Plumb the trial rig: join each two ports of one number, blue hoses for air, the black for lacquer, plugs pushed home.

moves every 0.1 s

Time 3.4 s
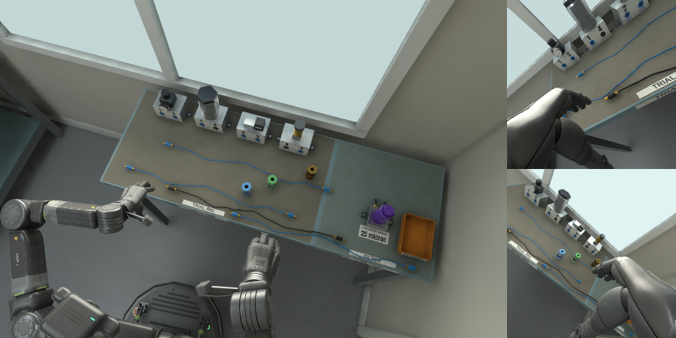C568 R502724274500600500520500598096t515488623i521606624m504606625r487607622l472604602e512728195 L405797333500600500481500402096t515512623i521394624m504394625r487393622l472396602e322763315

R499499499 L499499499
B504497498
B513489493
R500499501 B525477487
B535468482
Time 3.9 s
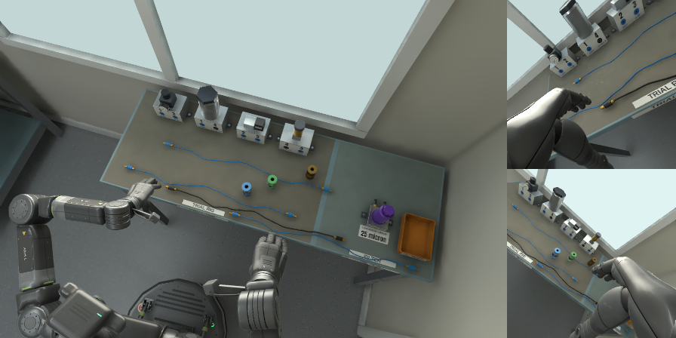C568 R506723275501600501522499598096t515488623i521606624m504606625r487607622l472604602e517728197 L411796336501600500479501402096t515512623i521394624m504394625r487393622l472396602e329763320

B540463479
B541462479
B536466481
B527475486
B515486491
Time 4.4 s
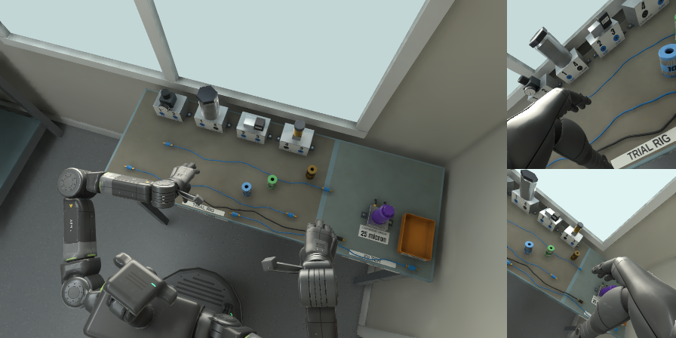C568 R536724284499600500529500596096t515488623i521606624m504606625r487607622l472604602e537728203 L445797351499600500472499404096t515512623i521394624m504394625r487393622l472396602e358763339

hold
hold
hold
hold
hold
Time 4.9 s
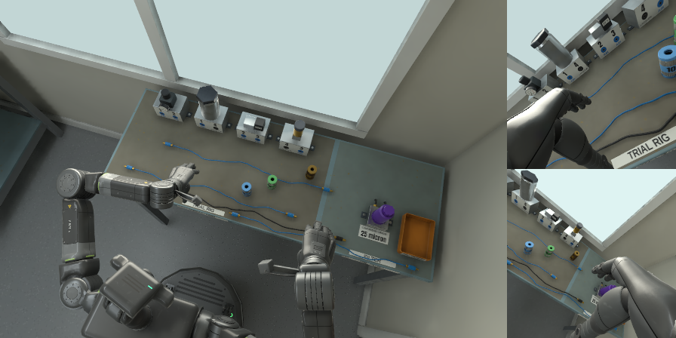C568 R535724283500600500529500596096t515488623i521606624m504606625r487607622l472604602e538728203 L444797350500600500471500404096t515512623i521394624m504394625r487393622l472396602e360763340

hold
hold
hold
hold
hold
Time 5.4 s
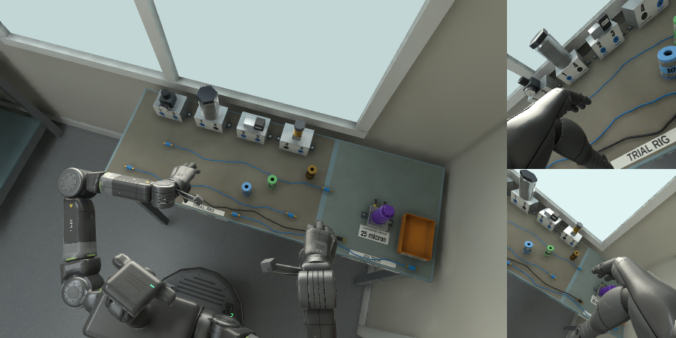C568 R535724283500600500529500596096t515488623i521606624m504606625r487607622l472604602e538728203 L444797351500600500471500404096t515512623i521394624m504394625r487393622l472396602e360763340

hold
Li499500500m500507500r500502500
Li497500500m500533494r500520501l501508504
Li495500500m501555473r501552487l503537506
Li495500500m502550457r502562457l507561486
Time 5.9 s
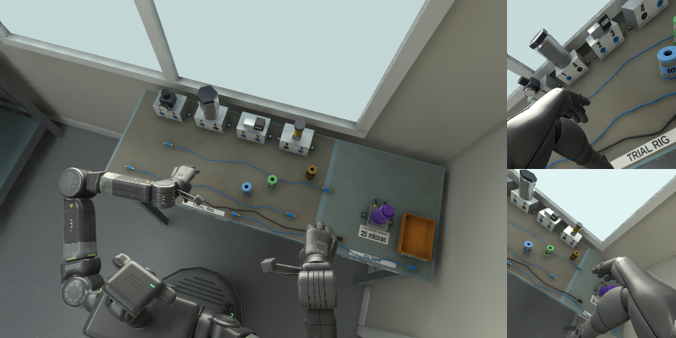C568 R535724283500600500529500596096t515488623i521606624m504606625r487607622l472604602e538728203 L444797351500600500471500404085t515512623i518395624m504429617r488419621l473409608e360763340

Lm502527461r502541447l506553460
Ll505526456
Lm500503492r501501488l500503474
Lm500501495r500500498l500500492
Lm500500496r500500498
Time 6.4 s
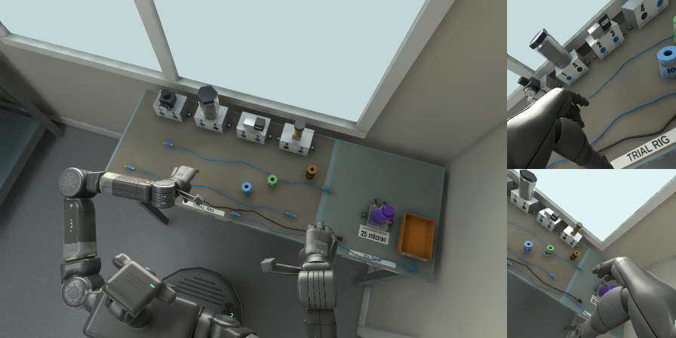C568 R535724283500600500529500596096t515488623i521606624m504606625r487607622l472604602e538728203 L444797351500600500471500404072t515512623i515395624m506457576r490460570l479461564e360763340

Ri499500500m500495500r500499500 Lr500500498l501500498
Ri497500500m500471496r500482501l500495503 Lr500500498
Ri495500500m501447477r501452490l503467506 Lr500500498l500500498
Rm502448460r502438461l507440489 Ll500500498
Ri497500500m502469456r502457449l507443460
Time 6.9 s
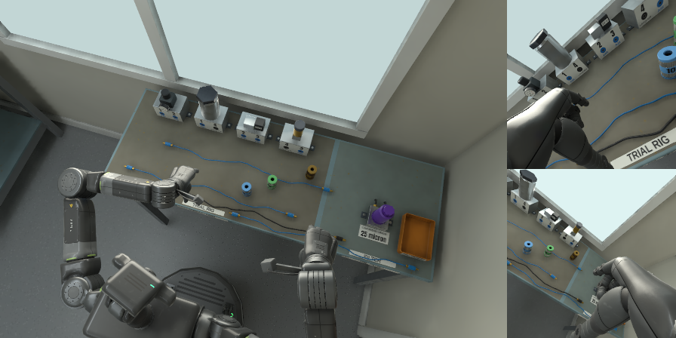C568 R535724283500600500529500596074t515488623i516604624m505548594r489546597l477554601e538728203 L444797351500600500471500404072t515512623i515395624m506456574r490460566l479461561e360763340

Rm501490472r501483462l502471455
Rm500499489r501498481l500496471
Rm500500496l500502489
Rr500500495l501500496
hold
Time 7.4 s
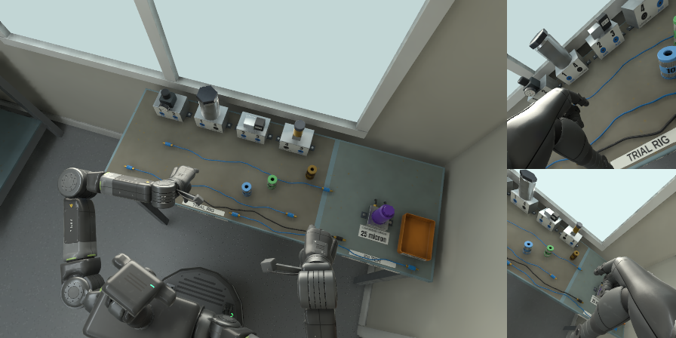C568 R535724283500600500529500596072t515488623i515605624m506544574r490540567l478539560e538728203 L444797351500600500471500404072t515512623i515395624m506456574r490460566l479461560e360763340

R497499501501500502500
R496500503503500504500
R494501505504500507500
R492502507505500510500e503506497
R490501510507500514500e504507496
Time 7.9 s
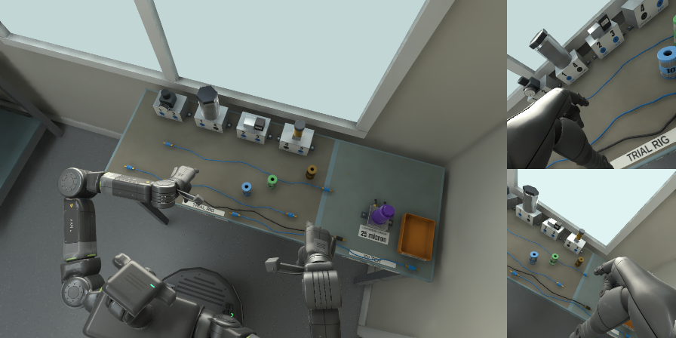C568 R533725286488599507529497596072t515488623i515605624m506544574r490540566l479539560e540730203 L444797351500600500471500404072t515512623i515395624m506456574r490460566l479461560e360763340

R487500512509500517500e506510495
R485499513510500521500e508514496
R484497514511501525500e509516496
R483493515511501530500e510518496
R482489514511501534500e511520497
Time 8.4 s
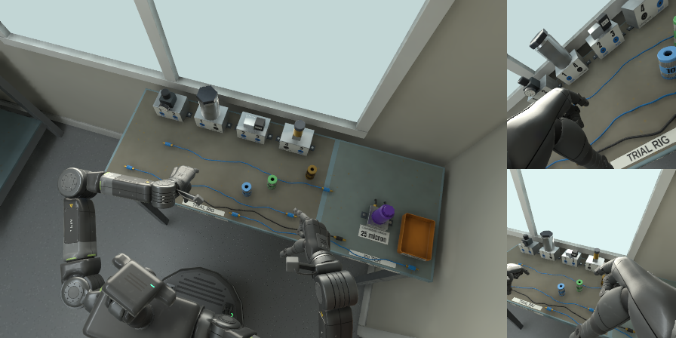C568 R524723294448582525532493594072t515488623i515605624m506544574r490540566l479539560e543736201 L444797351500600500471500404072t515512623i515395624m506456574r490460566l479461560e360763340

R483484513511501538500e512522498
R486479513510502542500e512524498
R491474512508501547500e512525499
R497471511506501551500e512528501
R506469510504500554500e512529502
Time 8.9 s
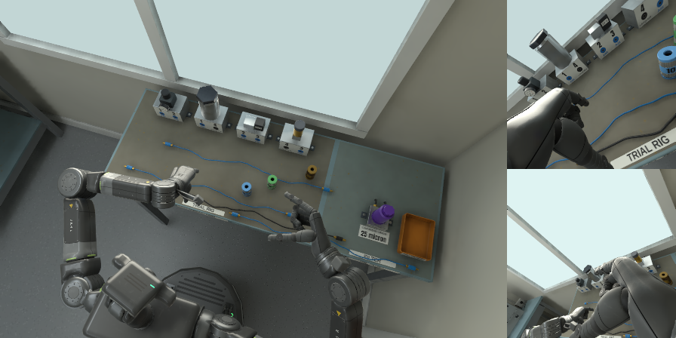C568 R518708301407513535536507593072t515488623i515605624m506544574r490540566l479539560e549748200 L444797351500600500471500404072t515512623i515395624m506456574r490460566l479461560e360763340

R515469510502499558500e512531504
R526472511500498562500e511532504
R537480514497497565500e511534508
R547490518494495567500e510533510
R553504523491493570500
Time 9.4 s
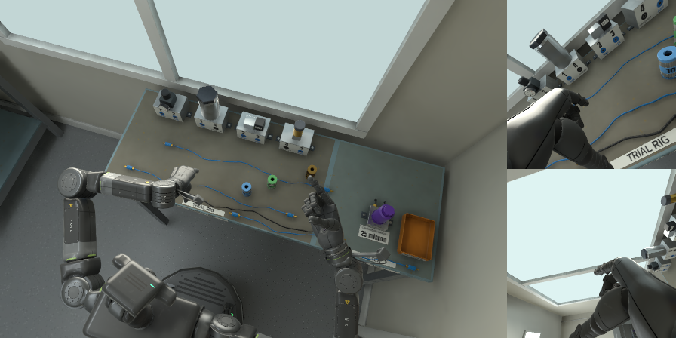C568 R539695309448421533503537593072t515488623i515605624m506544574r490540566l479539560e555764203 L444797351500600500471500404072t515512623i515395624m506456574r490460566l479461560e360763340

R555521530488492571500
R551538536485490571500
R545554540484491569500
R539563540483493568500
R534562535483496562500e503524524
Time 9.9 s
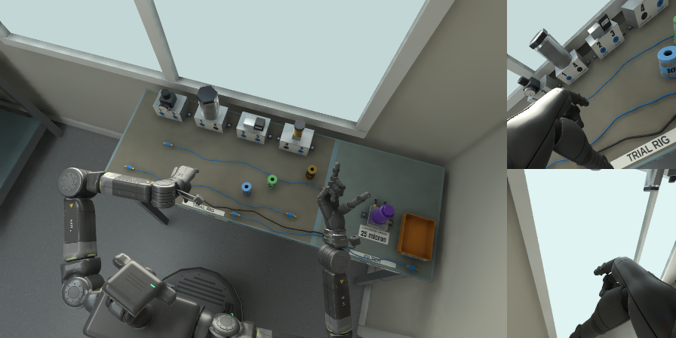C568 R568720328549431554445524580072t515488623i515605624m506544574r490540566l479539560e558780213 L444797351500600500471500404072t515512623i515395624m506456574r490460566l479461560e360763340

R535548525484501552500e502518525
R537531514486505541500
R535517507487506533500
R526512506487503529500
R515510508487498527500
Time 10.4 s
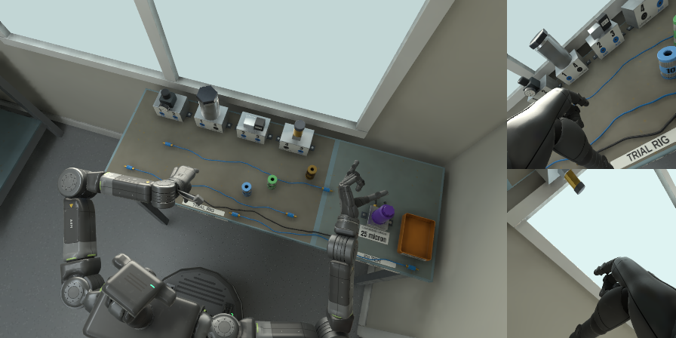C568 R586737336580491560440502580072t515488623i515605624m506544574r490540566l479539560e559785226 L444797351500600500471500404072t515512623i515395624m506456574r490460566l479461560e360763340

R503509510487493526500e500492526
R492507511487489525500e499489524
R481508513487486522500e499485524
R471517519484482519500e497487525
R467529523482482515500e497486525
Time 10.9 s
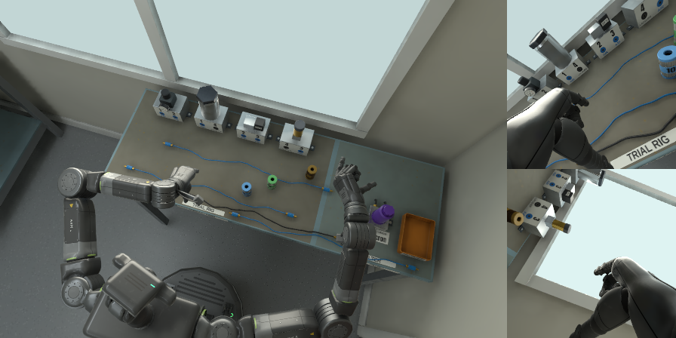C568 R579744343562533572426494567072t515488623i515605624m506544574r490540566l479539560e559780239 L444797351500600500471500404072t515512623i515395624m506456574r490460566l479461560e360763340

R466534524482483511500e496488522
R470537521483485507500e496491519
R473533517485487505500e496490517
R476530512486488505500e495493516
R478524509488490504500e495493514
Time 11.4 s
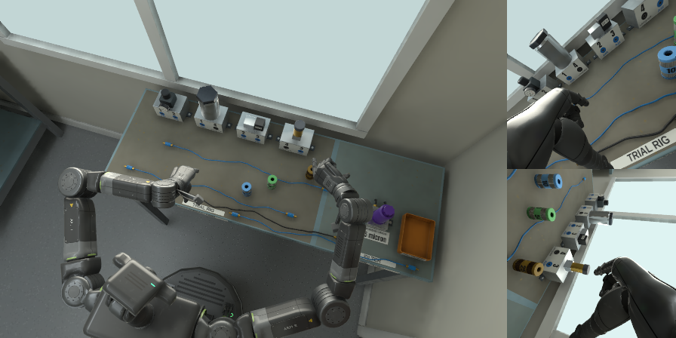C568 R563765354534563570410499544072t515488623i515605624m506544574r490540566l479539560e557775249 L444796351500600500471500404072t515512623i515395624m506456574r490460566l479461560e360763340

R481520507490491504500e496491512
R484517505491492503500e496493511
R486513503492493502500e496494510
R488510502494494502500e497493508
R490508500495496502500e498494506
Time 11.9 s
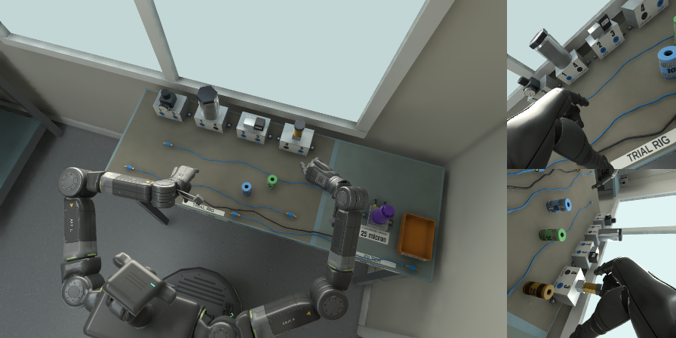C568 R555774357522574564405500532072t515488623i515605624m506544574r490540566l479539560e555771254 L444797351500600500471500404072t515512623i515395624m506456574r490460566l479461560e360763340

R492505500496497501500
R494503500497497501500
R496502500
hold
hold
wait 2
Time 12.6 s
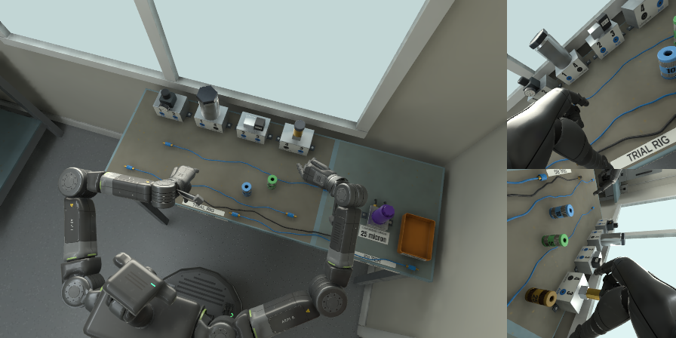C568 R553776357519577561404500529072t515488623i515605624m506544574r490540566l479539560e555770256 L444797351500600500471500404072t515512623i515395624m506456574r490460566l479461560e360763340

R498498499
R498497498
R498497498
hold
hold
R499500501t500503501i500493502 L498484494502504501500t500497501i500508502
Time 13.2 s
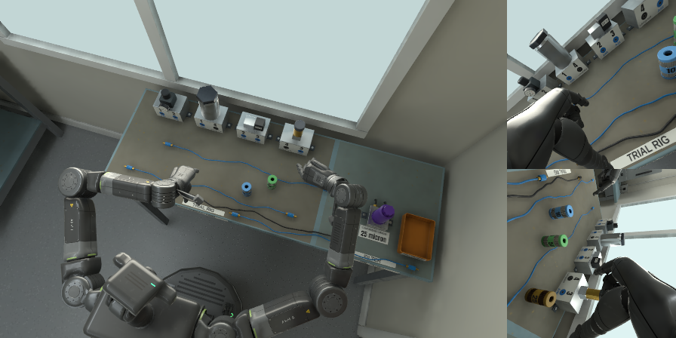C568 R553775357519577562404500529072t515488623i515605624m506544574r490540566l479539560e555770255 L444796351500600500471500404072t515512623i515395624m506456574r490460566l479461560e360763340

R500502503t500508501i500487501 L499471490504509502500t500492502i500514502
R500504504t500511501i500485501 L508470490508517504500t500489501i500516501
R500505505t500511501i500489500 L519479493511524506500t500488501i500512500
R500506507t500512500i500489500 L528490496512528507500t500490500i500510500
R501507507t500512500i500495500 L531497499512528507500t500490500i500505500e515497501
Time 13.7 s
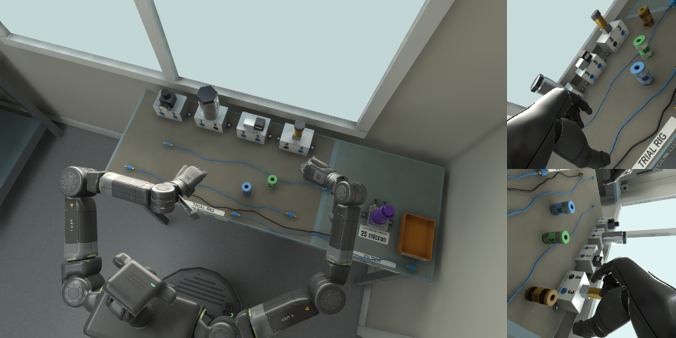C568 R554778359519577562404500529048t515502625i515586626m506544574r490540566l479539560e554771258 L451786348494599516442509419047t515498625i515415626m506456574r490460566l479461560e364757339

R501507507t500510500i500496500 L533501501513529507500t500490500i500504500e515499501
R501506506t500505500i500493500l500500499 L534501501513529506500t500496500i500506500l500500499e516501501
R500506506t501521498i502475496m500500498r500501498l500500498 L535501501513528506500t501479498i502525496m500500497r500499498l500500498
R500507507t500501500i499500500m500499500r500501500l501500500 L537502501513529506500t500499500i500499500m501500500r500499500l500500499
R501507508r500500501 L538502501513529506500t500497499i500499500m500500501
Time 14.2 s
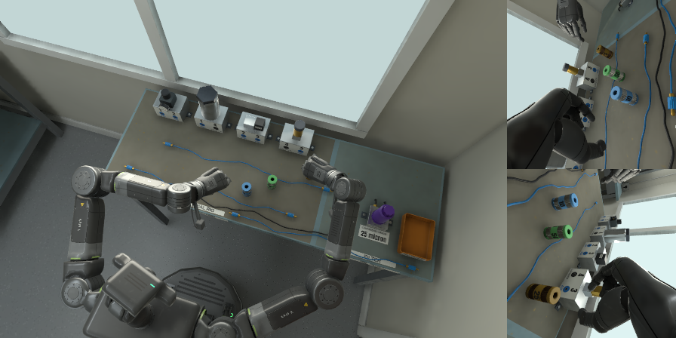C568 R555783364519577561404500529025t516519624i516573625m506543573r490540565l479539559e553772261 L472786349498590543407514467025t516482625i516427625m507457573r490459565l479461559e373757340

R501507508i499513501l500500501 L537502502513528506500t499508500i499487501r500500501l500500501
R501507507m500500501 L536502502513528506500
R501507507 L535503502512528506500
R501510506 L531506502512527506500t500501500
R500514505 L525510501511524505500e516505499
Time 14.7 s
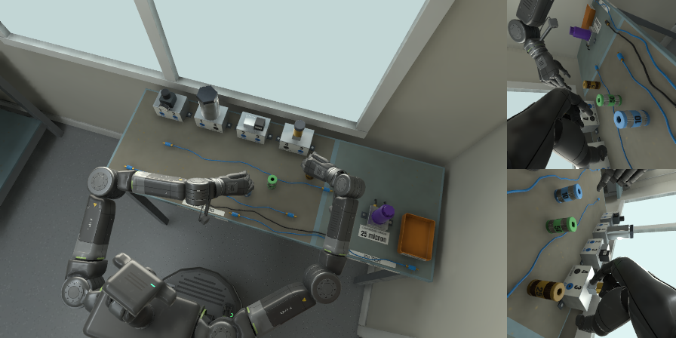C568 R557788368519577561404500529035t515512625i515581625m506543574r490540566l478539560e551773264 L491789351514579559402504517035t515488624i515419625m506456575r490459566l478461560e384760339

R499518503 L514516500507516504500
R498519500 L505519500504509502500
R498513499 L500514499
hold
hold
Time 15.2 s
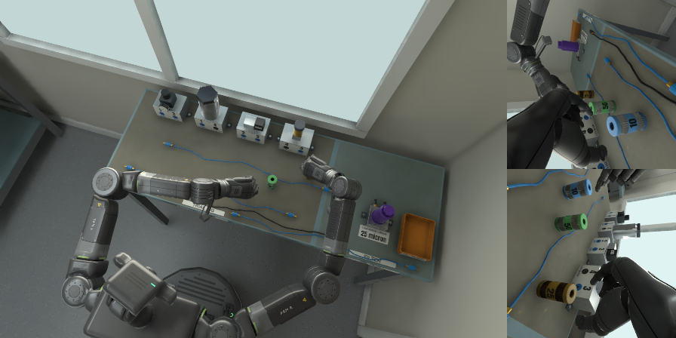C568 R557795368519577562404500529035t515512625i515581625m506543574r490540566l478539560e552777264 L494795351519577561404500529035t515488624i515419625m506456575r490459566l478461560e386763340

L498499499500501500500
hold
hold
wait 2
L498498499
L497497499
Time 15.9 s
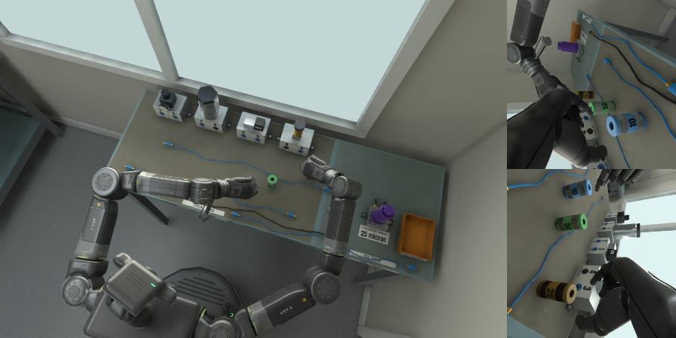C568 R557795368519577561404500529035t515512625i515581625m506543574r490540566l478539560e552777264 L494795351519577561405500530035t515488624i515419625m506456575r490459566l478461560e385764340

hold
hold
hold
R499521498e502508496 L499521498
R499540498e504515492 L499540498
R499535498 L499535498
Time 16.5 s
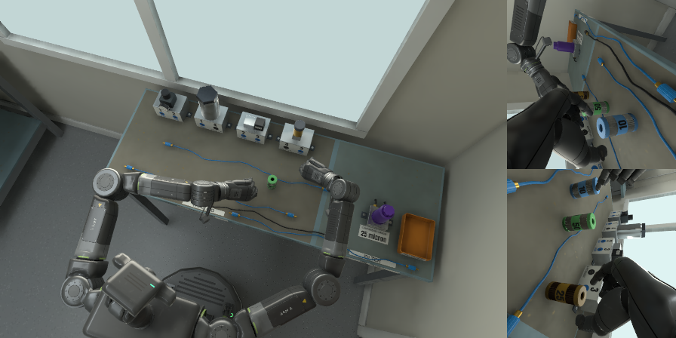C568 R557803368519577561404500529035t515512625i515581625m506543574r490540566l478539560e552780262 L494803351519577561405500530035t515488624i515419625m506456575r490459566l478461560e385768340

R499511499 L499512499
R498498498
hold
Rt500504500i500497500 Lt500497500i500503500
R499499500t500506500i500495500 Lt500494500i500505500
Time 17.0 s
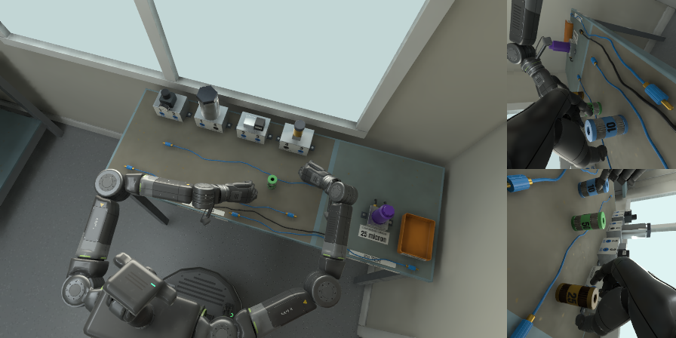C568 R557806368519576562404500529034t515513625i515581625m506543574r490540566l478539560e553781261 L494806350519577561405500530034t515487624i515420625m506456575r490459566l478461560e385770341

Rt500506500i500495500 Li500505500
Rt500505500i500495500 Lt500496500i500505500
Rt500504500i500496500 Lt500496500i500505500
Rt500504500i500496500 Li500504500
Rt500504500i500496500 Lt500496500i500505500
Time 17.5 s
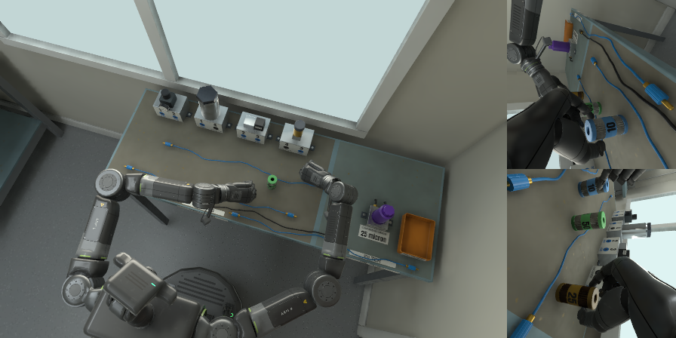C568 R557807368519577562404500529023t515521625i515573625m506543574r490540566l478539560e553781261 L494806351519577561405500530023t515480624i515427625m506456575r490459566l478461560e385770341

Rt500505500i500496500 Lt500496500i500504500
Rt500505500i500496500 Lt500496500i500504500
Rt500505500i500496500 Lt500499500i500502500
Rt500503499i500497500 Lt500496499i500505499m500500499r500500499l501500499
Rt500508498i501492498m500500498r500500498l501501498 Lt501490498i501510498m500500497r500500497l501499498
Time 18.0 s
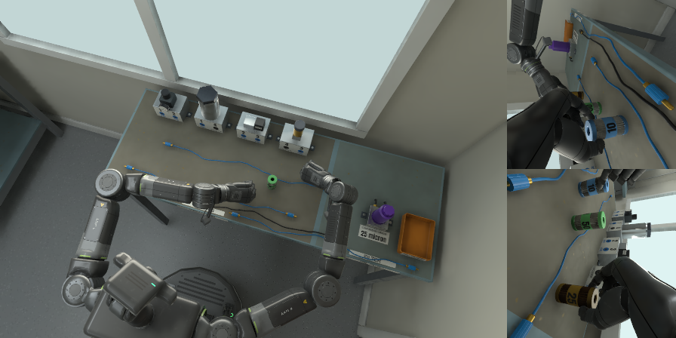C568 R557807368519577562404500529017t516525625i515571626m506543574r490540566l478539560e553781261 L494806351519577561405500530019t515478624i515430625m506457574r490459566l478461560e385770341

Rt501513496i502487496m500500497r500500497 Lt501486496i502514496l501500497
Rt501514496i502486496m500500497l501501497 Lt501486497m500500497r500500497l501500497
Rt501515496i501486497m500500497r500500497 Lt501486497i502514497m500500497r500500497l501500498
Rm500500497r500500497l501500498 Lm500500497r500500497l501500498
Rm500500497r500500497l500500498 Lm500500497r500500497l500500498
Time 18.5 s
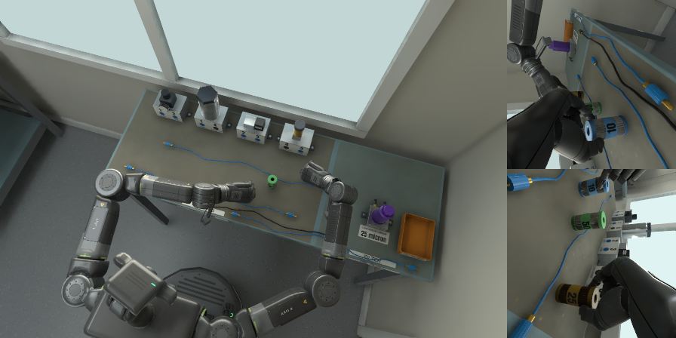C568 R557807368519577561404500529016t516526624i515569625m506543570r490540562l479540556e553781261 L494806351519577561405500530017t515476624i516432625m506456569r490460561l479461555e385770341

Rm500500497r500500497l500500498 Li501514496m500500497l500500498
Lm500500497r500499497l500500498
Rm500500497r500501497l500501498 L498497500t501488498i501512497m500500497l500499498
R499496500 L498487503t501492499i501507499m500500497r500499498
R500493500t500514497m500500497r500501498l500501498 L496477508t501493499i501505499m500499498r499499499l500499499
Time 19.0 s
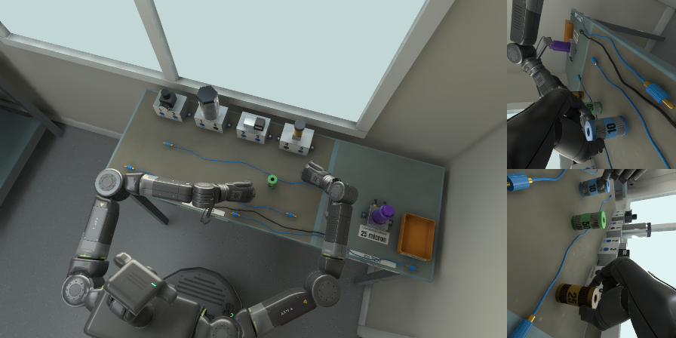C568 R557806368519577561404500529016t516526624i515569625m506543565r490541558l478541553e553781261 L494805351519577561405500530018t515477624i515432625m506456565r490459558l479460552e385769341

R501493503 L490479522m500499500l500499500
R502495506 L483487538
R502498508m500501499r500501499l500501499 L478495548t500494499
R503498507 L476498550e485505502
R503498506 L477499547e487504501
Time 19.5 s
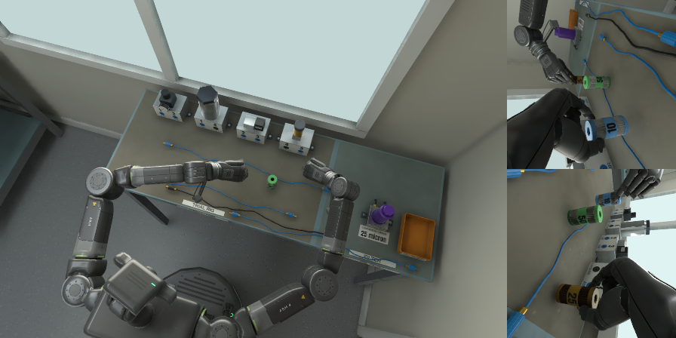C568 R558805371519577561404500529016t515526624i515569625m506544563r490542557l478542551e551780265 L486799371519577561405500530018t515477624i516431626m506455564r490458557l478459552e377769342

R504497505m500501499r500501499 L478498546
R503498505 L478499547
R502499505 L477499549
R502499506 L482501550
R503499506 L488504548
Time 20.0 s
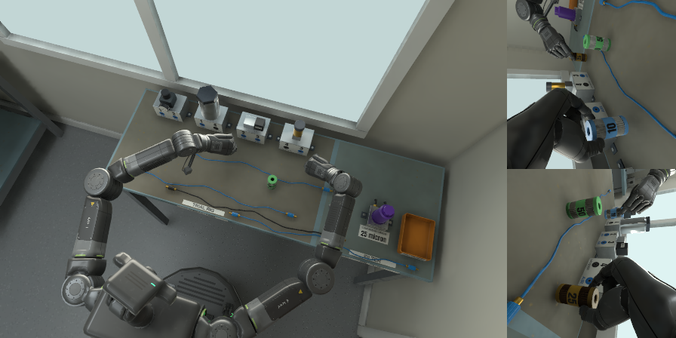C568 R561805374519577561404500529017t515526624i515569625m506545562r490543556l478542551e548779270 L476799396519577561405500530019t515477625i516431626m506455564r490458557l478459552e376773342

R503500504 L494509540t500493498i500507498
R501502501 L497513529t501491498i501509498
R499502499 L498514515501499500500t501490498i501510498m500500499r500499499l500499499
R498502499 L499512504t501489498
L499506499
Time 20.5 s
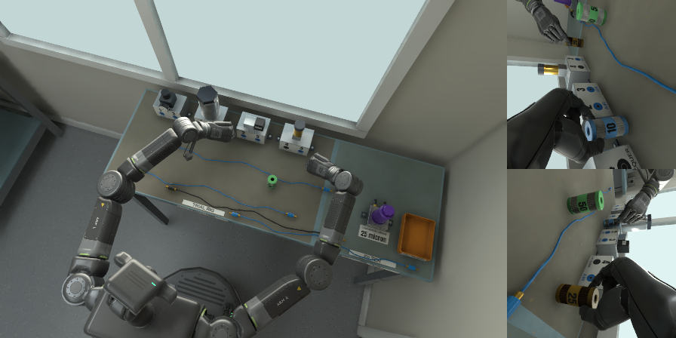C568 R562806376519577561404500529017t515526624i515569625m506545562r490543556l478542551e547779272 L475805410519577561404500529018t515477624i515432625m506455564r490458557l478458552e384777341

Li501510497m500500499
Lt500494499i500506499
Lm500500501
Li501506499r500500501l501501501
hold
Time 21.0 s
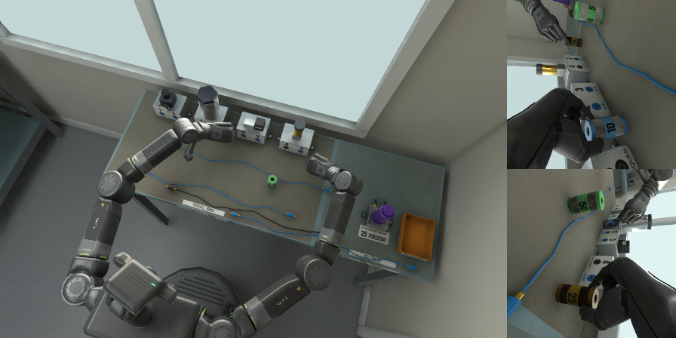C568 R562807376519577562404500529017t515526624i515569625m506545562r490543556l478542551e547779273 L475806410519577561404500529018t515476624i515431626m506455564r490457557l478458551e384778341

Rt500507499i501493499 L498499499t500497499i500504499
Rt501500500i500499500 Lt501500500i499500500m500500499r500500499l500499499
Rt500499500i500501500 Lt500501500i500499500
Rt500499500i500502500 Lt500501500i500498500
Rt500498500i500502500 Lt500502500i500498500
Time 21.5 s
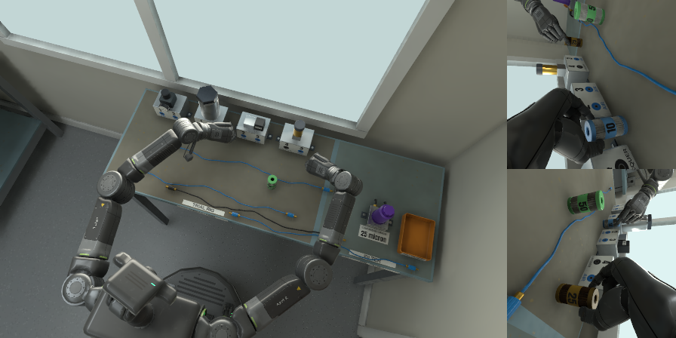C568 R562807376519577562404500529019t515524625i515571626m506545562r490543556l478542551e547779273 L475806410519577561404500529020t515478624i514430626m506455563r490458557l478458551e384778341

Rt500497500i500503500 Lt500503500i500497500
Rt500491500i500507500m500499504r500500503l501498502 Lt500507500i500492500m500501504r500502502l501502502
Ri500505500m500498507r500499504l500499503 Lt500505500m500500506r500502506l500501503
Rm500499508r500498507l501498505 Lm500500506l501502505
Rt500498500m500500506l500499503 Lt500501500m500500506l500501504
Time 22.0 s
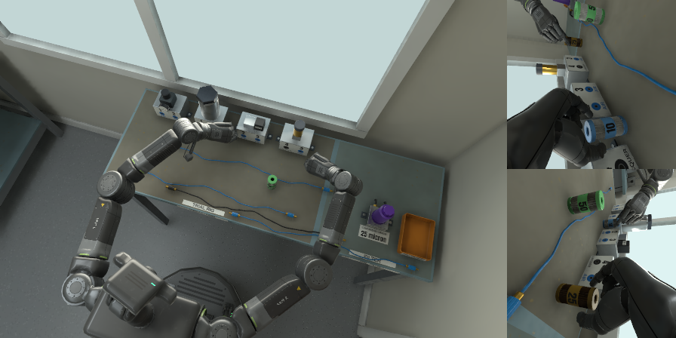C568 R562807376519577562404500529030t515516625i515578626m506543569r490541560l478541554e547779272 L475807410519577561404500529031t515484624i514421626m506456569r490460561l478460554e384778341

Rm500500505r500500504 Lm500501505r500500502
Rr500500502l500500502 Lr500500502l500500502
Rm500500502r500500502 Lm500500502r500500502
Lr500500502l500500502
R498491496t500497500i500503500r500500502l500500502 L498491496500499500500t500494500i500506500r500500502l501501502
R497476492 L497477492501497500500t500489500i500512500e494484500
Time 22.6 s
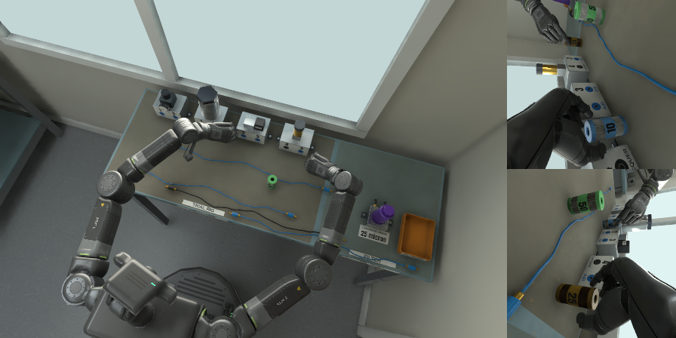C568 R562806376519577561404500529032t515514625i515578626m506543574r490541565l478540558e547779272 L475806409518577561404500529029t515484624i514422626m506456574r490460565l478461559e383777341

R492462487 L492463488502491500500t500488500i500513500
R485454483l501499501 L484455484503484501500t500490500i500507500
R479462483 L476464485503477501500t500497500i501506500
R474477486 L470480490504471501500t500497500
R470492489e508499486 L465495495504468501500t501498499i501506499
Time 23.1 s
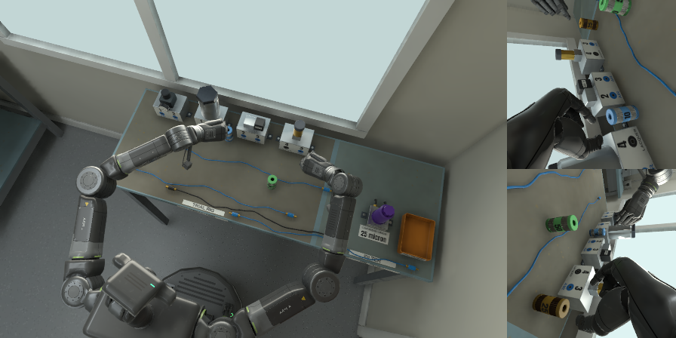C568 R554789369519576562404500530035t515512625i515581626m506543574r490541566l479539560e551774264 L465789404497573568400498498010t515471624i515436626m506456574r490460566l479461560e372762341

R468496490 L462500498504467502500t500499500i500501500
R467496490 L459500498505467502500t500499500e493485496
R465497489 L456499497505467502500
R465497488 L455500497505468501500
R465497488 L454505498504467501500
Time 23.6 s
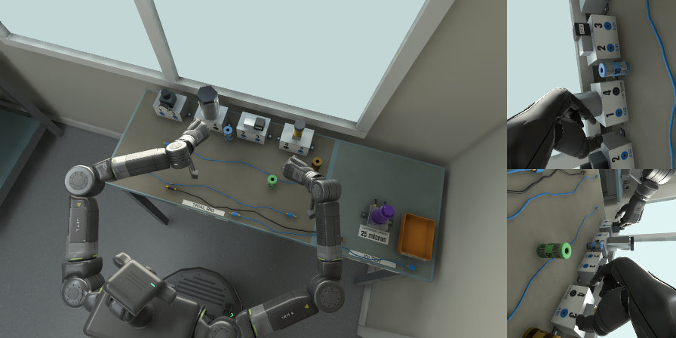C568 R537788364519576562404500530035t515512625i515581626m506543574r490541566l479539560e554774257 L442789403456567560418498443008t515469624i516437626m506456574r490460566l479461560e367756339

R465497489 L455513499504468502500
R465497489 L456523499504468502500
R467500490 L460531499504470502500e510513504
R472505491e501498497 L465537499504472502500e512516504
R481513493 L476537499503479502500
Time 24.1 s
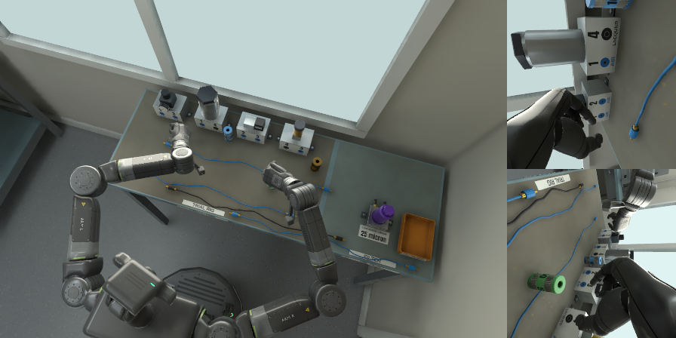C568 R520788359519577561404500530035t515512625i515581626m506543574r490541566l479539560e555774255 L420801402429561534459503409008t515469624i516437626m506456574r490460566l479461560e370760340

R491517496 L488531499501488501500
R497516499 L497521499500495501500
R499507500 L499510499500498500500
L499502499
hold
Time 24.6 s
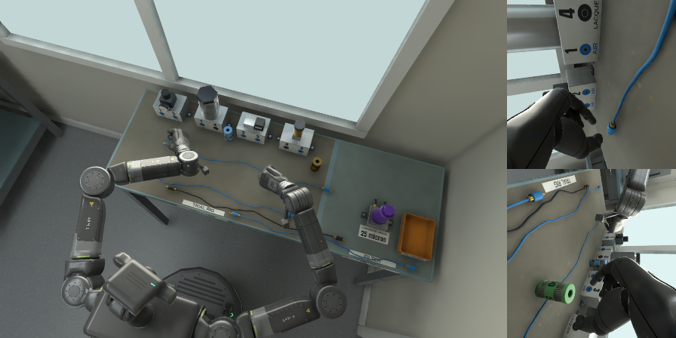C568 R518794358519577562404500529035t515512625i515581626m506543574r490541566l479539560e556776253 L417811402424560526470504405008t515469624i516437626m506456574r490460566l479461560e373766341

hold
R499515498
R499530498
R499532498
R499522499
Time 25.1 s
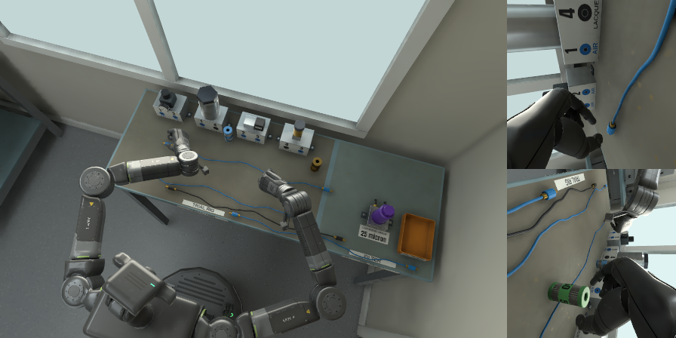C568 R518804358519577561404500529035t515512625i515581626m506543574r490541566l479539560e556780252 L417811402425560526470503405008t515469624i516437626m506456574r490460566l479461560e373766341

R499511499
hold
hold
Rt500503500i500497500
Rt500505500i500495500
Ri500495500
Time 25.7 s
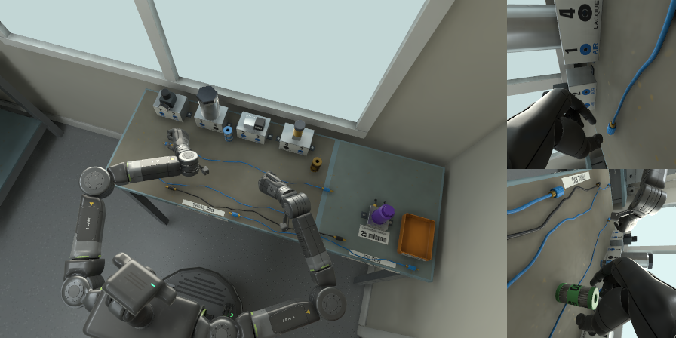C568 R519807358519577562404500529032t515514625i515578626m506543574r490541566l479539560e556781251 L417811402425560526470504405008t515469624i516437626m506456574r490460566l479461560e373766341

Rt500505500i500494500
Rt500504500i500494500
Rt500504500i500494500
Rt500505500i500494500
Rt500505500i500494500
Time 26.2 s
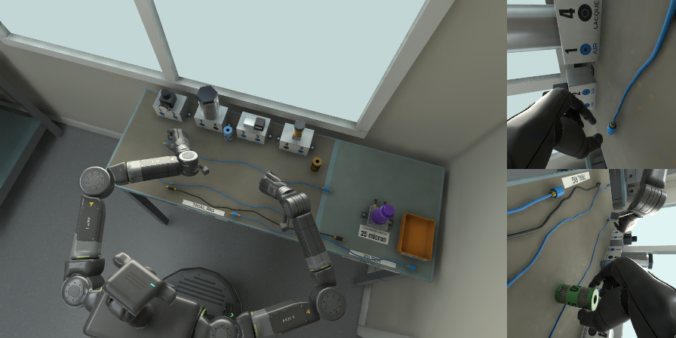C568 R519807358519577561404500529021t515521625i515570626m506543574r490541566l479539560e556781251 L417811402425560526470503405008t515469624i516437626m506456574r490460566l479461560e373766341

Rt500505500i500493500
Rt500503499i500495499
Rt501509498i502491497m500500498r500500498l500501498
Rt501515496i502486495m500500497r500500497l501500497
Rt501516496i502486496m500500497l501500497
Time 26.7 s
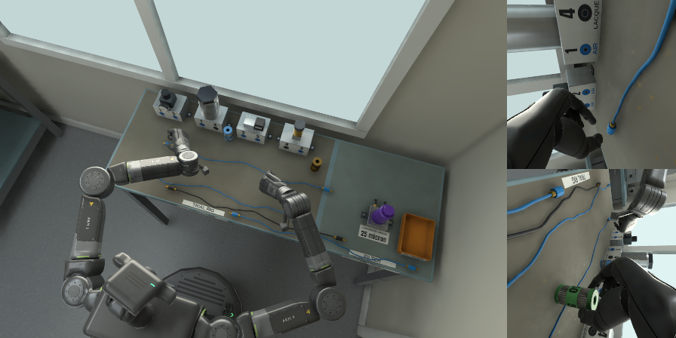C568 R519807358519577561404500529018t515522625i515566625m506544572r490541565l479539558e556781251 L417811402425560526470503405008t515469624i516437626m506456574r490460566l479461560e373766341

Rt501516496m500500497r500500497l501500497
Rm500500497r500500497
Rm500500497l500500498
Rt501515497i502485496m500500497r499500497l500500498
R498496500
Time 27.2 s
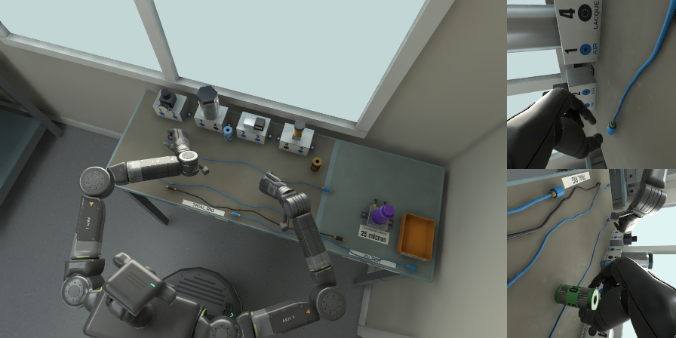C568 R519807358519577561404500529017t515523624i515567625m507544567r490540560l479539554e556781251 L417811402425560526470503405008t515469624i516437626m506456574r490460566l479461560e373766341

R498486502m500500497r500500497l500501498
R498477507
R497478523e491490525
R495487539m500501498r500501498l500501499
R493494550
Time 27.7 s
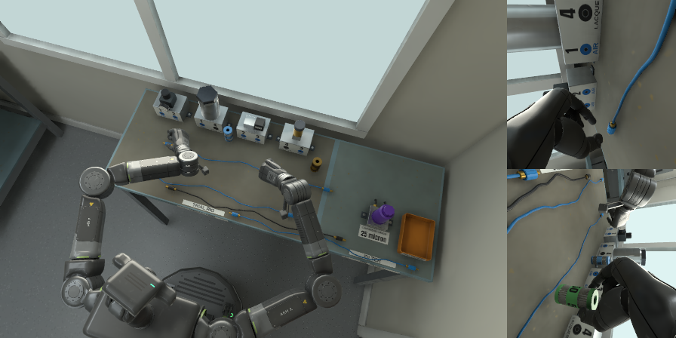C568 R518799370518577561404500529018t515523624i515567625m507544564r490541557l479541552e553778261 L417811402425560526470504405008t515469624i516437626m506456574r490460566l479461560e373766341

R493498552
R495501551r499501499l500501499
R499504548
R501509539e471500534
R502514528r500502499
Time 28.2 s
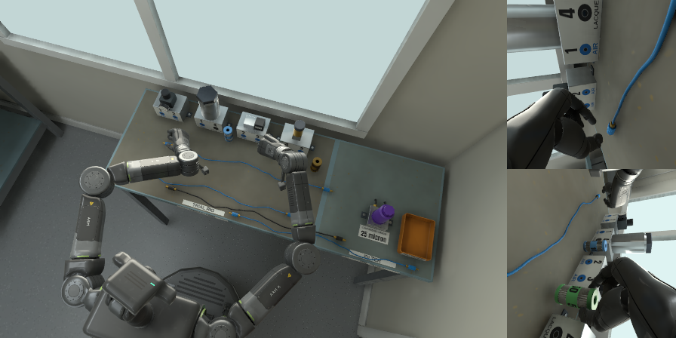C568 R517802394518577561404500529018t515523624i515567625m507545563r490542556l478542551e538778283 L417811402425560526470503405008t515469624i516437626m506456574r490460566l479461560e373766341

R502514515
R501513505
R500506499
R500501498
hold
hold
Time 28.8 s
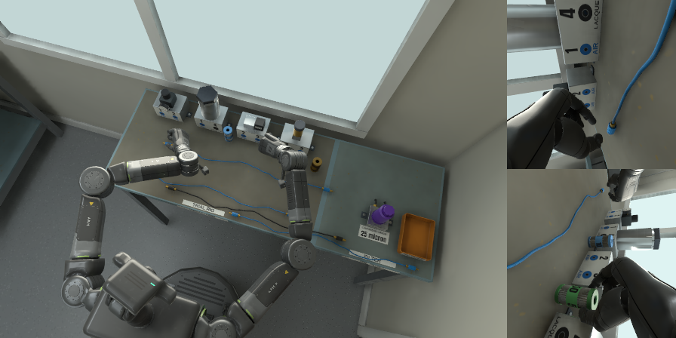C568 R518807396519577562404500529018t515523624i515567625m507545563r490543555l478542551e536780286 L417811402425560526470504405008t515469624i516437626m506456574r490460566l479461560e372766341

Rt501512498i502489498
Rt500504499i500496499
Rt500499500i500501500
Rt500499500
Rt500498500i500502500
Rt500498500i500502500
Rt500495500i500507500m500500502r500499501l500499501
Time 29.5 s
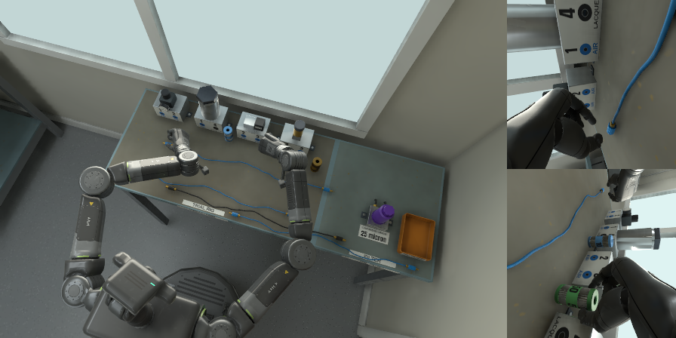C568 R518807396519577561404500529022t515521625i515569626m507545563r490543555l478542551e536780286 L417811402425560526470503405008t515469624i516437626m506456574r490460566l479461560e373766341

Rt500494500i500509500m500499506r500499502
Rt500496500m500498507r500498506l501498505
Rm500499507r500499504l501499504
Rm500500505r500498506l501499506
Rr500499505
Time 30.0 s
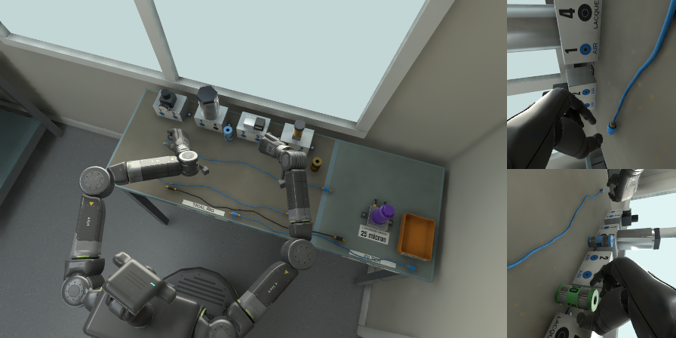C568 R518807396519577561404500529031t515515625i515578626m507543572r490541561l479540556e536780286 L417811402425560526470503405008t515469624i516437626m506456574r490460566l479461560e373766341

Rm500501502l500499503
Rr500500502
R499496498t500503500i500497500r500500501l500500501
R497484494500502499500t500509500i500491500r500500501
R497470489501506499500t500512500i500487500
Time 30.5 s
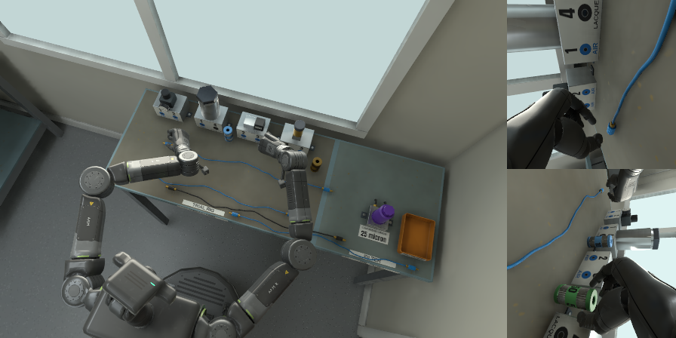C568 R518805396520577561405500530027t515518625i515575626m507544574r490540566l478539559e536779286 L417811402425560526470503405008t515469624i516437626m506456574r490460566l479461560e373766341

R501460482502513498500t501512500i501488500
R508461477502520497500t500504500i500493500
R518476475502527497500t500504500i500496500e519476474
R526494476503531497500t500503499i500495499
R532506476503532496500t501508498i502491498m500500498r500500498l500500498
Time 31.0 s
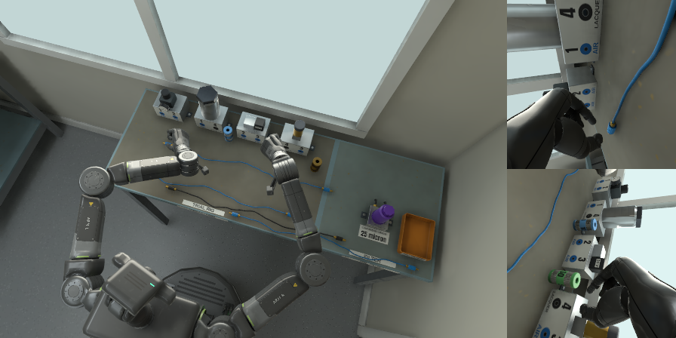C568 R525791385545573552423503563009t515529624i515562626m507544574r490540566l478539560e546768273 L417811402425560526470504405008t515469624i516437626m506456574r490460566l479461560e373766341

R534508475503532496500t500501500i500499500m499500500r499500500l501500500
R537507474503532496500i500503501r500500501
R539507474504532496500i499505501r500500501l500500501
R541508473504533496500m500500501
R541509473503532496500e502502497
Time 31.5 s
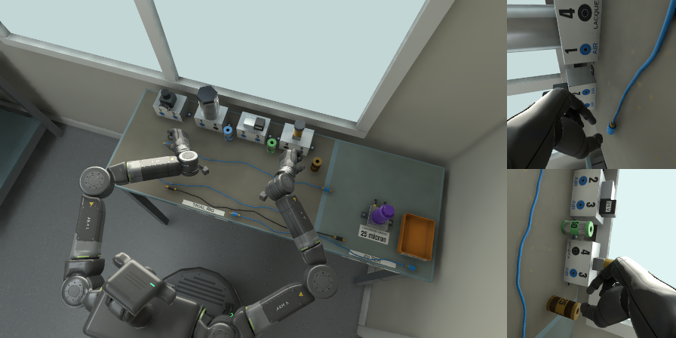C568 R546796370572566522470502595008t515531624i516562626m506544574r490540566l478539560e550769265 L417811402425560526470503405008t515469624i516437626m506456574r490460566l479461560e373766341

R541510474503532496500e500503501
R540513475503532496500e498504505
R535519478502530496500
R528523482502525496500
R516526489501517497500
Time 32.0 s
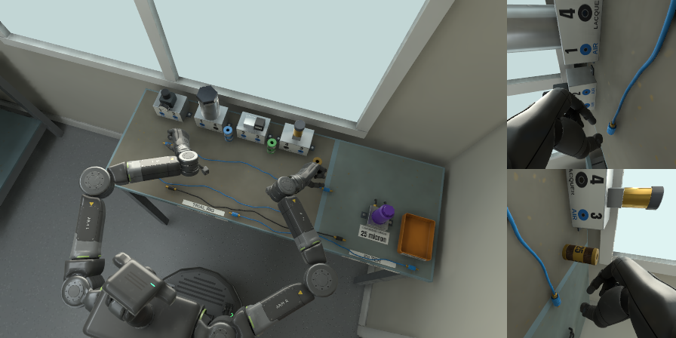C568 R566804356578561484522497598008t515531624i515562626m506544575r490540566l478539560e550772266 L417811402425560526470504405008t515469624i516437626m506456574r490460566l479461560e373766341

R505524496500509498500
R499514500500503499500
hold
hold
hold
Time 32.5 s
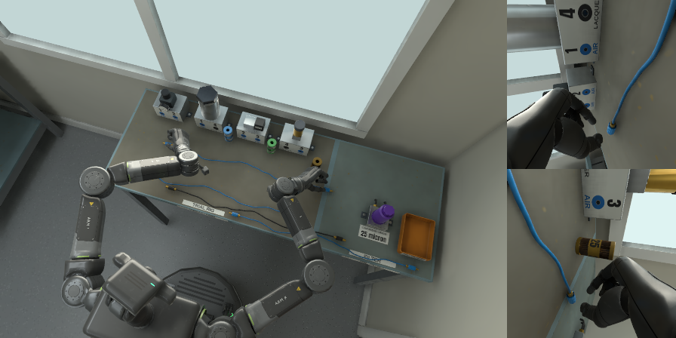C568 R567811355577560478530496595008t515531624i515562626m506544575r490540566l478539560e549775268 L417811402425560526470504405008t515469624i516437626m506456574r490460566l479461560e373766341

R499511499 L500513499
R499523498 L501525499
R499523499 L501524499
R499512500 L500512499
R499503499 L499503499
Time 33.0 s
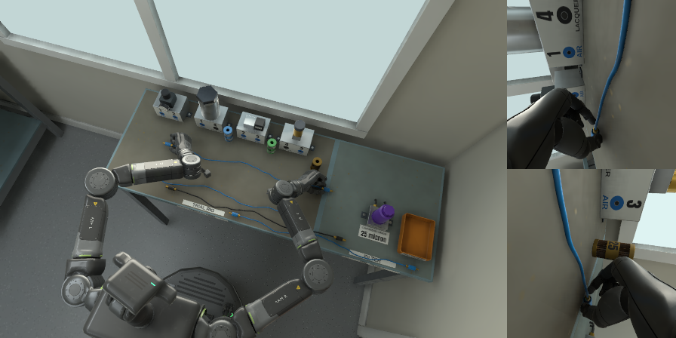C568 R568819355577560478530496595008t514531624i515562626m506544575r490540566l478539560e549779269 L418819402425560526470504405007t514469624i516437626m506456574r490460566l479461560e374770342

L498501498
Rt501500500
hold
Rt501503500i500497500 Lt501499501i500504500
Rt501505500i500495500 L498499500t501496501i500507500
R499498499i500494500 Lt501496500
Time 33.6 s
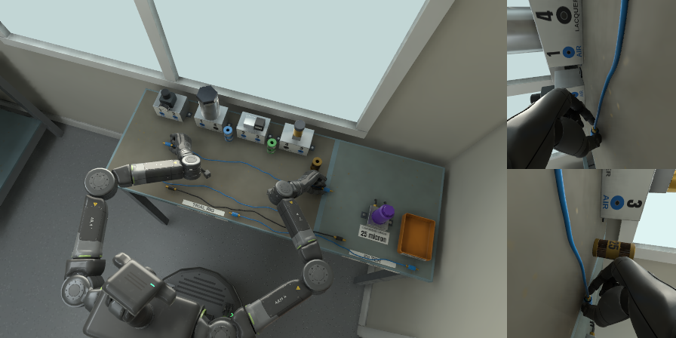C568 R568820355577560478530497595005t514532624i515561626m506544575r490540566l478539560e549779269 L418819401425560526470504405005t514468625i515439626m506456574r490460566l479461560e374771342

Rt501503500 Lt501494499i501508499
Rt501506498i501493497m500500499r500500499 L499499499t501494500i501508499
Rt502510497i502489496m500500497r500500497l501500497 Lt501499500i501506499
Rt502508498i502492497 Lt501494498i501509497m500500499r500500499l500500499
Rt501509498i501492498m500500497r500500497 Lt502487495i503514494m500500497r500500497l500500498
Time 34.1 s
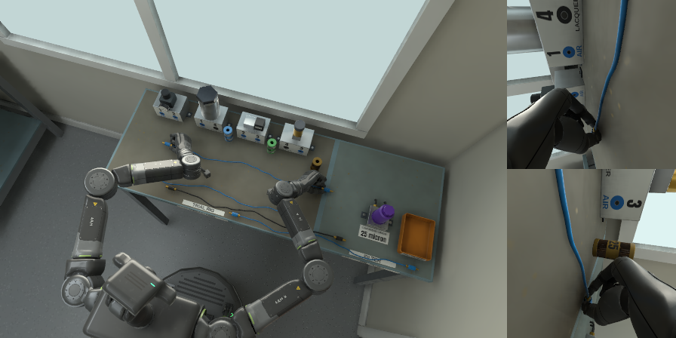C568 R568819355577560478530497595003t514534624i516558626m506544572r490540564l479539557e549779268 L418819402425560526470504405000t514465625i516445626m506456574r490460566l479461559e374771342

Rm500500497r500500497l501500498 Lt502484494i503515494l501500497
Rm500500497l501500498 Lt502490497i502509497m500500497r500500497
Rm500500497r500500497l500500498 Lt502489496i502513495m500500497r500500497l501499497
R499498500m500500497r500500497l500500498 Lt502486495i502516494m500500497r500500497
Rt501509497i501491497m500500497l500501498 Lt502485495i503518493m500500497r500500497l500500498
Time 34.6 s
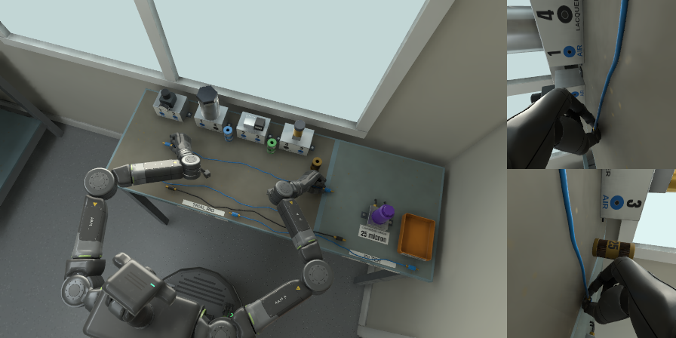C568 R568819355577560478530497595000t514536624i516556625m506544568r490540560l479539554e549779268 L418819402425560526470504405000t515463624i517445626m506456569r490460561l479460555e374771342

Lt502483494i503519492m500500497r500499497l500500498
Rt501507498m500500497r500501499l500501499 Lm500500497l500500498
Lm500500497r500499497l500499498
Lm500500497
Ri501493498r500501499l500501499
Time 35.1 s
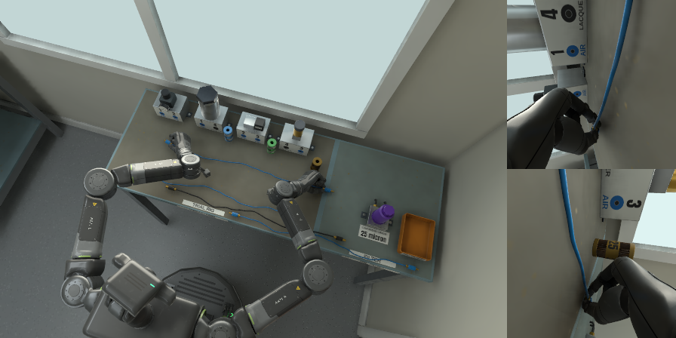C568 R568819355577560478530497595000t514536624i516556625m506545564r490541558l479541553e549779269 L418818402424560526470505405000t511461623i523447626m506456564r490459557l479460552e374770342

Li497516493m500499498r500499499l500499499
L499499500500500500500
Rr499501499
L498498500r499499499l500499500
hold
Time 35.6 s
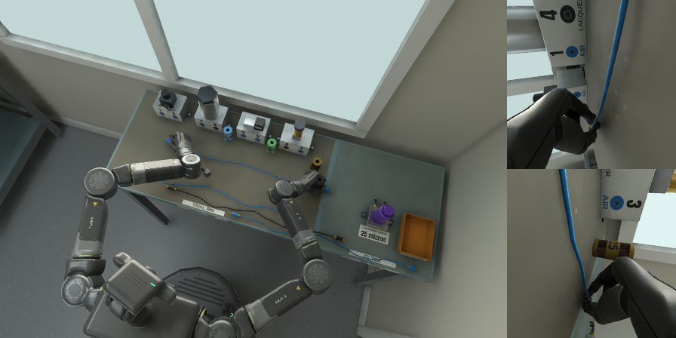C568 R568819355577560478530497595000t514536624i516556626m506545564r490542557l478542552e549779268 L418818402424560526470505405000t508459622i521449625m506455562r490458556l478458551e374770342

hold
Li499516493
Lt508489497i499513494m500500501r500500501
Lt507498500i498504498m500501505r500501502l501502503
Lt505510502i498487502m500501510r500502506l501501505
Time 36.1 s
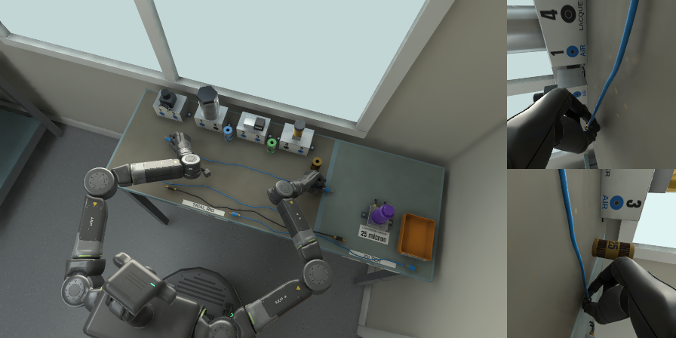C568 R568819355577560478530497595000t514536624i516556626m506545564r490542557l478542552e549779268 L418818402424560526470505405000t510458622i519452624m506456566r490458558l478459553e374770342

Lt505512502i496484502m500501509r500502508l500502505
Lm500500506r500501507l500501503
Lt501505501l500500502
Lm500500501l501500502
Lm500500501
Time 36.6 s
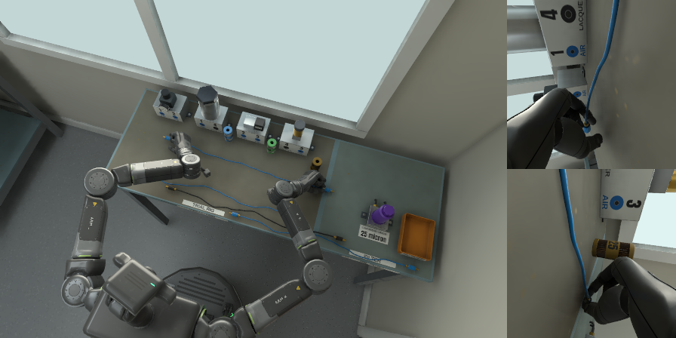C568 R568819355577560478530497595000t514536624i516556626m506545564r490542557l478542552e549779268 L418818402424560526470505405007t515469624i516438625m506456574r490460566l478460558e374770342

hold
Ll500500501
hold
Ll500501501
hold
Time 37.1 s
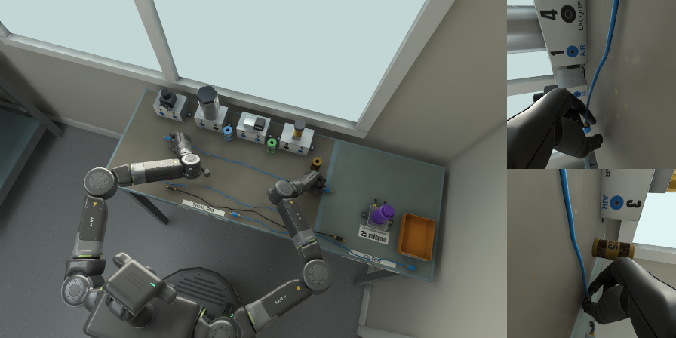C568 R568819355577560478530497595000t514536624i516556626m506545564r490542557l478542552e549779268 L418818402424560526470505405008t515470625i516437625m506456574r490460566l478461559e374770342

Lt500496500i500503500
L499501498499500500500t500494500i500505500
L499502497
Lt500495500i500505500
L499500499t500495500i501505500
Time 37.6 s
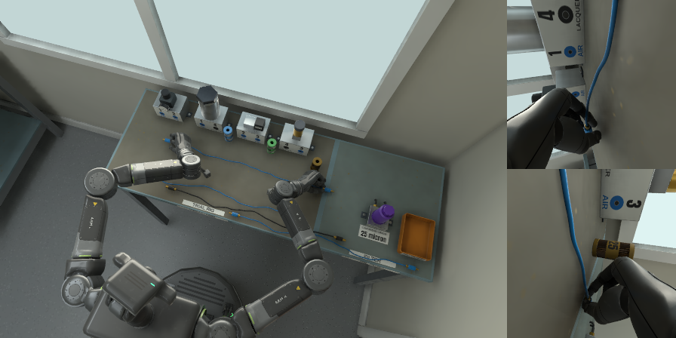C568 R568819355577560478530497595000t514536624i516556626m506545564r490542557l478542552e549779268 L418819401424560526470504405000t515463625i516443626m506456574r490460566l478461560e374770342

Lt500495500i501505500
Lt500495500i501505500
Lt500494500i500505499
Lt500494500i501506499
Lt500494499i501506498
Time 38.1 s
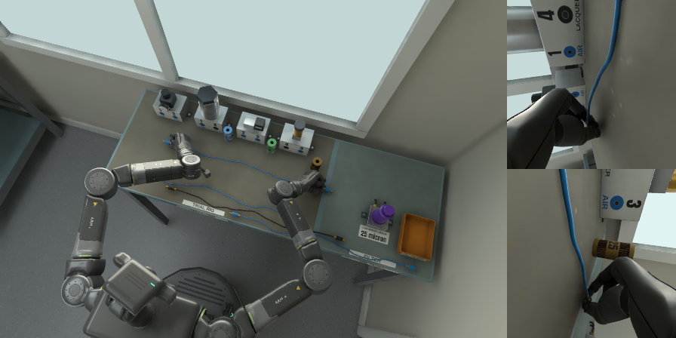C568 R568819355577560478530497595000t514536624i516556626m506545564r490542557l478542552e549779268 L418819402424560526470504405000t515459626i517447626m506456574r490460566l478461560e374771342

Lt501493497i501508498m500500499
Lt501486495i502512495m500500497r500500497l501499498
Lt502485495i502512495r500500498
Lt502493498i501505498m500500499l501500499
Lt503505500i499493501m500500501r500500501l500500501
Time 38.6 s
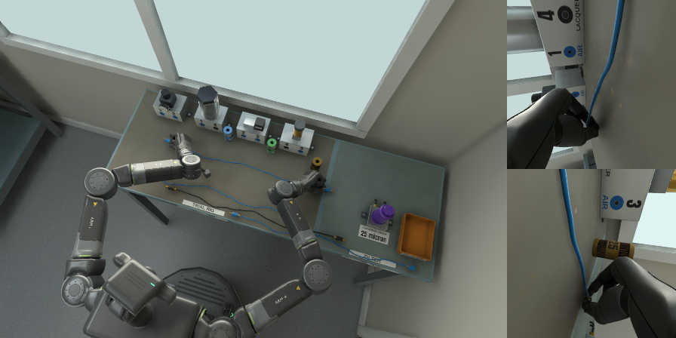C568 R568819355577560478530497595000t514536624i516556626m506545564r490542557l478542552e549779268 L418819402424560526470504405000t512457625i517450625m506456572r490460564l479461558e374771342

Lt503512500i498487501m500500502r500500502
Li498488500m500500502l500500502
hold
hold
hold
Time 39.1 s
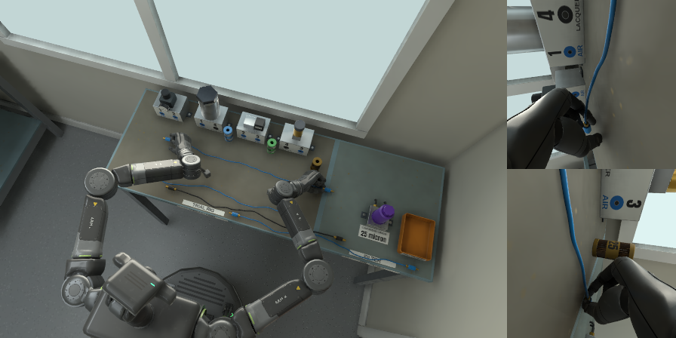C568 R568819355577560478530497595000t514536624i516556626m506545564r490542557l478542552e549779268 L418819402424560526470504405006t515468625i515438625m507456574r490460566l479461560e374771342

hold
Rt502508498r500501500
L499498499
L499494498499501500500
L500490498498501500500
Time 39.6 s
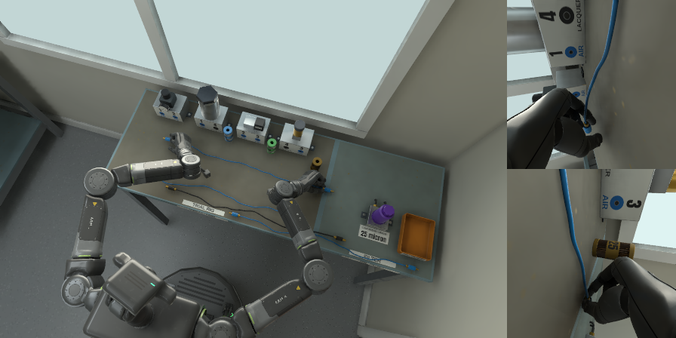C568 R568819355577560478530497595000t515536624i516556626m506545564r490543557l478542552e549779268 L418818401424560526470503405006t515468625i515438625m507456574r490460566l479461560e374770342

L499485499
L499484499
L499488499
hold
hold
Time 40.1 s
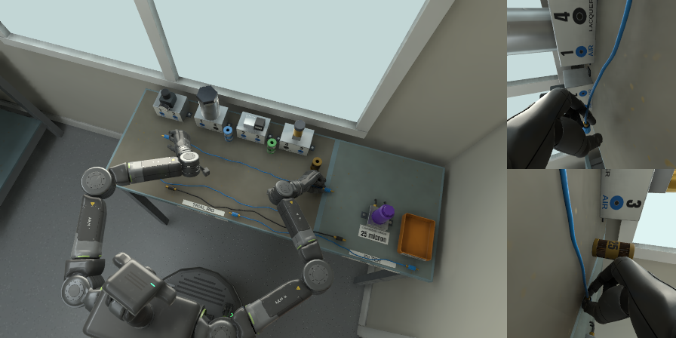C568 R568819355577560478530497595000t515536624i516556626m506545564r490543557l478542552e549779268 L418813401424560525470502405006t515468625i515438625m507456574r490460566l479461560e373768342

hold
L506500515
L511500528
L509500522
L503498508
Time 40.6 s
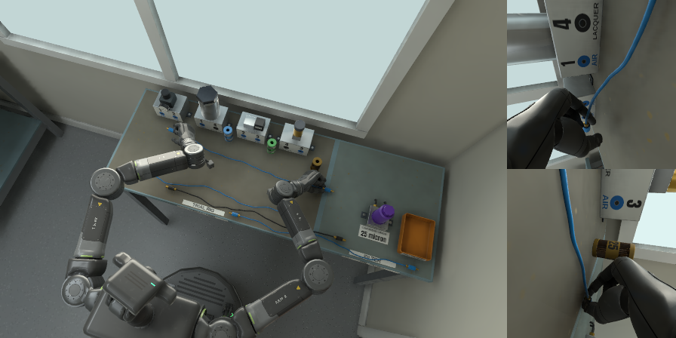C568 R568819355577560478530497595000t515536624i516556626m506545564r490543557l478542552e549779268 L422813409424560525470501405007t515469625i515438625m507456574r490460566l479461560e379769341

Ri501492497 L499498500
Ri501493498m500500499
hold
hold
L505496515501503500500
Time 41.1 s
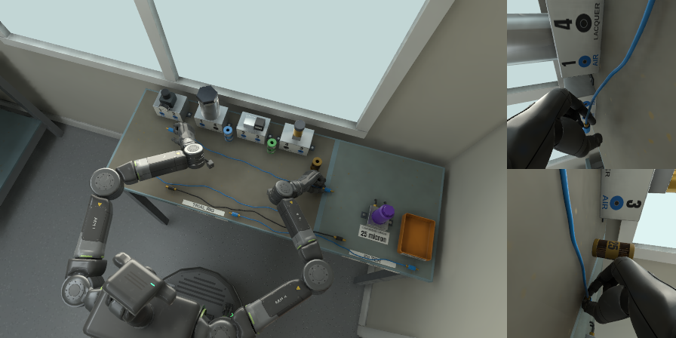C568 R567819355577560478530497595000t515536624i516556626m506545563r490543557l478542552e549779268 L422813409424560526469502405007t515469625i515438625m507456574r490460566l479461560e379769341

L510493528502506499500e517500498
L508494522
hold
L499499500
hold
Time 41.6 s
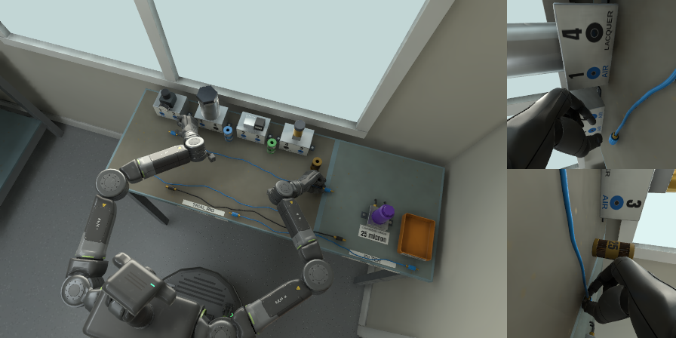C568 R567819355577560478530497595000t515537624i516556626m506545563r490543557l478542552e549778268 L425811417426560530465504406007t515469625i515438625m507456574r490460566l479461560e384769341

L498500499500501500500
L495506493500503500500
L491513488500504500500
L490516489500504500500
L494515494
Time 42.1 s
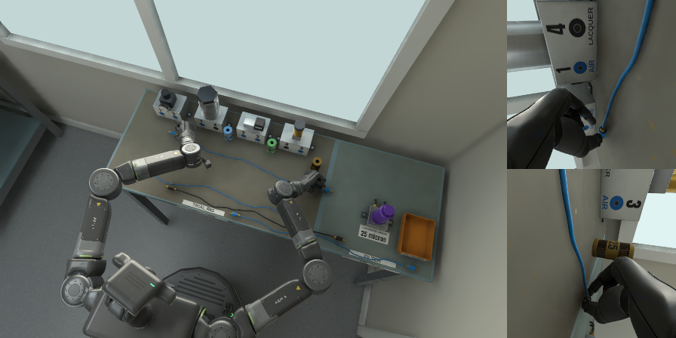C568 R567819355577560478530497595000t515537624i516556626m506545563r490543557l478542552e549778268 L422817414428560534460504409007t515469625i515438625m507456574r490460566l479461560e378770342

L497511497
L499507499
L499503499
Lt501501500
hold
hold
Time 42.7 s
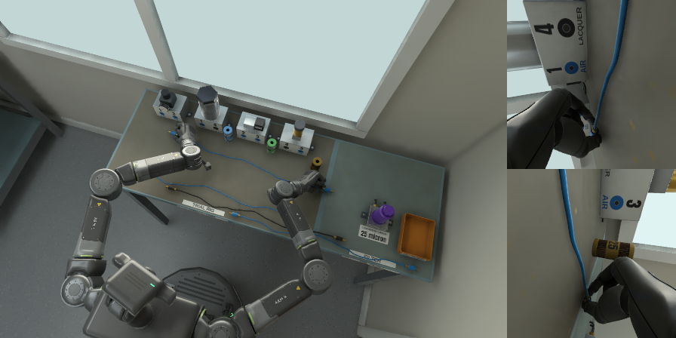C568 R568819355577560478530496595000t515537624i516556626m506545563r490543557l478542552e549778268 L422820414428560534460503409007t513469624i515438625m507456574r490460566l479461560e377772342

L499499499t502496500i500501501
L499498499t502494500i501503501
Li501505500
Rt500507498i501492497 Lt501494500i501507500
Lt500495500i500507500
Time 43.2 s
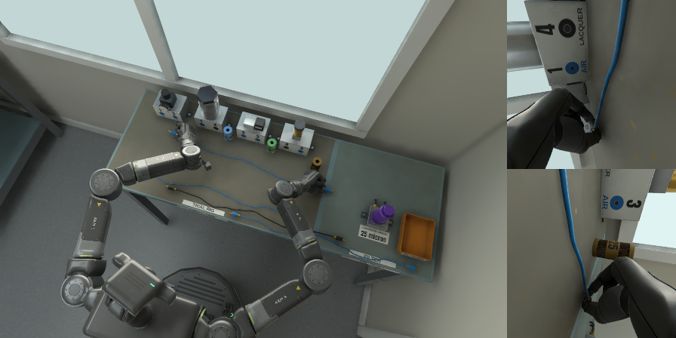C568 R568819355577560478530497595000t514536624i516556626m506545563r490543557l478542552e549778268 L422819414428560534460503409000t515463625i516442627m506456574r490460566l479461560e377772342

Lt500497499i500504499
L498499500t502491497i502509496m500500498r500500498l500500498
Lt502490496i502510495m500500497r500500497l501500497
Lt501492497i501508497m500500497
Lm500500497r500500497l501499497
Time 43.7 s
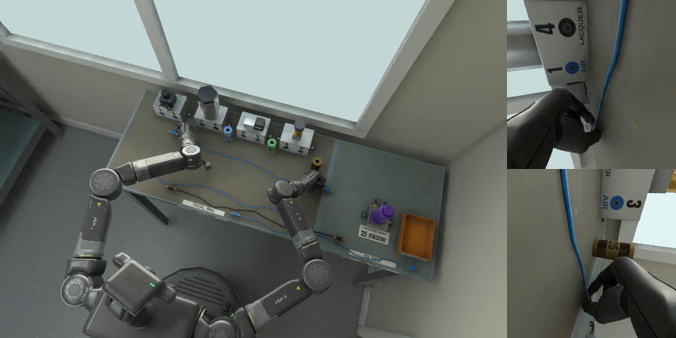C568 R567819355577560478530497595000t514536624i516556626m506545563r490543557l478542552e549778268 L422819414428560534460503409000t515462624i516443626m507456571r490460563l479461557e377772342

R499496499500499500500 L499497499500501500500m500500497r500500497
R498485499499496500500 L498486498500505501500m500500497l500500498
R494473500498491499500 L498473498499509502500m500500497r500500497l500500498
R482466504496484498500 L496466497499515504500e478478498
R469467508495479497500 L495467497498519505500m500500497r500499497l500499498e471477496
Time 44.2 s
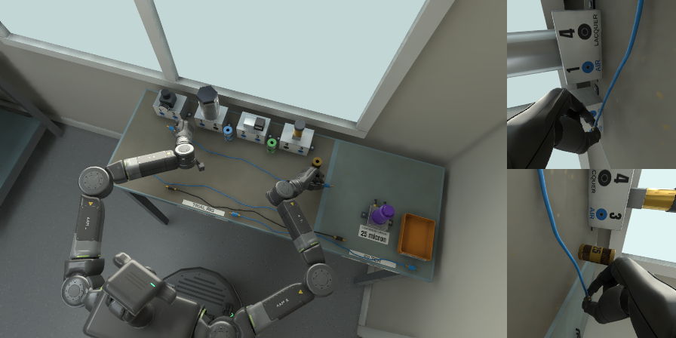C568 R563809357581558489513500599000t514536624i516556626m506545563r490543557l478542552e551775266 L422809413432557545445500416000t515462624i516443626m507456567r490460559l479460554e371767341

R459469513494476497500 L493471497497522506500
R455472515494475496500 L493476497497523506500m500500497l500499498
R452476517494474496500e496486505 L493479497497523506500t501492497m500499498r500499499
R451482516494475497500t502509497i502491497e494486508 L492483497497523506500t501493498
R449489517494476497500t502511496i502490496r500500499 L492488497497522505500r500498499
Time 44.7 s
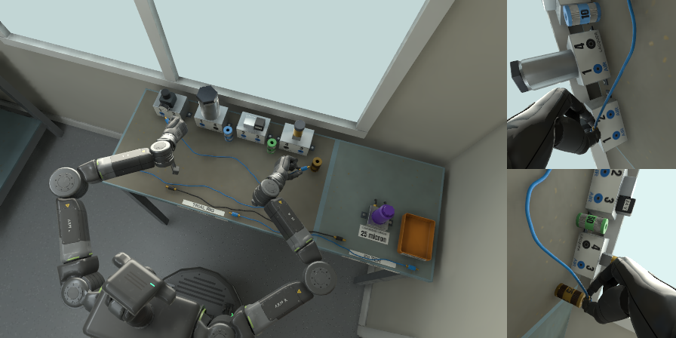C568 R540797367582553520470512595000t514537624i516556626m506545563r490543557l478542552e549768267 L419798413448553567417489445000t515463624i516443626m507455564r490458557l478459552e354759338

R449495518495477497500t502513495i502488495l500500499 L492493497497521505500t501492498
R448498519495477497500t501511496i501490496 L493496498497520505500t501492498
R449499519495477498500t502512496i502488496 L493499498497520505500t501491497i501509497
R449501518494477498500t502514496i502486495e485495519 L493502498498520505500t501492497i501507497e481498492
R450503518495477497500t503515495i503484494r500501500e484494519 L493504498498519505500t501491497i501509497
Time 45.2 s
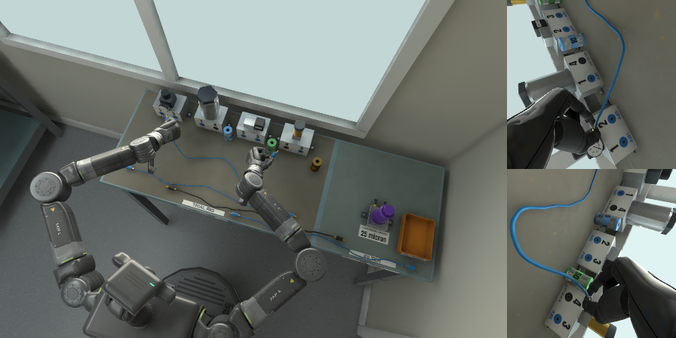C568 R513797378571553547435523573000t514537624i516556625m506545563r490543556l478542551e543766277 L417798413470553580405478479000t515462624i516443625m507455564r490457556l478459551e341758334

R451508518495477497500t503516494i503484493 L492508498497520506500t501493498i501507498m500500499
R453514518495477497500i503483493 L492514498497522506500
R454519518495477497500t502517494 L493516500497522505500t501492498i501509497
R457521518495478498500 L494519501498520505500t502490497i502510496
R468522519495481498500 L497521506498517505500t501492497i501508497
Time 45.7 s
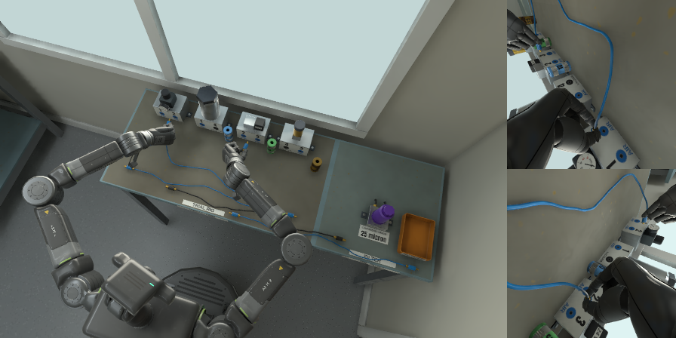C568 R488806390551555566414532539000t514537624i516555625m506545563r490543556l478542551e533768288 L414806414495555583406469515000t515463624i516443625m507455563r490457556l478459551e334761332

R482521519497486498500 L499522510498514504500i501507498
R494518517498491499500 L503518512499510503500t501493498
R501512512499495500500t503514495i503485494m500501499 L504512511500505502500m500500501
R503504506t502509498i501490497 L503504505500502501500
Rt502507498i501492497 L501501500
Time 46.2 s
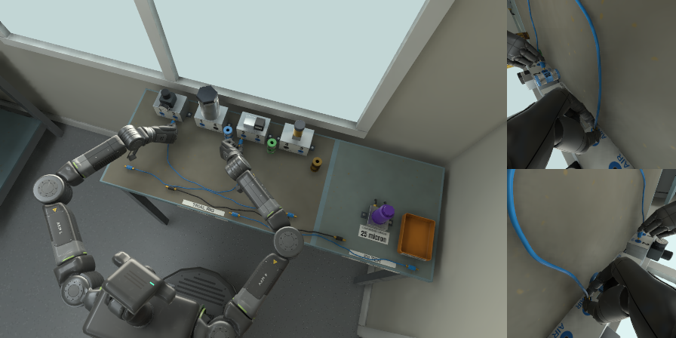C568 R486814397543556570410534528000t514537624i517556626m506545562r490543556l478542551e528772293 L415814419503557582410466527000t515463624i516443626m507455564r490457556l478459551e337768334

Ri500492497m500500501
hold
Rm500499501l501500501
hold
R502500499 L502498499
L502498498
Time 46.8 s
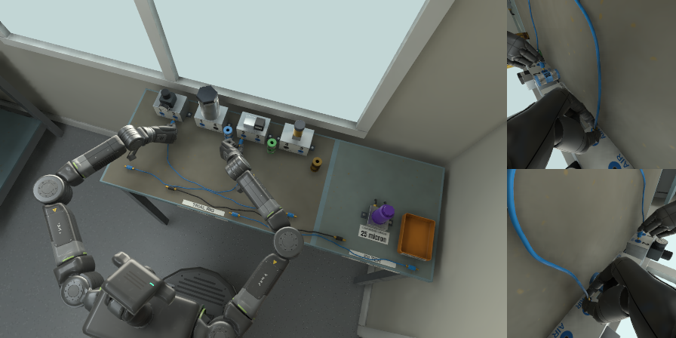C568 R486814397543556570410534528000t514536624i516556625m506545564r490543556l478542551e528772293 L415814419503557582410466527000t515463624i516443626m507455564r490457556l478459551e337768334

hold
R501499498
hold
hold
R500499501501502500500 L500499501501500500500
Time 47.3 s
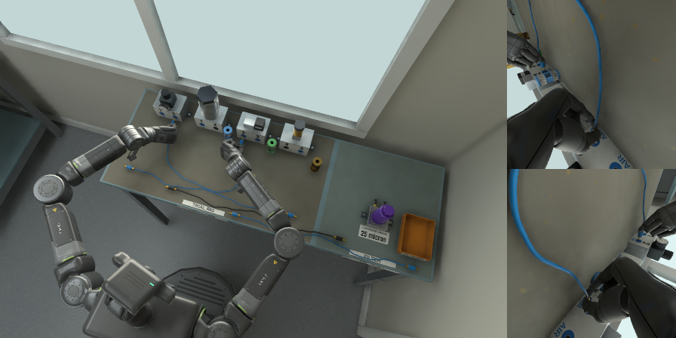C568 R486814397543556570410534528000t514536624i516556625m506545564r490543556l478542551e528773293 L416814419503557582410466527000t515463624i516443626m507455564r490457556l478459551e337768334

R499499503502504500500 L500499503502500500500
R499499503 L501499503
R501499502e496497503 L501498502
R502499503 L502498502
R501498503500500500500 L502498502
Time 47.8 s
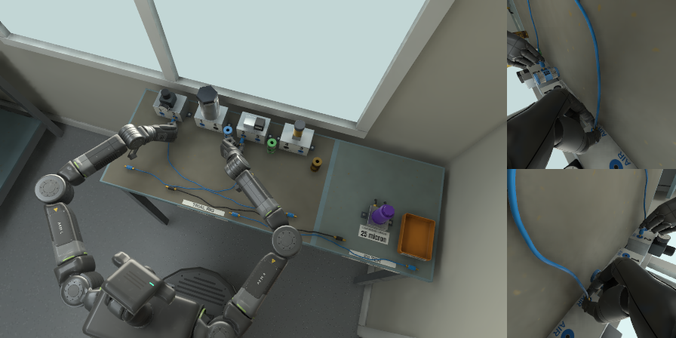C568 R486814399546555570411534532000t514536624i516556625m506545564r490543556l478542551e526772294 L416814421503555583410466526000t515463624i516443626m507455564r490457556l478459551e338768335

L502499501
hold
Lt501491497i502509496
Lt501489497i502511496m500500499
R501499500501500499500t501509497i502490497r500499500 L500499500501501499500t501485495i502514495
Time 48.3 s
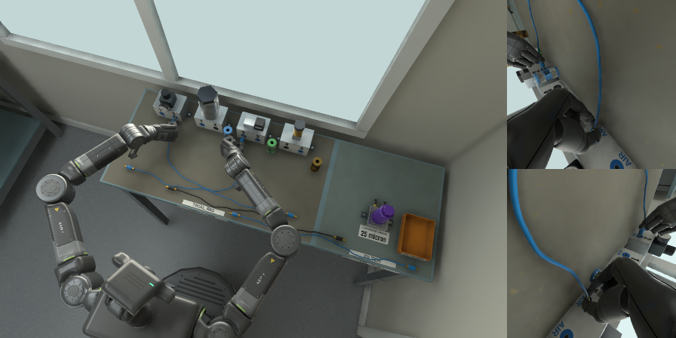C568 R486814399546555569411534532000t515536624i516556625m506545564r490543556l478542551e526772294 L416814421503555583410466526000t515462624i516443625m507455564r490457556l478459551e339768335

R502500501505499498500t501510497 L500499501505502498500t500489496i501510496e497502499
R503501502509497497500i502489496 L500500502510504497500t501487495i502514495
R505502503512495496500t501513496i502487495r500500499l500500499 L501500503512505497500t502484494i503516494
R505502504511495496500t501515495i502485494m500500499 L501501504512504497500t502482493i503518493
R505501505508497498500t501518493i502484493 L502500506508502498500t502480492i504520491
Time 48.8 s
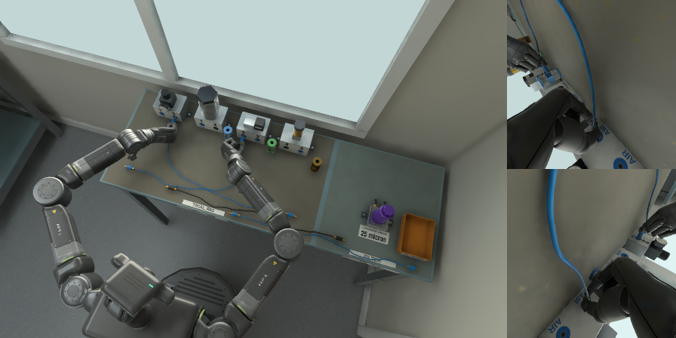C568 R487814400545542579412535532000t515536624i517555625m506545563r490543556l478542551e529775292 L416814422511542590410466527000t515462624i516443625m507455563r490457556l478459551e335771334

R503500506t502520493i502481492 L502499507t502478491i504522490
R504498506t503522491i503479490 L502498506
Rt502523491i502478490
hold
hold
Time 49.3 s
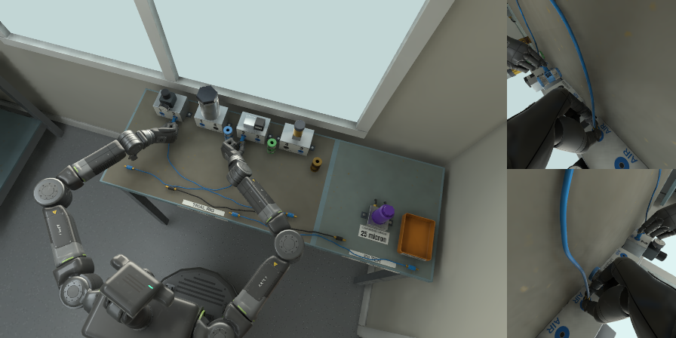C568 R487814401544540580411534532000t515537624i516554625m506545563r490543556l478542551e529776292 L416814423511540591410466526000t516462624i517444625m507455563r490457556l478459551e336772334

hold
R505499506t503525489i504476488 L502499506t502476490i504524489
R506499508i505476488 L502499508
R506499509t503526489 L502498509t502475489
R507499510 L502498510
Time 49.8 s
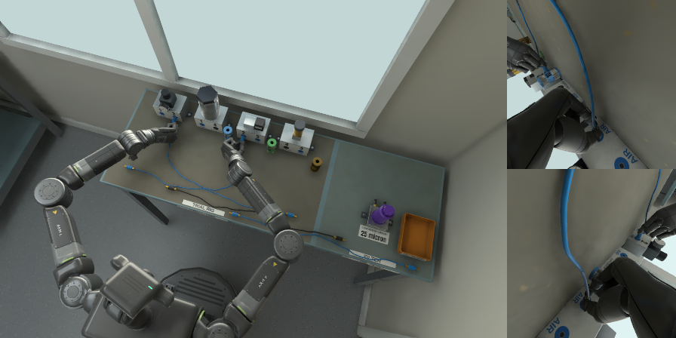C568 R487814401544540580411534531000t515537624i517554625m506545563r490543556l478542551e529776292 L417814423512540591410466527000t516462624i516444625m507455563r490457556l478459551e336773334

R508499511 L503499512
R508500512 L503499513501500500500
R507500510 L503498514
R509500511 L502499512
hold
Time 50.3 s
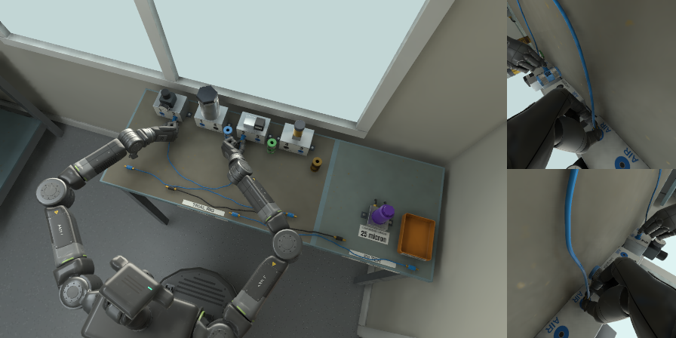C568 R487814402544540580411534531000t515536624i516554625m506545563r490543556l478542551e528776293 L417814424512540591410466527000t517462624i516444625m507455563r490457556l478459551e337773335

hold
R506500507 L502499508
R504499504 L501499504
R502499501 L501499501
R501498499 L501498499
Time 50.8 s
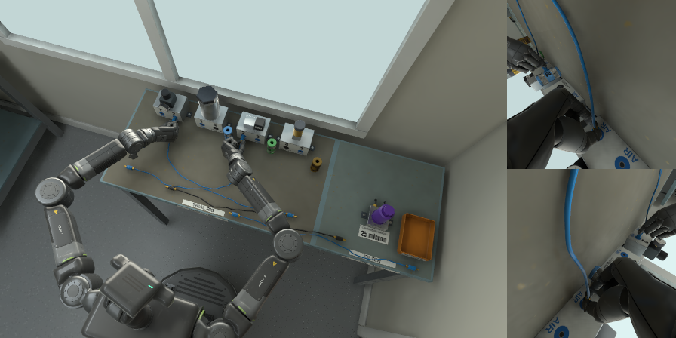C568 R487814402544540580411534532000t515536624i516554625m506545563r490543556l478542551e529776292 L417814424512540591410466527000t516462624i516444625m507455563r490457556l478459551e336773334

R500498498 L501498498
R500498497 L501498498t502475489e499496499
R501498498t503518493i503484493m500500502r500499502l500499501 Lt501483493i503516493m500500502r500501501l500500501
R501498500t502504498i501499498m500499507r500498506l501499503 L501498500t500497498i501502498m500501505r500502504l501503503
Rt501494500i499509500m500497508l501498507 Lt499508500i499492500m500503508r500501506l501503506
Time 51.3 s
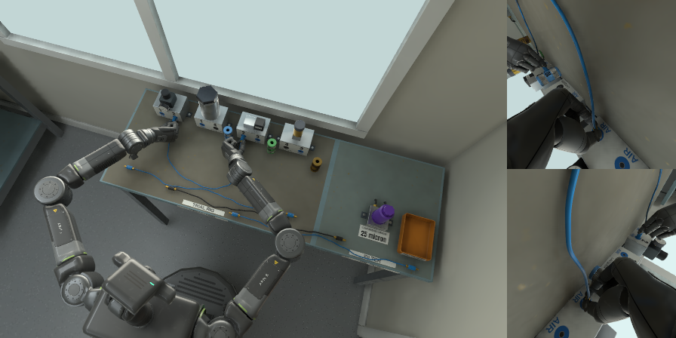C568 R487814402544540580412534532000t514536624i517555625m506544565r490541558l478541552e529776292 L417814424512540591410466526000t516463624i516444625m507455565r490458558l478460553e336772334

Rt500492500i498511500m500500508l500499505 Lt499509500i499491500m499501508r500501505l501501506
Rt500492501i498511501r500500502l500499503 Lt498509501i498491501l500499504
Rt500496501i499505501m500501503r500500502l500500502 Lt499504501i499496501m500499503r500500502l500499503
Ri500501500r500500502 Lt500501500m500500502r500500502
Rt500501500i500499500r500500502l500500502 Li500501500
R500499498r500500502 L500498498t500499500r500500502
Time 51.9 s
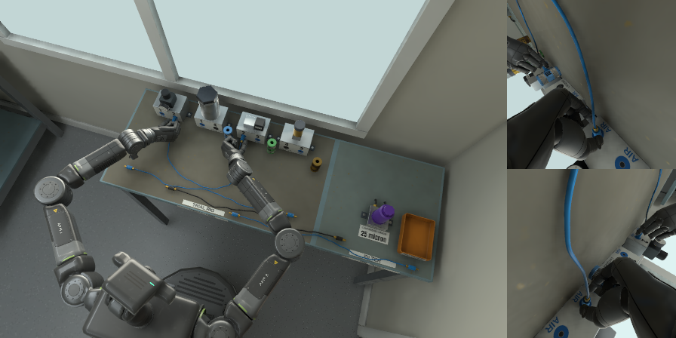C568 R487814402544540580412534532012t515528625i515566625m506543574r490541564l478539558e529776292 L417814424512540591410466526012t515472624i515434626m506457574r490459564l479461560e336772334

Ri500499500r500500502 Lr500501501
R500499498l501500501 L500498498r500501501
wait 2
R495484495500503501500t500502500i500498500 L503484493500497499500t500499500i500501500
R492470490501507502500t501507498i501494498l500500499 L504470486500493498500t501493498i501507498m500500499r500500499l500500499
R496466483503513503500t500502500i500498500l500500499e501486498 L500467481500487496500t500498500i500502500m500500501r499500500l500501500
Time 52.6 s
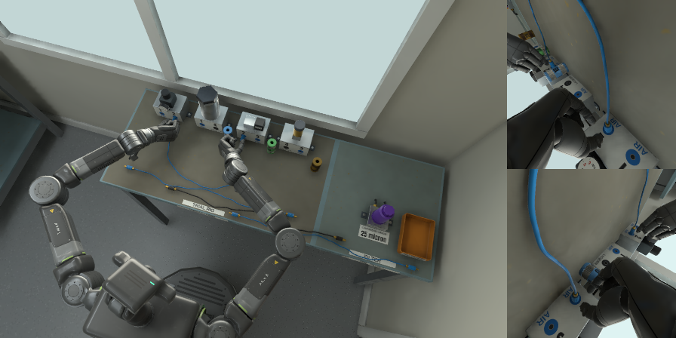C568 R485808400547540579413533536007t515531624i516563625m506543574r490541566l479539560e529774292 L417808421508539592408467522008t515469624i515437625m506457574r490460566l479460560e334767333

R505474476503517504500l500499500 L495475479500483495500t501492498i501507498m500500499r500500499l500500499e490492493
R511479474503519505500l500500501 L493480478500480494500t501487496i502512496m500500497r500500497l500500497
R518483469504524506500t500499500 L488485476500476493500t500502501i500498501m500499500r500500501l501500500
R526488461505529507500 L483489473500471491500t499507502i499493502m500500502
R532491455506531507500 L479491471501469490500m500500502r500500502l500500502
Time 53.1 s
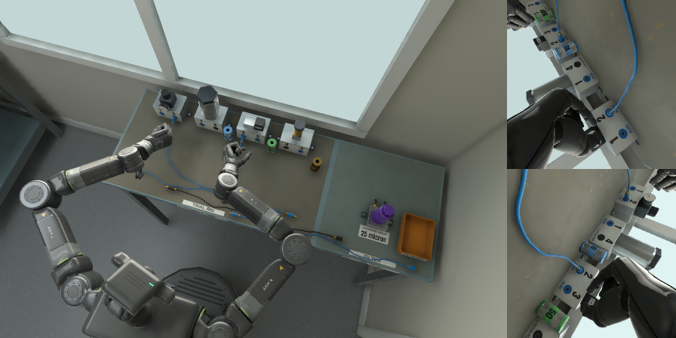C568 R495798382573541555434520572008t515531624i515563625m506543574r490541566l479539560e533771288 L409798408473541587404480480004t515467624i516439625m506456574r490460566l479461559e329767330

R535494451506531507500 L478492469501469490500
R537496449505530508500 L476495467501469490500e502500501
R538498449505530508500e514499485 L475498467500470491500
R539500448504530507500 L474500467500470491500
R538502449504530507500 L475502469499471491500
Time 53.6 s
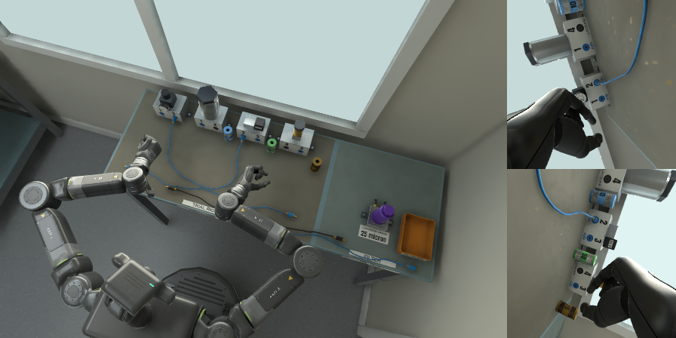C568 R514797354586549517478505597008t515531624i515563625m506543574r490541566l479539560e541772279 L395797391440548564425496433007t515469624i516437625m506456574r490460566l478461560e328768330

R539507449504531507500 L474506468499470491500
R539511450504531507500 L474510468499469491500
R534516456504528507500e512505483 L477516472499471492500e509506506
R528522463503525506500e510490484 L481522477499474493500e510508507
R518525477502518504500e505489492 L487526486499482496500
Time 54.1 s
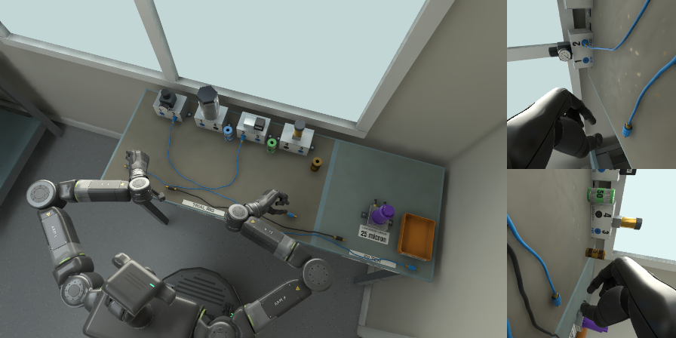C568 R530805331579559481526497596008t515531624i515563625m506543574r490541566l479539560e548774270 L382805376425559530465504406007t515469624i516437625m506456574r490460566l478461560e331771332

R507524490501510502500 L495526494499490498500
R501517498 L499518498
hold
R500500499
hold
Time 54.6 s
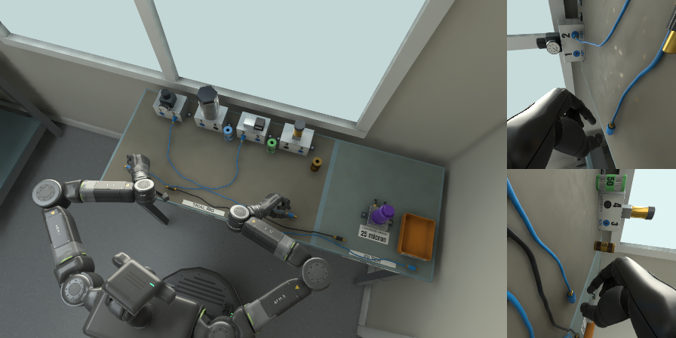C568 R531811330577560477532496595008t515531624i515563625m506543574r490541566l479539560e548774270 L382811376424560526471504404007t515469624i516437625m506456574r490460566l478461560e333775333

R500501499 L499500499
R500511500 L499511500
R500523500 L500522500500499500500
R500522499 L500522500
R500513499 L500513500
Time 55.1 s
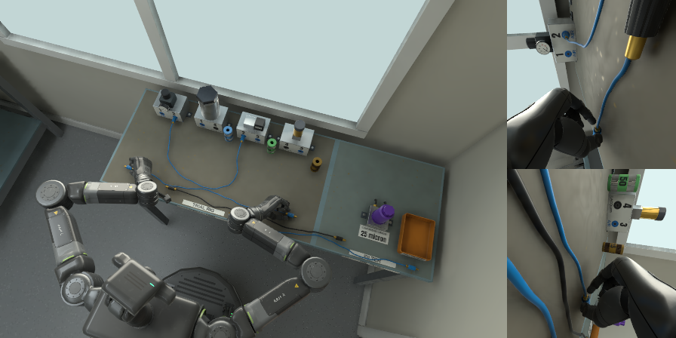C568 R531819330577560477532497595008t515531624i515563625m506543574r490541566l479539560e548778270 L381819376424560525471504404007t515469624i516437625m506456574r490460566l478461560e334778333

R500505499 L500505499
L500501498
hold
R500500499 Lt502502500
Rt502502500i500498500 Lt502498500i500501500
R500499499t502505500i501495500e500496500 L500499499t501495500i500504500
R500498499 L500498499t501496500
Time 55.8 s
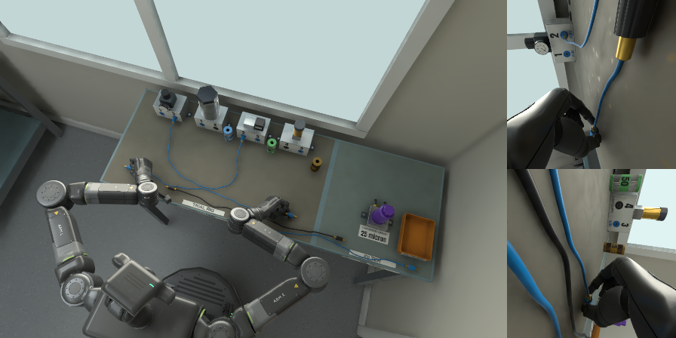C568 R531820330577560477532497595006t514532624i515562626m506543574r490541566l479539560e548778270 L382820376424560525471504404005t514467624i515438625m506456574r490460566l478461560e334779333

Rt502505500i501494500 Lt501495500i500505500
Rt501502499i500496499l500500499 Lt501496500i500504500
Rt501509497i501490496m500500498r500500498l500500498 L499498499t501496500i501505500
Rt502515495i503485494m500500497r500500497l501500497 Lt501498499i500504499
Rt501509497i501492497m500500497 Lt502492497i502509497m500500498r500499498l501500498
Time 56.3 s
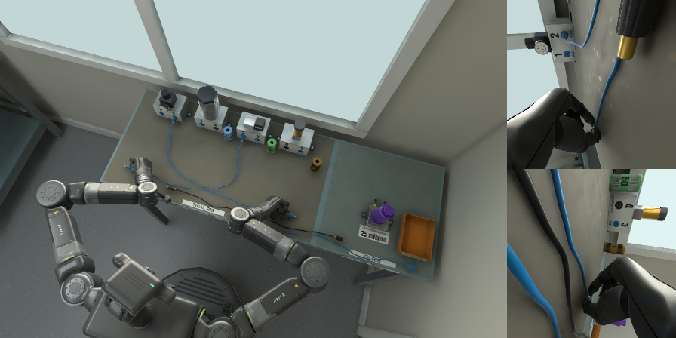C568 R531819330577560477531497595000t515536624i516556624m506544572r490541564l479539558e548778270 L381819376424560525471504404000t514463625i516442626m506457574r490460566l478461560e333779333

Rt501507498i501495499m500500497r500500497l501501497 Lt501491496m500500497r500500497
Rm500500497r500500497 Lt501493498i501506498m500500497r500500497l501500497
Ri501494498m500500497l500500498 Lm500500497r500500497
Rm500500497r500500497l500500498 Lm500500497r500500497l500500497
Rm500500497l500500498 Lm500500497r500500497
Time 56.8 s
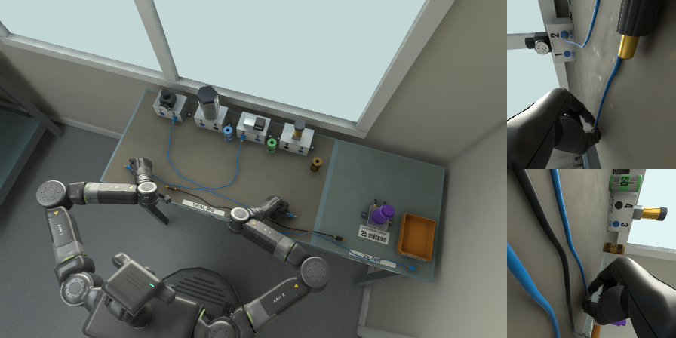C568 R531819330577560477531497595000t515536624i516556625m507544568r490540560l479540555e548778270 L381819376424560525471504404000t515463624i516443626m506456570r490460562l479461556e333779333

L500499500
R500499500m500500497r500501498l500501498 Lm500500497r500499497l500499498
L500500500
hold
Rm500501499r499501499l500501499 Lm500499498r499499499l500499499
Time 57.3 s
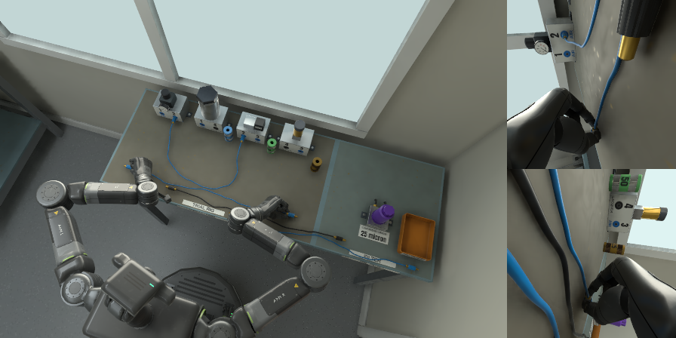C568 R531819330577560477531497595000t515536624i516556625m507544564r491541557l479541552e548778270 L381819376424560525471504404000t515463624i516443625m507456566r490459558l479460553e334779333

hold
R499493499500498500500 L500493499500502500500
R498481500499494500500 L500481499499507501500m500500499r500499499l500500499
R491471504498489499500 L501471502498512503500
R478468513496484498500 L503468506498516504500e485481491
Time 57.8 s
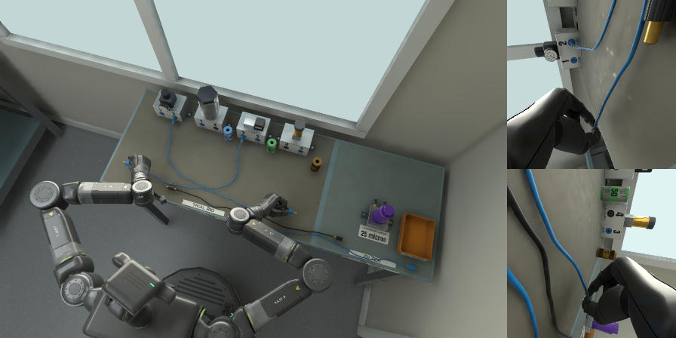C568 R529812332579559484521499598000t515536624i516556625m507545563r490542557l478542551e549774269 L382811377426558533460501408000t515463624i516443625m507455564r490458557l478459552e331776332

R467471522495480497500 L505472511498519505500e485481490
R461474528495478497500 L505475514497521505500t501492497i501507497r500499500e485487489
R459477530495478497500t501508498i501492498r500501500 L506478516497522505500t501490497i501509497m500500499l500499500e483491488
R458479530495478497500t501510497i501491497r500501499 L507480517497522505500t502489496i502510496r500499499
R458481530495479497500t502512496i502489496e481486520 L507483517498521505500t501488496i502512496
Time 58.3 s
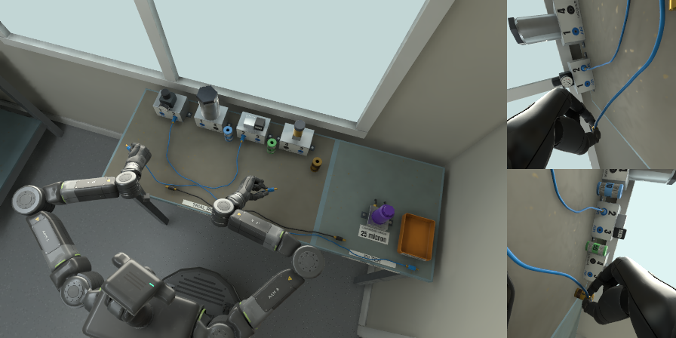C568 R509799348584554511482508598000t515537624i516556625m507545563r490543556l478542551e541767279 L386800386438554556429491430000t515462624i516443625m507455563r490457556l478458552e323769326

R457488531496479498500t502513496i502487495e478489521 L506488517498520504500t502486495i503514494l501500499
R457494531496481498500t502515495i502486495e478493521 L506492516498519504500t502485495i502515494
R457498532496481498500t502516495i503485494m500500499e477498521 L507495517498518504500t502484494i502516493
R457499533496481498500t502516494e475499521 L508497518498518504500
R458499533496482498500i503484493e475501520 L507498518498518504500i503515494
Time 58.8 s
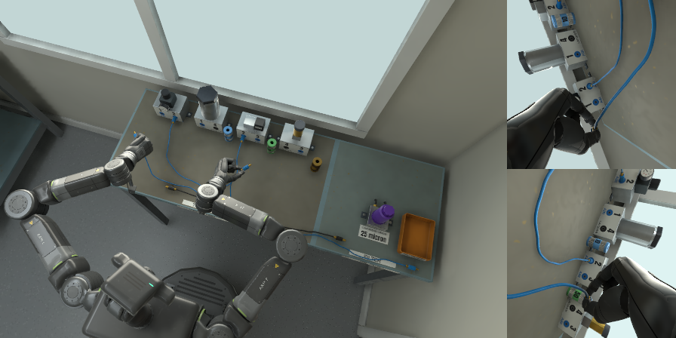C568 R486797367578552534451518586000t515538624i518556625m507545563r490543556l478542551e529763290 L390797396455553572411483457000t514462624i516444625m507455563r490457556l478458551e319768323

R457500532496481498500e474501519 L507500517498518504500
R457499532496481498500e473501518 L507500517498517504500
R458501532496482498500e472502517 L507502517498517504500
R458506532496482498500e470505517 L508506517497518504500
R460510532496481499500e472509515 L508508518498519504500
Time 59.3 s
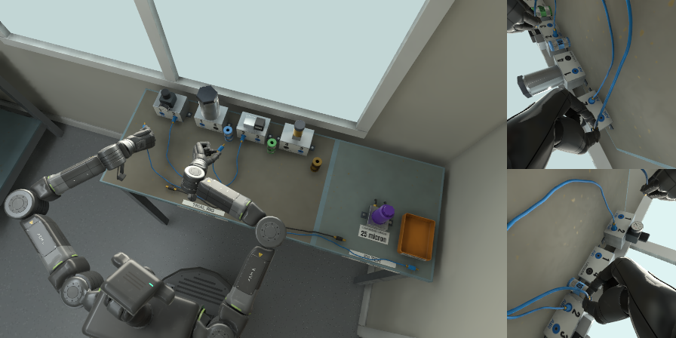C568 R463799386566553553428527564000t515537624i517555625m507545562r490543556l478542551e514763300 L395800406475554581404475487000t514462624i517444625m507455563r490457556l478458551e319768323

R461514531496481499500e471511514 L507511518498519505500
R461517531496481498500e467513514 L506514518498519505500
R461518532496480498500e463514514 L507515518498518504500t503489497i501510496m500500499
R467519531497482498500 L507517518498516504500t502491497i500509497
R480520528498486499500 L507518519499514503500t502494498i500506498
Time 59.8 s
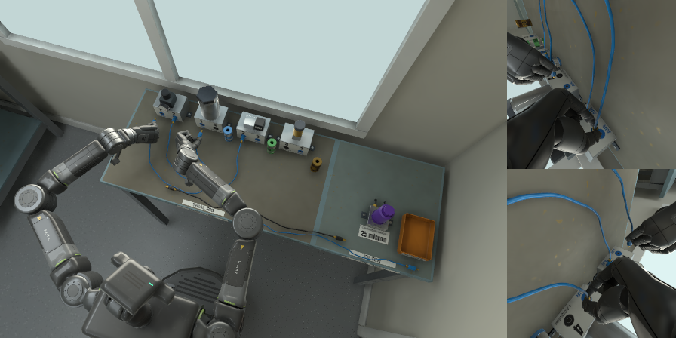C568 R443808403548555568412533535000t515537624i517555625m507545562r490543556l478542551e497769307 L399808417497556583407468518000t514462624i516443625m507455562r490457556l478458551e324770327

R491519523498490499500 L507518519499512503500m500500501
R501515517499494500500 L506514516500507502500l500500501
R504509510500497500500t502514495i502487495 L505508509500504501500r500500501
Rt501508497i500492497 L502503503
R501500499t501507498i500493498
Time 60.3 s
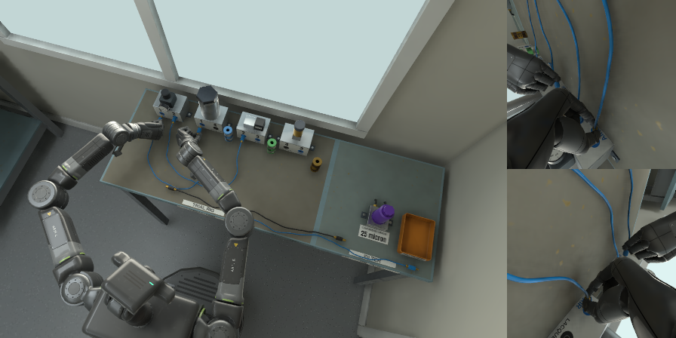C568 R443814410543556571410534528000t514537624i517556625m507545562r490543556l478542551e490775309 L401814423504557582410466527000t514463624i516443625m507455563r490457557l478458552e331774332

Rm500500501
hold
hold
hold
R502498498 L501498498
L501497498
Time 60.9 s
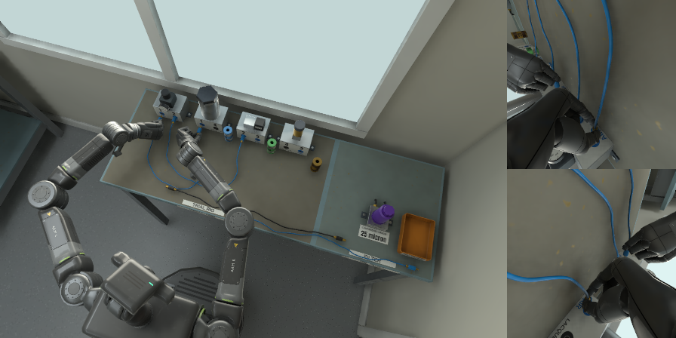C568 R443814410543556571410534528000t514537624i516556625m507545563r490543556l478542551e490775309 L401814423504556582410466527000t514463624i516443625m507455563r490457557l478458552e330774331

hold
L501498499
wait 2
R501499500499501500500 L501499501502499500500
R501499501499502500500 L501499502504498499500
R501499501499502500500 L501500502503498499500
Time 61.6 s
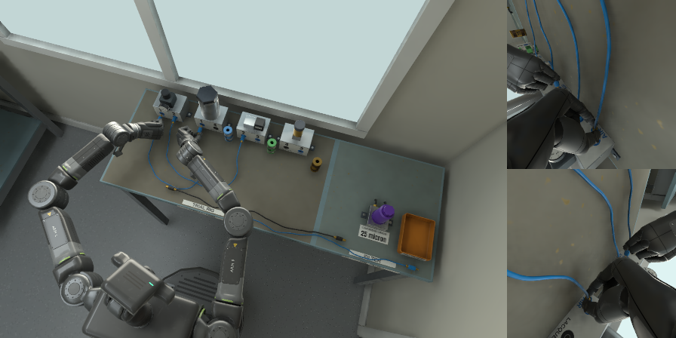C568 R443814411544557570411535528000t514537624i516556625m507545563r490543556l478542551e489775309 L401814424503555584410466526000t514463624i516443625m507455563r490457557l478458552e330775331

R501499501 L501499502
R502498502 L502499502
R502499502 L502498503
R502499501
hold
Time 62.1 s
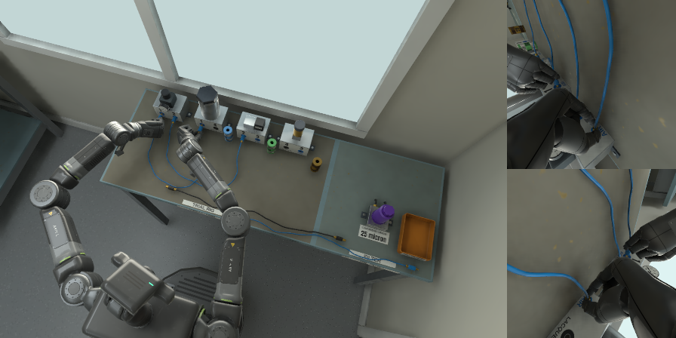C568 R444814412545557569411535529000t515537624i516556625m507545563r490543556l478542551e487775310 L402814426503554584409466524000t515463624i516443625m507455563r490457557l478458552e332775332

R501498499 Lt501491497i501509497
Lt501493498i501507498
Rt501509497i501492497 L501499499501500500500t501492498i501508498
R502499501505499499500t501510497i501490497 L502500500505502499500t501489497i502511496r500500499
R503500502509497498500 L502500502509503498500t501486495i502514494
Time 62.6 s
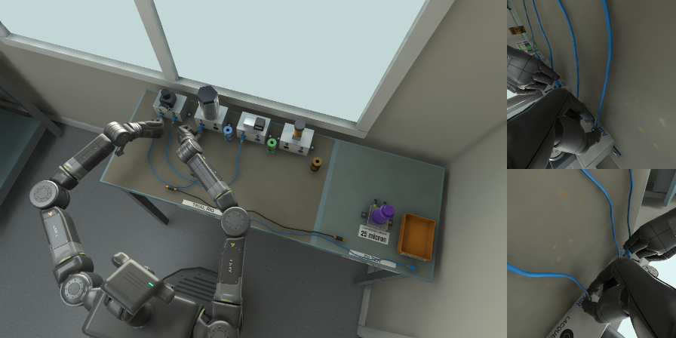C568 R444814413545555570411535530000t515537624i516556625m507545563r490543556l478542551e487776309 L402814426504551586409466524000t515462624i516443625m507455563r490457557l478458552e331776332

R505501503512496497500t501511496i502489496 L501500504512504498500t502484494i503516493l500500499
R506501504512496496500t501514496i502487495 L501500505512504497500t502481493i503518493m500500499
R507502506508497497500t501516495i503485494m500500499 L502501506509503498500t502479492i503520492
R507502507t502519494i503483493 L503500507t502478491i502521490
R506500506t502521492i503481492 L503497507
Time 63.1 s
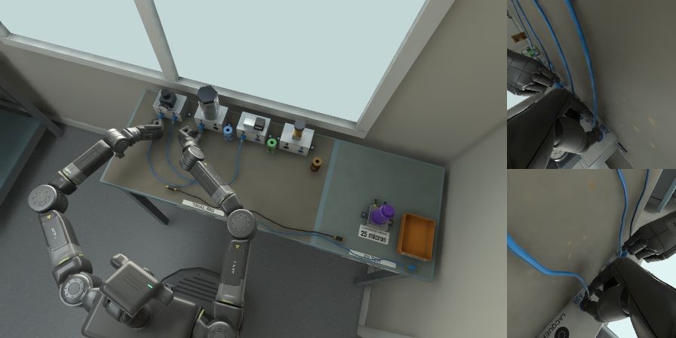C568 R444814414542542580411534529000t516537624i517555625m507545563r490543556l478542551e492778309 L402815427510538592409466524000t516462624i517444625m507455562r490457556l478458551e328780330

Rt502523491i504478490
hold
hold
hold
R507500506t502524490i504477489 L503498506t502477490i503522490
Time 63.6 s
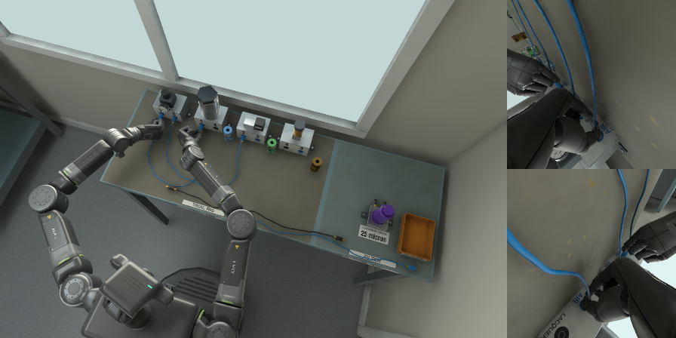C568 R444814414542542580411534529000t516537624i516555625m507545562r490543556l478542551e492778309 L402814427510538592409466524000t516462624i517444625m507455562r490457556l478458551e329780330

R508500508t502525489i505476488 L503498508t502476490i503523489
R509500509 L503497510
R510500510 L503497511i504524489
R511501512 L503498512e506498503
R512502513 L503499513
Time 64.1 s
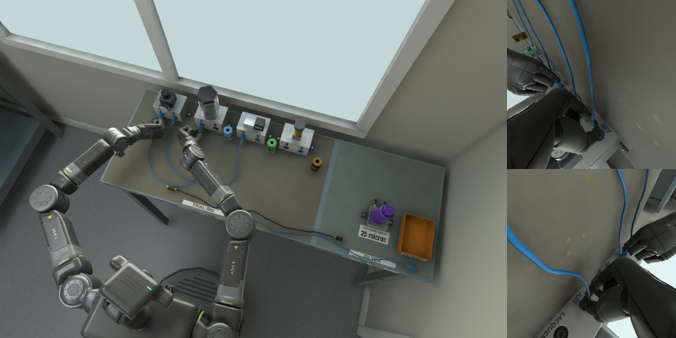C568 R444814414542543580410534529000t516537624i516554625m507545562r490543556l478542551e491778309 L403814427510539592409466524000t516462624i517444625m507455562r490457556l478458551e330780331

R513502514 L503499514
R512502512 L504499515
Lt500481493i503518493m500500501
hold
Lt500481493i503516494m500500502r500500501l501501501
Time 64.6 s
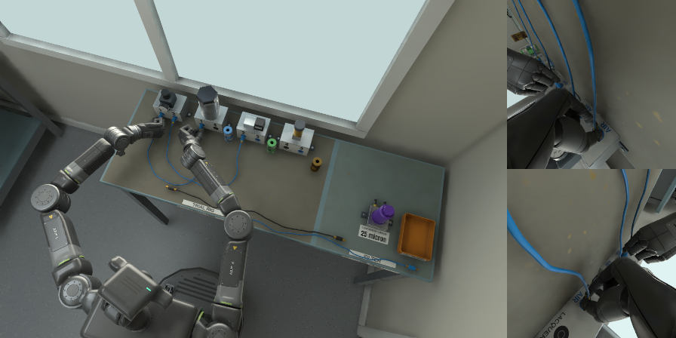C568 R444814415542543580410534528000t517537624i516554625m507545562r490543556l478542551e490779309 L403814428510539592409466524000t517463624i516445625m507455563r490457556l478458551e331780332

Lt499485494i502512495r500501502l501501502
L503498511t499490497i501507498m500500502
R509500508 L502499507t498492498i500505499m500501503r500501503l501501503
R506500504 L501499503m500501504r500501503
R503499501 L501499501
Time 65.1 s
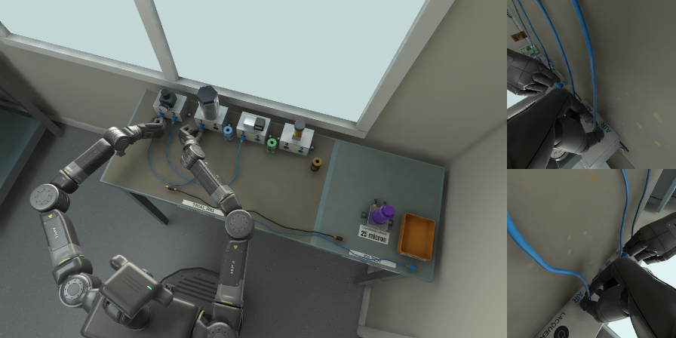C568 R444814415542543580411534529000t516537624i516554625m507545562r490543556l478542551e491778309 L403814428510538592409466524000t517465625i516445625m507456568r490459560l479460554e330779331

R501498499e502494500 L501498499i501505498m500500502r500500502l500500502
R501498498 L501498498t499490497i501506498
R501498497i504477489 L501498498t499489496l500500501
R501498498t501518493i503484493m500500502r500499502l500499501 L501498499t499493498i500502499m500500502r500501501l500500501
R502498499t500503498i500499498m500499504r500499504l501497503 L501498500t499501499i499496500r500500502l500500502
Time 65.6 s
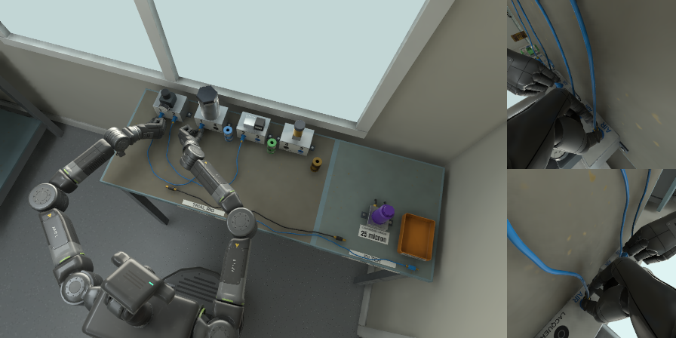C568 R444814415543542580411534530000t516537624i517555625m507545563r490542557l478541552e492777309 L403814428510538592409466524000t516464625i516445625m507456570r490459562l478460556e329779331

Rt499493500i498509500m499499509r500498508l501498507 Lt499506500i499491500m499500502
R501498500t499492500i498510500m499499506 Lt499507499i499491500m499500502r500500502l500500502
R500498499t499491501i498510501m500500503l500500504 L501498499t499506500i499492500m500500502r499500502
Rt500496501i500504501m500500502r500500502l500500502 Li499497500m500500502
Rt500499500m500500502r500500502 Lt500501500m500500502r500501501
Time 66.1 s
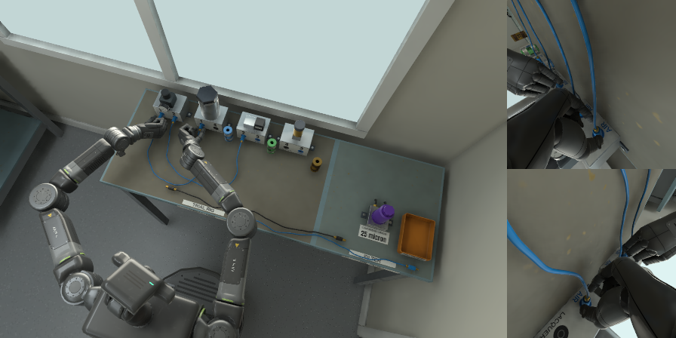C568 R444814415543542580411535530012t515528625i515566626m506543572r490540565l478539559e492777309 L403814428510538592409466524011t515472624i515435625m506456573r490459565l478460559e329779331

Ri500499500m500500502 Lr500501501l501501501
Rm500500502 Lt500499500
R500499498m500500502 L501498498
Ri500499500
hold
L500499498
hold
R498491496501502501500t500502499i500497499 L502491495500499499500t500499500
R494476493501505501500t501510498i501489497m500500499r500500498l500500499 L504476490500495498500t500493498i501507498m500500499r500500499l500500499
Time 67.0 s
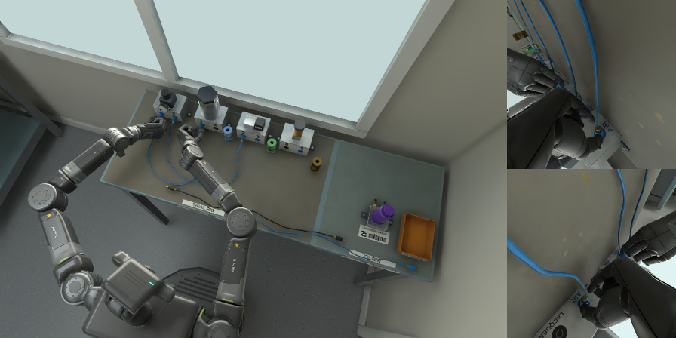C568 R443812414544542579411534531009t515530624i515563625m506543574r490540566l479539559e492776309 L403812427509538592408467523010t515470624i515435625m506456574r490460566l479461560e328779330

R499467486502508502500t500502500i500497500m500500501r500499500l501500500 L507468483500491498500t500499500i500501500m500500501r500500501l500499500
R511470477503512503500t501509498i501492498m500500499r500500499l501500499 L509471477500487497500t501496499i501504499m500501500r501500500l500500499
R525476472503515504500t499496501i499505501m500500501r500500501l500500501 L511477474500485495500t501488497i502511497m500500497r500499498l500500498e496495497
R537483468503517504500l500500501 L512483475500483494500t500502501i500499501m500499500r500499500l500500501
R546489464503518504500t499495502e539491487 L511489475500483494500t500498500i500501500m500499500r499500500l500500501
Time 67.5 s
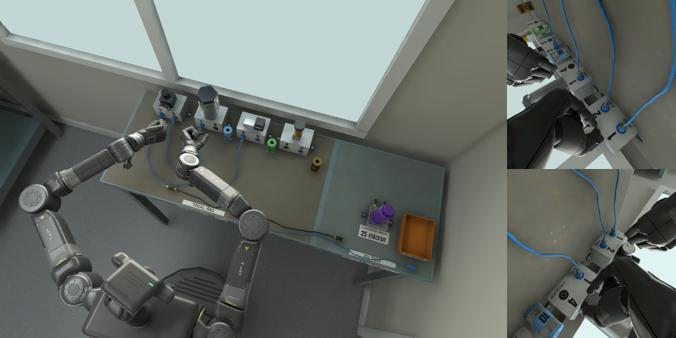C568 R454800401560541569420527553006t515532624i515561625m506543574r490540566l479539560e502769306 L406800416489538592403474499000t516464623i516442624m506456573r490459565l478461559e325773328

R551494462503519505500t500498501e540494485 L511492475500483494500t499508502i498493502m500500502r500501501
R553493461503519505500 L511493474500482494500i499497501
R553495460503519504500 L511494473500482494500
R553495461503518504500 L511494473500483495500
R552497461502517504500e535499477 L511496473500484495500
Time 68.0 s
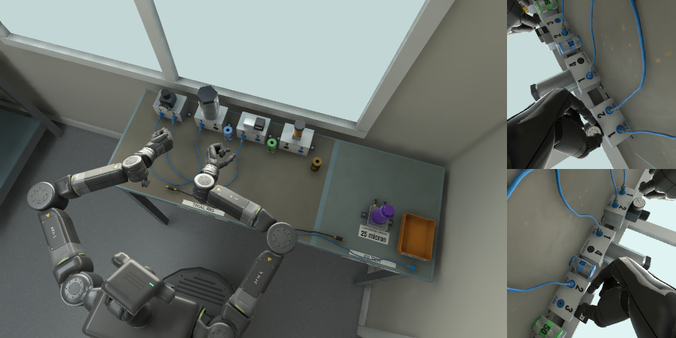C568 R481797380575543550439516578008t515531625i515562625m506543575r490540566l479539560e523767296 L411797402466540585406484470007t515469624i515438625m506456574r490460566l478461559e330775331

R554499461502516503500e535499474 L511497473500484495500
R553500461502515503500e535500471 L510498474500485495500
R554500461502515503500 L510498474500485496500
R554499461501515503500 L510499473500485496500
R553499461501515503500 L511498473500485496500e527496511
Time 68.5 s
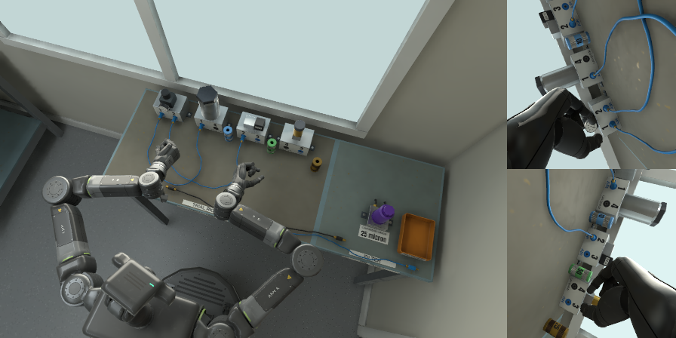C568 R508797359583546531460510591008t515531625i515562625m506543575r490540566l479539560e541768280 L415797388448544573416492446007t515469624i515438625m506456574r490460566l478461559e341776336

R553500460502515503500 L510499474499486496500e528492510
R553500461502515503500 L509498474500486496500e528493509
R554500461502515503500 L509500474500485495500e530498509
R552499462502515503500 L509500474500485495500e531500508
R552501461502515504500 L510502474499485496500e533493506
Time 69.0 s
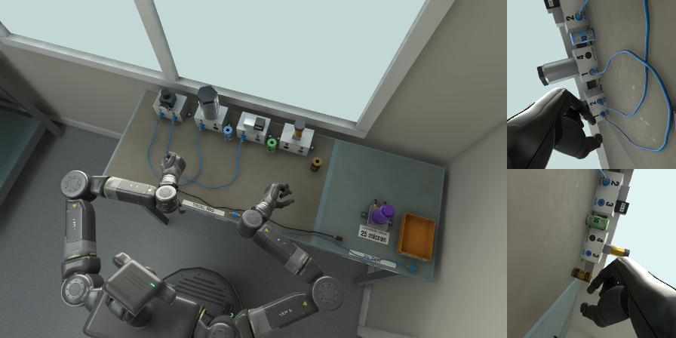C568 R536797338586551511485504599008t515531625i515562625m506543575r490540566l479539560e554771258 L419798374435550558432498426007t515469624i515438625m506456574r490460566l478461559e355774341

R552502462503515504500 L510503475499486496500e533473502
R552504461503516503500 L510504474500485495500e532452498
R552506462502516503500 L508505475500485495500e533446493
R552506462502516504500 L506505476500485495500e534454490
R551507463503515504500 L506507478499485495500e533466490
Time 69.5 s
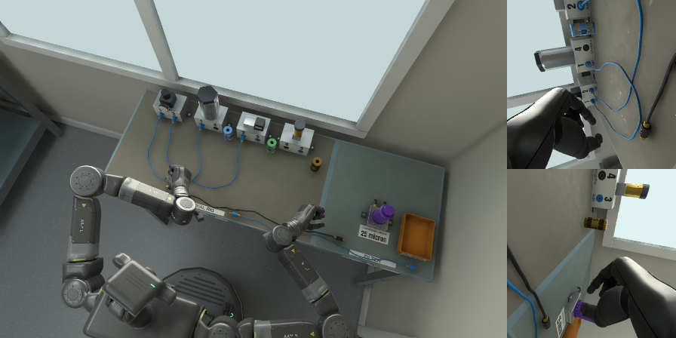C568 R563801317582557490513499599008t515531625i515562625m506543575r490540566l479539560e560774232 L424801361427555540454502411007t515469624i515438625m506456574r490460566l478461559e372753339

R544511467503514503500 L506512479499485495500e531479491
R536516473502513502500 L505517481500486495500e530486492
R521521485501510502500 L503522488500490496500e523494495
R507521495501506501500 L501521496500494498500e517499497
R499513499 L499515499499497499500e510502499
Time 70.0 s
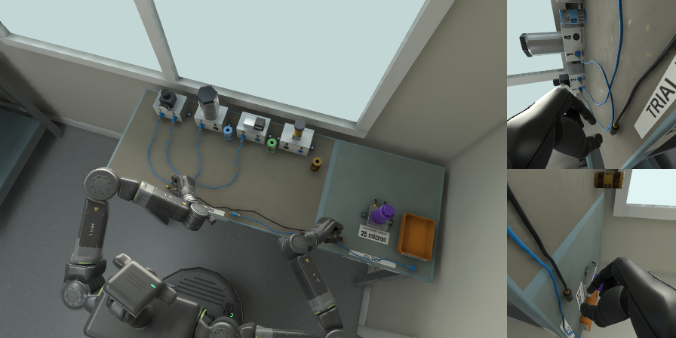C568 R576810307577560478530496595008t515531625i515562625m506543575r490540566l479539560e559777221 L426810354424560526470504405007t515469624i515438625m506456574r490460566l478461559e386747335

Le504502500
R498498500
hold
hold
hold
R498498500 L498499501
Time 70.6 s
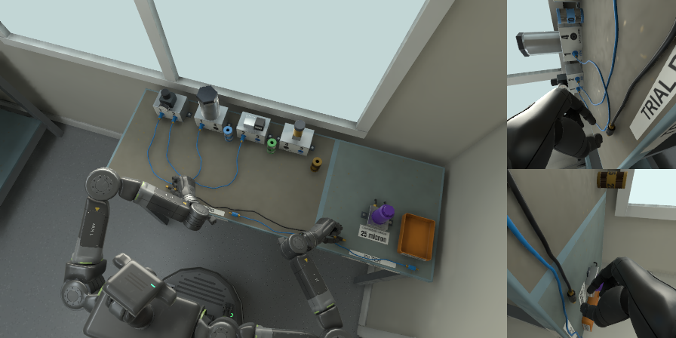C568 R576811307577560478530497595008t515531625i515562625m506543575r490540566l479539560e559777222 L426811354424560525471503404007t515469624i515438625m506456574r490460566l478461559e386747335

R497498501 L497500501
L498500501
hold
hold
hold
R500511500 L498511497500503500500e505494497
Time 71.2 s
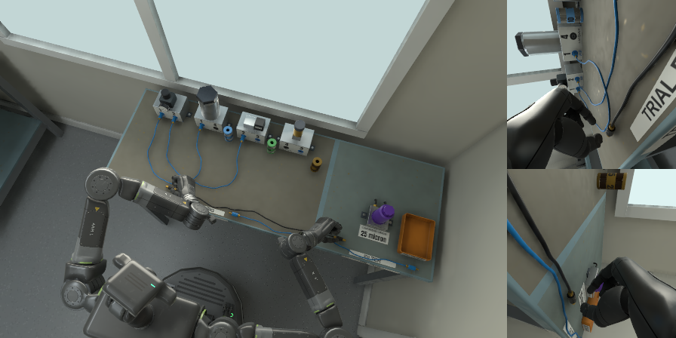C568 R575811308577560478530497595008t515531625i515562625m506543575r490540566l479539560e560777222 L426812355424560525471503404007t515469624i515438625m506456574r490460566l478461559e386747335

R500523501 L497521495500505500500e509497497
R500523501 L498520495e508501499
R499513500 L499513498
R499503500 L499504500
hold
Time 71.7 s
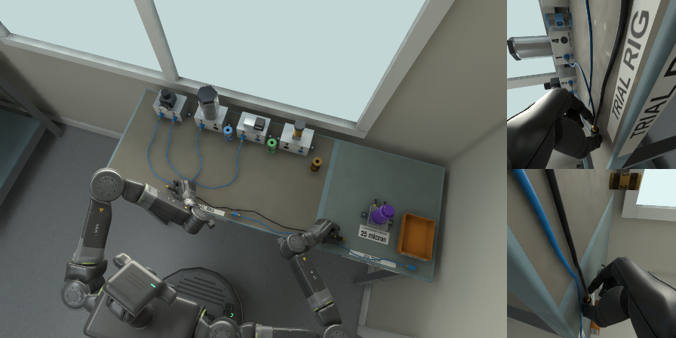C568 R576819308577560478530497595008t513531625i515562625m506543575r490540566l479539560e560778223 L425819354425560528467503406007t514469624i515438625m506456574r490460566l478461559e389748334

R499500499t502500500
Rt503500500 Lt501500500
Rt503504500i500500501 Lt501498500i500502500
R499499499t502506500i500497501 Lt501495500i501505500
R499498499i500496500
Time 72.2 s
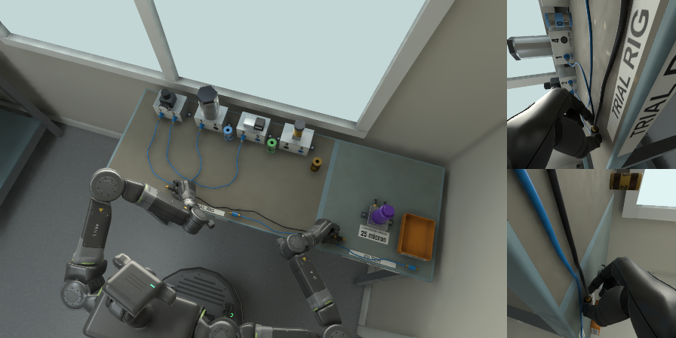C568 R575820308577560478530497595007t513531625i515563626m506543575r490540566l479539560e560778223 L425819353425560528467503406006t514469624i515439625m506456574r490460566l478461559e389748334

Rt502506500i501493500 Lt501495500i501505500
Rt502502499i501495499 Lt501496500i501506500
Rt502508497i502490497m500500498r500500498l500500499 Lt501495500i501506500
Rt502514495i502485494m500500497r500500497l501500497 Lt501497499i501505498
Rt501508497i501492497m500500497 Lt501491497i501510496m500500498r500499499l501500499
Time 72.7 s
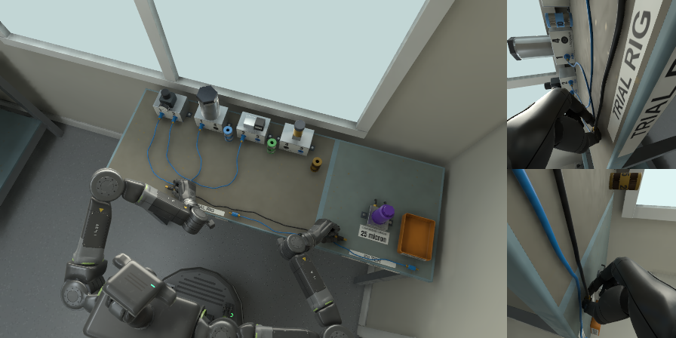C568 R576819308577560478530496595000t515537624i516557625m506543573r490540565l479539559e560778223 L425819354425560528467504406000t515464625i516443627m506456574r490460566l478461559e389748334

Rt501506498m500500497r500500497l501501497 Lt502485494i503516493m500500497r500500497l501500497
Rm500500497r500500497 Lm500500497
Rm500500497l500500498 Lt501487496i502514495m500500497r500500497l501500497
Rm500500497r500500497l500500498 Lt502486495i502516494m500500497r500500497l501500498
R499497500 L499499499500501500500t502485495m500500497l500500498
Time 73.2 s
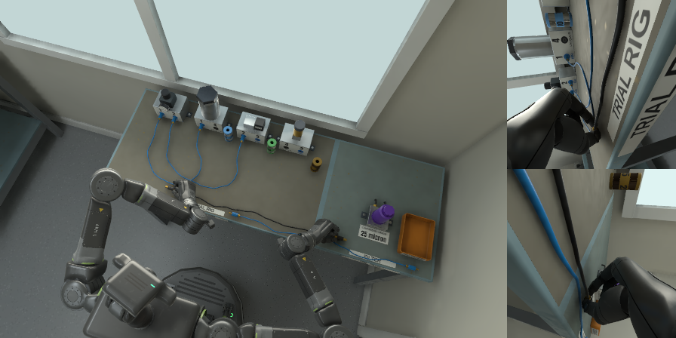C568 R575819308577560478530497595000t515537624i516557625m507544569r490540561l479540555e560778223 L425819354425560528467503406000t514463624i516444626m506456570r490460562l479461556e389748334

R498487500499497499500m500500497r500501497l500501498 L499488500500505501500t502486495i503515494m500500497r500500497l500500498
R497473502498491499500 L500474501499509502500t502491497i502510496m500500497l500500498
R489464511496483498500 L504466506498516503500t501492498i501509497m500500497r500499497l500499498
R479464523495477497500m500501498r500501499l500501499 L509465513497522505500m500500497
R472467532494473496500t501507498i501493498 L513468521497525506500m500499498l500499499
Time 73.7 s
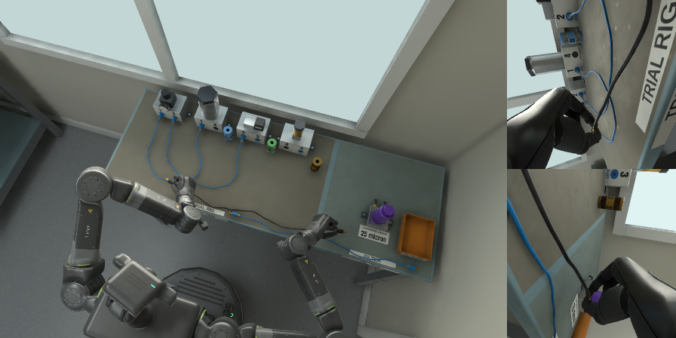C568 R572807314582557492509501600000t515537624i516557625m507544565r490541558l478541552e559776221 L428807357430557543447499415000t515464624i516444626m506456565r490459558l479460553e382739332

R470470536493472496500t501509497i501491497m500501498r500501499l500501499 L515472525497526507500t501489496i502511496m500499498r499499499l500499499e476482492
R469476539493472496500t501511497i502490496r499501499e500491519 L517477527497527507500t501487495i502513495e477487494
R467483541494472497500t501513496i502488495l500500499e499490523 L518483527497527506500t502485495i503515494r500499499l500499499e477494497
R466491543494473497500t502514495i503487495m500500499r500501499 L518490529497526506500t502484495i503516494r500499499
R465496545494473496500t502516494i502485494r500501499 L518497531497526506500t502482494i503518493
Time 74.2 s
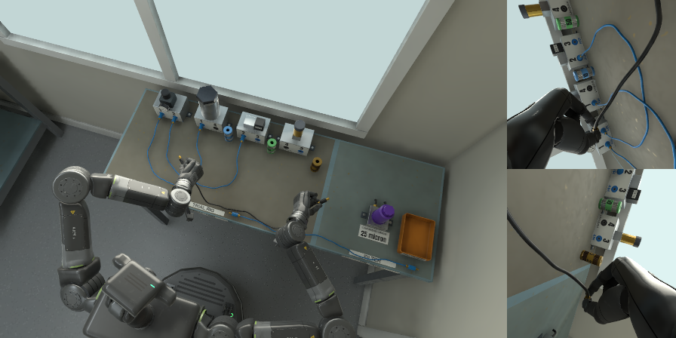C568 R556797336581553526461514591000t515537624i517556625m507545563r490542556l478542551e559772232 L438797372450553569415486448000t515463624i517445626m507455563r490458556l478458551e370734330

R465499546494473496500i502485494 L518500532496525506500r500498499
R465500546494473497500 L518502531496525506500
R466504545494473497500 L518506531497526506500e494510505
R467511544494473497500 L517513531497526506500
R468518543494473497500e487498539 L517518530496525506500
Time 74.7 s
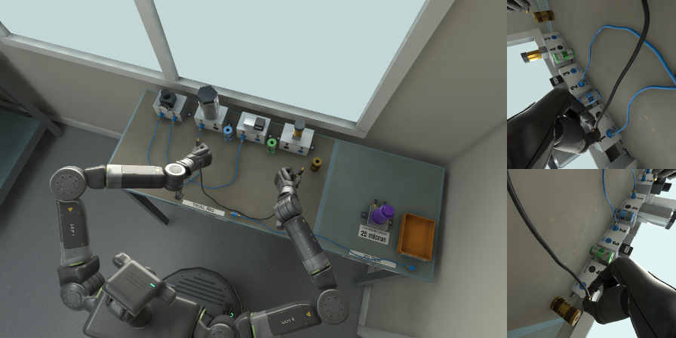C568 R538799362564554555425527561000t514538624i516556625m507545563r490543556l478542551e556770251 L450799389478552582404473491000t514463624i516445626m507455563r490457556l478458551e365739333

R469523543494474496500e485502539 L516523530496525505500
R478523538496478497500e484504537 L514524529497521504500
R486523533497483498500e485509531 L511523527498517503500
R495518524498489498500 L509519521499511502500
R500513516499494499500t502513495i502487495 L505514515500506501500
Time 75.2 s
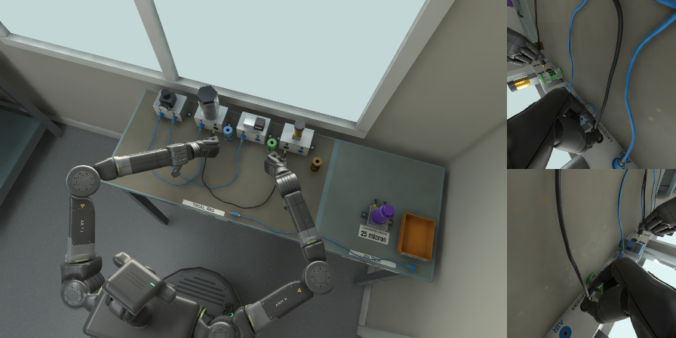C568 R528812382544557570411534530000t514538624i516556625m507545563r490543556l478542551e549773269 L458811403501556583409467524000t514463624i516445626m507455563r490457556l478458551e371749337

R502506508500497499500t501508497i501492497 L501507508t502486496i502514495
R500502502t501506498i501494498 L499502502t502492498i501509497m500500499
hold
Rm500500501 Lt502491497m500500501r500500501
Rr500500501 Lm500500501
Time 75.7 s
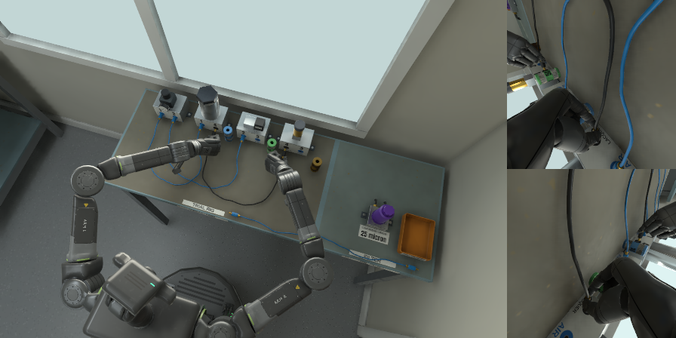C568 R529814384543556571410534527000t514537624i516557625m507545563r490543556l478542551e548774270 L459813405503556583410466526000t515464625i516444626m507455563r490457556l478458551e371752338

hold
R499499500 L499500500
R500499502500501500500 L499500501499500501500
R501499503 L499500502498500501500
R500499503500501500500 L500499502
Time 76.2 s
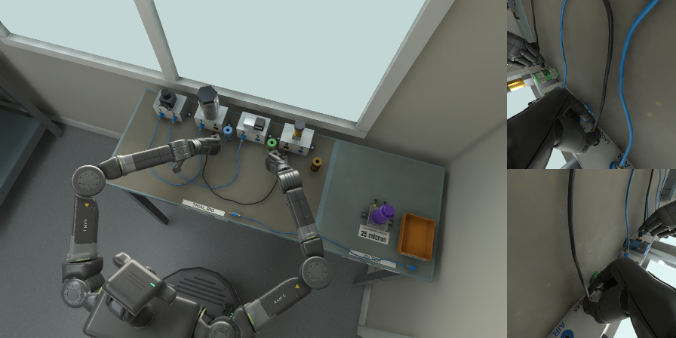C568 R530814385543556570410534528000t515537624i516557625m507545564r490543557l478542551e547774271 L459814406502557582410466526000t515464625i516444626m507455563r490457557l478458551e372753338

R499499502 L500499503
R499498503 L500498503
R500498503 L500499503
hold
L499499500t501489497i502511497
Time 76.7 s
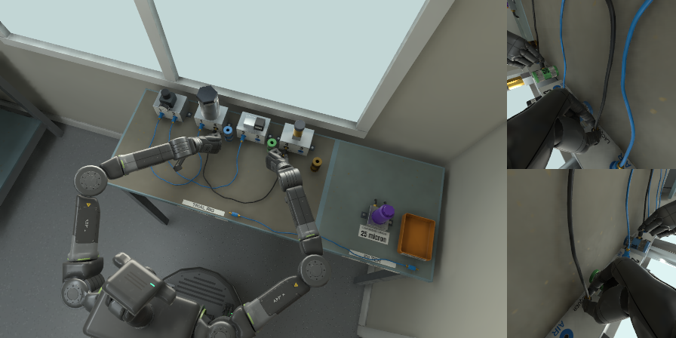C568 R530814386544557570410534528000t515537624i516557625m507545564r490543557l478542551e547774273 L459814408502557582410466526000t515463625i516444626m507455563r490457557l478458551e373754339

Lt501490497i502510497
Rt501507498i501493498 Li502511496
R500499500501499499500t501511497i502489497 L498499501502500499500t501486495i502515494
R500500501506498498500t502515495i503485494 L498500502506502498500t501488496i502513495
R501500502510496497500t502518493i503482492m500500499r500500499 L499501503511504497500t501485495i502514495r499500499e493504501
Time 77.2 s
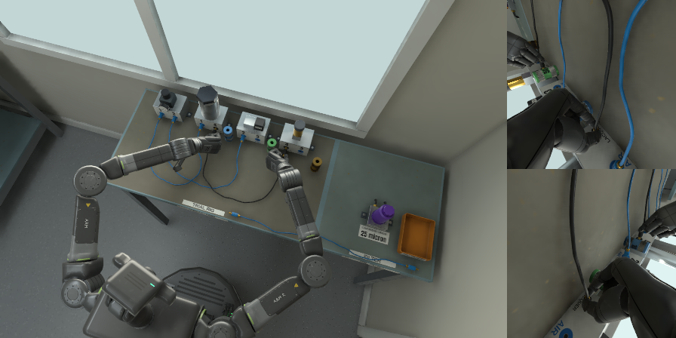C568 R530814386543555571410535528000t515537624i517556625m507545564r490543557l478542551e547775272 L459814408503556583410466526000t515463625i516445626m507455563r490457557l478458551e372754339

R501501503512496497500t502520492i503480491 L499501505512505497500t502483494i503517493
R501501504511496497500t502522492i503480491 L499501506511504497500t502480493i503519492m500500499
R502500505 L499500508t502478492i504521491
R501499506503499499500t502521491 L500500507t502476491i504523490
Rt502522491i504479491 Lt501475490i503524489
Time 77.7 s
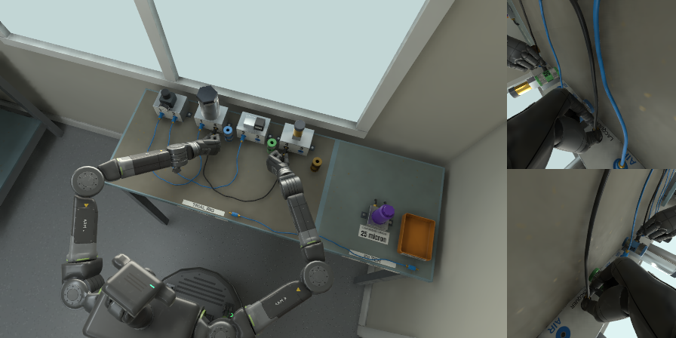C568 R530814387541542581410534528000t515538624i516556625m507545563r490543556l478542551e549779269 L460814409510543590410466526000t516463625i516445626m507455563r489457556l478458551e370757340

hold
hold
R501498506t502523490i504478490 L498499508t502474489i504526488
R502498507t502524490i504477489 L498499509i504527487
R502498508 L498498511
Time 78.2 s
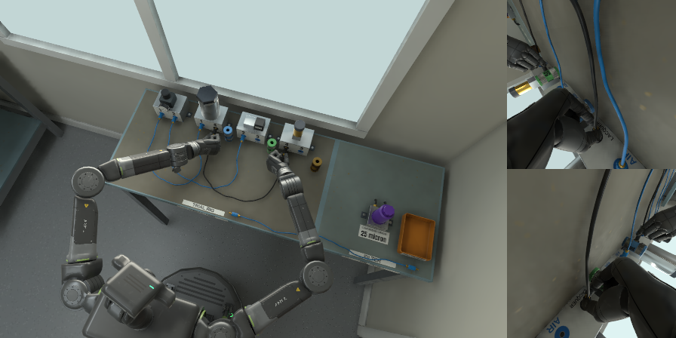C568 R530814388541542581410534528000t516538624i517556625m507545563r490543556l478542551e549779269 L460814409510543590410466527000t516463625i517445626m507455562r489457556l478458551e370757340

R502498509i503476489 L499498512t502473488
R503499510 L499499513
R503499512 L498499515
R504500513 L498500516
R504500513 L498500517
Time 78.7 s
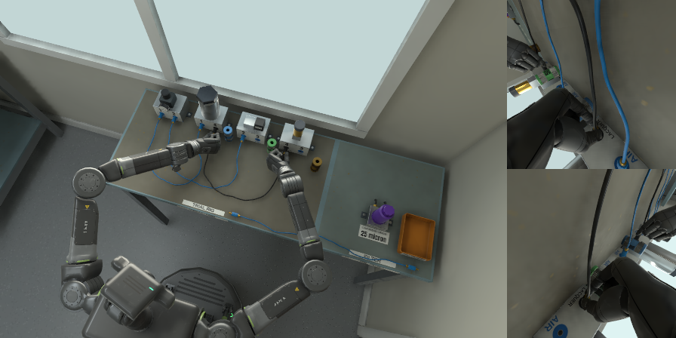C568 R531814389541542581410534528000t516538624i518556625m507545563r490543556l478542551e548779271 L460814411511543590410466527000t516463625i517445626m507455562r489457556l478458551e371757339

L498500513
hold
hold
R502499507 L498500509
R500499504 L499499505
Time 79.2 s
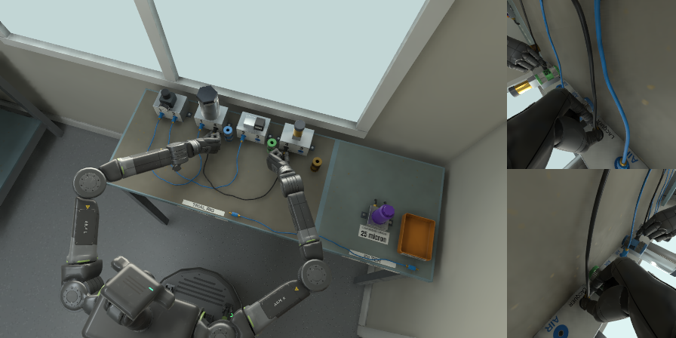C568 R531814389541542581410534528000t516538624i518556625m507545563r490543556l478542551e548779271 L460814411511543590410466527000t516463625i517445626m507455562r489457556l478458551e371757339

R499498502 L499499503
R499498500 L499498501
R498497499 L499498500
R498497499e500496500 L499498499i504526487
Rt501517493i502484493m500500502r500499502l500499501 Lt501481493i503518492m500500502r500501502l500501501
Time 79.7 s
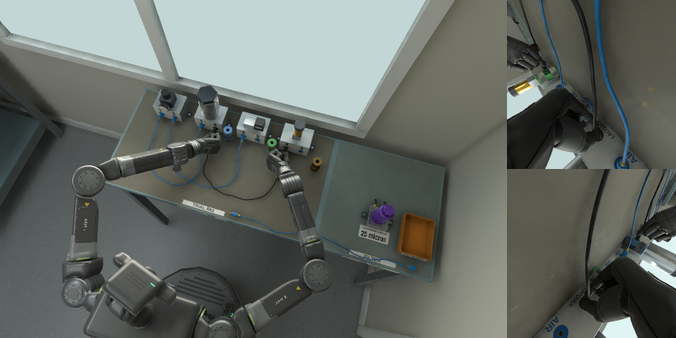C568 R531814389541542581410534528000t516538624i517555625m507545563r490543556l478542551e549778269 L460814410510543590410466526000t516463625i517446626m507455562r489457556l478458551e370756340

R498497501t500503498i500498498m500499505r500499504l501498505 L499498501t500496497i500502497m500501507r500501503l500501503
Rt499492500i498508500m499500508r500498508 Lt499507499i498491499r500502508l501502507
Rt499491500i497509500l501499507 Lt499508500i497490500m500502508l501501504
Rt498491501i497510501m500501504r500499505 Lt499509501i498490501m500500506
R499499499t500496500i499504500m500500502l500499502 Lt500504500i499495500m500501503r500501503l500500502
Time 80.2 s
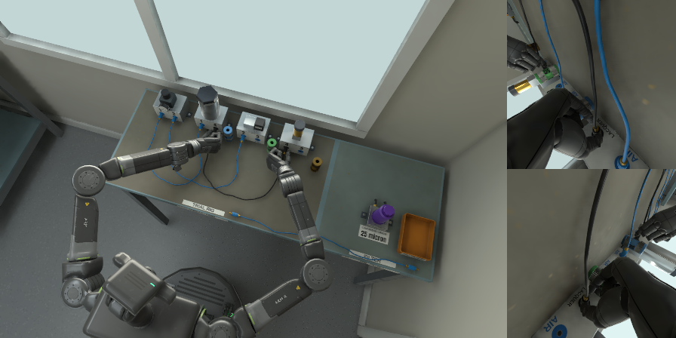C568 R530813389541541581410534528011t515529624i515564625m506545571r490540564l479539558e549778269 L460814411510542590410466526009t515470624i515436625m507457573r490459564l478460557e370756339

Rt500499500i500501500m500500502r500500502l500500501 Lt500501500i500499500m500499502r500500502
Ri500499500r500500501 Li500501500r500500502
R499499498m500499501 L499499498l501500501
R499499497m500499501 L499499497
Rt500501500
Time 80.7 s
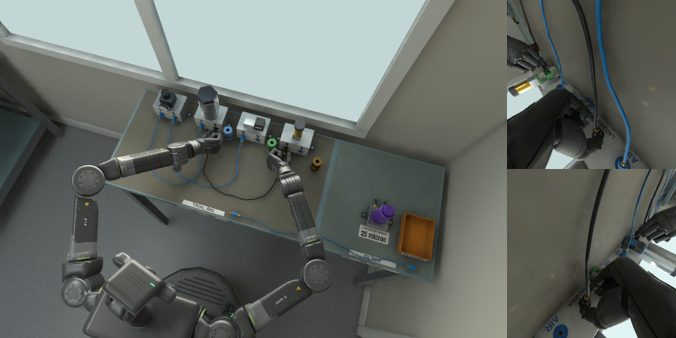C568 R531814389541541581410534528012t515528624i515565625m506544573r490540566l478539559e549778269 L460814410510542590410466526011t515472624i515435625m507456574r490459566l479461559e370756339

Rm500499501
hold
hold
R494484496500503501500i500499500 L501485494500497498500t500498500i500503500
R492470492500506503500t500507498i501493498m500500499r500500499l500500499 L502471487500492497500t501490497i502510497m500500498r500500498l500500499
R498461485501512505500t500501500i500498500m500501500r499500500l501500500 L499465478499484495500t500498499i500503499m499500500r500501500l500500501
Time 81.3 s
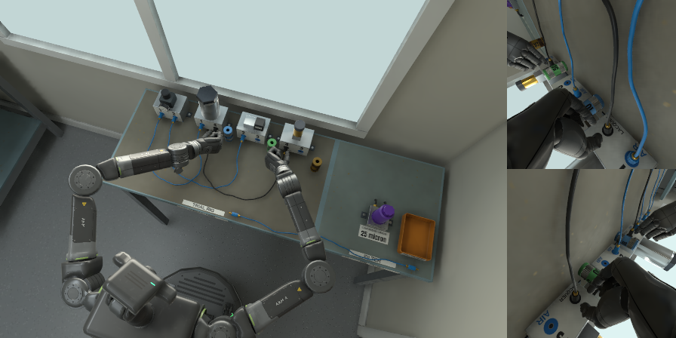C568 R529806387545542579411532534005t515532623i516561624m506543574r490540566l478539559e549775268 L461806407504542591407468519003t516466623i516441624m507456574r490459566l479461559e369755339

R508463478501518507500t501505499i501494499r500500499 L494469471498476492500t501490497i502509497m500500498r500500498l500500499
R518469476502522509500t501512497i502487496m500500497r500500497l500500498 L490477470499472490500t499504502i499495502m500500501r500500501l500500501e502493498
R525476476502523510500t500499500i500499500m500499500r500500501l500500501 L488484471499471490500t500499500i500501500m500501500r500500499e508492498
R529480475501523510500t499495502i499507502m500500501r500500501l500500501 L486490470498471490500t501490497i501510496m500500498r500500498l501500498e511494499
R531480474501523510500 L484492469498470490500t500503501i499497501m500500501r500500501l501500500e514494498
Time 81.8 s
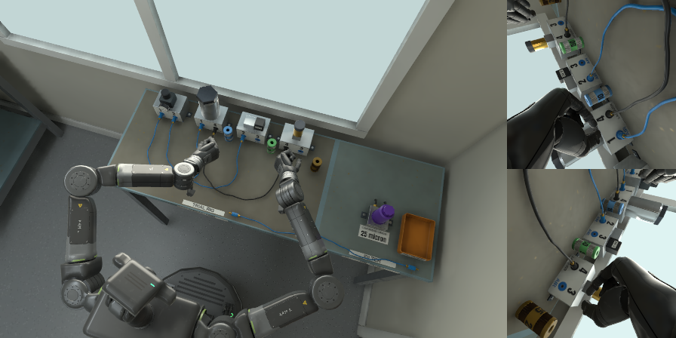C568 R541793373565550558427517566004t515533624i516560625m506544574r490540566l479539560e554770258 L453797391469548582405485472000t516460622i517447622m506456572r490460564l479461558e369750338

R533479472502523510500m500500501 L482491466498470490500m500500501r500500501e517492497
R535477471502522509500e506493481 L482490465498470490500
R537477469501523509500 L480491463498470490500
R537475470501523509500 L479490464498470490500
R538478469501523510500 L479492464497470490500
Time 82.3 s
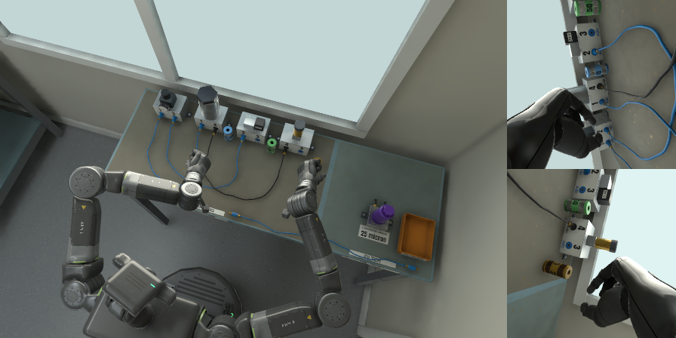C568 R561782356573560531458504591008t515531625i516563626m506544575r490540566l479539560e557767248 L443793373442559556430500428007t515469624i515438626m506456574r490460566l479461559e376746336

R538476470502522510500 L479491465497470491500e514493496
R538478470501523509500 L479491465497470491500e515483491
R536477471501523509500 L479491466498470491500e513472485
R532478474501521508500 L481491469498472491500e511470483
R528482477501518507500 L482492472497475492500e507474484
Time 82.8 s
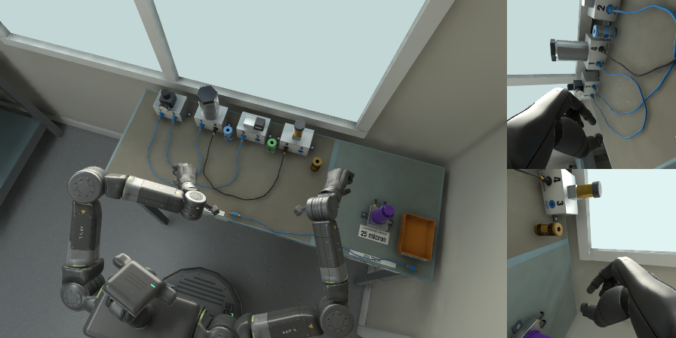C568 R578773342570571507492498600008t515531625i516563626m506544575r490540566l479539560e557765243 L433790356433570525470505405007t515469624i515438626m506456574r490460566l479461559e381737331

R522484482501515505500 L486493478497480493500e504477485
R514489487501511504500 L489495484498485495500e503482487
R506492494 L494496491e503490492
Le502496497
hold
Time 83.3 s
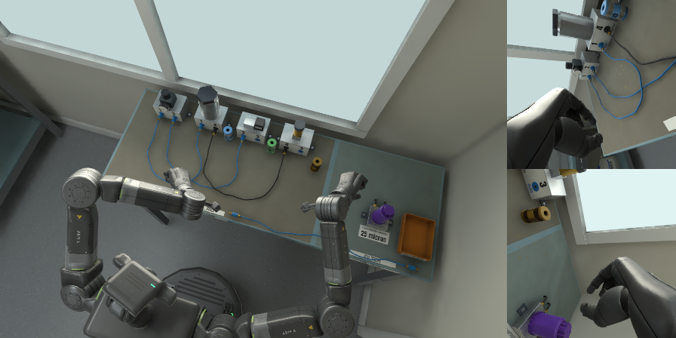C568 R585768336566575497508496600008t515531625i516563626m506544575r490540566l479539560e557763242 L429787349435576509491504400007t515469624i515438626m506456574r490460566l479461559e382729325

R498499499
hold
L499499499500499500500
B500497498
L498499499500500500500 B499488490
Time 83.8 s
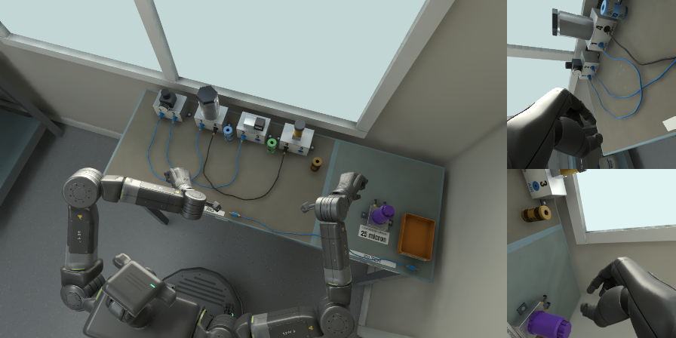C568 R586768335566575497509496600008t515531625i516563626m506544575r490540566l479539560e558763242 L430788349435576508492504400007t515469624i515438626m506456574r490460566l479461559e383729325

B498475479
B497462469
B496453461
B495448457
B495448458
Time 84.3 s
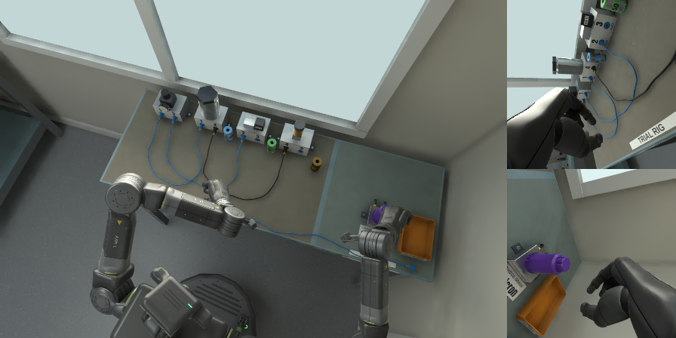C568 R619769304565575488522496598008t515531625i516563626m506544575r490540566l479539560e576763218 L466788337436575517479504402007t515469624i515438626m506456574r490460566l479461559e412729321

R496497500500500500500 L497499500 B495453462
B496461468
B497473476
B499485487
hold
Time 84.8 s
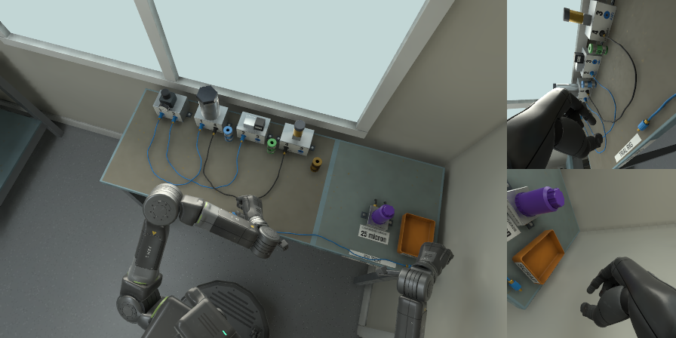C568 R639769279563576483530496595008t515531625i516563626m506544575r490540566l479539560e591763195 L489787326438575522470504405007t515469624i515438626m506456574r490460566l479461559e437729315

hold
hold
hold
hold
hold
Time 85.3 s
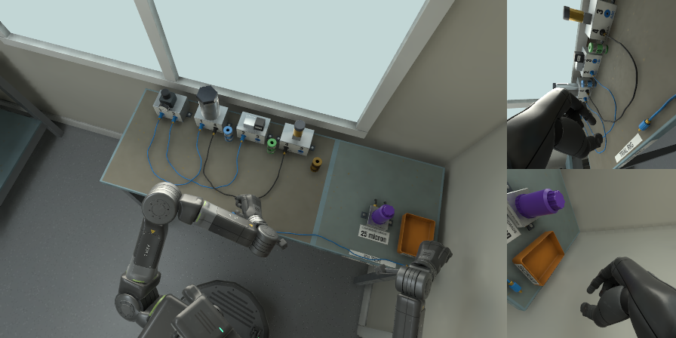C568 R638769280563576483530497595008t515531625i516563626m506544575r490540566l479539560e590763195 L489788327438575522470504405007t515469624i515438626m506456574r490460566l479461559e438729314

hold
hold
hold
hold
R499512499500500498500 L499505499501500502500e507500497
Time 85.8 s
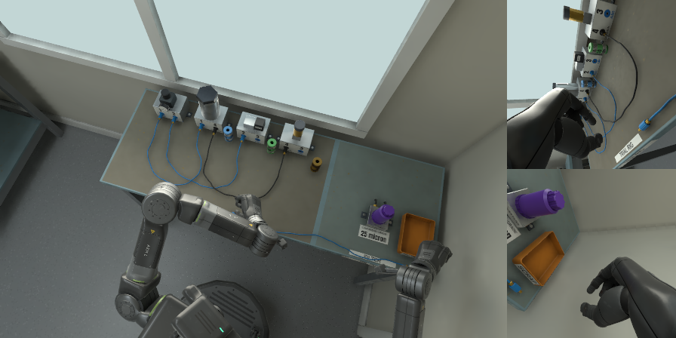C568 R638769281564575483530496595008t515531625i516563626m506544575r490540566l479539560e591763195 L488788327438575522470504405007t515469624i515438626m506456574r490460566l479461559e438729315

R498527500499500496500 L499511499501500504500e511499495
R498541501498500493500 L499518500502500507500e517499492
R498548501498500491500 L499522500502500508500e522499488
R497553501497500491500 L499524500502499509500e525501487
R497553501497500492500 L499523500503499508500e524507492
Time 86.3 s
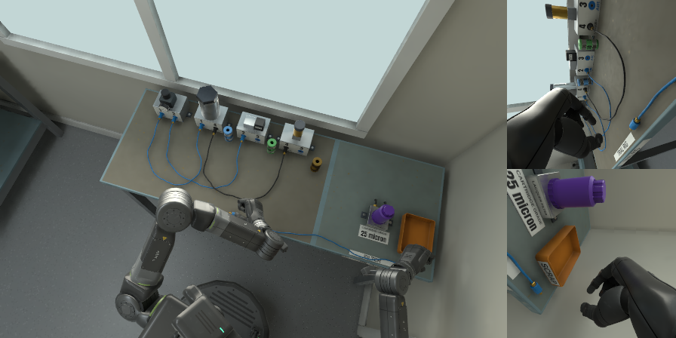C568 R638792281573565480530497595008t515531625i516563626m506544575r490540566l479539560e591770191 L488798327428565524471503404007t515469624i515438626m506456574r490460566l479461559e447728310

R497549501498500493500 L499526500502500506500e520516501
R498543501499500495500 L498529500501500505500e515527511
R498533501499500497500 L498527500501500503500e510527513
R498523500 L499522500e508523510
R498511499 L499511499e502513507
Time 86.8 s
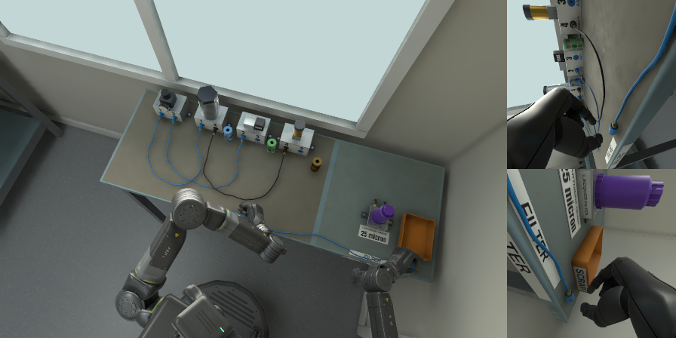C568 R638811281577560478530497595008t515531625i516563626m506544575r490540566l479539560e591776190 L488811328424560526470504405007t515469624i515438626m506456574r490460566l479461559e454739313

hold
hold
L498499500
hold
hold
R499498501 L499499501
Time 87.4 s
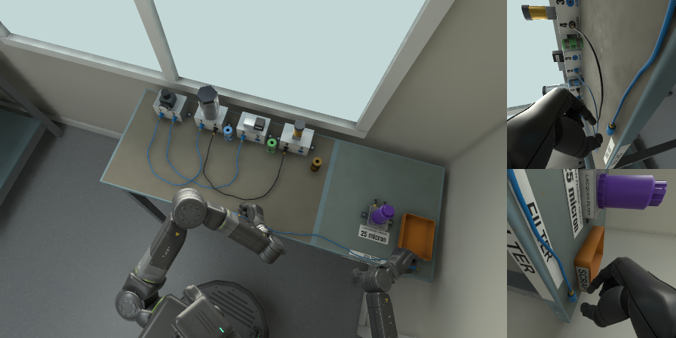C568 R638811281577560478530497595008t515531625i516563626m506544575r490540566l479539560e591776190 L488811328424560526470504405007t515469624i515438626m506456574r490460566l479461559e454741314

L499500501
hold
R499498500
hold
hold
R498504498500493499500 L499504499
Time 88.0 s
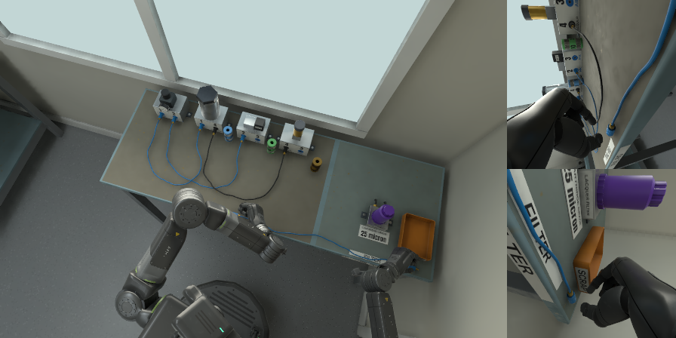C568 R638811282577560479529497596008t515531625i516563626m506544575r490540566l479539560e591776191 L488812328424560526470504405007t515469624i515438626m506456574r490460566l479461559e454741314

R498510497500486499500 L499510498500501500500
R498515496500485500500 L499514497e504514505
R498515497501489500500 L499515497e505516505
R498513499501494500500 L499513499e504515505
R498509500 L499509500e502513505
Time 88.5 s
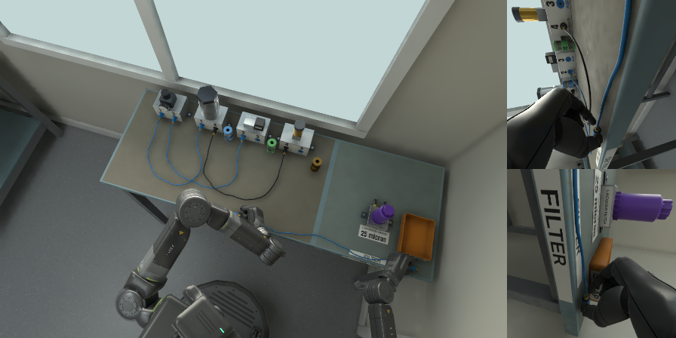C568 R638819281580560494510496599008t515531625i516563626m506544575r490540566l479539560e590778183 L488819327424560526470504405007t515469624i515438626m506456574r490460566l479461559e455747316

R499503500
hold
Rt502500500
L499500500
Rt502504500i500497500 Lt501497500i500503500
Rt501506500i500495500 Lt501495500i501506500
R499498500i500494500 L498499500
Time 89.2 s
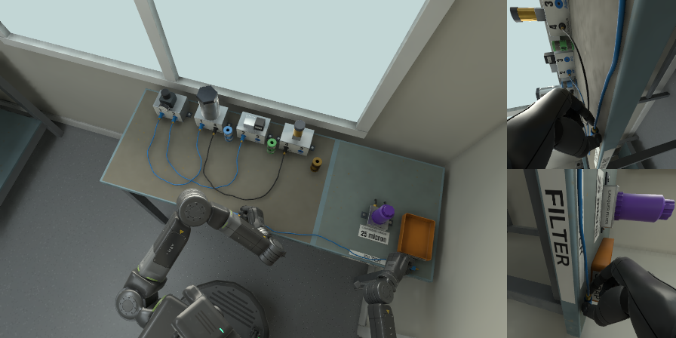C568 R638820281580560494510496599004t514533625i515561626m506543574r490540566l479539560e590778183 L488819327425560526470504405004t514467624i515440626m506456574r490460566l479461559e455749317

Rt502506500i501494500 Lt501495500i501507500
Rt502506498i501493498m500500499l500500499 Lt501495500i501507500
Rt502511496i502489495m500500497r500500497l500500497 L499499499t501497499i501505498
Rl501500497 Lt502491497i502510496m500500498r500500498l500500499
Rt501508497i501493497m500500497r500500497 Lt502485494i503516493m500500497r500500497l500500497
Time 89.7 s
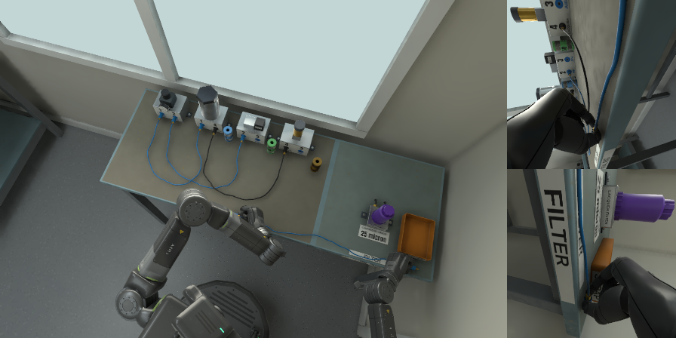C568 R638819281580560494510496599001t514535624i516558625m506544572r490540564l479539557e590778183 L488819327425560526470504405000t515464625i516444626m506456574r490460565l479461559e455749317

Rm500500497r500500497l501501498 Li503514494m500500497
Ri501493498m500500497l501501498 Lt502485494i503516493m500500497r500500497l501500497
Rm500500497r500500497l500500498 Lt502483494i503518492m500500497r500500497
Rm500500497r500500497l500500498 Lm500500497l501499498
Lm500500497r500500497l500499498
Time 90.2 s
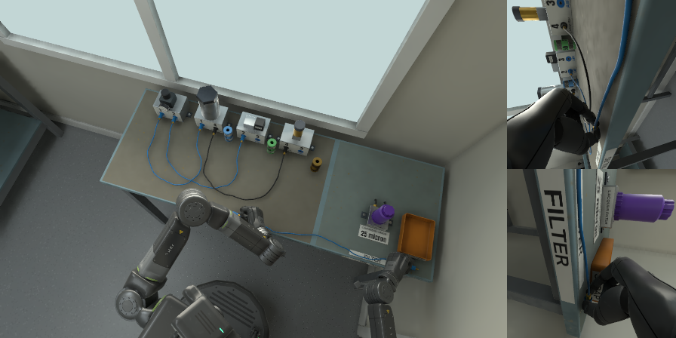C568 R638819281580560494510496599001t514535624i516559625m507544568r490540560l479540554e590778183 L488818327424560527470504405000t514462623i521445626m506456569r490460561l479460555e455748317

Rm500500497r500501498l500501498
Lm500500497r500499497l500500498
hold
Rm500501498r500501499l500501499 Li498517493m500500497r500499498l500499498
hold
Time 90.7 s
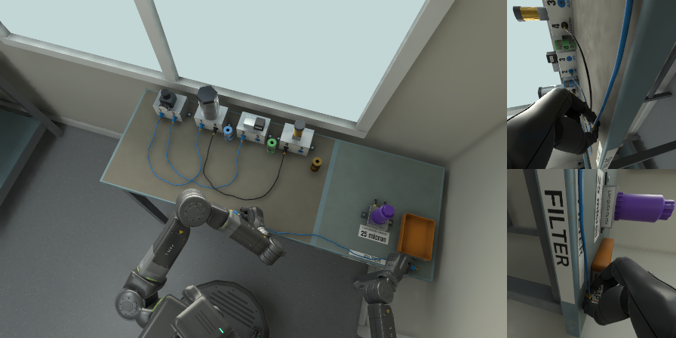C568 R638819281580560494510496599001t514535624i516559625m507544565r490541558l478541552e590778183 L488818327424560527470505405000t511460623i521445625m506456565r490459558l479460552e455748317

hold
Lm500499499r500499499
Rt501505499i501494499r500501500 Lt506486495i502516493
Rt500502500i500498500 Lt506489497i502514495r500498499
Rt500499500i500501500r500499500 Lt506491498i501512496
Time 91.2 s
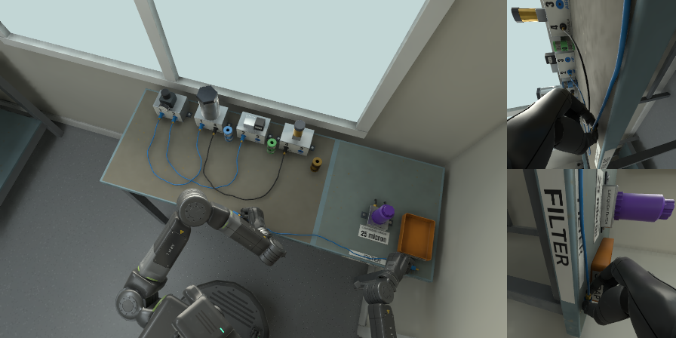C568 R638819281580560494510496599003t514535624i516559626m507545563r490542557l478542552e590778183 L489819327425560527470504405000t511462623i518445626m506455563r490458556l478459551e455748317

Rt500499500r500499500 L498500500t505492498i500510497
Rt500498499i500502499
Rt500498500 Lt503494499i501507498m500500501r499500501
Lt502495499i501506498m500500503r499501502l501500502
Rt501499500i500501500m500500502r500500502l500499502 Lm500501504r500501503l501501502
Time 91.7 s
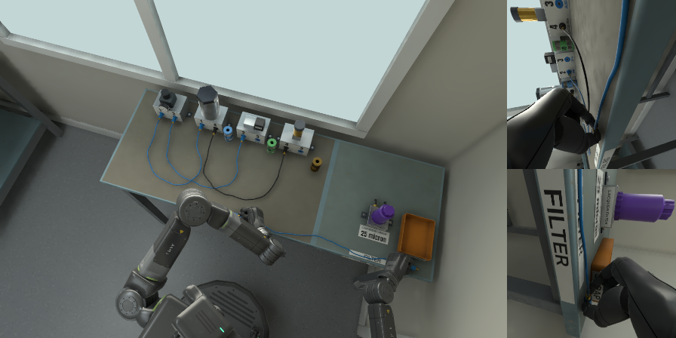C568 R638819281580560494510496599006t514532624i516561625m507545563r491541557l478542551e590778183 L488819327425560526470504405000t514464625i516445626m507455563r490457556l478459551e455749317

R499498500500501500500t501499500i500501500m500500504r500500504l500499503 Lr500501503l501501503
R498499503499507500500m500500505r500499503 Lm500500502
R497499505500513500500m499499507r500499506l501498503
R497499504500511500500l501498503 L498499500
Rm500499504l501499503
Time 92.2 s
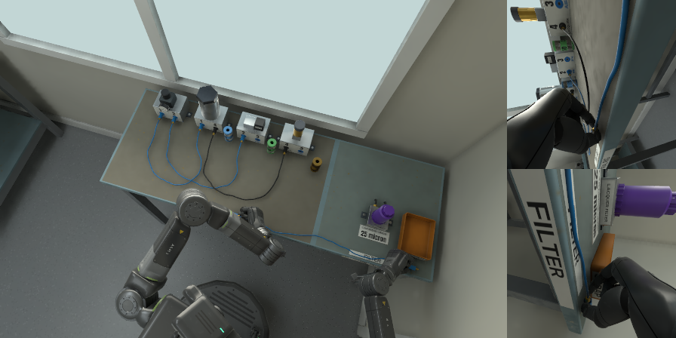C568 R637820283578560484523496597007t514531624i516562625m506544571r491540564l479539556e591779189 L488819327425560526470504405000t514464625i516445626m507456567r490458560l479460554e455749317

R499498499t502500500m500500502
R499498499m500500502r499500501l500500503
Rt501504499i500497499m500501500r499500499l500500501
Rm500500497r500500498l500501499 L499499500
Rt501508498i500494498r500500497l501500497
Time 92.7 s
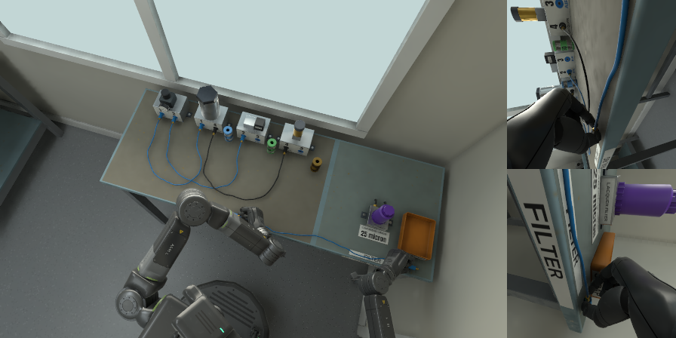C568 R637819282578560484523496597004t515534623i516560624m506544572r490540564l479539558e591779189 L488819327425560526470504405000t514464625i516445626m507456567r490458560l479460554e455748317

R499498500t501508498i501493498m500500497r500500497l501500497 Lt501493498i501507498
Rt501507498m500500497r500500497l501500498
Rt501504499i501496499m500500497r500500497l500500498
Rm500500497r500500497l500500498
Rt500505499i500496499m500500497l500500498
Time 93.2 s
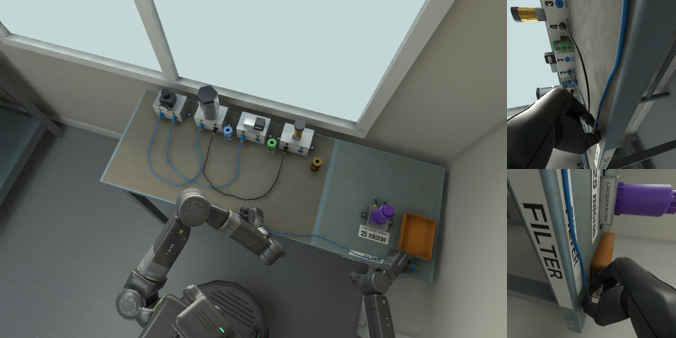C568 R637819282578560484523496597000t515537623i517557624m506544567r490540560l479539554e591779189 L488819327425560526470504405000t514464625i516445626m507456567r490458560l479460554e455748317

Ri500495499m500500497r500501497l500501498
Rm500500497
Rt501506498i501494498l500501499
Rt501507498i501493498m500501498r500501499l500501499
Rt501508498
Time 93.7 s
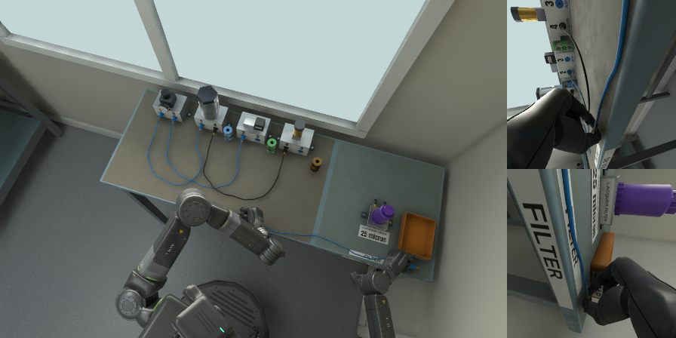C568 R637819282578560484523496597000t515537623i516557624m507545563r490541557l478541552e591779189 L488819327425560526470504405000t514464625i516445626m507456567r490458560l479460554e455748317

Rr500501499l500501499
Ri501493498r499501499
R498492499500498500500i501492497 L499492499500502500500e501493496
R497480499499494499500 L499481499499506501500e497478491
R491471501498490498500 L499474503499511502500e492470489
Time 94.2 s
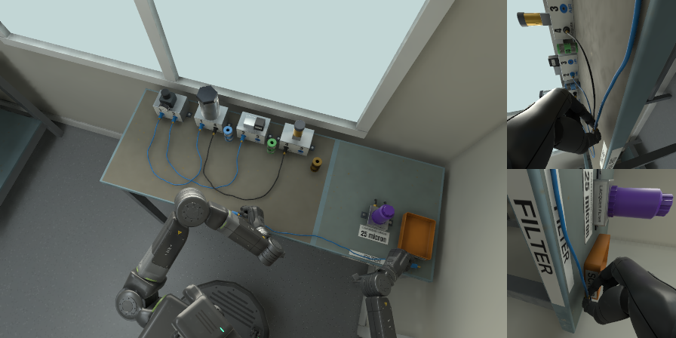C568 R637816283579560486520497598000t515538623i516557624m507545563r490542556l478542551e591778187 L489816327425560529466503406000t514464625i516445626m507456567r490458560l479460554e454744316

R480472506497487498500 L499473508498514504500e486473493
R469474511496485498500 L501475514498516504500
R461478515495483497500 L502479518497517504500
R458480516495482497500 L502481520497518504500
R458480516496482498500 L502481520498518504500t501493498l500500499e474493508
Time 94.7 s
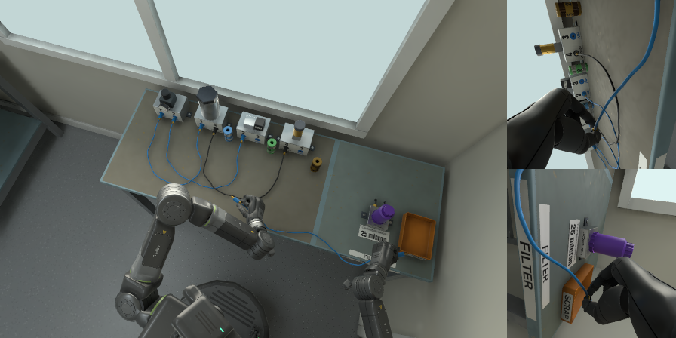C568 R620803290583556507489505599000t515537624i516557624m507545563r490542556l478542551e591775186 L490803337433556549438495421000t514464625i516445626m507456567r490458560l479460554e444734315

R459481516496483498500 L502483520498517504500t501491497i502509497m500500499r500500499
R458483518496484498500 L502486521498517504500t501493498i502508498m500500498
R459488523496484498500e501490519 L502489522498517504500i501508497m500500499
R459493529497485498500t501509497r500501500 L501492522498516503500t501492498i501509497m500500499
R460496532497486498500 L501495522498515503500t501490497i501510496m500500499r500499499l500499499
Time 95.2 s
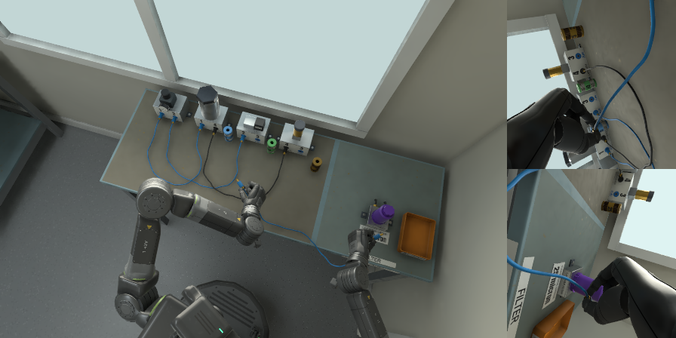C568 R599797303580554526462512592000t515538623i516557624m507545563r490542556l478542551e591771193 L493797348446553565419487443000t514464625i516445626m507456566r490458559l478460553e431732319

R460499533497486498500 L501497522498515503500t502489496i502511496m500500498r500499498l500499498
R461499533497486498500 L502498522498514503500t501492498i501507498
R462499533497486498500 L502499521498514503500t502491497i501508497l501500500
R461498534497486498500t501507498i501494499e494491536 L502499522499515503500t502493498i501507497e481504504
R461498534497486498500t500504499i500498500 L501499522499515503500t502492498i501509497m500500501r500500501
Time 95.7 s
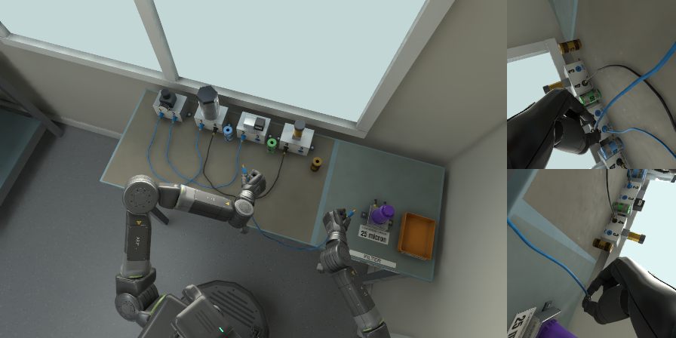C568 R581797320574553541443519580000t515538623i516557624m507545563r490543556l478542551e590768211 L495797359460553575409481464000t514464624i516445626m507456564r490457557l479459552e421734322

R461498534496486498500t500502500m500500502r500500501l501500501 L501500522498514503500t502490497i501510497
R462499534497486498500m500499503r500499502l501499502 L501501522498514503500t502489497i502511497m500500499r500500499l500500499
R464502536497486498500t501504499i501496499r500499502 L501504521498514503500t502488496i502512495
R467506538497486498500 L502505520498514503500t502487496i502513495m500499498l500499499
R470508539497487498500t501505499i501495499m500500501e482499538 L502508519498513503500t502486496i502513495
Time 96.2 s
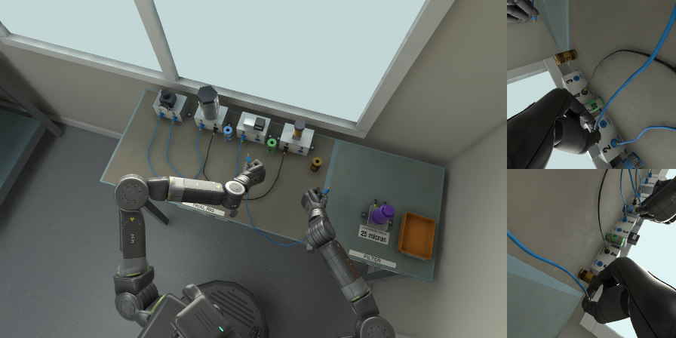C568 R561799342563554556424526560000t515537624i516558625m507544565r490542558l479541553e584766231 L497799372478553582404474491000t514464625i516446626m507455563r490458557l478458551e412738325

R472510540497488498500t500506498i500494498e479500538 L501510519498513502500r500499499
R473510540498488498500t501507498i501493498m500501499r500501499e477502538 L501510518499513502500t502488496i502511496e490517508
R473512540498487498500t501508497i501492497m500501498l500501499 L501511518498513503500t502490497i501511496e490523510
R474513541497487499500t501509497i502491497r500501498 L502512518498512503500t502494498i501507498m500501501r500500501e494522509
R475511542497487499500t501510497i502490497m500500498l500501498 L502510518499511502500t502493498i501508498m500501502r500501502l500501501e498515506
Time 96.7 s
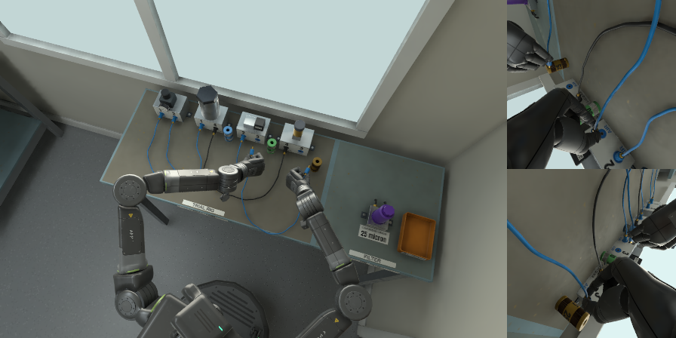C568 R547805365551556566414531540000t515538624i516557625m507545564r490543557l478542552e572767251 L499806382494555583406469513000t514464625i516445626m507455563r490457557l478458551e408746329

R479513538498489498500 L503512518499511502500i501507498e503512505
R488514531499491498500 L503515520499510502500m500500502r500501502l501501502e508511505
R497514523499493499500 L504515519499508502500m500500502
R502512516t501508497i501492497r500500499 L504513514500506502500
R503508508500498500500t501505498i500496498 L503508508
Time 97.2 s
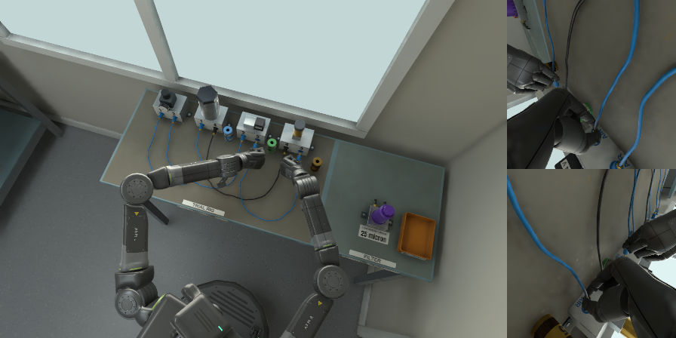C568 R543813379543557570410534528000t515538624i517557625m507545563r490543556l478542551e558774264 L501814392503557582410466527000t514464625i516445626m507456566r490458559l479459553e410752331

Rt500504499m500500502r500500501l501499501 L502502502
R501498499i500497499r500499502l501499502
R500498498501500499500m500499503r500499503 L500498498
Rl500500502
hold
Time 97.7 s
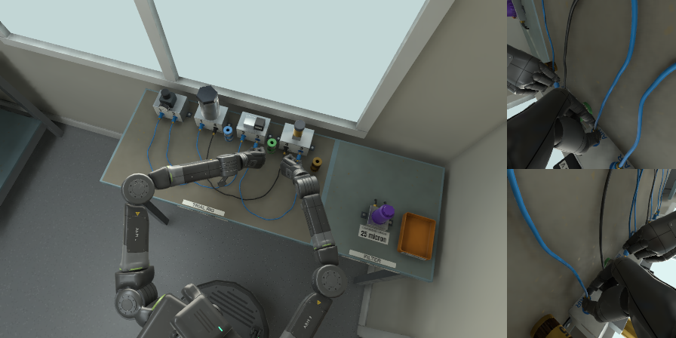C568 R543813380543556570410534528000t515538624i516558625m507544566r490542559l478541553e558775265 L502814392504556583410466527000t514464625i516445626m507456566r490458559l479459553e411753331

hold
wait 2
R501498497 L501498497
R502498497
L501498497
R500499498
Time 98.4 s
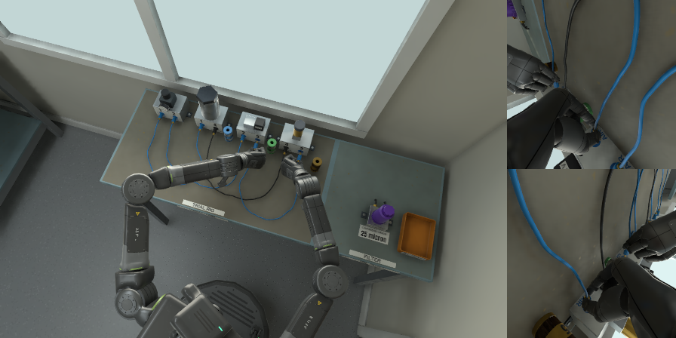C568 R544813379543556570410534528000t515538624i516558625m507544566r490542559l478541554e558775265 L502814392503556583410466527000t514464625i516445626m507456566r490458559l479459553e411752331

hold
hold
R500499499 L500500500501501499500
R499500500 L500500502502501499500
R499500501500499500500 L500500503
R500499502 L501499502501500500500
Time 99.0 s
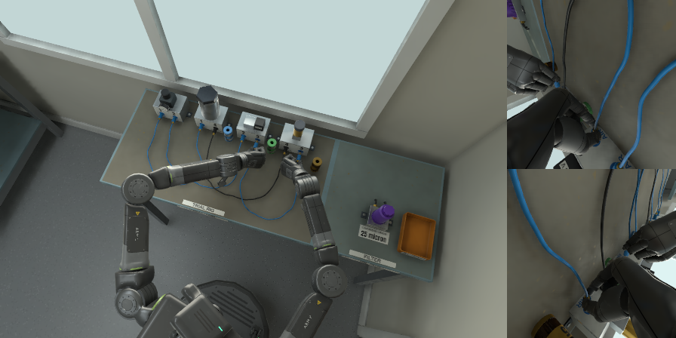C568 R544814380543556571410534527000t515538624i516558625m507544566r490542559l478541554e557776265 L502814393505555583410466527000t514464625i516445626m507456566r490458559l479459553e411753332

R501498502t501504499i500495499m500500501 L501499502
R501499502 L502498502
R501499501 L501498501
hold
R500498499
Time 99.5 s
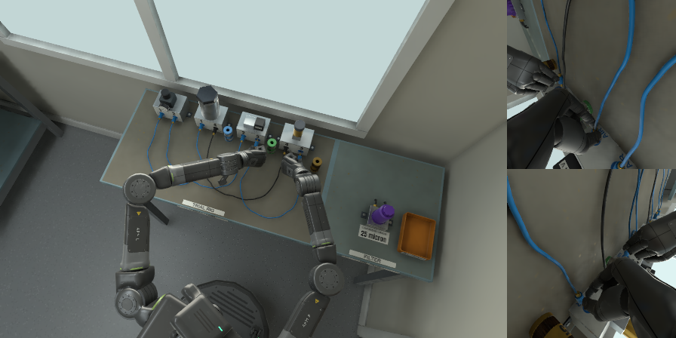C568 R544814381543556571410534527000t516540624i516554625m507544567r490542559l478541554e556776266 L502814394505555583410466527000t515464625i516445626m507456566r490458559l479459553e412754332

Rt500504499i501497499
Rt499501501i500499501m499500507r500498507l501498506
Rt499501501i500498501
Rt499502501i500497501 L500499500501500500500t501491498i502509497
Rt500504499i501496499l500500501 L500500501505502499500t501488497i502512496m500500499r499500499l500500499
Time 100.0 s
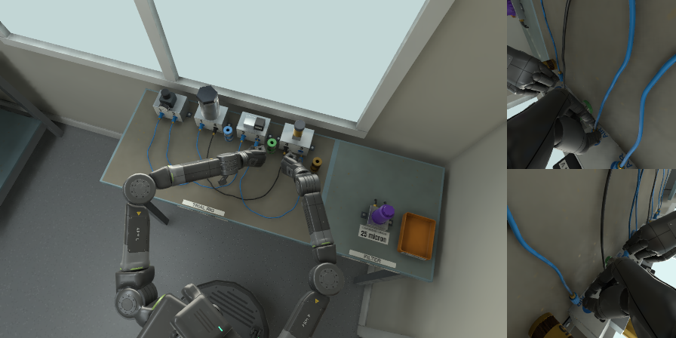C568 R544814382543556571410534527000t515541625i516554626m506544574r490540566l479539559e556776267 L502814394505555584410466527000t515464625i516445626m507456566r490458559l479459553e412754332

Rt501509497i502491497m500500498r500501498l500500499 L500501501507503498500t501487496i502513495m500500498r499499498e493512503
Rt501511496i502490496m500500497r500500497l500500497 L500500501505502498500t501485495i502515494l500499498
Rt500503499i499500500r500500497 Lt502482494i503518493m500499498r500499498
Rt500503499i499502500r500500499l500500499 L501497501501500500500t502480493i504520492
Rt500503499m500500501r500501501l500500501 Lt502477491i504522490
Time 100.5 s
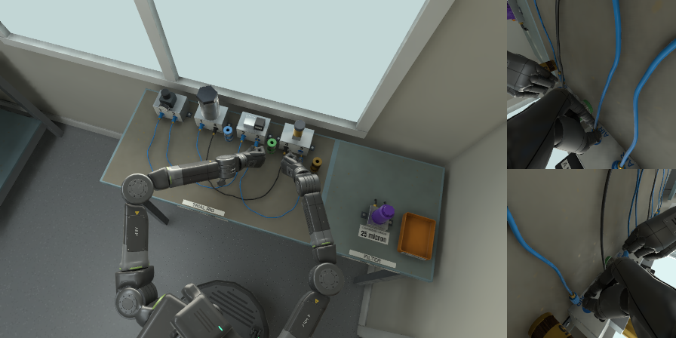C568 R544814382543556571410534527000t515539625i517551625m506544571r490540563l479539557e556776267 L502814395508549587410466527000t515464625i516446626m507455564r490457556l478458551e409757333

Rt500506498i500498499 Lt503475490i505524489m500500499
R500499499t500504499i501500500m500500502r500500502 L500499499
Rt500503499i500501500l500500501 Li505524489
Rm500500502
Rr500500501
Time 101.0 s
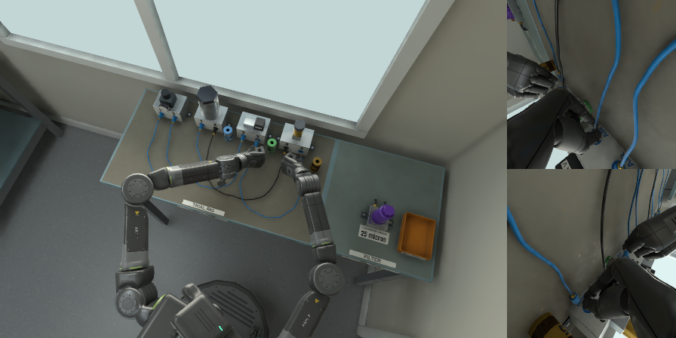C568 R544814382543556571410534527000t514539625i517550625m506544574r490540565l478539559e556776267 L502814395508549587410466527000t515464625i516446626m507455563r490457556l478458551e409757333

Rl501500501
hold
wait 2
L500499501503501499500
L500499502506502498500
Ri500502500 L500499503507503498500
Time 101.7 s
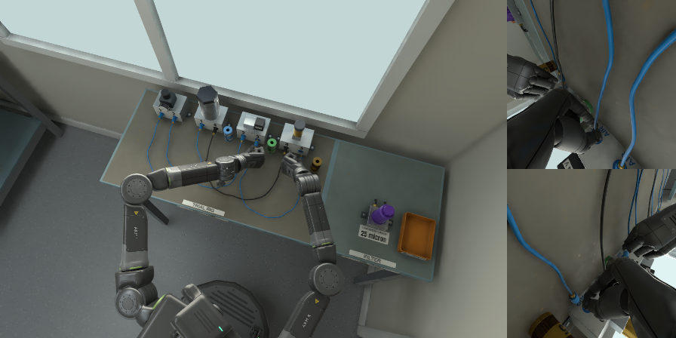C568 R544813381543556571410534527000t514539625i517550625m506544574r490540566l479539559e556776267 L502814395510544589410466527000t515464625i516446626m507455563r490457556l478458551e408758333

L501499505507503498500
L501499506505502499500
L501499506
L501497505
hold
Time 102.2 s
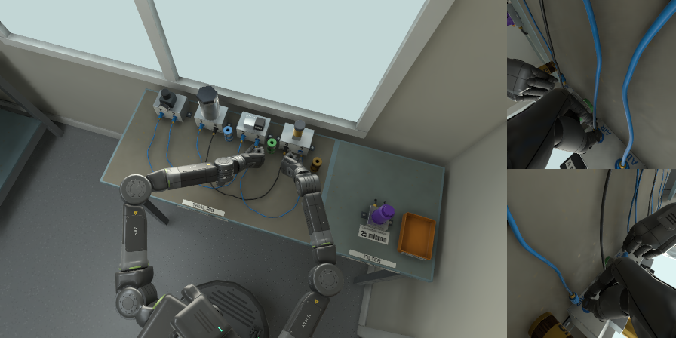C568 R544813381543556571410534527000t514539625i517550625m506544574r490540566l479539559e556777267 L503814396513540591410466528000t516464625i516446626m507455563r490457556l478458551e407760333

hold
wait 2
Rt500503499
L500498505
L500498506t502473488i505526487
L500498507i505527487
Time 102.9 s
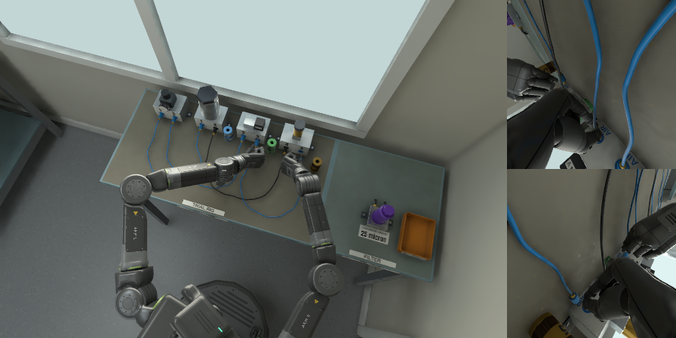C568 R544813381543556571410534527000t514539625i517550625m506544574r490540566l479539559e555777267 L503814396513540591410466528000t516464625i516446626m507455563r490457556l478458551e407760333

Ri500501500 L500497509
L500497510
L499497511
Ri500502500 L499498512
L500498514
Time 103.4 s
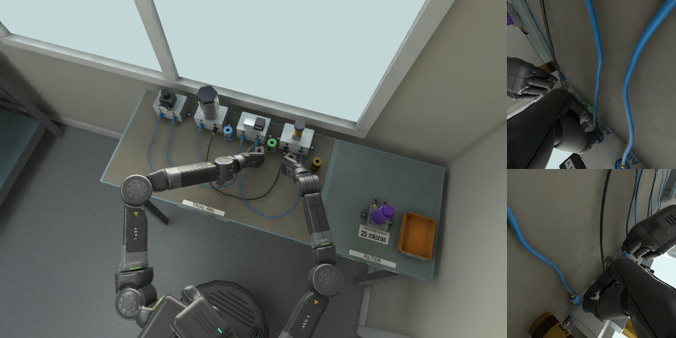C568 R544813381543556571410534527000t514538625i517550625m506544574r490540566l479539559e555777267 L503814396513541590410466528000t517463624i517446626m507455563r490457556l478458551e408760333

L500497515
hold
hold
hold
L500498507
L500498504
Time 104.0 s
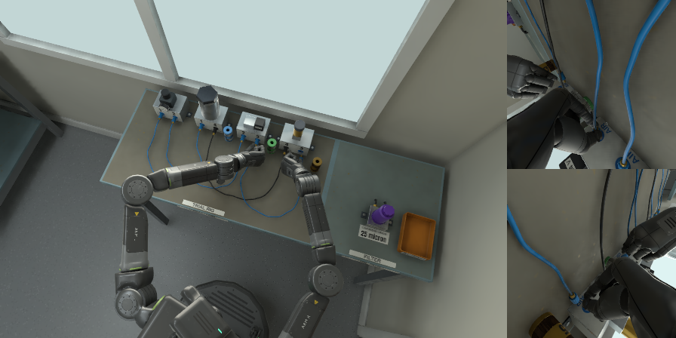C568 R544813381543556571410534527000t514539625i517550625m506544574r490540566l479539559e555777267 L503814397513540591410466528000t516464625i517446626m507455563r490457556l478458551e408760333

L500498501
L500498499
L500497498
L500497497i504526487
L500497498t502481493i503518492m500501502r500501501l500501501
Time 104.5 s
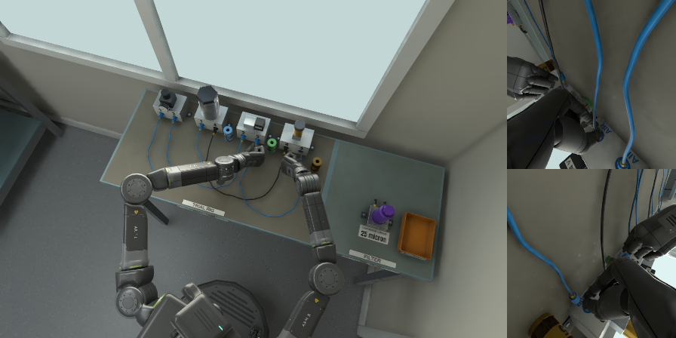C568 R544814382543556571410534527000t514539625i517550625m506544574r490540566l479539559e556776267 L503814397513540591410466528000t516463624i517446626m507455563r490457556l478458551e407760333

L501497499t500496497i500502497m500502507r500500504l501503503
Lt500506500i499491500m500503508r500502505l501502507
L501497499t500508500i499489500m500500508r500502508
Lt499508500i499489500l500500504
Lt499504500i499495500m500500502r500501503
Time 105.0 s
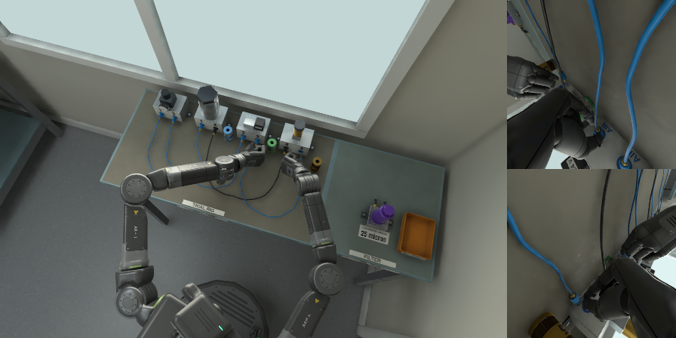C568 R544813382543556571410534527000t514539625i517550625m506544574r490540566l479539559e556776267 L503813397513539591410466528010t515471624i515436625m507456573r490460565l479461558e407760333

Lt500501500i500499500m499500501r500500501l500500501
Li500501500r500500501
L500500499t500499500
hold
hold
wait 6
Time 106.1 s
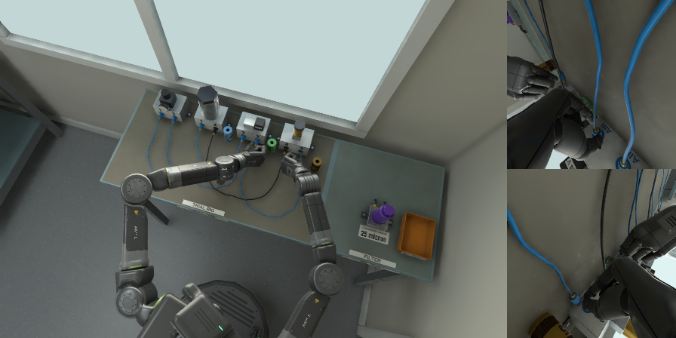C568 R544814382543556571410534527000t514539625i517550625m506544574r490540566l479539559e556776267 L503814397513540591410466528011t515471624i515435625m506457574r490460566l478461559e407760333

R500497498t500503499i500502500 L501486494t500505500i500495500
R500494498501501502500t500498499i499507501 L502473489t500511500i500489500e499483496
R501481497502503505500t500493499i498512501 L501461483t500511500e495476494
R503469496503504507500t500491499i498514500 L497459478i499493500e491474491
R505459496504506510500 L492459475e485476490
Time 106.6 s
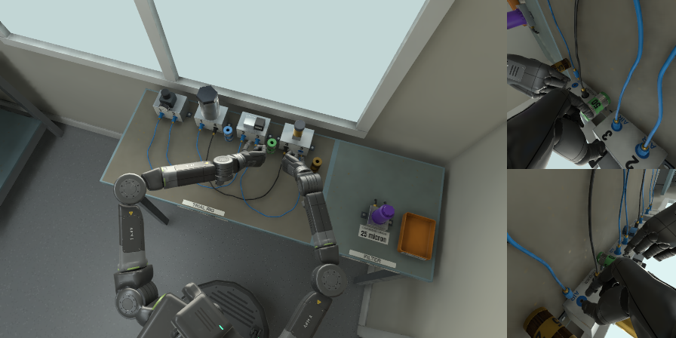C568 R545807381542557571409528531004t514533624i516559626m506544574r490540566l479539559e557774265 L503800392513539591410466528027t515482624i515424625m506456574r490460566l478461559e404752331

R506463495505507513500 L486465472e481481490
R508478496506508515500 L482465471e476482488
R508498496506508515500t501500500 L481462469e475481486
R507520495505507513500 L482465470e477483486
R505529496505506510500 L484468473
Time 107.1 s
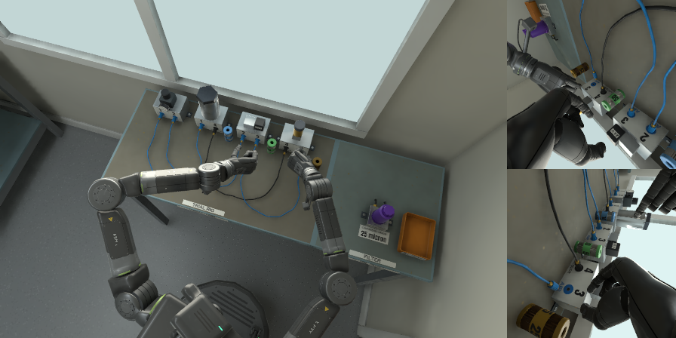C568 R548801380537560571410503544010t515529624i516564625m506544574r490540566l479539559e564775260 L494782377513539591410466528028t515483624i515423625m506457574r490460566l478461559e392742324

R502530497503503506500t500501501 L488475479
R500523498 L492482486
R500512499 L496491493
hold
hold
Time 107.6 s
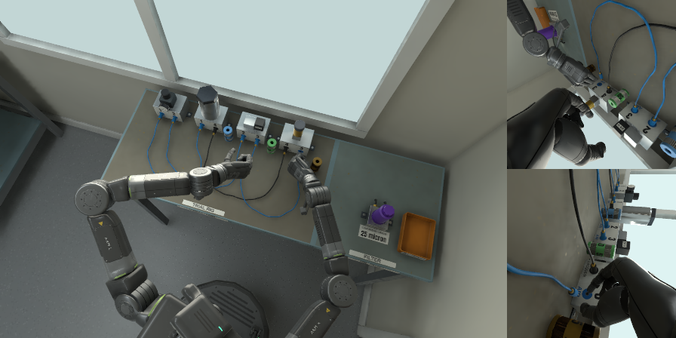C568 R548811379536560572412497547009t515530625i516564625m506544574r490540566l479539559e566782259 L490775371513540591410466528028t515483624i515423625m506456574r490460566l478461559e387739321

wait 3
L501498499
hold
hold
L500498498
hold
R500501499
R499513499500501500500
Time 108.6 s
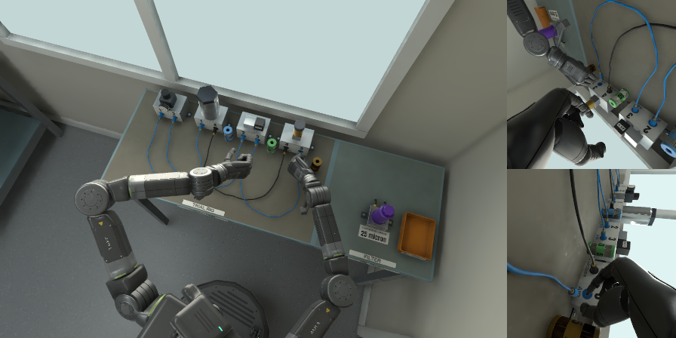C568 R548812379536560572412497547009t515530625i516564625m506544574r490540566l479539559e566782259 L490774371513540591410466528028t515483624i515423625m506457574r490460566l478461559e387739321

R498524499
R498522499
R499513499
hold
R500501498
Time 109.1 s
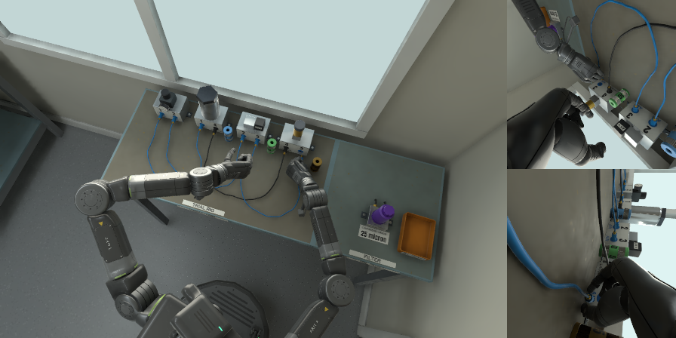C568 R548820380537560571412497548009t514530625i516564625m506544574r490540566l479539559e565786259 L490774371513540591410466528028t515483624i515423625m506457574r490460566l478461559e387739321

hold
Rt502500500
Rt502504500i500499500
R500499499t501506500i500497500
Ri500496500
Rt501506500i500496500
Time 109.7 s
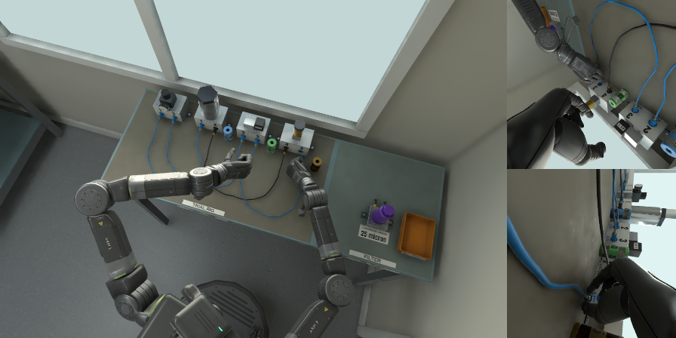C568 R548820380537560571412497548004t514535625i515563626m506544574r490540566l479539559e565786259 L490775371513540591410466528028t515483624i515423625m506456574r490460566l478461559e387739321

R500498498t501506500i500495500
Rt501502499i500498499
Rt502507497i502492497m500500499r500500499l500500499
R500499499t502512495i502487495m500500497r500500497l500500497
Rt501508498i501492498
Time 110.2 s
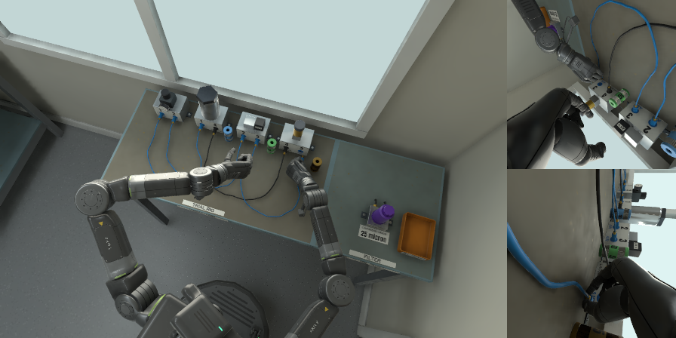C568 R548819380537560571412497548000t515537624i516560625m506544573r490540565l479539558e565786259 L490775371513540591410466528028t515483624i515423625m506456574r490460566l478461559e387739321

Rt501507498m500500497r500500497l501500497
Rm500500497r500500497l501501498
Rm500500497l501501498
Rm500500497r500500497l500500498
R500492498
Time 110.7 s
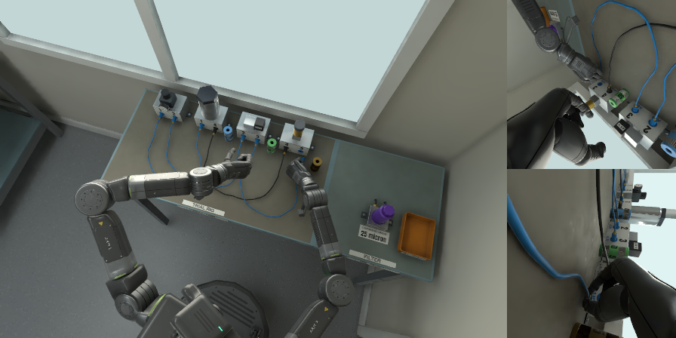C568 R548819380537560571412497548000t514538624i516559625m506544569r491540561l479540555e565786259 L490774371513540591410466528028t515483624i515423625m506456574r490460566l478461559e387739321

R500479498500499499500i501494498m500500497r499501497l500500498e501486501
R499463497499498496500
R497451495497496492500m500500497l500501499
R494452492495494489500
R491463489494492487500t501508498i501493498m500501498r500501499l500501499
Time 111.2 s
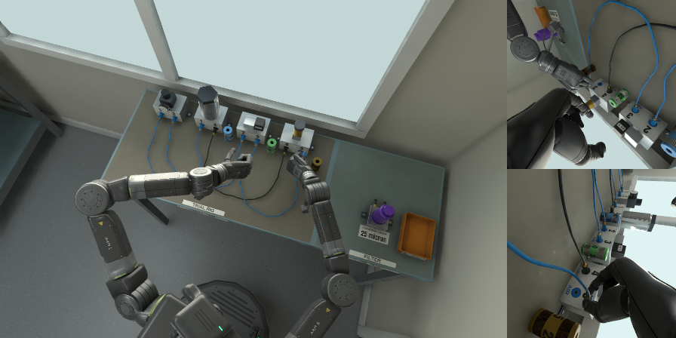C568 R547802378539559571410508543000t515538624i516558625m506544565r490541558l479540552e565775259 L490774371513539591410466528028t515483624i515423625m506457574r490460566l478461559e387739321

R490487488494491486500t501507498i501494498l500501499
R490511488494491485500r500502499
R494530494495493487500e496504503
R499534503497495491500
R502528509498497495500
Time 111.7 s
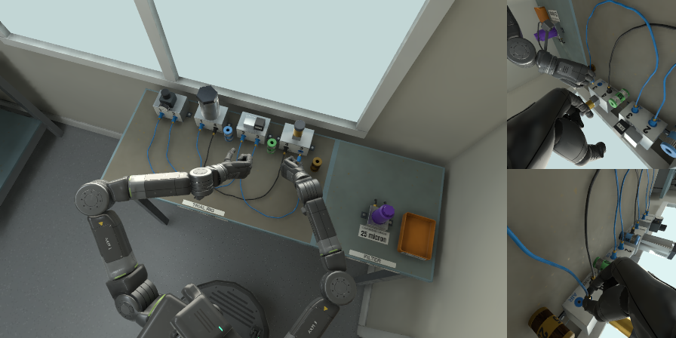C568 R543808375542557571410532528000t515539624i516558625m506545564r490543557l478541551e563773261 L490775371513540591410466528028t515483624i515423625m506456574r490460566l478461559e387739321

R502518511
R502509508500500499500
hold
hold
hold
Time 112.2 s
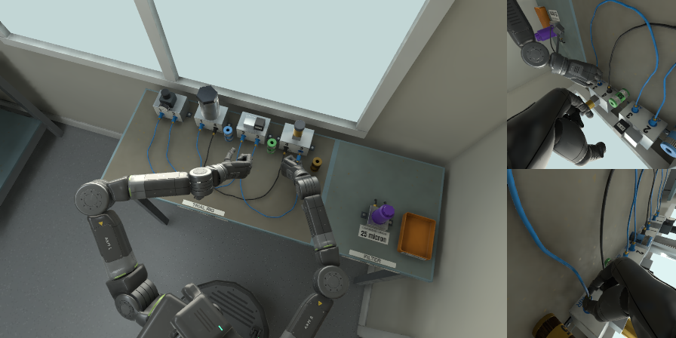C568 R544813379543556571410534527000t515539624i516558625m506545564r490543557l478541551e559776265 L490774371513540591410466528028t515483624i515423625m506456574r490460566l478461559e387739321

R501500501501501500500
R501501504502503499500
R501501504
R501499502
R501498502
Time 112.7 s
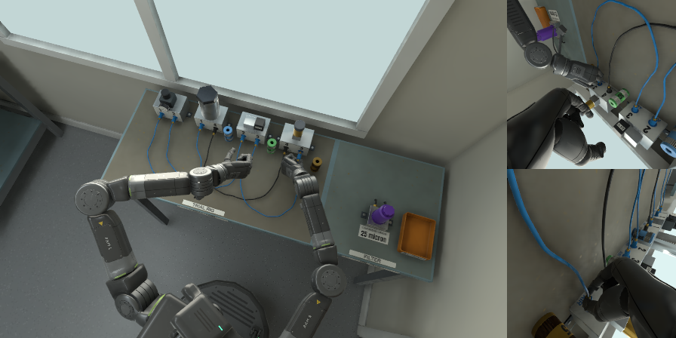C568 R544814381545555570411535530000t515539624i516558625m506545564r490543557l478541551e557776266 L490775371513540591410466528028t515483624i515423625m506457574r490460566l478461559e387739321

R501498502
hold
hold
R501499499
hold
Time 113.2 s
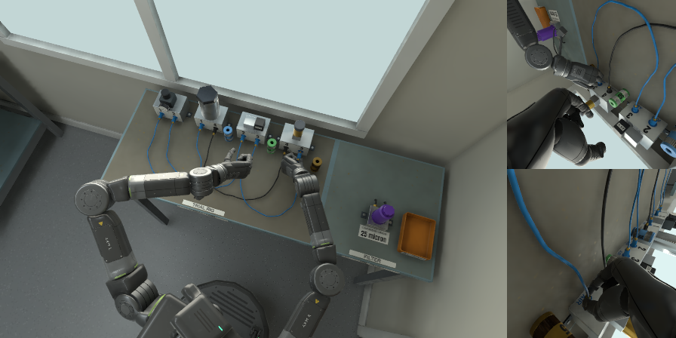C568 R545814382545555570411535530000t515539624i516558625m506545564r490543557l478541551e556776266 L490774371513540591410466528028t515483624i515423625m506456574r490460566l478461559e387739321

R501499499501500500500t500508497i501492497
R502500500505499499500t501512496i502489496
R502501501509497497500t501515495i502486495
R502501502512495496500t501517493i502484494m500500499
R503500503512495496500t501519492i503482493r500500499
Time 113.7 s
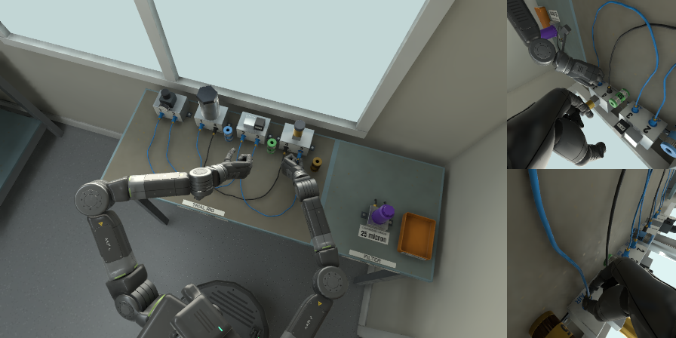C568 R545814382544548576411535530000t515539624i516558625m506545564r490543557l478541551e560779264 L490774371513540591410466528028t515483624i515423625m506457574r490460566l478461559e387739321

R504500504508497498500t503521491i504480492
R503499504t503520491
R502498503i500480491
hold
Rt502509497i497492496
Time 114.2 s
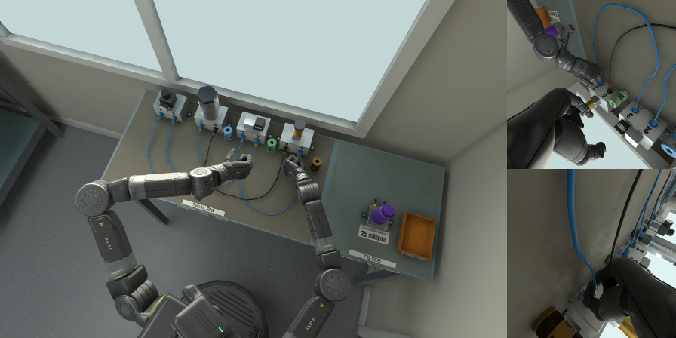C568 R546815383543540581411534530000t512546621i519551623m506545563r490543556l478541551e561781263 L490774371513539591410466528028t515483624i515423625m506456574r490460566l478461559e387739321

Rt504503500i499497499m500499501r500500501
Rt504501501i499500500m500500502l500500501
R499497501t504498501i498502500m500499504r500498502l501499502
R500497499t504492502i498507502m500499507r500497504l501498505
R498495498t504488502i498511503m500497506r500499505l501497505
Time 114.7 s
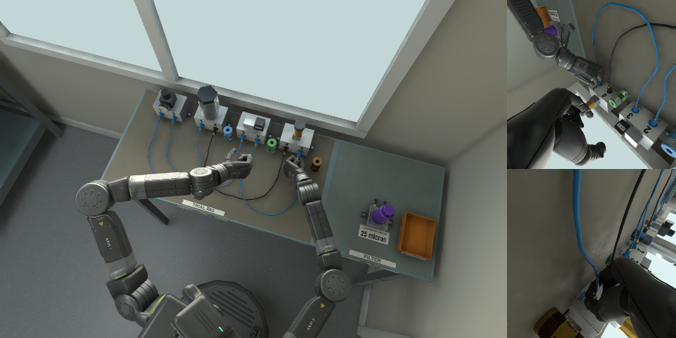C568 R547815383543540581411535530000t512541623i517552623m506544567r490541559l479540553e562782262 L490775371513540591410466528028t515483624i515423625m506457574r490460566l478461559e387739321

R496493498501500500500i497512503m500500506r500499504l500499506e500494500
R494491499i497513503m500500505
R492490500i497514503m500500502r500500502l500500502
Rt500499500i497513502m500500501r500500502
Ri497509501r500500502
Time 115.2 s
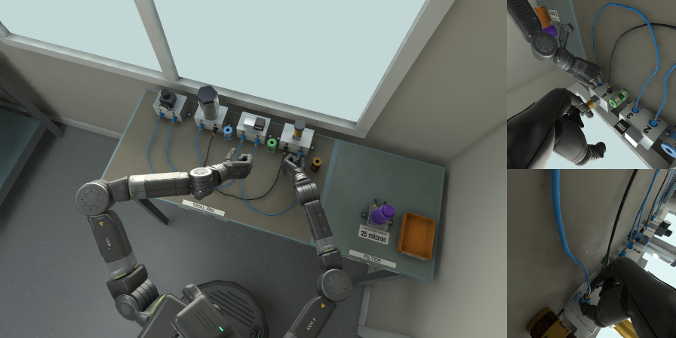C568 R545812383543539581411534530009t515531624i515566626m506543574r490540564l478539559e562779262 L490774371513539591410466527028t515483624i515423625m506456574r490460566l478461559e387739321

Ri500499500r500500502
Ri501495499
hold
hold
Ri500498500
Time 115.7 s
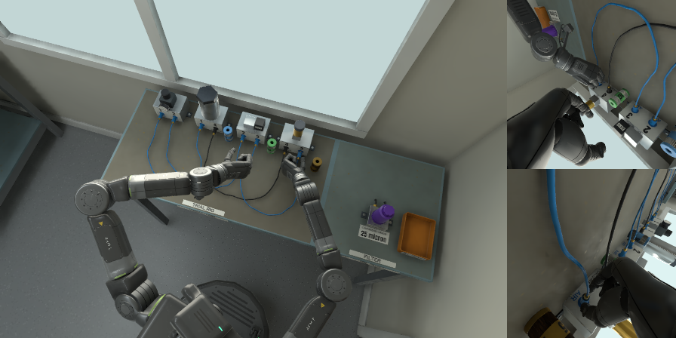C568 R545813383543539581411534530008t515531624i515564625m506543574r490540566l478539559e562779262 L490775371513540591410466528028t515483624i515423625m506457574r490460566l478461559e387739321

R500498497
hold
hold
hold
R501502499
R501504500t500502500i500498500
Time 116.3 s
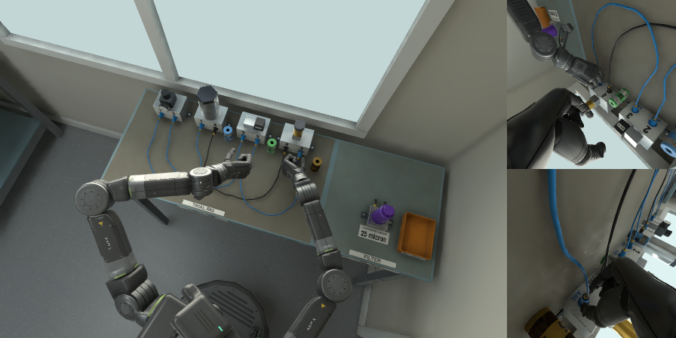C568 R545813382543539581411534530007t515531624i515563625m506543574r490540566l478539559e562779262 L490774371513540591410466528028t515483624i515423625m506456574r490460566l478461559e387739321

R500504499t500504500i500495500
Rt500504500
Rt500504500i501495500
Rt500504500i501495500
Rt500501500i500498500
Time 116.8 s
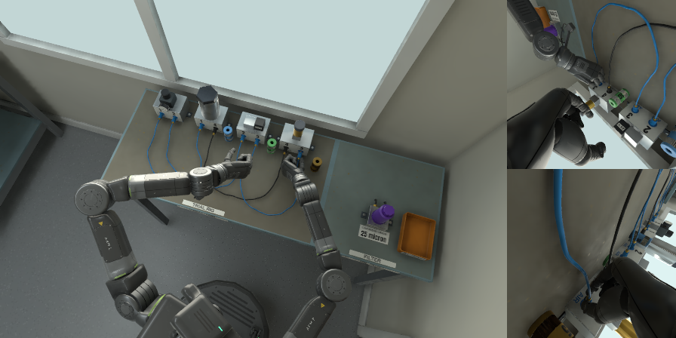C568 R545814383543539581411534530001t515535624i516558626m506543574r490540566l478539559e562780262 L490775371513540591410466528028t515483624i515423625m506457574r490460566l478461559e387739321

Rt501506498i501493497m500500499r500500499l501501499
Rt501507498i501493497m500500497r500501498l501501498
Rt500509497i501492497r500500497
R500498499t500509498i501492498m500500497r500500497l500500498
Rt501510497i502491497m500500497r500500497l500500498
Rt501511497i502489497m500500497l500500498
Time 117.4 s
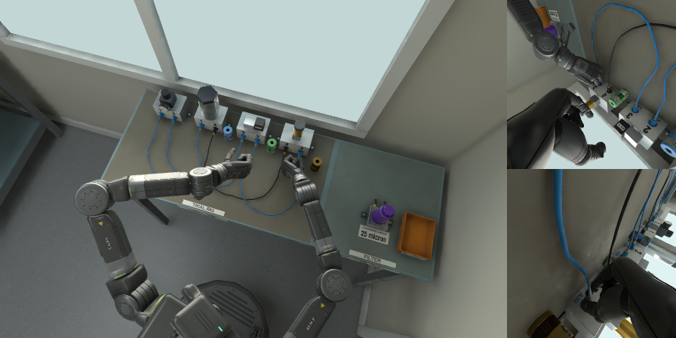C568 R545814383543540581411534530000t515537624i517556625m506543569r490540561l479540556e562780262 L490774371513540591410466528028t515483624i515423625m506456574r490460566l478461559e387739321

Rt502512496i502488496m500500497r500501498l500501498
Rt501513496i501487496m500500497r500501498l500501498
Rt502514495i502487495r500501498l500501498
Rt502515494i503486494m500501498r499501498l500501498
Rt502516494i503485494m500501498r499501498l500501498
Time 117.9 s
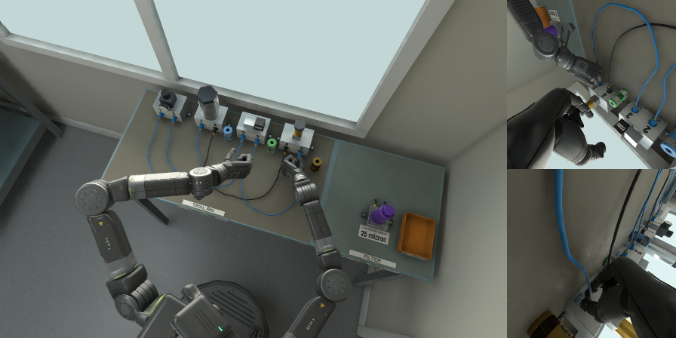C568 R545814383543539581411534530000t515537624i518555625m506544566r490542558l478541553e562780262 L490775371513540591410466528028t515483624i515423625m506456574r490460566l478461559e387739321

Rt502517494i502483493m500501498
R501499500t502518493i502482492
R502499502t502519493i502481492
R502500503t502518493i498483492
R500500504t502511496i496493497
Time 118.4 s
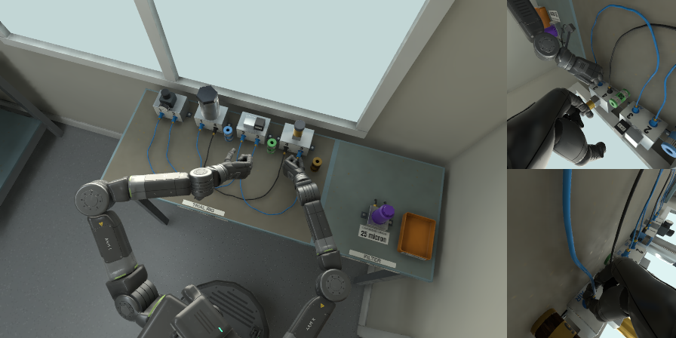C568 R546815383543540581411534530000t513544622i521548623m506545564r490542557l478542552e561781262 L490774370513539591410466528028t515483624i515423625m506457574r490460566l478461559e387739321

R500499506t503505499i498496498m500500501l501499501
R500499507t503500501i497500500m500499503r500500502l501499502
R501498509m500499504r500499503l501499503
R500497509t505504499i499499500r500499503
R499495507t505507498i499499499m500500502
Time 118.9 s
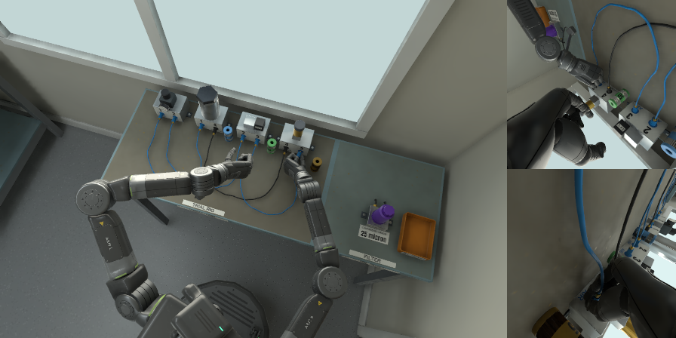C568 R547816385543540581411535530000t510540623i518548623m506544568r490541560l479540555e559782264 L491775371513540591410466528028t515483624i515423625m506456574r490460566l478461559e388739321

R498494504t505508498i500496499
Rt506509497i501496498
Rt506510497i501495498m500500499r500500499
R498494503t506512496i501493497l500500499
Rt506513496i501492497
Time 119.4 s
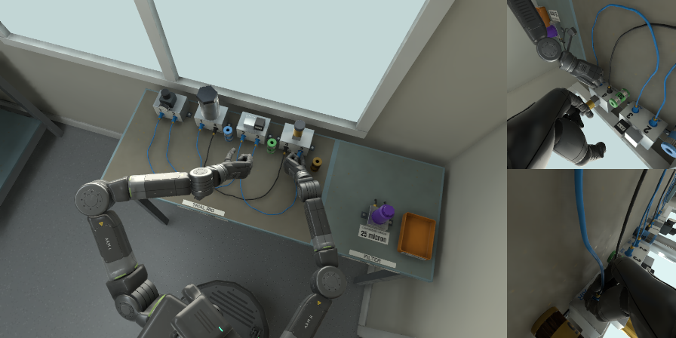C568 R547816386543540581411535530000t511541623i518547623m506544568r490541560l478540554e558782265 L490774371513539591410466528028t515483624i515423625m506456574r490460566l478461559e387739321

Rm500500499
R499496500t505508497i500497498m500500501r500500501l500500501
R500497498t504499500i498507501m500500504r500500502
R498496495t504491501i497514502m500500506r500500504l500500503
R495493493t504490501i497515502m500500506l500500503
R493491492i497514501m500500505l500500502
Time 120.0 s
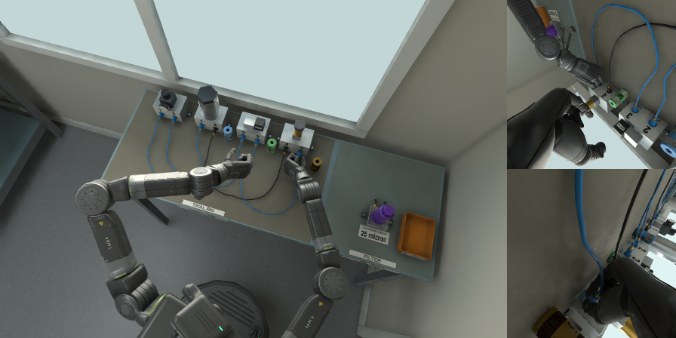C568 R547815384543540581411534530002t514534624i516558625m506544573r490541564l478540557e560782263 L490775371513540591410466528028t515483624i515423625m506457574r490460566l478461559e387739321

R494491491i498509500m500500502r500500502l500500501
R496495493i498505500l501500501
Ri500500501m500500499
Ri500497500r500499501
Rl500499501
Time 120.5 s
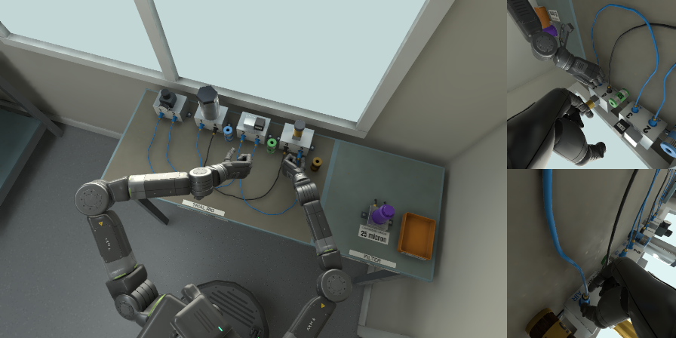C568 R545813383543539581411534530009t515531624i515565626m507544575r490541566l479540559e562780262 L490775371513540591410466528028t515483624i515423625m506456574r490460566l478461559e387739321

R500499498
R500502498i500499500
R501505498i500499500
R501505498
hold
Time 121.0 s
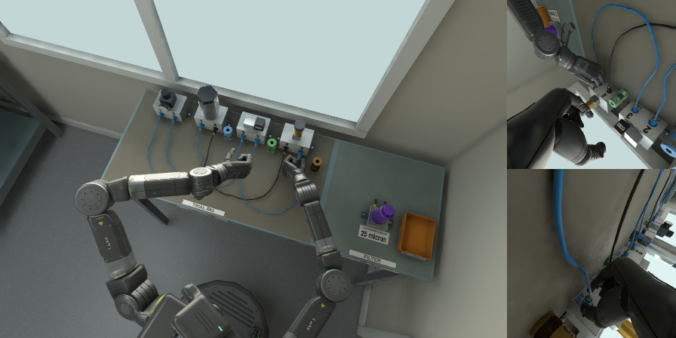C568 R545815382543539581411534530008t515530624i515563625m507544574r490540566l478539559e562781262 L490775371513540591410466528028t515483624i515423625m506456574r490460566l478461559e387739321

hold
Rt500501500i500498500
Rt500504500i500495500
hold
Rt500503500i501495500
Rt500503500i501495500
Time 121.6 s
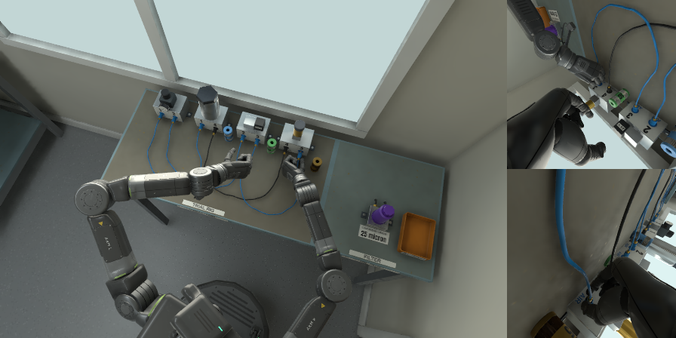C568 R545815382543539581411534530002t515534624i516558626m507544574r490540566l478539559e562781262 L490775371513540591410466528028t515483624i515423625m506457574r490460566l478461559e387739321

Rt500503500i501495500
Rt500504501i500499500
Rt500503499i500495498m500500499
Rt501508497i501490496m500500497r500500497l501500498
Rt501511495i502486494
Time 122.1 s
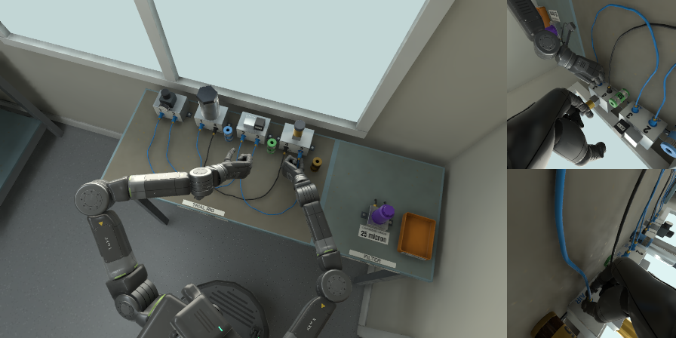C568 R545815382543539581411534530000t515536624i516555625m507544573r490540566l478539559e562781262 L490775371513540591410466528028t515483624i515423625m506456574r490460566l478461559e387739321

Rm500500497r500500497l501501497
Rt501512496i502488496m500500497r500500497
Rt502513496m500500497r500500497l501500498
Rt500503500i500498500m500500497r500500497l500500498
Rt500494502i499505502m500500505r500500504l500499504
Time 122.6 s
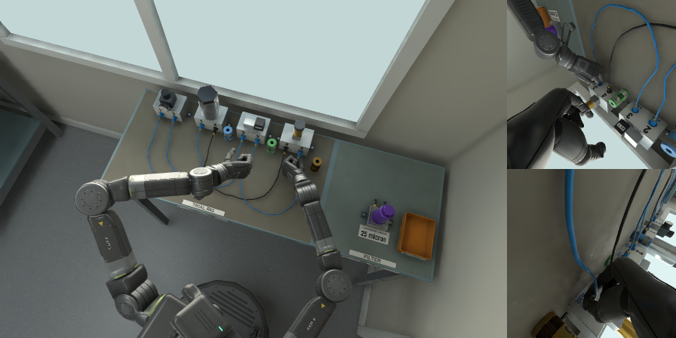C568 R545815382543539581411534530000t515541623i517549624m507544568r490540561l479540555e562781262 L490775371513540591410466528028t515483624i515423625m506457574r490460566l478461559e387739321

Rt500497501i499504501
Rt500503499i500498499m500500503r500501503l500500503
Rt501510497i502492497m500500497r500501498l500500498
Rt501511496i502490496r500500497l501500497
Rt501509497i501492497m500500497r500500497l501501497
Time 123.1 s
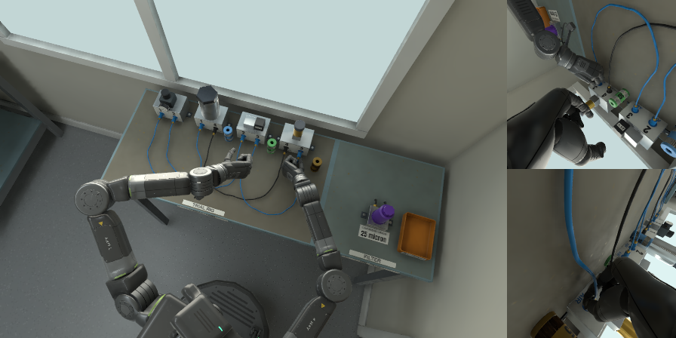C568 R545815382543539581411534530000t515541623i518549624m507544571r490541564l479539558e562781262 L490775371513540591410466528028t515483624i515423625m506457574r490460566l478461559e387739321

Rt500503499i500497499m500500497r500500497l501501498
Rt500496502i499505502m500500499r500500499
R501498500t500497501i499503501m500500505r500500505l500499504
R502498501t500504499i500498499m500500505r500500504l500499503
R502499502t501511496i501491496m500500499r500501499l500500499
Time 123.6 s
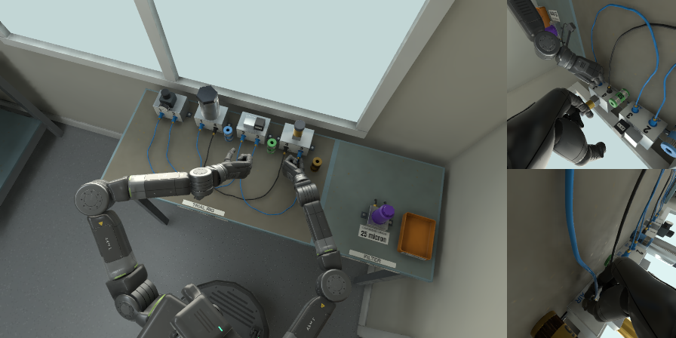C568 R545815383543540581411534530000t515538624i517550624m507543573r490540565l479539558e562781262 L490774371513540591410466528028t515483624i515423625m506456574r490460566l478461559e387739321

R503499503t501513495i502489495m500500497r500500497
R504498504t502515494i503487494m500500497r500500497
R503498505t502517494i503486494m500500497r500500497l500501498
R502498504t502518493i501484493m500500497l500501498
R501499503t502519492i499483491m500500497r499500497l500501498
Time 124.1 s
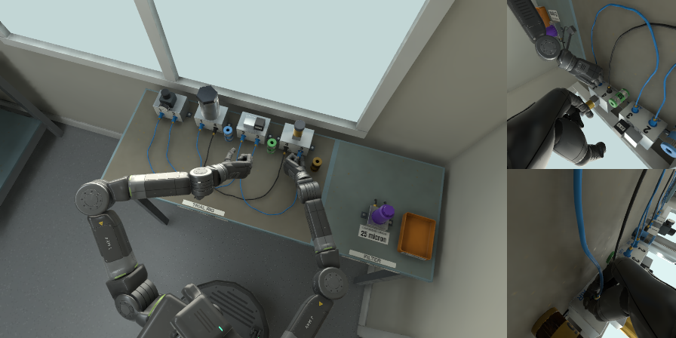C568 R547816385543540581411534530000t514540623i517549624m507543567r491541560l479540554e559782264 L490775371513540591410466528028t515483624i515423625m506456574r490460566l478461559e387739321

R502497503t503516494i503486494m500500497r499501497l500501498
R502497503t504518493i503483492m500500497l500501498
R502497502t504521491i504481491m500501498l500501498
Rt504523490i504479489m500501498r500501499
Rm500501499
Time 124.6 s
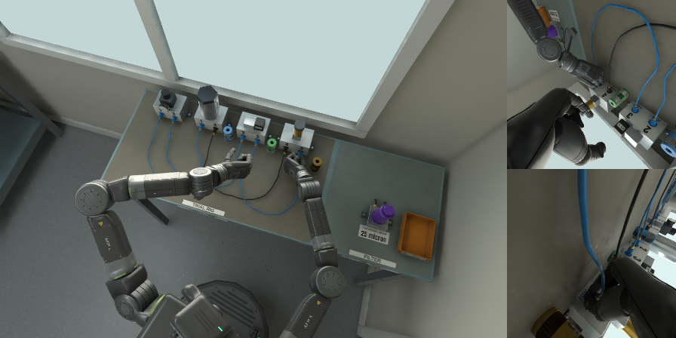C568 R547816386543540581411534530000t513540623i518548624m507545563r490542557l478542551e558783265 L490774371513540591410466528028t515483624i515423625m506457574r490460566l478461559e387739321

Ri504479489r500501499
hold
R501497500t504520491i503483491m500500501r500501500l500500501
R500498498t503508497i500496497m500499505r500500503l501498504
R498497496t502495500i498510500m500500506r500498508l501498506
R496495493t502491501i498514501m500498508r500498505l501498506
R494493490i498514501m499500509
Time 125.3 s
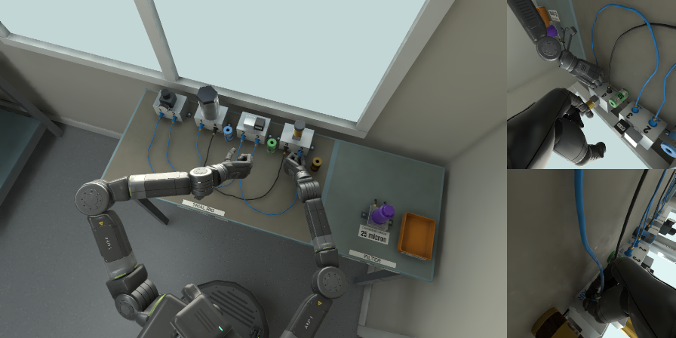C568 R547816385543539581411534530000t515537623i516556624m507544569r490541562l479540557e559782264 L490775371513540591410466528028t515483624i515423625m506456574r490460566l478461559e387739321

R494492489i498511502m499500506r500500502l500499502
R497495491i499505501m500501502l500500502
Rt500499500i500499500r500500502
Rm500500499r500500502
R500499499
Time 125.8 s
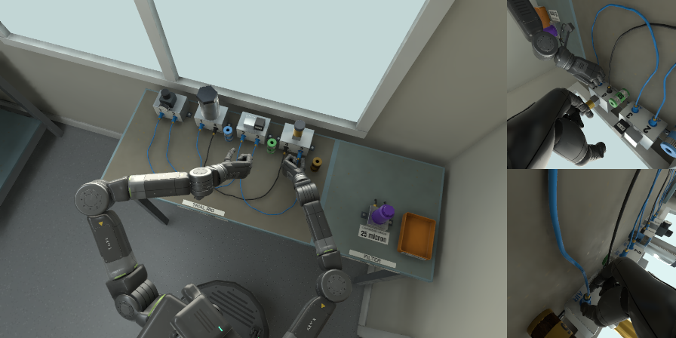C568 R545814383543539581411534530008t515531624i515564625m506544575r490541565l478539560e562781262 L490775371513540591410466528028t515483624i515423625m506456574r490460566l478461559e387739321

Ri500499500
hold
hold
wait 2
R500501498
R500503498t500502500i500497500
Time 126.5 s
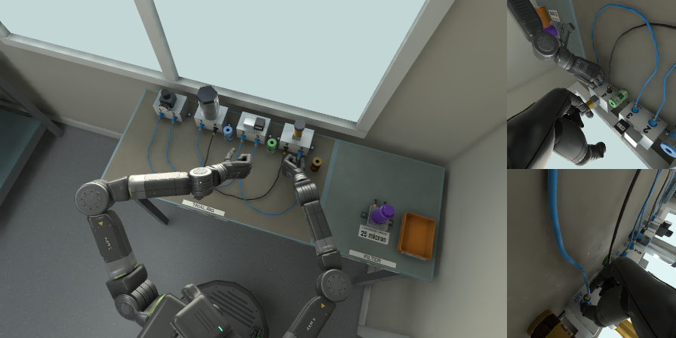C568 R545814382543539581411534530008t515531624i515563625m506544574r490541566l478539560e562781262 L490775371513540591410466528028t515483624i515423625m506456574r490460566l478461559e387739321

Rt500505500i501495500
R500500498i501495500
R500499498t500504500i501495500
Rt500504500i500495500
Rt500501500i500498500
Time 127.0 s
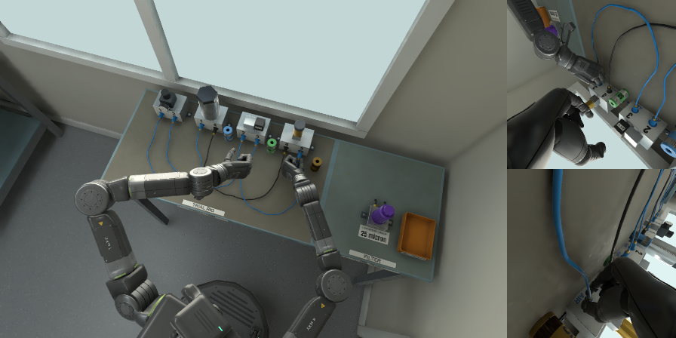C568 R545815382543539581411534530000t515536625i516557626m506544574r490541566l478539560e562781262 L490774371513540591410466528028t515483624i515423625m506456574r490460566l478461559e387739321

Rt501505498i501494498m500500499l501500499
Rt501510496i502491496m500500497r500500497l501500497
hold
Rt501511497i501490497m500500497r500500497
Rt501510497m500500497r500500497l501500498
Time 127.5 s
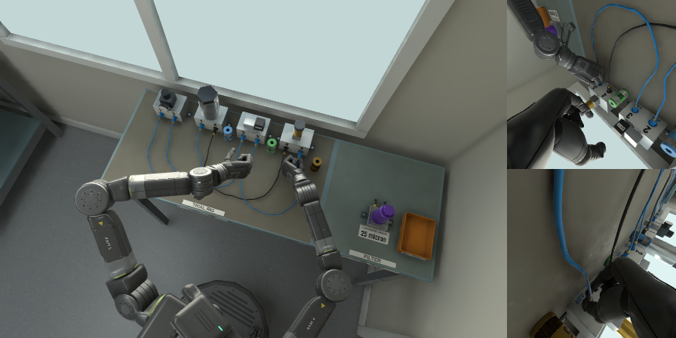C568 R545815382543540581411534530000t515538624i516556625m506544571r490540562l479539557e562781262 L490775371513540591410466528028t515483624i515423625m506457574r490460566l478461559e387739321

Rm500500497l501500498
Ri502490496m500500497r500500497l500500498
Rm500500497r500500497l500500498
Rt501510497i502490496m500500497l500500498
Rt501511497m500500497r500501497l500501498
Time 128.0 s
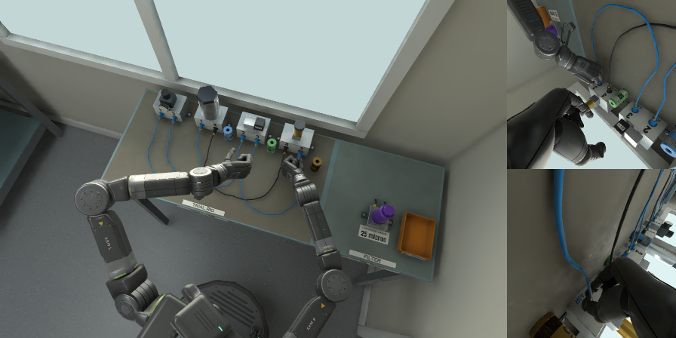C568 R545815382543539581411534530000t515538624i517555625m506544566r490540559l479539554e562781262 L490775371513540591410466528028t515483624i515423625m506457574r490460566l478461559e387739321

Ri501489496m500500497l500501498
Rt501514495i501487495m500501498
R501499500t502517493i503483493m500501498r499501499l500501499
R502499502t502518492i503482492
R502498504t502520492i503480491r500502499l500501499
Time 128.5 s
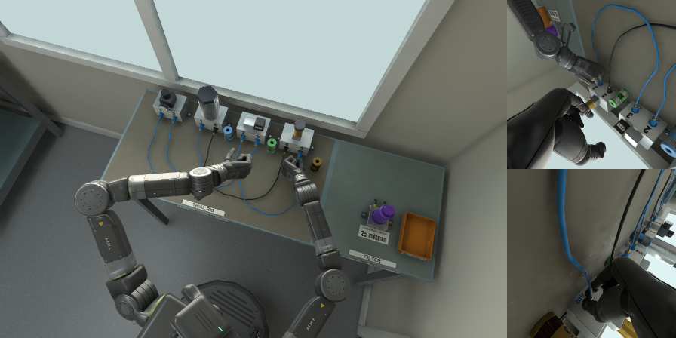C568 R545815383543540581411534530000t515539623i516555625m506545563r490542556l478541551e561782262 L490774371513539591410466528028t515483624i515423625m506456574r490460566l478461559e387739321

R503498505t503521491i504477490
R504497506t503523490i504476489
R502497506t502518492i502483491
R500495507t503517493i502485493
R499495506t501494502i498505502m500498512r500497510l501497509
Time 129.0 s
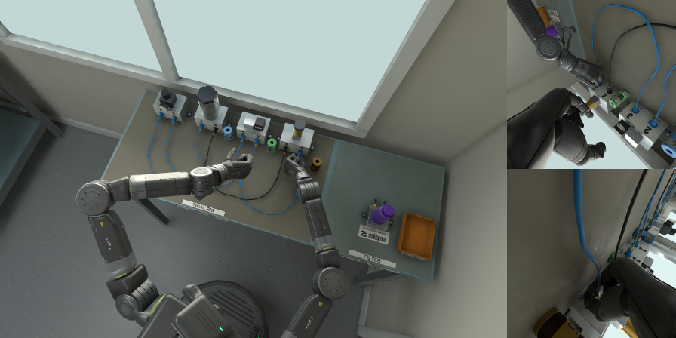C568 R547816385543540581411535530000t513542623i519549624m506545563r490543556l478541551e559783264 L490775371513540591410466528028t515483624i515423625m506456574r490460566l478461559e387739321

R499495505t502495502i498502502
R499495505t502499501i498501501
R500495503t502512496i501490495m500501500r500500501l500501501
Rt503523491i504480490m500500497r500500497l501500497
Rt503526489i504478489m500500497l501500497
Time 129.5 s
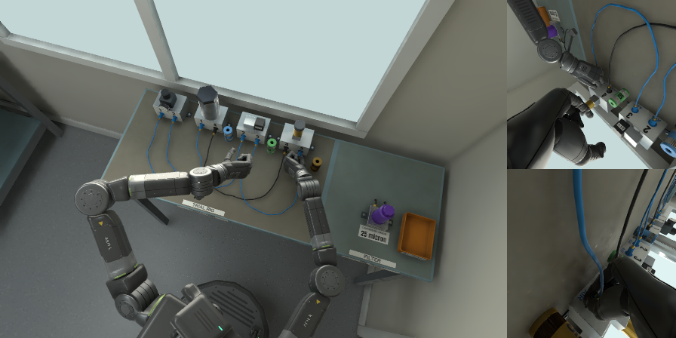C568 R547816387543540581411535530000t514543623i517548624m506543572r490540563l479539557e557783265 L490775371513540591410466528028t515483624i515423625m506457574r490460566l478461559e387739321

Ri504480490m500500497r500500497l501500497
Rm500500497
R499496499t504515493i503485492m500500499
R499497499t503502499i500499498m500500502r500500502l500500502
R497496496t502490501i499511500m500500505l500500503
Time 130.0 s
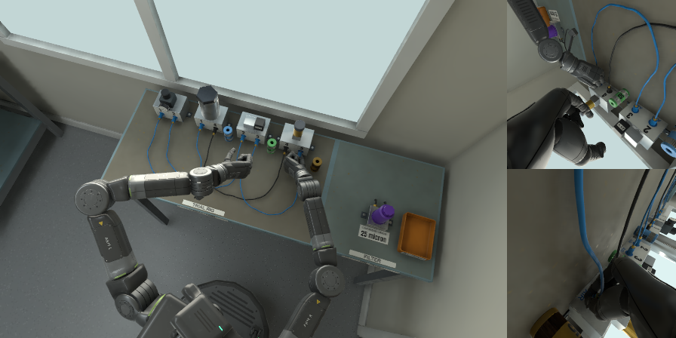C568 R547816387543540581411534530000t514543623i517550624m506543570r491540562l479539556e557783265 L490774371513540591410466528028t515483624i515423625m506457574r490460566l478461559e387739321

R496494491t502488502i498514502
R495492488i498515502m500500503r500500502l500500502e510491494
R495493487i498510501
R497496491t500498500i499503500r500500502l500500501
Ri500498500
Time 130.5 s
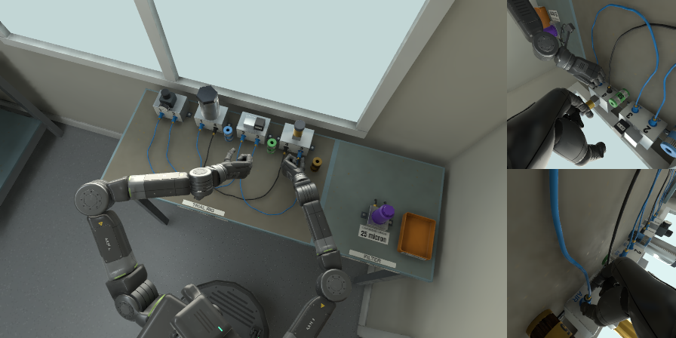C568 R545814383543539581411534530009t515532625i515566626m506543574r491540565l479539559e562780262 L490774371513539591410466528028t515483624i515423625m506456574r490460566l478461559e387739321

hold
hold
R500501497
R500502497t500503500i501496500
R501502497t500505500i501494500
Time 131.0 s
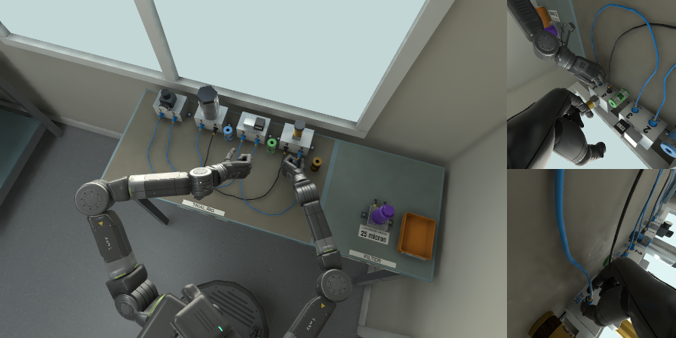C568 R545815382543539581411534530005t515532624i516561626m506543574r491540566l479539559e562780262 L490775371513540591410466528028t515483624i515423625m506456574r490460566l478461559e387739321

hold
Rt500504500i500494500
Rt500504500i501494500
Rt500504500i500497500
Rt500502499i501496498
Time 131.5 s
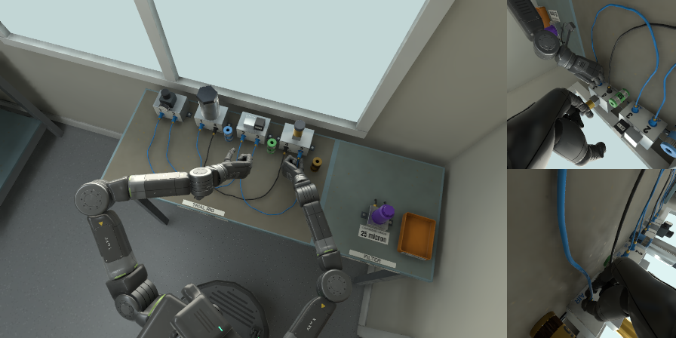C568 R545815382543539581411534530000t515537625i516556626m506543574r491540566l479539559e562781262 L490775371513540591410466528028t515483624i515423625m506456574r490460566l478461559e387739321

Rt500507497i501492496m500500498r499500499l500500499
Rt501511496i502487495m500500497r500500497l500500497
Rt501511496m500500497r500500497
Rt500504499i500496499m500500497r500500497
Rm500500497r500500497l501501498
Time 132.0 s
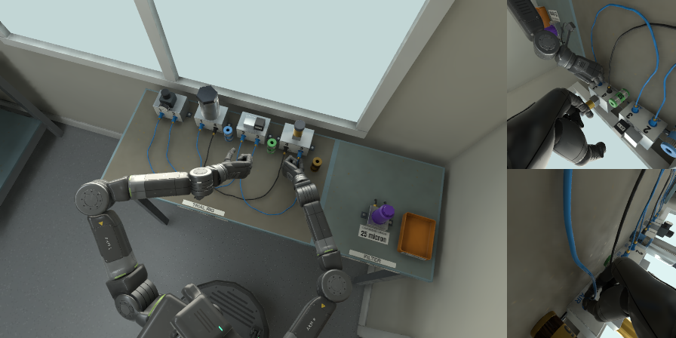C568 R545815382543540581411534530000t515540623i517551624m506544571r490540563l479539557e562781262 L490775371513540591410466528028t515483624i515423625m506457574r490460566l478461559e387739321

Rt500497501i500500501m500500503r500500504l500500503
Rt500504499i500498499r500500504l500500503
Rt501510496i502492496m500500501r500501501l500500501
Rt502517494i503486494m500500497r500500497l501500497
Rr500500497
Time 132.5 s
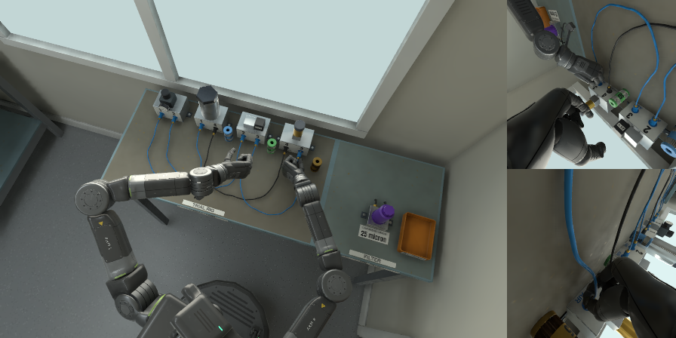C568 R545815382543539581411534530000t516542623i520549624m506543571r490540563l479539557e562781262 L490775371513540591410466528028t515483624i515423625m506457574r490460566l478461559e387739321

Rm500500497r500500497l501500498
Rt501513495i496490495m500500497r500500497l500500498
R499499499m500500497l500500498
Ri497489495m500500497r500500497l500500498
Ri501487494m500500497l500501498
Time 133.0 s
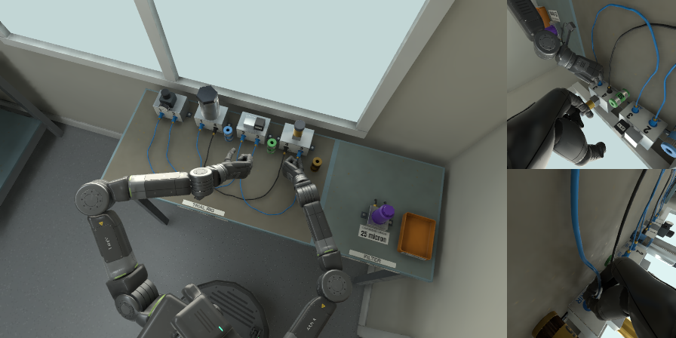C568 R545815382543540581411534530000t512544622i521548624m506543566r491540559l479539553e562781262 L490774371513540591410466528028t515483624i515423625m506457574r490460566l478461559e387739321

Rt506514495i501485493m500500497r499501498l500501498
R500498501t505515494i498486493m500500497r499501498l500501498
R501498501t504506498i499494497m500500497r500501497l500501498
R501497502t505498501i500502501m500501498l500501498
Rt504498500m500501500r500502500l500501500
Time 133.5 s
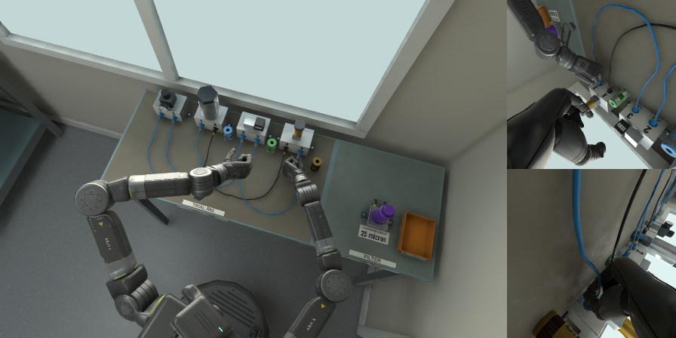C568 R545815382543540581411534530000t511544622i518550625m506544562r490541555l478541550e562781262 L490774371513539591410466528028t515483624i515423625m506456574r490460566l478461559e387739321

R500498501t503497500i500501500m500501503r499501502l500500502
Rt503501499i501497498m500500505r499500504l501499504
R500499499i501497499m500499505r500499504
Rm500499504r500500503l501499503
Rt502501499i500498499r500500502
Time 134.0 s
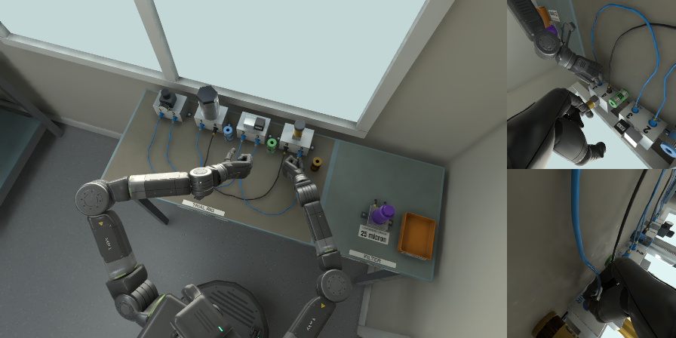C568 R545815382543539581411534530000t512542622i519549625m506544568r490541560l479540554e562781262 L490775371513540591410466528028t515483624i515423625m506456574r490460566l478461559e387739321

Ri500499499
Rm500500501r500500501l500500501
Rt502501500i501499500
Rt502499500i501501500m500500501r500500501
Rt501493501i499507502m500500503r500500502l500500502
Rt501487502i498514502m500500504l500499503
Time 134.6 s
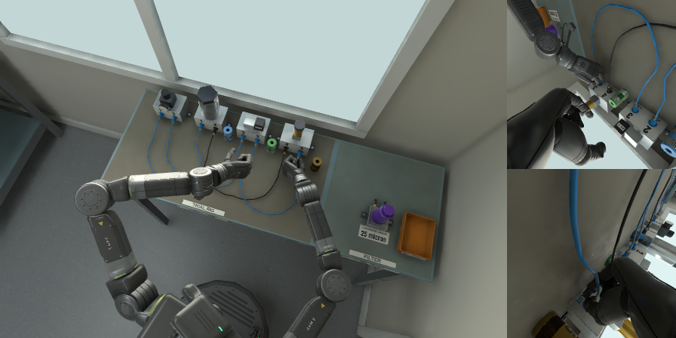C568 R545815383543539581411534530000t513538622i520554626m506543571r490541563l478540557e562781262 L490774371513540591410466528028t515483624i515423625m506457574r490460566l478461559e387739321

Rt500487502i498515502m500500504r500500502
Rt500492501i498510500r500500502
Rt501497501i499504500l501500501
R500498498t501500501i498500500r500499501
R500497498t501501501r500499501
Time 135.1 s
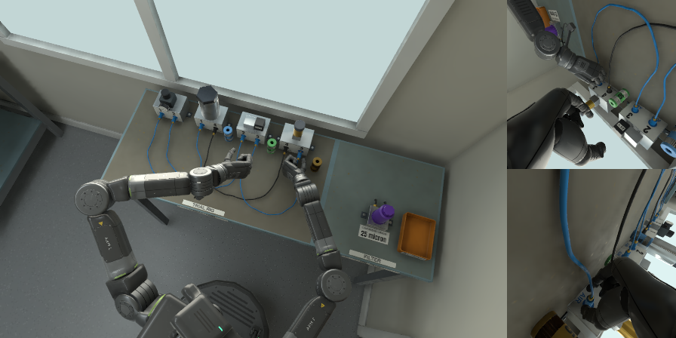C568 R545815383543539581411534530012t513528624i517565627m506543574r490541565l479539559e562781262 L490775371513540591410466528028t515483624i515423625m506456574r490460566l478461559e387739321

R500496498t501502500i499498499
R499495498
Rt501501500i499499500
hold
Ri499500500
hold
Rt500501500
R500500499
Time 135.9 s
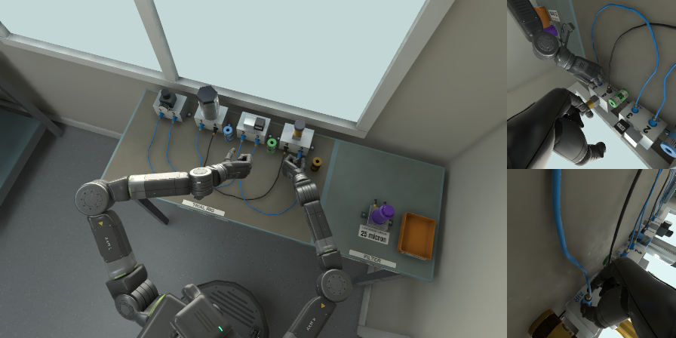C568 R545814382543539581411534530009t515530624i515563626m506543574r490540566l479539560e562780262 L490775371513540591410466528028t515483624i515423625m506457574r490460566l478461559e387739321

R500503498t500499500i500499500
R500503498t500504500i500495500
hold
Ri501494500
Rt500504500i501494500
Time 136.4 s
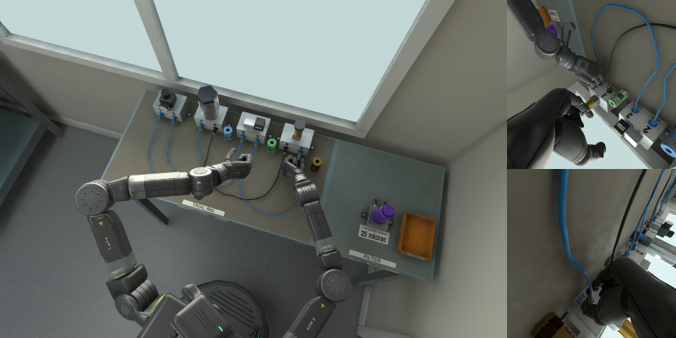C568 R545815382543539581411534530002t515534624i516559626m506543574r490540566l479539560e562781262 L490775371513540591410466528028t515483624i515423625m506456574r490460566l478461559e387739321

Ri501494500
Rt500501500i500498499
Rt501504499i501494498m500500499
Rt501509497i502490496m500500497r500500497l500500498
Rt501512496i502487495
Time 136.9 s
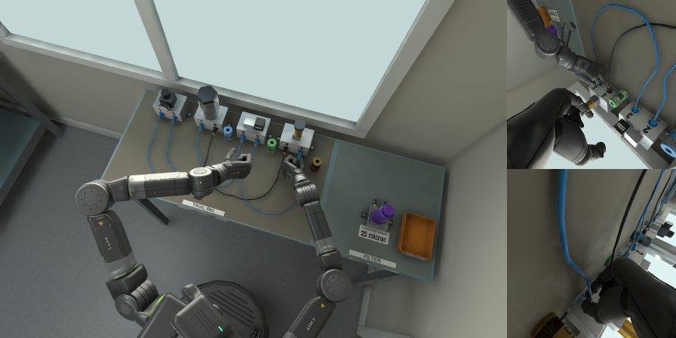C568 R545815382543539581411534530000t515536624i517554626m506543573r490540565l479539559e562781262 L490775371513540591410466528028t515483624i515423625m506457574r490460566l478461559e387739321

Rt501512496m500500497r500500497l501500497
Rt501505498i501495498m500500497r500500497
Rt500502499i500498499m500500497r500500497l501501498
Rt500496502i499503502m500500504r500500504l500500503
Rt501501500i500501500m500500504r500500504l500500503
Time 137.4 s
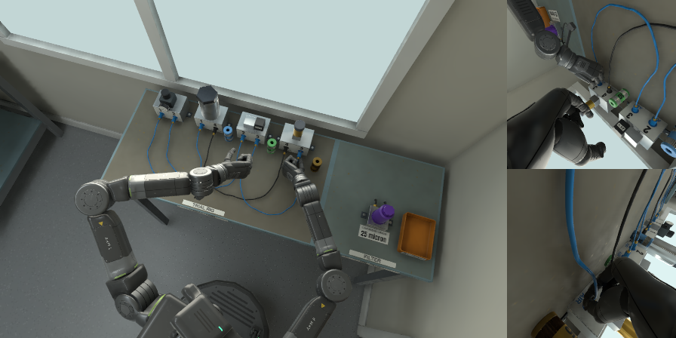C568 R545815382543539581411534530000t515540623i517549624m506543570r490540562l479540556e562781262 L490775371513540591410466528028t515483624i515423625m506456574r490460566l478461559e387739321

Rt501504499i501497499m500501500r500501500l499500500
Rt501508498i501494498m500500497r500500497l500500497
Rt501509498i501493498m500500497r500500497
Rt500506499i500495498m500500497r500500497l501501498
Ri501494498m500500497r500500497l501501498
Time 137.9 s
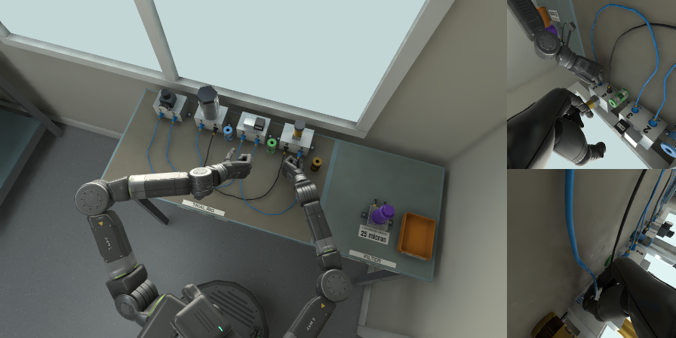C568 R545815382543539581411534530000t515539624i517550625m506544569r490540561l479540555e562781262 L490774371513540591410466528028t515483624i515423625m506457574r490460566l478461559e387739321

Rt501507498m500500497l500501498
Rt501506498i501494498m500500497r500501498l500500498
R501499501m500501499
R502499502r499502500
R503499503t501506498m500500501l500500501
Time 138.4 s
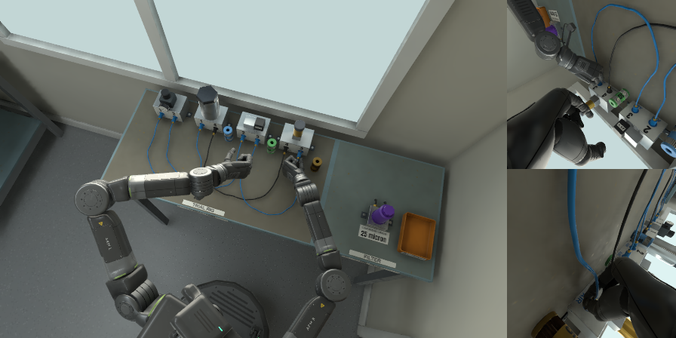C568 R545816383543539581411534530000t515540624i517549625m506544566r490541558l479540553e561781262 L490774371513540591410466528028t515483624i515423625m506456574r490460566l478461559e387739321

R503498503t501507498i501494498
R502498503t501509497i501492497
R502498503t502510497i502491497m500500499r500500499l500501499
R502498504t502511496i502490496
R502498504t503513496i502489495
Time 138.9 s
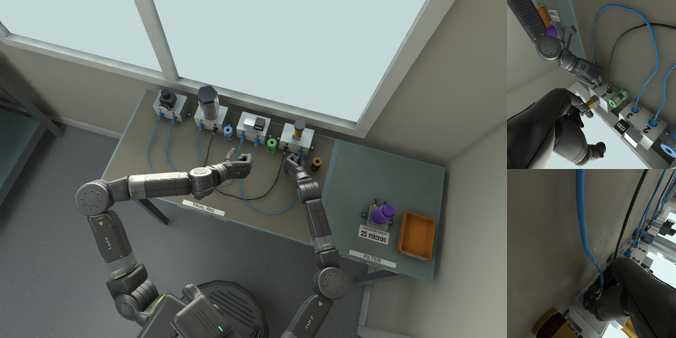C568 R547816385543540581411534530000t514540624i518549625m506544566r490542558l478541553e559782264 L490774371513540591410466528028t515483624i515423625m506457574r490460566l478461559e387739321

R502498503t502515495i501487494
R501498502t503516495i502486494
Rt503517494i503485493
R501497501i503483493
Rt504518493i504482492
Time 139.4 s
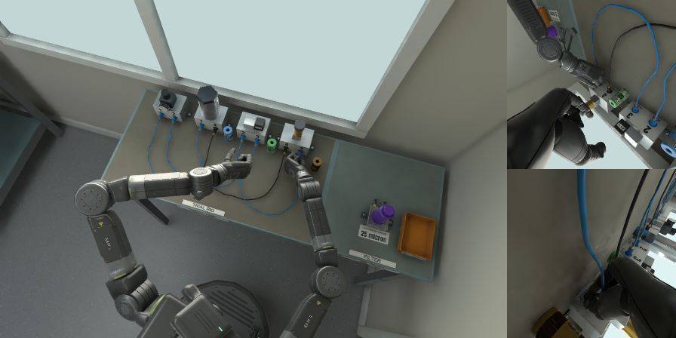C568 R547816386543540581411534530000t513540624i517549625m506544565r490542558l478541553e558783265 L490774371513539591410466528028t515483624i515423625m506457574r490460566l478461559e387739321

Rt504519492i504481491
hold
R501498499t503511496i501492496m500500503r500500502l501500502
R500498497t502498499i499506500m500500506l501497503
R498496494t502491500i498514501m500499508r500498506l500499503
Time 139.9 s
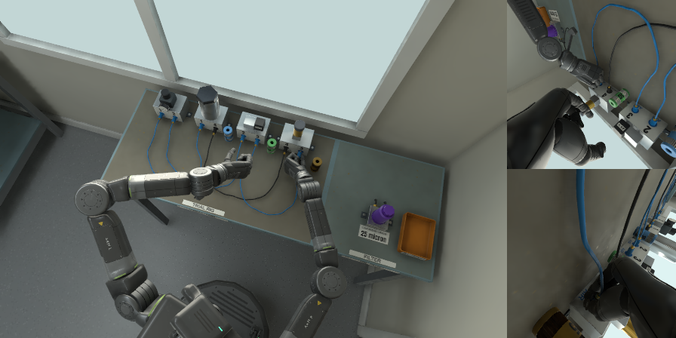C568 R547816386543539581411534530000t513539624i517551625m506544569r490542560l479540555e558783264 L490774371513540591410466528028t515483624i515423625m506457574r490460566l478461559e387739321

R495495492i498515501m500500507
R494495490i498513500m500500505r500499505l500500502
R496495490r500500502
R498497493i500501500m499500500r500500502l500500502
Ri500498500m500500499r500500501l501500502
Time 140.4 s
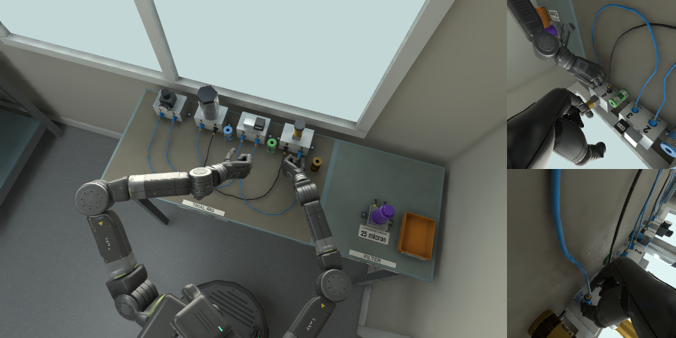C568 R545814383543539581411534530009t515531624i515565625m506544575r490540566l478540558e562781262 L490774371513539591410466528028t515483624i515423625m506457574r490460566l478461559e387739321

Rm500500499
Ri500498500
R500499498l500500501
hold
R501501497
R500503497
R500504497t500504500i500496500
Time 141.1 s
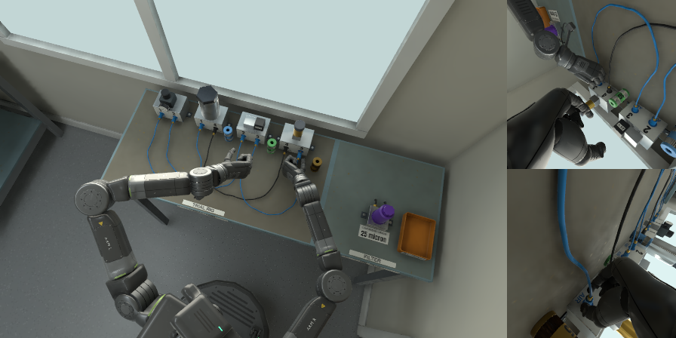C568 R545815382543539581411534530008t515531624i515563625m506544574r490540566l478539560e562782262 L490775371513540591410466528028t515483624i515423625m506457574r490460566l478461559e387739321

R500501498
Rt500504500i500496500
Rt500504500i501496500
Ri501496500
Rt500504500i501496500
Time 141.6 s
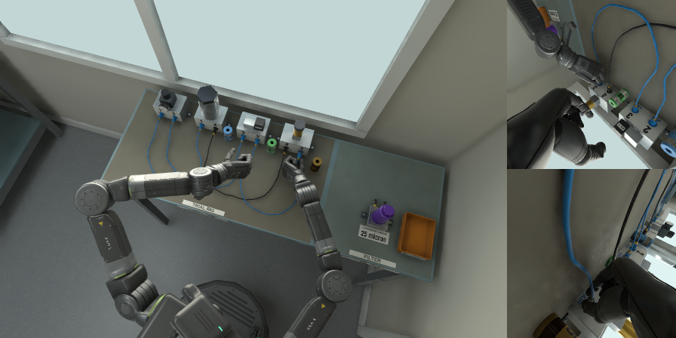C568 R545816382543539581411534530000t515537624i516557625m506544574r490540566l478539560e562782262 L490775371513540591410466528028t515483624i515423625m506456574r490460566l478461559e387739321

Rt500504500i500496500
Rt500504500i500496500
Rt500500499i500497500
Rt500505498i501495498m500500499r500500499l500500499
Rt500506498i501493497m500500497r500500497l501500497
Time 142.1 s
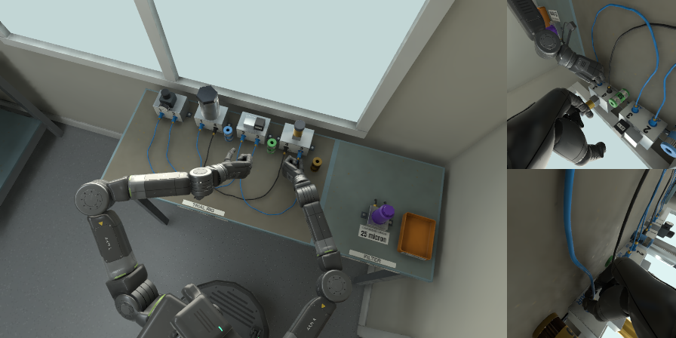C568 R545816382543539581411534530000t515539624i517552626m506544574r490540566l478539559e562782262 L490775371513540591410466528028t515483624i515423625m506457574r490460566l478461559e387739321

Rt500508498i501493497
Rm500500497r500500497l501501497
Rm500500497r500500497l500500498
Rm500500497r500500497l500500498
Rt501506498m500500497r500500497l500500498
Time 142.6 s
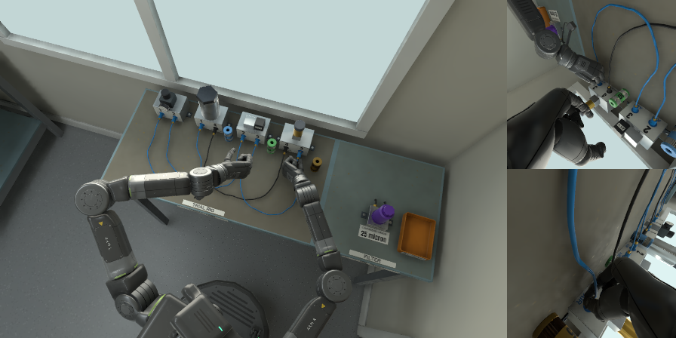C568 R545816382543539581411534530000t515542623i517550624m506544569r490540561l479540555e562782262 L490775371513540591410466528028t515483624i515423625m506457574r490460566l478461559e387739321

Rm500500497r500500497l500501498
Rm500500497l500501498
Rm500500497r500501498l500501498
Rm500501498
Rm500501498r500501499
R501499500t502509497i502491497r500501499
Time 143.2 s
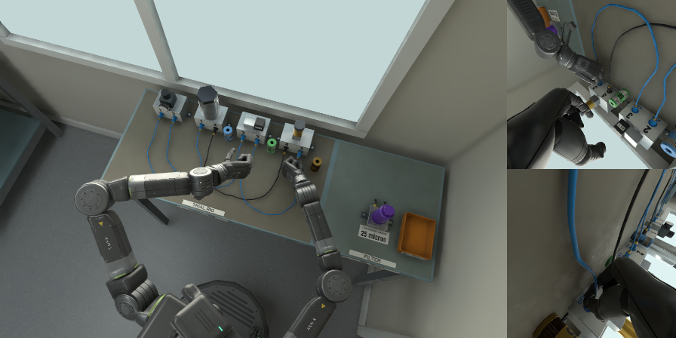C568 R545816382543539581411534530000t514542623i517551625m506544564r490541558l478541552e562782262 L490775371513540591410466528028t515483624i515423625m506457574r490460566l478461559e387739321

R502499501l500501499
R503499502m500500499r500501499
R503499503t501505499i500495498r499502499
R503499504t501506498i500494497m500500501r499501500l501499501
R502498503t502508497i501492497
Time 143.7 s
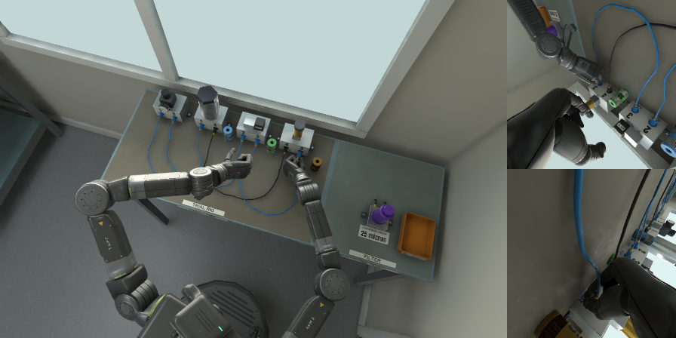C568 R546816384543540581411534530000t514541624i517551625m506545563r490543557l478542551e560783263 L490775371513540591410466528028t515483624i515423625m506456574r490460566l478461559e387739321

R502498503t502510497i501491497
R502498503t502510496i501490496
R502498503m500500499
R502498503r500501499l500501499
Rt503511496i502490496
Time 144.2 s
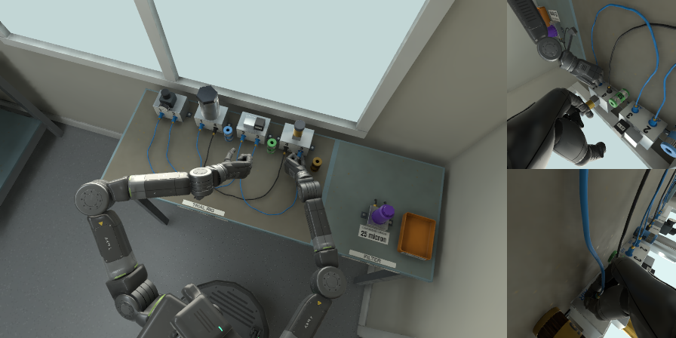C568 R548816386543540581411534530000t514541623i517551625m506545564r490542557l478541552e558783265 L490774371513540591410466528028t515483624i515423625m506456574r490460566l478461559e387739321

R501498501t503514496i502487495
Rr500500499
Rt503511497i502489496m500500499
Rt503513495i503487495
Rt503510496i502490496m500500501r500500501l501499501
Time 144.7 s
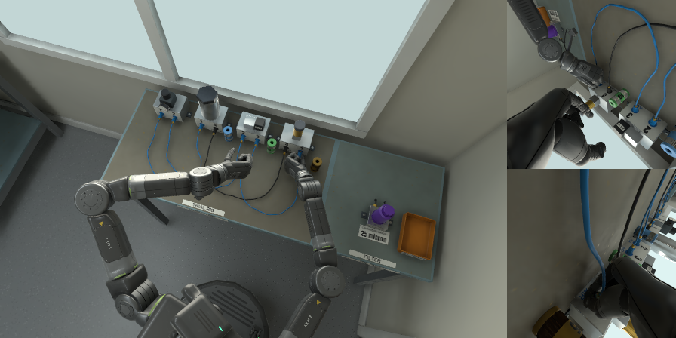C568 R548816387543539581411534530000t514542624i518551625m506545563r490543556l478542551e558784265 L490774371513540591410466528028t515483624i515423625m506457574r490460566l478461559e387739321

R500499498t502500499i500500499m500499506r500497503l500500503
Rt501491500i498508500m500498508r500497506l501498507
Rt501489500i498511500m500500506r500499505l500498504
Rt500491501i498510500m500500506r500500504l500499502
Rr500500502l500500502
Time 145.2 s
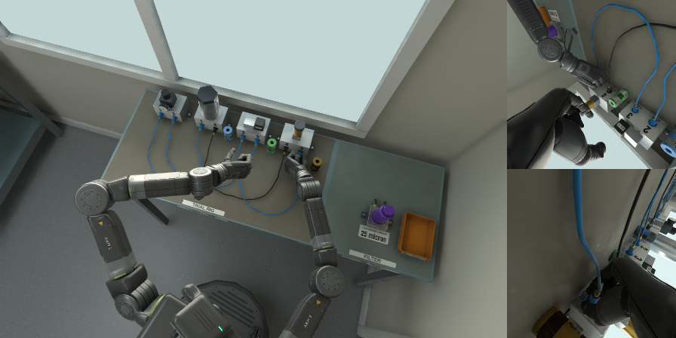C568 R548816387543539581411534530003t515534624i516560625m507544570r490540562l478540557e558784265 L490775371513540591410466528028t515483624i515423625m506456574r490460566l478461559e387739321

Ri499502500m500500502r500500502
Rm500500501r500500502
R498497496r500500502l500500501
R496496492r500500502
R495495489e509492494
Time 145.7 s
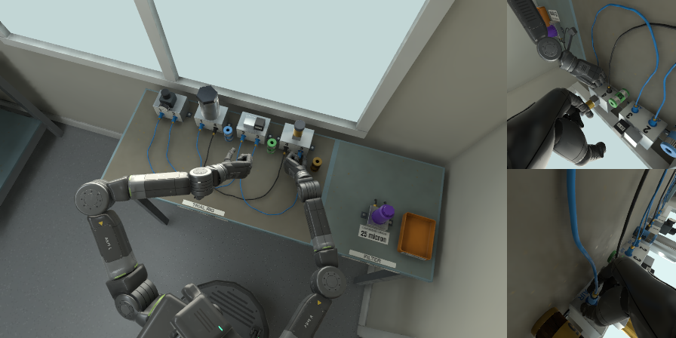C568 R547816386543539581411534530008t515531625i515563625m507543574r490540566l478540559e559783264 L490775371513540591410466528028t515483624i515423625m506456574r490460566l478461559e387739321

R495495488l501499501
R496495490
hold
hold
hold
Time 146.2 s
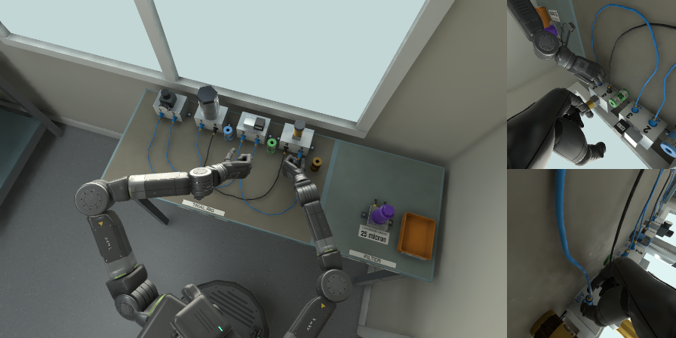C568 R545815382543539581411534530008t515531625i515563625m507543574r490540566l479539560e562780262 L490775371513540591410466528028t515483624i515423625m506457574r490460566l478461559e387739321

hold
hold
R500501498
R501503498t500504500i500498500
Rt500506500i500496500
Rt500506500
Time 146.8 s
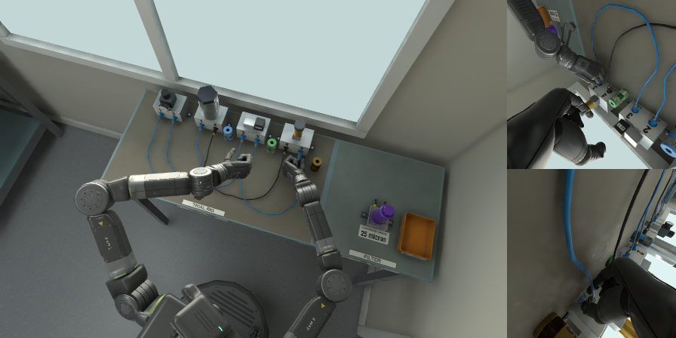C568 R545816382543539581411534530004t515534625i515562625m507543574r490540566l479539560e562781262 L490775371513540591410466528028t515483624i515423625m506457574r490460566l478461559e387739321

Rt500506499i500496500
Rt500505499i500496500
Rt500505500i500496500
Ri501495500
Rt500498500i501495500
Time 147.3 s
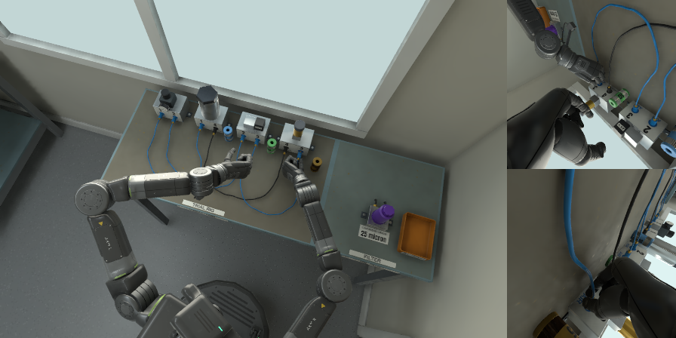C568 R545816382543539581411534530000t515540625i516556626m507543574r490540566l479539560e562781262 L490774371513540591410466528028t515483624i515423625m506456574r490460566l478461559e387739321

Ri501494500
Rt501508498i501494498r500500499l500500499
Rt501515496i502489495m500500497r500500497l500500497
Rt502520493i503486493
Rt502524493i503483493m500500497r500500497l501500497
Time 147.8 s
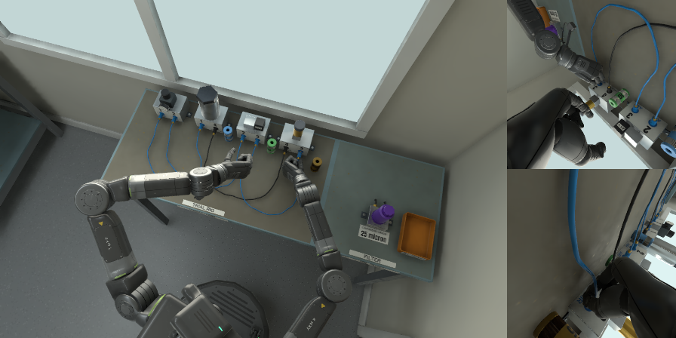C568 R546816382543539581411534530000t515543624i521549625m507544571r490540564l479539557e562781262 L490775371513540591410466528028t515483624i515423625m506457574r490460566l478461559e387739321

Rt502522493m500500497r500500497l501501497
Rm500500497r500500497
Rm500500497r500500497l500500498
Rt504521492i504481492m500500497r500501497l500500498
Rm500500497l500500498
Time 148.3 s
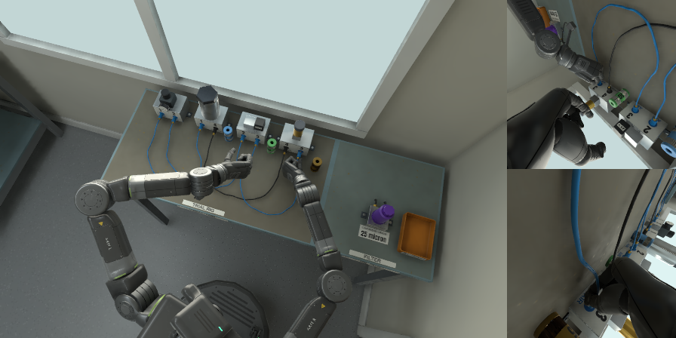C568 R545816382543540581411534530000t512544625i517552626m507544567r490540559l479540553e562781262 L490774371513540591410466528028t515483624i515423625m506457574r490460566l478461559e387739321

Rm500500497r500501498l500501498
Rm500500497r500501498
Rt502499499i500499500m500501500r500501500l500501500
Rt502498499i501500500m500500504r500500504l500499504
Rt502500498i501498499m500500506r500499506l501499505
Rt502504498i502495498m500499505
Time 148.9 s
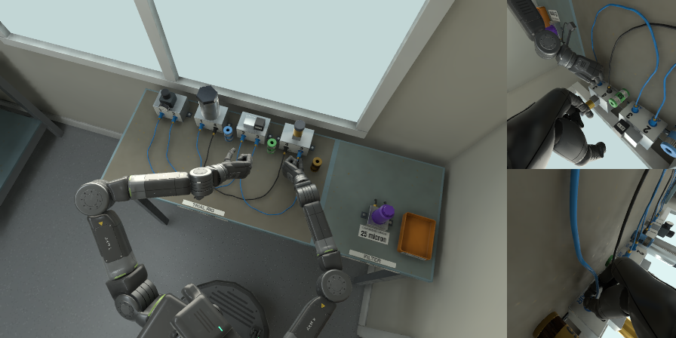C568 R545816382543539581411534530000t514541624i517552626m507544569r490541562l479540556e562781262 L490775371513540591410466528028t515483624i515423625m506457574r490460566l478461559e387739321

Rt501509498i501494498m500500502r500500501l500500501
R501499500m500500499r500501499l500500499
R502500502i500495499r500501498
R503500503t501507498
R503500503t501506498m500500499
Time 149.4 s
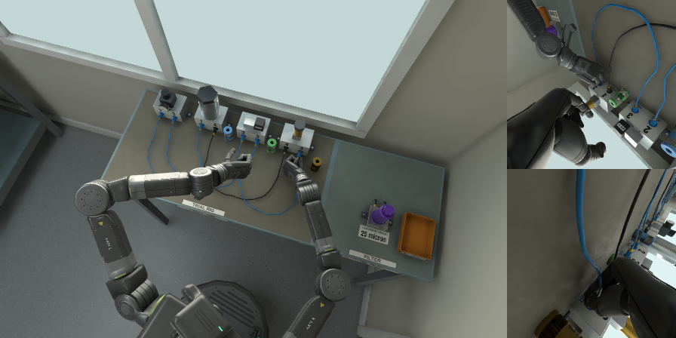C568 R547816384543539581411534530000t513543624i517553626m507544569r490541561l479540555e561782262 L490775371513540591410466528028t515483624i515423625m506456574r490460566l478461559e387739321

R502499502i501495498
R502499502t502507498i501494498
R502499502t503514495i502486494
R502499503t503515496i502486495m500500497r499500497l500501498
R502499503t503515495
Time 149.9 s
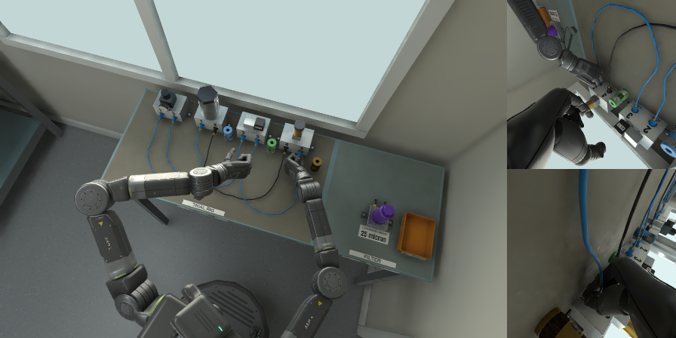C568 R548816385543539581411534530000t513544624i520552626m507544568r490541560l479540555e559783264 L490774371513540591410466528028t515483624i515423625m506456574r490460566l478461559e387739321

R501498502t503516495i500485494m500500497l501501498
Rt502513495i498486494m500501497r500501498l500501498
R500498499t503514496r500501498
Rt503513496
Rt504515495r500501499l500500499
Rr500501499
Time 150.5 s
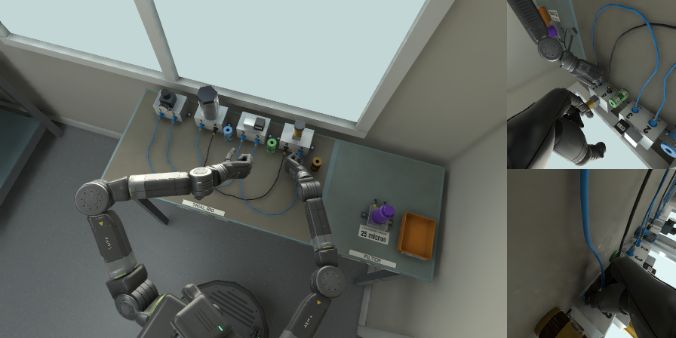C568 R548817386543540581411534530000t511544625i516552626m507545564r490543556l478541551e558783265 L490775371513540591410466528028t515483624i515423625m506456574r490460566l478461559e387739321

hold
R500498499t505511496i502489496m500500501r500500501l500500501
R500499498t504500499i500499499m500498504r500498504l501499504
R498498496t503489500i499508500m500499508r500498508l501498506
R496496492t503487500i499510500m500500506r500499504l501499503
R494495490i498511500m500500504r500500502l500500502
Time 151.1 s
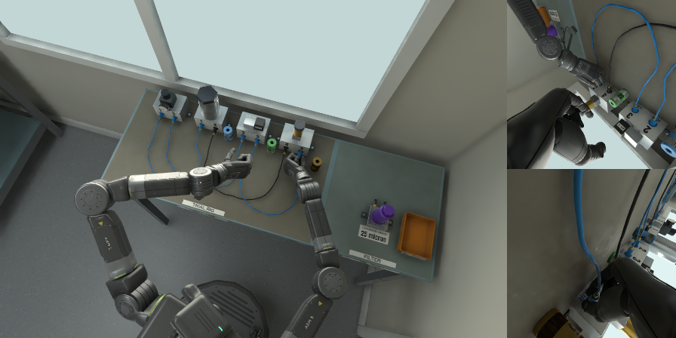C568 R547816385543539581411534530003t515534625i516560626m507544571r490541562l478540556e559782264 L490774371513540591410466528028t515483624i515423625m506457574r490460566l478461559e387739321

R494495489i499506500m500500503r500500502l500500502
R496496491
Ri500499500m499500502r500500502
Ri500499500r500500502l501500501
Rm500500501
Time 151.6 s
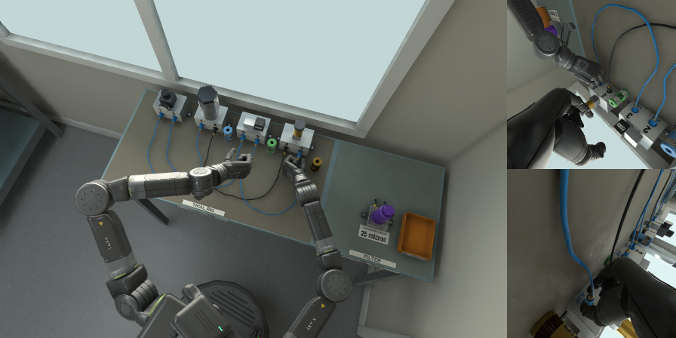C568 R545815382543539581411534530008t515530625i515563626m506543574r490541565l479540559e562781262 L490775371513540591410466528028t515483624i515423625m506456574r490460566l478461559e387739321

Rm500500501r500499501
Rl500499501
R500499498
R499502498
R499503499t500505500i501496500
R499502499t500506500i501494500
Rt500506500
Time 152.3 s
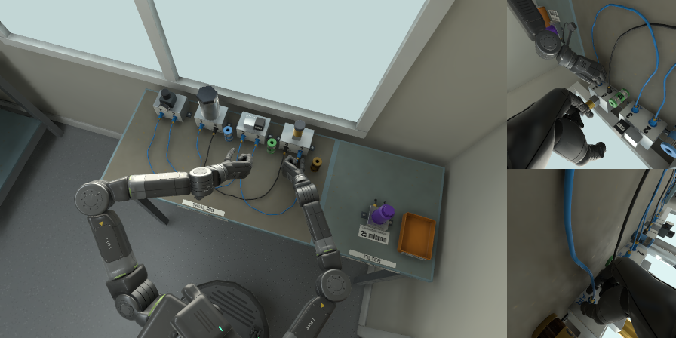C568 R545816382543539581411534530003t515534625i516560626m506543574r490540566l479539560e562782262 L490775371513540591410466528028t515483624i515423625m506457574r490460566l478461559e387739321

Rt500506500i500494500
R500499498t500506500i500495500
Rt500506500i501494500
Rt500504498i501496498
Rt500510497i501490497m500500497r500501498l501501498
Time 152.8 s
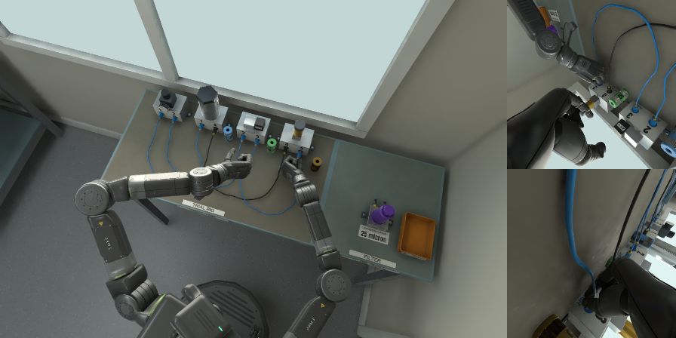C568 R545816382543539581411534530000t515540625i517553626m506543574r490540566l479539560e562782262 L490774371513540591410466528028t515483624i515423625m506456574r490460566l478461559e387739321

Ri501491497r500500497
Rm500500497r500500497l501500497
Rm500500497r500500497l500500497
Rt501509497m500500497r500500497
Rm500500497r500500497l500500498
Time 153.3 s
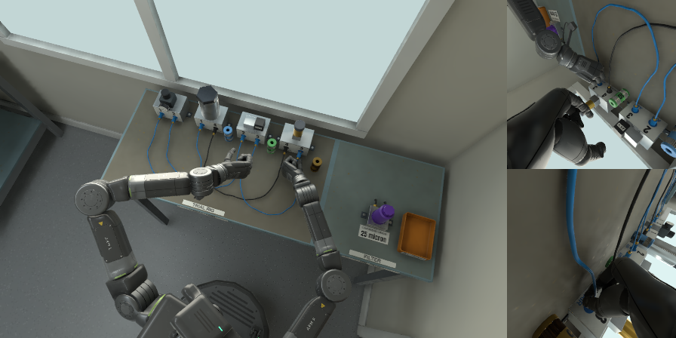C568 R545816382543539581411534530000t515542625i516552626m506544569r490540561l479539555e562782262 L490774371513540591410466528028t515483624i515423625m506457574r490460566l478461559e387739321

Rm500500497r500500497l501501498
Rm500500497l501501498
R500498499t501511496i502489496m500500497r500501498l500501498
R502498501t501512495i502488495m500500497r500501498
R503498502m500501498l500501498
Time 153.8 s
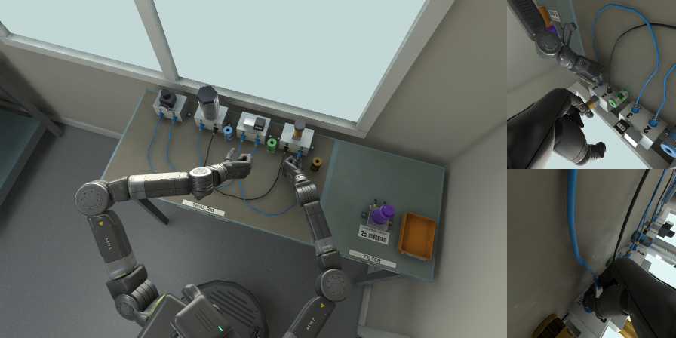C568 R545816383543540581411534530000t515542624i517552625m506544564r490541558l479541552e562782262 L490774371513540591410466528028t515483624i515423625m506457574r490460566l478461559e387739321

R503499503t501514495i502486495m500501498r500501498
R503499504t501517493i503484493l500501499
R503499503t501514495i502487495r499501499
R503498503t501513495r499501499
R502497503t502512496r499502499
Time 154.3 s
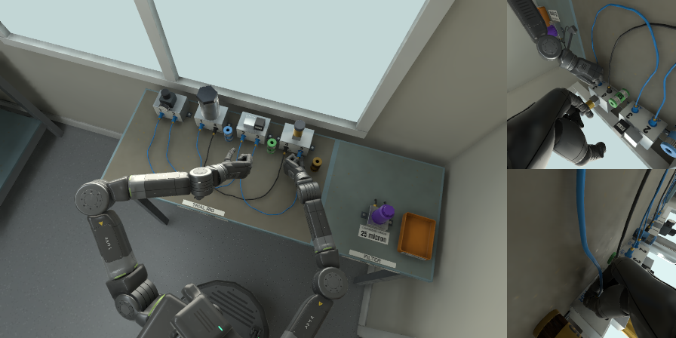C568 R547816385543540581411534530000t514543624i517551625m506545563r490542556l478542551e560783264 L490775371513540591410466528028t515483624i515423625m506457574r490460566l478461559e387739321

R502498503
R502498503i502489496
R502498502t502513495i502488495
R501498501t503516494i503485494
Rt503518493i503482492
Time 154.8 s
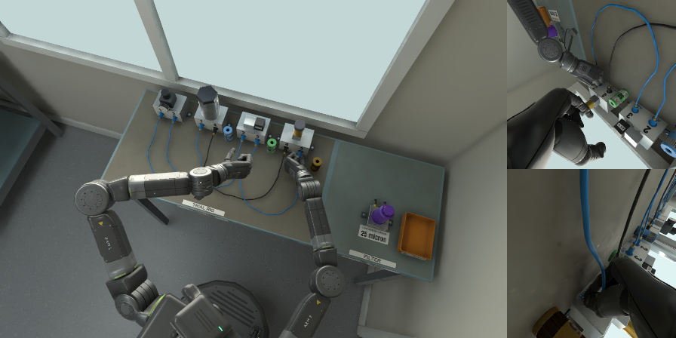C568 R548816387543539581411534530000t514543624i519551626m506545563r490543556l478542551e558783265 L490774371513540591410466528028t515483624i515423625m506456574r490460566l478461559e387739321

Rt504520492i503480491
hold
Rt503518492
Rt503510496i501490495m500500503r500499502l501499502
Rt502496499i499503499m500499508r500499505l501499503
Rt502489500i499511500m500500508r500498509l500499505
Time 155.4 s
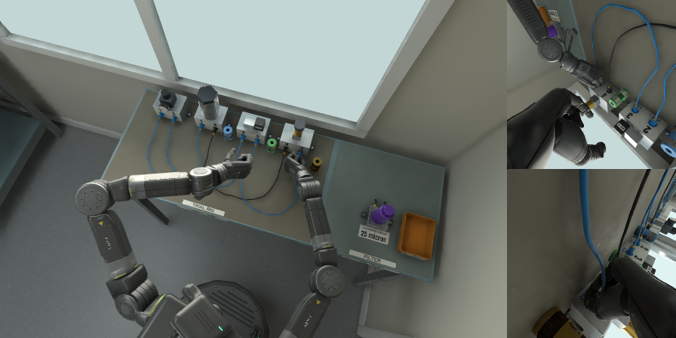C568 R548816387543539581411534530000t514541623i517553625m506544568r490542559l479541553e557783265 L490774371513540591410466528028t515483624i515423625m506457574r490460566l478461559e387739321

Ri499512500m500500505r500498507l500499504
Rt501492501i499512501m500500504
Ri499506500m500500503r500500502l500500502
Ri499501500r500500501l500500502
R500499497t500499500i500498500m500500501
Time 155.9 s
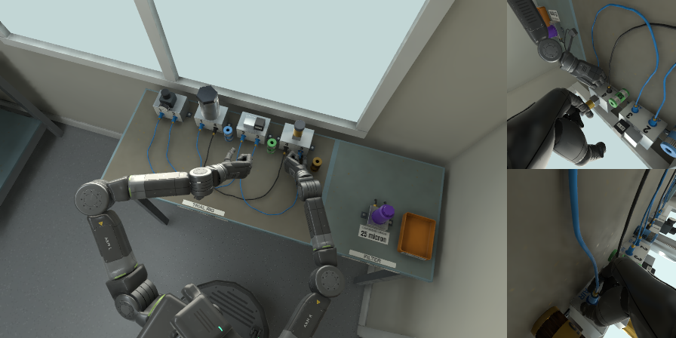C568 R547816387543539581411534530009t515531624i515565625m506544574r490541566l478540558e557783265 L490775371513540591410466528028t515483624i515423625m506457574r490460566l478461559e387739321

R498498493
R496496489e509493494
R495496488l501499501
R496496489
R497498493
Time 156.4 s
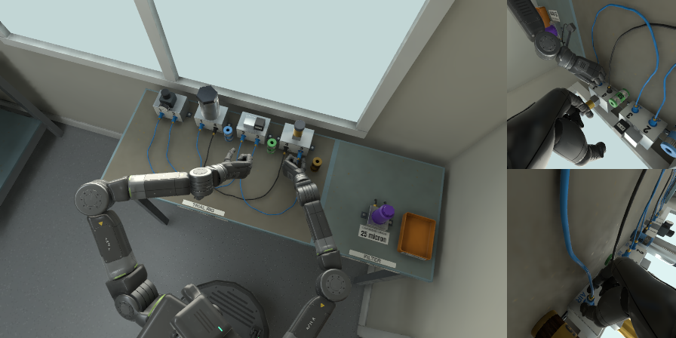C568 R545815383543539581411534530008t515531624i516563625m506544574r490540566l479539559e561781262 L490774371513540591410466528028t515483624i515423625m506457574r490460566l478461559e387739321

R499498496
R500499498
hold
R500499499
R500502498
R500504498t500503500i500497500
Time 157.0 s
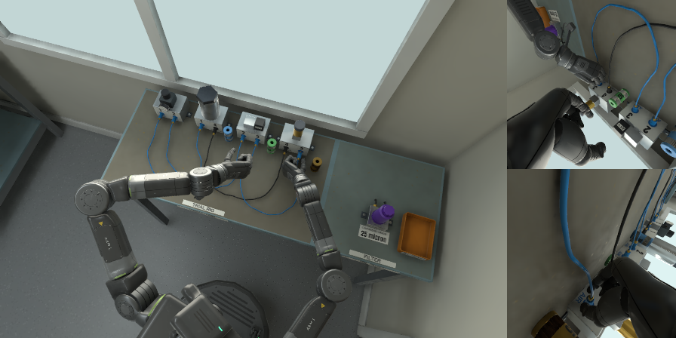C568 R545815382543539581411534530008t515531624i516563625m506544574r490540566l479539559e562781262 L490775371513540591410466528028t515483624i515423625m506457574r490460566l478461559e387739321

Rt500505500i500496500
Ri500495500
Rt500504500i501495500
Rt500504500i501495500
Rt500504500i501495500
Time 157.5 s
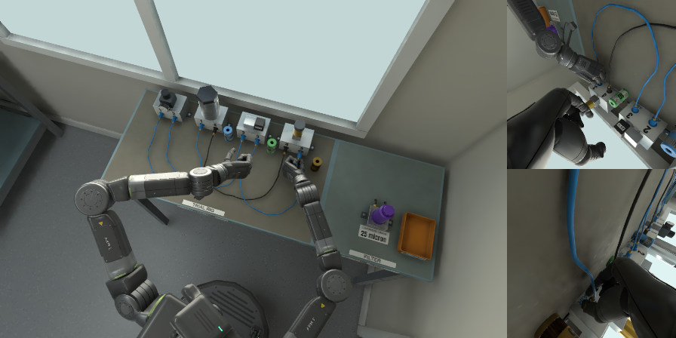C568 R545817382543539581411534530000t515537624i516556626m506544574r490540566l479539559e562781262 L490775371513540591410466528028t515483624i515423625m506457574r490460566l478461559e387739321

Rt499504500i500495500
Rt499504500i500496500
Rt500502500
Rt500506498i501493498
Rt501509497i502490497m500500497r500500497l501500497
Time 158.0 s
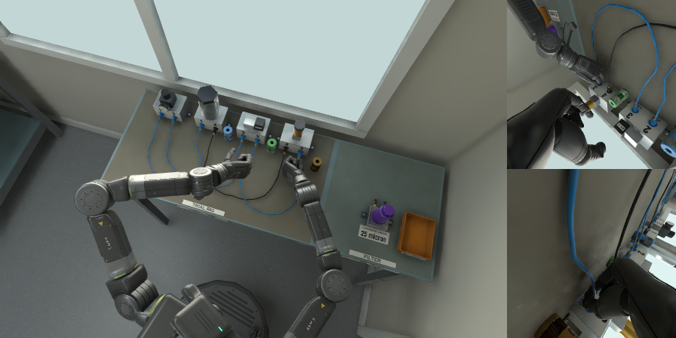C568 R545817382543539581411534530000t515540625i517552626m506544574r490540566l479539559e562781262 L490774371513540591410466528028t515483624i515423625m506456574r490460566l478461559e387739321

Rt501508497
Rt501508497i501493497m500500497r500500497
Rt501509497i501492497m500500497r500500497l500500498
Rt501511497i501490496m500500497l500500498
Rt501508498i501493498m500500497r500500497l500501498
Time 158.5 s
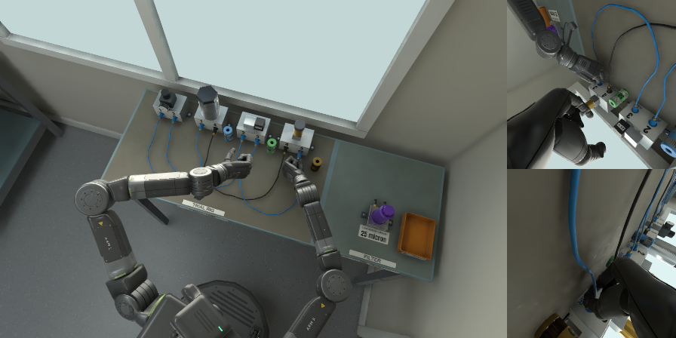C568 R545817382543539581411534530000t515542624i517550625m506544569r490540561l479539555e562781262 L490775371513540591410466528028t515483624i515423625m506456574r490460566l478461559e387739321

Rm500500497r500501497l501501498
Rt501508497i501491497m500500497l501501498
R501499500t502515495i503486494m500500497r500501498l500501498
R502498502t503519493i503483492m500500497r500501498
R502498503t503522492i504480491m500501498l500501499
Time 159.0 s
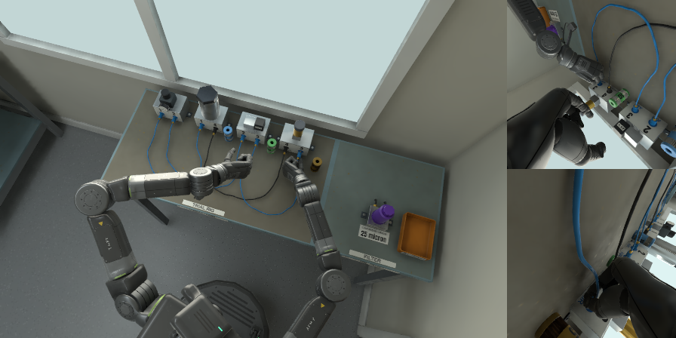C568 R546817383543539581411534530000t513541625i517550625m506544564r490541558l479541552e561781262 L490774371513540591410466528028t515483624i515423625m506456574r490460566l478461559e387739321

R502498503t504524490i504477489r500501498l500501499
R502499503t505526488i505475487
R502498503t506527488i505474486r500501499l500500499
R502498503t506525489i505476488
R502498503t505518493i503483492m500500499r499501499
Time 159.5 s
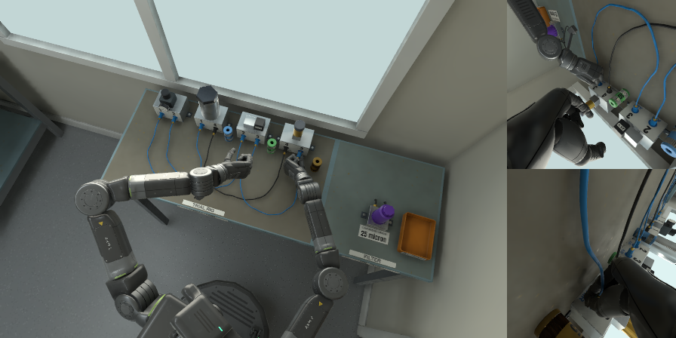C568 R547817385543540581411534530000t511543624i517549625m506545563r490542556l478542551e559782264 L490775371513540591410466528028t515483624i515423625m506457574r490460566l478461559e387739321

R501498504t505513496i502488495
R501498504t505514495i502487494
Rt505517494i503484493
Rt505520492i503481491
Rt505523491i504479490m500500501
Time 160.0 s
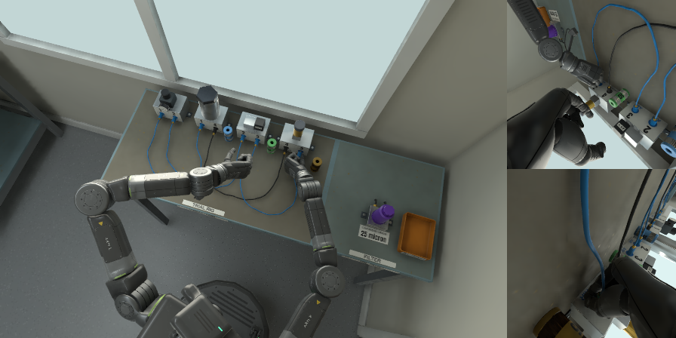C568 R548817387543540581411534530000t512542625i517550625m506545562r489543556l478542551e557783265 L490774371513540591410466528028t515483624i515423625m506457574r490460566l478461559e387739321

Rt506525489i505476488
Rt506527488i504474487
R500498499t507526488i505475487
Rt506517492i503484492m500499503r500499502l500499501
Rt506500498i500503499m500498507r500498506l501498505
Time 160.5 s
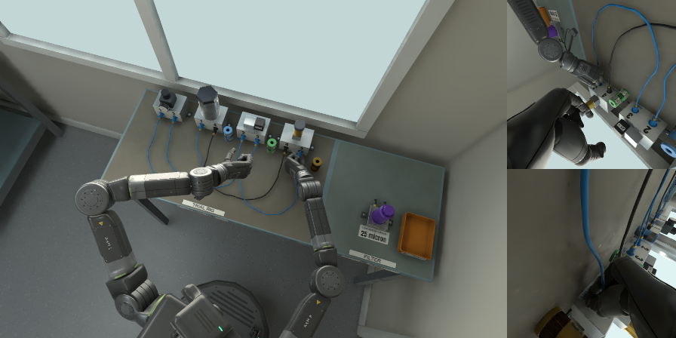C568 R548817387543540581411534530000t510542624i517548624m506545563r490543556l478541551e557783265 L490775371513540591410466528028t515483624i515423625m506456574r490460566l478461559e387739321

Rt505488500i498516501m500500508r500498509l500499506
Rt504487501i497517501m500501508l501499507
Ri497516500m500500504r500500504
Ri499507500m500500503r500500502
Ri500501500
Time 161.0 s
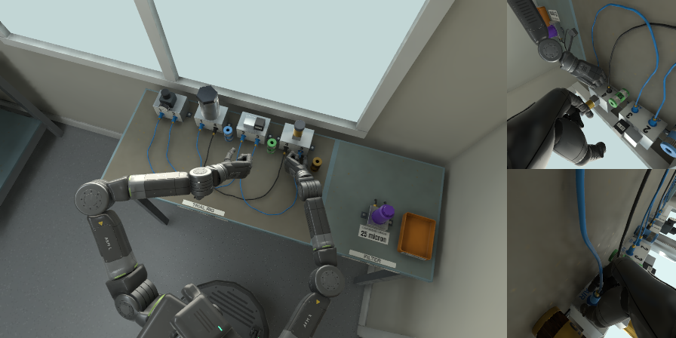C568 R548816387543539581411534530011t515529625i515567625m506544573r490541565l479539559e557783265 L490775371513540591410466528028t515483624i515423625m506456574r490460566l478461559e387739321

R500498497m500500502
R498496494499499500500i500498500
R495494490498498501500
R493492488499498501500
R493492488
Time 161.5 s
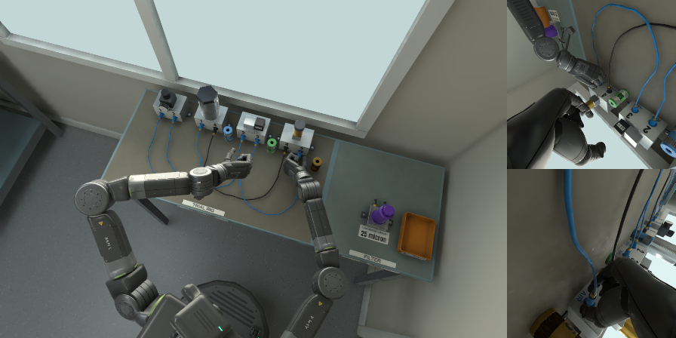C568 R546815385541541581410534528012t515528625i515565625m506544574r490541566l479539559e560782263 L490775371513540591410466528028t515483624i515423625m506456574r490460566l478461559e387739321

R496495492
hold
hold
hold
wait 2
Rt500506500i500496501
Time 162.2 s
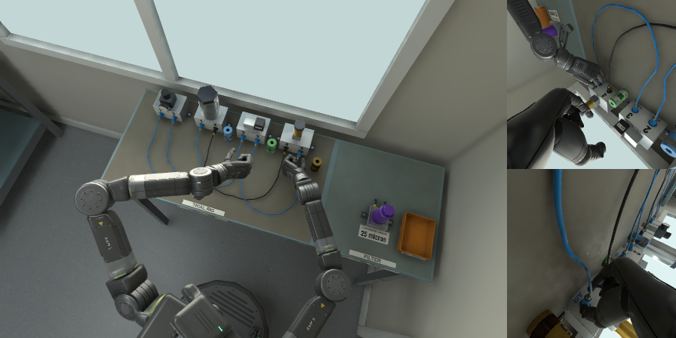C568 R545814382541541582410534528011t515529625i515565625m506544574r490541566l479539559e561781262 L490775371513540591410466528028t515483624i515423625m506457574r490460566l478461559e387739321

R500498498
Rt500506500i500495500
Rt500505500i501492500
Rt500505500
Rt500505500i501494500
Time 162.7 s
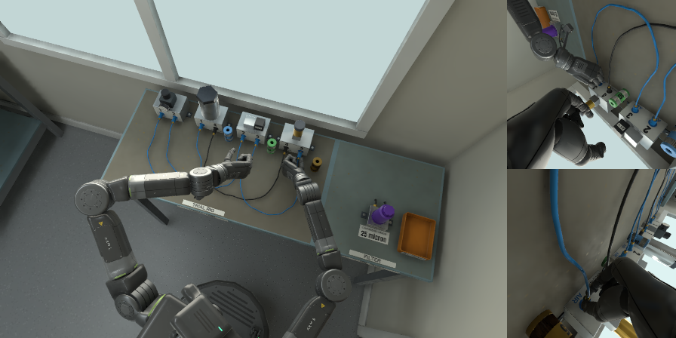C568 R544814382541541582410534528000t515536625i516558627m506544574r490541566l479539559e562781262 L490774371513540591410466528028t515483624i515423625m506456574r490460566l478461559e387739321

R501498499t500504498i501494498
Rt501508497i502490496m500500498r500500498l500500499
Rm500500497r500500497l500500497
Rt501509497m500500497
Rt501510497i501491497m500500497r500500497l501501498
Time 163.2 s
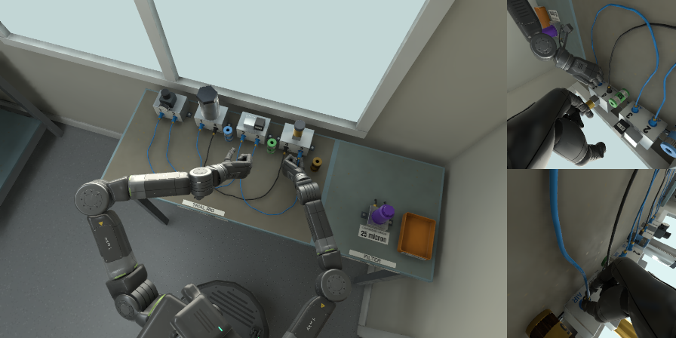C568 R545814382541541582410534528000t515536625i517556626m506544571r490540563l478540557e561781262 L490775371513540591410466528028t515483624i515423625m506457574r490460566l478461559e387739321

Rt500507498i500494498m500500497r500500497l501501498
Rt500506498i500495498m500500497l501501498
Rm500500497r500501498l500500498
Rt501506498
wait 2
R501499500t501509497i501491497m500500499r500501499
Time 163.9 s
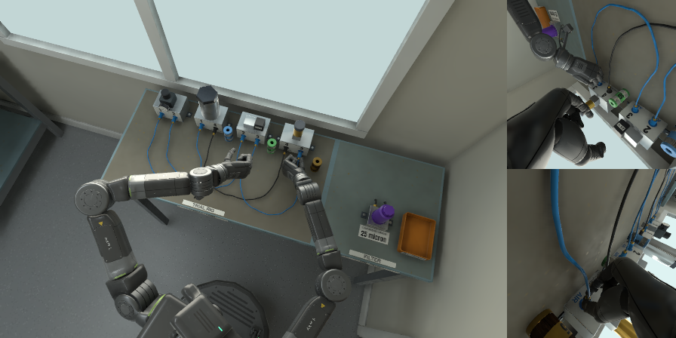C568 R545814382541541582410534528000t515537624i516557626m507544567r490541560l478540554e561781262 L490775371513540591410466528028t515483624i515423625m506457574r490460566l478461559e387739321

R501500502i502490497m500500497r500501498l500501498
R502500503t502511497i502489497r500501497
R502499504500500500500t502512496i502487496m500500497
Rt501515495i502486495m500501498r500501498l500501499
Rt501514495i502487495
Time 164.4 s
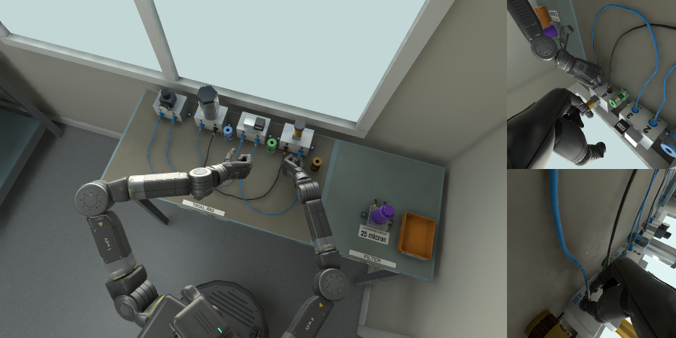C568 R545814383540542581410534527000t516537624i516556626m507545563r490543556l478542552e560781263 L490774371513539591410466528028t515483624i515423625m506457574r490460566l478461559e387739321

Rt500509497i501492497m500500501r500500501l501500500
Rm500499503r500499502l501499502
R503499503t500508498i501493498m500499504r500499503
R503499504m500499504r500499503l501499503
R504499505
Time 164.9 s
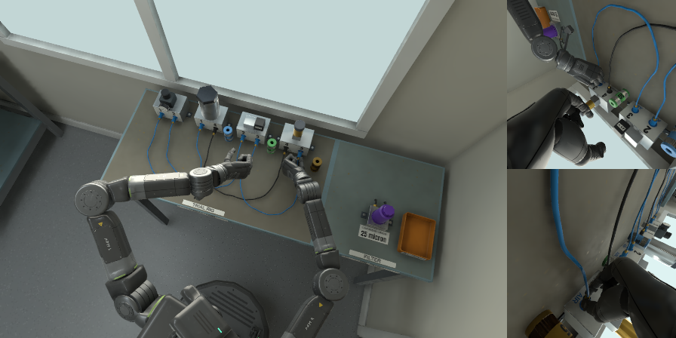C568 R545814383540542581410534527000t517537624i517557626m507544568r490542560l479541554e560782263 L490774371513539591410466528028t515483624i515423625m506457574r490460566l478461559e387739321

R504498506t499507498m500500502r500499502l500499502
R505498506
R505498507
R505499508
R506498509
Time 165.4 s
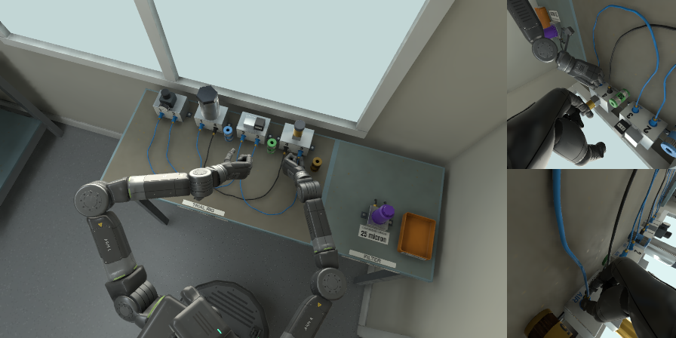C568 R545814384540542581410534527000t516537624i517557626m507544569r490541561l478540556e559782264 L490774370513539591410466528028t515483624i515423625m506456574r490460566l478461559e388739321

R506499509i500491497m500500501
hold
hold
hold
R504499504
R502498501e502495499
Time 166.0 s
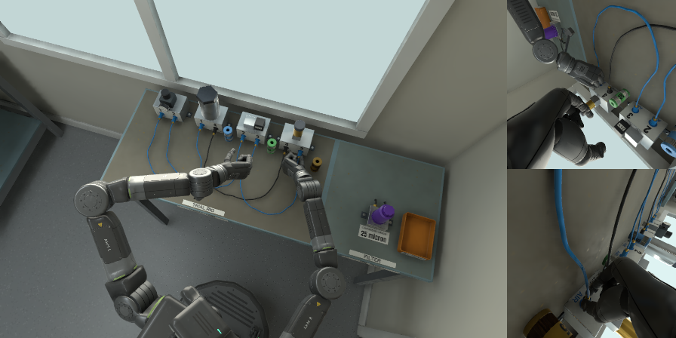C568 R545814385540542581410534527000t516536624i516556626m507544570r490541561l478540556e558782265 L490774370513539591410466528028t515483624i515423625m506456574r490460566l478461559e388739321

R501498500
R500498498
R499498497
R499498497t500506498i501494498
R500498498t500502499i500498499
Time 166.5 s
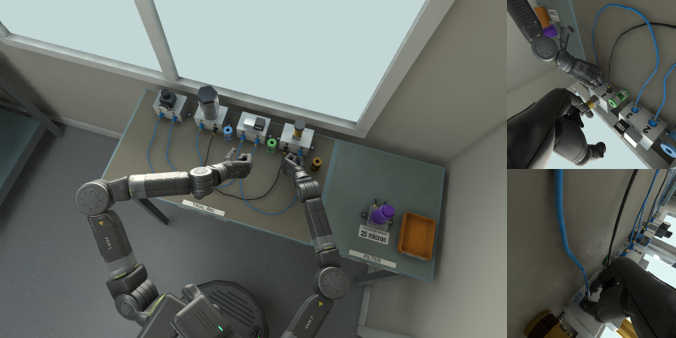C568 R545814384541541581410534528000t515536625i516556626m507544570r490541561l478540556e560780264 L490775371513540591410466528028t515483624i515423625m506457574r490460566l478461559e387739321

R500498499t501500500i500501500
Rt501499500i500501500
R500498499t500498500i500502500
Rt500497500i500502500
Rt500494500i499507500m500500501r500500501l500500501
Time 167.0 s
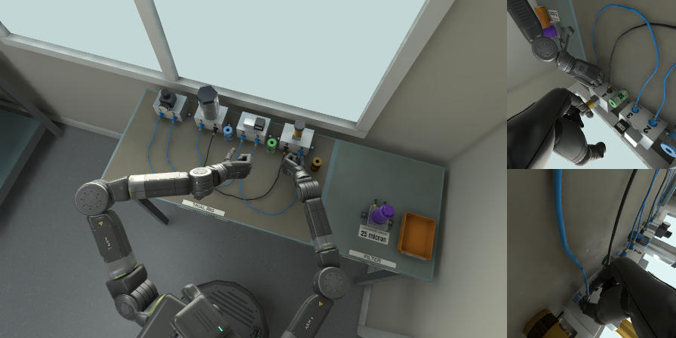C568 R545814384541541582410534527003t516534625i516558626m507544570r490541561l478540556e560780264 L490774371513539591410466528028t515483624i515423625m506457574r490460566l478461559e387739321

Ri499509500m500500502r500500502l500500502
Rt499497500i499506500l501499502
R500498498t499500500i500501500m500500502r500500502l501499502 Lt500502500i500499500
R497488496t499495500i500504500r500500502l500500502 L503500501499500500500t500505500i500496500
R494475492t500490500i500509500m500500502r500500502l500500502 L506501504498500499500i500496500
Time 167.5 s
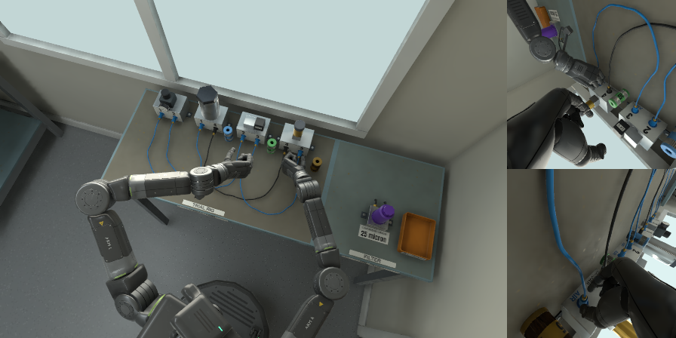C568 R544811384541541582410534528014t515527625i515567626m507544573r490541565l478539559e560780264 L491775372513541591410466528032t515486624i515421625m506456574r490460566l478461559e388739321

R492460487t500488500i500511500 L512503509495499498500
R492452482 L518505515491499496500
R494450475e515469485 L527509524486498494500
R498458470e518472480 L534512532482497493500
R501468467 L539513536480497492500
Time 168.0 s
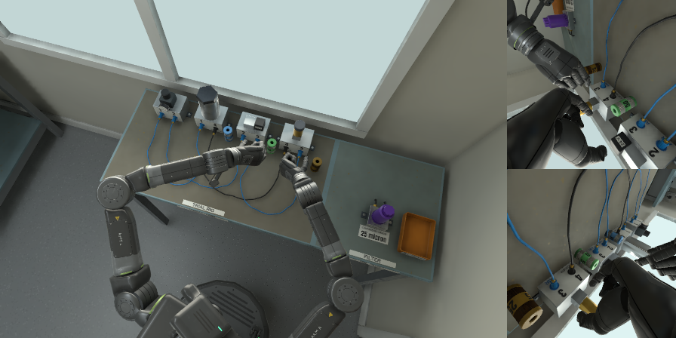C568 R541789372541541582410534528029t515517625i515577626m507544574r490541565l478539560e567766257 L504780383514559579407481531035t515488624i515419625m506456574r490460566l478461559e400742326

R501474465 L540514538480497491500
R501476466 L535517534482497492500
R500472468 L528520528485498493500
R500474473 L517521515490499495500
R499479479 L506522505e511515502
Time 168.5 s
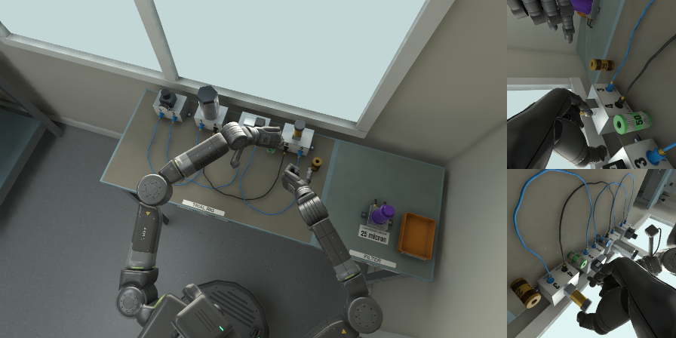C568 R541777357541541582410534528029t515517625i515577626m507544574r490541565l478539560e575759244 L519791396519577561405500530035t515488624i515419625m506456574r490460566l478461559e423758332

R499487487 L500514500
L498505499500500500500
R500498499
hold
hold
hold
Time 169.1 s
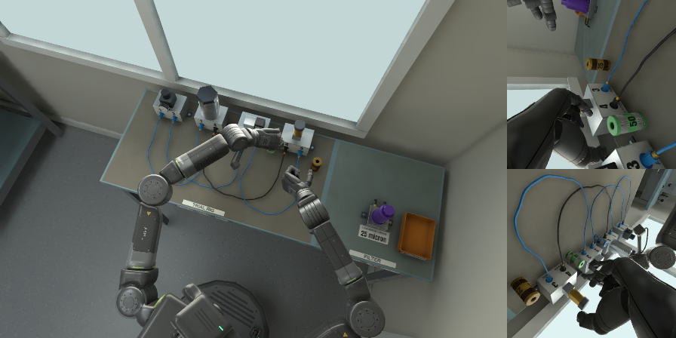C568 R541775355541541582410534528029t515517625i515577626m507544574r490541565l478539560e576757242 L518794396519577561405500530035t515488624i515419625m506456574r490460566l478461559e423759332

R499499499 L499498499
hold
R499500500
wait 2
L499498498
R505498495e502499497 L499502498
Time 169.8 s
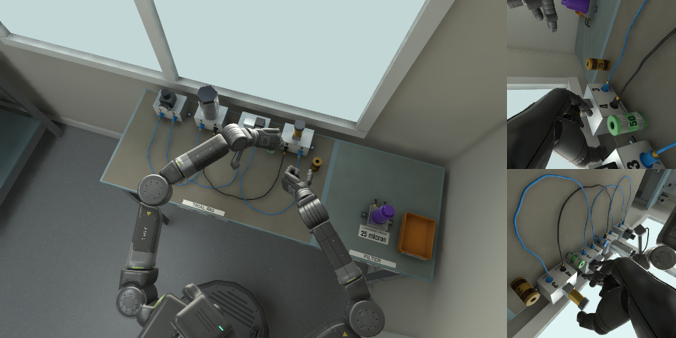C568 R541775355541541582410534528029t515517625i515577626m507544574r490541565l478539560e576758243 L518794396519577561405500530035t515488624i515419625m506456574r490460566l478461559e423759332

R518498488e509501487 L500510499
R530498481e515503477 L501518499
R535499479 L502522498
R531499481 L501521498
R524500485 L500518498
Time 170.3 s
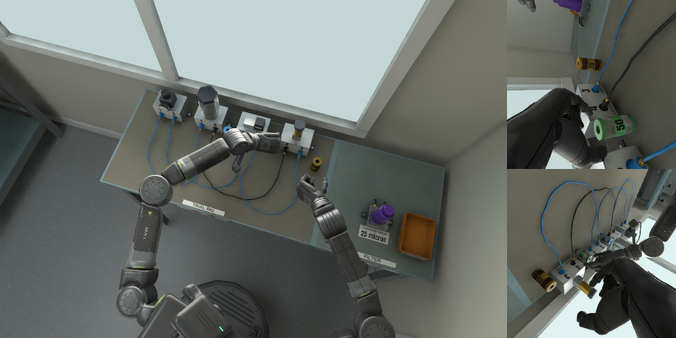C568 R554775347541541582410534528029t515517625i515577626m507544574r490541565l478539560e583759232 L519803396519577561405500530035t515488624i515419625m506456574r490460566l478461559e423763333

R516499489 L499512499
R507499494 L499506499
hold
hold
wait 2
Lt500494500i500505500
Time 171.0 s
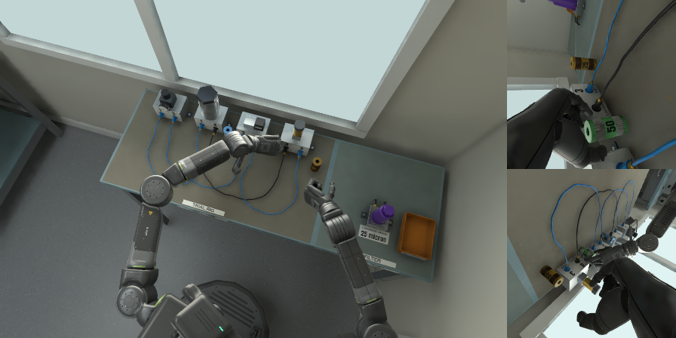C568 R559775344541541582410534527029t515517625i515577626m507544574r490541565l478539560e584761229 L519807396519577561405500530035t515488624i515419625m506456574r490460566l478461559e423765334

hold
Lt500494500i500505500
Lt500496500i500505500
Lt500497500i500505500
Lt500497500i500505500
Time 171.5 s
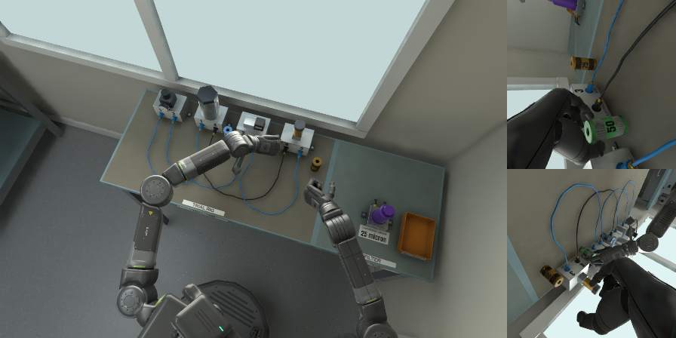C568 R559775345541541582410534528029t515517625i515577626m507544574r490541565l478539560e584761229 L519807396519577561405500530024t515480624i515426625m506457574r490460566l478461559e423765334

Lt500496500i500505500
Lt500496500i500505500
Lt500496500i500505500
Lt501500500i500502500
Lt501495499i501507498r500500499
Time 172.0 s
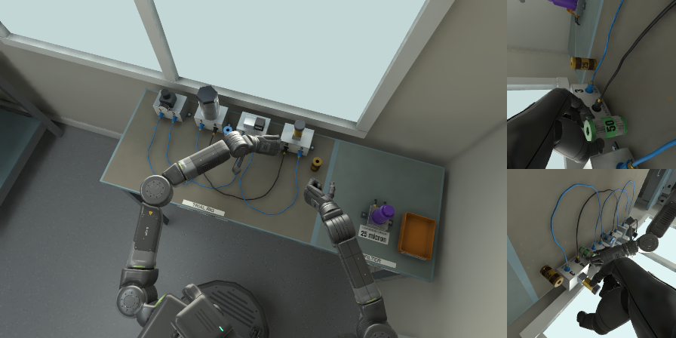C568 R559775345541541582410534528029t515517625i515577626m507544574r490541565l478539560e584761229 L519807396519577561405500530019t515477624i515431626m506457574r490460566l478461559e423765334

Lt501489498i502512497m501500497r500500497l501500497
Lt501485497i502514496
Lm500500497r500500497
Lt501485497i501514497m500500497r500500497l501500498
Lm500500497l501500498
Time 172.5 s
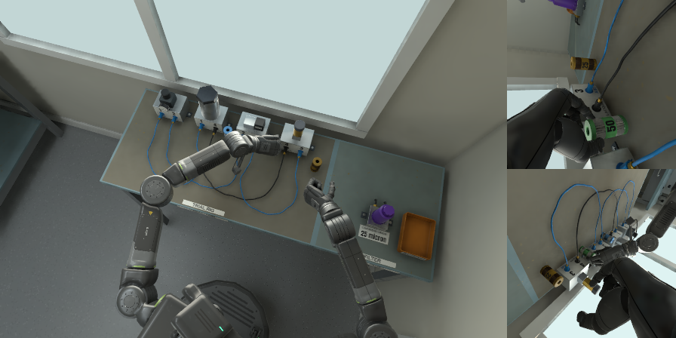C568 R559775345541541582410534528029t515517625i515577626m507544574r490541565l478539560e584761229 L519807396519577561405500530017t515476624i516432625m506457570r490460562l479461556e423765334

Lm500500497r500500497l500500498
Li502514496m500500497r500500497l500500498
hold
L499499499m500500497r500499498l500499498
hold
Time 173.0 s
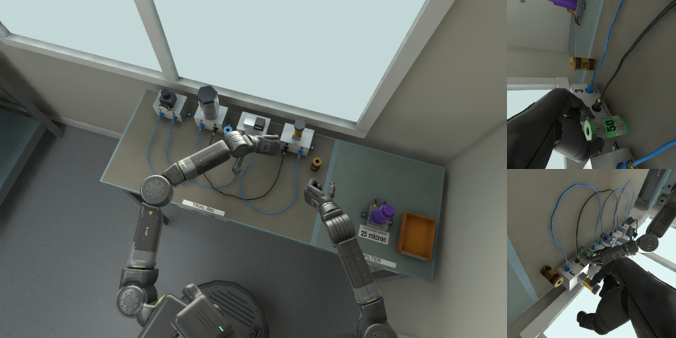C568 R559775345541541582410534528029t515517625i515577626m507544574r490541565l478539560e584761229 L519807396519577561405500530017t515476624i515432625m507456565r490460558l479460553e423765334

hold
L498493491m500499498r500499498l500499499
L497489480
L496489465e480476496
L495494453m500499500r499498499l500499499
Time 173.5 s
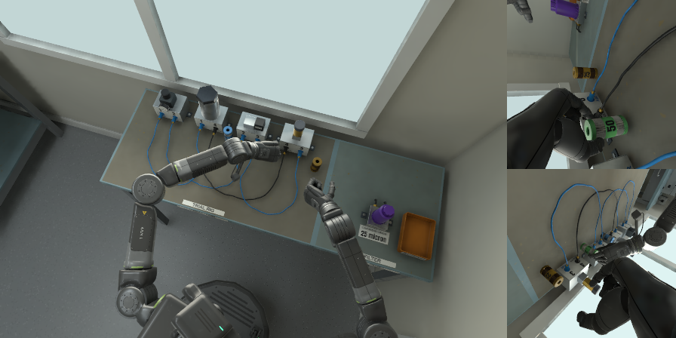C568 R559775345541541582410534527029t515517625i515577626m507544574r490541565l478539560e584761229 L518804386519577561405500530017t515476624i515432625m507455563r490459556l478459551e418760333

L494497447
L494499447
L495501454e491475491
L496503464e495482493
L498506477
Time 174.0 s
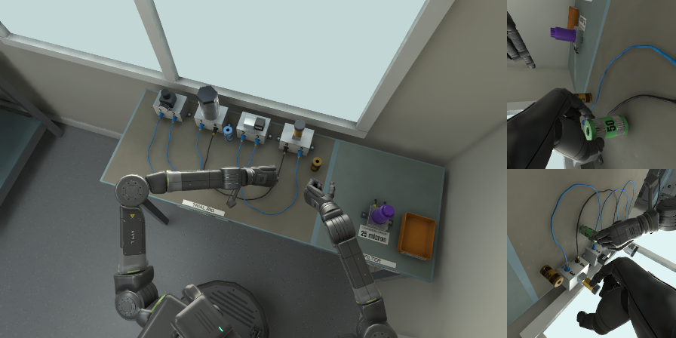C568 R559775344541541582410534528029t515517625i515577626m507544574r490541565l478539560e584761229 L515804364519577561405500530017t515476624i515432625m507455563r490457556l478458551e410746329

L498508489
L499506496
hold
hold
hold
Lt500493498i501507498
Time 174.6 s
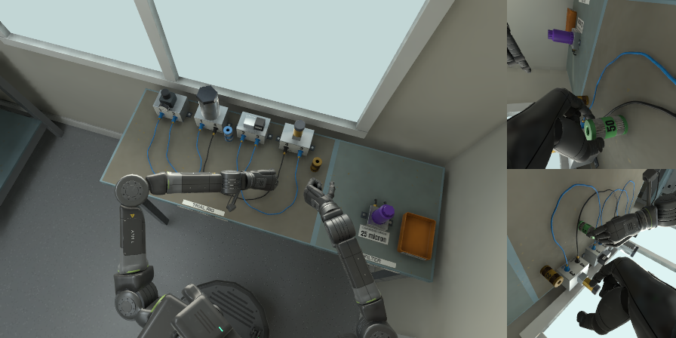C568 R559775344541541582410534528029t515517625i515577626m507544574r490541565l478539560e584761229 L515807362519577561405500530017t515476624i515432625m507455563r490457556l478458551e410746329

Lt499500500i500501500
Lt500501500i500499500
Lt500501500i500498500
Lt500502500i500498500
Lt500503500i500498500
Lt500507500i500492500m500501504r500501504l500502503
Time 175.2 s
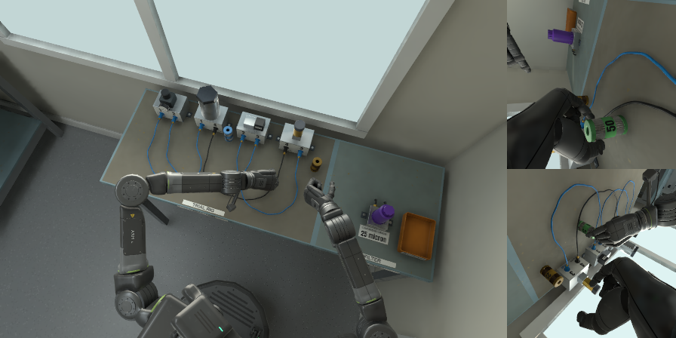C568 R559775345541541582410534528029t515517625i515577626m507544574r490541565l478539560e584761229 L515807362519577561405500530023t515480625i515429626m507455563r490457556l478458551e410746329

Lm500502507l500501503
Lm500502507r500502507l501502506
Lm500500506l501500504
Lm500500505r500499503l500500503
Lr500500502l500500502
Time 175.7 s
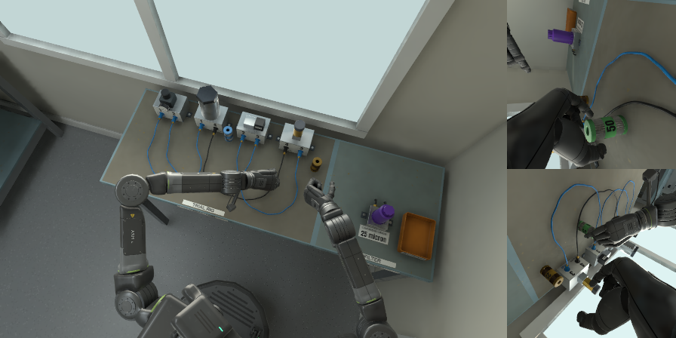C568 R559775344541541582410534528029t515517625i515577626m507544574r490541565l478539560e584761229 L515807362519577561405500530031t515485624i515422626m507457574r490459564l478460557e410746329

Lr500500502
hold
L499492497t501503500i500497500l501500501
L498478493r500501501
L493463493t500502500l500501501
L486455498l500501501e484484491
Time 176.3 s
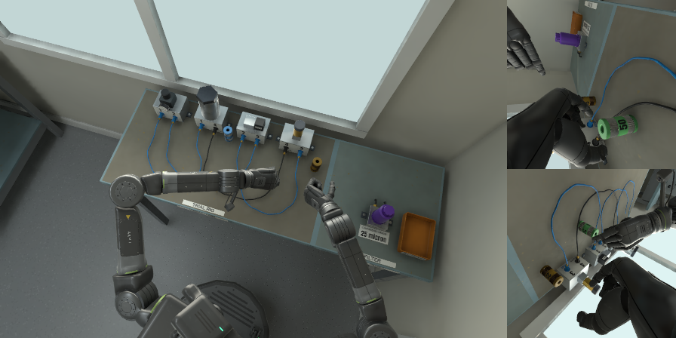C568 R559775344541541582410534528029t515517625i515577626m507544574r490541565l478539560e584761229 L513797360519577561405500530035t515488624i515419626m506457574r490460566l478461559e407743328

L477460512
L469476531
L464492544
L463498549
L463497548e485520504
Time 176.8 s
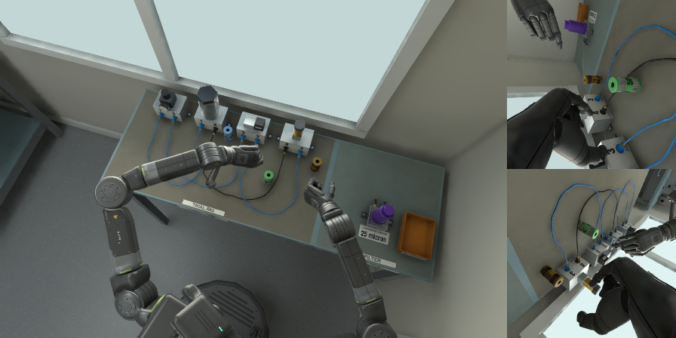C568 R559775345541541582410534527029t515517625i515577626m507544574r490541565l478539560e584761229 L497788379519577561405500530035t515488624i515419626m506457574r490460566l478461560e396748328

L463497547e489517503
L464496546
L464496547
L466501545
L470505540
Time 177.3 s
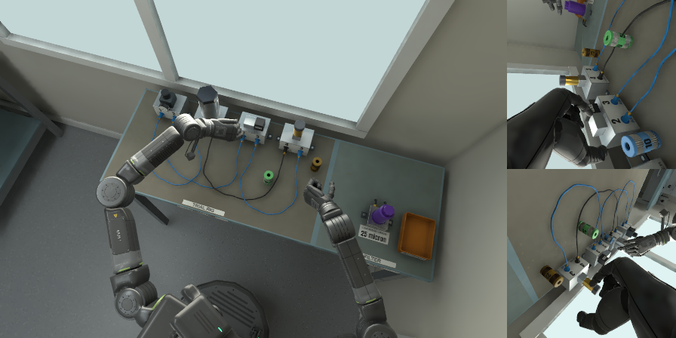C568 R559775345541541582410534528029t515517625i515577626m507544574r490541565l478539560e584760229 L479788404519577560405500530035t515488624i515419626m506457574r490460566l478461560e393757330

L478511528
L488517513e502508502
L497516502
hold
hold
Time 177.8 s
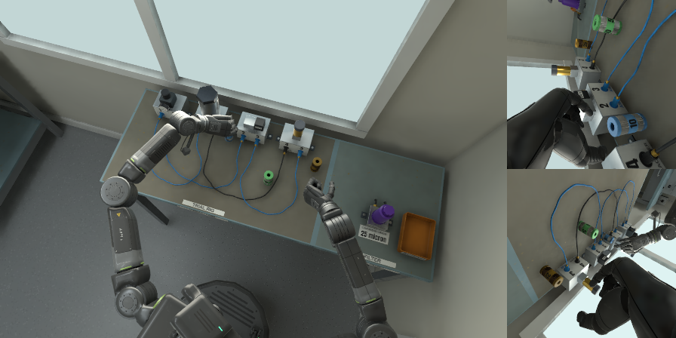C568 R558775345541541582410534528029t515517625i515577626m507544574r490541565l478539560e584761229 L475794410519577561405500530035t515488624i515419626m506457574r490460566l478461560e394762332

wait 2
L500499499
L500502499
L500515500
L500528500
L499531500
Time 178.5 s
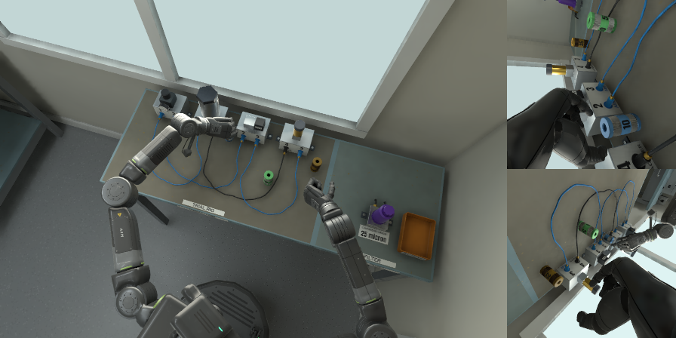C568 R559775344541541582410534528029t515517625i515577626m507544574r490541565l478539560e584761229 L475800410519577561405500530035t515488624i515419626m506457574r490460566l478461560e394765332

R500499499 L499522500
L499511499
hold
hold
hold
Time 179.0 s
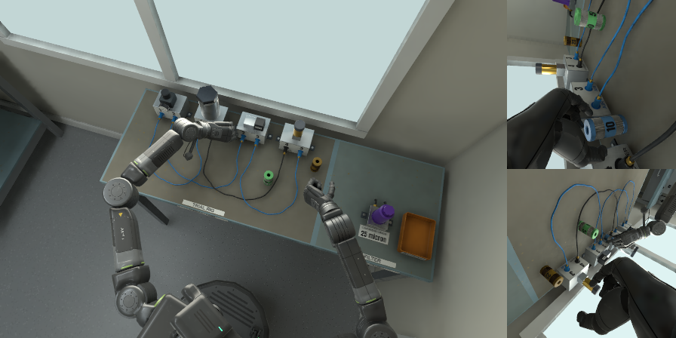C568 R559775345541541582410534528029t515517625i515577626m507544574r490541565l478539560e584761229 L475807410519577561405500530035t515488624i515419626m506457574r490460566l478461560e393768332

hold
hold
L501498498
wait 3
Lt500495500i500505500
hold
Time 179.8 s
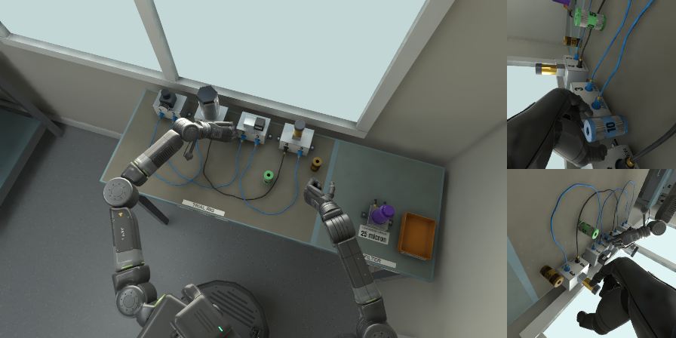C568 R559775345541541582410534528029t515517625i515577626m507544574r490541565l478539560e584761229 L475807410519577561405500530032t515486625i515421626m506457574r490460566l478461560e393768332

Lt500495500i500505500
Lt500496500i500505500
Lt500496500i500505500
Lt500496500i500505500
Lt500496500i500505500
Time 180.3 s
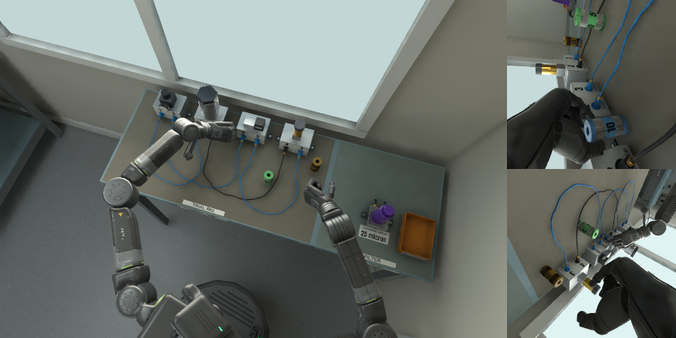C568 R559775345541541582410534528029t515517625i515577626m507544574r490541565l478539560e584761229 L475807410519577561405500530022t515480625i515428626m507457574r490460566l478461560e393768332

Lt500495500i500506500
Lt500495500i500506500
Lt500497499i500503499
L500499499t500492498i501508498m500500498r500500498l501500499
Lt501487497i502513496m500500497r500500497l501500497
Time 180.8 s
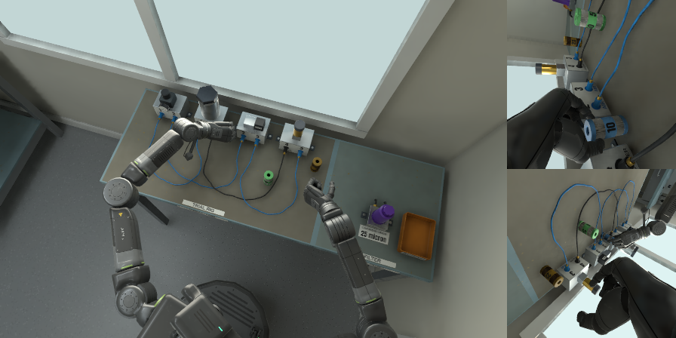C568 R559775345541541582410534528029t515517625i515577626m507544574r490541565l478539560e584761229 L475807410519577561405500530018t515477624i515432625m507457573r490460565l479461559e393768332

Lt501485497i502514496m500500497r500500497
Lt501485497i502515496m500500497r500500497l501500497
Lm500500497r500500497l501499497
Lt501490498i501510498m500500497r500500497
Lt500493499i500506499m500500497r500500497l500500498
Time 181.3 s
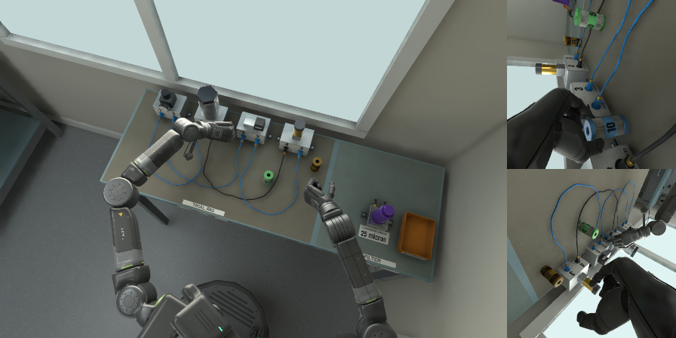C568 R559775345541541582410534528029t515517625i515577626m507544574r490541565l478539560e584761229 L475807410519577561405500530017t515477624i515432625m507457568r490460560l479460554e393768332

L500493497m500500497r500499498l500500498
L500482494l500499499
L498478483t501493499m500499498l500499499e489485495
L497483467
L496490454r500498499
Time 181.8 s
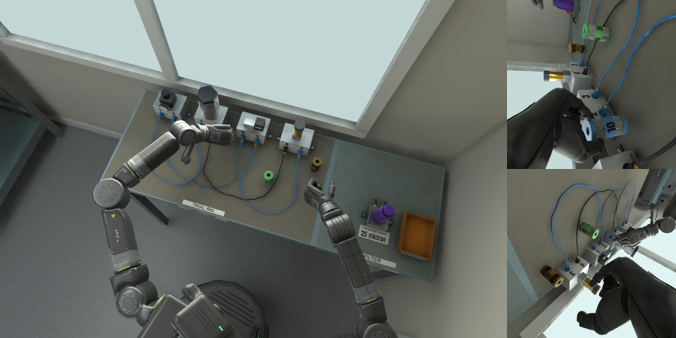C568 R559775345541541582410534527029t515517625i515577626m507544574r490541565l478539560e584761229 L474800401519577561405500530018t515477625i515432625m507456565r490459559l479460553e388763330

L497494450
Re500502501 L503496451t500492498i501508498l500499500e477489487
L513498453t500490498i501510498m500500499r499499499l500499499e488487491
L522498455t501489497i502511497e499487496
L525498456t501490498i502510498m500499499r500500498e504486498
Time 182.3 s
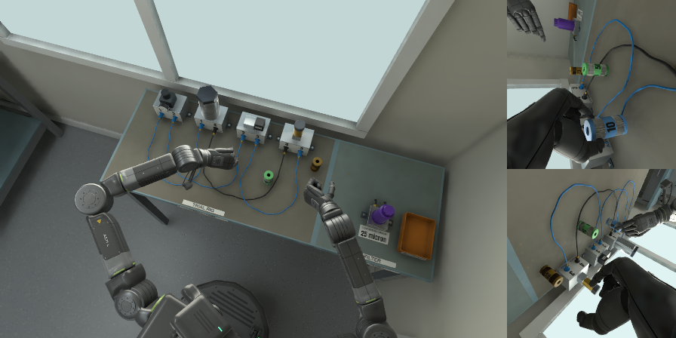C568 R559775345541541582410534528029t515517625i515577626m507544574r490541565l478539560e584761229 L479799378519577561405500530018t515477624i515432625m507456564r490457557l478458552e377757325

L526499457t500494499i501507499r500500499e509485500
L526498457e512485501
L526499457m500501501r500500501l500500501e516485502
L527501458e518486503
L525506465e521491505
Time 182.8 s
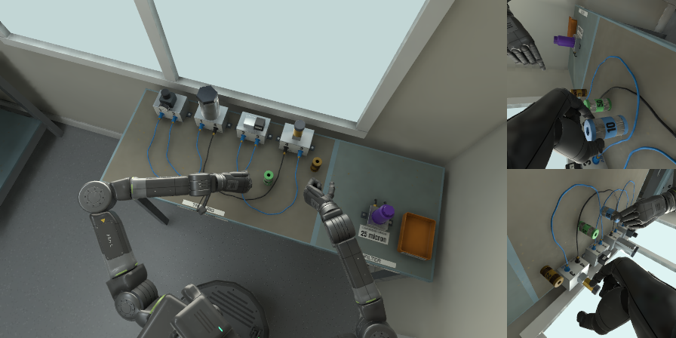C568 R559775344541541582410534528029t515517625i515577626m507544574r490541565l478539560e584761229 L492800356519577561405499530018t515477624i515432626m507456564r490457557l478458552e384749325

L521513477e520498507
L514517487e514504507
L506515495e507506505
L501509498e503505503
L499503499e501502501
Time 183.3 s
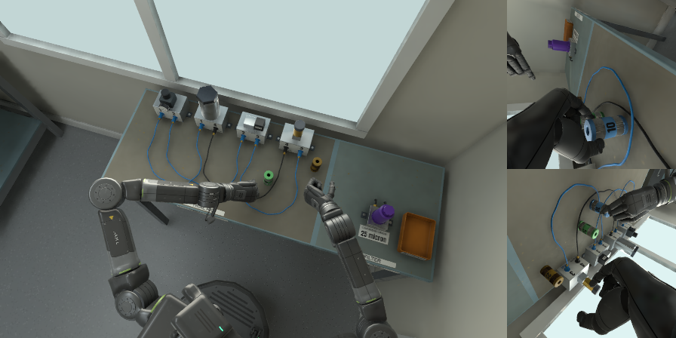C568 R559775345541541582410534528029t515517625i515577626m507544574r490541565l478539560e584761229 L497806351519577561405500530018t515477624i515432626m507456564r490457558l478458552e390750327

hold
hold
hold
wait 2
L499500500
hold
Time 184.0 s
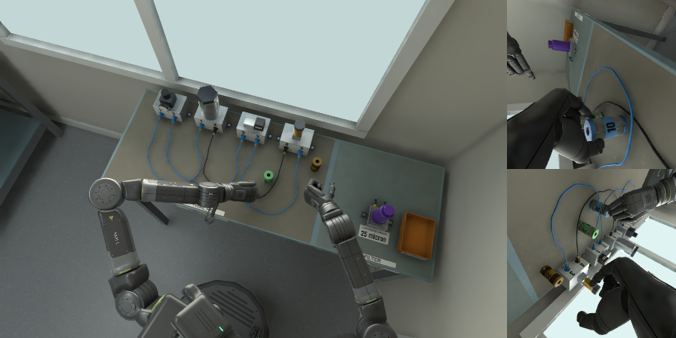C568 R559775344541541582410534528029t515517625i515577626m507544574r490541565l478539560e584761229 L497807351519577561405500530018t515477624i515432626m507456564r490457558l478458552e390750327

hold
hold
Lt500496499i501503499
Lt501500500i500501500
Lt500501500i500499500
Lt500502500i500498500
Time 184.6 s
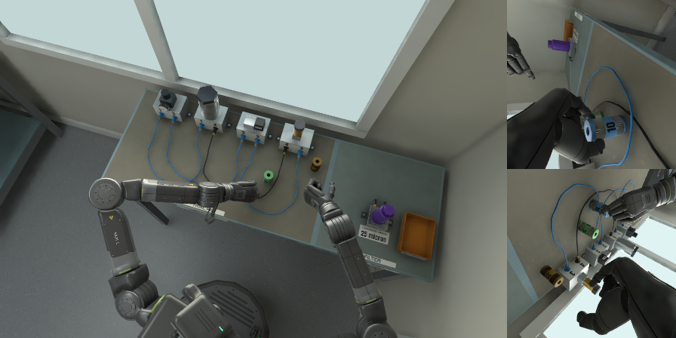C568 R559775345541541582410534528029t515517625i515577626m507544574r490541565l478539560e584761229 L497807352519577561405500530020t515478624i515431626m507456564r490457558l478458552e390750327

Lt500502500i500498500
Lt500503500i500497500
Lt500507500i500491500m500501504r500502503l500500502
Lt500505500i500492500m500500506r500502504l501502505
Li500495500m500500506r500500504
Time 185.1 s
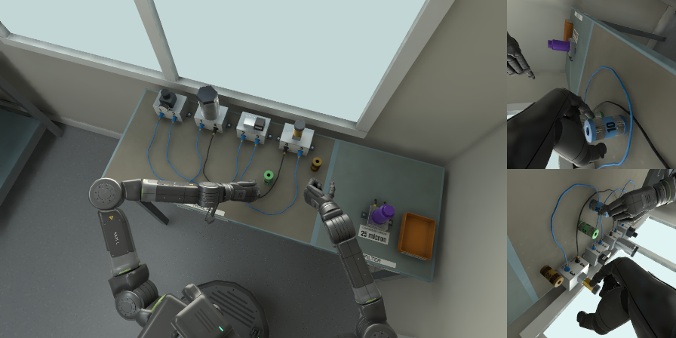C568 R559775345541541582410534528029t515517625i515577626m507544574r490541565l478539560e584761229 L497807352519577561405500530031t515485624i515422626m507456569r490459561l478460556e390750327

Lm500500505r500500504l500501502
Lm499500504l500500502
Lr500500502
L499492497r500500502
L498481494m500500501l501500501
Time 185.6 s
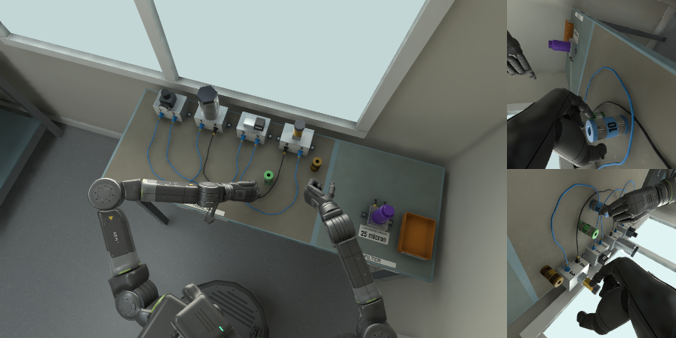C568 R559775345541541582410534528029t515517625i515577626m507544574r490541565l478539560e584761229 L497805351519577561405500530031t515485624i515421626m506456574r490459565l478460558e390750327

L497468490r500501501
L495458486r500501501
L491455482l500501501e489480487
L485457478
L480462476
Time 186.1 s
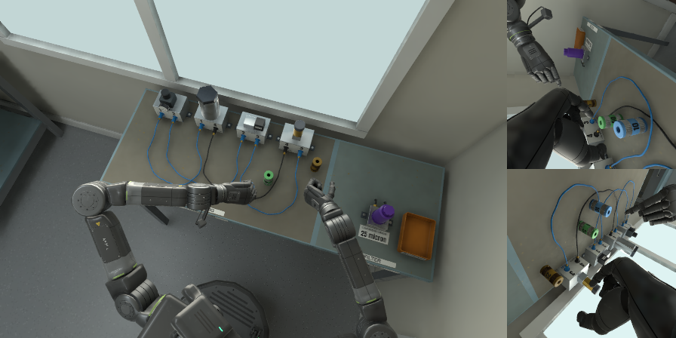C568 R559775344541541582410534528029t515517625i515577626m507544574r490541565l478539560e584761229 L493786344519577561405500530031t515485624i515421626m506457574r490460566l479461560e384742321

L478468477
L481474481
L485480484
L491487489
L496493495
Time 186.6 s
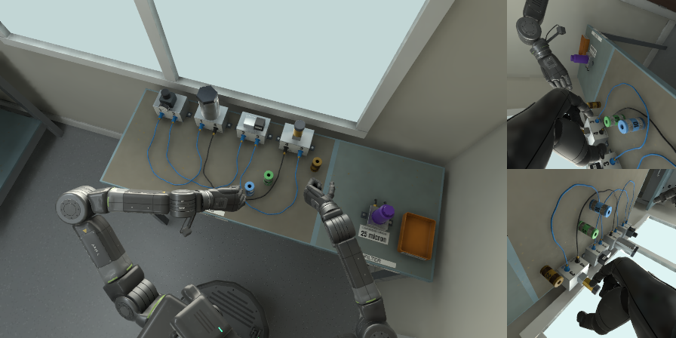C568 R559775344541541582410534528029t515517625i515577626m507544574r490541565l478539560e584761229 L484774335519577561405500530031t515485624i515421626m506457574r490460566l479461560e375740316

hold
hold
hold
hold
hold
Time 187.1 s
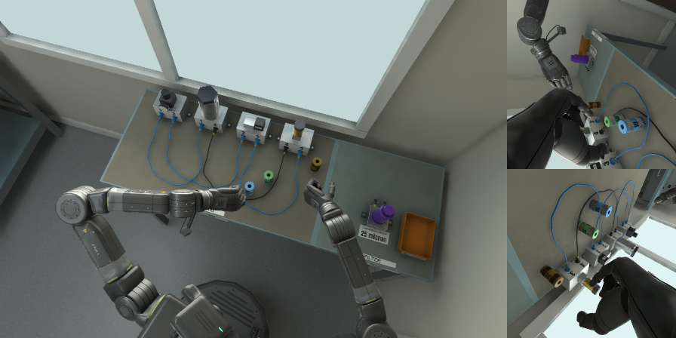C568 R559775345541541582410534527029t515517625i515577626m507544574r490541565l478539560e584761229 L484774335519577561405500530031t515485624i515421626m506457574r490460566l479461560e375740316

hold
hold
hold
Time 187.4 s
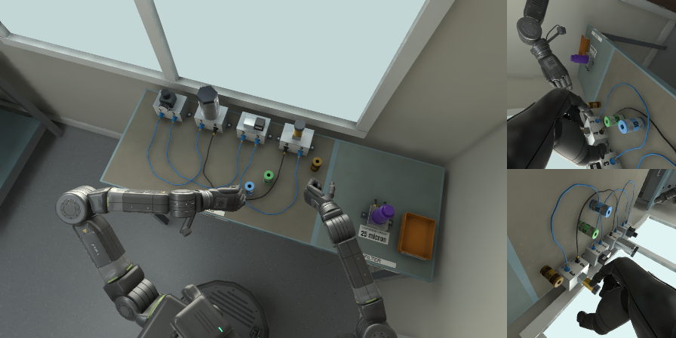C568 R559775345541541582410534528029t515517625i515577626m507544574r490541565l478539560e584761229 L484774335519577561405500530031t515485624i515421626m506457574r490460566l479461560e375740316

hold
hold
hold
hold
hold
L499499499
done
